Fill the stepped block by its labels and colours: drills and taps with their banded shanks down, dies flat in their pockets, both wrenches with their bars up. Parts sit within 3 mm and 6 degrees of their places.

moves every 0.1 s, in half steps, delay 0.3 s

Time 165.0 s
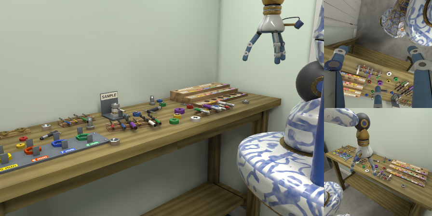C516 R594527505500600499413499450142t500418647i571541647m429541647e606452426

hold
B502497502
B508489505
B517478511
B525467516
B531459520
B536453523
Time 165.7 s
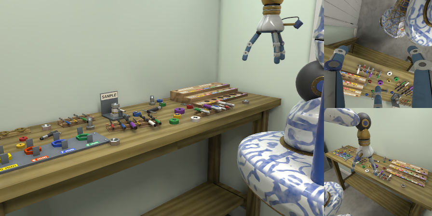C516 R594527509500600500414499449142t500418647i571541647m429541647e608452431

B539450526
B540449526
B539450525
B535454523
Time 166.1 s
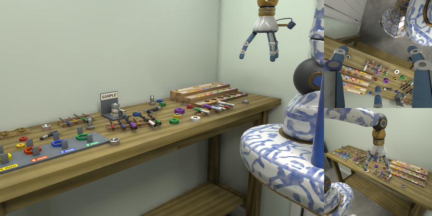C516 R596527528500600500417499444142t500418647i571541647m429541647e614452447

B530461520
B523470515
B516480510
B507491505
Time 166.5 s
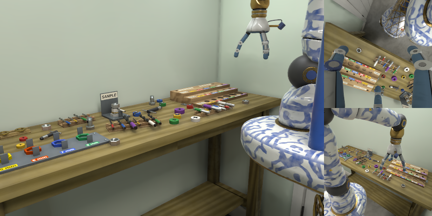C516 R597528551500600499421499438142t500418647i571541647m429541647e620452472

hold
hold
hold
hold
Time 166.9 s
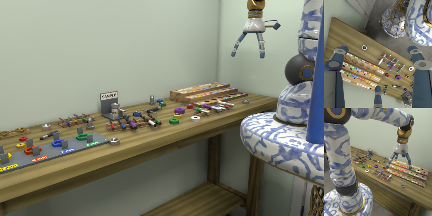C516 R597528559500600499423499436142t500418647i571541647m429541647e622452483

hold
hold
R463520481500516500500t500505500i496498500m504498500
R426540460500530500500t500510500i491495500m509495500
R408548449500538500500t500512500i490494500m510494500
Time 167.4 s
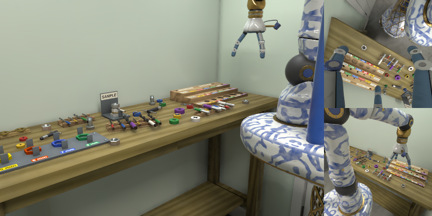C516 R597527558500600499423499437142t500418647i571541647m429541647e623452483

R409548450500538500500t500510500i491495500m509495500
R409548450498538501500t500507500i491495500m509495500
R408548449500538503500t500505500i491495500m509495500
R408548449500538503500t500505500i491495500m509495500
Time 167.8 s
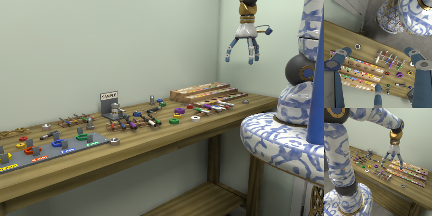C516 R585534552500600500413500451129t500427647i563536647m437536647e621452483

R409548450501538502500t500506500i491495500m509495500
R409548450500538503500t500507500i491494500m509495500
R409548450500538503500t500508500i491494500m509494500
R409548450500538503500t500508500i490494500m510494500
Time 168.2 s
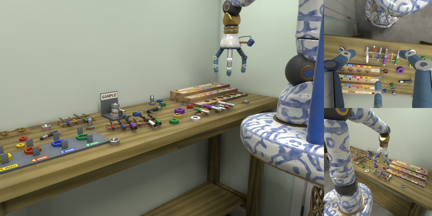C516 R566544542500600500403500477108t500436647i552530647m448530647e613451483

R408548452498538501500t500508500i490494500m510494500
R408548452500538503500t500508500i490494500m510494500
R408548452501538502500t500508500i489494500m511494500e418522485
R407548450501536502500t500510500i494497500m509495500e417526478
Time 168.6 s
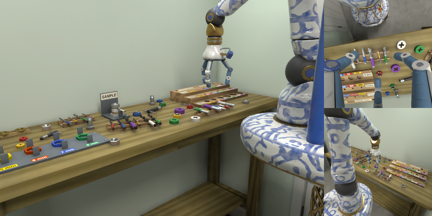C516 R547554531500600500400500504086t500445647i542524647m458524647e600452484

R407548450500536503500t500512499i495497499m505497499
R409548450500538503500t500512500i496498500m503498500
R412546453500538503500t500501499i497498499m503498499
R426538460500530503500t500504498i490494497m510495497
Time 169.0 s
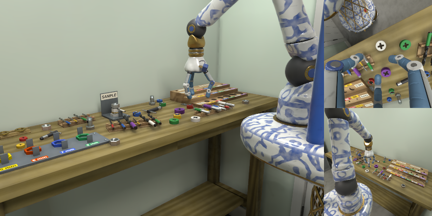C516 R528565521501600500405501531061t500455647i531518647m470517647e583457481

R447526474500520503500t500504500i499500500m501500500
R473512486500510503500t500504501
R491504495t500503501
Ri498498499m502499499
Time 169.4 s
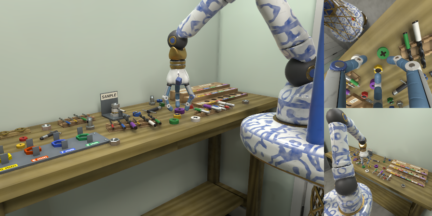C516 R510575510501600500417501555045t500464646i524514645m477514645e566466477

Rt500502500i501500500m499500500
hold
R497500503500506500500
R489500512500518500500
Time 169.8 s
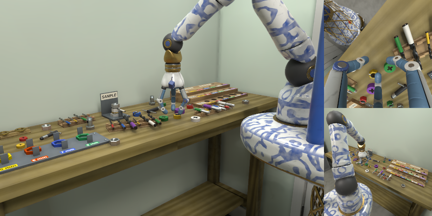C516 R508576509500600500418500558046t500468647i526515646m474515646e565466476

R483500520500528500500
R479500522500532500500
R479498522500532500500
R481498521501532502500
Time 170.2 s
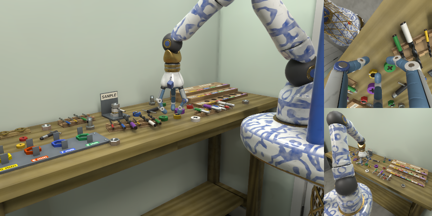C516 R507576510500600500422500562045t500469647i527515646m474515646e564467476

R481500521501534502500
R481500521500532500500e478518495
R483500520500528500500
R486500514501522502500
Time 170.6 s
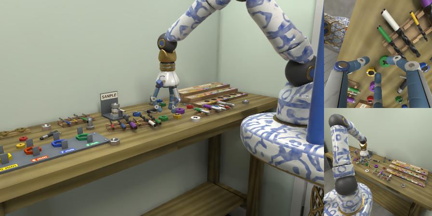C516 R502576515500600500438500579045t500469647i527515646m474515646e560470477

R492500509501514502500
R497498505500506500500
R500498503500502500500
hold
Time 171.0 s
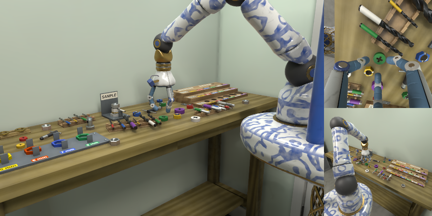C516 R499576518500600500456500590045t500469647i527515646m474515646e556473476

hold
R500522497
R500542497
R500544500
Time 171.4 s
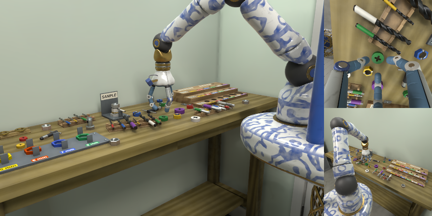C516 R498576519500600500458500591045t500469647i527515646m474515646e555474477

R500530500
R502520499
R500514500
hold
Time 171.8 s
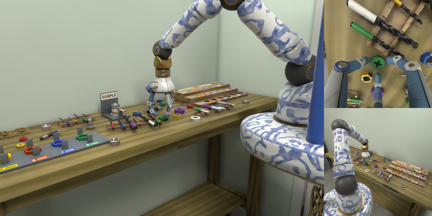C516 R498583519500600500458500591045t500469647i527515646m474515646e553476477

R500502500
hold
hold
Rt500505500i496498500m504498500
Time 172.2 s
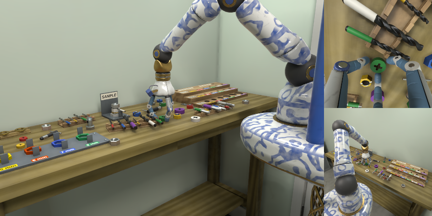C516 R498586519500600500458500591045t500469647i527515646m474515646e552478477

hold
Rt500505500i496498500m504498500
Rt500505500i496498500m504498500
Rt500505500i496498500m504498500
Rt500501500i499499500m500501500
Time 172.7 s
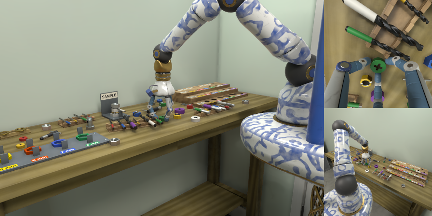C516 R498586519500600500458500591038t500474647i523513646m477513646e552478477

Rt500505498i493496497m507496497
Rt500511495i486492493m515491493
hold
Rm513492494
R501490502
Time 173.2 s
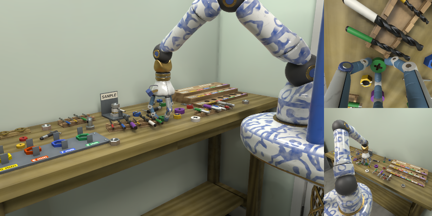C516 R498586519500600500458500591033t500476647i522512646m478513646e552478477

R504476505
R517460517500498500500
R535448536500496500500
R552442553500496500500t500511495i485492493m515492493
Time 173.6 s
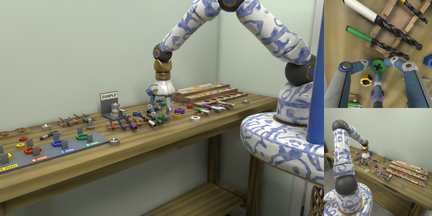C516 R499584519500600500458500591032t500477646i521512646m479512646e553477478

R562442563500496500500t500513494i484491492m517491491
R567448569499494498500t500514494i482490491m519489490
R570452572499494498500e535478526
R571460576499494498500m518489491
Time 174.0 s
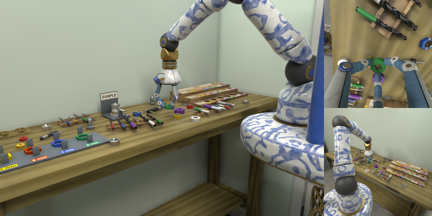C516 R506574527499600500456500590032t500477646i521512646m479512646e558471480

R573466575502494499500
R574474579502494499500
R575480578502494499500
R576486580499494498500
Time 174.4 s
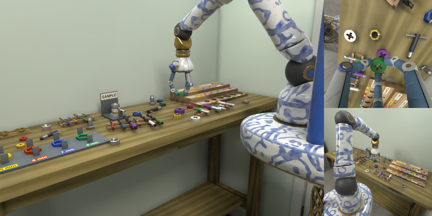C516 R521565542499600499452500588032t500477646i521512646m479512646e567466486

R576490580500492500500
R575496581502492499500
R576500580502494499500e503510541
R576506580502494499500
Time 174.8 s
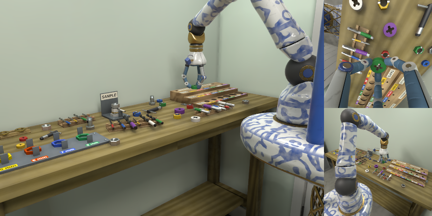C516 R538561561499600499447500585032t500477646i521512646m479512646e573464496

R576510580502494499500
R576516580500494500500
R575524578500494500500
R573532575502494499500
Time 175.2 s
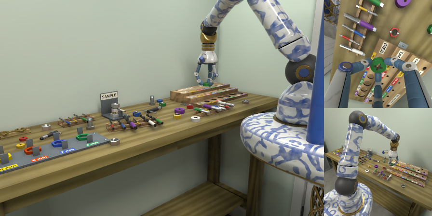C516 R552562576499600500444500583032t500477646i521512646m479512646e574466503

R571538573502494499500
R569544570502494499500i481491491e508542566
R569552570502494499500e509548568
R558548561502494499500
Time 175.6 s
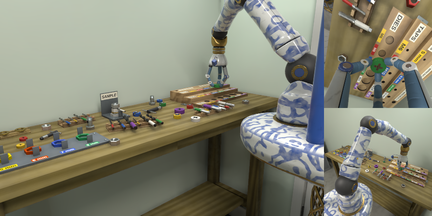C516 R567567592500600499440500580032t500477646i521512646m479512646e576471517

R543538545501496502500
R526522528
R510510512
R501502502
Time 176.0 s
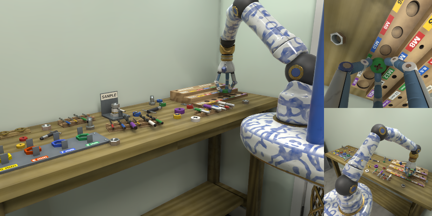C516 R580577606500600499437501578032t500477646i521512646m479512646e578480531

R499498498502500499500
hold
hold
R500506500
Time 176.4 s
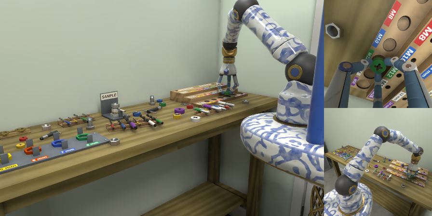C516 R583579608499600500437500577032t500477646i521512646m479512646e580483534

R497514500
R497516500
R499510498
R502504499m519490491
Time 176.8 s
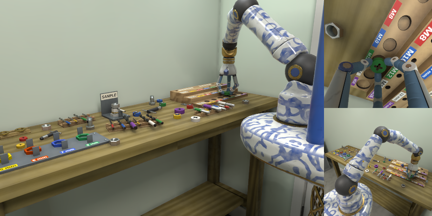C516 R582581608500600500437500577032t500477646i521512646m479512646e579484535

hold
hold
R500500500t500510496i486493494m515493494
Rt500503499i495497498m505497498
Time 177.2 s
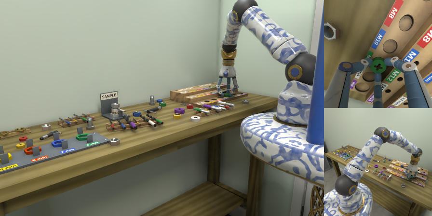C516 R582582608500600500437500577032t500477646i521512646m479512646e579484535

Rt500499500i501500500m499500500
R500498500t500499500i501501500m499500500
Rt500498500i501501500m499501500
Rt500498500i502501500m499501500
Rt500496500i503502500m497502500
Ri504503500
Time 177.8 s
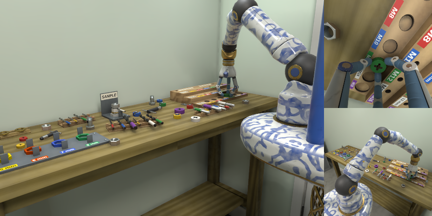C516 R582582608500600500437500577036t500475646i523513646m477513647e579484535

hold
Ri503503500
hold
hold
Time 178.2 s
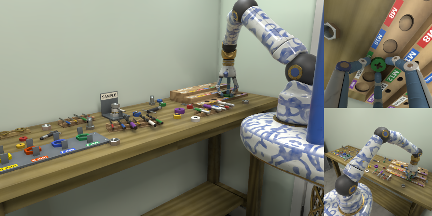C516 R582582608500600500437500577041t500472646i525514646m475515647e579484535

R500498500
R496484495
R491468486500498500500
R477462459500496500500t500499500i500500501
R462466433498494501500t500498500i499499500
R451470416498494501500i499499500
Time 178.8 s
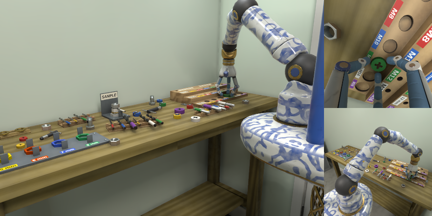C516 R582581608500600500437500577044t500471646i527516646m474515647e579483534

R449474410500492500500e487452425
R446480407499492498500m499500500
R445482405497492500500
R446486407497494500500
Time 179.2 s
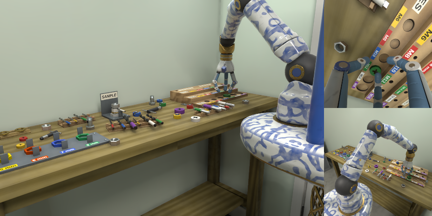C516 R575574596499600500434499575045t500470646i527516646m474515647e578474523

R446490407498494501500
R445494405500492500500
R446496407499492498500
R446498407497492500500
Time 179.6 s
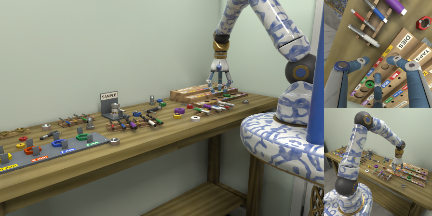C516 R564570576499600500430499571046t500469646i527516646m473515647e578465508

R445500405497492500500
R445504405498492501500
R445506405498492501500
R446510407498492501500e499496462
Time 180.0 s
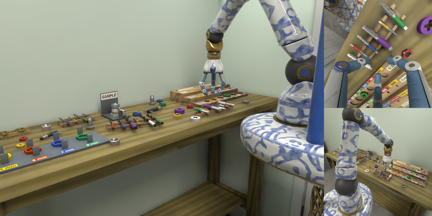C516 R552570554500600500425500567046t500469646i527516646m473515647e581459493

R446514407500492500500
R446520407499492498500
R448520413498492501500
R460518429498494501500
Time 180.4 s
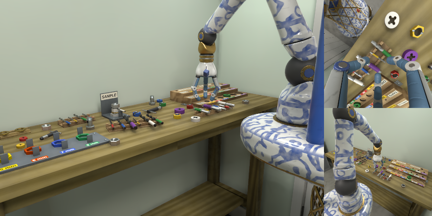C516 R542571537499600500422500563046t500469646i527516646m473515647e582458487

R473514449
R484508474498498501500
hold
hold
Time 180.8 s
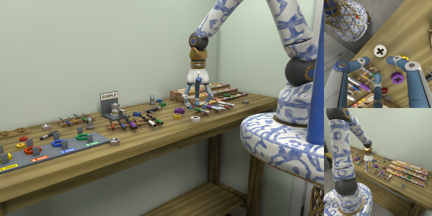C516 R532575519500600500419500559046t500469646i527516646m473515647e579458481

hold
R504520499
R506540498499500498500
R504540499
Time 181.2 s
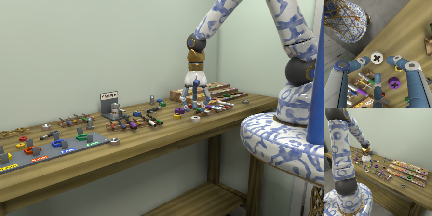C516 R530576516500600500418500558046t500469646i527516646m473515647e578459480

R502530499
R502520499
R500514500
hold
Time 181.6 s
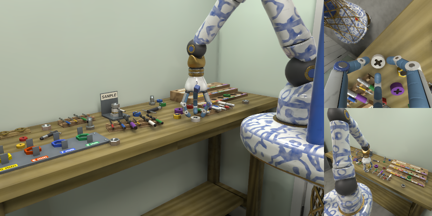C516 R530582515501600499418501558046t500469646i527516646m473515647e574461481

hold
hold
Rt500504500i497498500m505498500
hold
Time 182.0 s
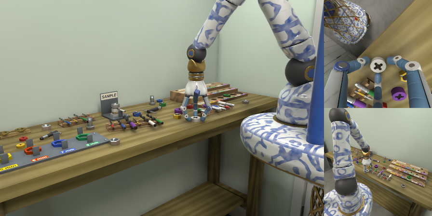C516 R530585515500600499418501558046t500469646i527516646m473515647e572462482

Rt500504500i497498500m505498500
Rt500504500i497498500m505497500
Rt500504500i497498500m505497500
Rt500504500i497498500m501499499
Rt500502499m504497498
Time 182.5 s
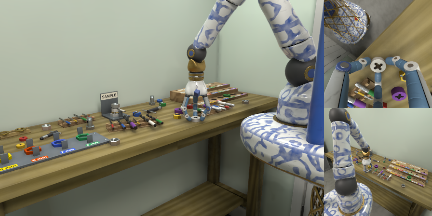C516 R530585515500600499418501558038t500473646i524514646m478513647e572462482

Rt500508497i490494496m511493495
Rt500513494i484491492m518489491
Rt500511496i487492494m515492494
R503492503t500510496m514492494
R505474506
R514458523500502500500m513492494
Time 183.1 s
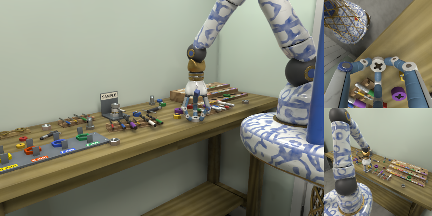C516 R530585515500600499418501558032t500476646i521513646m480512646e572462482

R530446548500504500500
R543440571500506500500t500512495i486492493m515491492
R552440582500506500500t500513494i484491492m517490491
R553446586500506500500t500515494i482490491m519489490
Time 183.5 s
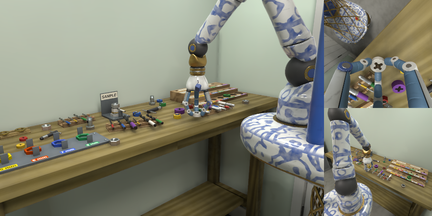C516 R532579518500600499419501558032t500476646i522512646m480512647e576460482

R554452590500508500500
R557460593502508499500e507500521
R561468595502506499500
R559478596502506499500
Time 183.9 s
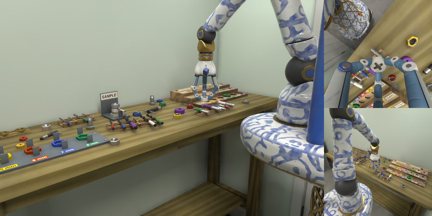C516 R544566538499600499422500563032t500476646i521513646m480512646e586456487

R562486600502508499500
R562490599502508499500
R560496598500508500500
R562502600500508500500
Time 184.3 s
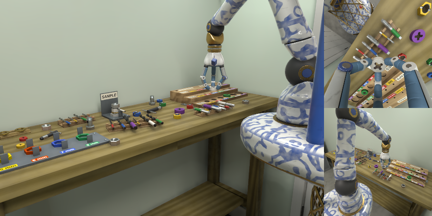C516 R557561558499600499425500566032t500476646i521513646m480512646e585458494

R562508599502506499500
R560514598502506499500e482538569
R559520596503508500500e484544575
R558530595503508500500
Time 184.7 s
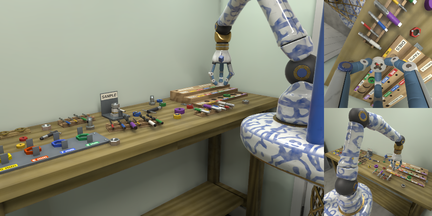C516 R568561576499600498429501570032t500476646i521513646m480512646e582462504

R558538592503506500500
R557548591503506500500
R554554587502506499500
R545552577502506499500
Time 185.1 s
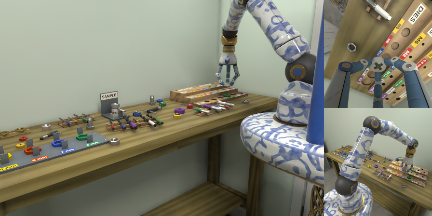C516 R580566596499600498432501574032t500476646i521513646m480512646e579471520

R534542560503506500500
R521526535
R509512514
R500502503
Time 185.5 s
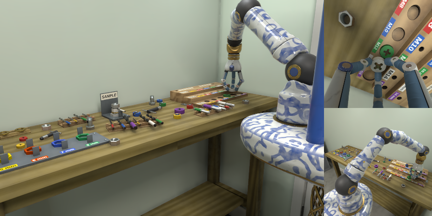C516 R591578615499600498436501577032t500476646i521513646m480512646e584487540

hold
hold
hold
R500506500504500502500
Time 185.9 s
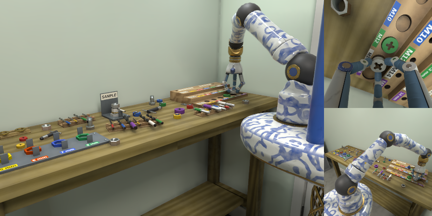C516 R593579617499600499436500577032t500476646i521513646m480512646e584489541

R501514502505500503500
R500514500
R500510500i483489491m518489491
R500506500
hold
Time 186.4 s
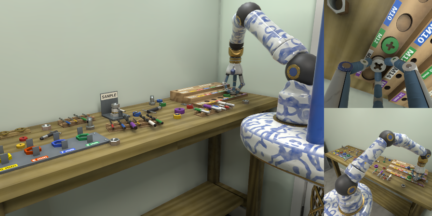C516 R593581617498600501436497577032t500476646i521513646m480512646e585488541

hold
hold
Rt500507497i491494496m509494496
Rt500501500i499500500m501500500
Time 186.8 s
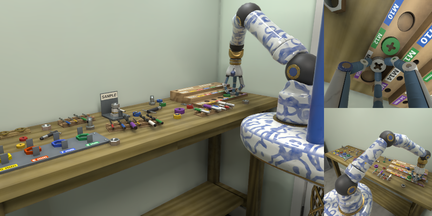C516 R592582617498600502436497577032t500476646i522512646m480512646e585488542

Rt500499500i501500500m499500500
Rt500498500i501501500m499501500
Rt500498500i501501500m499501500
Rt500497500i502501500m498501500
Rt500492500i508505500m492504500
Ri509505500
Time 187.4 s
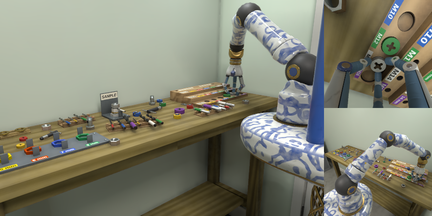C516 R593582617498600502436497577036t500474646i523513646m479513647e585488541

Ri509506500m493504500
Ri507505500m495503500
Ri505505500
hold
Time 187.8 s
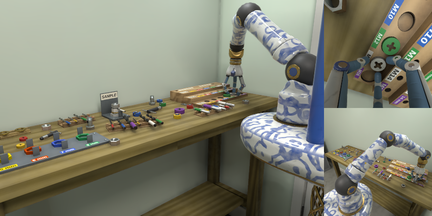C516 R593582617497600502436497577050t500466646i529516646m473515647e585488541

R496490498m498502500
R491474495500496500500i503504501
R475464479500488500500i501504501m500501500
R454464457500478500500i498500501m501499500e478464458
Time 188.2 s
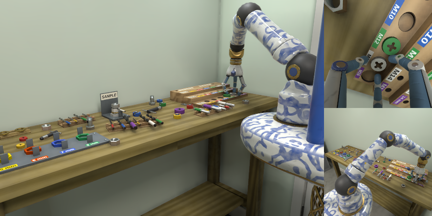C516 R593582617497600502436497577054t500466646i532517646m470517647e585488541

R436468439500470500500i496497500
R426470429499464498500i496496500
R423474429499462498500i497497500m501500500
R422480427499462498500
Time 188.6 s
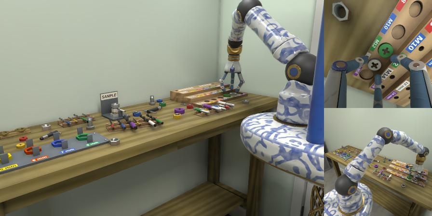C516 R586575611497600502428496569057t500466646i534521647m469518647e581481533

R422486427499462498500
R423488426497462500500
R422490427497462500500e485478450
R422494427499464498500
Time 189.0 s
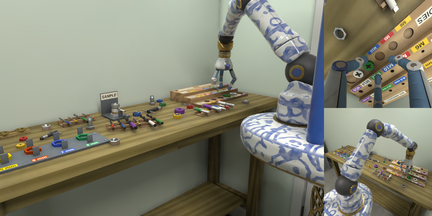C516 R572571598498600502414497550054t500466646i530518647m470517647e579474523

R420498426499462498500
R423498426499462498500
R424500428497462500500
R422504427497462500500
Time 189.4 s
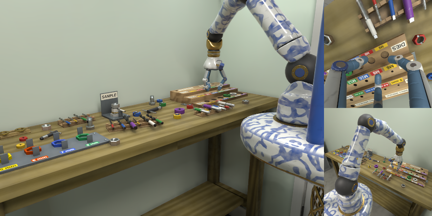C516 R556569582498600501403498525053t500466646i530517647m470518647e576468512

R422508427499462498500
R422510427500462500500
R422514427500462500500e474506472
R422520427500464500500
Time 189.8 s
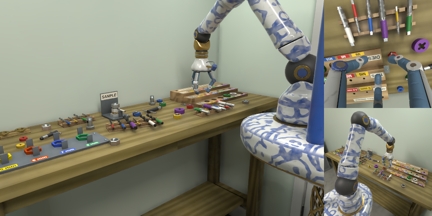C516 R540569567499600500400499497053t500466646i530517647m470518647e574466505

R431520435499468498500
R449516451497474500500
R470510470498484501500
R486506486
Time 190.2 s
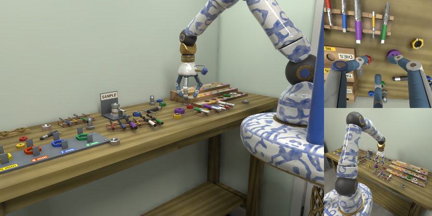C516 R523572551500600500404500471053t500466646i530517647m470518647e569467499

hold
hold
hold
R503520500500498500500
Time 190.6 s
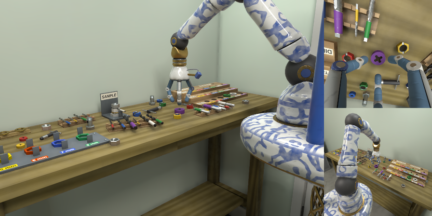C516 R516575544500600499409500459053t500466646i530517647m470518647e566469498

R504540502
R501542502
R501528502
R503518500
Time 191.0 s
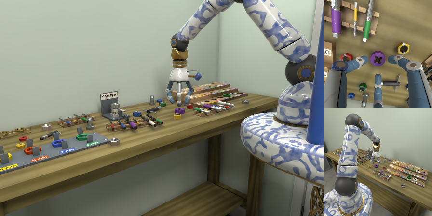C516 R516579544500600499409500458053t500466646i530517647m470518647e564470499

R501514502
R500508500
hold
hold
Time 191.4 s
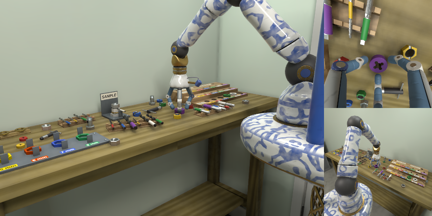C516 R516584544500600499409500458053t500466646i530517647m470518647e563472500

hold
Rt500504500i495497500m504497500
hold
Rt500504500i495497500m504497500
Rt500504500i495497500m505497500
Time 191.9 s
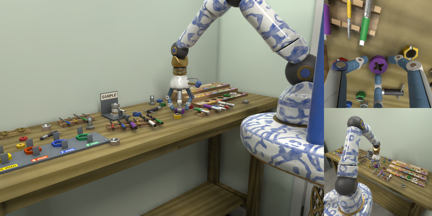C516 R516584544500600499409500458053t500466646i530517647m470518647e563472500

Rt500504500i499500500m505498500
Rt500504501m501500500
Rt500502499i495497498m504498498
Rt500507497i487492495m511494495
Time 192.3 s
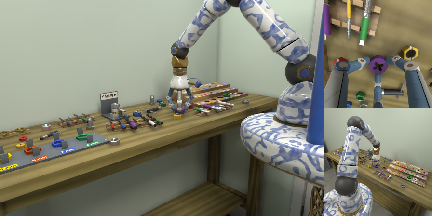C516 R516584544500600499409500458043t500471646i525515647m474514647e563472500

Rt500510496i483490493m516491494
Rt500511496i483491493m516491494
R501490502t500512495i482491492m517491492
R504474505500502500500t500514494i480490491m519490491
R520456517500508500500i479489491m520490491
R542444538500518500500i479489490
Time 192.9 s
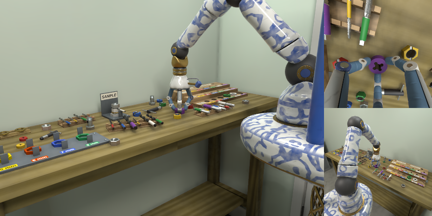C516 R516584544500600499409500458039t500473646i524513647m476513646e563472500

R562440555500526500500
R571440566500530500500e536478506
R573444569500532500500e532484510
R576450572500534500500e528488515
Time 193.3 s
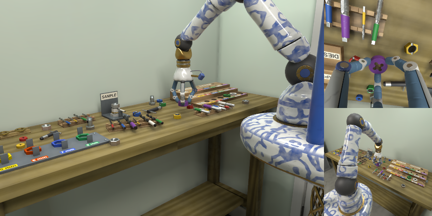C516 R522575549500600499406500466039t500473646i524514647m476513646e567469500

R580460574500534500500
R582468577500536500500
R584476579500536500500
R584484579502536499500
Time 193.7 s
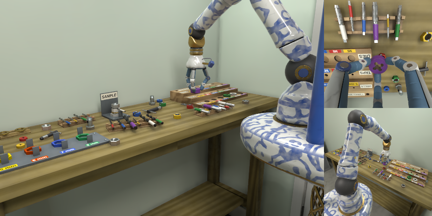C516 R537564564499600499401499489039t500473646i524514647m476513646e574465502

R585490578500536497500
R585496578500536500500
R586500579500538500500e504526551
R586506579500538500500
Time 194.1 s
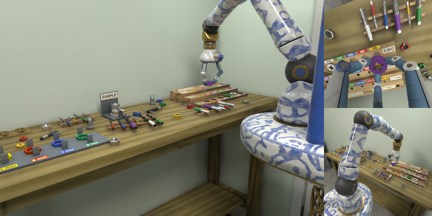C516 R555560581499600499401499515039t500473646i524514647m476513646e579465509

R584514579502536499500
R584522579502536499500
R581530576502534499500
R578538573503534500500m521491491
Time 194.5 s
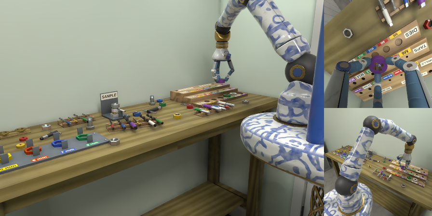C516 R572560597499600498409500541039t500473646i524514647m476513646e580471520

R577546571503534500500
R576552570502532499500
R564552561500528500500e526568559
R550542547503522500500
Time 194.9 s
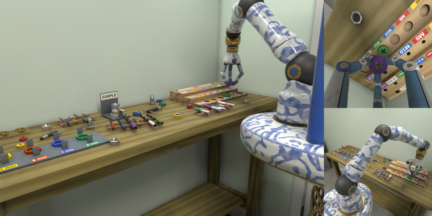C516 R589568613499600499422500563039t500473646i524514647m476513646e584480534

R530526527503514500500
R512510511
R503502503
hold
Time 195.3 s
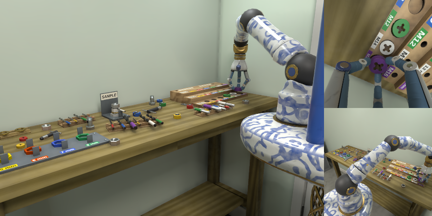C516 R602578625499600499436500577039t500473646i524514647m476514646e591495548

hold
R499504498503500500500
R499512496504500502500
R500514497504500502500
R502510499
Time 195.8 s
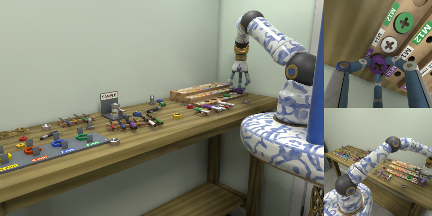C516 R603578626499600500436499577039t500473646i524514647m476514646e591495548

R500506500
R500506500
hold
hold
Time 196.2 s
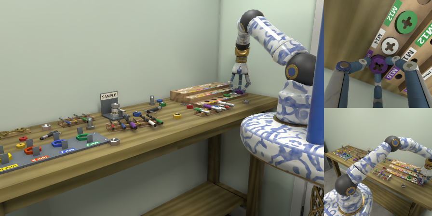C516 R603581625498600502436497577039t500473646i524514647m476514646e591494548

Ri479490490
hold
R500500500t500510496i483493493m516493493
Rt500503499i494497498m506497498
Rt500499500i501500500m499500500
Rt500499500m499501500
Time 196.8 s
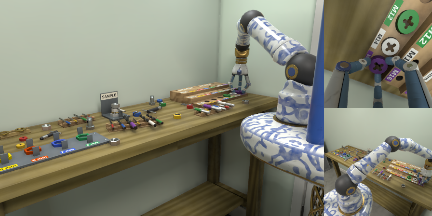C516 R603582625498600502436497577039t500473646i524514647m476514646e591495548

Rt500498500i501501500m499501500
Rt500498500i502501500m499501500
Rt500496500i503502500m497502500
Rt500498500i503502500
Rm498501500
hold
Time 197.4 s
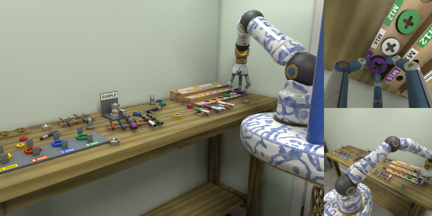C516 R603582625498600502436497577044t500470646i526515647m474515647e591495548

hold
R499498498
R499496498
R500478500
R502458499
R502442499t500499500
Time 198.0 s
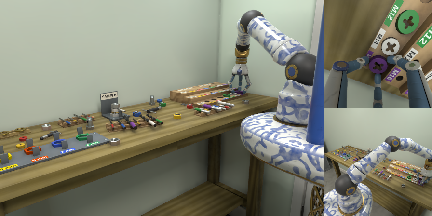C516 R602582625498600502436497577049t500468646i529516647m471516647e590495548

R502440499m500501500
R502460499t500498501
R502486499498500501500
hold
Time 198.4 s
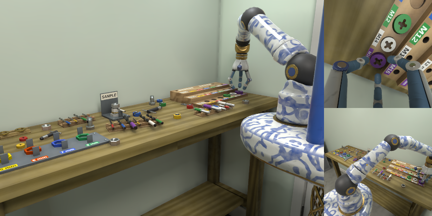C516 R602573625498600502436497577050t500468646i529516647m471516647e592491545

hold
Rm499500500
Rt500493502i506504502m493503502
Rt500478504i520512504m480511504
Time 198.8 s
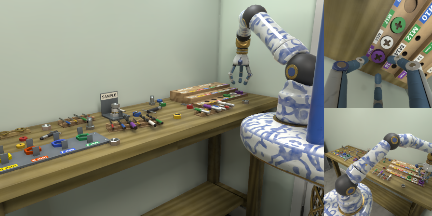C516 R603570625497600502436497577051t500466647i529516647m471517647e592490545

Rt500463502i532519502m467519502
Rt500460498i534520498m465520498
Rt500473496i525515496m475515496
Rt500486496i514508496
hold
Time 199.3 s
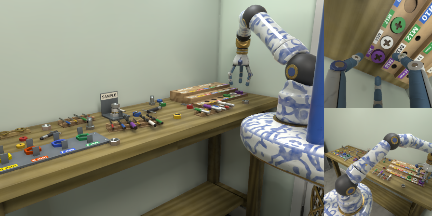C516 R603570625497600502436497577105t500439651i552530651m448530651e592490545

hold
hold
R464500470500496500500t500506500i498499500m502499499
R432500440500494500500t500514500i493496500m507496499
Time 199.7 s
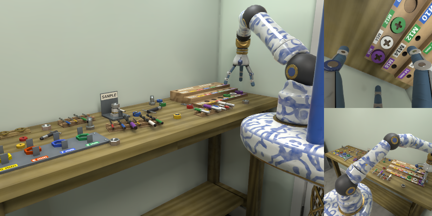C516 R603570625497600502436497577142t500419647i570541647m430541647e592490545

R412498422502492499500i490494500m510494500e444448435
R415500422499492498500t500510500i490494500m510494500e449456436
R415500425499490498500t500506500i491494500m510494500e457462439
R416500427497490500500t500504500i490494500m510494500e466466440
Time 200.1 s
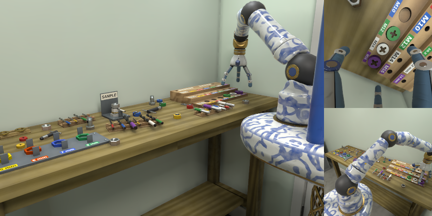C516 R596570619497600502434497575139t500424647i568540647m432539647e588485540

R415500425498492501500t500504500i490494500m510494500e470470442
R415500425497492500500t500505500i490495500m510494500
R416500424499492498500t500507500i490495500m510494500
R415500425499490498500t500508500i490495500m510494500
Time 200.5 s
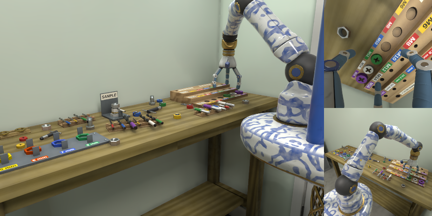C516 R578570603498600502430497571113t500435647i556532647m445532647e578477527

R416500424498490501500t500508500i490494499m510494498
R415500425498492501500t500508500i490494494m510494493
R416502427497492500500t500508500i490494490m510494489
R416502427499490498500t500508500i489494487m511494488e474496454
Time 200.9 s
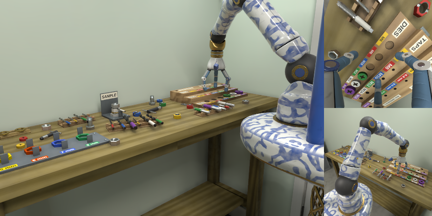C516 R558570585499600501424498566087t500444647i543525647m458524647e573470512

R416502427500492500500t500511495i490494491m510494492
R416500424498492501500t500512491i490494495m509495496
R415500425498492501500t500512488i497498498m503499498
R415500425498490501500t500512490i496498499m503498499
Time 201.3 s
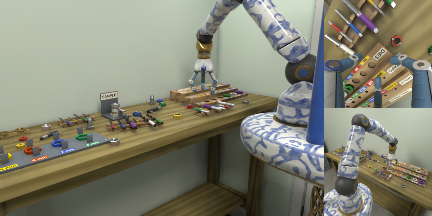C516 R543571572499600501421499561063t500452647i531518638m470517637e569469505

R415500425500490500500t500509494m502499500
R416500424499492498500t500507497
R415502425500492500500t500500502m501499499e469516463
R415502425498490501500t500497502i495497498m505497498e468518464
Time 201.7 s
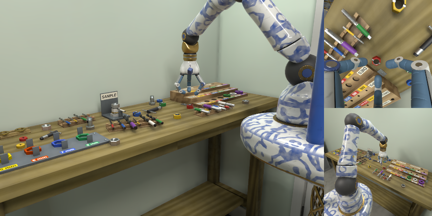C516 R525571556499600500417499556042t500467635i523514633m477514632e565469496

R415502425498490501500t500498500i500499500m501500500
R416502427498492501500t500504498m499500500
R417502426498492501500i502501501m498501501
R416500424500490500500
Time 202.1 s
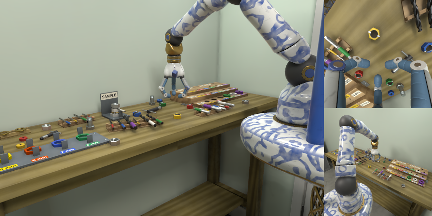C516 R508571540500600500414500551035t500471634i521512632m479512632e559472489

R416500424500490500500
R415500425498492501500
R415502425498492501500
R416502427498492501500e458554478
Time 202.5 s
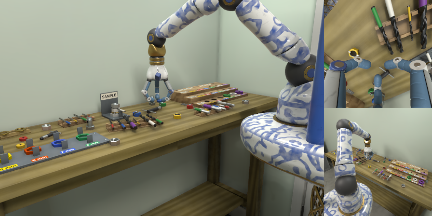C516 R490571524500600500411500545033t500475632i521512632m479512632e553477483

R415502425498490501500
R419502427500490500500
R434502443
R453500459500496503500
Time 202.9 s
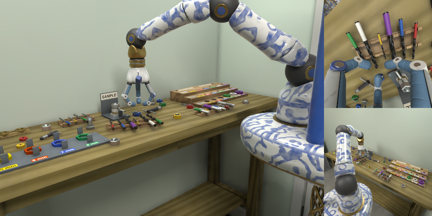C516 R470571507501600499408501539033t500475632i521512632m479512632e542490478

R475498479
R491498492498498501500
hold
hold
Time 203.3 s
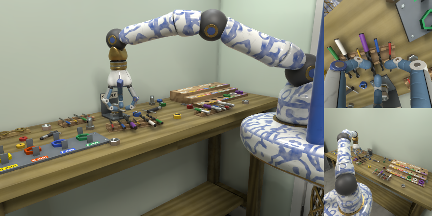C516 R458572496501600500406501535033t500475632i521512632m479512632e536501477

R501500502
B502505500
B505514500
B509524500
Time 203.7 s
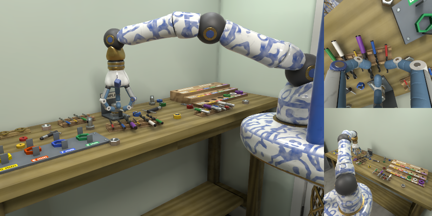C516 R458571495500600499406501535033t500475632i521512632m479512632e536501477

B513534499
B516542499
B518549499
B520554500
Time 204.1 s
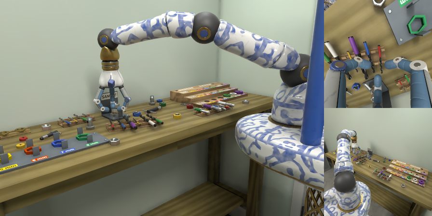C516 R451571493500600499406501535033t500475632i521512632m479512632e531501476

B522559500
B523561499
B524562499
B523560499
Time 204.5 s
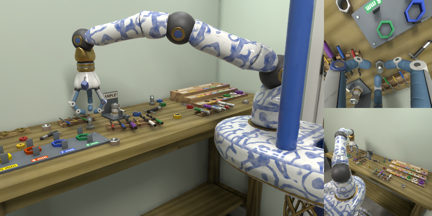C516 R430571486500600499406501535033t500475632i521512632m479512632e511501469

B522557500
B519552500
B517546500
B514539499
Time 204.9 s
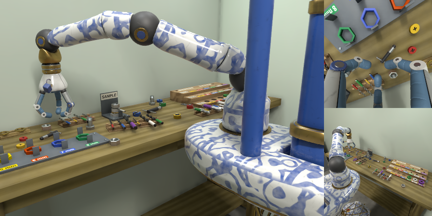C516 R404572478500600499406501535033t500475632i521512632m479512632e485501460

B512530499
B508520500
B504510500
hold
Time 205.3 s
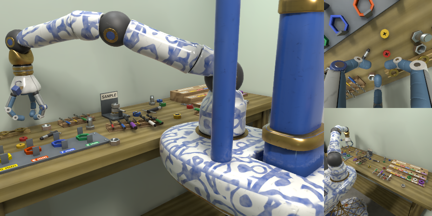C516 R385572471501600499406501535033t500475632i521512632m479512632e466501454

hold
hold
hold
R496530495
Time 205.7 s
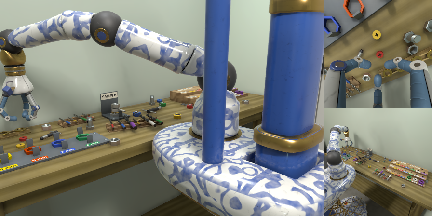C516 R382572470500600499406501535033t500475632i521512632m479512632e460501452

R492558494
R492566494500498500500
R495554497
R497538497
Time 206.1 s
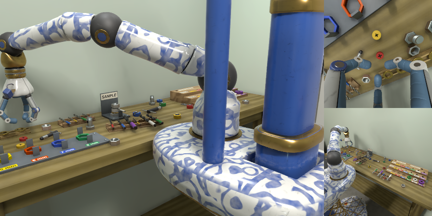C516 R381576470501600499406501535033t500475632i521512632m479512632e460502452

R499530498
R500520500
R500512500
R500506500
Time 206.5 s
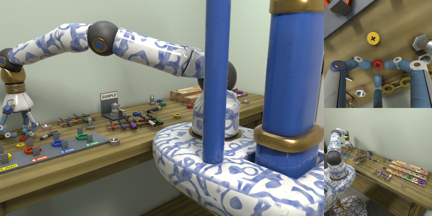C516 R380586469501600499406501535033t500475632i521512632m479512632e457507451

hold
hold
hold
Rt500505500i496498500m504498500
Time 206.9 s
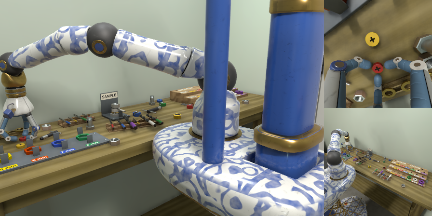C516 R380589469500600499406501535033t500475632i521512632m479512632e457508451

hold
Ri496498500m504498500
Rt500503500i496498500m504498500
Rt500503500i496498500m504498500
Rt500503500i496498500m504498500
Rt500499500i500499500m501500500
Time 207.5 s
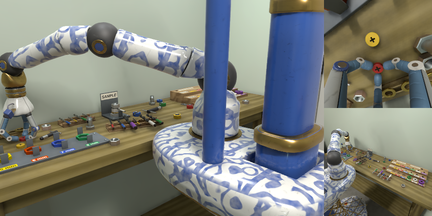C516 R380589469500600499406501535024t500480632i517510632m483510632e457508451

Rt500501498i497498497m504498497
Rt500502498i496497497m504497497
Rt500504498i495498497m505497497
R500492500
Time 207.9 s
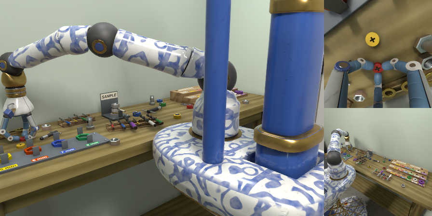C516 R380588469500600499406501535021t500481633i516509633m484509633e457508451

R500476500
R507456502
R518442506500502500500t500504498i495497497m505496496
R543440514500504500500
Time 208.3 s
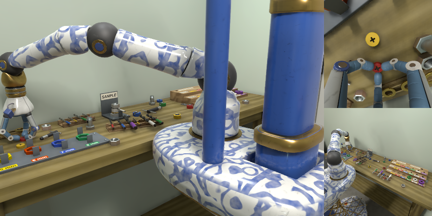C516 R380587469501600499406501535019t500482632i515509632m485509632e457508451

R575450524500506500500t500505498i494496497m507495496
R600458529500506500500t500505497i493496496m508495495
R608462532502506499500e568404485
R608466535500506497500t500507496i492495495m509495494e568418490
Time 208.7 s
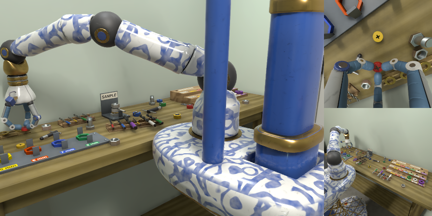C516 R384578470500600499407501536019t500482632i515509632m485508632e461499450

R607468538500508497500e568428500
R607472541500508497500e570436506
R607474543500508497500e570442509
R607476546500508497500e568450513
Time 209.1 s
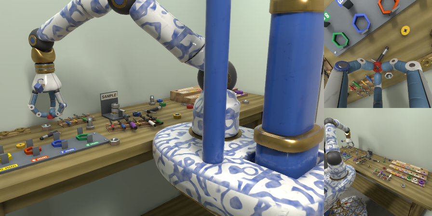C516 R405570476499600499408500540019t500482633i515508632m485508632e475478448

R606478549500508497500e568454516
R606482552500508497500e567462517
R605486553500508497500e564468520
R603488557499508498500e561472519
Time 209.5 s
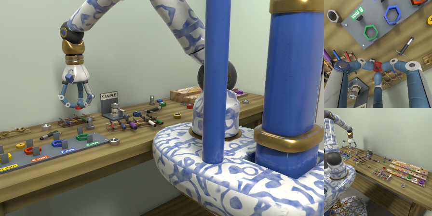C516 R427565485499600499411500545019t500482633i515508632m485508632e490465450

R603490560502508499500
R601492561502508499500
R601494561500510497500
R600496563500510497500
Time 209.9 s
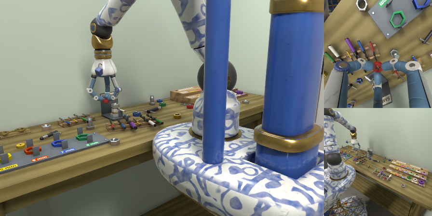C516 R449562496499600499413500550019t500482633i515508632m485508632e505458454

R598498564502508499500
R598500567502508499500
R598500567500508497500
R596502568500508497500
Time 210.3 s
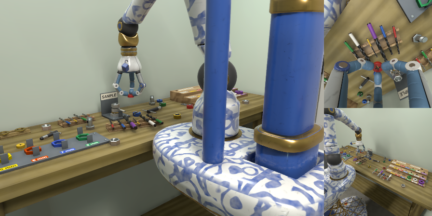C516 R470561508499600499416500555019t500482633i515508632m485508632e516454458

R596504568502508499500
R596506571502508499500e483508527
R596506571502508499500e474512535
R592510572502508499500
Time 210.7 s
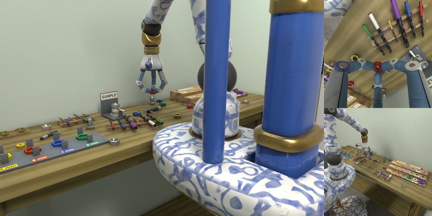C516 R492561524499600499420500560019t500482633i515508632m485508632e520454463

R593512573502510499500
R590514576502510499500
R587516576502508499500t500507495m508494494
R586520577502508499500
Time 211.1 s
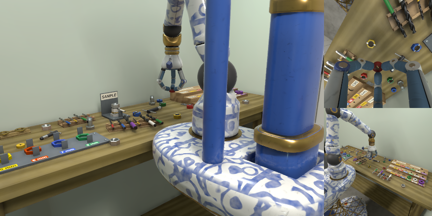C516 R512563538499600499424500565019t500482633i515508632m485508632e515457472

R584524578502508499500e493544585
R580526579502508499500
R578528581502508499500
R575532583502508499500
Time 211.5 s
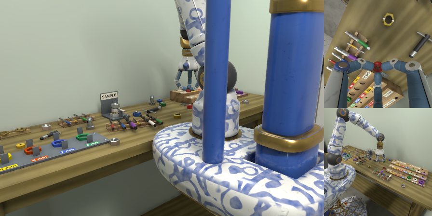C516 R530567554499600499428500569019t500482633i515508632m485508632e513464489

R574536584502506499500
R568538587503506500500
R568538587503508500500e539574577
R557536577503508500500e537572566
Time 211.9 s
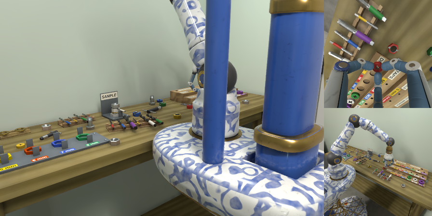C516 R544572569499600499432500573019t500482632i515508632m485508632e515473504

R543530561
R527518538503502500500
R510506518
R500500506
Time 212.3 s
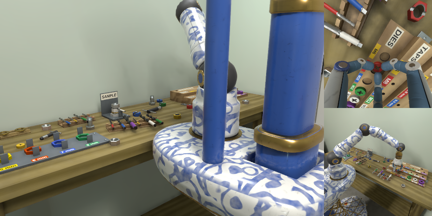C516 R558580586499600499435500576019t500482632i515508632m485508632e524488520

hold
hold
R500506500509502505500
R501514502517502511500
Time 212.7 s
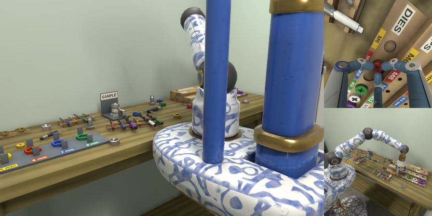C516 R562582591498600500436499577019t500482632i515508632m485508632e527493524

R500514500515500511500
R500512500
hold
hold
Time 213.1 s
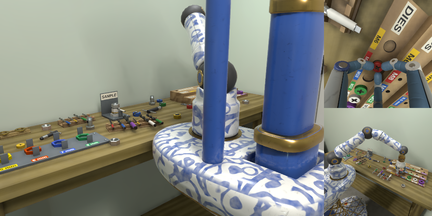C516 R562584592493600507437490577019t500482632i515508632m485508632e529490522

hold
Rt500504498i496497498m504497498
Rt500499500i499500500m501500500
Ri501500500m499500500
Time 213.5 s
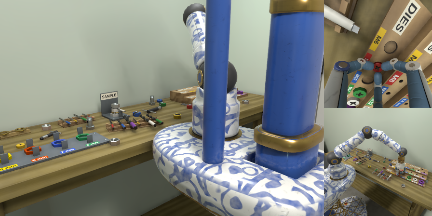C516 R562586592492599508437489577019t500482632i515508632m485508632e530490522

Rt500498500i502501500m498501500
Rt500497500i503502500m497502500
Rt500495500i506504500m494504500
Rm494504500
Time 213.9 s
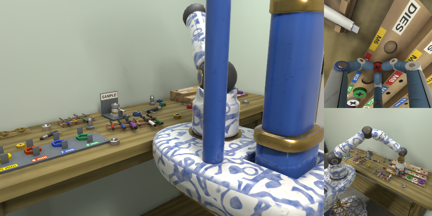C516 R562585592492599508437489577020t500481633i515508632m485508633e530490522

Ri505504500m494504500
Ri504503501
Ri504503501m496503501
Rm497503501
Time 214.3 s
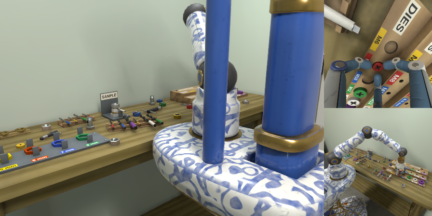C516 R562585592492599508437489577030t500476633i519511632m480511632e530490522

Ri503503501
R494490500i502503501
R488474495500498500500m499503501
R468464480499494498500i501503501
R444466455499490498500i499500500m502500500
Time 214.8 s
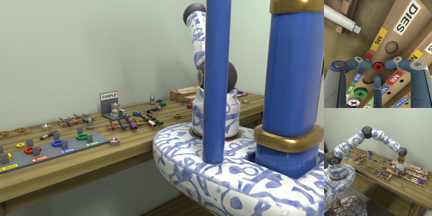C516 R562585592492599509437488577035t500476633i523512632m477512632e530490522

R421470441499488498500i498498500m502498500e448444444
R412472433499486498500e446444436
R410476430499484498500
R408478428499484498500
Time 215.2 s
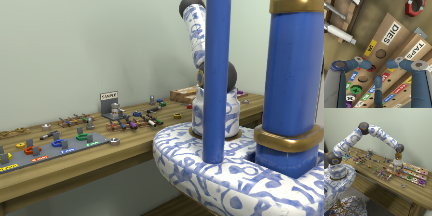C516 R553579586492599508433489573036t500476633i523514633m477514633e526483517

R410478430496484498500
R410480430496484498500
R410484430497486500500
R408486428499486498500e479468431
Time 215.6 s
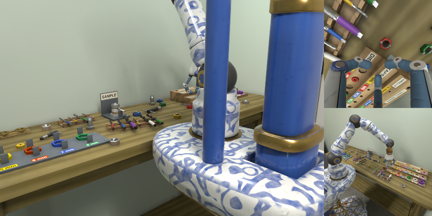C516 R535574571493599508425490565033t500476633i522512633m479512633e516472502

R407488429499484498500e482474435
R407490429497484500500
R408492428497484500500
R408492428499484498500
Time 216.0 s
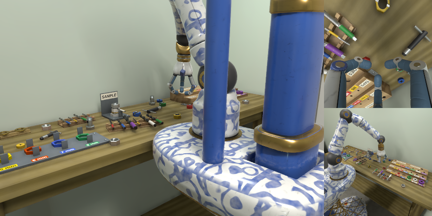C516 R513570554494600506417492556033t500476633i521512633m479512633e511462484

R407492429497484497500
R408494428496484498500
R410496430497484500500
R408498428499484498500
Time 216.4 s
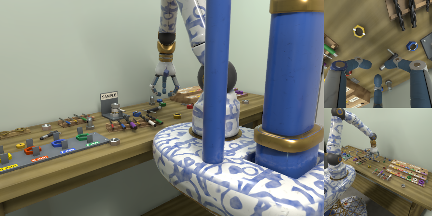C516 R497569541495600505412493547033t500476633i521512633m479512633e511459474

R407498429499486498500e482500466
R407500429497486500500e477504470
R407500429497484500500e477506472
R408500428498484501500e474506475
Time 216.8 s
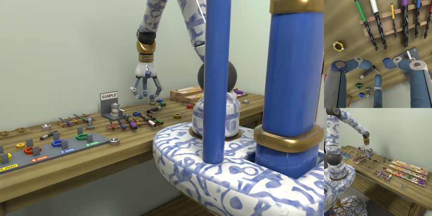C516 R478568526496600503407495537033t500476633i521512633m479512633e510457466

R407500429500484500500e471508475
R407502429499484498500e465514477
R410506430499484498500e462518477
R410506430498484501500
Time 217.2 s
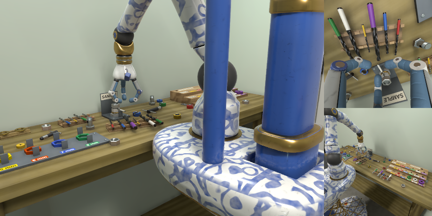C516 R459568511497600502404496527033t500476633i521512633m479512633e504458460

R408506428498484501500
R407508429497484500500
R408510431499484498500
R410512430500484500500
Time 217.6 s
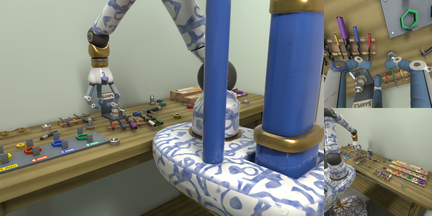C516 R437569494498600501401498514033t500476633i521512633m479512633e494463454

R410514430498484501500e448540473
R408516431498486501500
R408518431500486500500
R411520431500484500500
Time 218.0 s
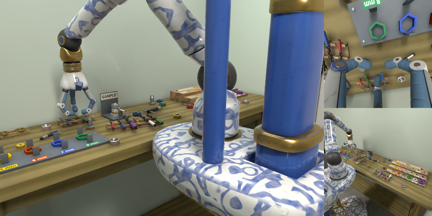C516 R420571481499600501400499504033t500476633i521512633m479512633e486468450

R411522431497484500500
R409524432497484500500
R419524440498486501500
R436518452498490501500
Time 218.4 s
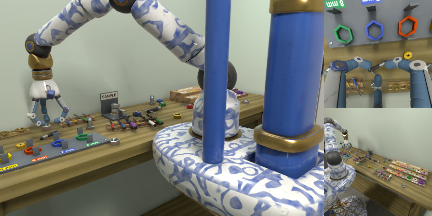C516 R402575466501600500400501493033t500476633i521512633m479512633e474479445

R460510471498494501500
R483504489
hold
hold
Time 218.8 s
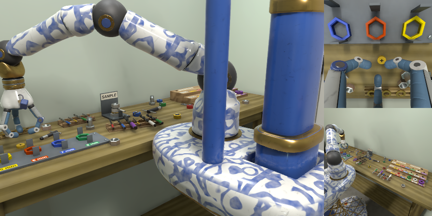C516 R386580454502600499401501484033t500476633i521512633m479512633e463497444

hold
hold
R500518500501498502500
R503536500
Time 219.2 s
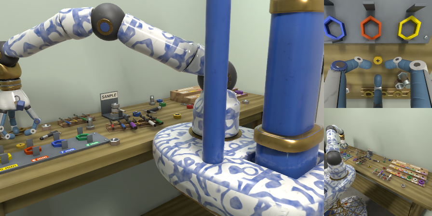C516 R385580454501600499401501484033t500476633i521512633m479512633e462497444

R502540499
R500528500
R500518500
R501512502
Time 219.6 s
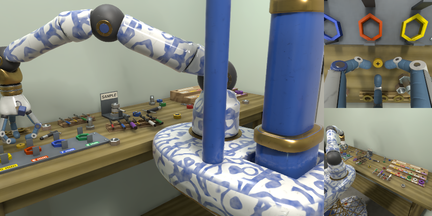C516 R385585454501600500401501483033t500476633i521512633m479512633e462498443

R501506502
hold
R500500500
hold
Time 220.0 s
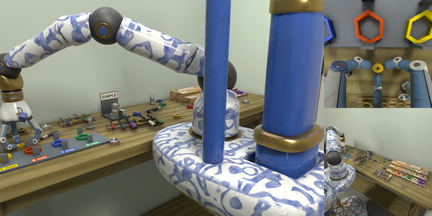C516 R385588454500600500401500483033t500476633i521512633m479512633e461499443

Rt500502500i497498500m503499500
Rt500504500i495497500m504497500
Rm504497500
Rt500504500i495497500m504497500
Rt500503500i495497500m505498500
Rt500503500i495497500m505498500
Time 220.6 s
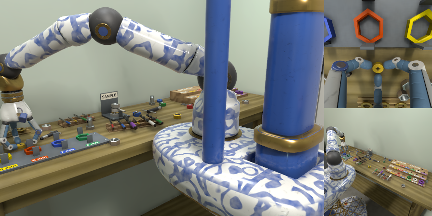C516 R385589454500600500401500483027t500478633i519510633m481511633e461499443

Rt500499499i498499498m501500499
Rt500502498i495498496m504498497
Rt500504496i492496493m507496494
Rt500503498i496498497m504497497
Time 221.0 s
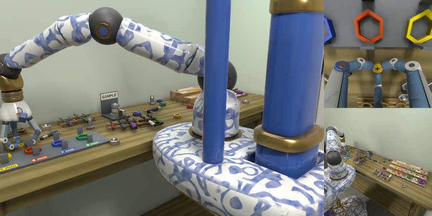C516 R385588454500600500401500483020t500481633i515508634m484509634e461499443

R500498500i497498499
R500484500e504496492
R503468500t500504498i496497498m505497497
R510450502
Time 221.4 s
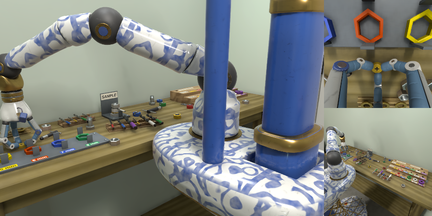C516 R385588454500600500401500483019t500480632i514508631m485509632e461499443

R523440509500504500500m505497497
R554444520500508500500i495497497
R581456528500512500500i495497496m505496496
R599462534500514500500
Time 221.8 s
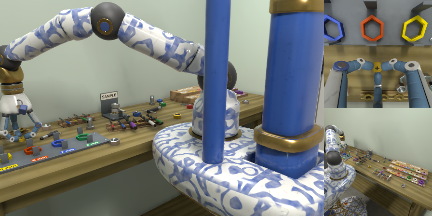C516 R387581454500600500401500483019t500481632i514508632m485508632e463496442

R602464537500514500500t500505498i494496496m506496496
R603466542500514497500t500506497i493496495m507496495
R603468542500516497500m508495495
R601472546500516497500e570446509
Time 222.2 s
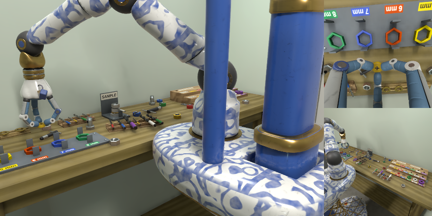C516 R406571461499600499400499493019t500480632i514508632m485508632e478475443

R601476549500516497500
R601478551500516497500
R600480554500516497500
R599484558500516497500
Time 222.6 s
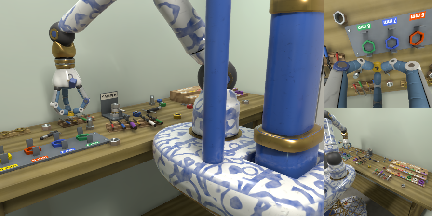C516 R427565470499600499400499504019t500481632i514508632m485507632e494463445

R597488560500516497500
R595490561502516499500
R595490564502516499500
R594494565500516497500
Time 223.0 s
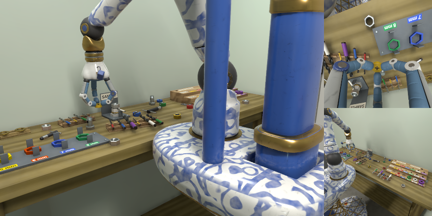C516 R447562482499600499401500515019t500481632i514508632m485507632e509456451

R593496568500516497500
R592498569502516499500
R590498570502518499500
R589500572502518499500
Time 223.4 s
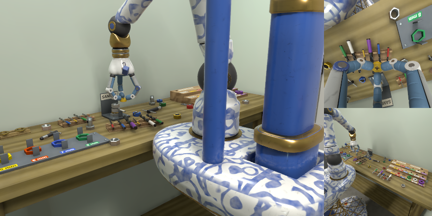C516 R464561493499600499403500525019t500481632i514508632m485507632e519453455

R590502573500516497500
R590504573500516497500
R589506574502516499500t500506496i493495495
R587506576502516499500e473506515
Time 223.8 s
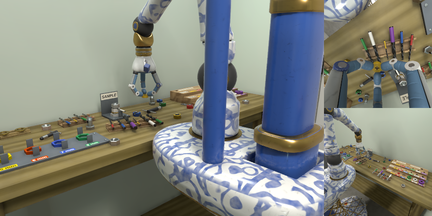C516 R483561507499600499407499536019t500481632i514508632m485507632e527452458

R588508577502518499500
R585510580502518499500
R584514581502516499500
R582516582502516499500
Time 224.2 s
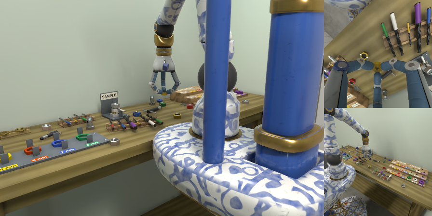C516 R503563524498600499412499548019t500481632i514507632m485507632e524453462

R579520582503516497500
R575522583502516499500
R572524583502516499500
R572528586502516499500e482548591
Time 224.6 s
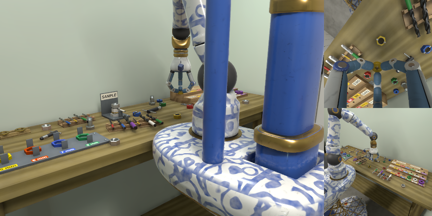C516 R520566541498600499419499558019t500481632i515507632m485507632e514458475

R569530586502514499500e492554593
R565534587502514499500e503558591
R563536588502514499500e514560588
R559538589503514500500e522566586
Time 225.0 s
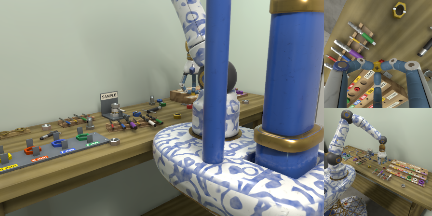C516 R533571556498600499425499566019t500481632i515507632m485507632e511465489

R555538587503514500500
R545532572503512500500
R532522551503508500500
R515512527503504500500
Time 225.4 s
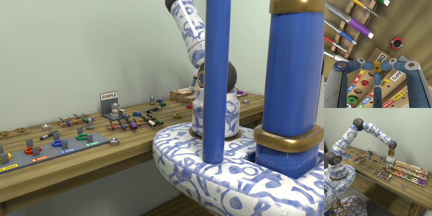C516 R547580577498600499433499574019t500481632i515507632m485507632e515482512

Ri494497497m506496496
Rt500505497i496498498m504497498
R499498498502500499500
R500498500m504497497
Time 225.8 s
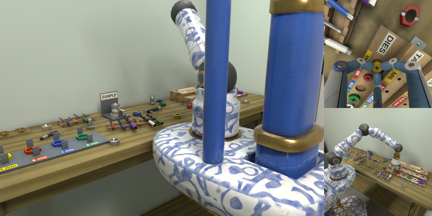C516 R551583584498600500436499577019t500481632i515507632m485507632e518487518

R500500500503500500500t500504497i496497497
R502506499508500506500
R503512495515500511500
R503512495512500508500
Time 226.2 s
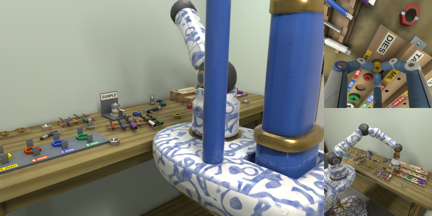C516 R551583584498600500436499577019t500481632i514507633m484508632e518487518

R502510499m505496496
Rm505497497
Ri495497497
hold
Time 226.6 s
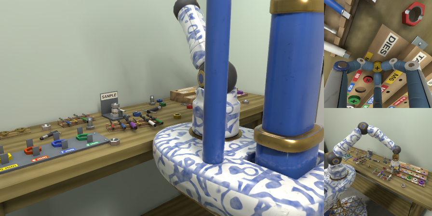C516 R551585583493599508436489576019t500481631i515507633m484508632e521484516

hold
Rt500502499i497499499m502498499
Rt500499500i499500500m500499500
Ri501500500m499501500
Rt500498500i502501500m498501500
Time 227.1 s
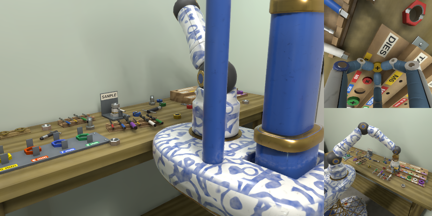C516 R551585583493599508436489576019t500481631i515507633m485507632e520484516

Rt500496500i505503500m496503500
Rt500493501i508506500m493505501
hold
Rm495505501
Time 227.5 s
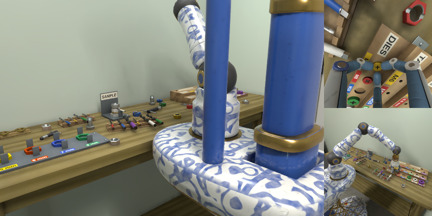C516 R552585583493599508436489576021t500480632i516507633m484508632e521484516

Ri503504500m496504500
Ri503504500m496504500
Rm497505500
Rm497505501
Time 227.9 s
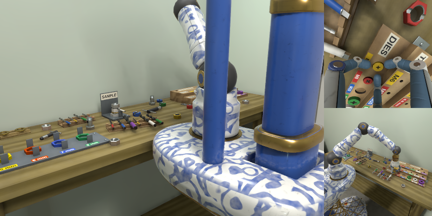C516 R552585583493599508436489576035t500473633i522511632m478511632e521484516

Ri502504501
hold
R494490502
R488472502i501504501m498505502
R467458499
R440452493i499500500m501500500
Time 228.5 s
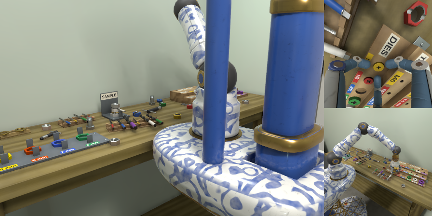C516 R552585583493599508436489576038t500473633i524513632m476513632e521484516

R415456495497500500500i499498500m502497499e453482469
R403464503e447494474
R397478511497500500500i499498500e450504484
R395492521
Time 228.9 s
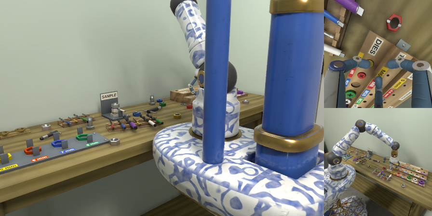C516 R543577582493599508436489576041t500473633i524516633m475517633e517480512

R394502529499502498500
R396512535
R399518538
R401522541498500501500
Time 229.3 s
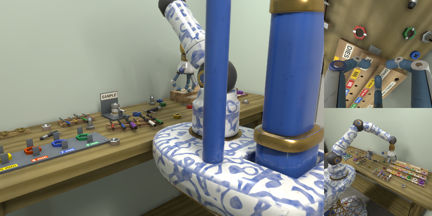C516 R519573586494600506437492577038t500473633i523514633m476514632e505482508

R412522538
R432518528
R460510518
R484504509
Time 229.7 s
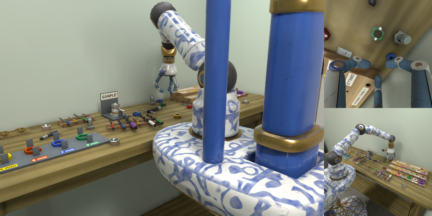C516 R501577593495600504437493577038t500473633i523514633m476514632e500490512

hold
R500500500500500500500
hold
hold
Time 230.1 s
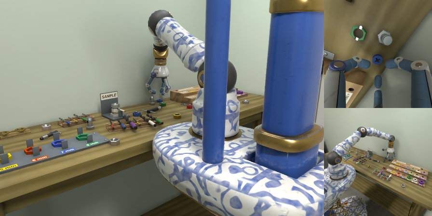C516 R493579596495600505437493577038t500473633i523514633m476514632e497496515

R500520500500498500500e493512501
R500538500
R500542500500498500500
R500530500
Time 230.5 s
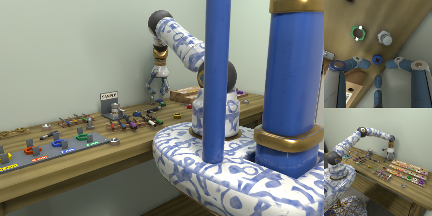C516 R493579596495600505437493577038t500473633i523514633m476514632e497496515

R500518500
R500514500
hold
hold
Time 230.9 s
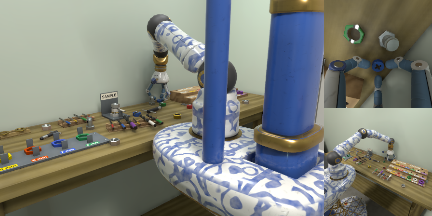C516 R493587596495600504436493577038t500473633i523514633m476514632e496500516

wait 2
Rt500502500i498498500m502498500
Rt500504500i496497500m504497500
Rt500504500i496497500
Rt500504500i495498500m504498500
Rt500503500i495498500m504498500
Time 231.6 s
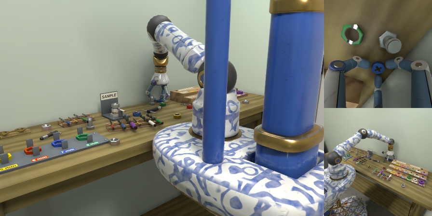C516 R493588596495600505436493577037t500473633i523513633m477514632e496500516

Rt500503500i495498500m504498500
Rt500503500i500499500m501500500
Rt500504500
Rt500501498i496498497m504498497
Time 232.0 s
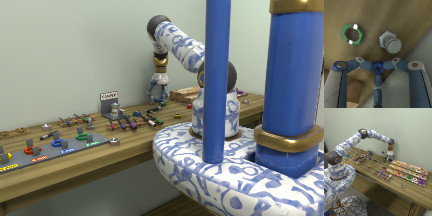C516 R493588596495600505436493577027t500478633i518510633m481511633e496500516

Rt500501498i493496496m506496497
R500498500
R506484500t500502499
R514466501i493498497m506498497
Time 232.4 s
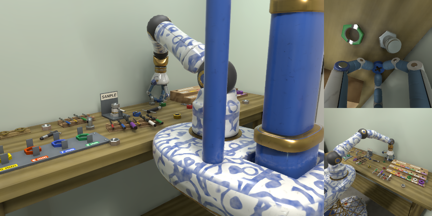C516 R493588596495600505436493577024t500480632i517510633m482511632e496500516

R538446502t500504498m507498496
R562432503499500498500t500505498i492497496m508497496
R581428503i491497495m509497495
R589432503499500498500t500505497i490496495m509496495
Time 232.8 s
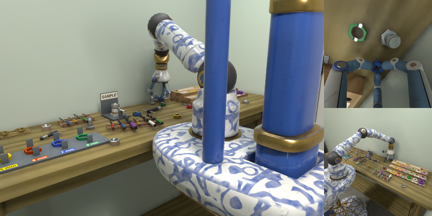C516 R495583596495600505436493576024t500479632i517509633m482509633e497498516

R599442506499500498500t500506497i490495494m510495494e542482509
R605456506497500497500i489495494
R609472505
R613484504496500498500
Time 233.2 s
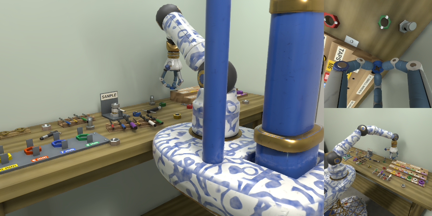C516 R515568597495600504436494576024t500480632i517509633m482510633e507490516

R616500504
R613514507497500497500
R609528505
R603540505497502497500
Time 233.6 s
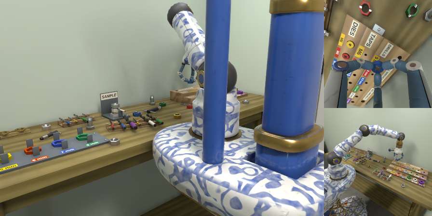C516 R535564598496600502436496576024t500480633i516509633m482510633e515490519

R598556504
R590564505499500498500e544546528
R574556504
R551542502500500497500
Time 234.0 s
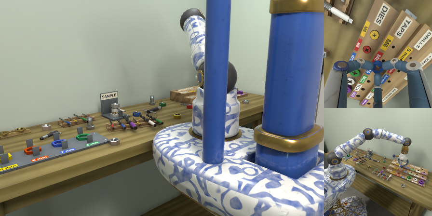C516 R560572600498600500436498577024t500480633i516509633m482510633e530497526

R527522501
hold
hold
hold
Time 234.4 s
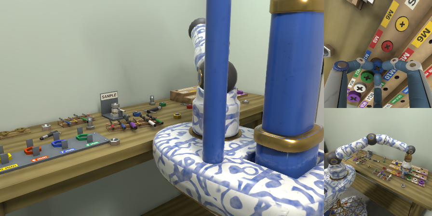C516 R572582600499600500436499577024t500480633i516509633m482510633e536503529

hold
R502508499507500505500
R500516497512500511500
R500516497
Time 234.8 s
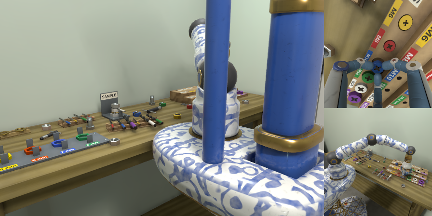C516 R572582600499600500436499577024t500480633i516509633m482510633e536503529

R500512500504500505500
hold
hold
Rt500506496i489496493m511496494
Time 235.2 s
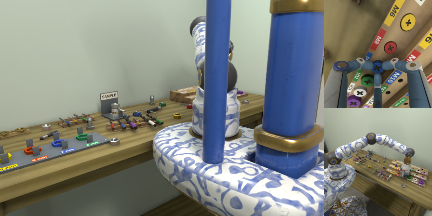C516 R572585600494600505436492577024t500480633i516509633m482510633e537501528

hold
Rt500505497i491497495m508497495
Rt500501499i497499498m503499498
Rt500499500i501500500m499500500
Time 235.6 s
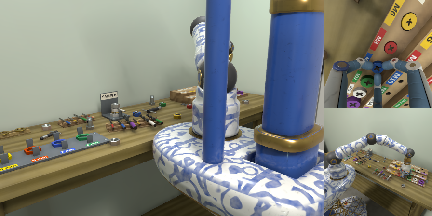C516 R572585600493600506436491577024t500480633i516509633m482510633e537501528

Rt500498500m499501500
Rt500497500i502501500m498501500
Rt500497500i503502500m497502500
Rt500495500i507504500m494504500
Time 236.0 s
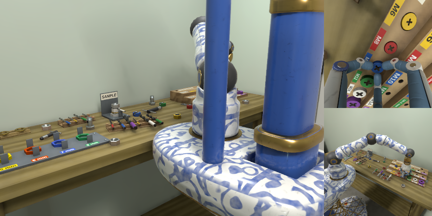C516 R572585600493600506436491577024t500479633i516509633m482509633e537501528

Rm494505500
Rt500498500i505504500m495505500
Ri504504500m496505501
hold
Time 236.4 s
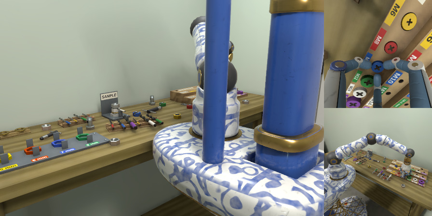C516 R572585600493600506436491577032t500475633i520511633m479510632e537501528

Ri502503500m498505501
R496496501i501503500
R492482496500498500500
R482468491500494500500m499504501
R458464472499486498500i499500500m501500500
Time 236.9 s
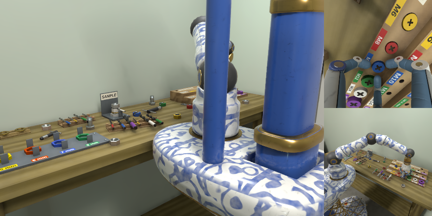C516 R572585600493600506437491577038t500474633i524513632m476513632e537501528

R435468453499476498500i499498500m502497500
R416470440499470498500i498498500
R412472436499468498500e437434443
R409476435499468498500m501499500
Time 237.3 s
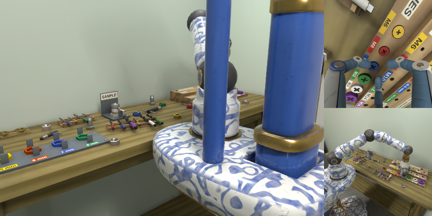C516 R566579596493600506431491572040t500474633i524515632m475516633e534495526

R409478435499468498500
R409480435499468498500
R408482434499468498500
R406486435499468498500
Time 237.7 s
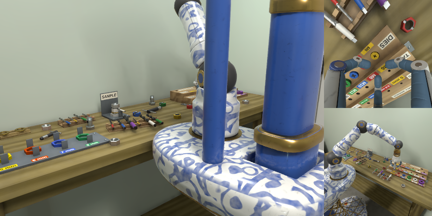C516 R548574583493600505417492555037t500474633i523513632m477513633e521481514

R409486435499468498500e471464438
R409488435499468498500
R406490435499468498500
R406494435499468498500
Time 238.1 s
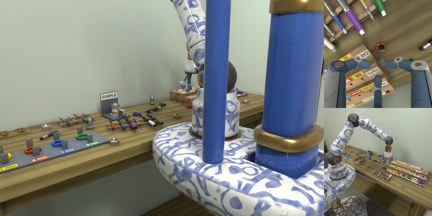C516 R529570569494600504406493534037t500474633i523513632m477513633e515470500

R409494435499468498500
R409494435499468498500
R408496434499468498500
R408498434499466498500
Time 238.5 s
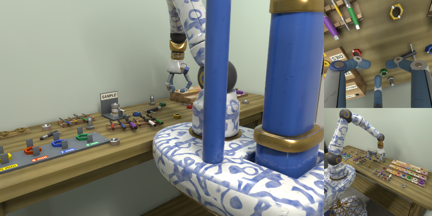C516 R510569555494600503401494512037t500474633i523513632m477513633e511463486

R409500435497466500500e486494462
R408500437497468500500
R409500435499468498500
R408500434499468498500
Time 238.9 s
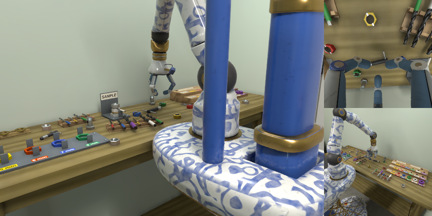C516 R488568540495600501401496484037t500474633i522513632m477513633e509459474

R409502435500468500500
R408506437500468500500
R409506435500468500500
R409508435499468498500
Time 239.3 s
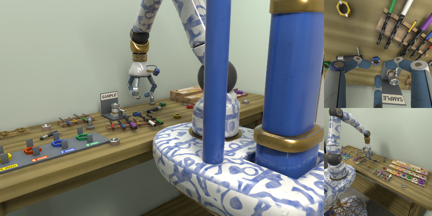C516 R469568526497600500407497462037t500474633i522513632m477513633e505459469

R409508435499468498500e460516481
R409510435500468500500e458518481
R408514434500468500500e458520481
R409516435500468500500e456524485
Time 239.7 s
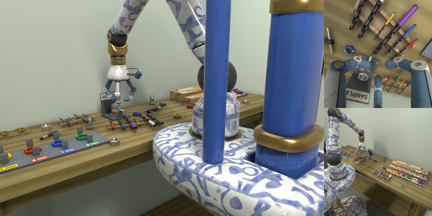C516 R450570512499600500419499442037t500474633i522513632m477513633e499462465

R409518435500468500500e453528485
R410520437498468501500e452532486
R410522437498468501500
R410524437500468500500
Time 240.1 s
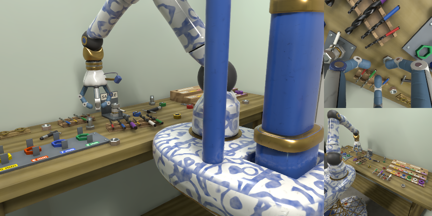C516 R434573500500600500432499426037t500474633i522513632m477513633e491465462

R414524439500470500500
R430520451500476500500
R450514466500484500500
R475508482500490503500
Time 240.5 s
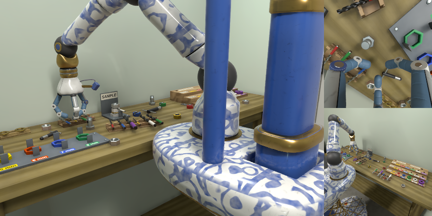C516 R415577487501600499451500413036t500474633i522513632m477513633e481473459

R492502494500496503500
hold
hold
R482520507
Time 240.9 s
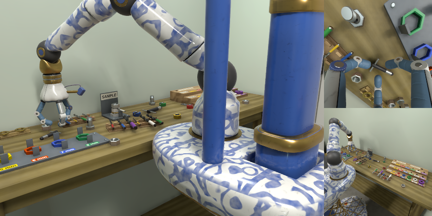C516 R406580481501600499461500408036t500474633i522513632m477513633e474480457

R469538513t500502499i497498499m503498498
R472542510t500501500i499499500m501499500
R490532503t500502499i497498498m504498498
R500522500t500500501i501500501m500500501
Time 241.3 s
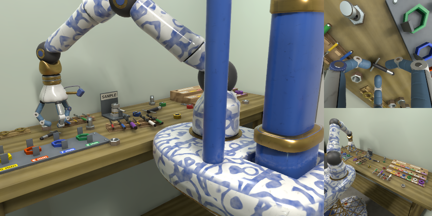C516 R404582481500600499461499408036t500474633i522513632m477513633e473481458

R501516502
R500508500
hold
hold
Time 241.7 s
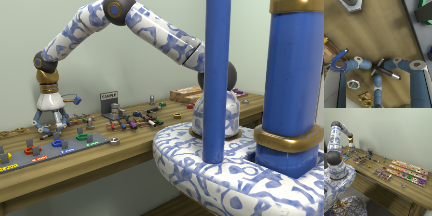C516 R401589482500600499461499408032t500475632i521512632m480512632e469487459

hold
Rt500505500i495498500m504498500
hold
Rt500505500i495498500m504497500
Rt500504500i495497500m504497500
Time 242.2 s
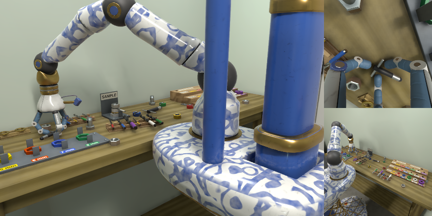C516 R401589482500600499461499408034t500475633i522512633m479512633e468487459

Rt500504500i496497500m504497500
Ri495497500m505498500
Rt500504500i495497500m505498500
Rt500499500i495497500m505498500
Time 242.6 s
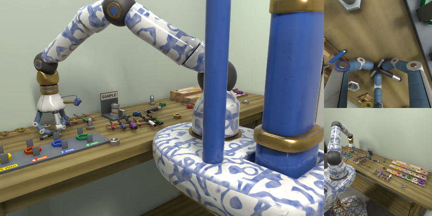C516 R401589482500600499461499408021t500481633i516509633m484509633e468487459

Rt500499499i499499499m502498500
Rt500504497i494496496m505497496
Rt500510494i489494491m510494492
R501500502t500513492i486492488m514493488
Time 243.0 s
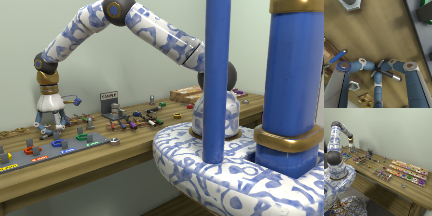C516 R401589482500600499461499408015t500483634i512507634m488507634e468487459

R501492502t500511493
R500476500t500510494i487492490m513493490
R500460500e511486491
R500450500
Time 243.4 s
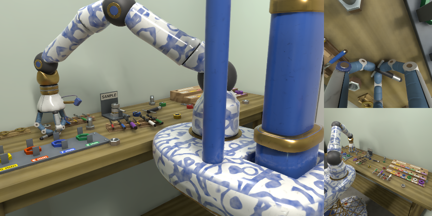C516 R402589482500600499461499408012t500485632i511507632m489507632e468487460

R512448511
R533452533504498499500
R555462556508496501500
R568470571511494501500
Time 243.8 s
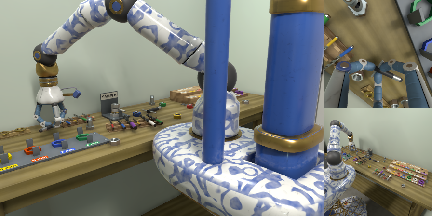C516 R402580483500600499461499408012t500485632i511507632m489507632e472483459

R574476579511494501500
R577478582514492501500
R577478582514492501500e545462507
R577478579514492501500
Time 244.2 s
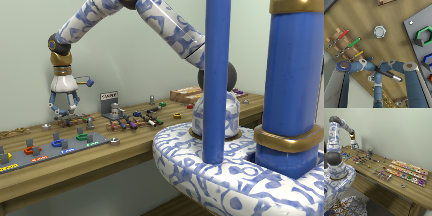C516 R413574495499600505464505407012t500485632i511507632m489507632e478476460

R577480579516492500500
R578480581517492501500
R578480581517492501500
R577480579520492502500
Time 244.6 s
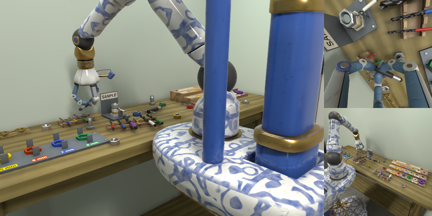C516 R429570512496599515469513406012t500485632i511507632m489507632e488468463

R577482579520490502500
R577482579521488503500
R577482582523488502500e537484503
R578482581525488502500e533488501
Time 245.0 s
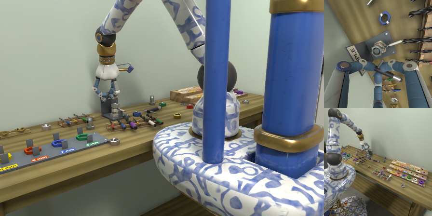C516 R445566529493596527474525407012t500485632i511507632m489507632e498462465

R577484579527488504500
R578484581527488504500
R578486581529486504500
R577488579531484503500
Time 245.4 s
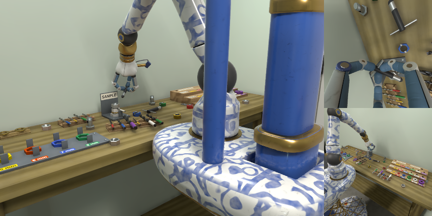C516 R463562549487589544483541411012t500485632i511507632m489507632e508458467

R576486578532482504500m512492490
R576488578534482506500
R573490574535482504500
R568492568535482504500
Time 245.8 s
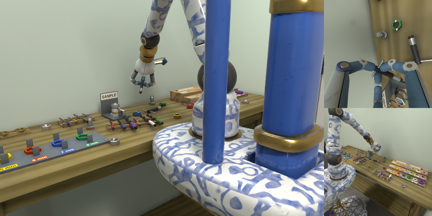C516 R478559566478577560491559420012t500485632i511507632m489507632e516457472

R561494564536482506500
R559494560535482507500e518520558
R555496556534482506500
R552496553535482504500
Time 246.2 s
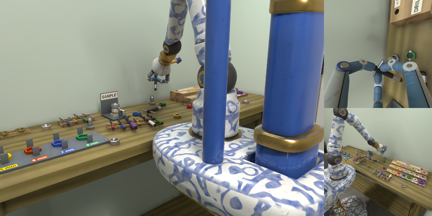C516 R491557580469562572497575434012t500485632i511507632m489507632e521458479

R547498549536482506500
R546500548535482507500
R544502544535482507500
R540502542536482506500
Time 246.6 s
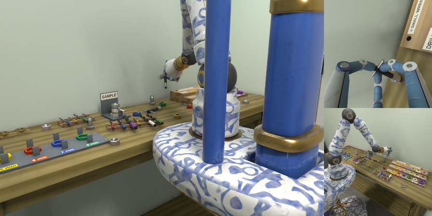C516 R503555593455539581502591458012t500485632i511507632m489507632e524465496

R535502539535482504500
R535504536534482506500
R530506530529484504500
R521512522521488503500
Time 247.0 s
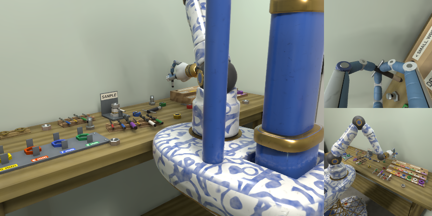C516 R511555602444516581502598482011t500485632i511507632m489507632e529476511

R512516511513494503500
R505518503507498502500
R500512500
R500506500
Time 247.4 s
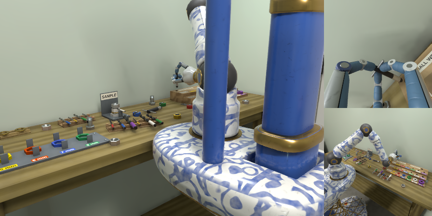C516 R515556607437503577501600497011t500485632i511507632m489507632e533485519

hold
R500500500
hold
R497500500
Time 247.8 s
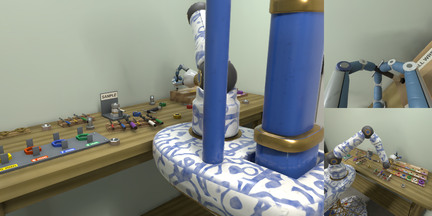C516 R516559607436501577500600499011t500485632i511507632m489507632e533489522

R496502501
R496506501i488492491m513491489
R498510501
R500514500
R500516500
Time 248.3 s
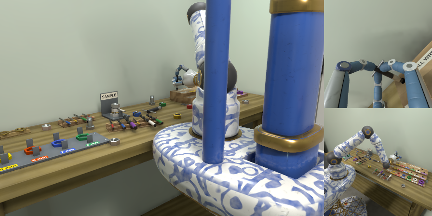C516 R515559607436501577500600499011t500485632i511507632m489507632e533490522

R500512500
hold
hold
hold
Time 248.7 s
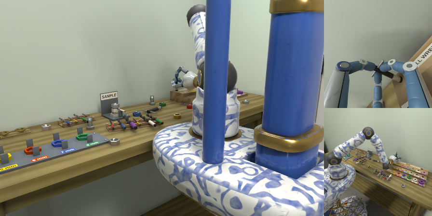C516 R515562607436501577500600499011t500485632i511506632m489506632e533492523

R500508500498500501500t500508495i491493493m510493491
R502514499t500506496i492494494m509494493
R503516500492500496500t500505497i494495496m507495494
R502514499487500490500m507495495
R502512499483500486500t500504497i495496496m506496495
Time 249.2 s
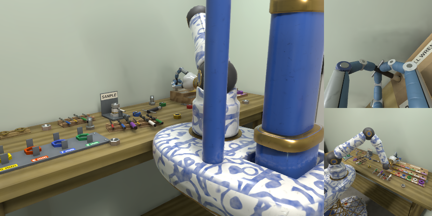C516 R515563607436501577500600498011t500485632i511506632m489506632e533492524

R502512499482500484500t500504498i495496497
R500510500480500483500m506496495
R499510498477500482500i496496496m506496495
R502510499477500482500
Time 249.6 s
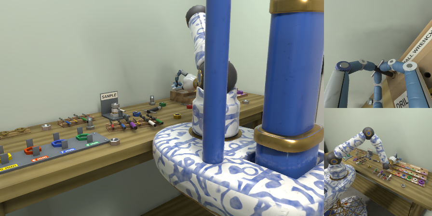C516 R515567607437513576507599489013t500484632i512506633m488506632e531490522

R502510499480500483500t500503499m506496495
R502508499483500486500
R500506500488500489500
R500502500492500494500m506497495
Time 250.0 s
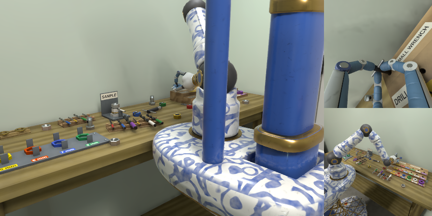C516 R515570607439529573517596476013t500484632i512506633m488506633e529486519

R500500500
hold
Ri494497496m506498496
Rt500502499i496498497m505498497
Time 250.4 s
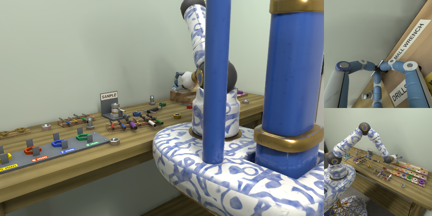C516 R515571607441540570524592468013t500484632i513506633m488506632e527484517

Rt500501500i498499499m502499499
Rt500499500i501500500m499500500
Rt500498500i501501500m499501500
Rt500498500i502501500m498501500
Rt500497500i503501500m497501500
Rt500494500i507504500m493504500
Rt500492500i510506500m491506500
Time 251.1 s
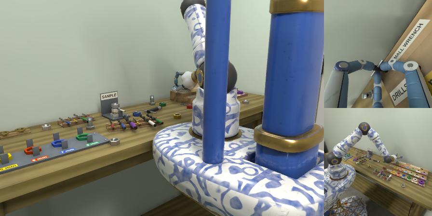C516 R515571607441541570524591467016t500482632i513507633m487507632e527484517

Rt500495500m491506500
Ri504503499m496503500
Ri501501500
Ri500501500
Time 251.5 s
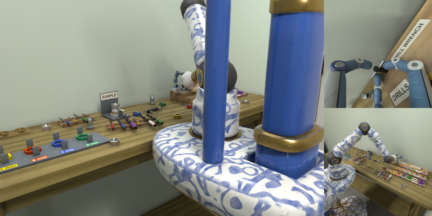C516 R515571607441541570524591467033t500475632i522512633m479512632e527484517

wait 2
R503498497i500502500
R511490488
R518482477501502502500
R513480476501510507500
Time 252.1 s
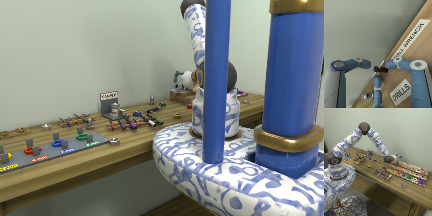C516 R515571607441541570524591467035t500475632i523512632m477513632e527484517

R503482479499516514500i500499500
R494486484498522520500
R488486486499528524500
R487486488499532524500
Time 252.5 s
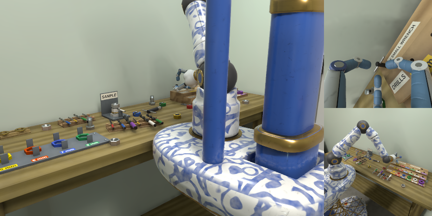C516 R518568602444538574518592466036t500475632i522514632m478513632e528479514

R487486488499532524500
R487488488499530524500
R484488487501530526500
R484488487499530527500
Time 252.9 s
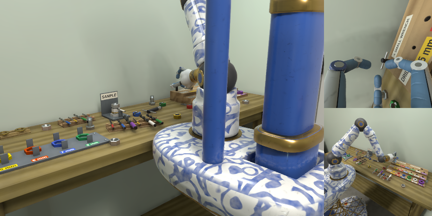C516 R516565600455530584494593464035t500475632i522513632m478513632e525476510

R487490488498532525500
R487490488499532524500
R485492489499532524500e482492484
R485492489499530524500
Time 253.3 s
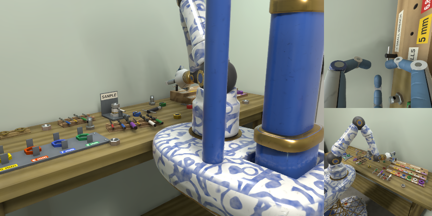C516 R514562597467524591472590466035t500475632i522513632m478513632e522474507

R485492489499530524500
R485494489499532524500
R485494489499532527500
R485494489499532527500
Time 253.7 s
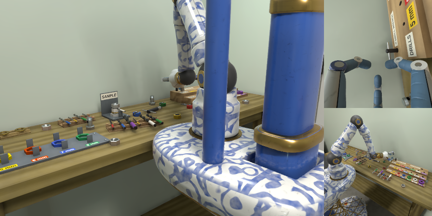C516 R511560595487521597448582475035t500475632i522513632m478513632e517472503

R485494489499532524500
R484494490499532524500
R484496490499530524500
R487496490499530524500
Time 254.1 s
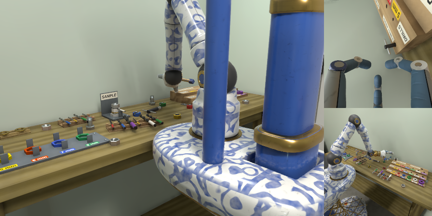C516 R509560593503521598431571487035t500475632i522513632m478513632e513472501

R487496490498532525500
R487496490498532525500
R485498489499532524500
R487500490499532524500
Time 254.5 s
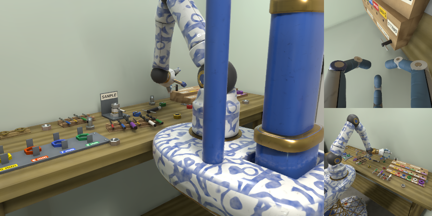C516 R506559590520524595418558503035t500475632i522513632m478513632e508471498

R487500490498532525500e494504502
R487500490498530525500
R487498490499530524500
R487498490499532524500
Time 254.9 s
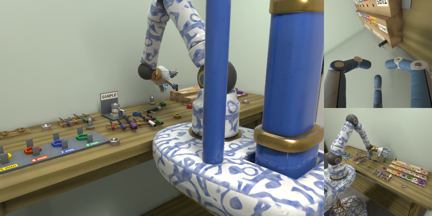C516 R503559588536530588412542522035t500475632i522513632m478513632e505472496

R487500490499532524500
R488500492498530525500
R487500490499530527500
R488500492501532526500
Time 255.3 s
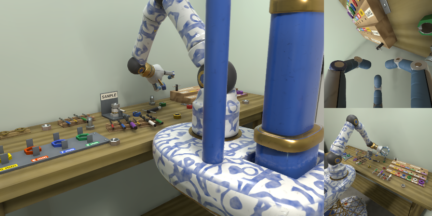C516 R501559586549538578413527541035t500475632i522513632m478513632e504472496

R488502492499532524500
R488502492498530525500
R489500491498530525500
R487500490499530524500
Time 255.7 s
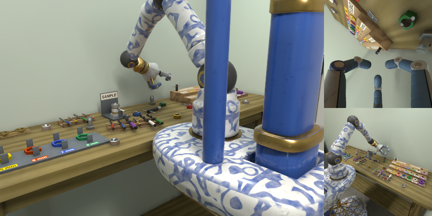C516 R498559583557549566421511560035t500475632i522513632m478513632e503474498

R488502492499530524500
R488504492498530525500
R489504491498532525500
R489504491499532524500
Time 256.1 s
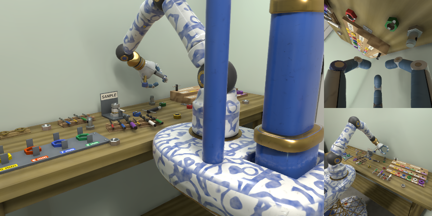C516 R495560581560560552435499576035t500475632i522513632m478513632e503475500

R489504491499530524500
R489506491499530527500
R491508492499530527500
R491508492498530525500
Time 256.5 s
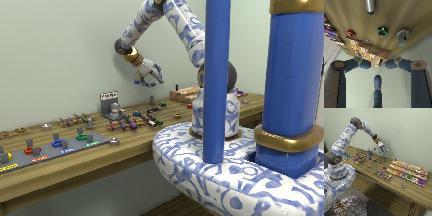C516 R493561579559571538455490589035t500475632i522513632m478513632e504477502

R489508491498530525500
R489508491499532524500
R489508491499532524500
R489508491498530525500
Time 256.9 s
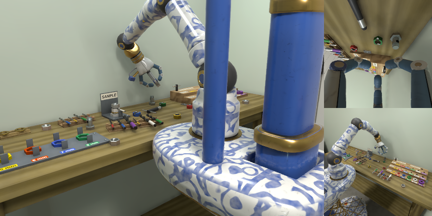C516 R490563576550583524481484597035t500475632i522513632m478513632e507478505

R489510491499530527500
R492512491499530527500
R492512491499530524500e530498511
R495508494500518516500
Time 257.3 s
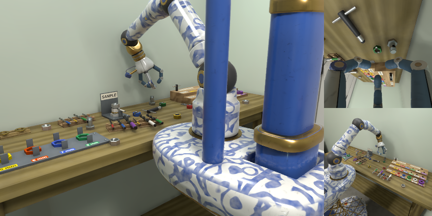C516 R488565574538591513506484598035t500475632i522513632m478513632e510478507

R499504498500506506500
hold
hold
R496506495499512511500e521500509
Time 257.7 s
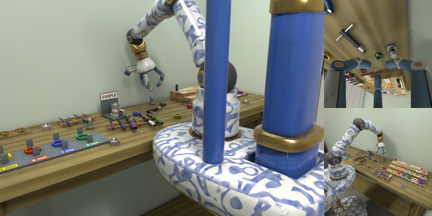C516 R486567572529595508521485597035t500475632i522513632m478513632e514478508

R492514491498526520500e541502515
R494516490498532525500e552502519
R491516489499530527500e555502516
R491516489499530527500e556502513
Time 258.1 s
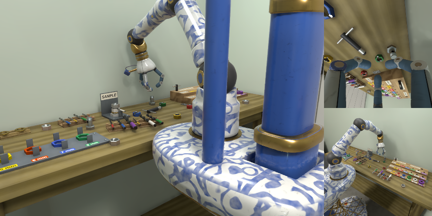C516 R485568572525597506527487595035t500475632i522513632m478513632e516478509

R491516489499530524500e554504515
R492514491498524520500e547506513
R495510494499518514500e539506509
R497504497499510508500
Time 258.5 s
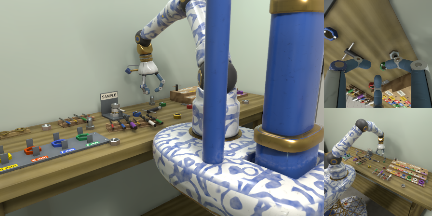C516 R483572569508600501550495587035t500475632i522513632m478513632e526478512

hold
hold
hold
hold
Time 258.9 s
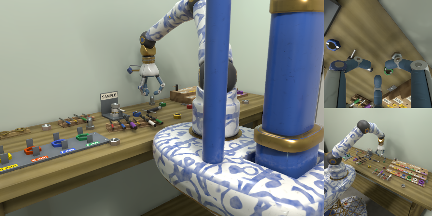C516 R482573568499600500559500581035t500475632i522513632m478513632e534479514

B498494500
B495485500
B492474500
B489466500
B487460501
B486457501
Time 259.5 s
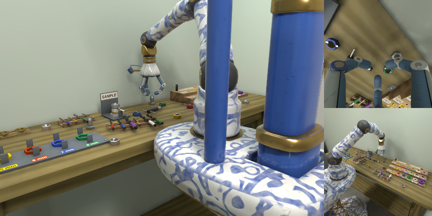C516 R484573569499600500559500581035t500475632i522513632m478513632e537479515

B486457501
B487461500
B490468500
B493477500
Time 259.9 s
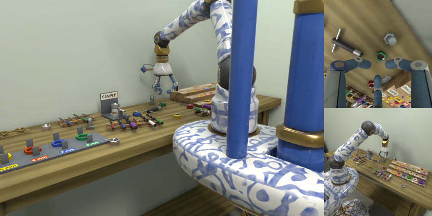C516 R502573576499600500559500581035t500475632i522513632m478513632e556479523

B496488501
hold
hold
hold
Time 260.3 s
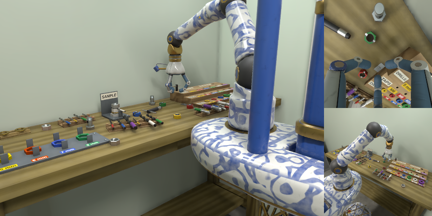C516 R513573581499600500559501581035t500475632i522513632m478513632e565479527

hold
hold
R495500494
R470504470e498502501
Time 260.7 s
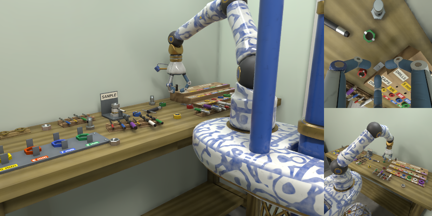C516 R514573581499600500559500581035t500475632i522513632m478513632e566479527

R441510445
R425512429
R422512425
R423512426
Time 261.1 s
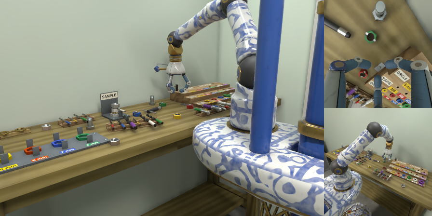C516 R511574578499600500559500581035t500475632i522513632m478513632e566479527

R424512428
R425512429
R428510432
R443510444
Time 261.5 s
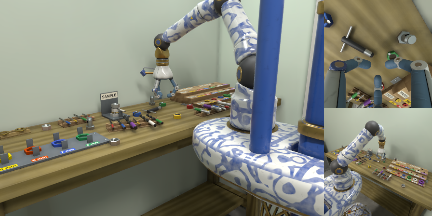C516 R495576563499600500559500581035t500475632i522513632m478513632e558478525

R460506461
R481502480
R494500492
hold
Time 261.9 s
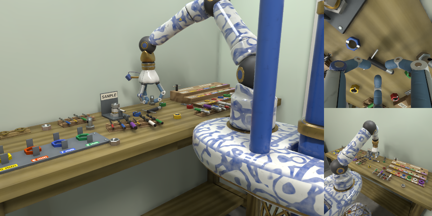C516 R480579548500600500559500581035t500475632i522513632m478513632e547479523

hold
R516520497501496502500
R529540491501492502500
R523540494
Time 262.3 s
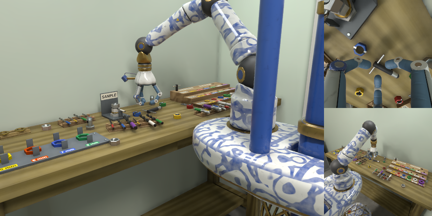C516 R478579547499600500559501581035t500475632i522513632m478513632e547479523

R509530498
R500522500
R502516499
hold
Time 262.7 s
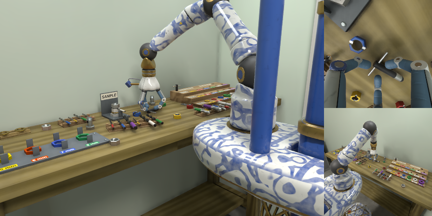C516 R482586546499600500556501583035t500475632i522513632m478513632e548479523

R500502500
hold
hold
Rt500502500i498499500m502499500
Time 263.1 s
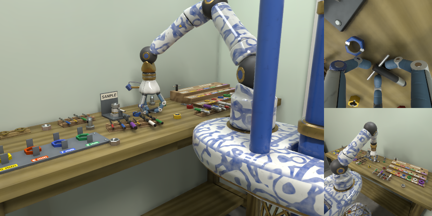C516 R483589546499600500556501583035t500475632i522513632m478513632e548481525

Rt500505500i496498500m504498500
hold
Ri496498500m504498500
Rt500503500i496498500m504498500
Ri496498500m504498500
Rt500503500i496498500m504498500
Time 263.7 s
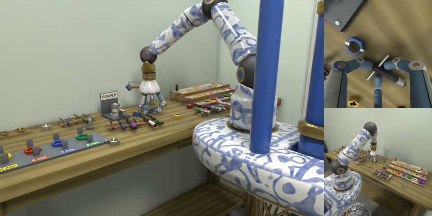C516 R482589546499600500556501583028t500479632i519511632m481511632e548481525

Rt500503500i496498500m504498500
Rt500504500i498499500m501499500
Rt500501499i497498498m503498498
Rt500504496i492495494m508495494
Rt500508494i487492490m513493490
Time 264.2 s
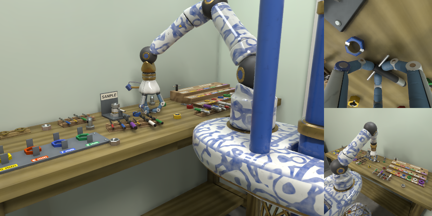C516 R482589546499600500556501583019t500482633i515509633m485509633e548481525

R500498500t500509494i487492490m513494491
R500484500t500508495
R500468500
R500452500e510476481
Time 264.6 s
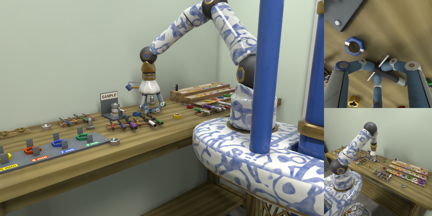C516 R483589546499600500556501583016t500484631i514508631m486507631e548481525

R500442500e510474478
R501434502500502503500e518472477
R505436503500506503500
R509450508499514508500e534478487
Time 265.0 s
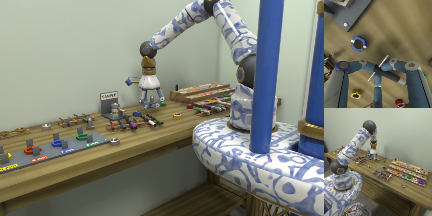C516 R482582546498600500556501583015t500484631i514508632m487507631e549478523

R512468514500522516500e547486497
R518480519501528520500e558492504
R518486519501532523500e557492499
R518488519501532523500e558494498
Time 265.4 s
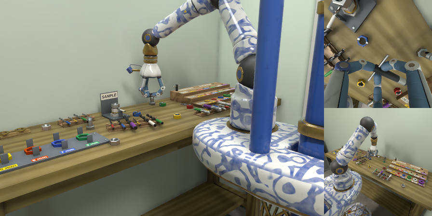C516 R483570547494600500561504579015t500484631i514508632m487507631e554473519

R518490519501532523500e556494495
R519490520501532523500e555494494
R521490522504532523500e549492487
R521490522504532523500e546490483
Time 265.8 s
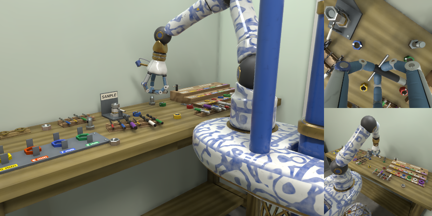C516 R487567551476597505577516561015t500484631i514508632m487507631e569471518

R524490522505532525500t500507496i487493491m513496492e544490481
R525490524505532525500
R526490525505530525500
R525490526505530525500
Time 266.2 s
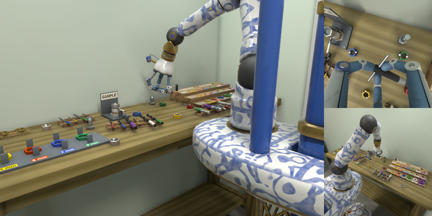C516 R490565556464592513585527545015t500484631i514508632m487507631e576470516

R526490528506530523500
R528490531506530523500
R530492533506530523500
R531492534508530525500i486493490
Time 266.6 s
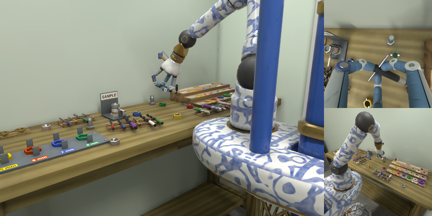C516 R495563561452584525587542526015t500484631i514508632m487507631e583466511

R531492534508530525500
R534490537508530525500
R537490542511530525500
R540490545511528525500
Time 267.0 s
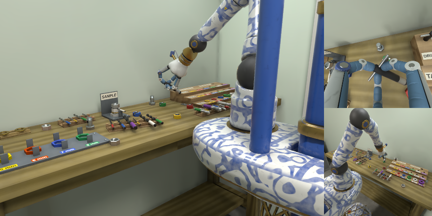C516 R501562569445573540582556510015t500484631i514508632m487507631e583463505

R543490548511528525500e488502505
R548490554512528527500e490506513
R549490558512526527500
R554490565510526528500
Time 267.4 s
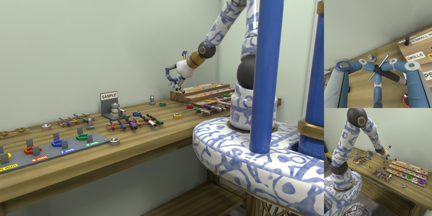C516 R510559580442558558569572497015t500484631i514508632m487507631e580461503

R560490572512524529500
R566490576512522529500
R567488580512518529500m513497491e556544542
R569488583510516528500e563550538
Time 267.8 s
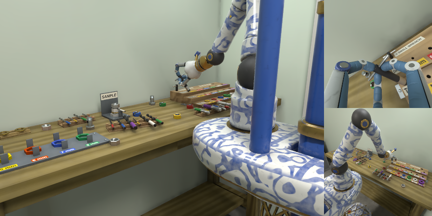C516 R520557592444543571554584492015t500484631i514508632m487507631e581463507

R572490586509512526500
R572490586509508526500
R573490588508504525500
R573490588506502523500
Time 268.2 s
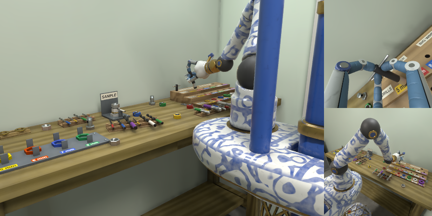C516 R534554609446526580534594493015t500485631i514508632m487507631e592472515

R573492588505498522500
R574494589504496520500e551578527
R574494589503494519500
R573494588503492516500t500505497i486494490m513497491
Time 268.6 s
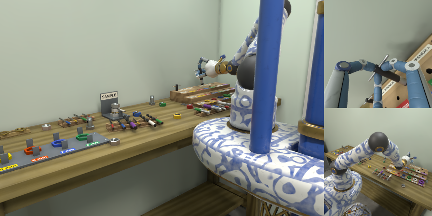C516 R551551630444511582515599498015t500485631i514508632m487507631e607489523

R568496584502490514500
R552504566501492510500
R534510544501496507500
R516512523501498504500
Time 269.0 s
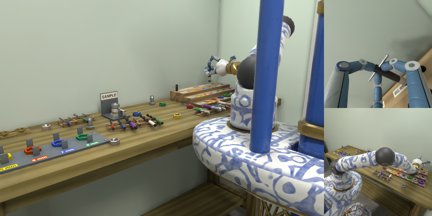C516 R566550648438502578503600500015t500485631i514508632m487507631e612506531

R504514507
R500510500i485494489
hold
hold
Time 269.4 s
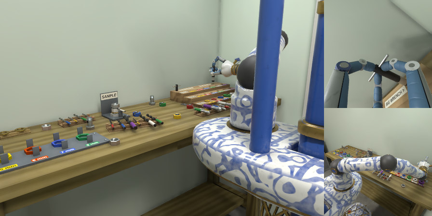C516 R571553654435500576499600500015t500485631i514508632m487508631e610514535

R500500500498502501500
R501502502497502503500
R501506502
R500510500
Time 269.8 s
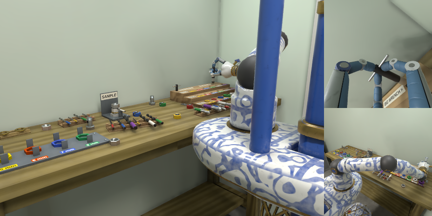C516 R571553654436500576499600500015t500485631i514508631m487508631e611515535

R499514498
R500514500
R500508500
hold
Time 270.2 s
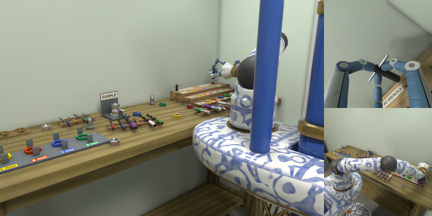C516 R571556654436500577498600499015t500485631i514508631m487508631e611516535

hold
Rt500505498
R500500500t500504498i486495490m512497492
R500508500500498500500t500502499i488496492m510498494
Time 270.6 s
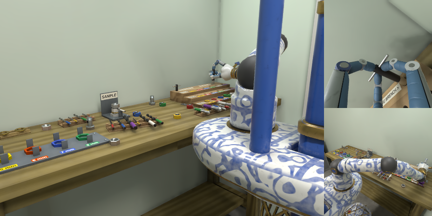C516 R571557654436500577498600499015t500485631i514508631m487508631e611517535

R500516500499498498500t500501500i490497493m509499495
R499522498496498498500t500500501i491497494m508500496
R499522498495500497500t500499500i491498494m507500496
R500520500496500495500t500499500i492498495m506500497
R500518500496500495500m506499497
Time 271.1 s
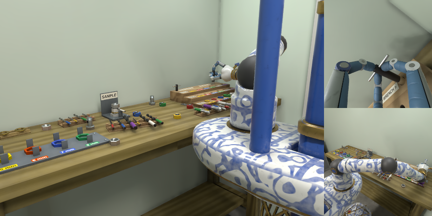C516 R571559654435501576499600498016t500484631i514508631m487508631e610518536

R502516499495500497500i493498496m506499497
R502512499495500497500t500502498i495497497m504497497
R500506500
Ri496498498m504498498
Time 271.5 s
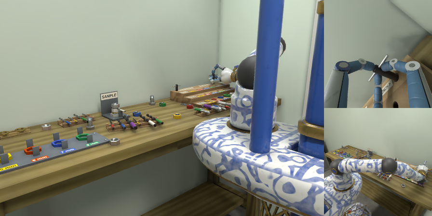C516 R571564654435505576501600495017t500483632i514508631m486508631e610519537

Rt500501499
hold
hold
hold
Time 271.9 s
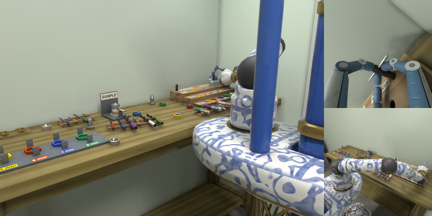C516 R571565654435507576502600493017t500483631i514508631m486508631e609520537

Rt500501500i498499499m502499499
Rt500500501i499500500m501500500
Rt500499500i501500500m499500500
Rt500498500i501501500m498501500
Rt500497499i502501499
Rt500496500i503501500m497501500
Rt500492501i508504500m492504500
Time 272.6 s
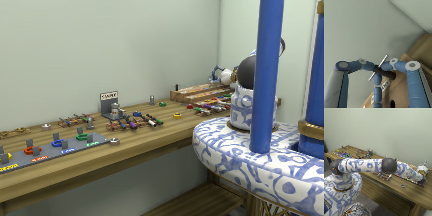C516 R571565654435507576502600493019t500483632i515509632m485508632e609519537

Rt500493501i510505500m491505500
Ri509505500m491505500
Ri503502501m497502501
hold
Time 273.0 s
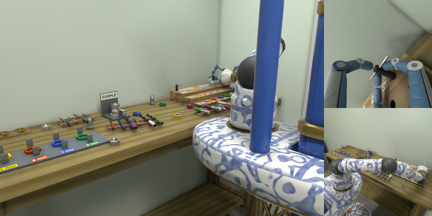C516 R571565654435507576502600493030t500477632i520511632m480511632e609519537

Rt500499500m502500500
Ri498499500
hold
R506498492
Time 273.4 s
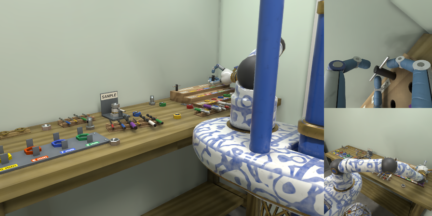C516 R571565654435507576502600493040t500473632i525514633m475514633e609519537

R518494477
R532482463
R541470450
R541464450
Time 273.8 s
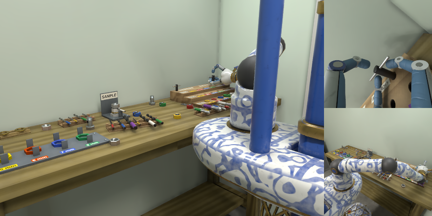C516 R572565653435507576502600493039t500472632i524514633m476514632e611518535

R537468456
R524478472
R511488488
hold
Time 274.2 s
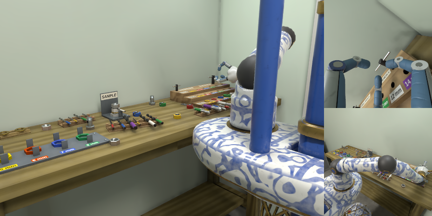C516 R579560645436507576502600493039t500472632i524514633m476514632e616510530

hold
R500500500
Rt500502502i498499501m502499501
hold
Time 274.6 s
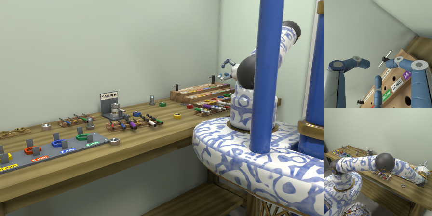C516 R582557641435507576502600493039t500472632i524514633m476514632e618506527

Rt500506498m502498501
Rt500506498i498499501
Rt500506498i498499501m502499501
Rt500506498m502499501
Rt500506498i498499501m502499501
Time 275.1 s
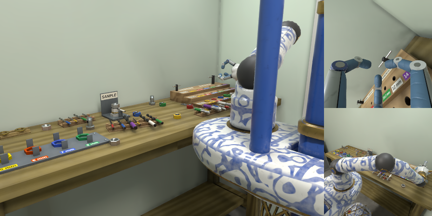C516 R582557641435507576502600493034t500476632i522513634m478513633e618507527

Rt500506498i498499501
Rt500505498m502499501
Rt500505498i498499501m502499501
Rt500505498m502499501
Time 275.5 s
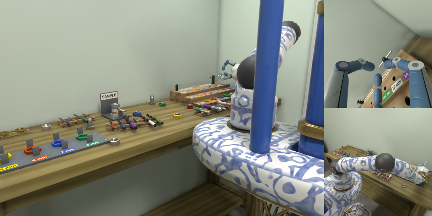C516 R582557641435507576502600493026t500484630i520512635m480512634e618507527

Rt500505498i498499501m502499501
Rt500505497m502499501
R483500480495502497500t500513492i495497501m505497501
R454502448487502490500t500512492i495497501m505497501
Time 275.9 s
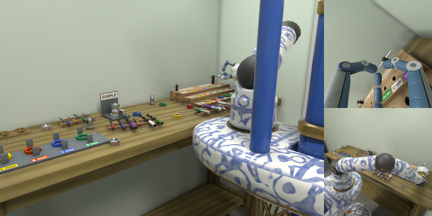C516 R582557641435507576502600493018t500491627i518510636m482511636e618507527

R432502421480504488500t500512493i495497501m505497501
R423502411477504485500t500511493i495497501m505497501
R423504411474504485500t500510493i496497501m505497501
R421504412474502485500t500510493i497498502m503498502
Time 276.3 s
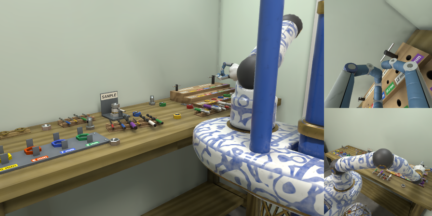C516 R574558632438516576507599485007t500504619i513508637m487508637e617496522

R421506412476502486500t500509492i500500502m500499502
R422506409476502486500t500509493i501501503m498501503
R422506409474502485500t500509492i502502503m497501503
R421504412474502485500t500508492i502502503m498502503
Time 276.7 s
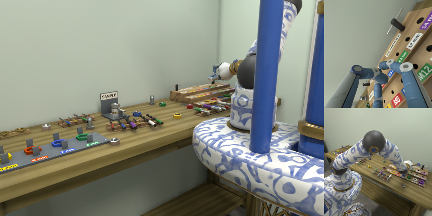C516 R560559616442533575515594470009t500515612i510506639m491506639e611482515

R423504413476504484500t500506493i503502503m497502503e423444455
R421504412477504485500t500504497i503501503m497502503
R421506412476504486500i503501503m497501503
R423506413476504486500t500501502i503501503m497501503
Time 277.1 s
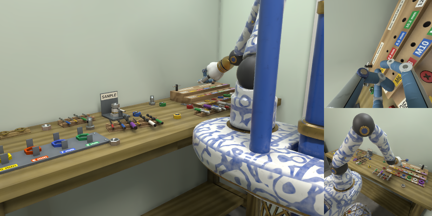C516 R543561595449553568525584452021t500526601i513508643m487507643e592465505

R423506413474504485500t500500501m498501502
R423506413474502485500t500499498
R423506413474502485500
R423506413476504486500
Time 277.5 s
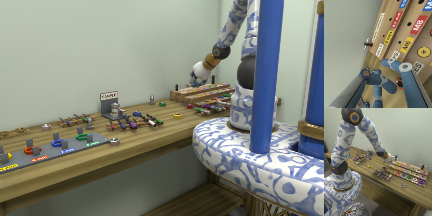C516 R529563579457567561530574440027t500528602i516509646m484509646e580458497

R421506415476504486500t500500499
R420506413477504485500e461496475
R420506413477502485500t500500501e474500491
R422506416477504485500t500500501
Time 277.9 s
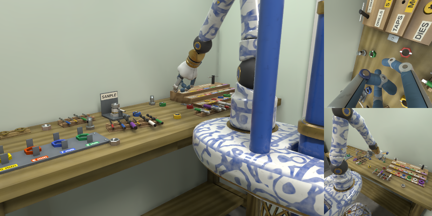C516 R513565560466580549535559427028t500527599i517509647m484509646e566454486

R420510413474504485500t500501502
R420508413476504486500t500501502
R423508413476504486500t500501502
R423506413476502486500
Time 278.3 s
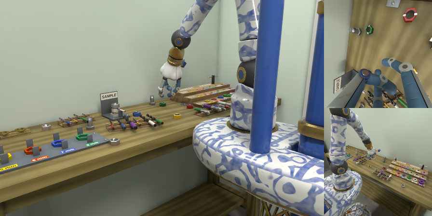C516 R498566541476590535538542418028t500527600i517509647m484509646e559453482

R423508413476502486500t500500501
R423508413476504486500e449532548
R424508415476504486500e449542564
R424506418476504486500e445552572
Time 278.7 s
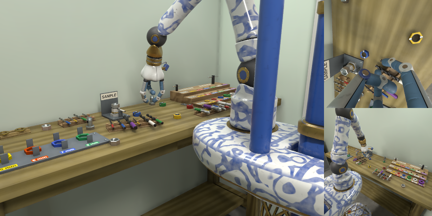C516 R480568520488598518539521411029t500529602i517509647m484509646e548457489

R432506424477504488500e444554565
R447506440482504491500e453546544
R468504464489502496500
R486500483
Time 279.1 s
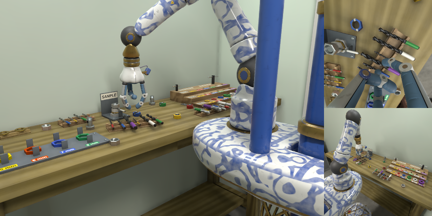C516 R465570502499600502538502407028t500528602i517509647m484509646e537467502

hold
hold
hold
hold
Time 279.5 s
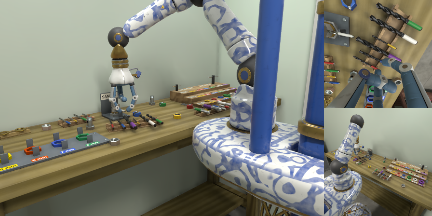C516 R461570497501600497537497407028t500528602i517509647m484509646e533471504

R514526517500498500500
R526552531
R525554526
R513542513
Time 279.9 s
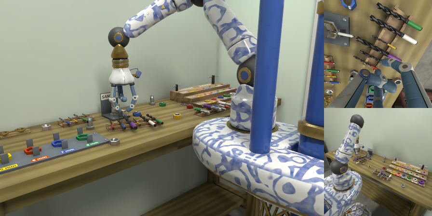C516 R461570498500600497537497407028t500528602i517509647m484509646e533471504

R505528503500498500500
R500520500
R500510500500500500500
hold
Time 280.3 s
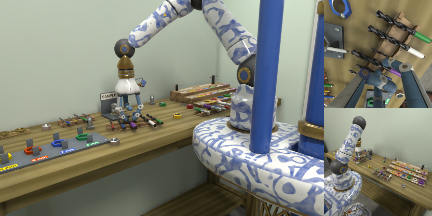C516 R465581502500600497538497408028t500528603i517509647m484509646e532474508

hold
Ri494497500m505497501
hold
Rm506497500
Ri496498499m506497499
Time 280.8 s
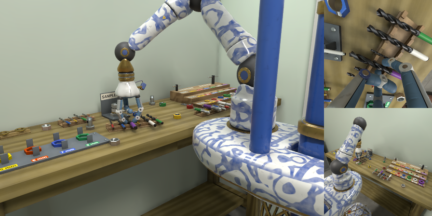C516 R465583502500600496538497408028t500528602i517509647m484509646e532475509

Ri493497498m508496497
Ri490496497m511496496
Ri489497496m512496494
Ri487498495m513498494
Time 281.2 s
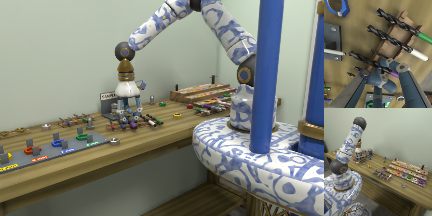C516 R465582502500600497538497408022t500528602i513506648m487506648e532475509

Ri486499494m513499494
Ri486501494m513500494
hold
hold
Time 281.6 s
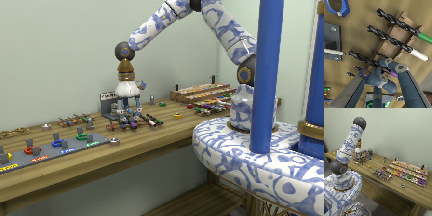C516 R465582502500600497538497408021t500528603i513505648m488505647e532475509

R503486495
R506472492
R517466502501502502500
R527466519503506500500
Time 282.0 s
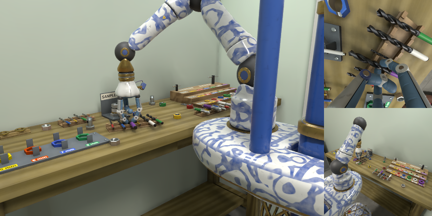C516 R465582502500600496538497408021t500528602i512507648m488506648e532474508

R543466545504510502500
R558468566508512504500
R568470579509514505500
R569470583508516504500
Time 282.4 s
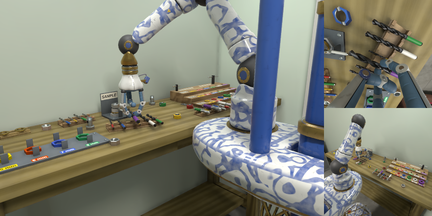C516 R469576504500600498535498406022t500528602i512507648m488506648e537470506

R570472584510516502500
R570474584511514504500
R570472584513514503500
R570472584513514503500
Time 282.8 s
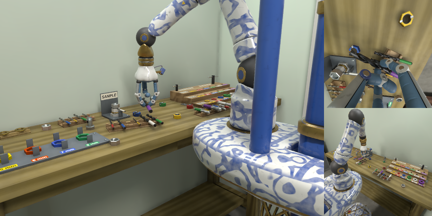C516 R484569523496600505524506403022t500528602i512507648m488507648e552462502

R569474583513512503500
R570476584515510503500
R570476584517510502500
R570478584517510502500
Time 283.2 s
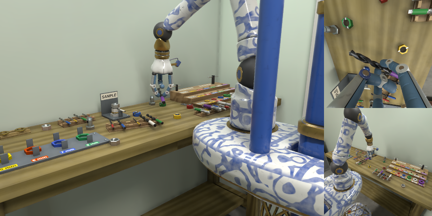C516 R497564539494599513515514402022t500528602i512507648m488507648e559459498

R570478584518508503500
R570478584518506503500
R570478584521506503500
R570480584521504503500
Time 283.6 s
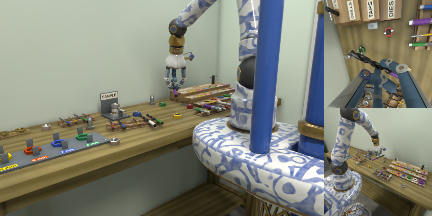C516 R512560557494597525508525404022t500528603i512507648m488507648e565457494

R572480586523502502500
R572482586523502502500
R570484584525500502500
R570482584528498503500
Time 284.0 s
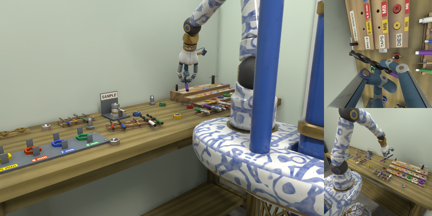C516 R528555578492591540504540409022t500528602i512507648m488507648e571456494

R572482583529496504500
R572486583529494504500
R569488583532490504500
R568488581534488503500
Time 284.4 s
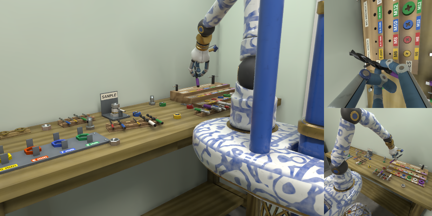C516 R543551596490582556504556418022t500528603i512508648m488507648e576458497

R568488579535486505500
R564492577536484506500
R560494572535482507500
R556498568535480507500
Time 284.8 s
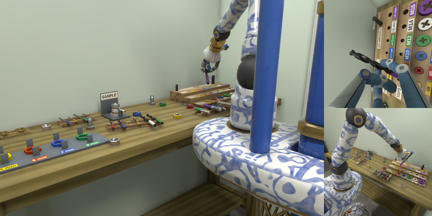C516 R556548612484570570508572431022t500528602i512508648m488507648e582460501

R553500560533478509500
R547502557535478510500
R545500554533476512500
R539502550533476512500
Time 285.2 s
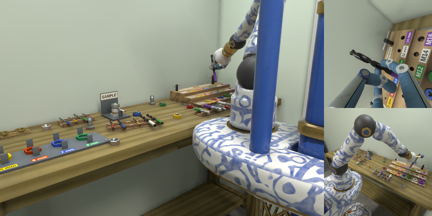C516 R568547627471550582511586451022t500528603i512508648m488507648e596469508

R538504546531476513500
R536508543530476514500
R533510540527476514500
R531512537527476514500
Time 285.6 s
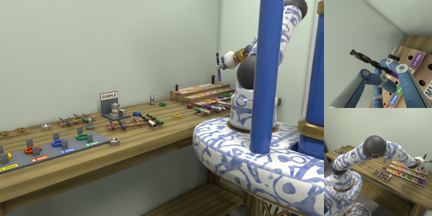C516 R578546639452525584510597477022t500528602i512508648m488507648e618491516

R523516528522482510500
R517520517514488507500
R506516508
R501516502
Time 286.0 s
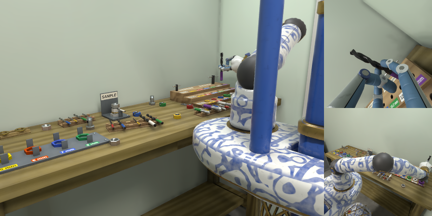C516 R584548646438508578505600494022t500528603i512508648m488507648e621504523

R500510500
hold
R500498500502500499500
hold
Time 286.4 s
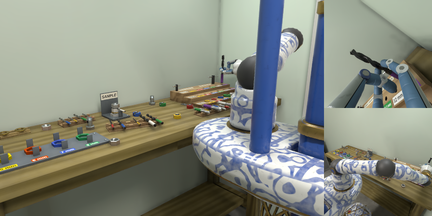C516 R585552647435503576503600498022t500528602i512508648m488507648e621513527

hold
R497502500504500499500
R497504500507500496500
R500506500507500496500
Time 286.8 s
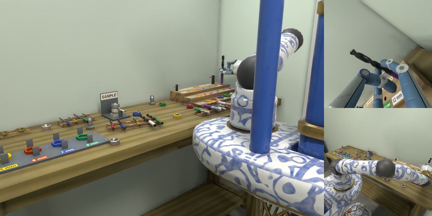C516 R585552647436503576503600499022t500528603i512508648m488507648e621513527

R500508500
R500508500
R499508498
hold
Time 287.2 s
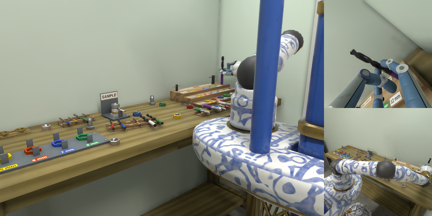C516 R585553647436501577505600503022t500528602i512508648m488507648e622516527

hold
hold
R500508500
R500516500
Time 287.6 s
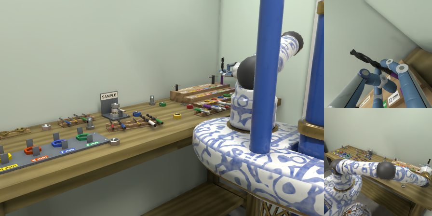C516 R585554647436501577505600503022t500528603i512508648m488507648e622516527

R500522500
R500520500498500501500
R500516500
R502512499
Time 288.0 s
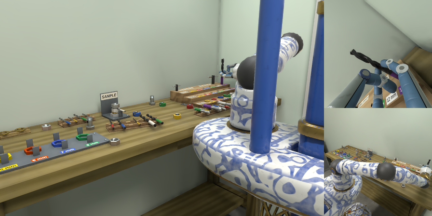C516 R585557647436501577505600503022t500528602i512508648m488507648e622517528

R502508499
hold
hold
hold
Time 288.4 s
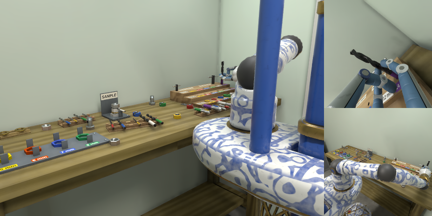C516 R585560647436501577504600502022t500528603i512508648m488507648e622520528

R500498500i503502500m494503500
Ri504503500m495503499
Ri506503500m495503499
Ri504501500m496502500
Ri501500500m499500500
Ri499499499m501499500
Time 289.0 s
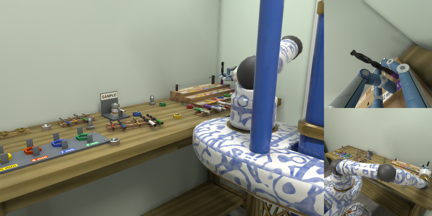C516 R585560647436501577504600502026t500528602i514510648m485509647e622520528

Ri499499499
hold
hold
R510490487
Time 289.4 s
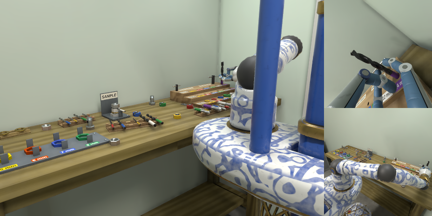C516 R585560647436501577504600502030t500528603i517511648m482510647e622520528

R515482474499502498500
R507482465491510495500
R489488465484518490500
R478494464478522487500
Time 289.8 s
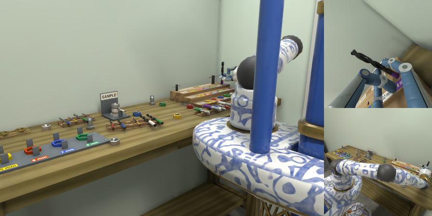C516 R586560646436501577504600502028t500528602i516510647m483509647e623519527

R472498463476524486500
R466500463473524486500
R461502460473524486500
R457502455473522486500
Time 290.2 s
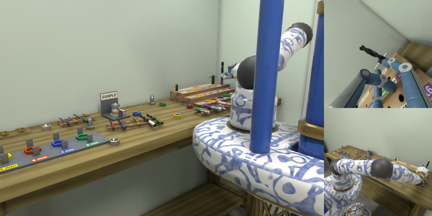C516 R585557639445512583510599492028t500528603i516510647m483509647e627507519

R457504452470524486500
R457502452469524487500
R456500451470524489500
R452500446470524489500e356420480
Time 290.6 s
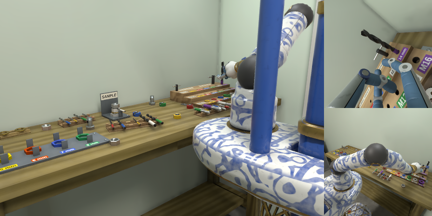C516 R578559631462533586516594471028t500528602i516510647m483509647e619489514

R449498441468522490500e351432471
R442498437468520490500e353444464
R441498432468520490500e362458456
R435498429467520491500
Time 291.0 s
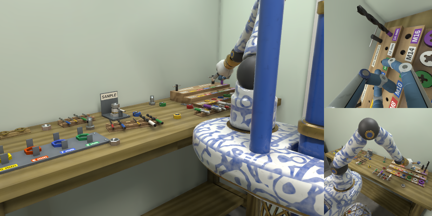C516 R569561620479554582517584449028t500528602i516510647m483509647e593470512

R432498424467516491500
R429500421467514491500e433484451
R428504420470512492500e461488460
R429504418472508492500e484490469
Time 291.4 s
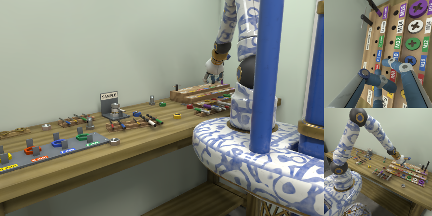C516 R555562602494574567513567427028t500528602i516510647m483509647e561460500

R426504418474506493500e496492477
R428506420474504493500e496494483
R426506418476500494500
R425506417478498495500
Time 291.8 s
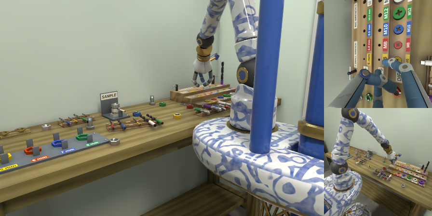C516 R541564584502587549511549413028t500528602i516510647m483509647e557457493

R425506417478498495500
R425506419481496495500
R424508418481494495500
R425506417482492497500
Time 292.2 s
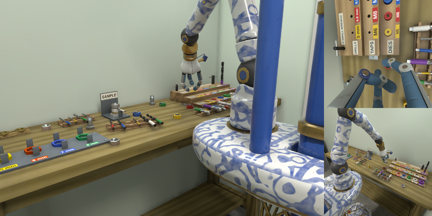C516 R526566565507594534513533407028t500528603i516510647m483509647e554456489

R425506417483492496500
R426508418485490494500
R425508417485488494500
R427508415486488496500
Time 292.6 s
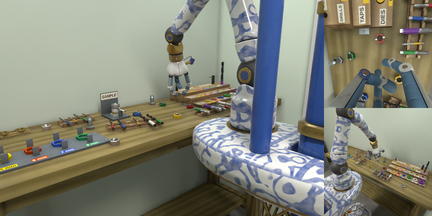C516 R513567549509597523517522404028t500528602i516510647m483509647e551456488

R428508414486488496500
R430508413488486495500
R428508414488484495500e467516517
R428508414488484495500e469522531
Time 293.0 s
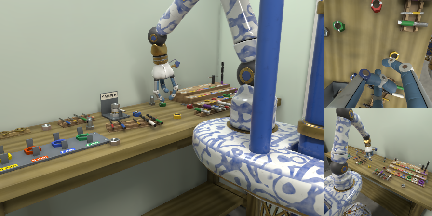C516 R498569531511598515526511404028t500528603i516510647m483509647e545458487

R432508419489484496500e467528538
R445506434492488496500e470526533
R462504451493492498500e476522525
R480502475e489512515
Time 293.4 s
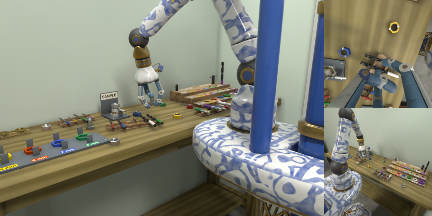C516 R484570513515599508536502407028t500528602i516510647m483509647e538461490

R494502492
hold
hold
R520522517497498505500e519502523
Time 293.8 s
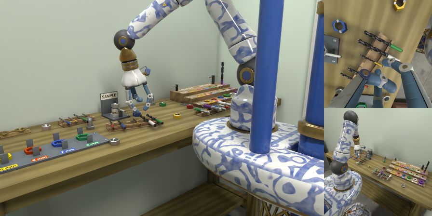C516 R475571502516599504542497409028t500528602i516510647m483509647e533466495

R537544532495498512500e534506544
R533548530e528510547
R517538514497500505500
R505528503
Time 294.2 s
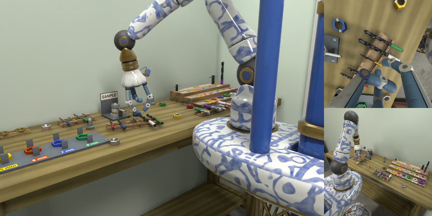C516 R476573503515599504543497410028t500528602i516510647m483509647e534466497

R503520500
R501510502
R500504500
R500500500
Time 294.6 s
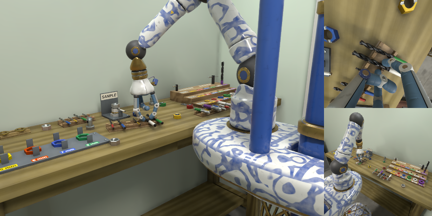C516 R481582507510599501543496410028t500528602i516510647m483509647e537468504

hold
Ri495497501m505498500
hold
Ri495497500m505497500
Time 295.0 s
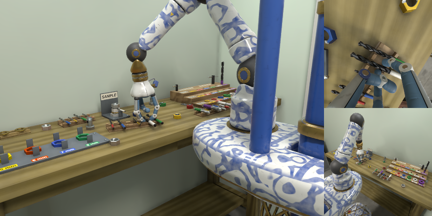C516 R481583507510599501543497410028t500528603i516510647m483509647e537469504

Ri495497499m505497500
Ri493495497m505497500
Ri491495496m505498500
Ri490495496m507498499
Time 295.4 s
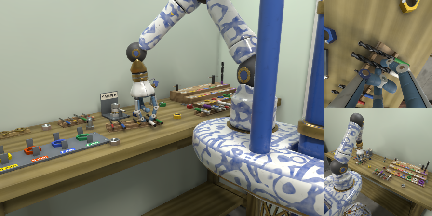C516 R481583507510599501543497410023t500528602i513507648m487507647e537469504

Ri489496495m510499497
Ri488496494m513499494
Ri488497494m514500494
hold
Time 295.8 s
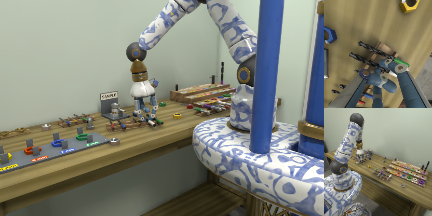C516 R481583507510599501543497410020t500528603i510505647m487505649e537469504

hold
R501484502
R504470505
R514462517501504502500
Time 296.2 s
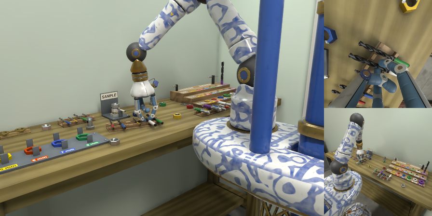C516 R481583507510599501543497410019t500528603i510504647m488505649e537469504

R527464535504508502500
R541464559508512504500
R556466576509516505500
R565466587511518507500
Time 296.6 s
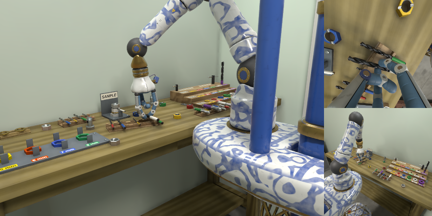C516 R483577509509600502542498409019t500528602i511503647m488506649e542465502

R564468590511518507500
R564468590512516505500
R566470588514516504500
R566470588515514506500
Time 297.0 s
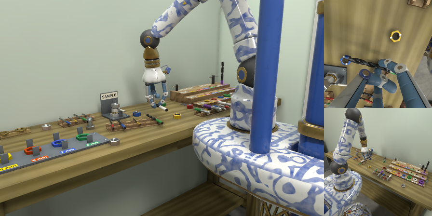C516 R492571523506600507533504406019t500528602i511503647m488506649e551461498

R564472590516514507500
R564472590518512506500
R564474590519510505500
R566476588521510503500
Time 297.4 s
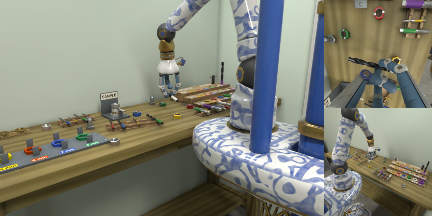C516 R506565542503599515521514403019t500528602i511503647m488506649e559457494

R566476588522508505500
R566476588524506506500
R566478588525504505500
R566480588528502505500
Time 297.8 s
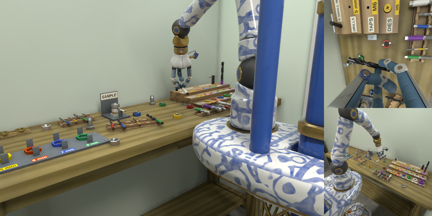C516 R521559564500596529512529405019t500528602i511503647m488506649e565456492

R564482590529500507500
R567482590532496507500
R567482590533494509500
R563484585535490507500
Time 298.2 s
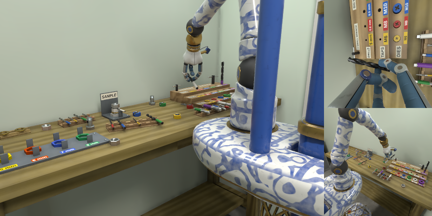C516 R535554583497589546508546412019t500528603i511503647m489507649e569456493

R561488582536488509500
R557490578536486509500
R556492573535484510500
R551494567536482512500
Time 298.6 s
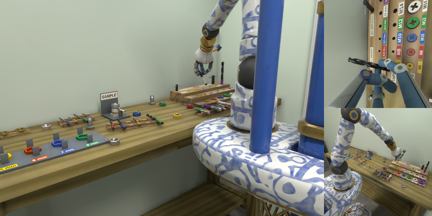C516 R546551600491578563508563423019t500528602i511503647m489507649e572457496

R547498562536480512500
R542500556534478513500
R538502552531478513500
R535504549531478513500
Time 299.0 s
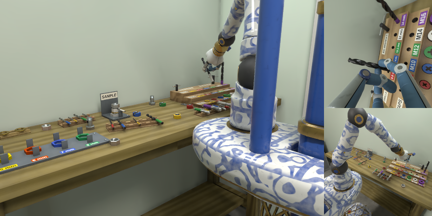C516 R558549616478559578510581442019t500528602i511503647m489507649e579462504

R533506546531476516500
R532508541530476517500
R529508538530476517500
R525510536528476515500
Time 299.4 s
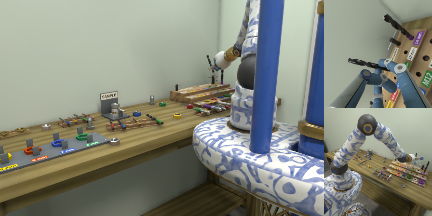C516 R567548629459535584510594466020t500528602i511503647m489507649e592474517

R525512534526476515500
R520516525520482512500
R513518515513488510500
R505518506507494505500
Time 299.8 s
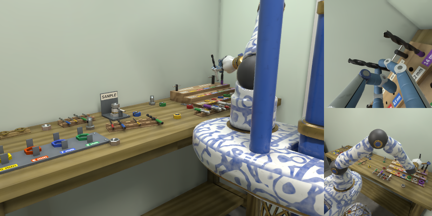C516 R572549637442513581503599487020t500528602i511503647m489507649e603490527

R501518502
hold
hold
hold
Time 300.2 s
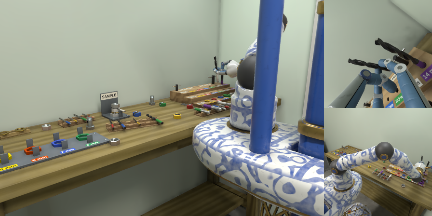C516 R575552639435503576499600495019t500528603i511503647m489507649e606498530

R500502500494500508500
R500504500486502517500
R503504500482502523500
R503504500484502521500
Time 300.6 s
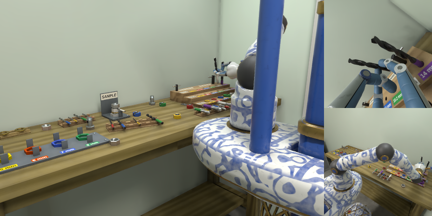C516 R575553639436503576499600495020t500528602i511503647m489507649e606499530

R502506499490500513500
R500508500
R500508500
R500508500
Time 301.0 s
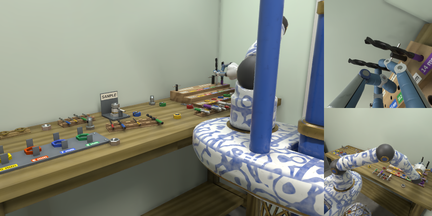C516 R575555639436502577484597483020t500528603i511503647m489507649e607500531

hold
R500504500
hold
hold
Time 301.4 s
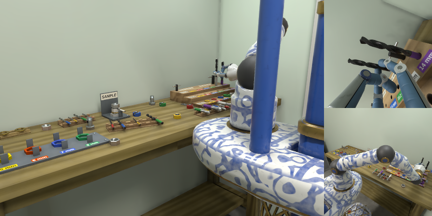C516 R575556639436502576483597483019t500528602i511503647m488507649e608501531

R500492500
R500484500
R500484500
hold
hold
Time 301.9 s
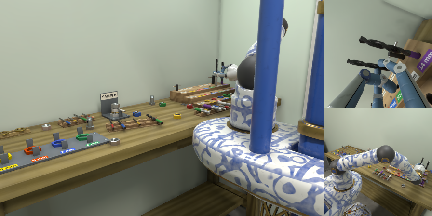C516 R575556639436502576483597483019t500528602i510502647m489507649e607500531

hold
R499500498494500505500
R502502499489500512500
R502502499486500514500
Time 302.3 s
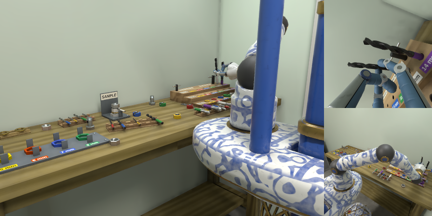C516 R575554639436502576483597483019t500528603i510502647m489508649e607500531

R502502499487500513500
R500500500491500508500
hold
hold
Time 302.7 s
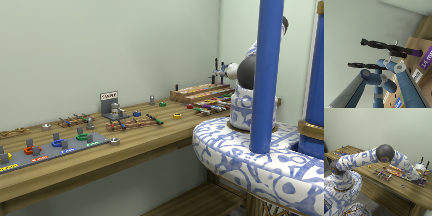C516 R575555639435503576477594477019t500528602i510502647m489508649e608500530

hold
R499500498
R499502498502502499500
R500504500
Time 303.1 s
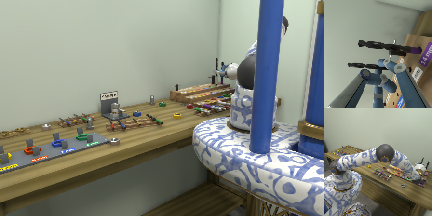C516 R575555639435504576474592473019t500528603i510502647m489508649e607500530

R500506500
R500508500
R500508500
R500506500
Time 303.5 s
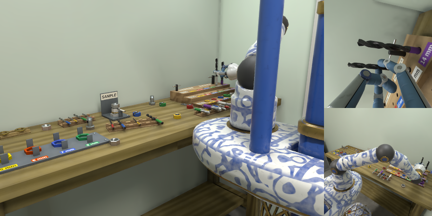C516 R575556639436504577474593474019t500528602i510502647m489508649e608500531

hold
hold
R500494500
R500484500
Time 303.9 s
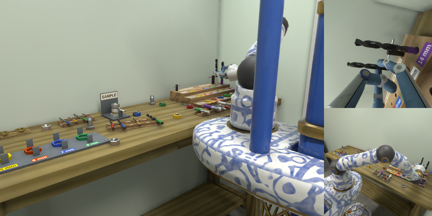C516 R575557639436504577474593474019t500528602i510500646m488508649e608501531

hold
R499492498
hold
hold
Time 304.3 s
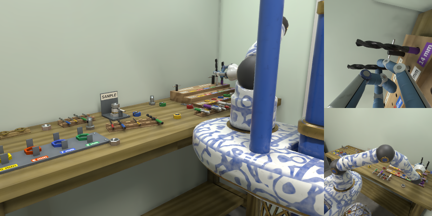C516 R575555639436504577474593474019t500528602i510500646m489510649e607499530

R500500500497500505500
R501502502493500511500
R501504502491500518500
R501504502491500520500
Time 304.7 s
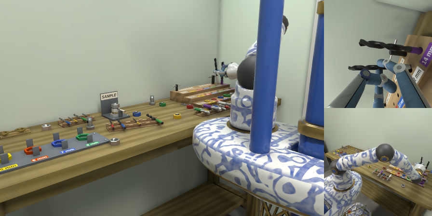C516 R575554639436504577474593474019t500528602i510500646m489510649e607499530

R500502500491500518500
R500502500493500514500
R500500500496500508500
R500500500
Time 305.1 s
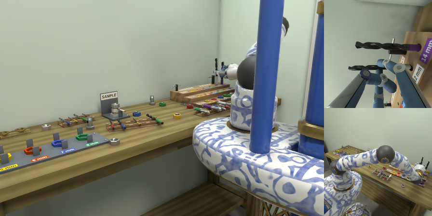C516 R575555640436501576464588468019t500528603i510500646m489510649e608501531

hold
hold
R500502500
R500506500
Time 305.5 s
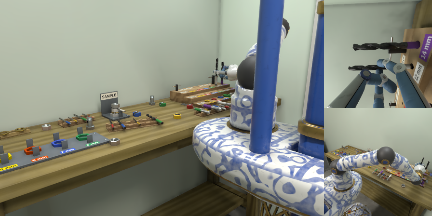C516 R575555640435499576458584466019t500528602i510500646m489510649e609502531

R499508498
R497506500
hold
R500500500
hold
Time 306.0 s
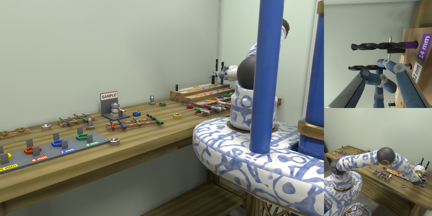C516 R575557639435499576458584466019t500528602i510500646m489510649e609503531

hold
R500510500
R500518500
R500522500
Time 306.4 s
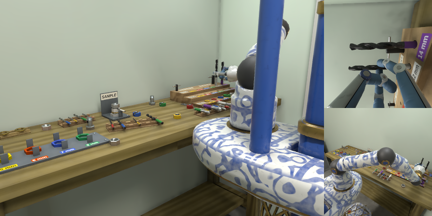C516 R575557639435499576458584466019t500528602i510500646m489510649e609503531

R500520500
R500518500
R500514500
hold
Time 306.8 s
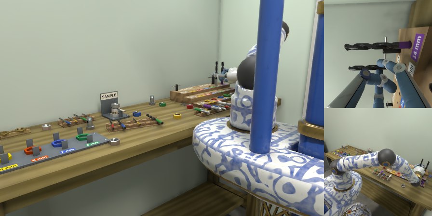C516 R575560640435499576458584466019t500528602i510500646m489510649e610506532

R502502499
hold
hold
Rt500499498i505503500m494503500
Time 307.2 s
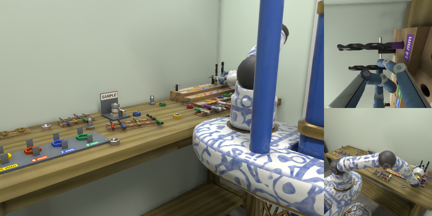C516 R575563640436499576458584466019t500528603i510500646m489510649e610508533

Rm495503500
Rm495503500
Ri505503499m495503500
Ri504505499m496500499
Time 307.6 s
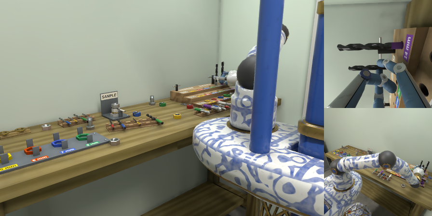C516 R575563640436499576458584466020t500528602i510500646m489510649e610508533

Rt500501501i504506500
Rt500501502i505507502m498498499
Ri503505502m499499499
Rm499499499
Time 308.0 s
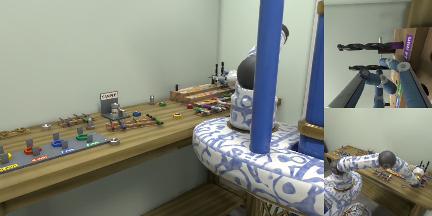C516 R575563640436499576458584466028t500528600i516505645m482513648e610508533

hold
hold
hold
hold
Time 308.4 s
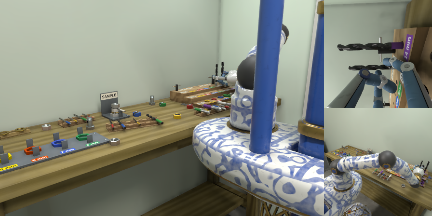C516 R575563640436499576458584466033t500529602i519511647m481512647e610508533

hold
hold
hold
hold
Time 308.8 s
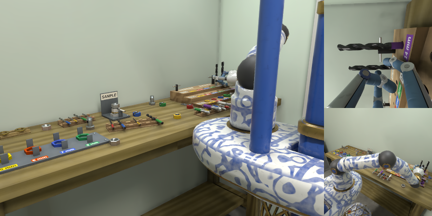C516 R575563640436499576458584466033t500529602i519511647m481511647e610508533

hold
hold
hold
hold
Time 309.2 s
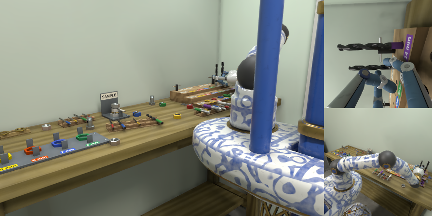C516 R575563640436499576458584466033t500529602i519511647m481511647e610508533

hold
R508490485499500498500
R513482469497502497500
R495482450491510492500
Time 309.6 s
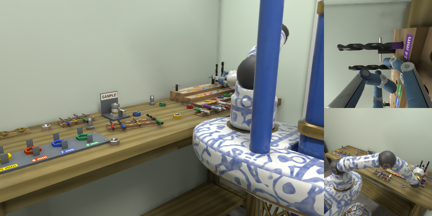C516 R575563640436499576458584466033t500529602i519511647m481511647e610508533

R469492435486516486500
R445498421480518483500
R437500415478518480500
R431504411475518479500
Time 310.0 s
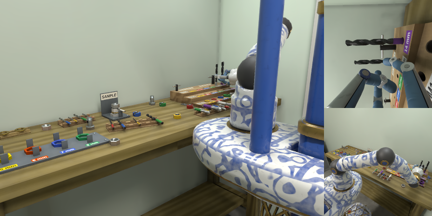C516 R575561632440505579460584464033t500528602i519511647m481511647e609495527

R430504410472516479500
R429504411471514480500
R429504411472512482500
R430504410472510482500
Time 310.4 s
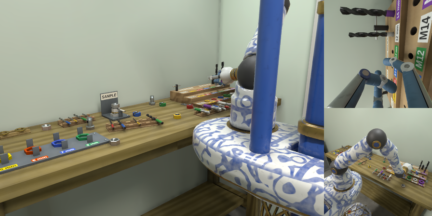C516 R565562617451523584465584457033t500529602i519511647m481511647e601480519

R430504410470508483500
R429504411469504484500
R429504411469502484500e419460427
R431504414469498484500e413468424
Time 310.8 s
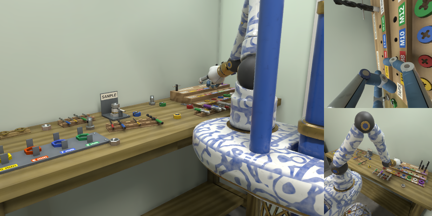C516 R549564595465548581473577442033t500528602i519511647m481511647e579462504

R430502416470498486500e425476422
R432502416470496486500e448482429
R431502414470492486500e469486438
R431502414470490486500
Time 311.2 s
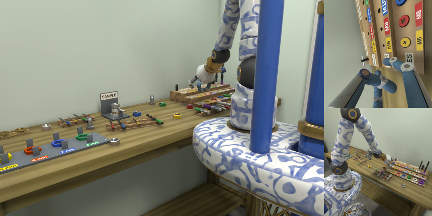C516 R537566579471565570479567429033t500529602i519511647m481511647e567456493

R428504414469488484500
R428504414469484484500
R428504414470482483500
R431504414472480485500
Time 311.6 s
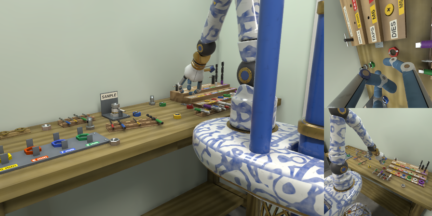C516 R523567560475581554489553416033t500529602i519511647m481511647e559453480

R430506416472476485500
R433506420472476485500
R433506423473474483500
R434504424476472484500e486516556
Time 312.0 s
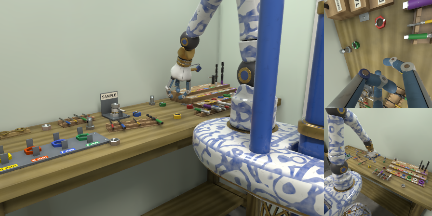C516 R508568539481593531507533406033t500529602i519511647m481511647e559453479

R439504426476472484500e485522570
R442504431479472484500e482528578
R442504434479472484500e473536580
R452504446484476487500e472538570
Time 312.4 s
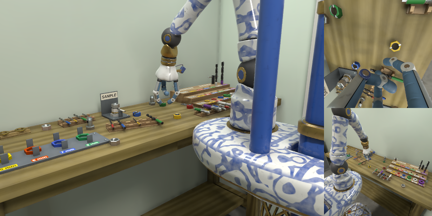C516 R497570524489598513526516405033t500529602i519511647m481511647e557455486

R467504460487482490500e478532555
R482502478e487520531
Re497508513
R499500498
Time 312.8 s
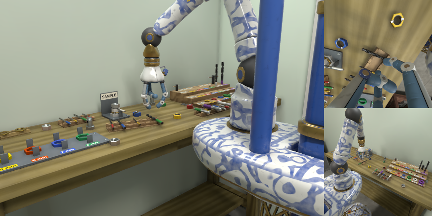C516 R486571510499600499544499410033t500528602i519511647m481511647e552461501

hold
Ri495498500m505497500
hold
Ri496498500
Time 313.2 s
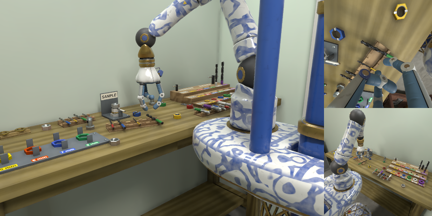C516 R484571507502600496548495412033t500529602i519511647m481511647e551464505

hold
hold
hold
hold
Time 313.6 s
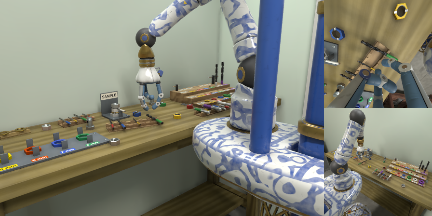C516 R484571507501600496548495412026t500529602i515509647m485509647e551464505

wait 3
R514526514e505516527
R525550526500498500500e506526545
R521554522
R508540509
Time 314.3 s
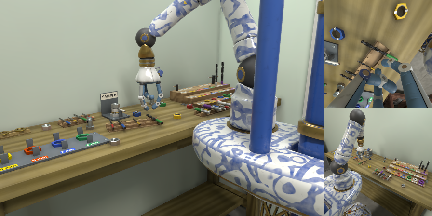C516 R484571507501600496548495412026t500528602i515509647m485508647e551464505

R503526500
R501518502
R501510502
hold
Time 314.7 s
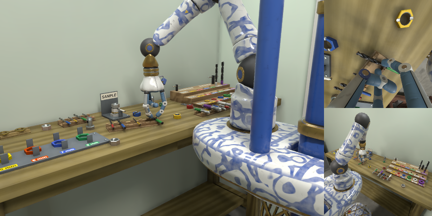C516 R487581511501600495548495413026t500529602i515509647m485508647e551468512

hold
hold
Ri496497500m504498500
hold
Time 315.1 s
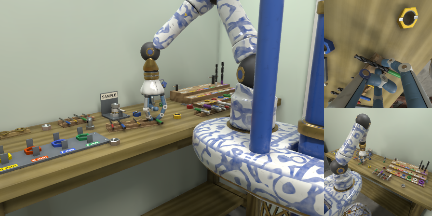C516 R488583511501600495548495413026t500529602i515509647m485508647e550469513

Rm504497500
Ri496498500m504498500
Ri495498500m505497499
Rm505497499
Ri494498499m507497498
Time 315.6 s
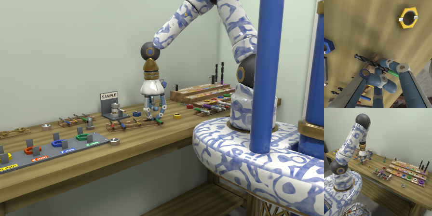C516 R488583511501600496548495413022t500528602i512507647m488507647e550469513

Ri491498497m508497497
Rt500499498i490498495m510498495
Rt500499499i490499496m510499496
hold
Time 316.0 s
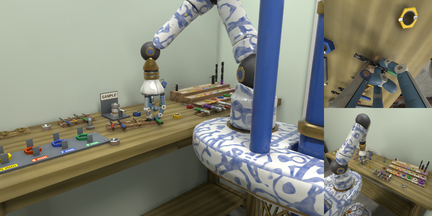C516 R488583511501600496548495413018t500528601i511505648m490505648e550469513

hold
R500484500
R503470503
R513460518505500503500
R526460538514500507500
R541458559520500512500
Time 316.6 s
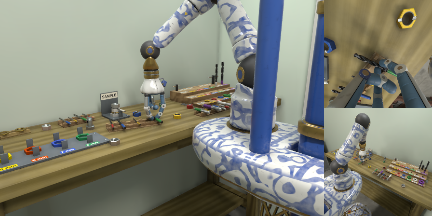C516 R488581511501600496548495413018t500527601i511505648m490505648e550469512

R553458576526500515500
R560460585528500515500
R563464588531498516500
R563468591533498517500
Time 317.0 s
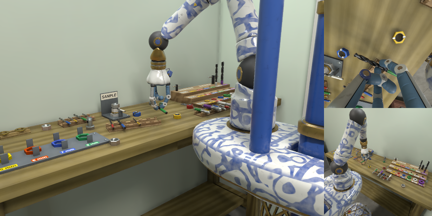C516 R494573521495600506548508413018t500527601i511506648m490505648e558462505

R563470591533500517500
R563472591533500517500
R563474591534500516500
R564476592534500516500
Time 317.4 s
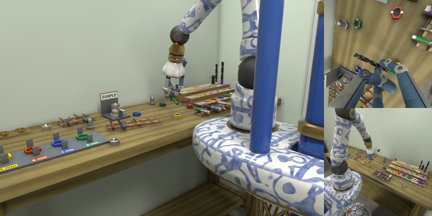C516 R506566541483594528546533418018t500527601i511506648m490505648e568455489

R564476592533500517500
R564480592532500520500
R563480594534500519500
R563480594535500517500
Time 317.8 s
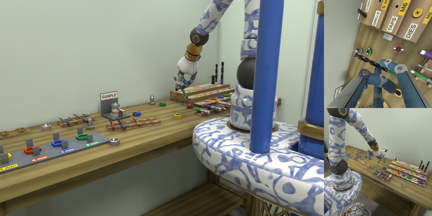C516 R521560563471581551540559430018t500527602i511506648m490505648e571453482

R567482596535500517500
R568486597534500519500
R567488596533500517500
R565492597534500519500
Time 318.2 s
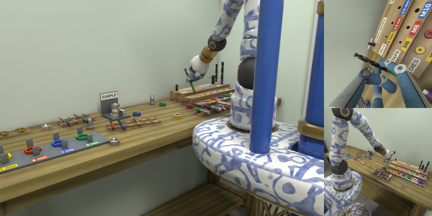C516 R533555583461562568531578446018t500527601i511506649m490505648e573455490

R564496598534500519500e559552583
R564500598534500519500e565564584
R564502598534500519500
R561508595534500519500
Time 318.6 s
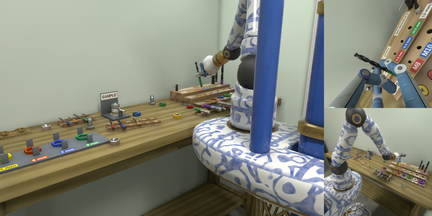C516 R547552604454539580520592467018t500527601i511506649m490505648e584463505

R558512592531500518500
R545518572526500515500
R530522548518500509500
R512524524509500505500
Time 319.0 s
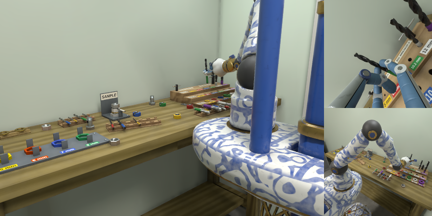C516 R558551621450517585510599487018t500527602i511506649m490505648e593474517

R502520509
R498512501
hold
hold
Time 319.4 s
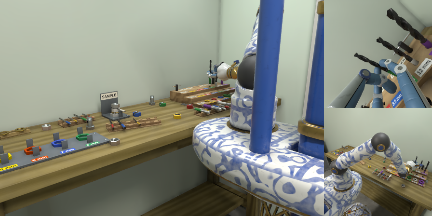C516 R564555630449504586504600498018t500527601i511506649m490505648e600487526

hold
R499506498501502502500
R499510498503502503500
R500512500
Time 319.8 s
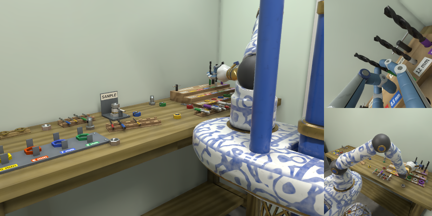C516 R564556630450504586503600498018t500527602i511506649m490505648e600489527

R500510500
R500510500
R500508500
hold
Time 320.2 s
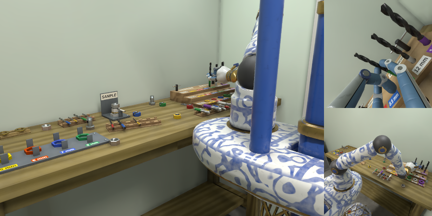C516 R564558630450502587502600499018t500527601i511506649m490505648e601491529

hold
hold
R500510500
R499518498
R499522498
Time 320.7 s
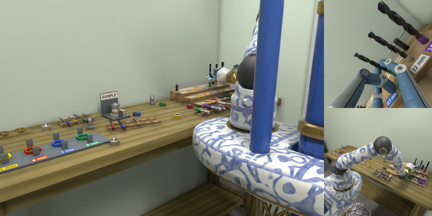C516 R564559630450502587502600499018t500527601i511506649m490505648e601492529

R500520500
R500516500502498499500
R500512500
R500506500
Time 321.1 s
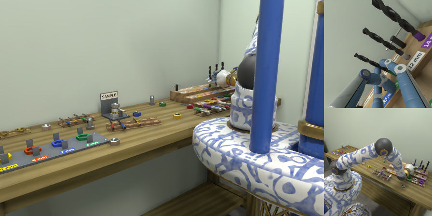C516 R564563630450502587502600499018t500527601i511506649m490505648e601494530

hold
hold
hold
Ri499500500m497502500
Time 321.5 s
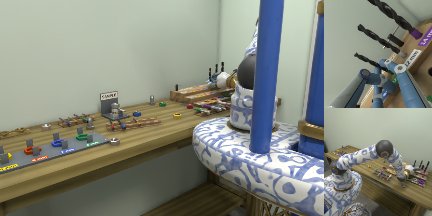C516 R564565630450502586503600499018t500527601i511506649m490505648e602496531

Rt500501499i499500500m496503500
Rt500500498
Rm497502500
Ri499500499m500501500
Rt500499498m502499500
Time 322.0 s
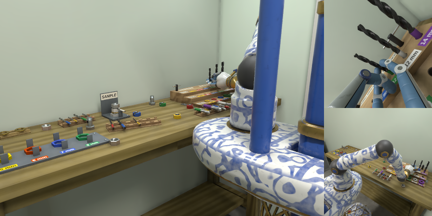C516 R564565630450502586503600499021t500528601i511506649m487507648e602496531

Rt500500499
Rm502498500
Rt500500501m502498500
Ri499500500m503497499
Rt500500502m504497499
Ri499500501m505497499
R500498497t500501501
R506490485498500501500t500500498i497500500m504500498
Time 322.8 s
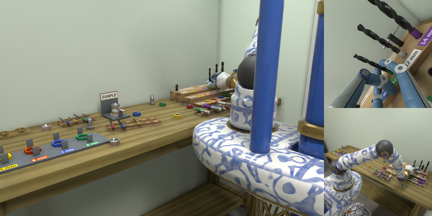C516 R564565630450502586503600499020t500527599i511506648m487506649e602496531

R510482471496500498500i495500498m503501498
R499482462486502493500m500504499
R484488459475502489500i499500499m497503500
R468494459468502487500i504501500m496502500
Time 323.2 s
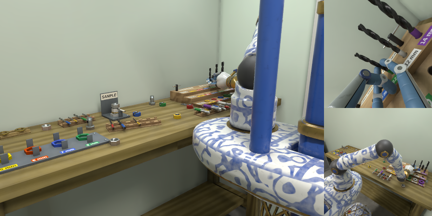C516 R565564628450503586502600498019t500528599i513507650m490505648e602493529

R463496455466504484500t500500501i504501500m497500500
R457498452465504483500i504501500m498500500
R453498450463504484500t500500502i503502500m498500500
R450500446463504484500i502501499e455444449
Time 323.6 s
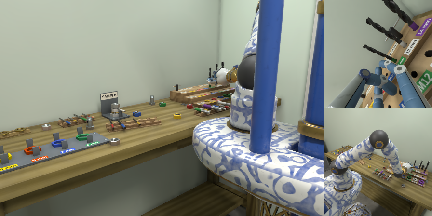C516 R561562619452521585510598481019t500527598i510506648m489508647e595479521

R445500444463502484500t500500498e456450448
R443500438463502484500t500499499i500500499e454456448
R438500435463504484500t500499499e455462449
R433500429463504484500t500500499
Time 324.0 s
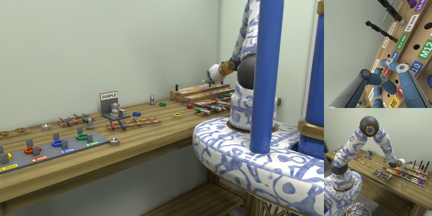C516 R552563610458545579519589459023t500527600i513508648m487507647e587469514

R430502425465502483500t500500499
R428502422465502483500
R423504421466504484500t500500501
R422504419469504487500
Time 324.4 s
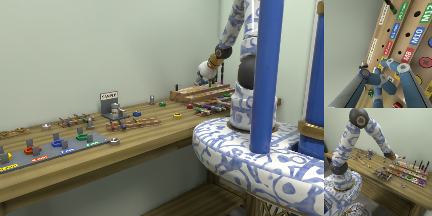C516 R540564596466568565527573438022t500527599i513508647m487508647e578461503

R421504418470502489500t500501502
R421504418471502487500t500501502
R421504418473502489500t500501503
R419506419474502491500
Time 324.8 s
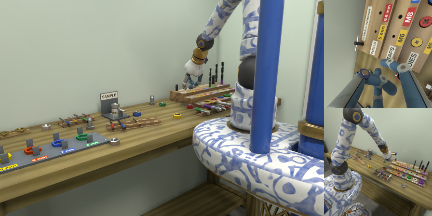C516 R525565578476584548532554422023t500527599i513508647m487508647e572458497

R422506419477502491500
R422506416477502491500
R422504416478502492500
R424504418481500493500t500500499
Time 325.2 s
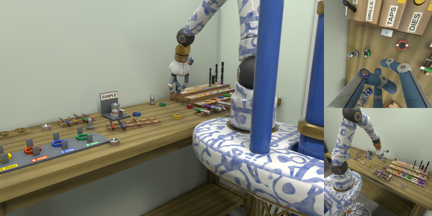C516 R509567560484594531534535413023t500528602i513508647m487508647e566458497

R422504416481500493500
R422506416484502493500t500500501
R424506418484502493500t500500501
R425506417485502494500
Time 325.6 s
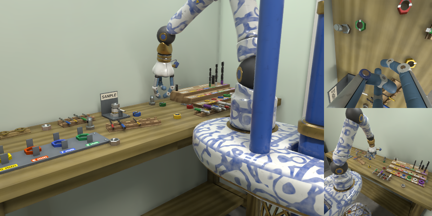C516 R492568540491598516535518408023t500528602i513508647m487508647e556461502

R425504417485500494500e448530525
R424504415486500496500e445534525
R424506418486502496500e442542527
R424506415488502495500t500500499e437542518
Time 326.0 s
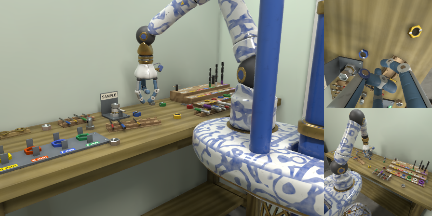C516 R478569524496600506534507406023t500528602i513508647m487508647e548464504

R428506420489502496500
R439504433490500498500t500500501
R457502452t500500501
R480500475497500500500
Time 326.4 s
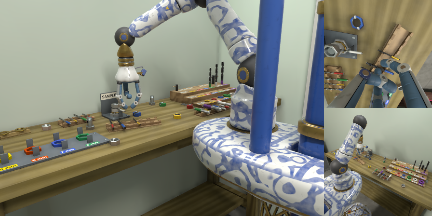C516 R462570506501600496534496406023t500528602i513508647m487508647e535473509

R494500492
hold
hold
R516528510498496501500t500500499
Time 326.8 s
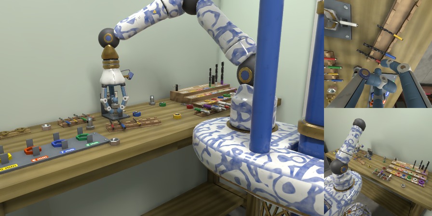C516 R453570495502600492533491406023t500528603i513508647m487508647e526478508

R529554520498492501500
R525556518500492500500t500500501
R514540507t500500501
R506528501500498500500
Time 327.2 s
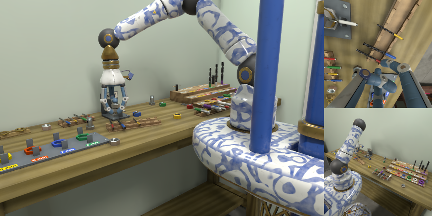C516 R454572496502600491534491406023t500528602i513508647m487508647e527478509

R501520502
R500510500
hold
R500500500t500500499
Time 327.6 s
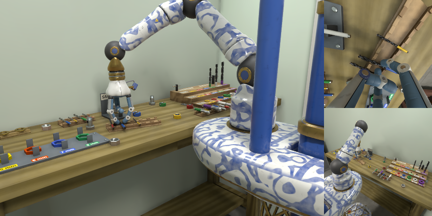C516 R457582498502600491538491408024t500528603i513508647m487508647e527480512

hold
hold
hold
Ri496498500m504498500
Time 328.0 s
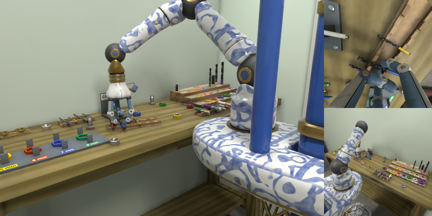C516 R457583498502600491538491408024t500528602i513508647m487508647e526481512

hold
hold
Ri496498500m504498500
hold
Ri496498500
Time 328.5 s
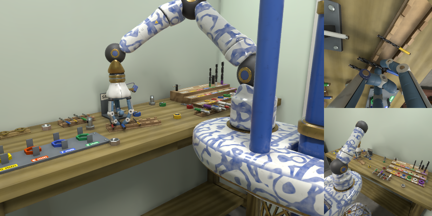C516 R457583498502600491538491408021t500528602i511507647m489507647e526481512

Rt500499499i495498499m505498499
Ri494497498m507498498
Ri491497496m509498497
Rt500500498m510498496
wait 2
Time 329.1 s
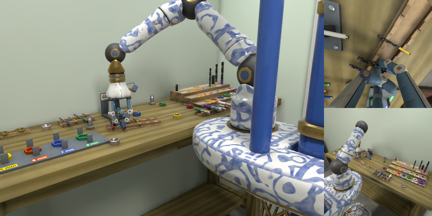C516 R457583498502600491538491408017t500527601i510505649m490505649e526481512

R500484500
R500468500
R502454499t500500502i496500498m503500498
R504446505501500502500t500500501i495501497
R522450526508498506500t500499498i493502497m503501498
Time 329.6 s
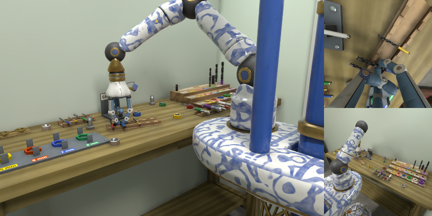C516 R457580498502600491538491408017t500528599i510504649m491504648e527480512

R542456551515496511500t500499498i491502496m506501497
R562466571523494515500i489500495m509500496
R569474580525492518500t500500499m511500496
R573480585525492518500
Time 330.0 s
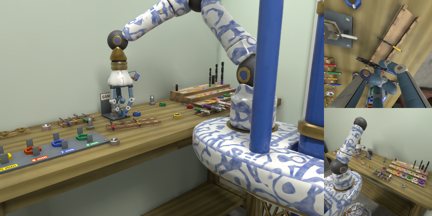C516 R461570504498600497539498408018t500527598i509506648m489506648e536472509

R573480588525492518500
R573482588528492518500
R575482586528492518500
R575484586528492518500
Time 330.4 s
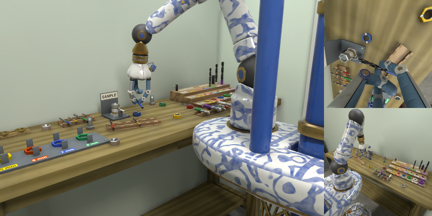C516 R475566522484598514543520412017t500527597i508506647m489507648e553461501

R573486588527494519500
R573486588527494519500
R573486588527492519500
R573488588528492518500
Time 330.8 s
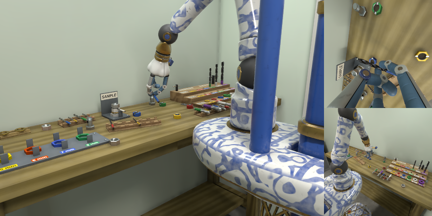C516 R489563538471591530544540420017t500527597i508507647m489507649e562456492

R573488588529492520500
R575488586528494521500
R576488588527494519500
R576490591528492518500
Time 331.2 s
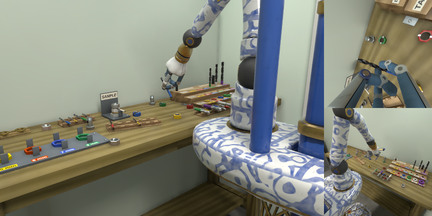C516 R503560557457579544541561432018t500527597i508507647m489507649e569454487

R574492589529492520500e559528555
R574492589528494521500
R576492591528494521500
R573494590528492521500
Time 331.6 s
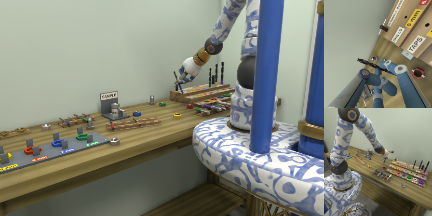C516 R518557576444562555535578448018t500527597i508507647m489507649e576456493

R573496590528494521500
R574498589527494519500e579572557
R573500590527494519500
R573500590528494521500
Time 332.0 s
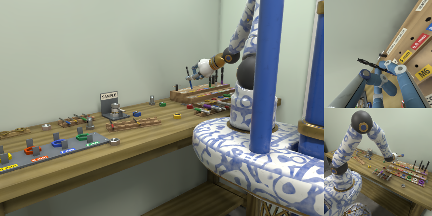C516 R533555595433541562524591466018t500527597i508507647m489507649e591466506

R568504584527494519500
R554510565522496513500
R536514543513496510500
R517516520508498506500
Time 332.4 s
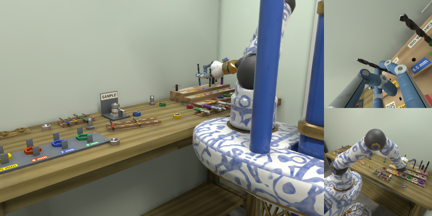C516 R550554616425516564510599487018t500527597i508507647m489507649e609486520

R505516506
R500510500
R497504500500502500500
hold
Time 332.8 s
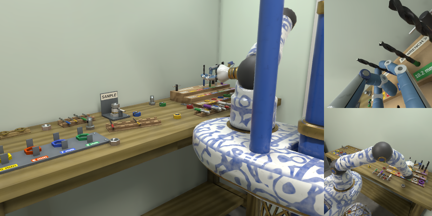C516 R555557622423508563506600494017t500527597i508507647m489507649e612495525

R500498500
hold
R501500502497500503500
R500500503495500504500
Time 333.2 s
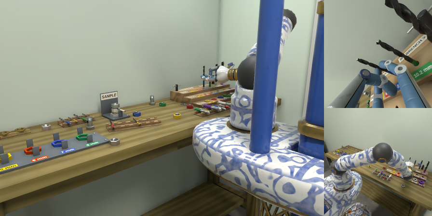C516 R554558622424508564506600494018t500527597i508507647m489507649e612496525

R500504503
R500506500498500501500
R500508500
R500508500
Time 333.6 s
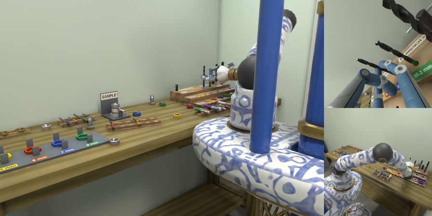C516 R555558623424508564504600492018t500527597i508507647m489507649e612496525

R500506500
hold
hold
hold
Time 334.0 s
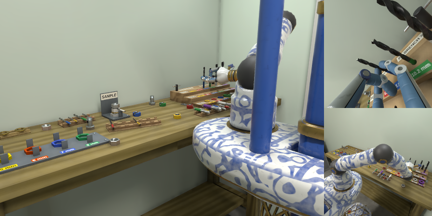C516 R555560623423508564504600492018t500527597i508507647m489507649e612498526

R500508500
R500516500
R500522500
R500520500
R500518500
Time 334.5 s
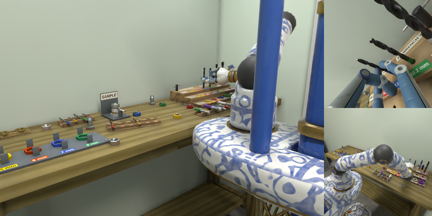C516 R555562623424508564504600492018t500527597i508507647m489507649e613499527

R500514500
hold
hold
hold
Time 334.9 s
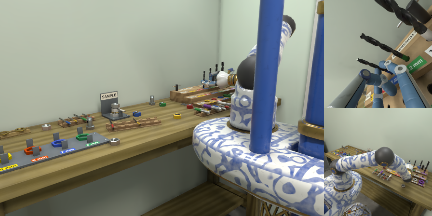C516 R555566623424508564503600492018t500527597i508507647m489507649e613502528

Ri504502500m496501500
Rt500500501
Rm496501500
Rt500500502i503502500m496502500
Rt500501502i502500500m499501499
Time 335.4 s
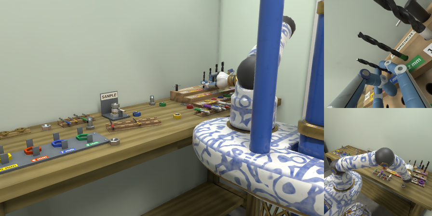C516 R555566623424508564504600492018t500527597i509507647m489507649e613502528

Rt500501502m501500499
Rt500501502m502499498
Rt500501503
Rt500500502i500499500
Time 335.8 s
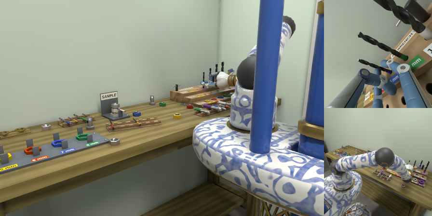C516 R555566623424508564504600492024t500527599i512509647m484508648e613502528

Rt500500501
hold
hold
R510490487499500498500t500500499
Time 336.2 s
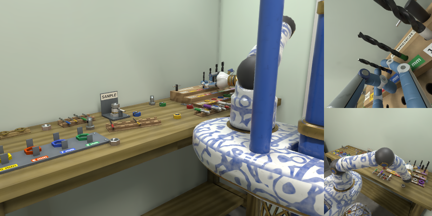C516 R555566623424508564504600492024t500528602i513508647m486508646e613502528

R514482470497500497500
R493484451489502493500t500500501
R462492438483506488500t500500501
R436496426479506484500
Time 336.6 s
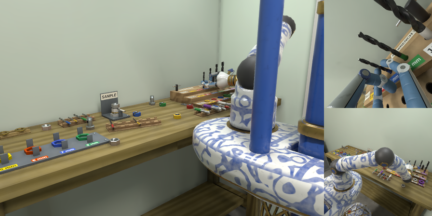C516 R556565621424509564504600491023t500528602i513508647m486508646e614498526

R425498419476506484500
R422502416473506483500t500500499
R421502418472508482500t500500498e437428462
R421502418473506481500t500500499
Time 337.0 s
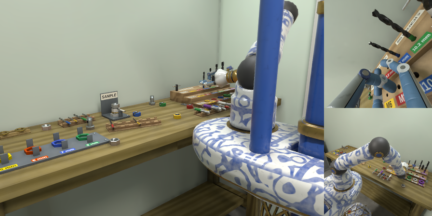C516 R549563610427521565511598481023t500528603i513508647m486508646e610487520

R422502416473506481500
R424502418475508482500t500500501
R421502418475508482500t500500501
R422502419472508482500
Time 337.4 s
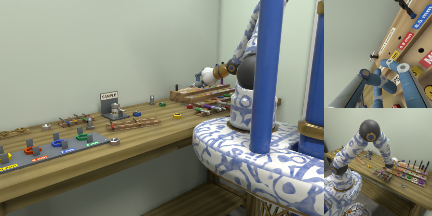C516 R533565592435542563521590462023t500528601i513507647m486508646e597472512

R422502419472506482500t500500499
R421502420472508482500
R421504420473508481500e416478440
R419502419475508482500e419484440
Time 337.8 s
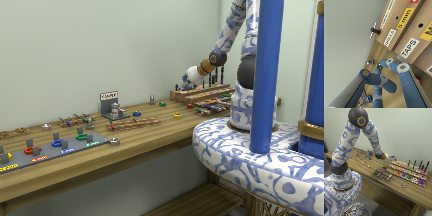C516 R516566573446563556530576443023t500528602i513507647m486508646e574459499

R418500417473506483500t500500501
R420502416472506482500
R421504418473506481500e451502476
R418504417475508482500e462508498
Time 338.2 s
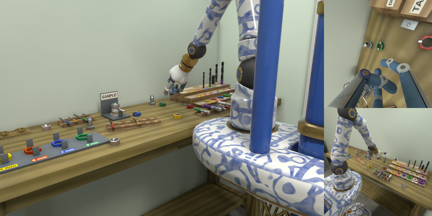C516 R502568558457577547535562430023t500528601i513507647m486508646e561455490

R421504420475508482500t500500499e467514520
R421504420475508482500e467518535
R421504418472508482500e462526548
R422504419472508482500e456534557
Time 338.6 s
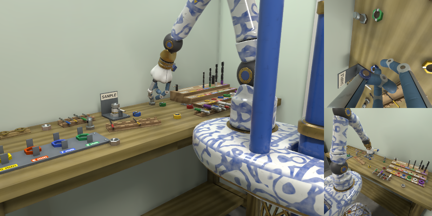C516 R486569540469589532537543418023t500528602i513507647m486508646e551455484

R422506419473506483500t500500501e450544562
R421506420473506483500e446554566
R422504419473508483500e439566567
R423504421473508483500e432578565
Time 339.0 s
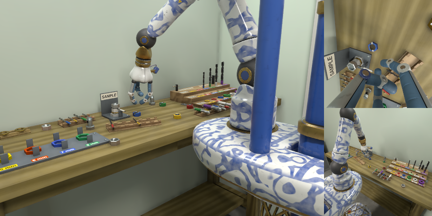C516 R468570520485598514536519409023t500528601i513507647m486508646e540463496

R426506424473508483500t500500499e427584553
R439506439478506487500e436572530
R457504455485504492500e453552516
R480502475492502496500
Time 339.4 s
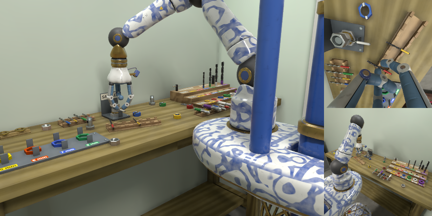C516 R454570505496600498532500405023t500528602i513507647m486508646e530474506

R494500492t500500501
hold
hold
hold
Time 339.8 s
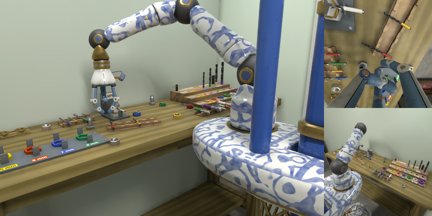C516 R445571495504599487529486405024t500529601i513507647m486508646e520485510

R516528507t500500499
R530554514
R526556512
R514540507
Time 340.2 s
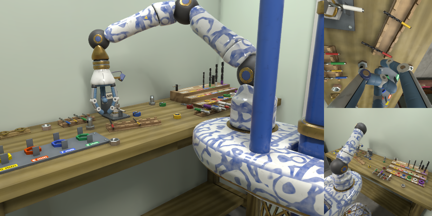C516 R445571495503599486529486405023t500528602i513507647m486508646e520485510

R504526502t500500501
R501518502
R500510500
hold
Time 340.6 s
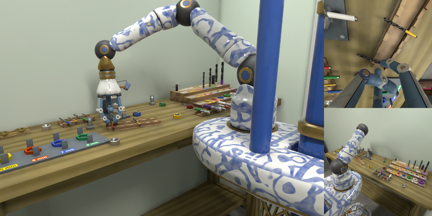C516 R449581497503599486529486405024t500529601i513507647m486508646e521487513

Rt500500499
Rt500499499
Ri497498500m503498500
hold
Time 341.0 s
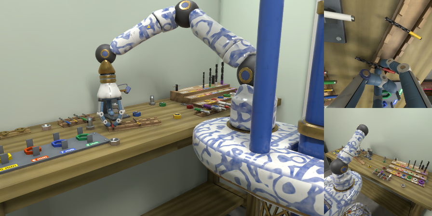C516 R449584497503599486529486405023t500528601i513507647m486508646e520488514

Rt500500501i497498500m503498500
Ri497498500m503498500
Rt500501501i496498500m504499500
Rt500500498
Ri495498499m504499500
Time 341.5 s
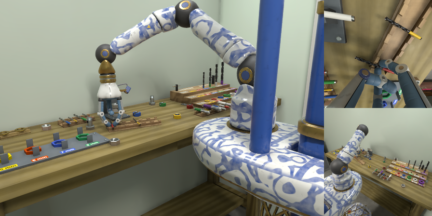C516 R449583497503599486529486405019t500528602i510506647m489506647e520488514

Ri494498498m504500500
Ri492498496m505500500
Rm506500499
Rt500499499m508499497
hold
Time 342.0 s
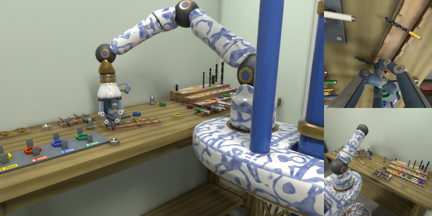C516 R449583497503599486529486405017t500528600i509505648m490505648e520488514

hold
R500486500
R503470503501500502500
R516462516507498505500
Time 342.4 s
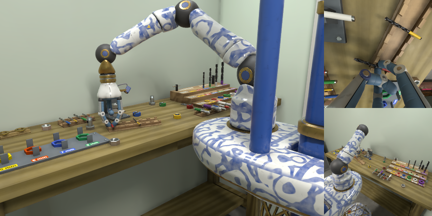C516 R449583497503599486529486405016t500527599i508504647m490505649e520488514

R530462533511496507500
R548462554517494512500
R562464571523494515500
R571464579525492518500
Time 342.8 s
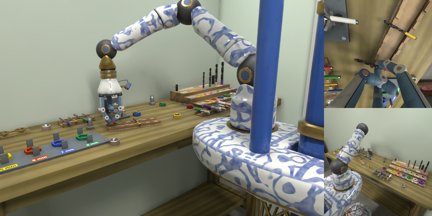C516 R450579498502599488529488405016t500527599i508504647m490505649e523484513

R572466580527490517500
R574470582528490518500
R574474582528492518500
R575476583528492518500
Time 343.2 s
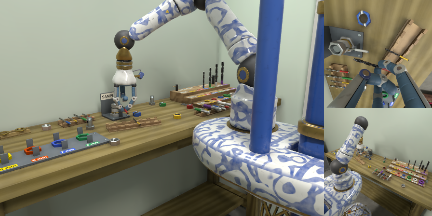C516 R461571512491600503534506406015t500527599i508504647m490505649e539472510

R573478585528490518500
R573480585530490517500
R573482585530492517500
R573484585528492518500
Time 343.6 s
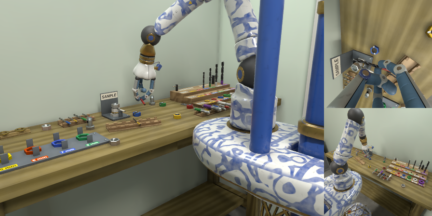C516 R476566530477595522538529412016t500527599i508504647m490505649e556460501

R572484583528492518500
R565488571524492516500
R550490557520492515500
R545488554519494513500
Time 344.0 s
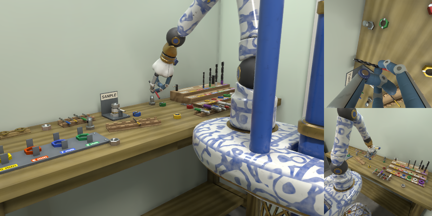C516 R491562548464585539538551423015t500527599i508504647m490505649e565455490

R554486565523494512500
R568488579526494515500
R575490586528492518500
R576492588529492520500
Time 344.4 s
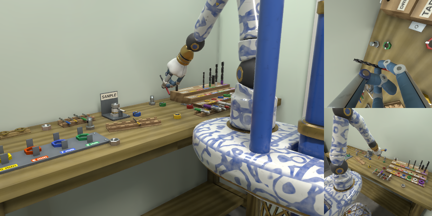C516 R502560562452573548535566434016t500527599i508504647m490505649e563454486

R574494589531492521500
R574498589531492521500
R574500589529492520500
R576504588529492520500
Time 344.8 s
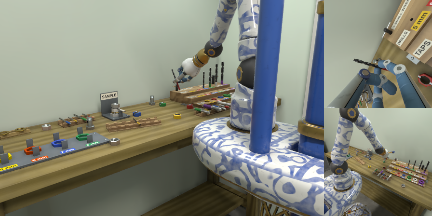C516 R516557579441557558530582450016t500527599i508504647m490505649e566457495

R575506586529490520500
R572510583529490520500
R556514568524494516500e538574567
R543518548517496512500
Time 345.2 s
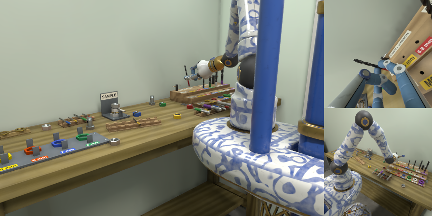C516 R531556598431535563520594471015t500527599i508504647m490505649e574467513

R522518526511498507500
R509518511
R498512501
R497504500
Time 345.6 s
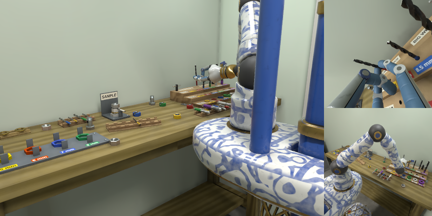C516 R544558613424516563510599488016t500527599i508504647m490505649e583482528

hold
hold
R499504498492502509500
R499510498486504517500
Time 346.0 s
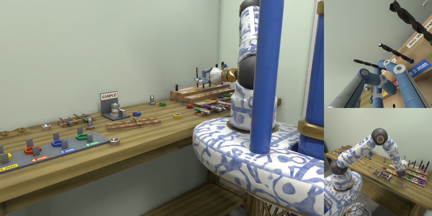C516 R545561614424513564509599490015t500527599i508504647m490505649e584485530

R500512500
R500510500495500504500
R500508500498500501500
R500508500
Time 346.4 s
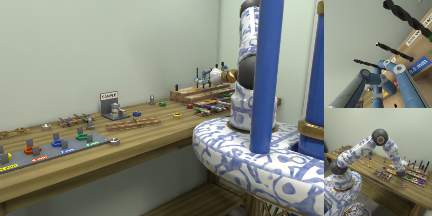C516 R545562614424512564503599485016t500527599i508504647m490505649e585486531

R500506500
hold
hold
hold
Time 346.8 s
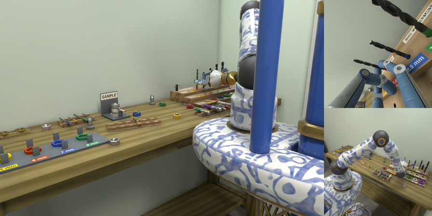C516 R545564614424511564500598483016t500527599i508504647m490505649e585488532

R499508498
R499516498499498496500
R500520500491498486500
R500518500483500480500
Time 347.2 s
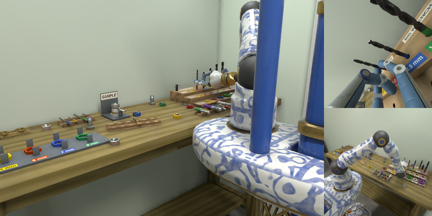C516 R545564614424511564500598483015t500527599i508504647m490505649e585488532

R498512501483500480500
R498508501486500483500
R500506500491500489500
hold
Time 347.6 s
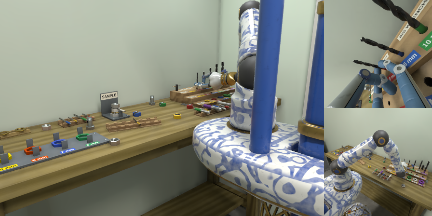C516 R544569614425523562510596475016t500527599i508504647m490505649e582486531

hold
hold
R500498500t500500498i503502500m497503500
hold
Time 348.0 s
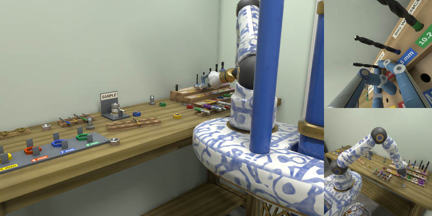C516 R544570614427531561516594471015t500527599i508504647m490505649e581484530

Ri503502500m498504500
Ri503502500m497503500
Ri502501500m499501499
Rt500500501i501501500m500499499
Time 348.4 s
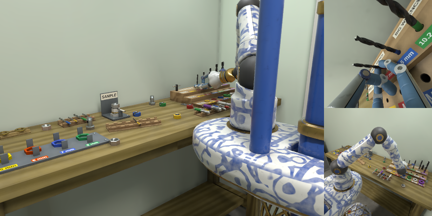C516 R544570614427531561516594471019t500527597i510505647m488507649e581484530

Rm502498498
Rt500501502i499500500
hold
Rt500501502
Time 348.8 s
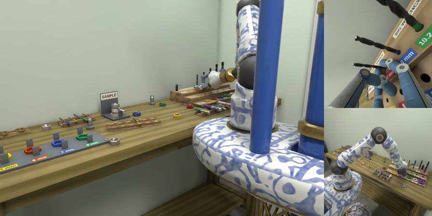C516 R544570614427531561516594471022t500527597i512506647m487509648e581484530

R500500500t500501502m500499500
hold
Rt500499499
R500498497t500499500
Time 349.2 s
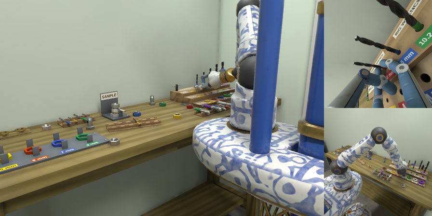C516 R544570614427531561516594471021t500528600i512506647m488508647e581484530

R508490485t500499500
R513482469499500498500t500499499
R492480447495502497500t500500498
R462484430492502494500
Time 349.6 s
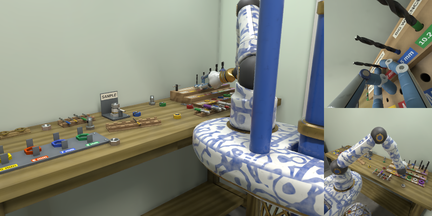C516 R544569613427531561516594471020t500527600i512506647m488507647e581484530

R440490415489502491500t500501500
R430492410487502490500
R426494408485502489500
R426494408484502487500t500499499
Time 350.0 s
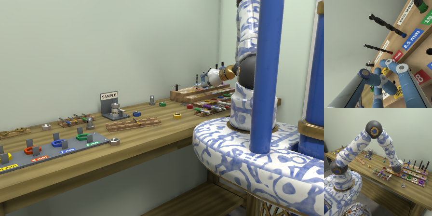C516 R539566599429537560519592466020t500527599i511506647m488507647e577473520

R426494408483502486500t500499500
R425496407481502487500t500499500
R426496408480502485500t500500499
R426498408479502484500
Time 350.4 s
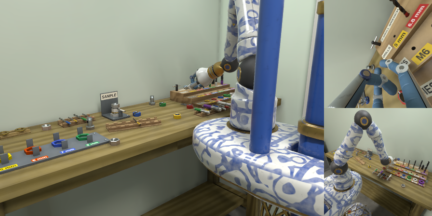C516 R526565582434548558525587457020t500527599i511506647m488507647e570465510

R426498408477504482500
R424498409476504481500t500500501
R424500409473506481500
R427500412472506479500t500501502
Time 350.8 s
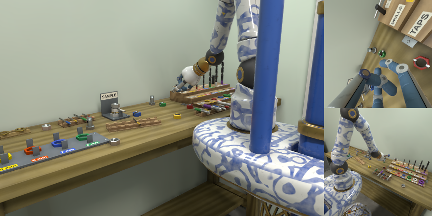C516 R511566562441562551533577445020t500527598i511506647m488507647e563457494

R441502429475504479500
R458502449480502483500t500500499
R464504460484502487500t500499500e515504534
R463504458483504488500e511508541
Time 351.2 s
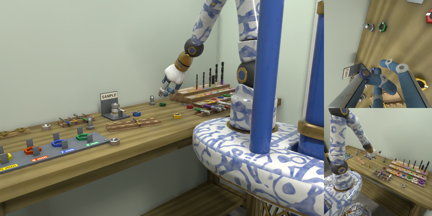C516 R496566543453579540540560431020t500527599i511506647m488507647e560453481

R451504447476504484500t500499499e500514550
R445504437469506479500e486522561
R443504435467506476500t500500499
R447506440468506474500
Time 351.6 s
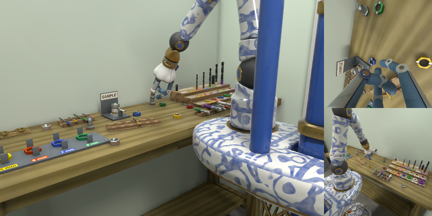C516 R489567534463588531544546423020t500527599i511506647m488507647e562454485

R454508445468504474500t500501501
R458508449468506474500t500501502
R460508455467506476500t500501501e449558576
R463510458467506476500t500499499e449568576
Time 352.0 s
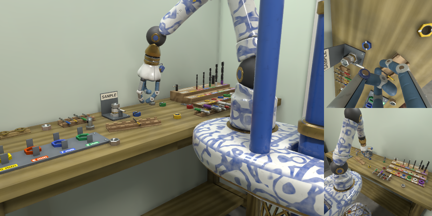C516 R478568520481597511546519413020t500527598i511506647m488507647e557459498

R466512463468506474500t500499500e446578573
R469512466471506477500t500499500e449582566
R475510474476506481500t500500499e459572550
R483506483483504486500e469550528
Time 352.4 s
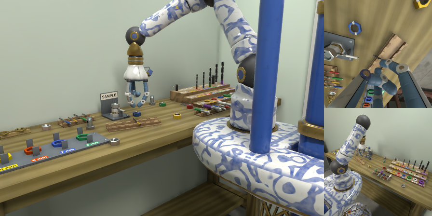C516 R470569510498599488543490410020t500527599i511506647m488507647e546471513

R491502489t500500499
hold
Rt500500501
Rt500501502
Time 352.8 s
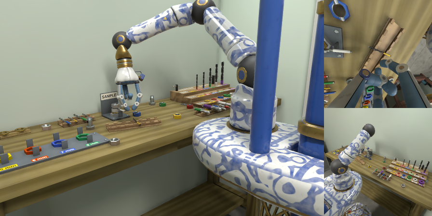C516 R466571505510596473537471412020t500527598i511506647m488507647e537485523

R504506502
R521532503t500500499
R534554506t500499500
R528554505497500500500t500499500
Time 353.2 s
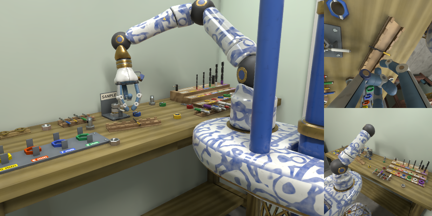C516 R466571504510596473537471412020t500528599i511506647m488507647e536486524

R513540503t500499499
R504528502
R502518499t500500499
R502508499
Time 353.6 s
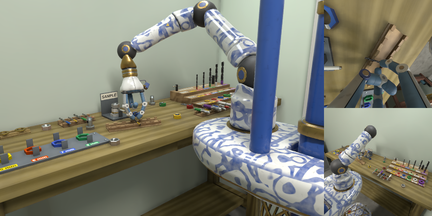C516 R471582505510595472537470412020t500527599i511506647m488507647e538488527

R500502500t500501501
Rt500501502
Rt500501501
Rt500499499i496498499m503498500
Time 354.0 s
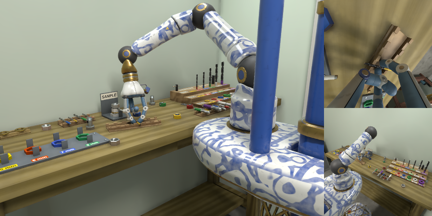C516 R471584505510595472537470412020t500527598i511506647m488507647e538489527

Rt500499499
Ri496498499
Rt500500499i496498499m504498499
Ri496498499m505498499
Rm505499498
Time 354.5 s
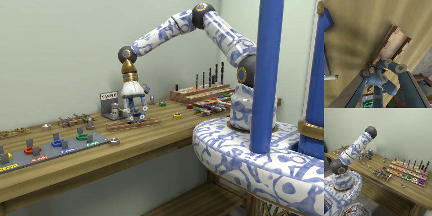C516 R471584505510595472537470412017t500527598i509505646m490506647e538489527

Rt500500501i495499498m506499498
Ri493499498m508499497
Rt500501502i492499496
hold
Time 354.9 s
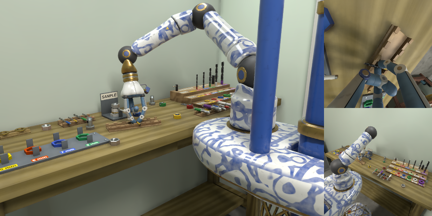C516 R471584505510595472537470412015t500527597i508504647m491505647e538489527

hold
R500486500
R503472503503500500500
R512462514507500505500
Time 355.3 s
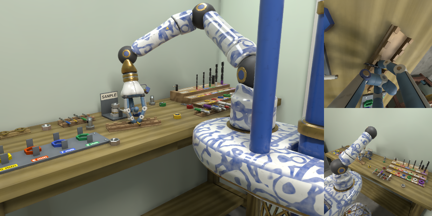C516 R471584505510595472537470412015t500528599i508504646m491505647e538489527

R520460527512496508500
R534460550519494513500
R545460567524492516500
R553462576528492521500
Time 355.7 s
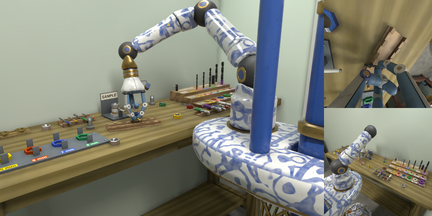C516 R472579507509596474538473411015t500528599i508504646m491505647e540486526

R554464577529490523500
R554468577531490521500
R555470579529492520500e578460456
R555474579531492521500e575466456
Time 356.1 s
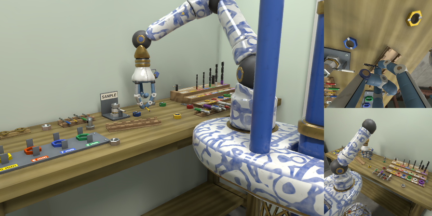C516 R480571520498600491544492411015t500528599i508504646m491505647e554475521

R555476579531492521500
R554480577531490521500
R554482577531490521500
R555484579531492521500
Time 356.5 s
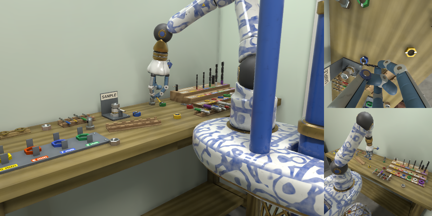C516 R491565537483598512549519415015t500528599i508504646m491505647e571466512

R555484579531492521500
R555486579531492521500
R554488580531490521500
R553490579530490524500
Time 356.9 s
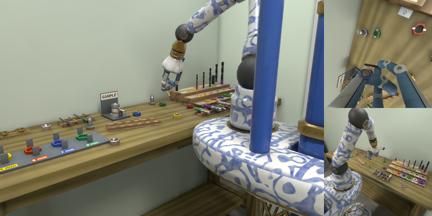C516 R502561554467589531549544425015t500528599i508504646m491505647e583461503

R553492579530492524500
R554494577531492521500e474498506
R555492582532492520500
R558498585532492523500
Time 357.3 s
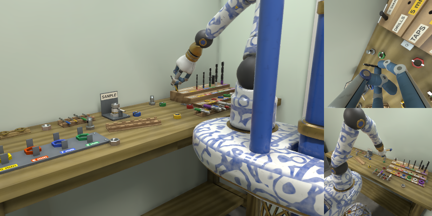C516 R512558571451574546545566441015t500528599i508504646m491505647e589461499

R555502582532492523500
R553506579531492521500
R550510573528494521500e569572557
R539514556521494516500
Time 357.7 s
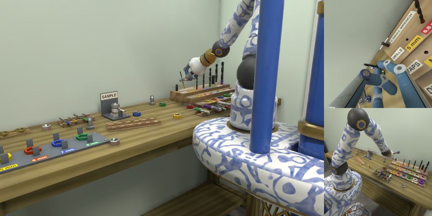C516 R523557588437554556536584460015t500528599i508504646m491505647e590464504

R526518538515496511500
R510518518
R502516506
R500510500
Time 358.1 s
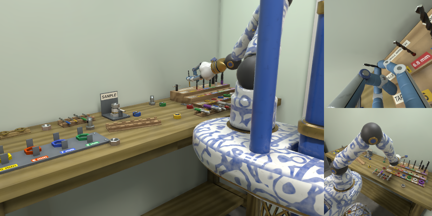C516 R533558603428533561525594479015t500528599i508504646m491505647e603477516

hold
hold
hold
R497502500494504508500
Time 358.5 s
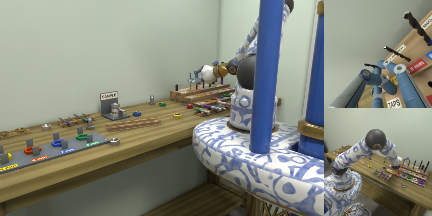C516 R534561605427530561523596482015t500528599i508504646m491505647e605482519

R497506500489506515500
R497510500492504512500
R499510498
R499510498
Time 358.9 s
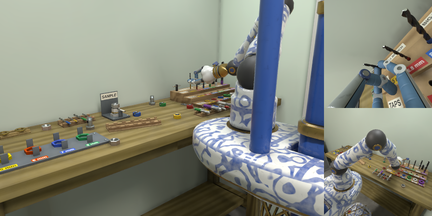C516 R534561605427529562520596479015t500528599i508504646m491505647e605482519

R500508500
hold
R500502500
hold
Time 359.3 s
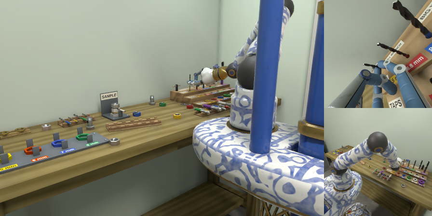C516 R534563605426527562516596476015t500528599i508504646m491505647e607485520

hold
R503508500498500501500
R503516500
R501522502496500498500
R500520500493500495500
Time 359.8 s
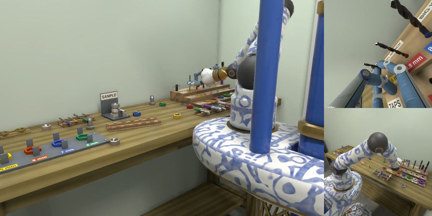C516 R534564605426528562516596476015t500528599i508504646m491505647e607485521

R500516500493502495500
R500512500495502494500
hold
hold
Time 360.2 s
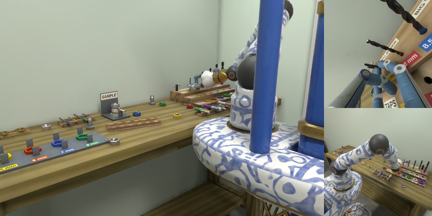C516 R534568606427530561517595473015t500528599i508504646m491505647e607487522

R500500500
hold
Rt500499499i503502500m497502500
hold
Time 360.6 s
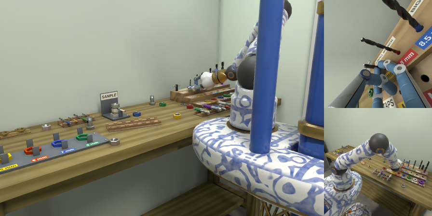C516 R534570606428533561519594471015t500528599i508504646m491505647e606487523

Rt500500501
Ri503502500m497502500
Rt500500501m497502500
Rt500499499i503502500
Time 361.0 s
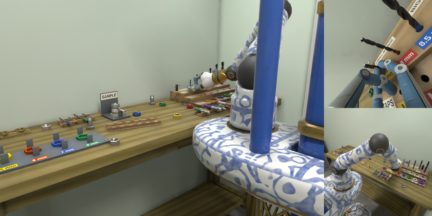C516 R534570606428533561519594471017t500527598i509505646m489506647e606487523

Rt500499500i503502500m497502500
Rt500499499m497502500
Rt500500499i503502500
Rt500500498i503503500m497502499
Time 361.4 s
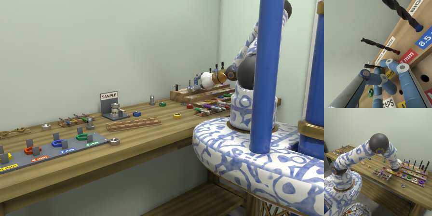C516 R534570606428533561519594471022t500527599i512506646m486508647e606487523

Ri504503500
Rt500501500
Rt500501501i503501501
R502498499t500501503i503502501
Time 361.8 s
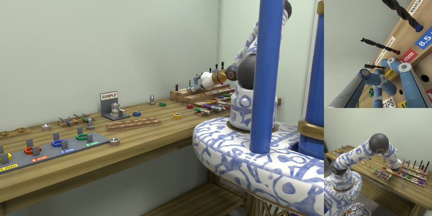C516 R534570606428533561519594471026t500527598i515509646m484509647e606487523

R512490490500498500500t500501503i504503502
R522484479503496497500t500501504i503503502
R519484476508488494500i500500501
R510492478513478487500i498499499
R504498483516472484500
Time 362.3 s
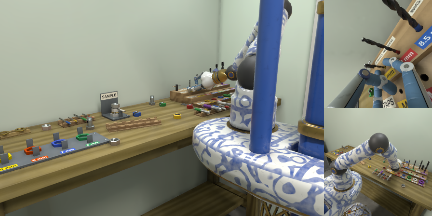C516 R536569604428533560520594472032t500528600i520511647m482510646e607485520

R500500484517472483500i498499499
R497500484519470482500
R497500484520470481500
R497500484519470482500
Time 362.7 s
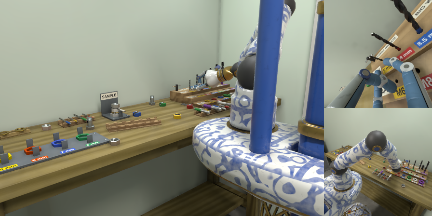C516 R538567600423535553530594482032t500529603i519511647m482510646e607483519

R497500484519470482500
R498500486519470482500
R497498484519468482500
R497500484517468480500
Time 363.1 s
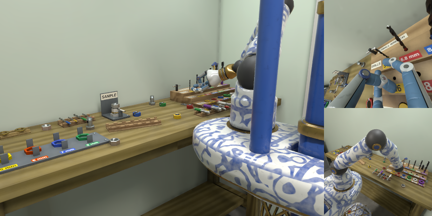C516 R537567596417539540545589506031t500529603i518511647m482510646e604482519

R497500484519470482500
R496500485519470482500
R497500484519470482500
R496500485519470482500
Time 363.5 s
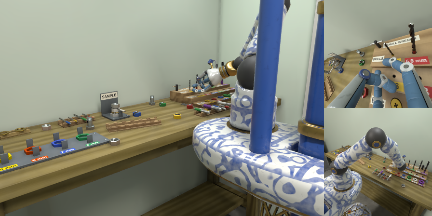C516 R536568592416546527553580528031t500529603i518511647m482510646e601480520

R497498484519470482500
R497500484517470480500
R496500483517470480500
R494498484519470482500
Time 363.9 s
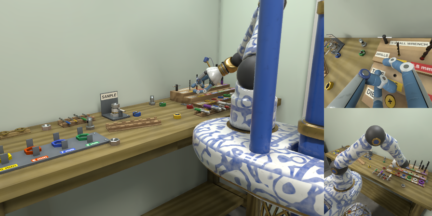C516 R536568589417553518554569548031t500529603i518511647m482510646e598479520

R494498484519470482500
R497500484519470482500
R497500484519470482500
R496500483519470482500
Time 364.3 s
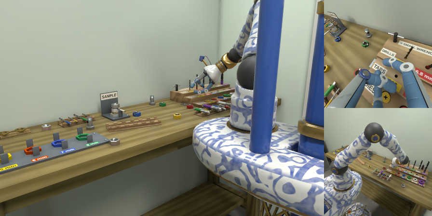C516 R535568585422562508550554568031t500529603i518511647m482510646e594476519

R496500483519470479500
R496498483519470479500
R496500483519470482500e485486489
R496500483519470482500
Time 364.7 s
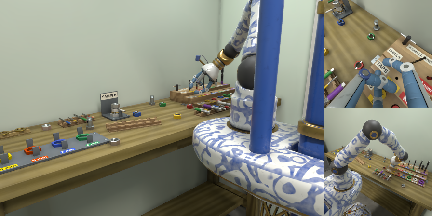C516 R535569581430571502540537584031t500529603i518511647m482510646e590474518

R496500483519470482500
R493498482519470482500
R493500482517470480500
R496500483517470480500
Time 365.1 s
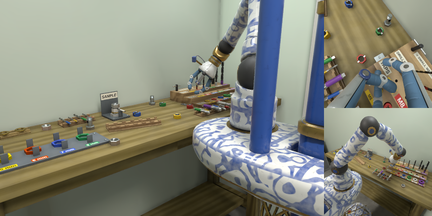C516 R534569578441580498524520595031t500529603i518511647m482510646e586470515

R496500483519470482500
R496498483519470482500
R495500481519470482500
R495500481517470480500
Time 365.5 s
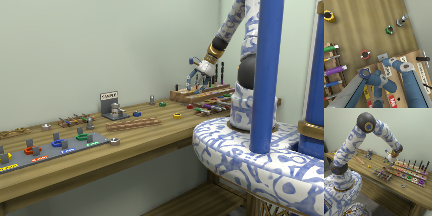C516 R533570573454589498502503600031t500529603i518511647m482510646e580466511

R496500483519470479500
R496500483520470481500
R496500480519472482500
R496500480519470482500
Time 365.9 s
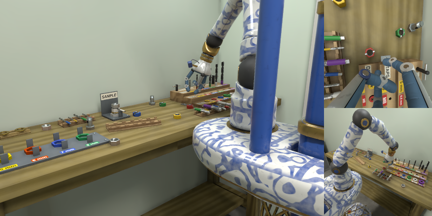C516 R533570570465593502483492598031t500529603i518511647m482510646e577463507

R495500481519470482500
R496500483519470482500
R497500481517472480500
R497500484516478484500
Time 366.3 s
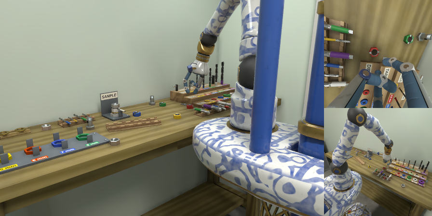C516 R533570566476597509460482590031t500529603i518511647m482510646e572460502

R497500490509484489500
R501500494505490493500
R500500497
hold
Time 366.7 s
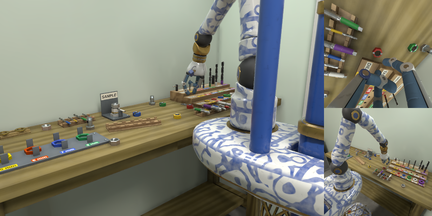C516 R532570563487597519440477577031t500529603i518511647m482510646e568457496

hold
B499500500
B491498500
B477493500
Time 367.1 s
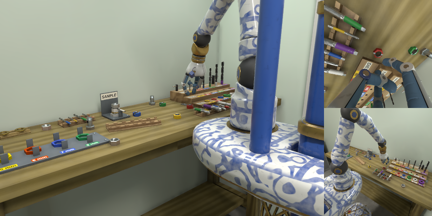C516 R532571562488597519437478574031t500529603i518511647m482510646e567457495

B462489500
B452486500
B448485501
B452486501
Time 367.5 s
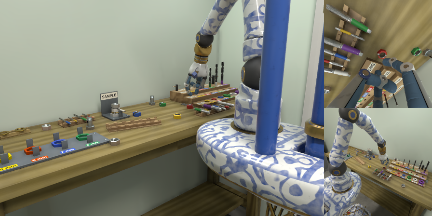C516 R537571559489597519437478575031t500529603i518511647m482510646e571457493

B462489500
B478494500
hold
hold
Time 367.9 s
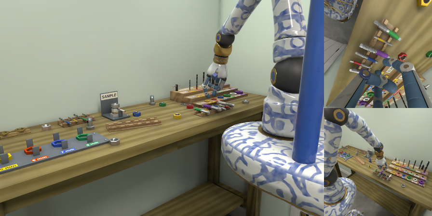C516 R555570546488597519437477574031t500529603i518511647m482510646e588457481

hold
hold
hold
hold
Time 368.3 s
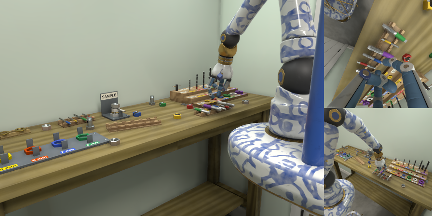C516 R557571545488597519437478574031t500529603i518511647m482510646e593457478

R483528498497498503500
R469554494494498505500
R472556497
R487540497
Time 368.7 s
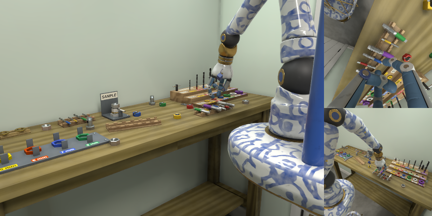C516 R557571545488597519437478574031t500529603i518511647m482510646e593457477

R497526497501500502500
R500518500
R500510500
hold
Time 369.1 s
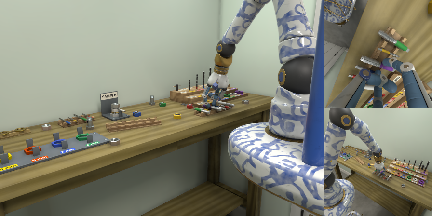C516 R553581544486598517437478574031t500529603i518511647m482510646e591461486

hold
hold
Ri494496500m505497501
hold
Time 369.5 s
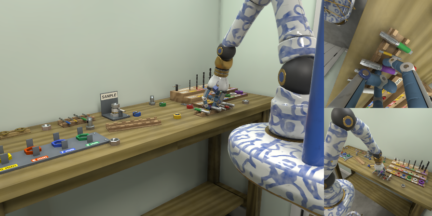C516 R553583544485597517437478575031t500529603i518511647m482510646e591462487

Rm506497500
Ri496498499
Ri494497499m506497499
Ri492497498m508497498
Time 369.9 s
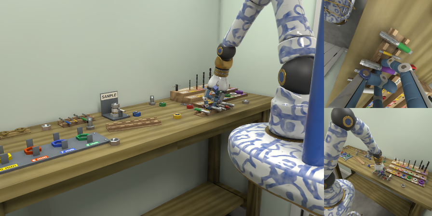C516 R553583544485597517437478575025t500529603i514508647m485508647e591462487

Ri490497497m510496497
Ri489498496m512496495
Ri489499495m512498495
Ri490500496m512499495
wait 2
R500486500
R500472503498500501500
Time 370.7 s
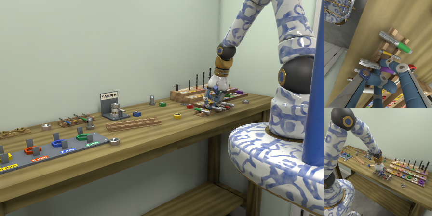C516 R553583544485597517437478575023t500529603i513507648m487507648e591462487

R503466510497506505500
R508470516492512509500
R513476528487518513500
R518482537484524518500
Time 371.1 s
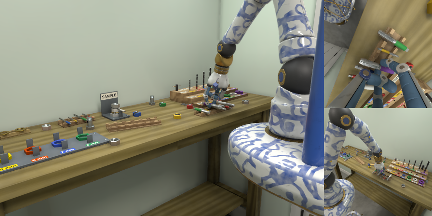C516 R553579544485597516438478575023t500529603i513507648m487507648e591461486

R520486543482528523500
R522486542482528523500
R520486540482528523500
R520486540482528523500
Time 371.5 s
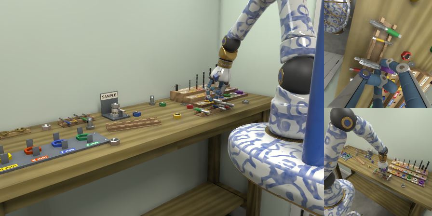C516 R556574551474596509454480587023t500529603i513507648m487507648e599463489

R520488543482528523500
R522488542481528521500
R520490540481528521500
R520490540484528521500
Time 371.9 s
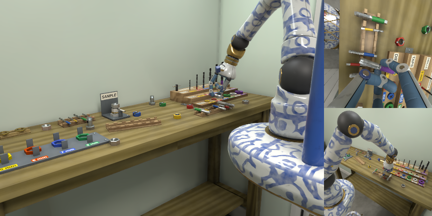C516 R559572559462593503473485595023t500529603i513507648m487507648e604466494

R520490540484528521500
R520490540482528523500
R520492540482528523500
R520492540482528523500
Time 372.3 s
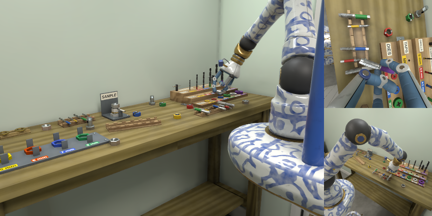C516 R563569567449586500494496600023t500529603i513507648m487507648e611472500

R520492540481528521500
R520492540481530521500
R520492540484530521500
R519492539484528521500
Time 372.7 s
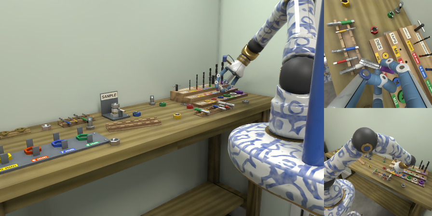C516 R567567577435576501516513598023t500529603i513507648m487507648e618480506

R519494539482528523500
R519494539482528523500
R519492539482528523500
R518492540484528521500
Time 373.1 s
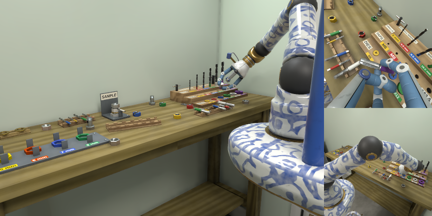C516 R570565584426567505531527591023t500529603i513507648m487507648e621485509

R519494539484530521500
R519494539482530523500
R519494539482528523500
R518494540481528521500
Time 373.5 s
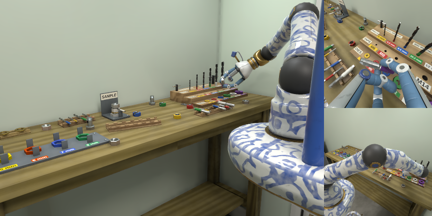C516 R574563594417554514544546577023t500529603i513507648m487507648e626493512

R519494539481530521500
R518494537484530521500
R518496537484528521500
R518494540484528521500
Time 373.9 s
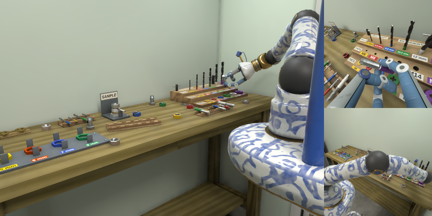C516 R578562603414544525549563560023t500529603i513507648m487507648e629499514

R516496538482528523500
R518494537482530523500
R518496537481530521500
R518496537481530521500
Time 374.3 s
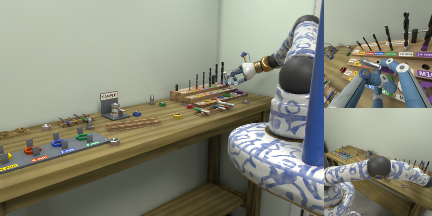C516 R582561610414536536549575544023t500529603i513507648m487507648e631502515

R519496539484528521500
R519496539484528521500
R516498538481530521500
R516498538481530521500
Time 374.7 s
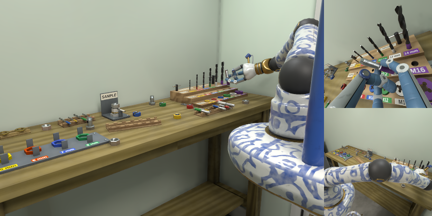C516 R585560619417528549543587522023t500529603i513507648m487507648e633505516

R516496538484528521500
R516496538484528521500
R515500537481528521500
R515502534483528520500
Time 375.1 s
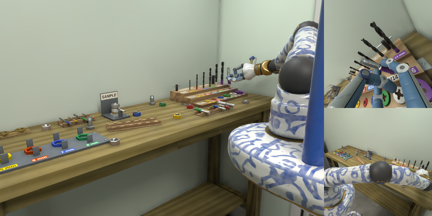C516 R589559627425523561531595502024t500529603i513508648m487507648e633507516

R513506528487522516500
R508510519492516509500
R503514510497508505500
R500516503
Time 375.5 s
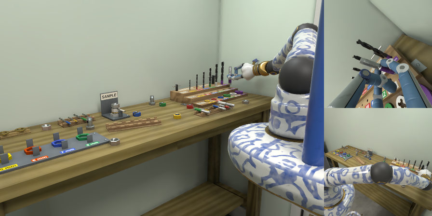C516 R593559635434521572516598486024t500529603i514508648m487507648e632509517

hold
hold
hold
hold
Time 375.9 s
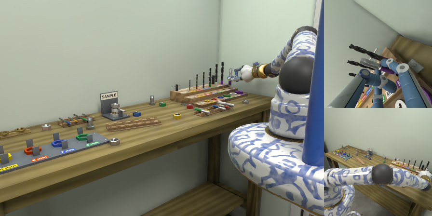C516 R594563637437521575512598482024t500529603i514508648m487508648e632512518

R499506498502500499500
R497510497503498497500
R499512498503498497500
R500510500
R499510498
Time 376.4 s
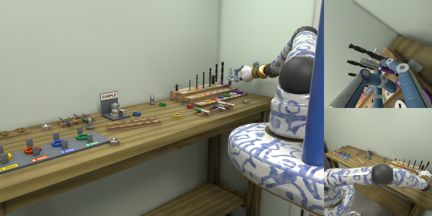C516 R593563637437521575512598483024t500529603i514508648m487508648e633513518

R499508498
hold
hold
hold
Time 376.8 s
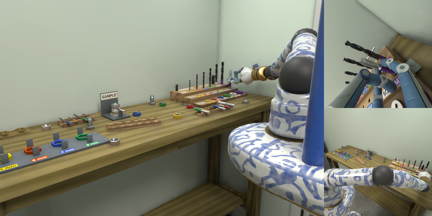C516 R593566637437521575513598484024t500529603i514508648m487508648e633514519

R500506500
R500514500
R500518500
R500518500
R500514500
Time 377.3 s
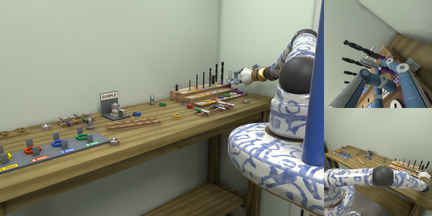C516 R593566637437521575513598484024t500529603i514508648m487508648e633515519

R500510500
R502504499498502501500
hold
hold
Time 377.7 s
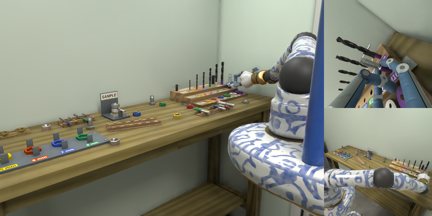C516 R593570637437521575513598484024t500529603i514508648m487508648e633517520

hold
Ri502501500m498501500
Ri504502500m496502500
Ri505503500m495503500
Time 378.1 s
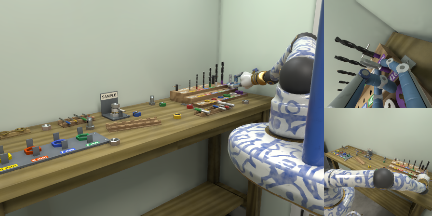C516 R594571637437521575513598483024t500529603i514508648m487508648e633517520

hold
Ri500501500m499501500
Ri498500499m501500499
Ri498499499
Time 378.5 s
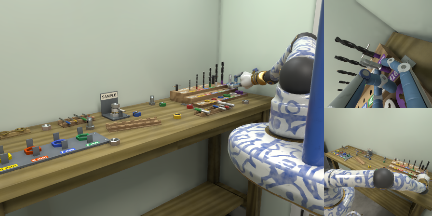C516 R594571637437521575513598483029t500529603i517509648m483509648e633517520

hold
hold
R510490487502498499500e518492487
R517480473503496497500e523476481
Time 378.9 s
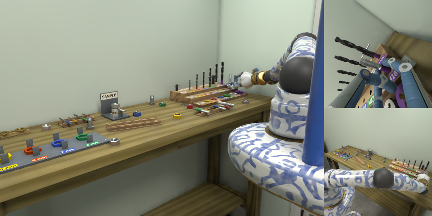C516 R594571637437521575513598483029t500529603i517510647m484510647e633517520

R516480466506490492500e522476482
R504488468511482485500
R499492470516474482500
R496492470519472479500
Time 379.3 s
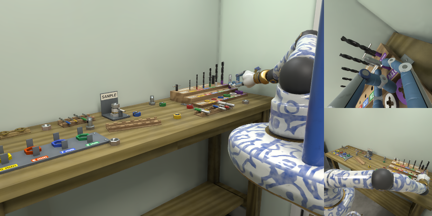C516 R596568633436521574514598485029t500529603i517510647m484510647e636515517

R493494470519472479500
R491494471520472481500
R493494472520472481500
R493496470519472479500
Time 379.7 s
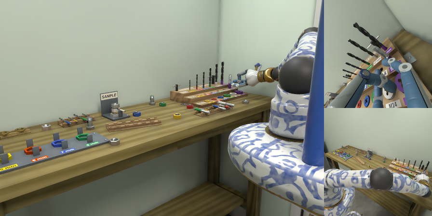C516 R595567626426522564531595503029t500529603i516509647m484510647e638512516

R493496470517470480500
R493494470517470480500
R491496471519472479500
R491496471519472479500
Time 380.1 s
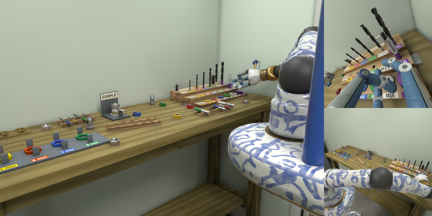C516 R593566619418525551542588524029t500529603i516509647m484510647e637512516

R491496471519472479500
R491498471519472479500
R493498470519472479500
R493498470517472480500
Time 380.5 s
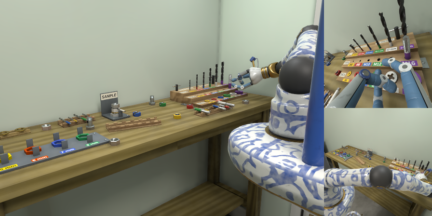C516 R592565613414531540547578541029t500529603i516509647m484510647e636511516

R491496471517472480500
R490498472519472479500
R491498471519472479500
R491498471519472479500
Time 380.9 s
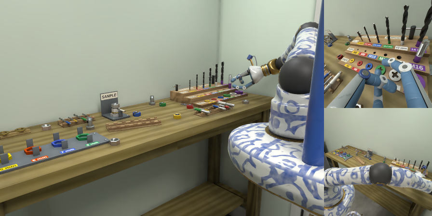C516 R590565607412539528548563561029t500529603i516509647m484510647e635508516

R492498468519472479500
R490498469519472479500
R490500469517472480500
R490500469517472480500
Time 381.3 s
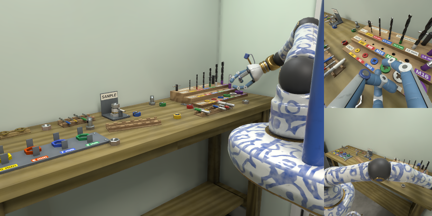C516 R588566600415549517542546578029t500529603i516509647m484510647e632504515

R490498469518472477500
R490498469518472477500
R490500469519472479500
R490500469519472479500
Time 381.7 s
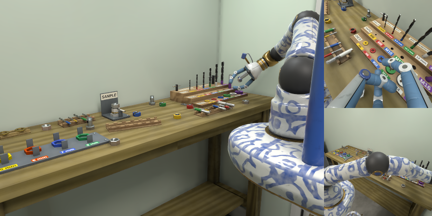C516 R586566593420560508531529590029t500529603i516509647m484510647e630498514

R490500469519472479500
R490500469519472479500
R490502469519472479500
R490500469518472477500
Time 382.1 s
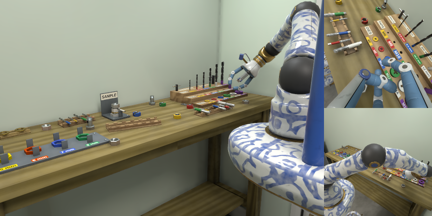C516 R584566587430571503516512598029t500529603i516509647m484510647e626491511

R490502469518472477500
R492502468517472480500
R490502466517472480500
R490502466519472479500
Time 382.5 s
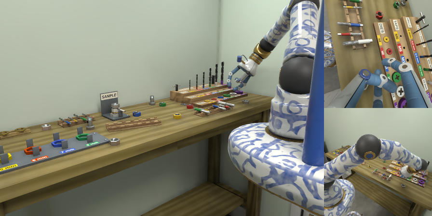C516 R583567580441581500497497600029t500529603i516509647m484510647e622483507

R489504468519472479500
R489506468518472477500
R490506469518472477500
R489506468519472479500
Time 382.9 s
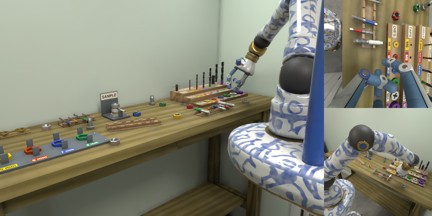C516 R581568573453588501475486596029t500529603i516509647m484510647e618476502

R490506466519474479500
R492506468517474480500
R491504474514478483500
R495502481511484488500
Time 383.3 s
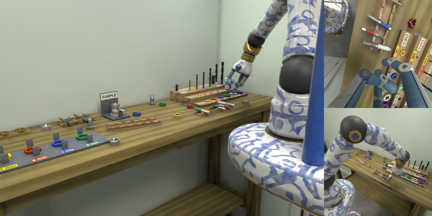C516 R579570566468595507452478585029t500529603i516509647m484510647e611468494

R497500490505492493500
hold
hold
hold
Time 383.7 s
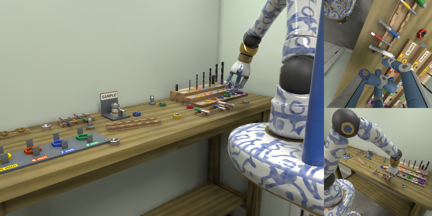C516 R578571562476596512440476576029t500529603i516509647m484510647e608464490

R476526494503500497500
R459548488505500496500
R463552489505500496500
R481540493
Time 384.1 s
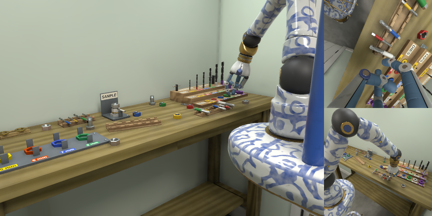C516 R578571562476596512440476576029t500529603i516509647m484510647e608464490

R493528495
R499518498
R500510500
hold
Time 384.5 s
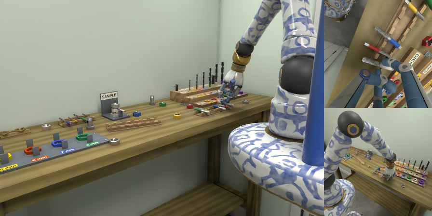C516 R572581560478597514439476576029t500529603i516509647m484510647e604466494

hold
hold
Ri494497500m506497500
hold
Rm506496500
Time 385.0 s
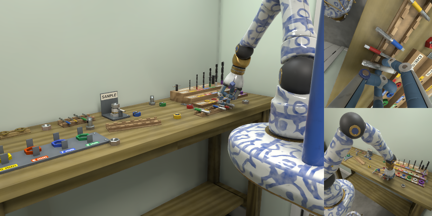C516 R571583560478597514439476576029t500529603i516509647m484510647e604467495

Ri495497499m505497499
Ri492496497m508495497
Ri490495495m510495495
Ri488496494m511495494
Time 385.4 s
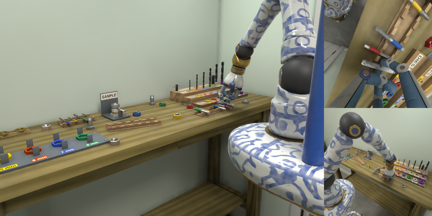C516 R571583560478597514439475576023t500529603i513507648m487507648e604467495

Ri487497494m512497494
Ri486500494m513499494
hold
hold
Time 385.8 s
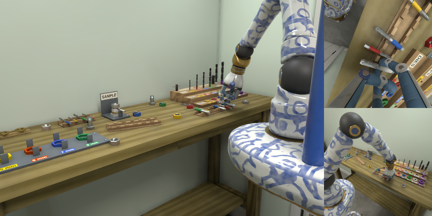C516 R571583560478597514439476576021t500529603i512504647m488504647e604467495

R500484500
R500470503498502501500
R501466507495506504500
R503470513492512509500
R505476522486520514500
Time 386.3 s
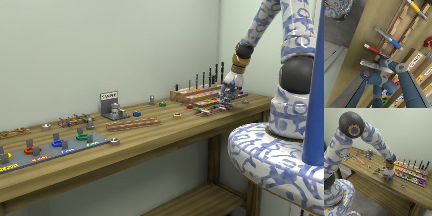C516 R571581560478597514440476576021t500529603i512505647m488505647e604467495

R507482528484526518500
R508486532481528521500
R508486532481528521500
R507488533482528523500
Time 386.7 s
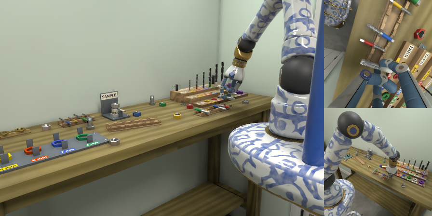C516 R572575564471595509453478585021t500529603i512505647m487505647e607467495

R506490532482528523500
R508488532481528521500e532532526
R508488532481530521500e530532524
R508490532482530523500e526530522
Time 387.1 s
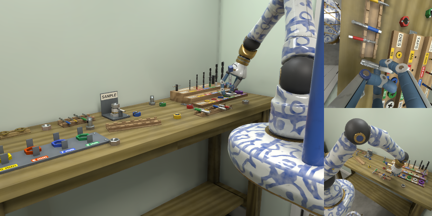C516 R573573570459591504471483594021t500529603i512505647m487505647e611471499

R507490530482528523500
R507490530482528523500
R507492530482530523500
R507492530481530521500
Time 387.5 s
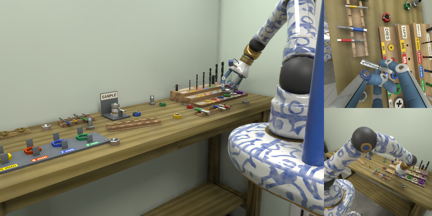C516 R574570577445583501496496600021t500529603i512506647m487505647e617479505

R507492530481528521500
R507492530482528523500
R507492530482530523500
R507492530482530523500
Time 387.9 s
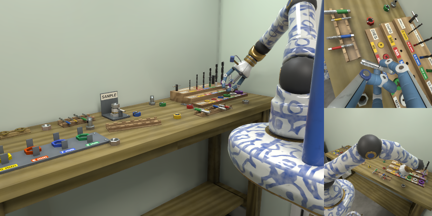C516 R575568583434575502514509599021t500529603i512506647m487505647e620484508

R507494530481528521500
R507494530481528521500
R507494530482530523500
R506492529482530523500
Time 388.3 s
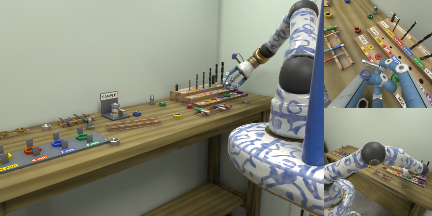C516 R576566589424565508531526591021t500529603i512506647m487505647e624490511

R506494529481530521500
R504494530481530521500
R506494529482530523500
R507494530482528523500
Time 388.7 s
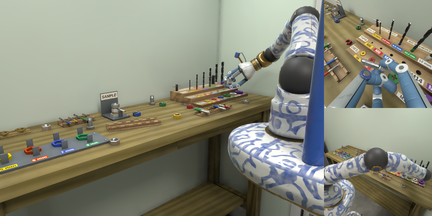C516 R578564597417553517545546577021t500529603i512506647m487505647e628496513

R506494529481528521500
R506496529481530521500
R505496527482530523500
R506494529482530523500
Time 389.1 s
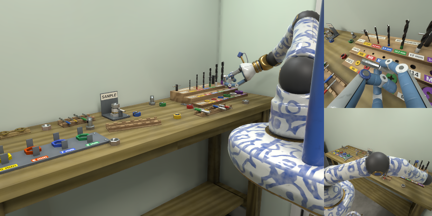C516 R579563603414544526550561561021t500529603i512506647m487505647e630498514

R506496529481528521500
R506496529481528521500
R504496530481530521500
R503496529481530521500
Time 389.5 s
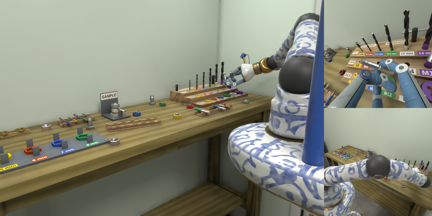C516 R580562609415535539550576541021t500529603i511506647m487505647e632501514

R505496527481530521500
R506498529481530521500
R506498529483530520500
R503498529484530521500
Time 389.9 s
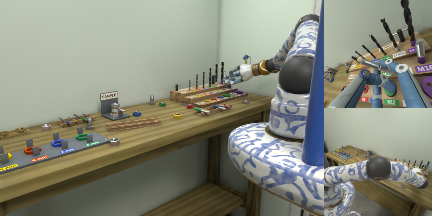C516 R581561616419528552543588519021t500529603i511506647m487505647e633502514

R503498529482528523500
R503498529481528521500
R505502527483528520500
R504506520486522514500
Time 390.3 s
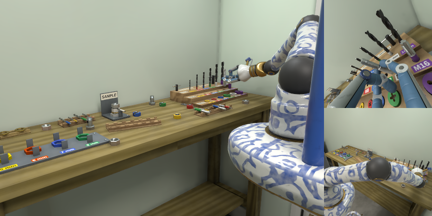C516 R582560623428524566529596497021t500529603i511506647m487505647e634502514

R504512515491516510500
R501514507495508507500
R500516503
R500510500
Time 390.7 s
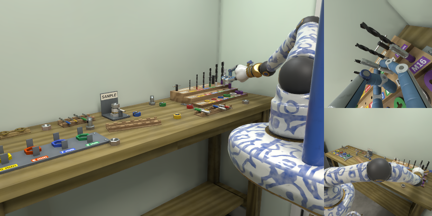C516 R583561628436524573517597484021t500529603i511506647m487505647e634503514

hold
hold
R500504500503498495500
R500508500506498492500
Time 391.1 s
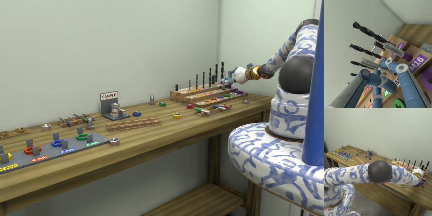C516 R583564629437523574514597482021t500529603i511506647m487505647e634505515

R500510500506498495500
R500508500
R500508500
R500508500
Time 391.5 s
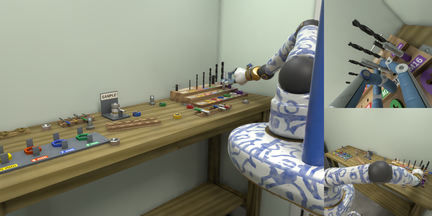C516 R583565629437523574518597485021t500529603i511506647m487505647e634506515

hold
hold
hold
R500508500
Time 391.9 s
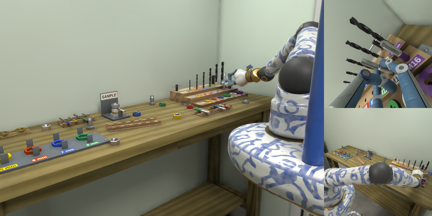C516 R583567629437523574518597486021t500529603i511506647m487505647e635508516

R500516500
R499520498
R500516497502500499500
R502514499
R500510500
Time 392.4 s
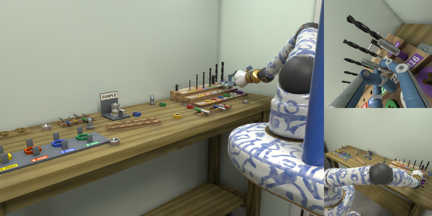C516 R583569629437523574518597485021t500529603i511506647m487505647e635510516

R500506500
hold
hold
hold
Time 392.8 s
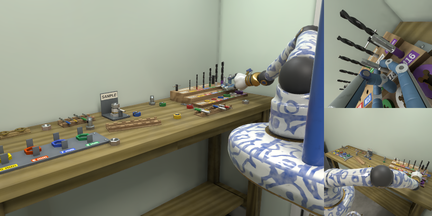C516 R583572629437523574519597486021t500529603i511506647m487505647e635511517

Ri505503500m496503500
Rm495503500
Rt500499498
Ri505503500m496502500
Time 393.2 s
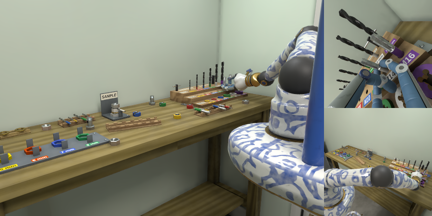C516 R583572629437523574519597486021t500529603i512506647m487505647e635511517

Ri502501500m499501500
Rt500499498m501501500
Rt500500499i499500500
Rm501501500
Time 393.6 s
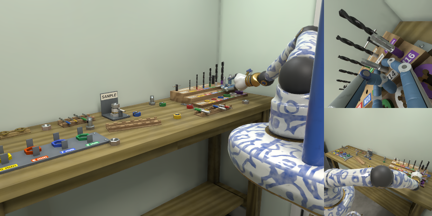C516 R584572629437523574519597486028t500528601i516509647m482508647e635511517

hold
Rt500500502
Rt500500502m500501499
Rt500501502
R500498497
R510490487
R517480473502496496500
R509478464508488491500
R496482461513480484500
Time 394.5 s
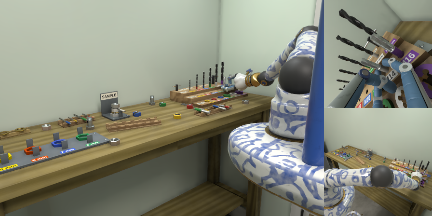C516 R584572628437523574519597486029t500529602i517510647m483510646e636510516

R486486462515474480500
R485484463515472477500
R482486463516472476500
R481488461518470477500
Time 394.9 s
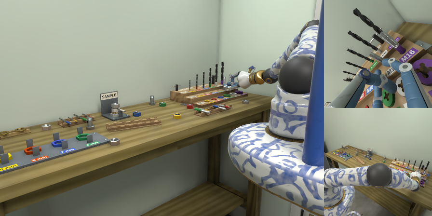C516 R585568622434523571526596492029t500529602i517510647m483510646e638506513

R481488461518470477500
R481490461516470476500
R481490461516472476500
R481490461516472479500
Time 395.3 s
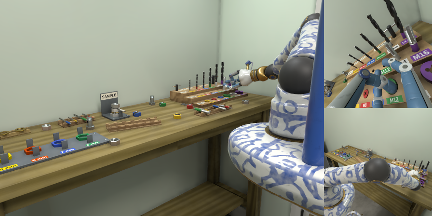C516 R581566612424528558543589513029t500529602i517510647m483510646e636499511

R484492462516470479500
R482492463516470476500
R482492463516472476500e490478491
R480494460518472477500
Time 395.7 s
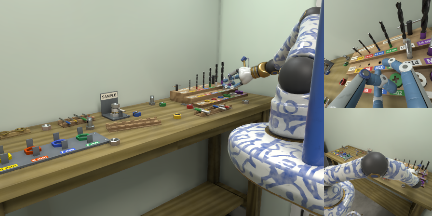C516 R577564604418534546552579533029t500529602i517510647m483510646e633494509

R481496461518470477500
R481496461516470476500
R479496463516470476500
R481494461515472477500
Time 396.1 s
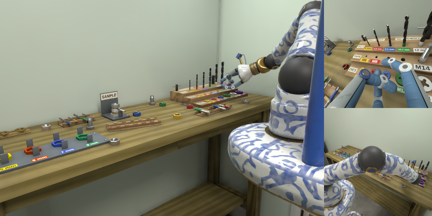C516 R573563595417543535555564554029t500529602i517510647m483510646e631489507

R481496461515472477500
R480496460516472476500
R479498463518470477500
R479498463518470477500
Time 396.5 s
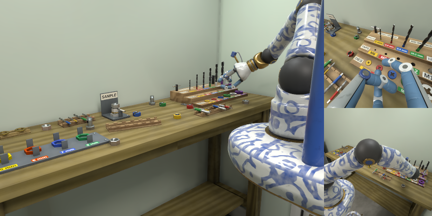C516 R569563588419553525553549570029t500529602i517510647m483510646e627485505

R481498461516472476500
R480498460516472476500
R480498460516472476500
R478500461515470477500
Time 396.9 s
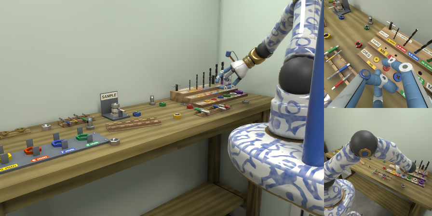C516 R565563580424563516543531585029t500529602i517510647m483510646e622479502

R480500460515470477500
R480500460516472476500
R480500460518472477500
R478502461518472477500
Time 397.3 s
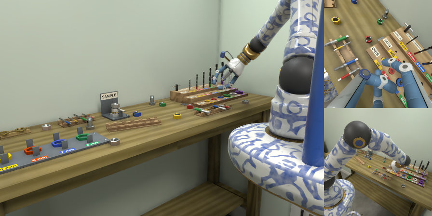C516 R561563571433574510529513595029t500529602i517510647m483510646e616472498

R479504463516472476500
R480502460516472476500
R478504458516472476500
R480506460516472476500
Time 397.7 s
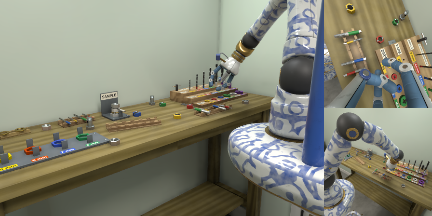C516 R557564562446584508507496600029t500529602i517510647m483510646e608465491

R480506460516472476500
R478506458516472476500
R478508458516472476500
R478510458515472477500
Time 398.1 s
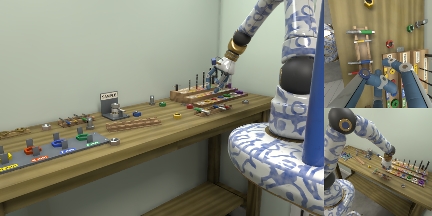C516 R553566553460591509485484598029t500529602i517510647m483510646e601461485

R481510458515472477500
R481510458518472477500
R478512458518472477500
R480512460516472476500
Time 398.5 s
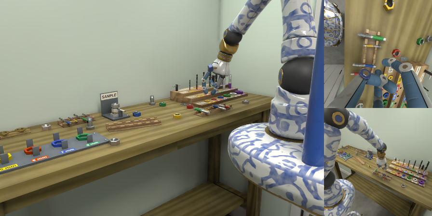C516 R550567545472595513465477591029t500529602i517510647m483510646e596458480

R483510467513478481500
R488508476510484487500
R495504488505492493500
hold
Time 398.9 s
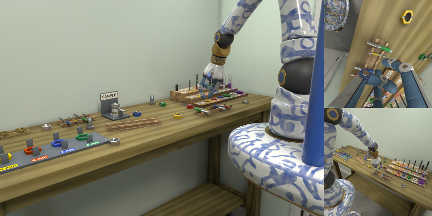C516 R546570537484597520444474579029t500529602i517510647m483510646e590456474

R500500500
hold
R497504500
R483528496
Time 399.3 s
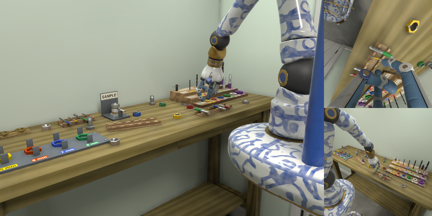C516 R545571534488596524437474573029t500529602i517510647m483510646e587455472

R471552493499498498500
R475554495
R487540497
R499526498
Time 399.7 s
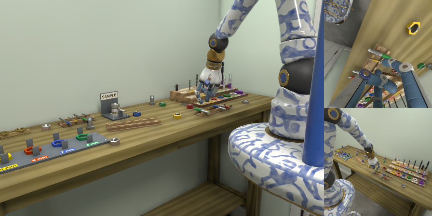C516 R543575534489596524437475573029t500529602i517510647m483510646e586456473

R500518500
R501510502
hold
R500500500
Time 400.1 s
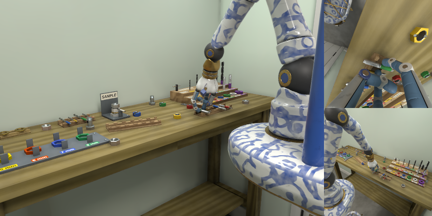C516 R540583533489597523436475573029t500529602i517510647m483510646e581459480

hold
Ri496498500m504498500
hold
Ri496498500m504498500
Ri496497500m504497500
Ri495497499m504497500
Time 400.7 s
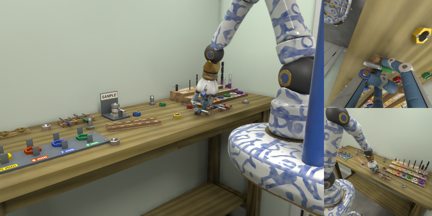C516 R540584533489597523436475573026t500529602i514509647m485509646e581460481

Ri496497500
Ri495498500m505498500
Rm505499500
Ri493498498m506500500
Ri490497495m508500498
Rt500499499m511499496
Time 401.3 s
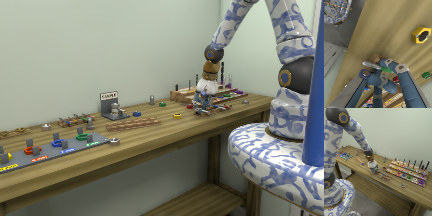C516 R540584533489597523436475573022t500529602i512506648m487506648e581460481

hold
hold
R500484500t500499498i498501498m504499497
R501470502498502501500t500500499i496501498
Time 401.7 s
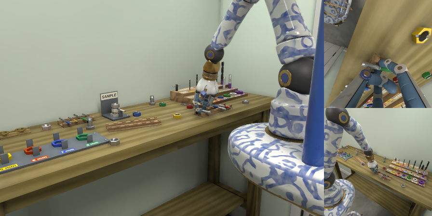C516 R540584533489597523436475573020t500528602i510505648m488506649e581460481

R504466507497506505500i494502497m505499497
R506472516492512509500t500500501i491502496m508499496
R510478528487518513500i489501496m511498495
R514482535483524517500t500499498
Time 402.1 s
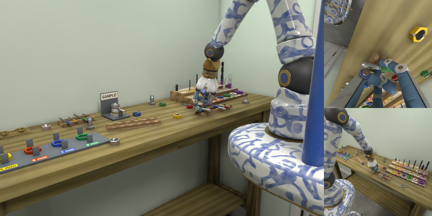C516 R540581533489597523437475573020t500528600i512505647m488506648e582459479

R516484538481526518500
R516486538481528521500
R518488540481528521500e543516537
R518488540481528521500
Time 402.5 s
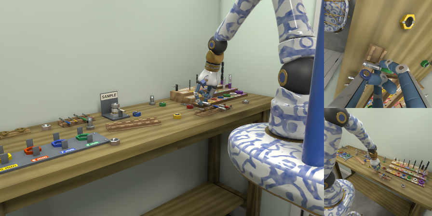C516 R542576539481597515451477584019t500527600i510507647m488506648e590459483

R518488540480528519500
R516490538480528519500
R516490538481528521500
R518490540481528521500
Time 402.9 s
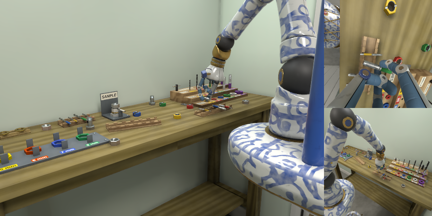C516 R545573546471595508469483594019t500527598i510507647m488506648e596462488

R518490540481528521500
R516492538481528521500
R516492538483528520500
R516492538481528518500
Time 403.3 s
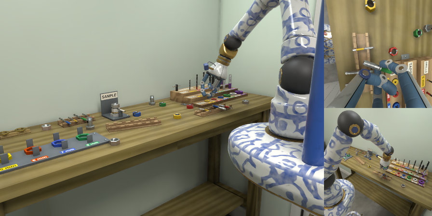C516 R548571554458591501490494599019t500527598i510507647m488506648e603466494

R516492538480528519500
R516494538481528521500
R518494537481528521500
R517494536481528521500
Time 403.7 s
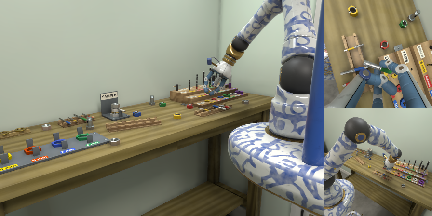C516 R551568562446584499511508599019t500527598i510507647m488506648e609471500

R516494538480528519500
R516494538481528518500
R515494537483528520500
R517494536481530521500
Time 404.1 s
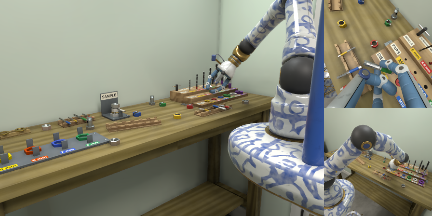C516 R554567571432574499529528591019t500527598i510507647m488506648e616479506

R518494537481530521500
R516494538481528521500
R515494537483528520500
R517496536481528518500
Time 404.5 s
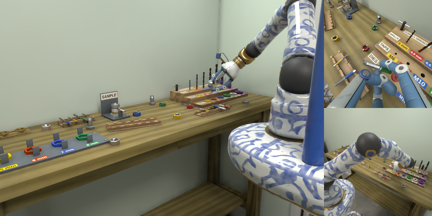C516 R557565578424565504541543581019t500527598i510507647m488506648e619483508

R517496536480528519500
R515496537481528521500
R514496535481530521500
R514494535481530521500
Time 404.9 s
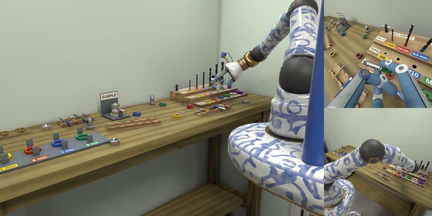C516 R560564586417555511548560564019t500527598i510507647m488506648e623488510

R517496536483528520500
R517496536481528518500
R514498535480528519500
R514496535481530521500
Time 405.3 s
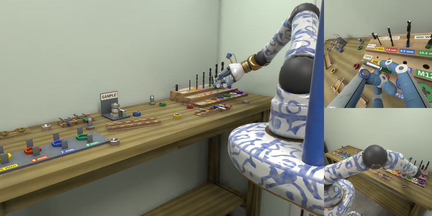C516 R563562594413544521549575544019t500527598i510507647m488506648e627493512

R515498537483530520500
R514498535481528518500e517518502
R514498535480528519500e514516501
R517498536481530521500
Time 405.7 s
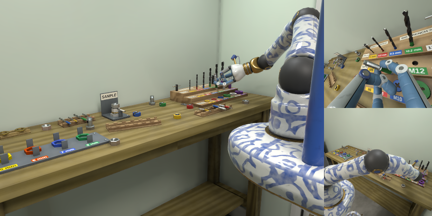C516 R566562602413536533545587523019t500527598i510507647m488506648e629496513

R514498535481530521500
R511500535483528520500
R514500535481528518500
R514502533481526518500
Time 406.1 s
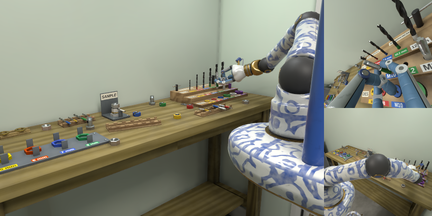C516 R569561610416530546534594502019t500527598i510508647m488506648e632500513

R510506525486520514500
R506512516492514509500
R502516509495508504500
R501516502498504501500
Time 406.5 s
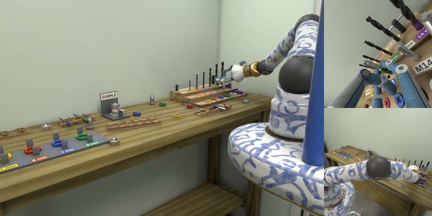C516 R572561618423526558519597483019t500527598i510508647m488506648e633502514

R500510500
hold
hold
R500504500512496493500
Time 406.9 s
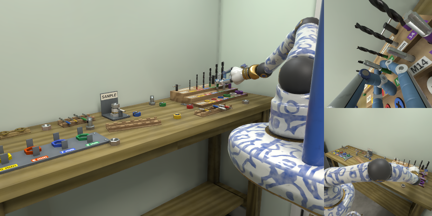C516 R573564621426525562514597478019t500527598i510508647m488506648e633504515

R500506500521492485500
R500508500518494487500
R500508500
R500510500
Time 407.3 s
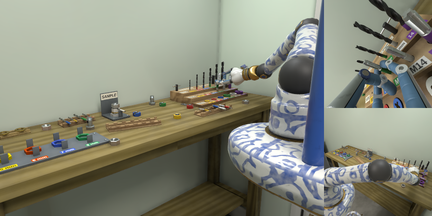C516 R573565621425524562516597481019t500527598i510508647m488506648e634505515

R500508500
R500504500
hold
hold
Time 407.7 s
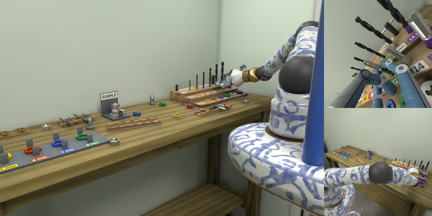C516 R573567621425523562521597489019t500527598i510508647m488506648e635507516

R499508498
R499514498502500499500
R500518500
R502516499
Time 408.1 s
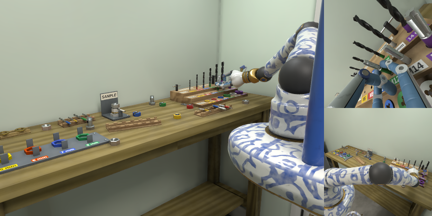C516 R573567621425523562521597489019t500527598i510508647m488506648e635508516

R500514497502498499500
R499510498
R500506500
hold
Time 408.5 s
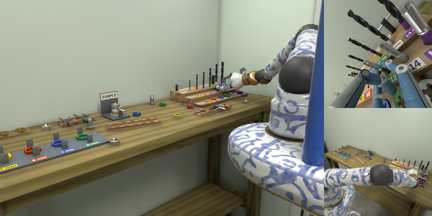C516 R573571621425523562522597490019t500527598i510508647m488506648e635510516

hold
hold
Rt500501501i504502500m497502500
Rt500501502m496502500
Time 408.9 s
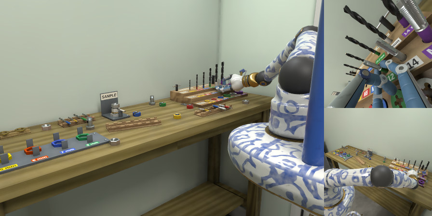C516 R573572620425523562522597491019t500527598i510508647m488506648e635511517

Rm496502500
Rt500499499i504502500m497502500
Ri501501500m500501500
Ri500499500m501500500
Rt500500499
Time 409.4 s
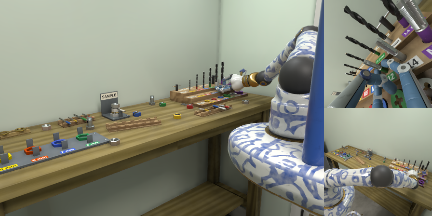C516 R573572620425523562522597491025t500528600i514509647m485508648e635511517

Rm501500499
Rt500501500
Rt500501501
Rt500501502
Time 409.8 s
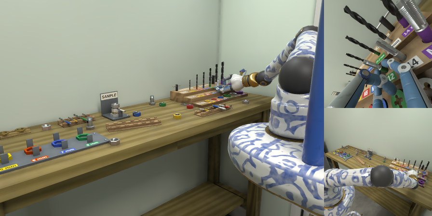C516 R573572620425523562522597491025t500527598i514509647m485508648e635511517

Rt500500502
R502498499t500501503
R511490488
R522480476503498497500
R518480469508488491500t500500501i501500500
R509486470513480484500
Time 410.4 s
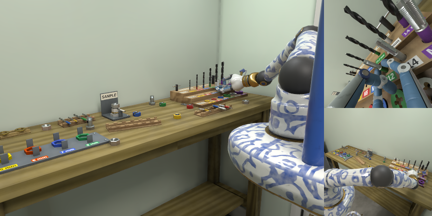C516 R574572620425523562522597491025t500528602i514509647m485508647e636510516

R499490470517474480500
R496492470519472479500
R494492468519472479500
R494494468519472476500
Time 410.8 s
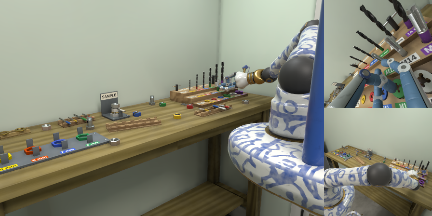C516 R576569614421525557531595500026t500528603i515509647m485508647e637506514

R494494468519472476500
R493494470518472477500
R493494470518472477500
R494494468519470476500
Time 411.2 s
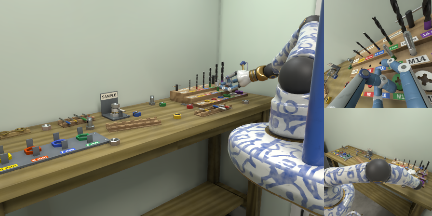C516 R575567606416532543545586523026t500529603i515509647m485508647e635501512

R494494468519470476500
R494496468518472477500
R493496470519472479500
R492496468519472479500
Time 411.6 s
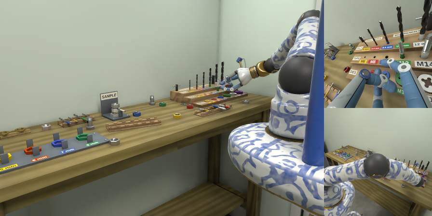C516 R574567600414540532551575542026t500528603i515509647m485508647e633498512

R493496470518472477500
R493496467519472476500
R492498468519472476500
R493498467518472477500
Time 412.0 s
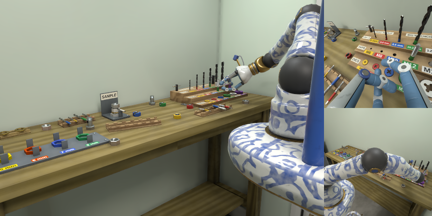C516 R572567592417551521551557564026t500529603i515509647m485508647e630492510

R493498470518472477500
R493498470519472476500
R492498468519472476500
R493498467518472477500
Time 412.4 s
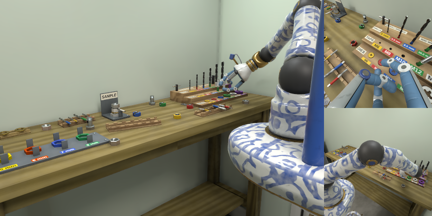C516 R571567586422561514546541578026t500529603i515509647m485508647e627487508

R493498467518472477500
R493500467519472476500
R492500468519472476500
R492500468518472477500
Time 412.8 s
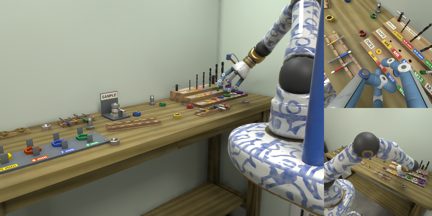C516 R570567578432573508533520592026t500528603i515509647m485508647e621479504

R493500467518472477500
R492500465518472477500
R492502465519472476500
R492502468519472476500e480474473
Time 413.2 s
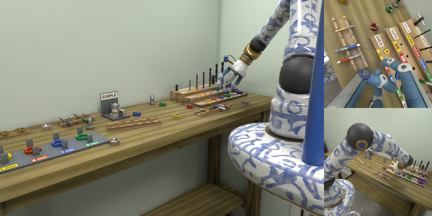C516 R569567572442581506518505598026t500529603i515509647m485508647e618475501

R492502468519472476500
R493502467518472477500
R492504465518472477500
R492506465519472476500
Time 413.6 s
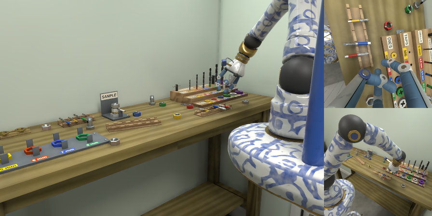C516 R567568564457590509494487599026t500528603i515509647m485508647e612467493

R492506465519472476500
R492506465519472476500
R492506465518472477500
R493506467518474477500
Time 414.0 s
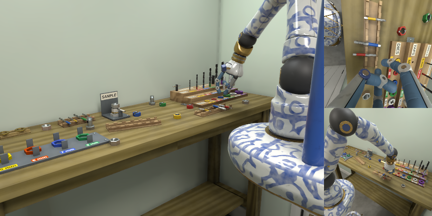C516 R566570558468594514474478594026t500529603i515509647m485508647e607463488

R493506472516478482500
R496504480510484487500
R500502490505492493500
hold
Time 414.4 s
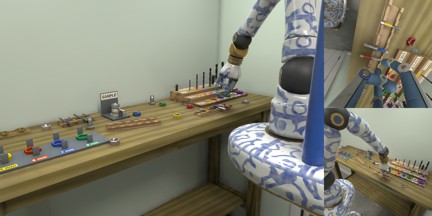C516 R565571551481596522451471582026t500528603i515509647m485508647e600458480

R499500498
hold
R497504500
R480526498499500498500
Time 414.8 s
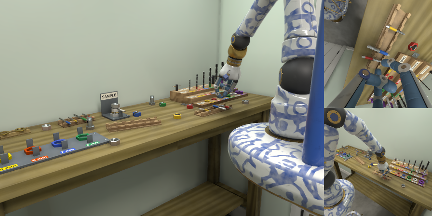C516 R565572549483596524447471580026t500529603i515509647m485508647e598457479

R465548495499498498500
R469550497
R486540499
R496528498
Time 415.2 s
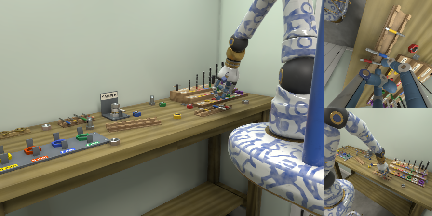C516 R562575549484596524447471580026t500529603i515509647m485508647e598458480

R499520498
hold
hold
hold
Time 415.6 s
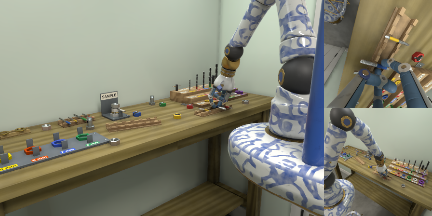C516 R559584549484596523446472580026t500528603i515509647m485508647e594462488

hold
Ri494496500m506496500
hold
R500500500i494497499
Ri495498499m505498499
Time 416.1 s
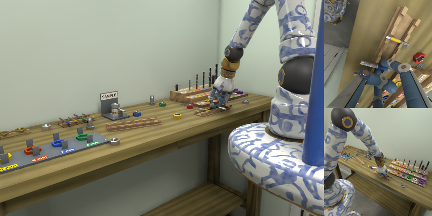C516 R559584549484596523446472580026t500529603i515509647m485508647e594462488

Ri493497497m507498498
Ri491496496m509497497
Ri489496495m511497496
Rt500499497i487496493m513497494
Ri486497493m514498493
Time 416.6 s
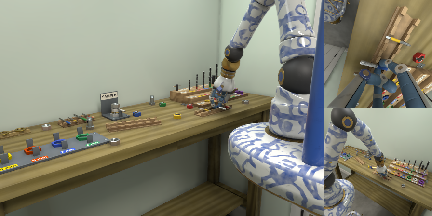C516 R559584549484596523446471580019t500528603i511506648m489505648e594462488

hold
hold
R500486500
R501472502
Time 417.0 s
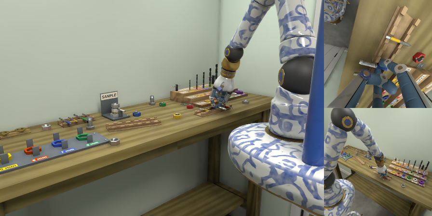C516 R559584549484596523446471580017t500528600i511504647m490504647e594462488

R502466506497506503500
R502472512492512509500
R501478520486518514500
R502482527484524518500
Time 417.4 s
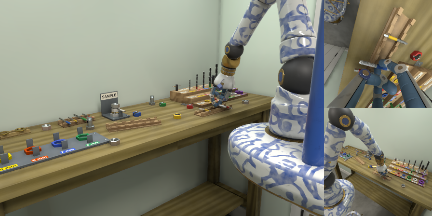C516 R560579549483596523448472581017t500527600i511504647m490504647e595460485

R503486532483526520500
R504488530481528521500
R503490529481528521500
R503490529481528521500
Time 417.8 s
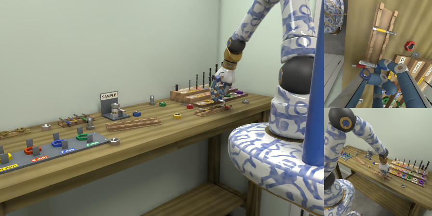C516 R560576553477596517462475589017t500527600i511504647m490504647e599461487

R504490530481528521500
R504490530482528523500
R504490530484528521500
R504490530483528520500
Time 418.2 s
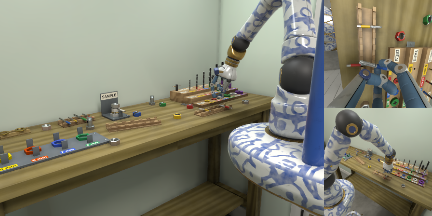C516 R560573559465593509484484597017t500527600i511504647m490504647e605465492

R503492529481526521500
R503494529481528521500
R503494529481528521500e531526521
R503494529481528521500
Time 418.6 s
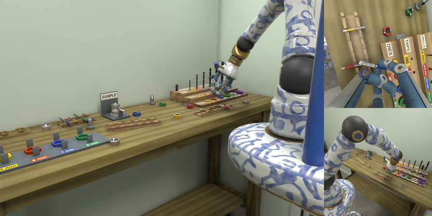C516 R560571565453588505505497600017t500527600i511504647m490504647e609469497

R504494530482528523500
R503494529484528521500
R505494527483528520500
R505494527481528521500
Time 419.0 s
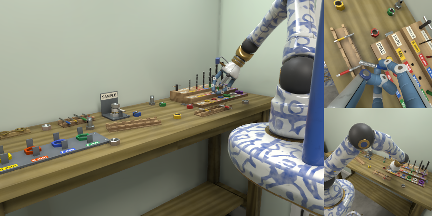C516 R560569572440580504527515595017t500527600i511504647m490504647e616476503

R505496527481528521500
R503494529481528521500
R502496527481528521500
R502496527483528520500
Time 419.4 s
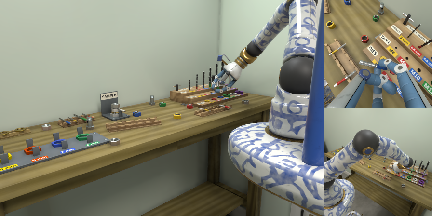C516 R561568578430571507541533585017t500527600i511504647m490504647e620481506

R505496527483528520500
R503496526482528523500
R502496527482528523500
R502496527483528520500
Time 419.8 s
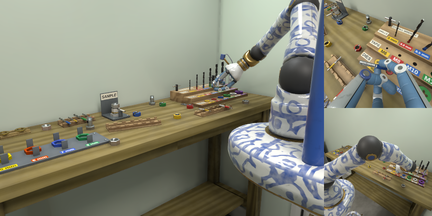C516 R561567583423563512550548572017t500527600i511504647m490504647e622484508

R502496527483528520500
R503498526481528521500
R505498527481528521500
R502498527481528521500
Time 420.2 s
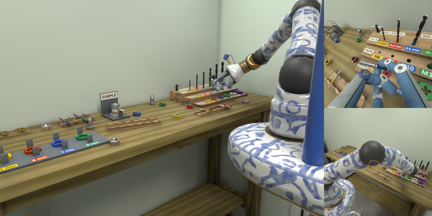C516 R561566589417553520554564554017t500527600i511504647m490504647e626488509

R502498527483528520500
R502498527483530520500
R502498527481530521500
R500500526481528521500
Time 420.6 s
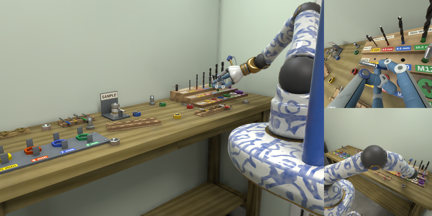C516 R562565595415544530552579533017t500527600i511504647m490504647e628492511

R500500526483528520500
R500500526483528520500
R503500526481528521500
R502502527481528521500
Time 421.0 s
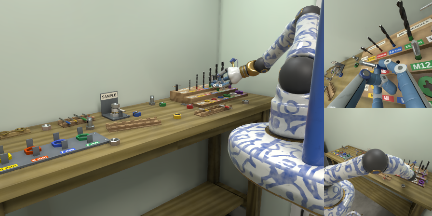C516 R562565602417536542544589511017t500527600i511504647m490504647e631494511

R500502526483528520500
R501504523484526518500
R501508517487520516500
R500512513491514510500
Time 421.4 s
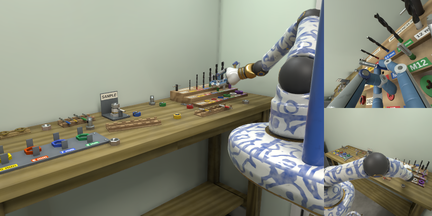C516 R563565608421531554531595491017t500527600i511504647m490504647e633497512

R501516507495508504500
R500514503
R500510500
R500504500
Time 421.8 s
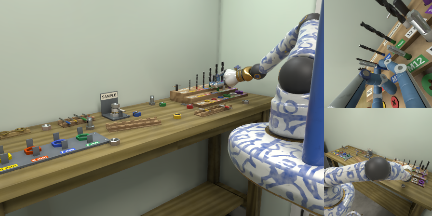C516 R563567611426529561520596479017t500527600i511504647m490504647e635501512

hold
hold
R500504500500500503500
R500508500501500504500
R500510500
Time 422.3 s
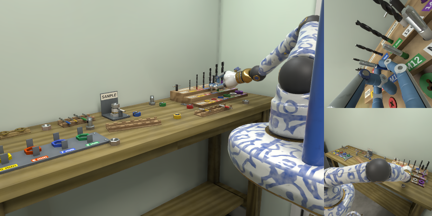C516 R563568612426529561520596479017t500527600i511504647m490504647e635502513

R500510500
R500510500
R500508500
R500504500
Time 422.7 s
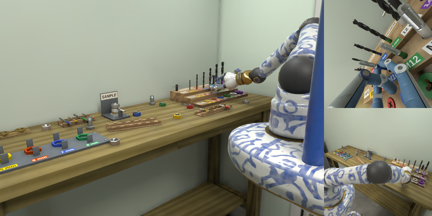C516 R563570612426527562518596479017t500527600i511504647m490504647e636504513

hold
hold
R499506498500500497500
R497512500499498493500
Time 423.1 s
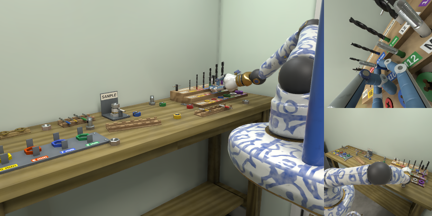C516 R563571612426527562518596479017t500527600i511504647m490504647e636506514

R497512500494498487500
R497508500487500482500
R497502500484500477500
R497502503482500476500
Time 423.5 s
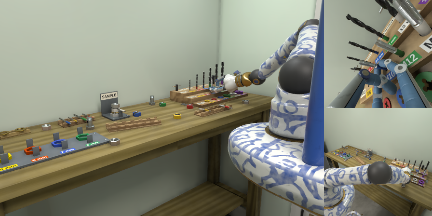C516 R563574612427531560523595478017t500527600i511504647m490504647e634505515

R497500503483500480500
R498500501487500485500
hold
hold
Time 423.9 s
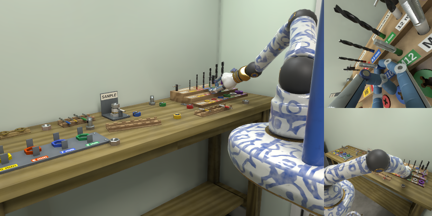C516 R562575612433549555536587467017t500527600i511504647m490504647e623495515

hold
Rt500500501i504502500m494504500
Ri506504500
Rt500501502
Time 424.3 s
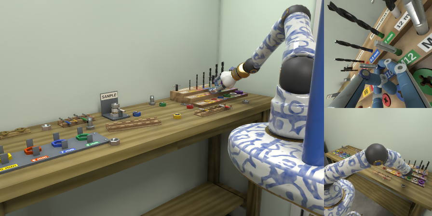C516 R562575612434553554539585465017t500527600i511504647m490504647e620493515

Ri505503500m495503500
Rt500500498i501501500m499501500
Ri499501500
hold
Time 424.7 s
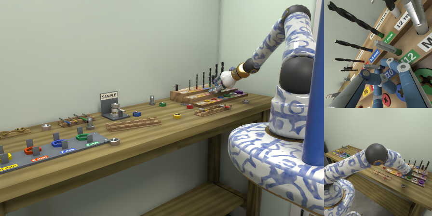C516 R562575612434553554540585465026t500528602i516507647m485508647e620493515

Rm501500500
hold
Rt500500501
hold
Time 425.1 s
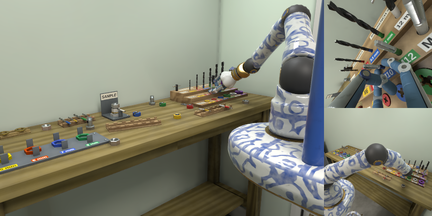C516 R562575612434553554540585465026t500528599i516508647m484508647e620493515

Rt500500502
Rt500500502
Rt500501502
hold
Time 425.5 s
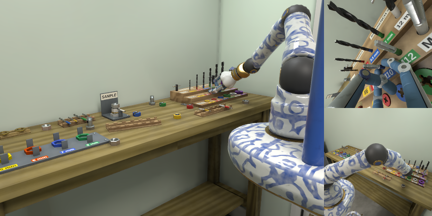C516 R562575612434553554540585465026t500528600i515508647m485509647e620493515

hold
R513488487499502498500
R522480474495502497500
R518476462490502491500
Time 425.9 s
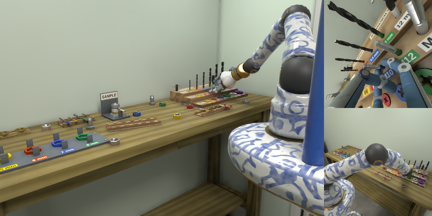C516 R562575612434553554540585465026t500529602i515508647m485509647e620493515

R505480456480502483500
R495480450475504476500
R492480447473504473500
R492484447471506472500
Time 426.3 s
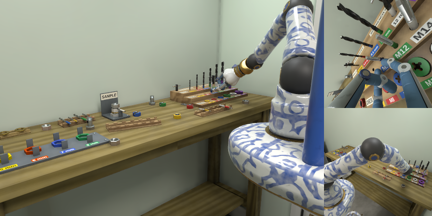C516 R565572606438558552543581460027t500529602i515508647m485509647e619487511

R491486448470506470500
R489488446470506470500
R489490446470506470500
R491492448469506472500
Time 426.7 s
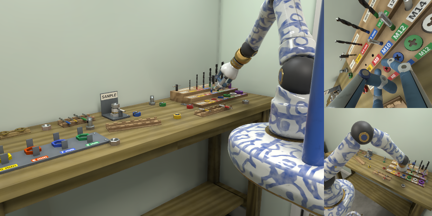C516 R564569594452578541555563445027t500529602i515508647m485509647e603474504

R491494448469504472500
R491496448470504470500
R489498446470506470500
R489500446470506470500
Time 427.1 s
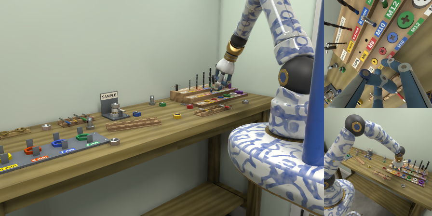C516 R563568583470592524562538432027t500529602i515508647m485509647e587469498

R491502448470506470500
R491504448470504470500e463518505
R489506449470504470500
R489508449470504470500
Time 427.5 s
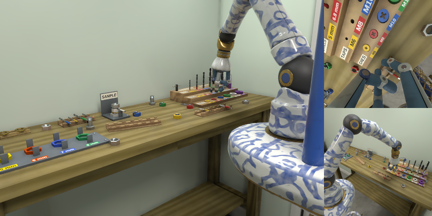C516 R562568569492600502564507424026t500529602i515508647m485509647e575470496

R489510449471506472500
R491510458476504478500
R494506468482502484500
R497504484490502491500
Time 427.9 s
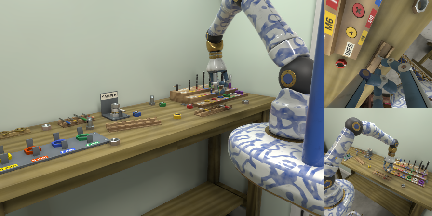C516 R560570560510598484561481423027t500529602i515508647m485509647e569473497

R499500496
hold
hold
R512530511
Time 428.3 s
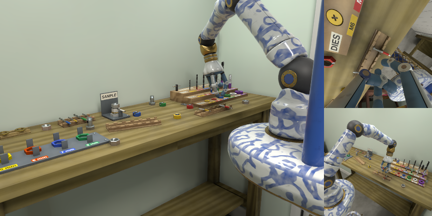C516 R560571554519594474557467424026t500529602i515508647m485509647e564477499

R525558521500502500500
R523560518
R510544509
R503530503501500502500
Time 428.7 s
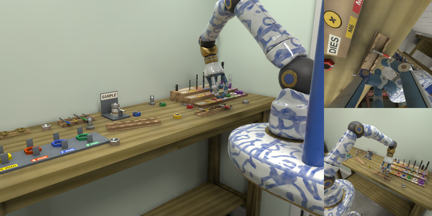C516 R562577556519594473556467424027t500529602i515508647m485509647e564480502

R501520502
R500510500
hold
Ri500500499
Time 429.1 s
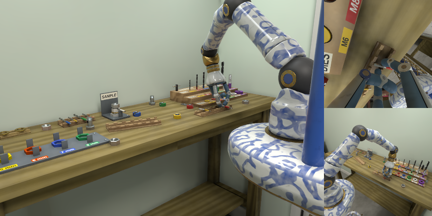C516 R563583557519594473556467424026t500529602i515508647m485509647e563483505

hold
R502500499i494497500m506497500
hold
Ri494497500m507496500
Ri495497499m505497499
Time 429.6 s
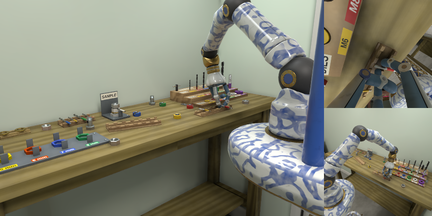C516 R563584557518595473556468424025t500529602i514508646m485508647e563484505

Ri493497498m507496498
Ri492497499m509495497
Rt500499498i491498498m510496496
Ri490498497m512496495
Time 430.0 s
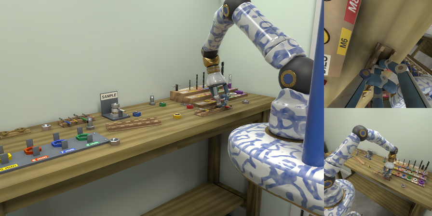C516 R563584557518595473556468424018t500529602i510505647m490505648e563484505

Ri487498494m514497493
Ri486499493m514498493
hold
hold
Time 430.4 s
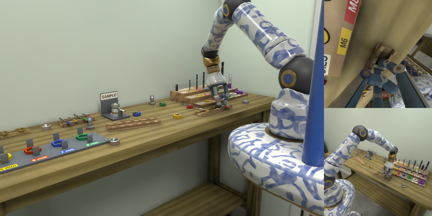C516 R563584557518595473556468424016t500528600i510504649m491504648e563484505

R500484500
R498468501501500502500
R498460507505500506500
R497460515512498511500
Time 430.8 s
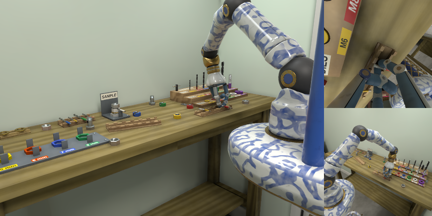C516 R563584557518595473556468424016t500528600i510504648m491503648e563484505

R498460525520496517500
R496458532526494522500
R494460536529494525500
R494464536530494527500
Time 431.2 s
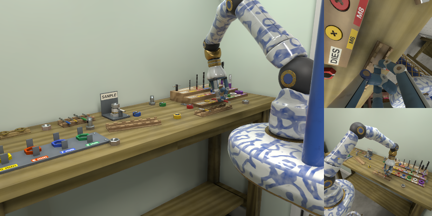C516 R563576560513597479559475423016t500528600i510504648m491503648e565479502

R494468536529494528500
R494472536529494528500
R492476538530494527500
R494478536531494528500
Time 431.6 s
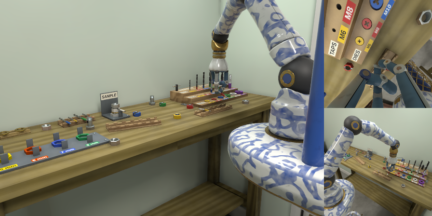C516 R561568569493600502564506424016t500528600i510504648m491503648e574470495

R494480536530496530500
R494482536529496528500
R494486536530494527500
R494488536531494528500
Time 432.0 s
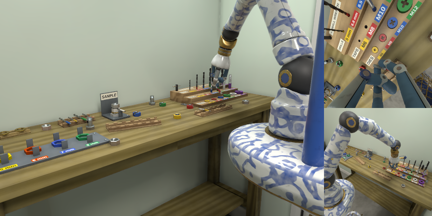C516 R558563577473594523563535431016t500528600i510504648m491503648e583466492

R495490538531494528500
R492492538529494528500e572512521
R492494538529494528500e579520526
R494496536530494530500e581530532
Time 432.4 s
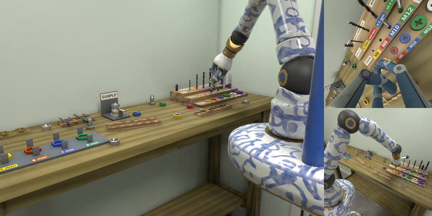C516 R557560584457582538557557441016t500528600i510504648m491503648e590465492

R492500538531494528500
R492504540531494528500
R492508540530494530500
R492510538529494528500
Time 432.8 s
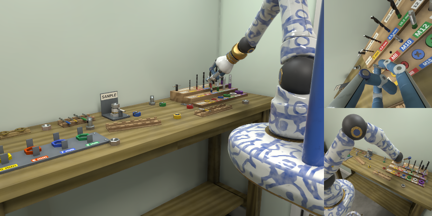C516 R555558593441562551546578458016t500528600i510504648m491503648e604469497

R494512531524496522500
R497516521518498516500
R498518510510498509500
R500518503
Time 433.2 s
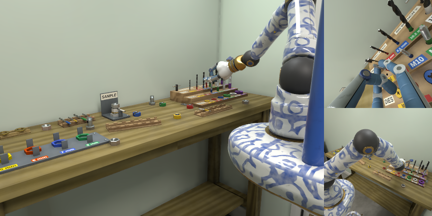C516 R553559602429537560530593478016t500528600i510504648m491503648e619482507

R500512500
hold
hold
hold
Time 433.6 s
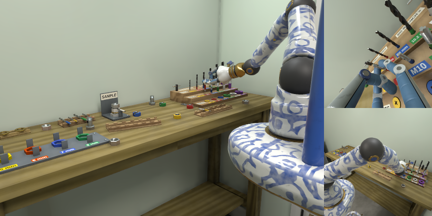C516 R553562603427531561527595483016t500528600i510504648m491503648e621487510

R500504500498500501500
R500510500498502501500
R500512500
R500510500
R500510500
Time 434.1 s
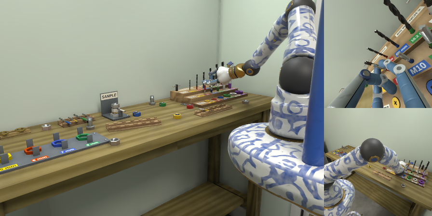C516 R553563603427531561526595483016t500528600i510504648m491503648e621487511

R500510500
hold
hold
hold
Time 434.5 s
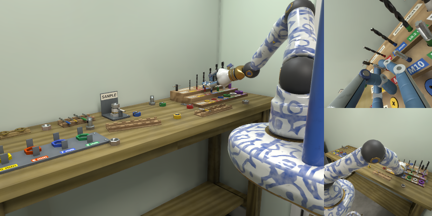C516 R553565603427531561526595482016t500528600i510504648m491503648e621489512

R500508500
R500514500
R500518500500498500500
R500518500
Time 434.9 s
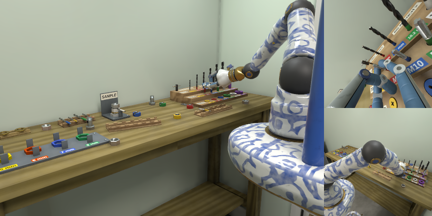C516 R553566603427531561526595482016t500528600i510504648m491503648e621489512

R500516500
R499510498
hold
hold
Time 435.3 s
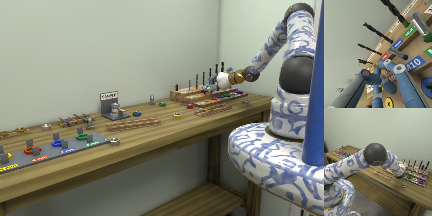C516 R553570603427531560526595482016t500528600i510504648m491503648e622492514

hold
Rt500500501i506503500m495503500
Rt500500502m494503500
Ri506503500m494503500
Rt500500498i504503500m495503500
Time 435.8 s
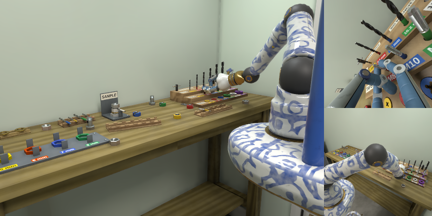C516 R552571603427531560526595482016t500528600i510504648m491503648e622493514

Ri500501500m499501500
Ri498500499m501501499
hold
hold
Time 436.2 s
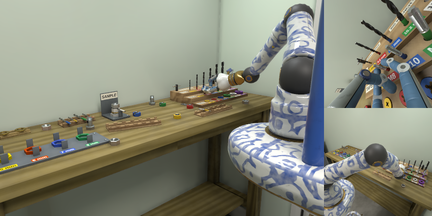C516 R552571603427531560526595482025t500528601i516508648m485507647e622493514

Rt500500501
hold
Rt500500502
Rt500500502
R503498497t500500501
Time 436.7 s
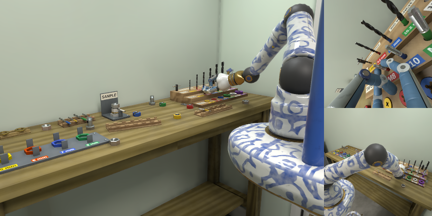C516 R553571603427531560526595482023t500528600i514507647m487507646e622493514

R512490490499500498500t500500501
R521482478497500497500
R512484464490500491500
R498490457483502483500
R487496453477502475500t500500499
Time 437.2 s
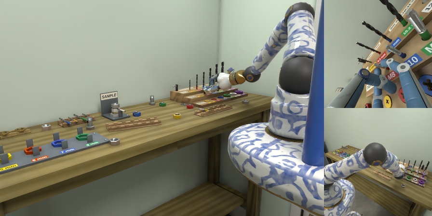C516 R554570602427532560527595482023t500528602i514507647m487507646e622491513

R483498452474502472500
R480498451473502471500
R479500453471502472500
R479500453471502472500t500500501
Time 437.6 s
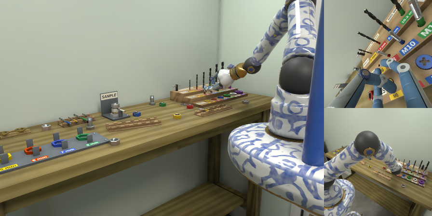C516 R554569592433549556538587470023t500528601i514507647m487507646e619481506

R480500451473504471500
R480500451473504471500
R479500453473502471500
R479500453473502471500t500500499
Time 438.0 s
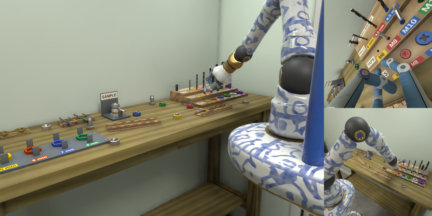C516 R550570582446571545554570453023t500528601i514507647m487507646e606470499

R480500451472504469500
R480500451472504469500
R480502451472502469500
R480504451470502470500t500500501
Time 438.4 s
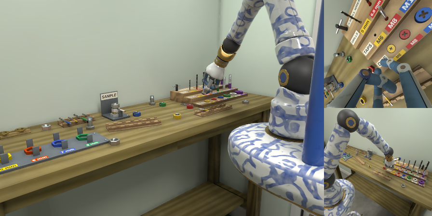C516 R546570571463588531565548441023t500528601i514507647m487507646e586465491

R480504451470502470500
R480504451472504469500
R480504451473504471500t500500501
R479504453473502471500t500500499
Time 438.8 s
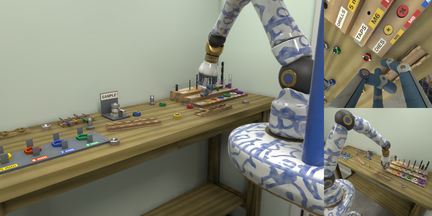C516 R543571561483598513571521433023t500528601i514507647m487507646e572465487

R479504453471502472500t500500498
R479504453471502472500t500500499
R480504454473502471500
R485504463478502477500t500500501
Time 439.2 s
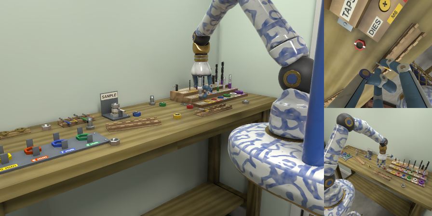C516 R539572549506599491570490430023t500528601i514507647m487507646e560470487

R490502475484502484500t500500501
R496500485491502492500t500500501
R498500494
Rt500500499
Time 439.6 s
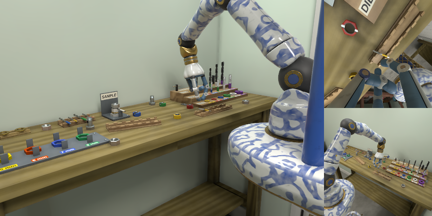C516 R536572541521595477566469432023t500528601i514507647m487507646e553475489

hold
R504504502
R519528505e509504514
R536550509500502500500t500500501
R532552507
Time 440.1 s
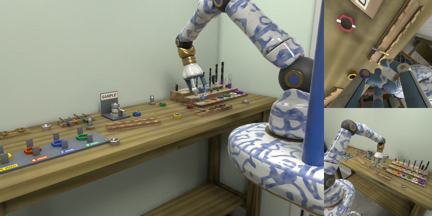C516 R536572540523594475565465433023t500528601i514507647m487507646e552477490

R518540503
R504528499t500500501
R500520500t500500499
R500510500
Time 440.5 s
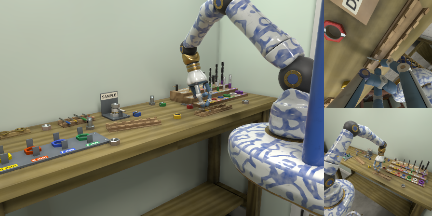C516 R541580541523594474565465432023t500528602i514507647m487507646e553479493

hold
hold
Rt500500501
Ri497499500m503499500
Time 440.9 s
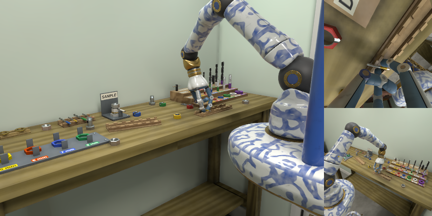C516 R542585541523594474565465432023t500528601i514507647m487507646e552481494

hold
Rt500500501i497499500
Rt500500499i497499500m503498500
Ri497498500m503498500
Ri497498500
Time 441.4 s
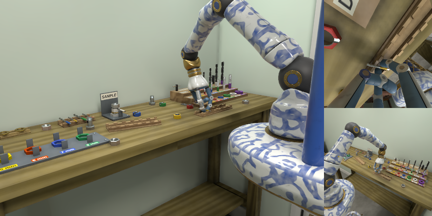C516 R542585541523594474565465432020t500528602i511506647m489507647e552481494

Rt500500499i497498500m503498500
Rt500499500i496498499
Ri495498498m503499500
Rt500499500i494498497m504499499
Rt500499499i493498496m506499498
Rm507499497
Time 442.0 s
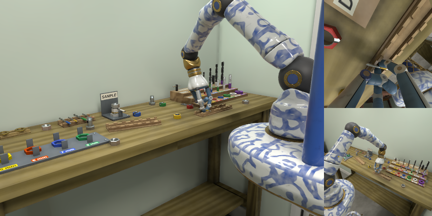C516 R542584541523594474565465432017t500528601i509505648m490505648e552481494

Rt500500498i493498497m508499497
R500498500i493499497m507499497
R500486500t500501500
R500472503501500502500
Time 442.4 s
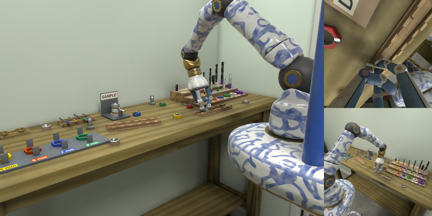C516 R542584541523594474565465432015t500527600i508504647m491505648e552481494

R500462510505500506500
R501460517510500512500
R503462529518498519500
R505464537523498525500
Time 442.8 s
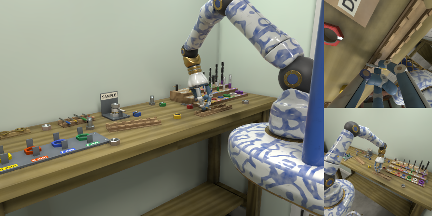C516 R542580542521595476565468431016t500528600i509505647m491504648e554478493

R506466542526498528500
R505470543527498529500
R503472544530498530500
R503476544530498530500
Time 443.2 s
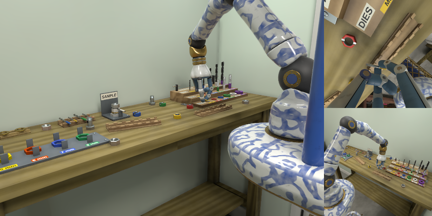C516 R542573550506599491570489429016t500528600i509505647m491504648e561470489

R505480543527498529500
R505482543527496529500
R503484544527496529500
R503486544528498531500
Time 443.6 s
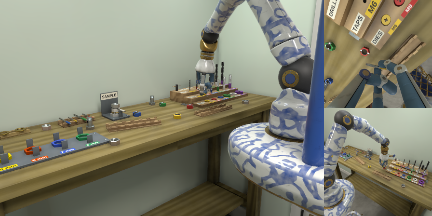C516 R542568558487599509570515430016t500528600i508505647m491504648e568466486

R504490546528498531500
R506492545529498528500
R505494543529498528500
R502498543528498531500
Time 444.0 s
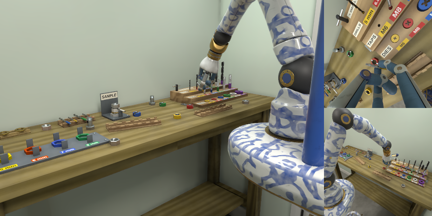C516 R542564569464589529564546439016t500528600i508505647m491504648e580463487

R503500544528498531500
R504502546528496531500
R503504544528496531500
R501506546527496532500
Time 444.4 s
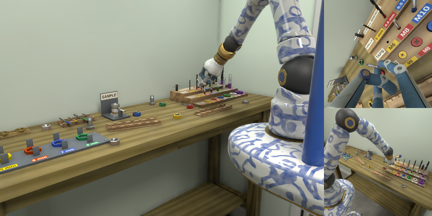C516 R542563579447572545553569451016t500528600i508505647m491504648e595465493

R501510546528498531500
R501514546527498529500
R504518536522498523500
R502520524516500516500
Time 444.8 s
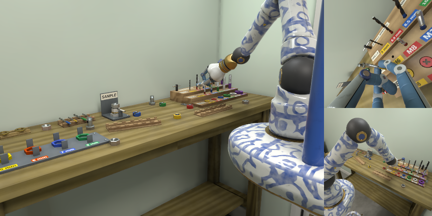C516 R542564589433549555537587467016t500528600i508505647m491504648e607474503

R499520511509500508500
R500518503504500505500
R500512500
hold
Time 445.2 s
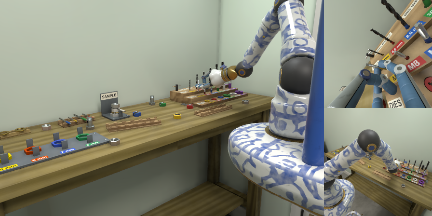C516 R543567595428535560527594478016t500528600i508505647m491504648e610481510

R499500498
hold
hold
R500502500
R499506498
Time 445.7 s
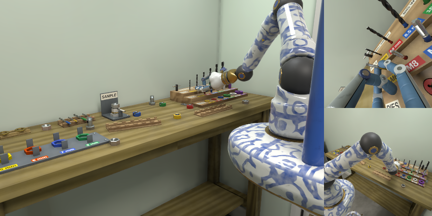C516 R543569595427533560526594479016t500528600i508505647m491504648e610484512

R499510498
R499510498
R500510500
R500508500
R500506500
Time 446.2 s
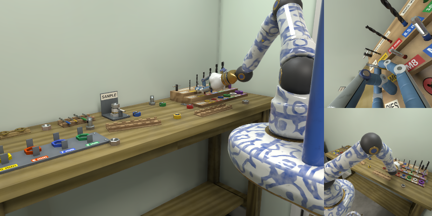C516 R543570595428533560526594479016t500528600i508505647m491504648e610485512

hold
hold
hold
R501506502495502497500
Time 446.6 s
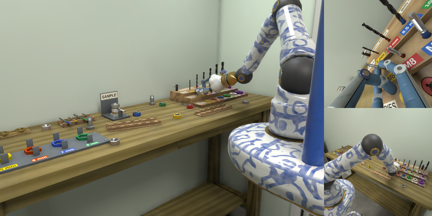C516 R543572595427533560526594479016t500528600i508505647m491504648e610486513

R501512502489502493500
R498512501482502484500
R496508501477500475500
R496504501478500474500
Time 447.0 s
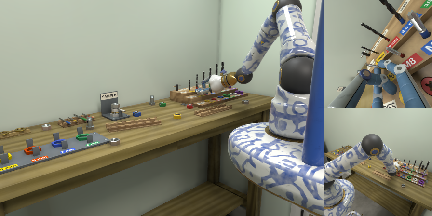C516 R543572595428535560526594477016t500528600i508505647m491504648e610486513

R500502503483500480500
R501502502490500488500
hold
hold
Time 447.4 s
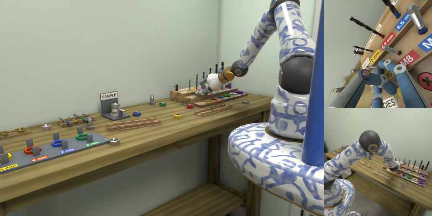C516 R542575595434553554539585465016t500528600i508505647m491504648e607482511

hold
Rt500499499i503502500m497502500
Rt500499500
Rt500499500
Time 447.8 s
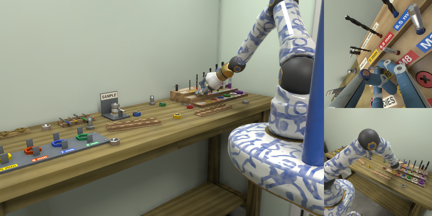C516 R542575595437558552543581461015t500528600i508505647m491504648e606481510

Rt500500499i503502500m498501500
Rt500500498i501501500m500501500
Rt500500499
Rm501500499
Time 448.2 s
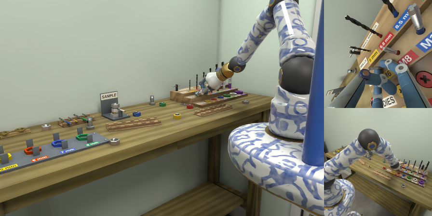C516 R542575595437558552543581461019t500527599i511506647m488506648e606481510

Rt500500501m500500499
Rt500501502
hold
hold
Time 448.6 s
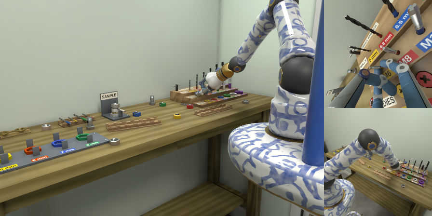C516 R542575595437558552543581461020t500527598i512507647m488506647e606481510

R511492491t500499499
R522482482t500499500
R531474472t500499500
R533472465t500500499
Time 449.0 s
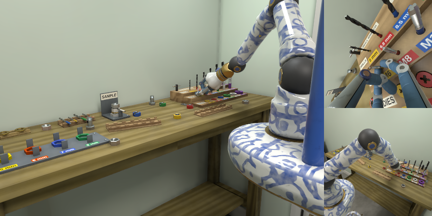C516 R542575595437558551543581461021t500528600i512507647m488506647e606481510

R538468455t500500498
R541466453t500500499
R527476467500500500500
Rt500500501
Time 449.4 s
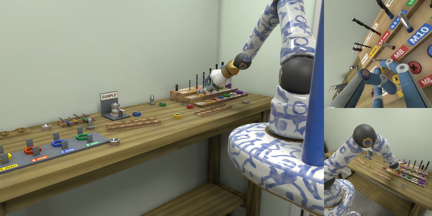C516 R548571590437558552543581461020t500527599i512507647m488506647e608476505

R500500500t500501502
Rt500501501
R502496499t500490516i491495488m509495488
R506482492t500467531i498498489m504498486
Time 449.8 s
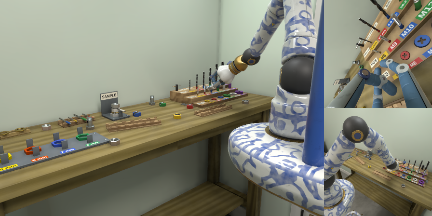C516 R553566583438558552543581461020t500527599i512507647m488506647e609470498

R513464487t500464529i504502490m498502488
R516454482t500468517i510506494m489507494
R516454482t500475509i513508496m487510497
R516454482t500476504i514509498m485510499
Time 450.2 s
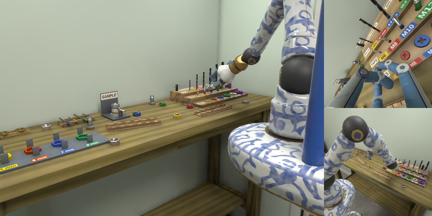C516 R554565582437558552543581461006t500518614i507503639m494503638e609469497

R516454482t500478505i516510504m484510505
R515454480t500480510i516510511m483510512
R514456483t500479513i517510512m487507511
R513464487t500480510i516509509m484509509
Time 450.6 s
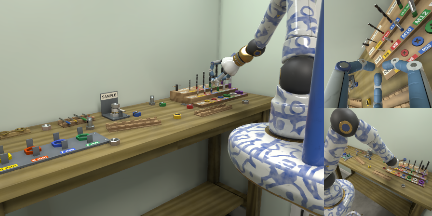C516 R557555579438558552543581461027t500481632i519511633m480511632e607463488

R508476491t500483505i516509504m484509504
R503488495498500501500t500484501i516509501m482510502
Rt500482500i517510500m483510500
Rt500481500i517510500m483510500
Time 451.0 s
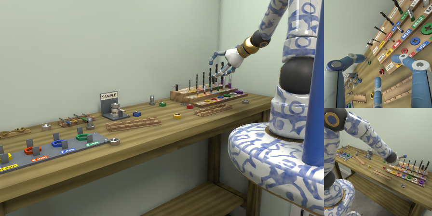C516 R560546575438559552544581461080t500451646i542524646m459523646e605458479

Rt500483501i517509500m484510500
Rt500486500i512507500m488507500
hold
Rt500496499
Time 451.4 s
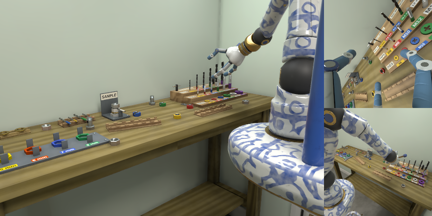C516 R561545574437559551543581460120t500432647i559534647m441534647e605458479

hold
hold
hold
hold
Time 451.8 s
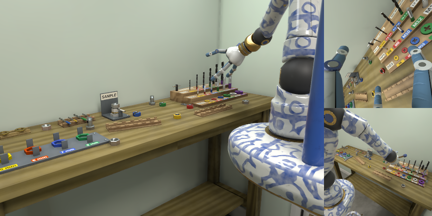C516 R561545574437559551543581460142t500419647i571541647m429541647e605458479

hold
hold
hold
hold
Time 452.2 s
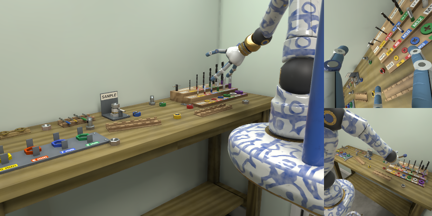C516 R561545574437559551543581460142t500418646i571541647m429541647e605458479

hold
hold
hold
hold
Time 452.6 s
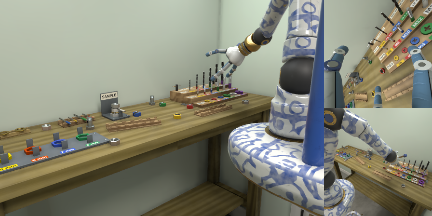C516 R561545574437559551543581460142t500418646i571541647m429541647e605458479

done
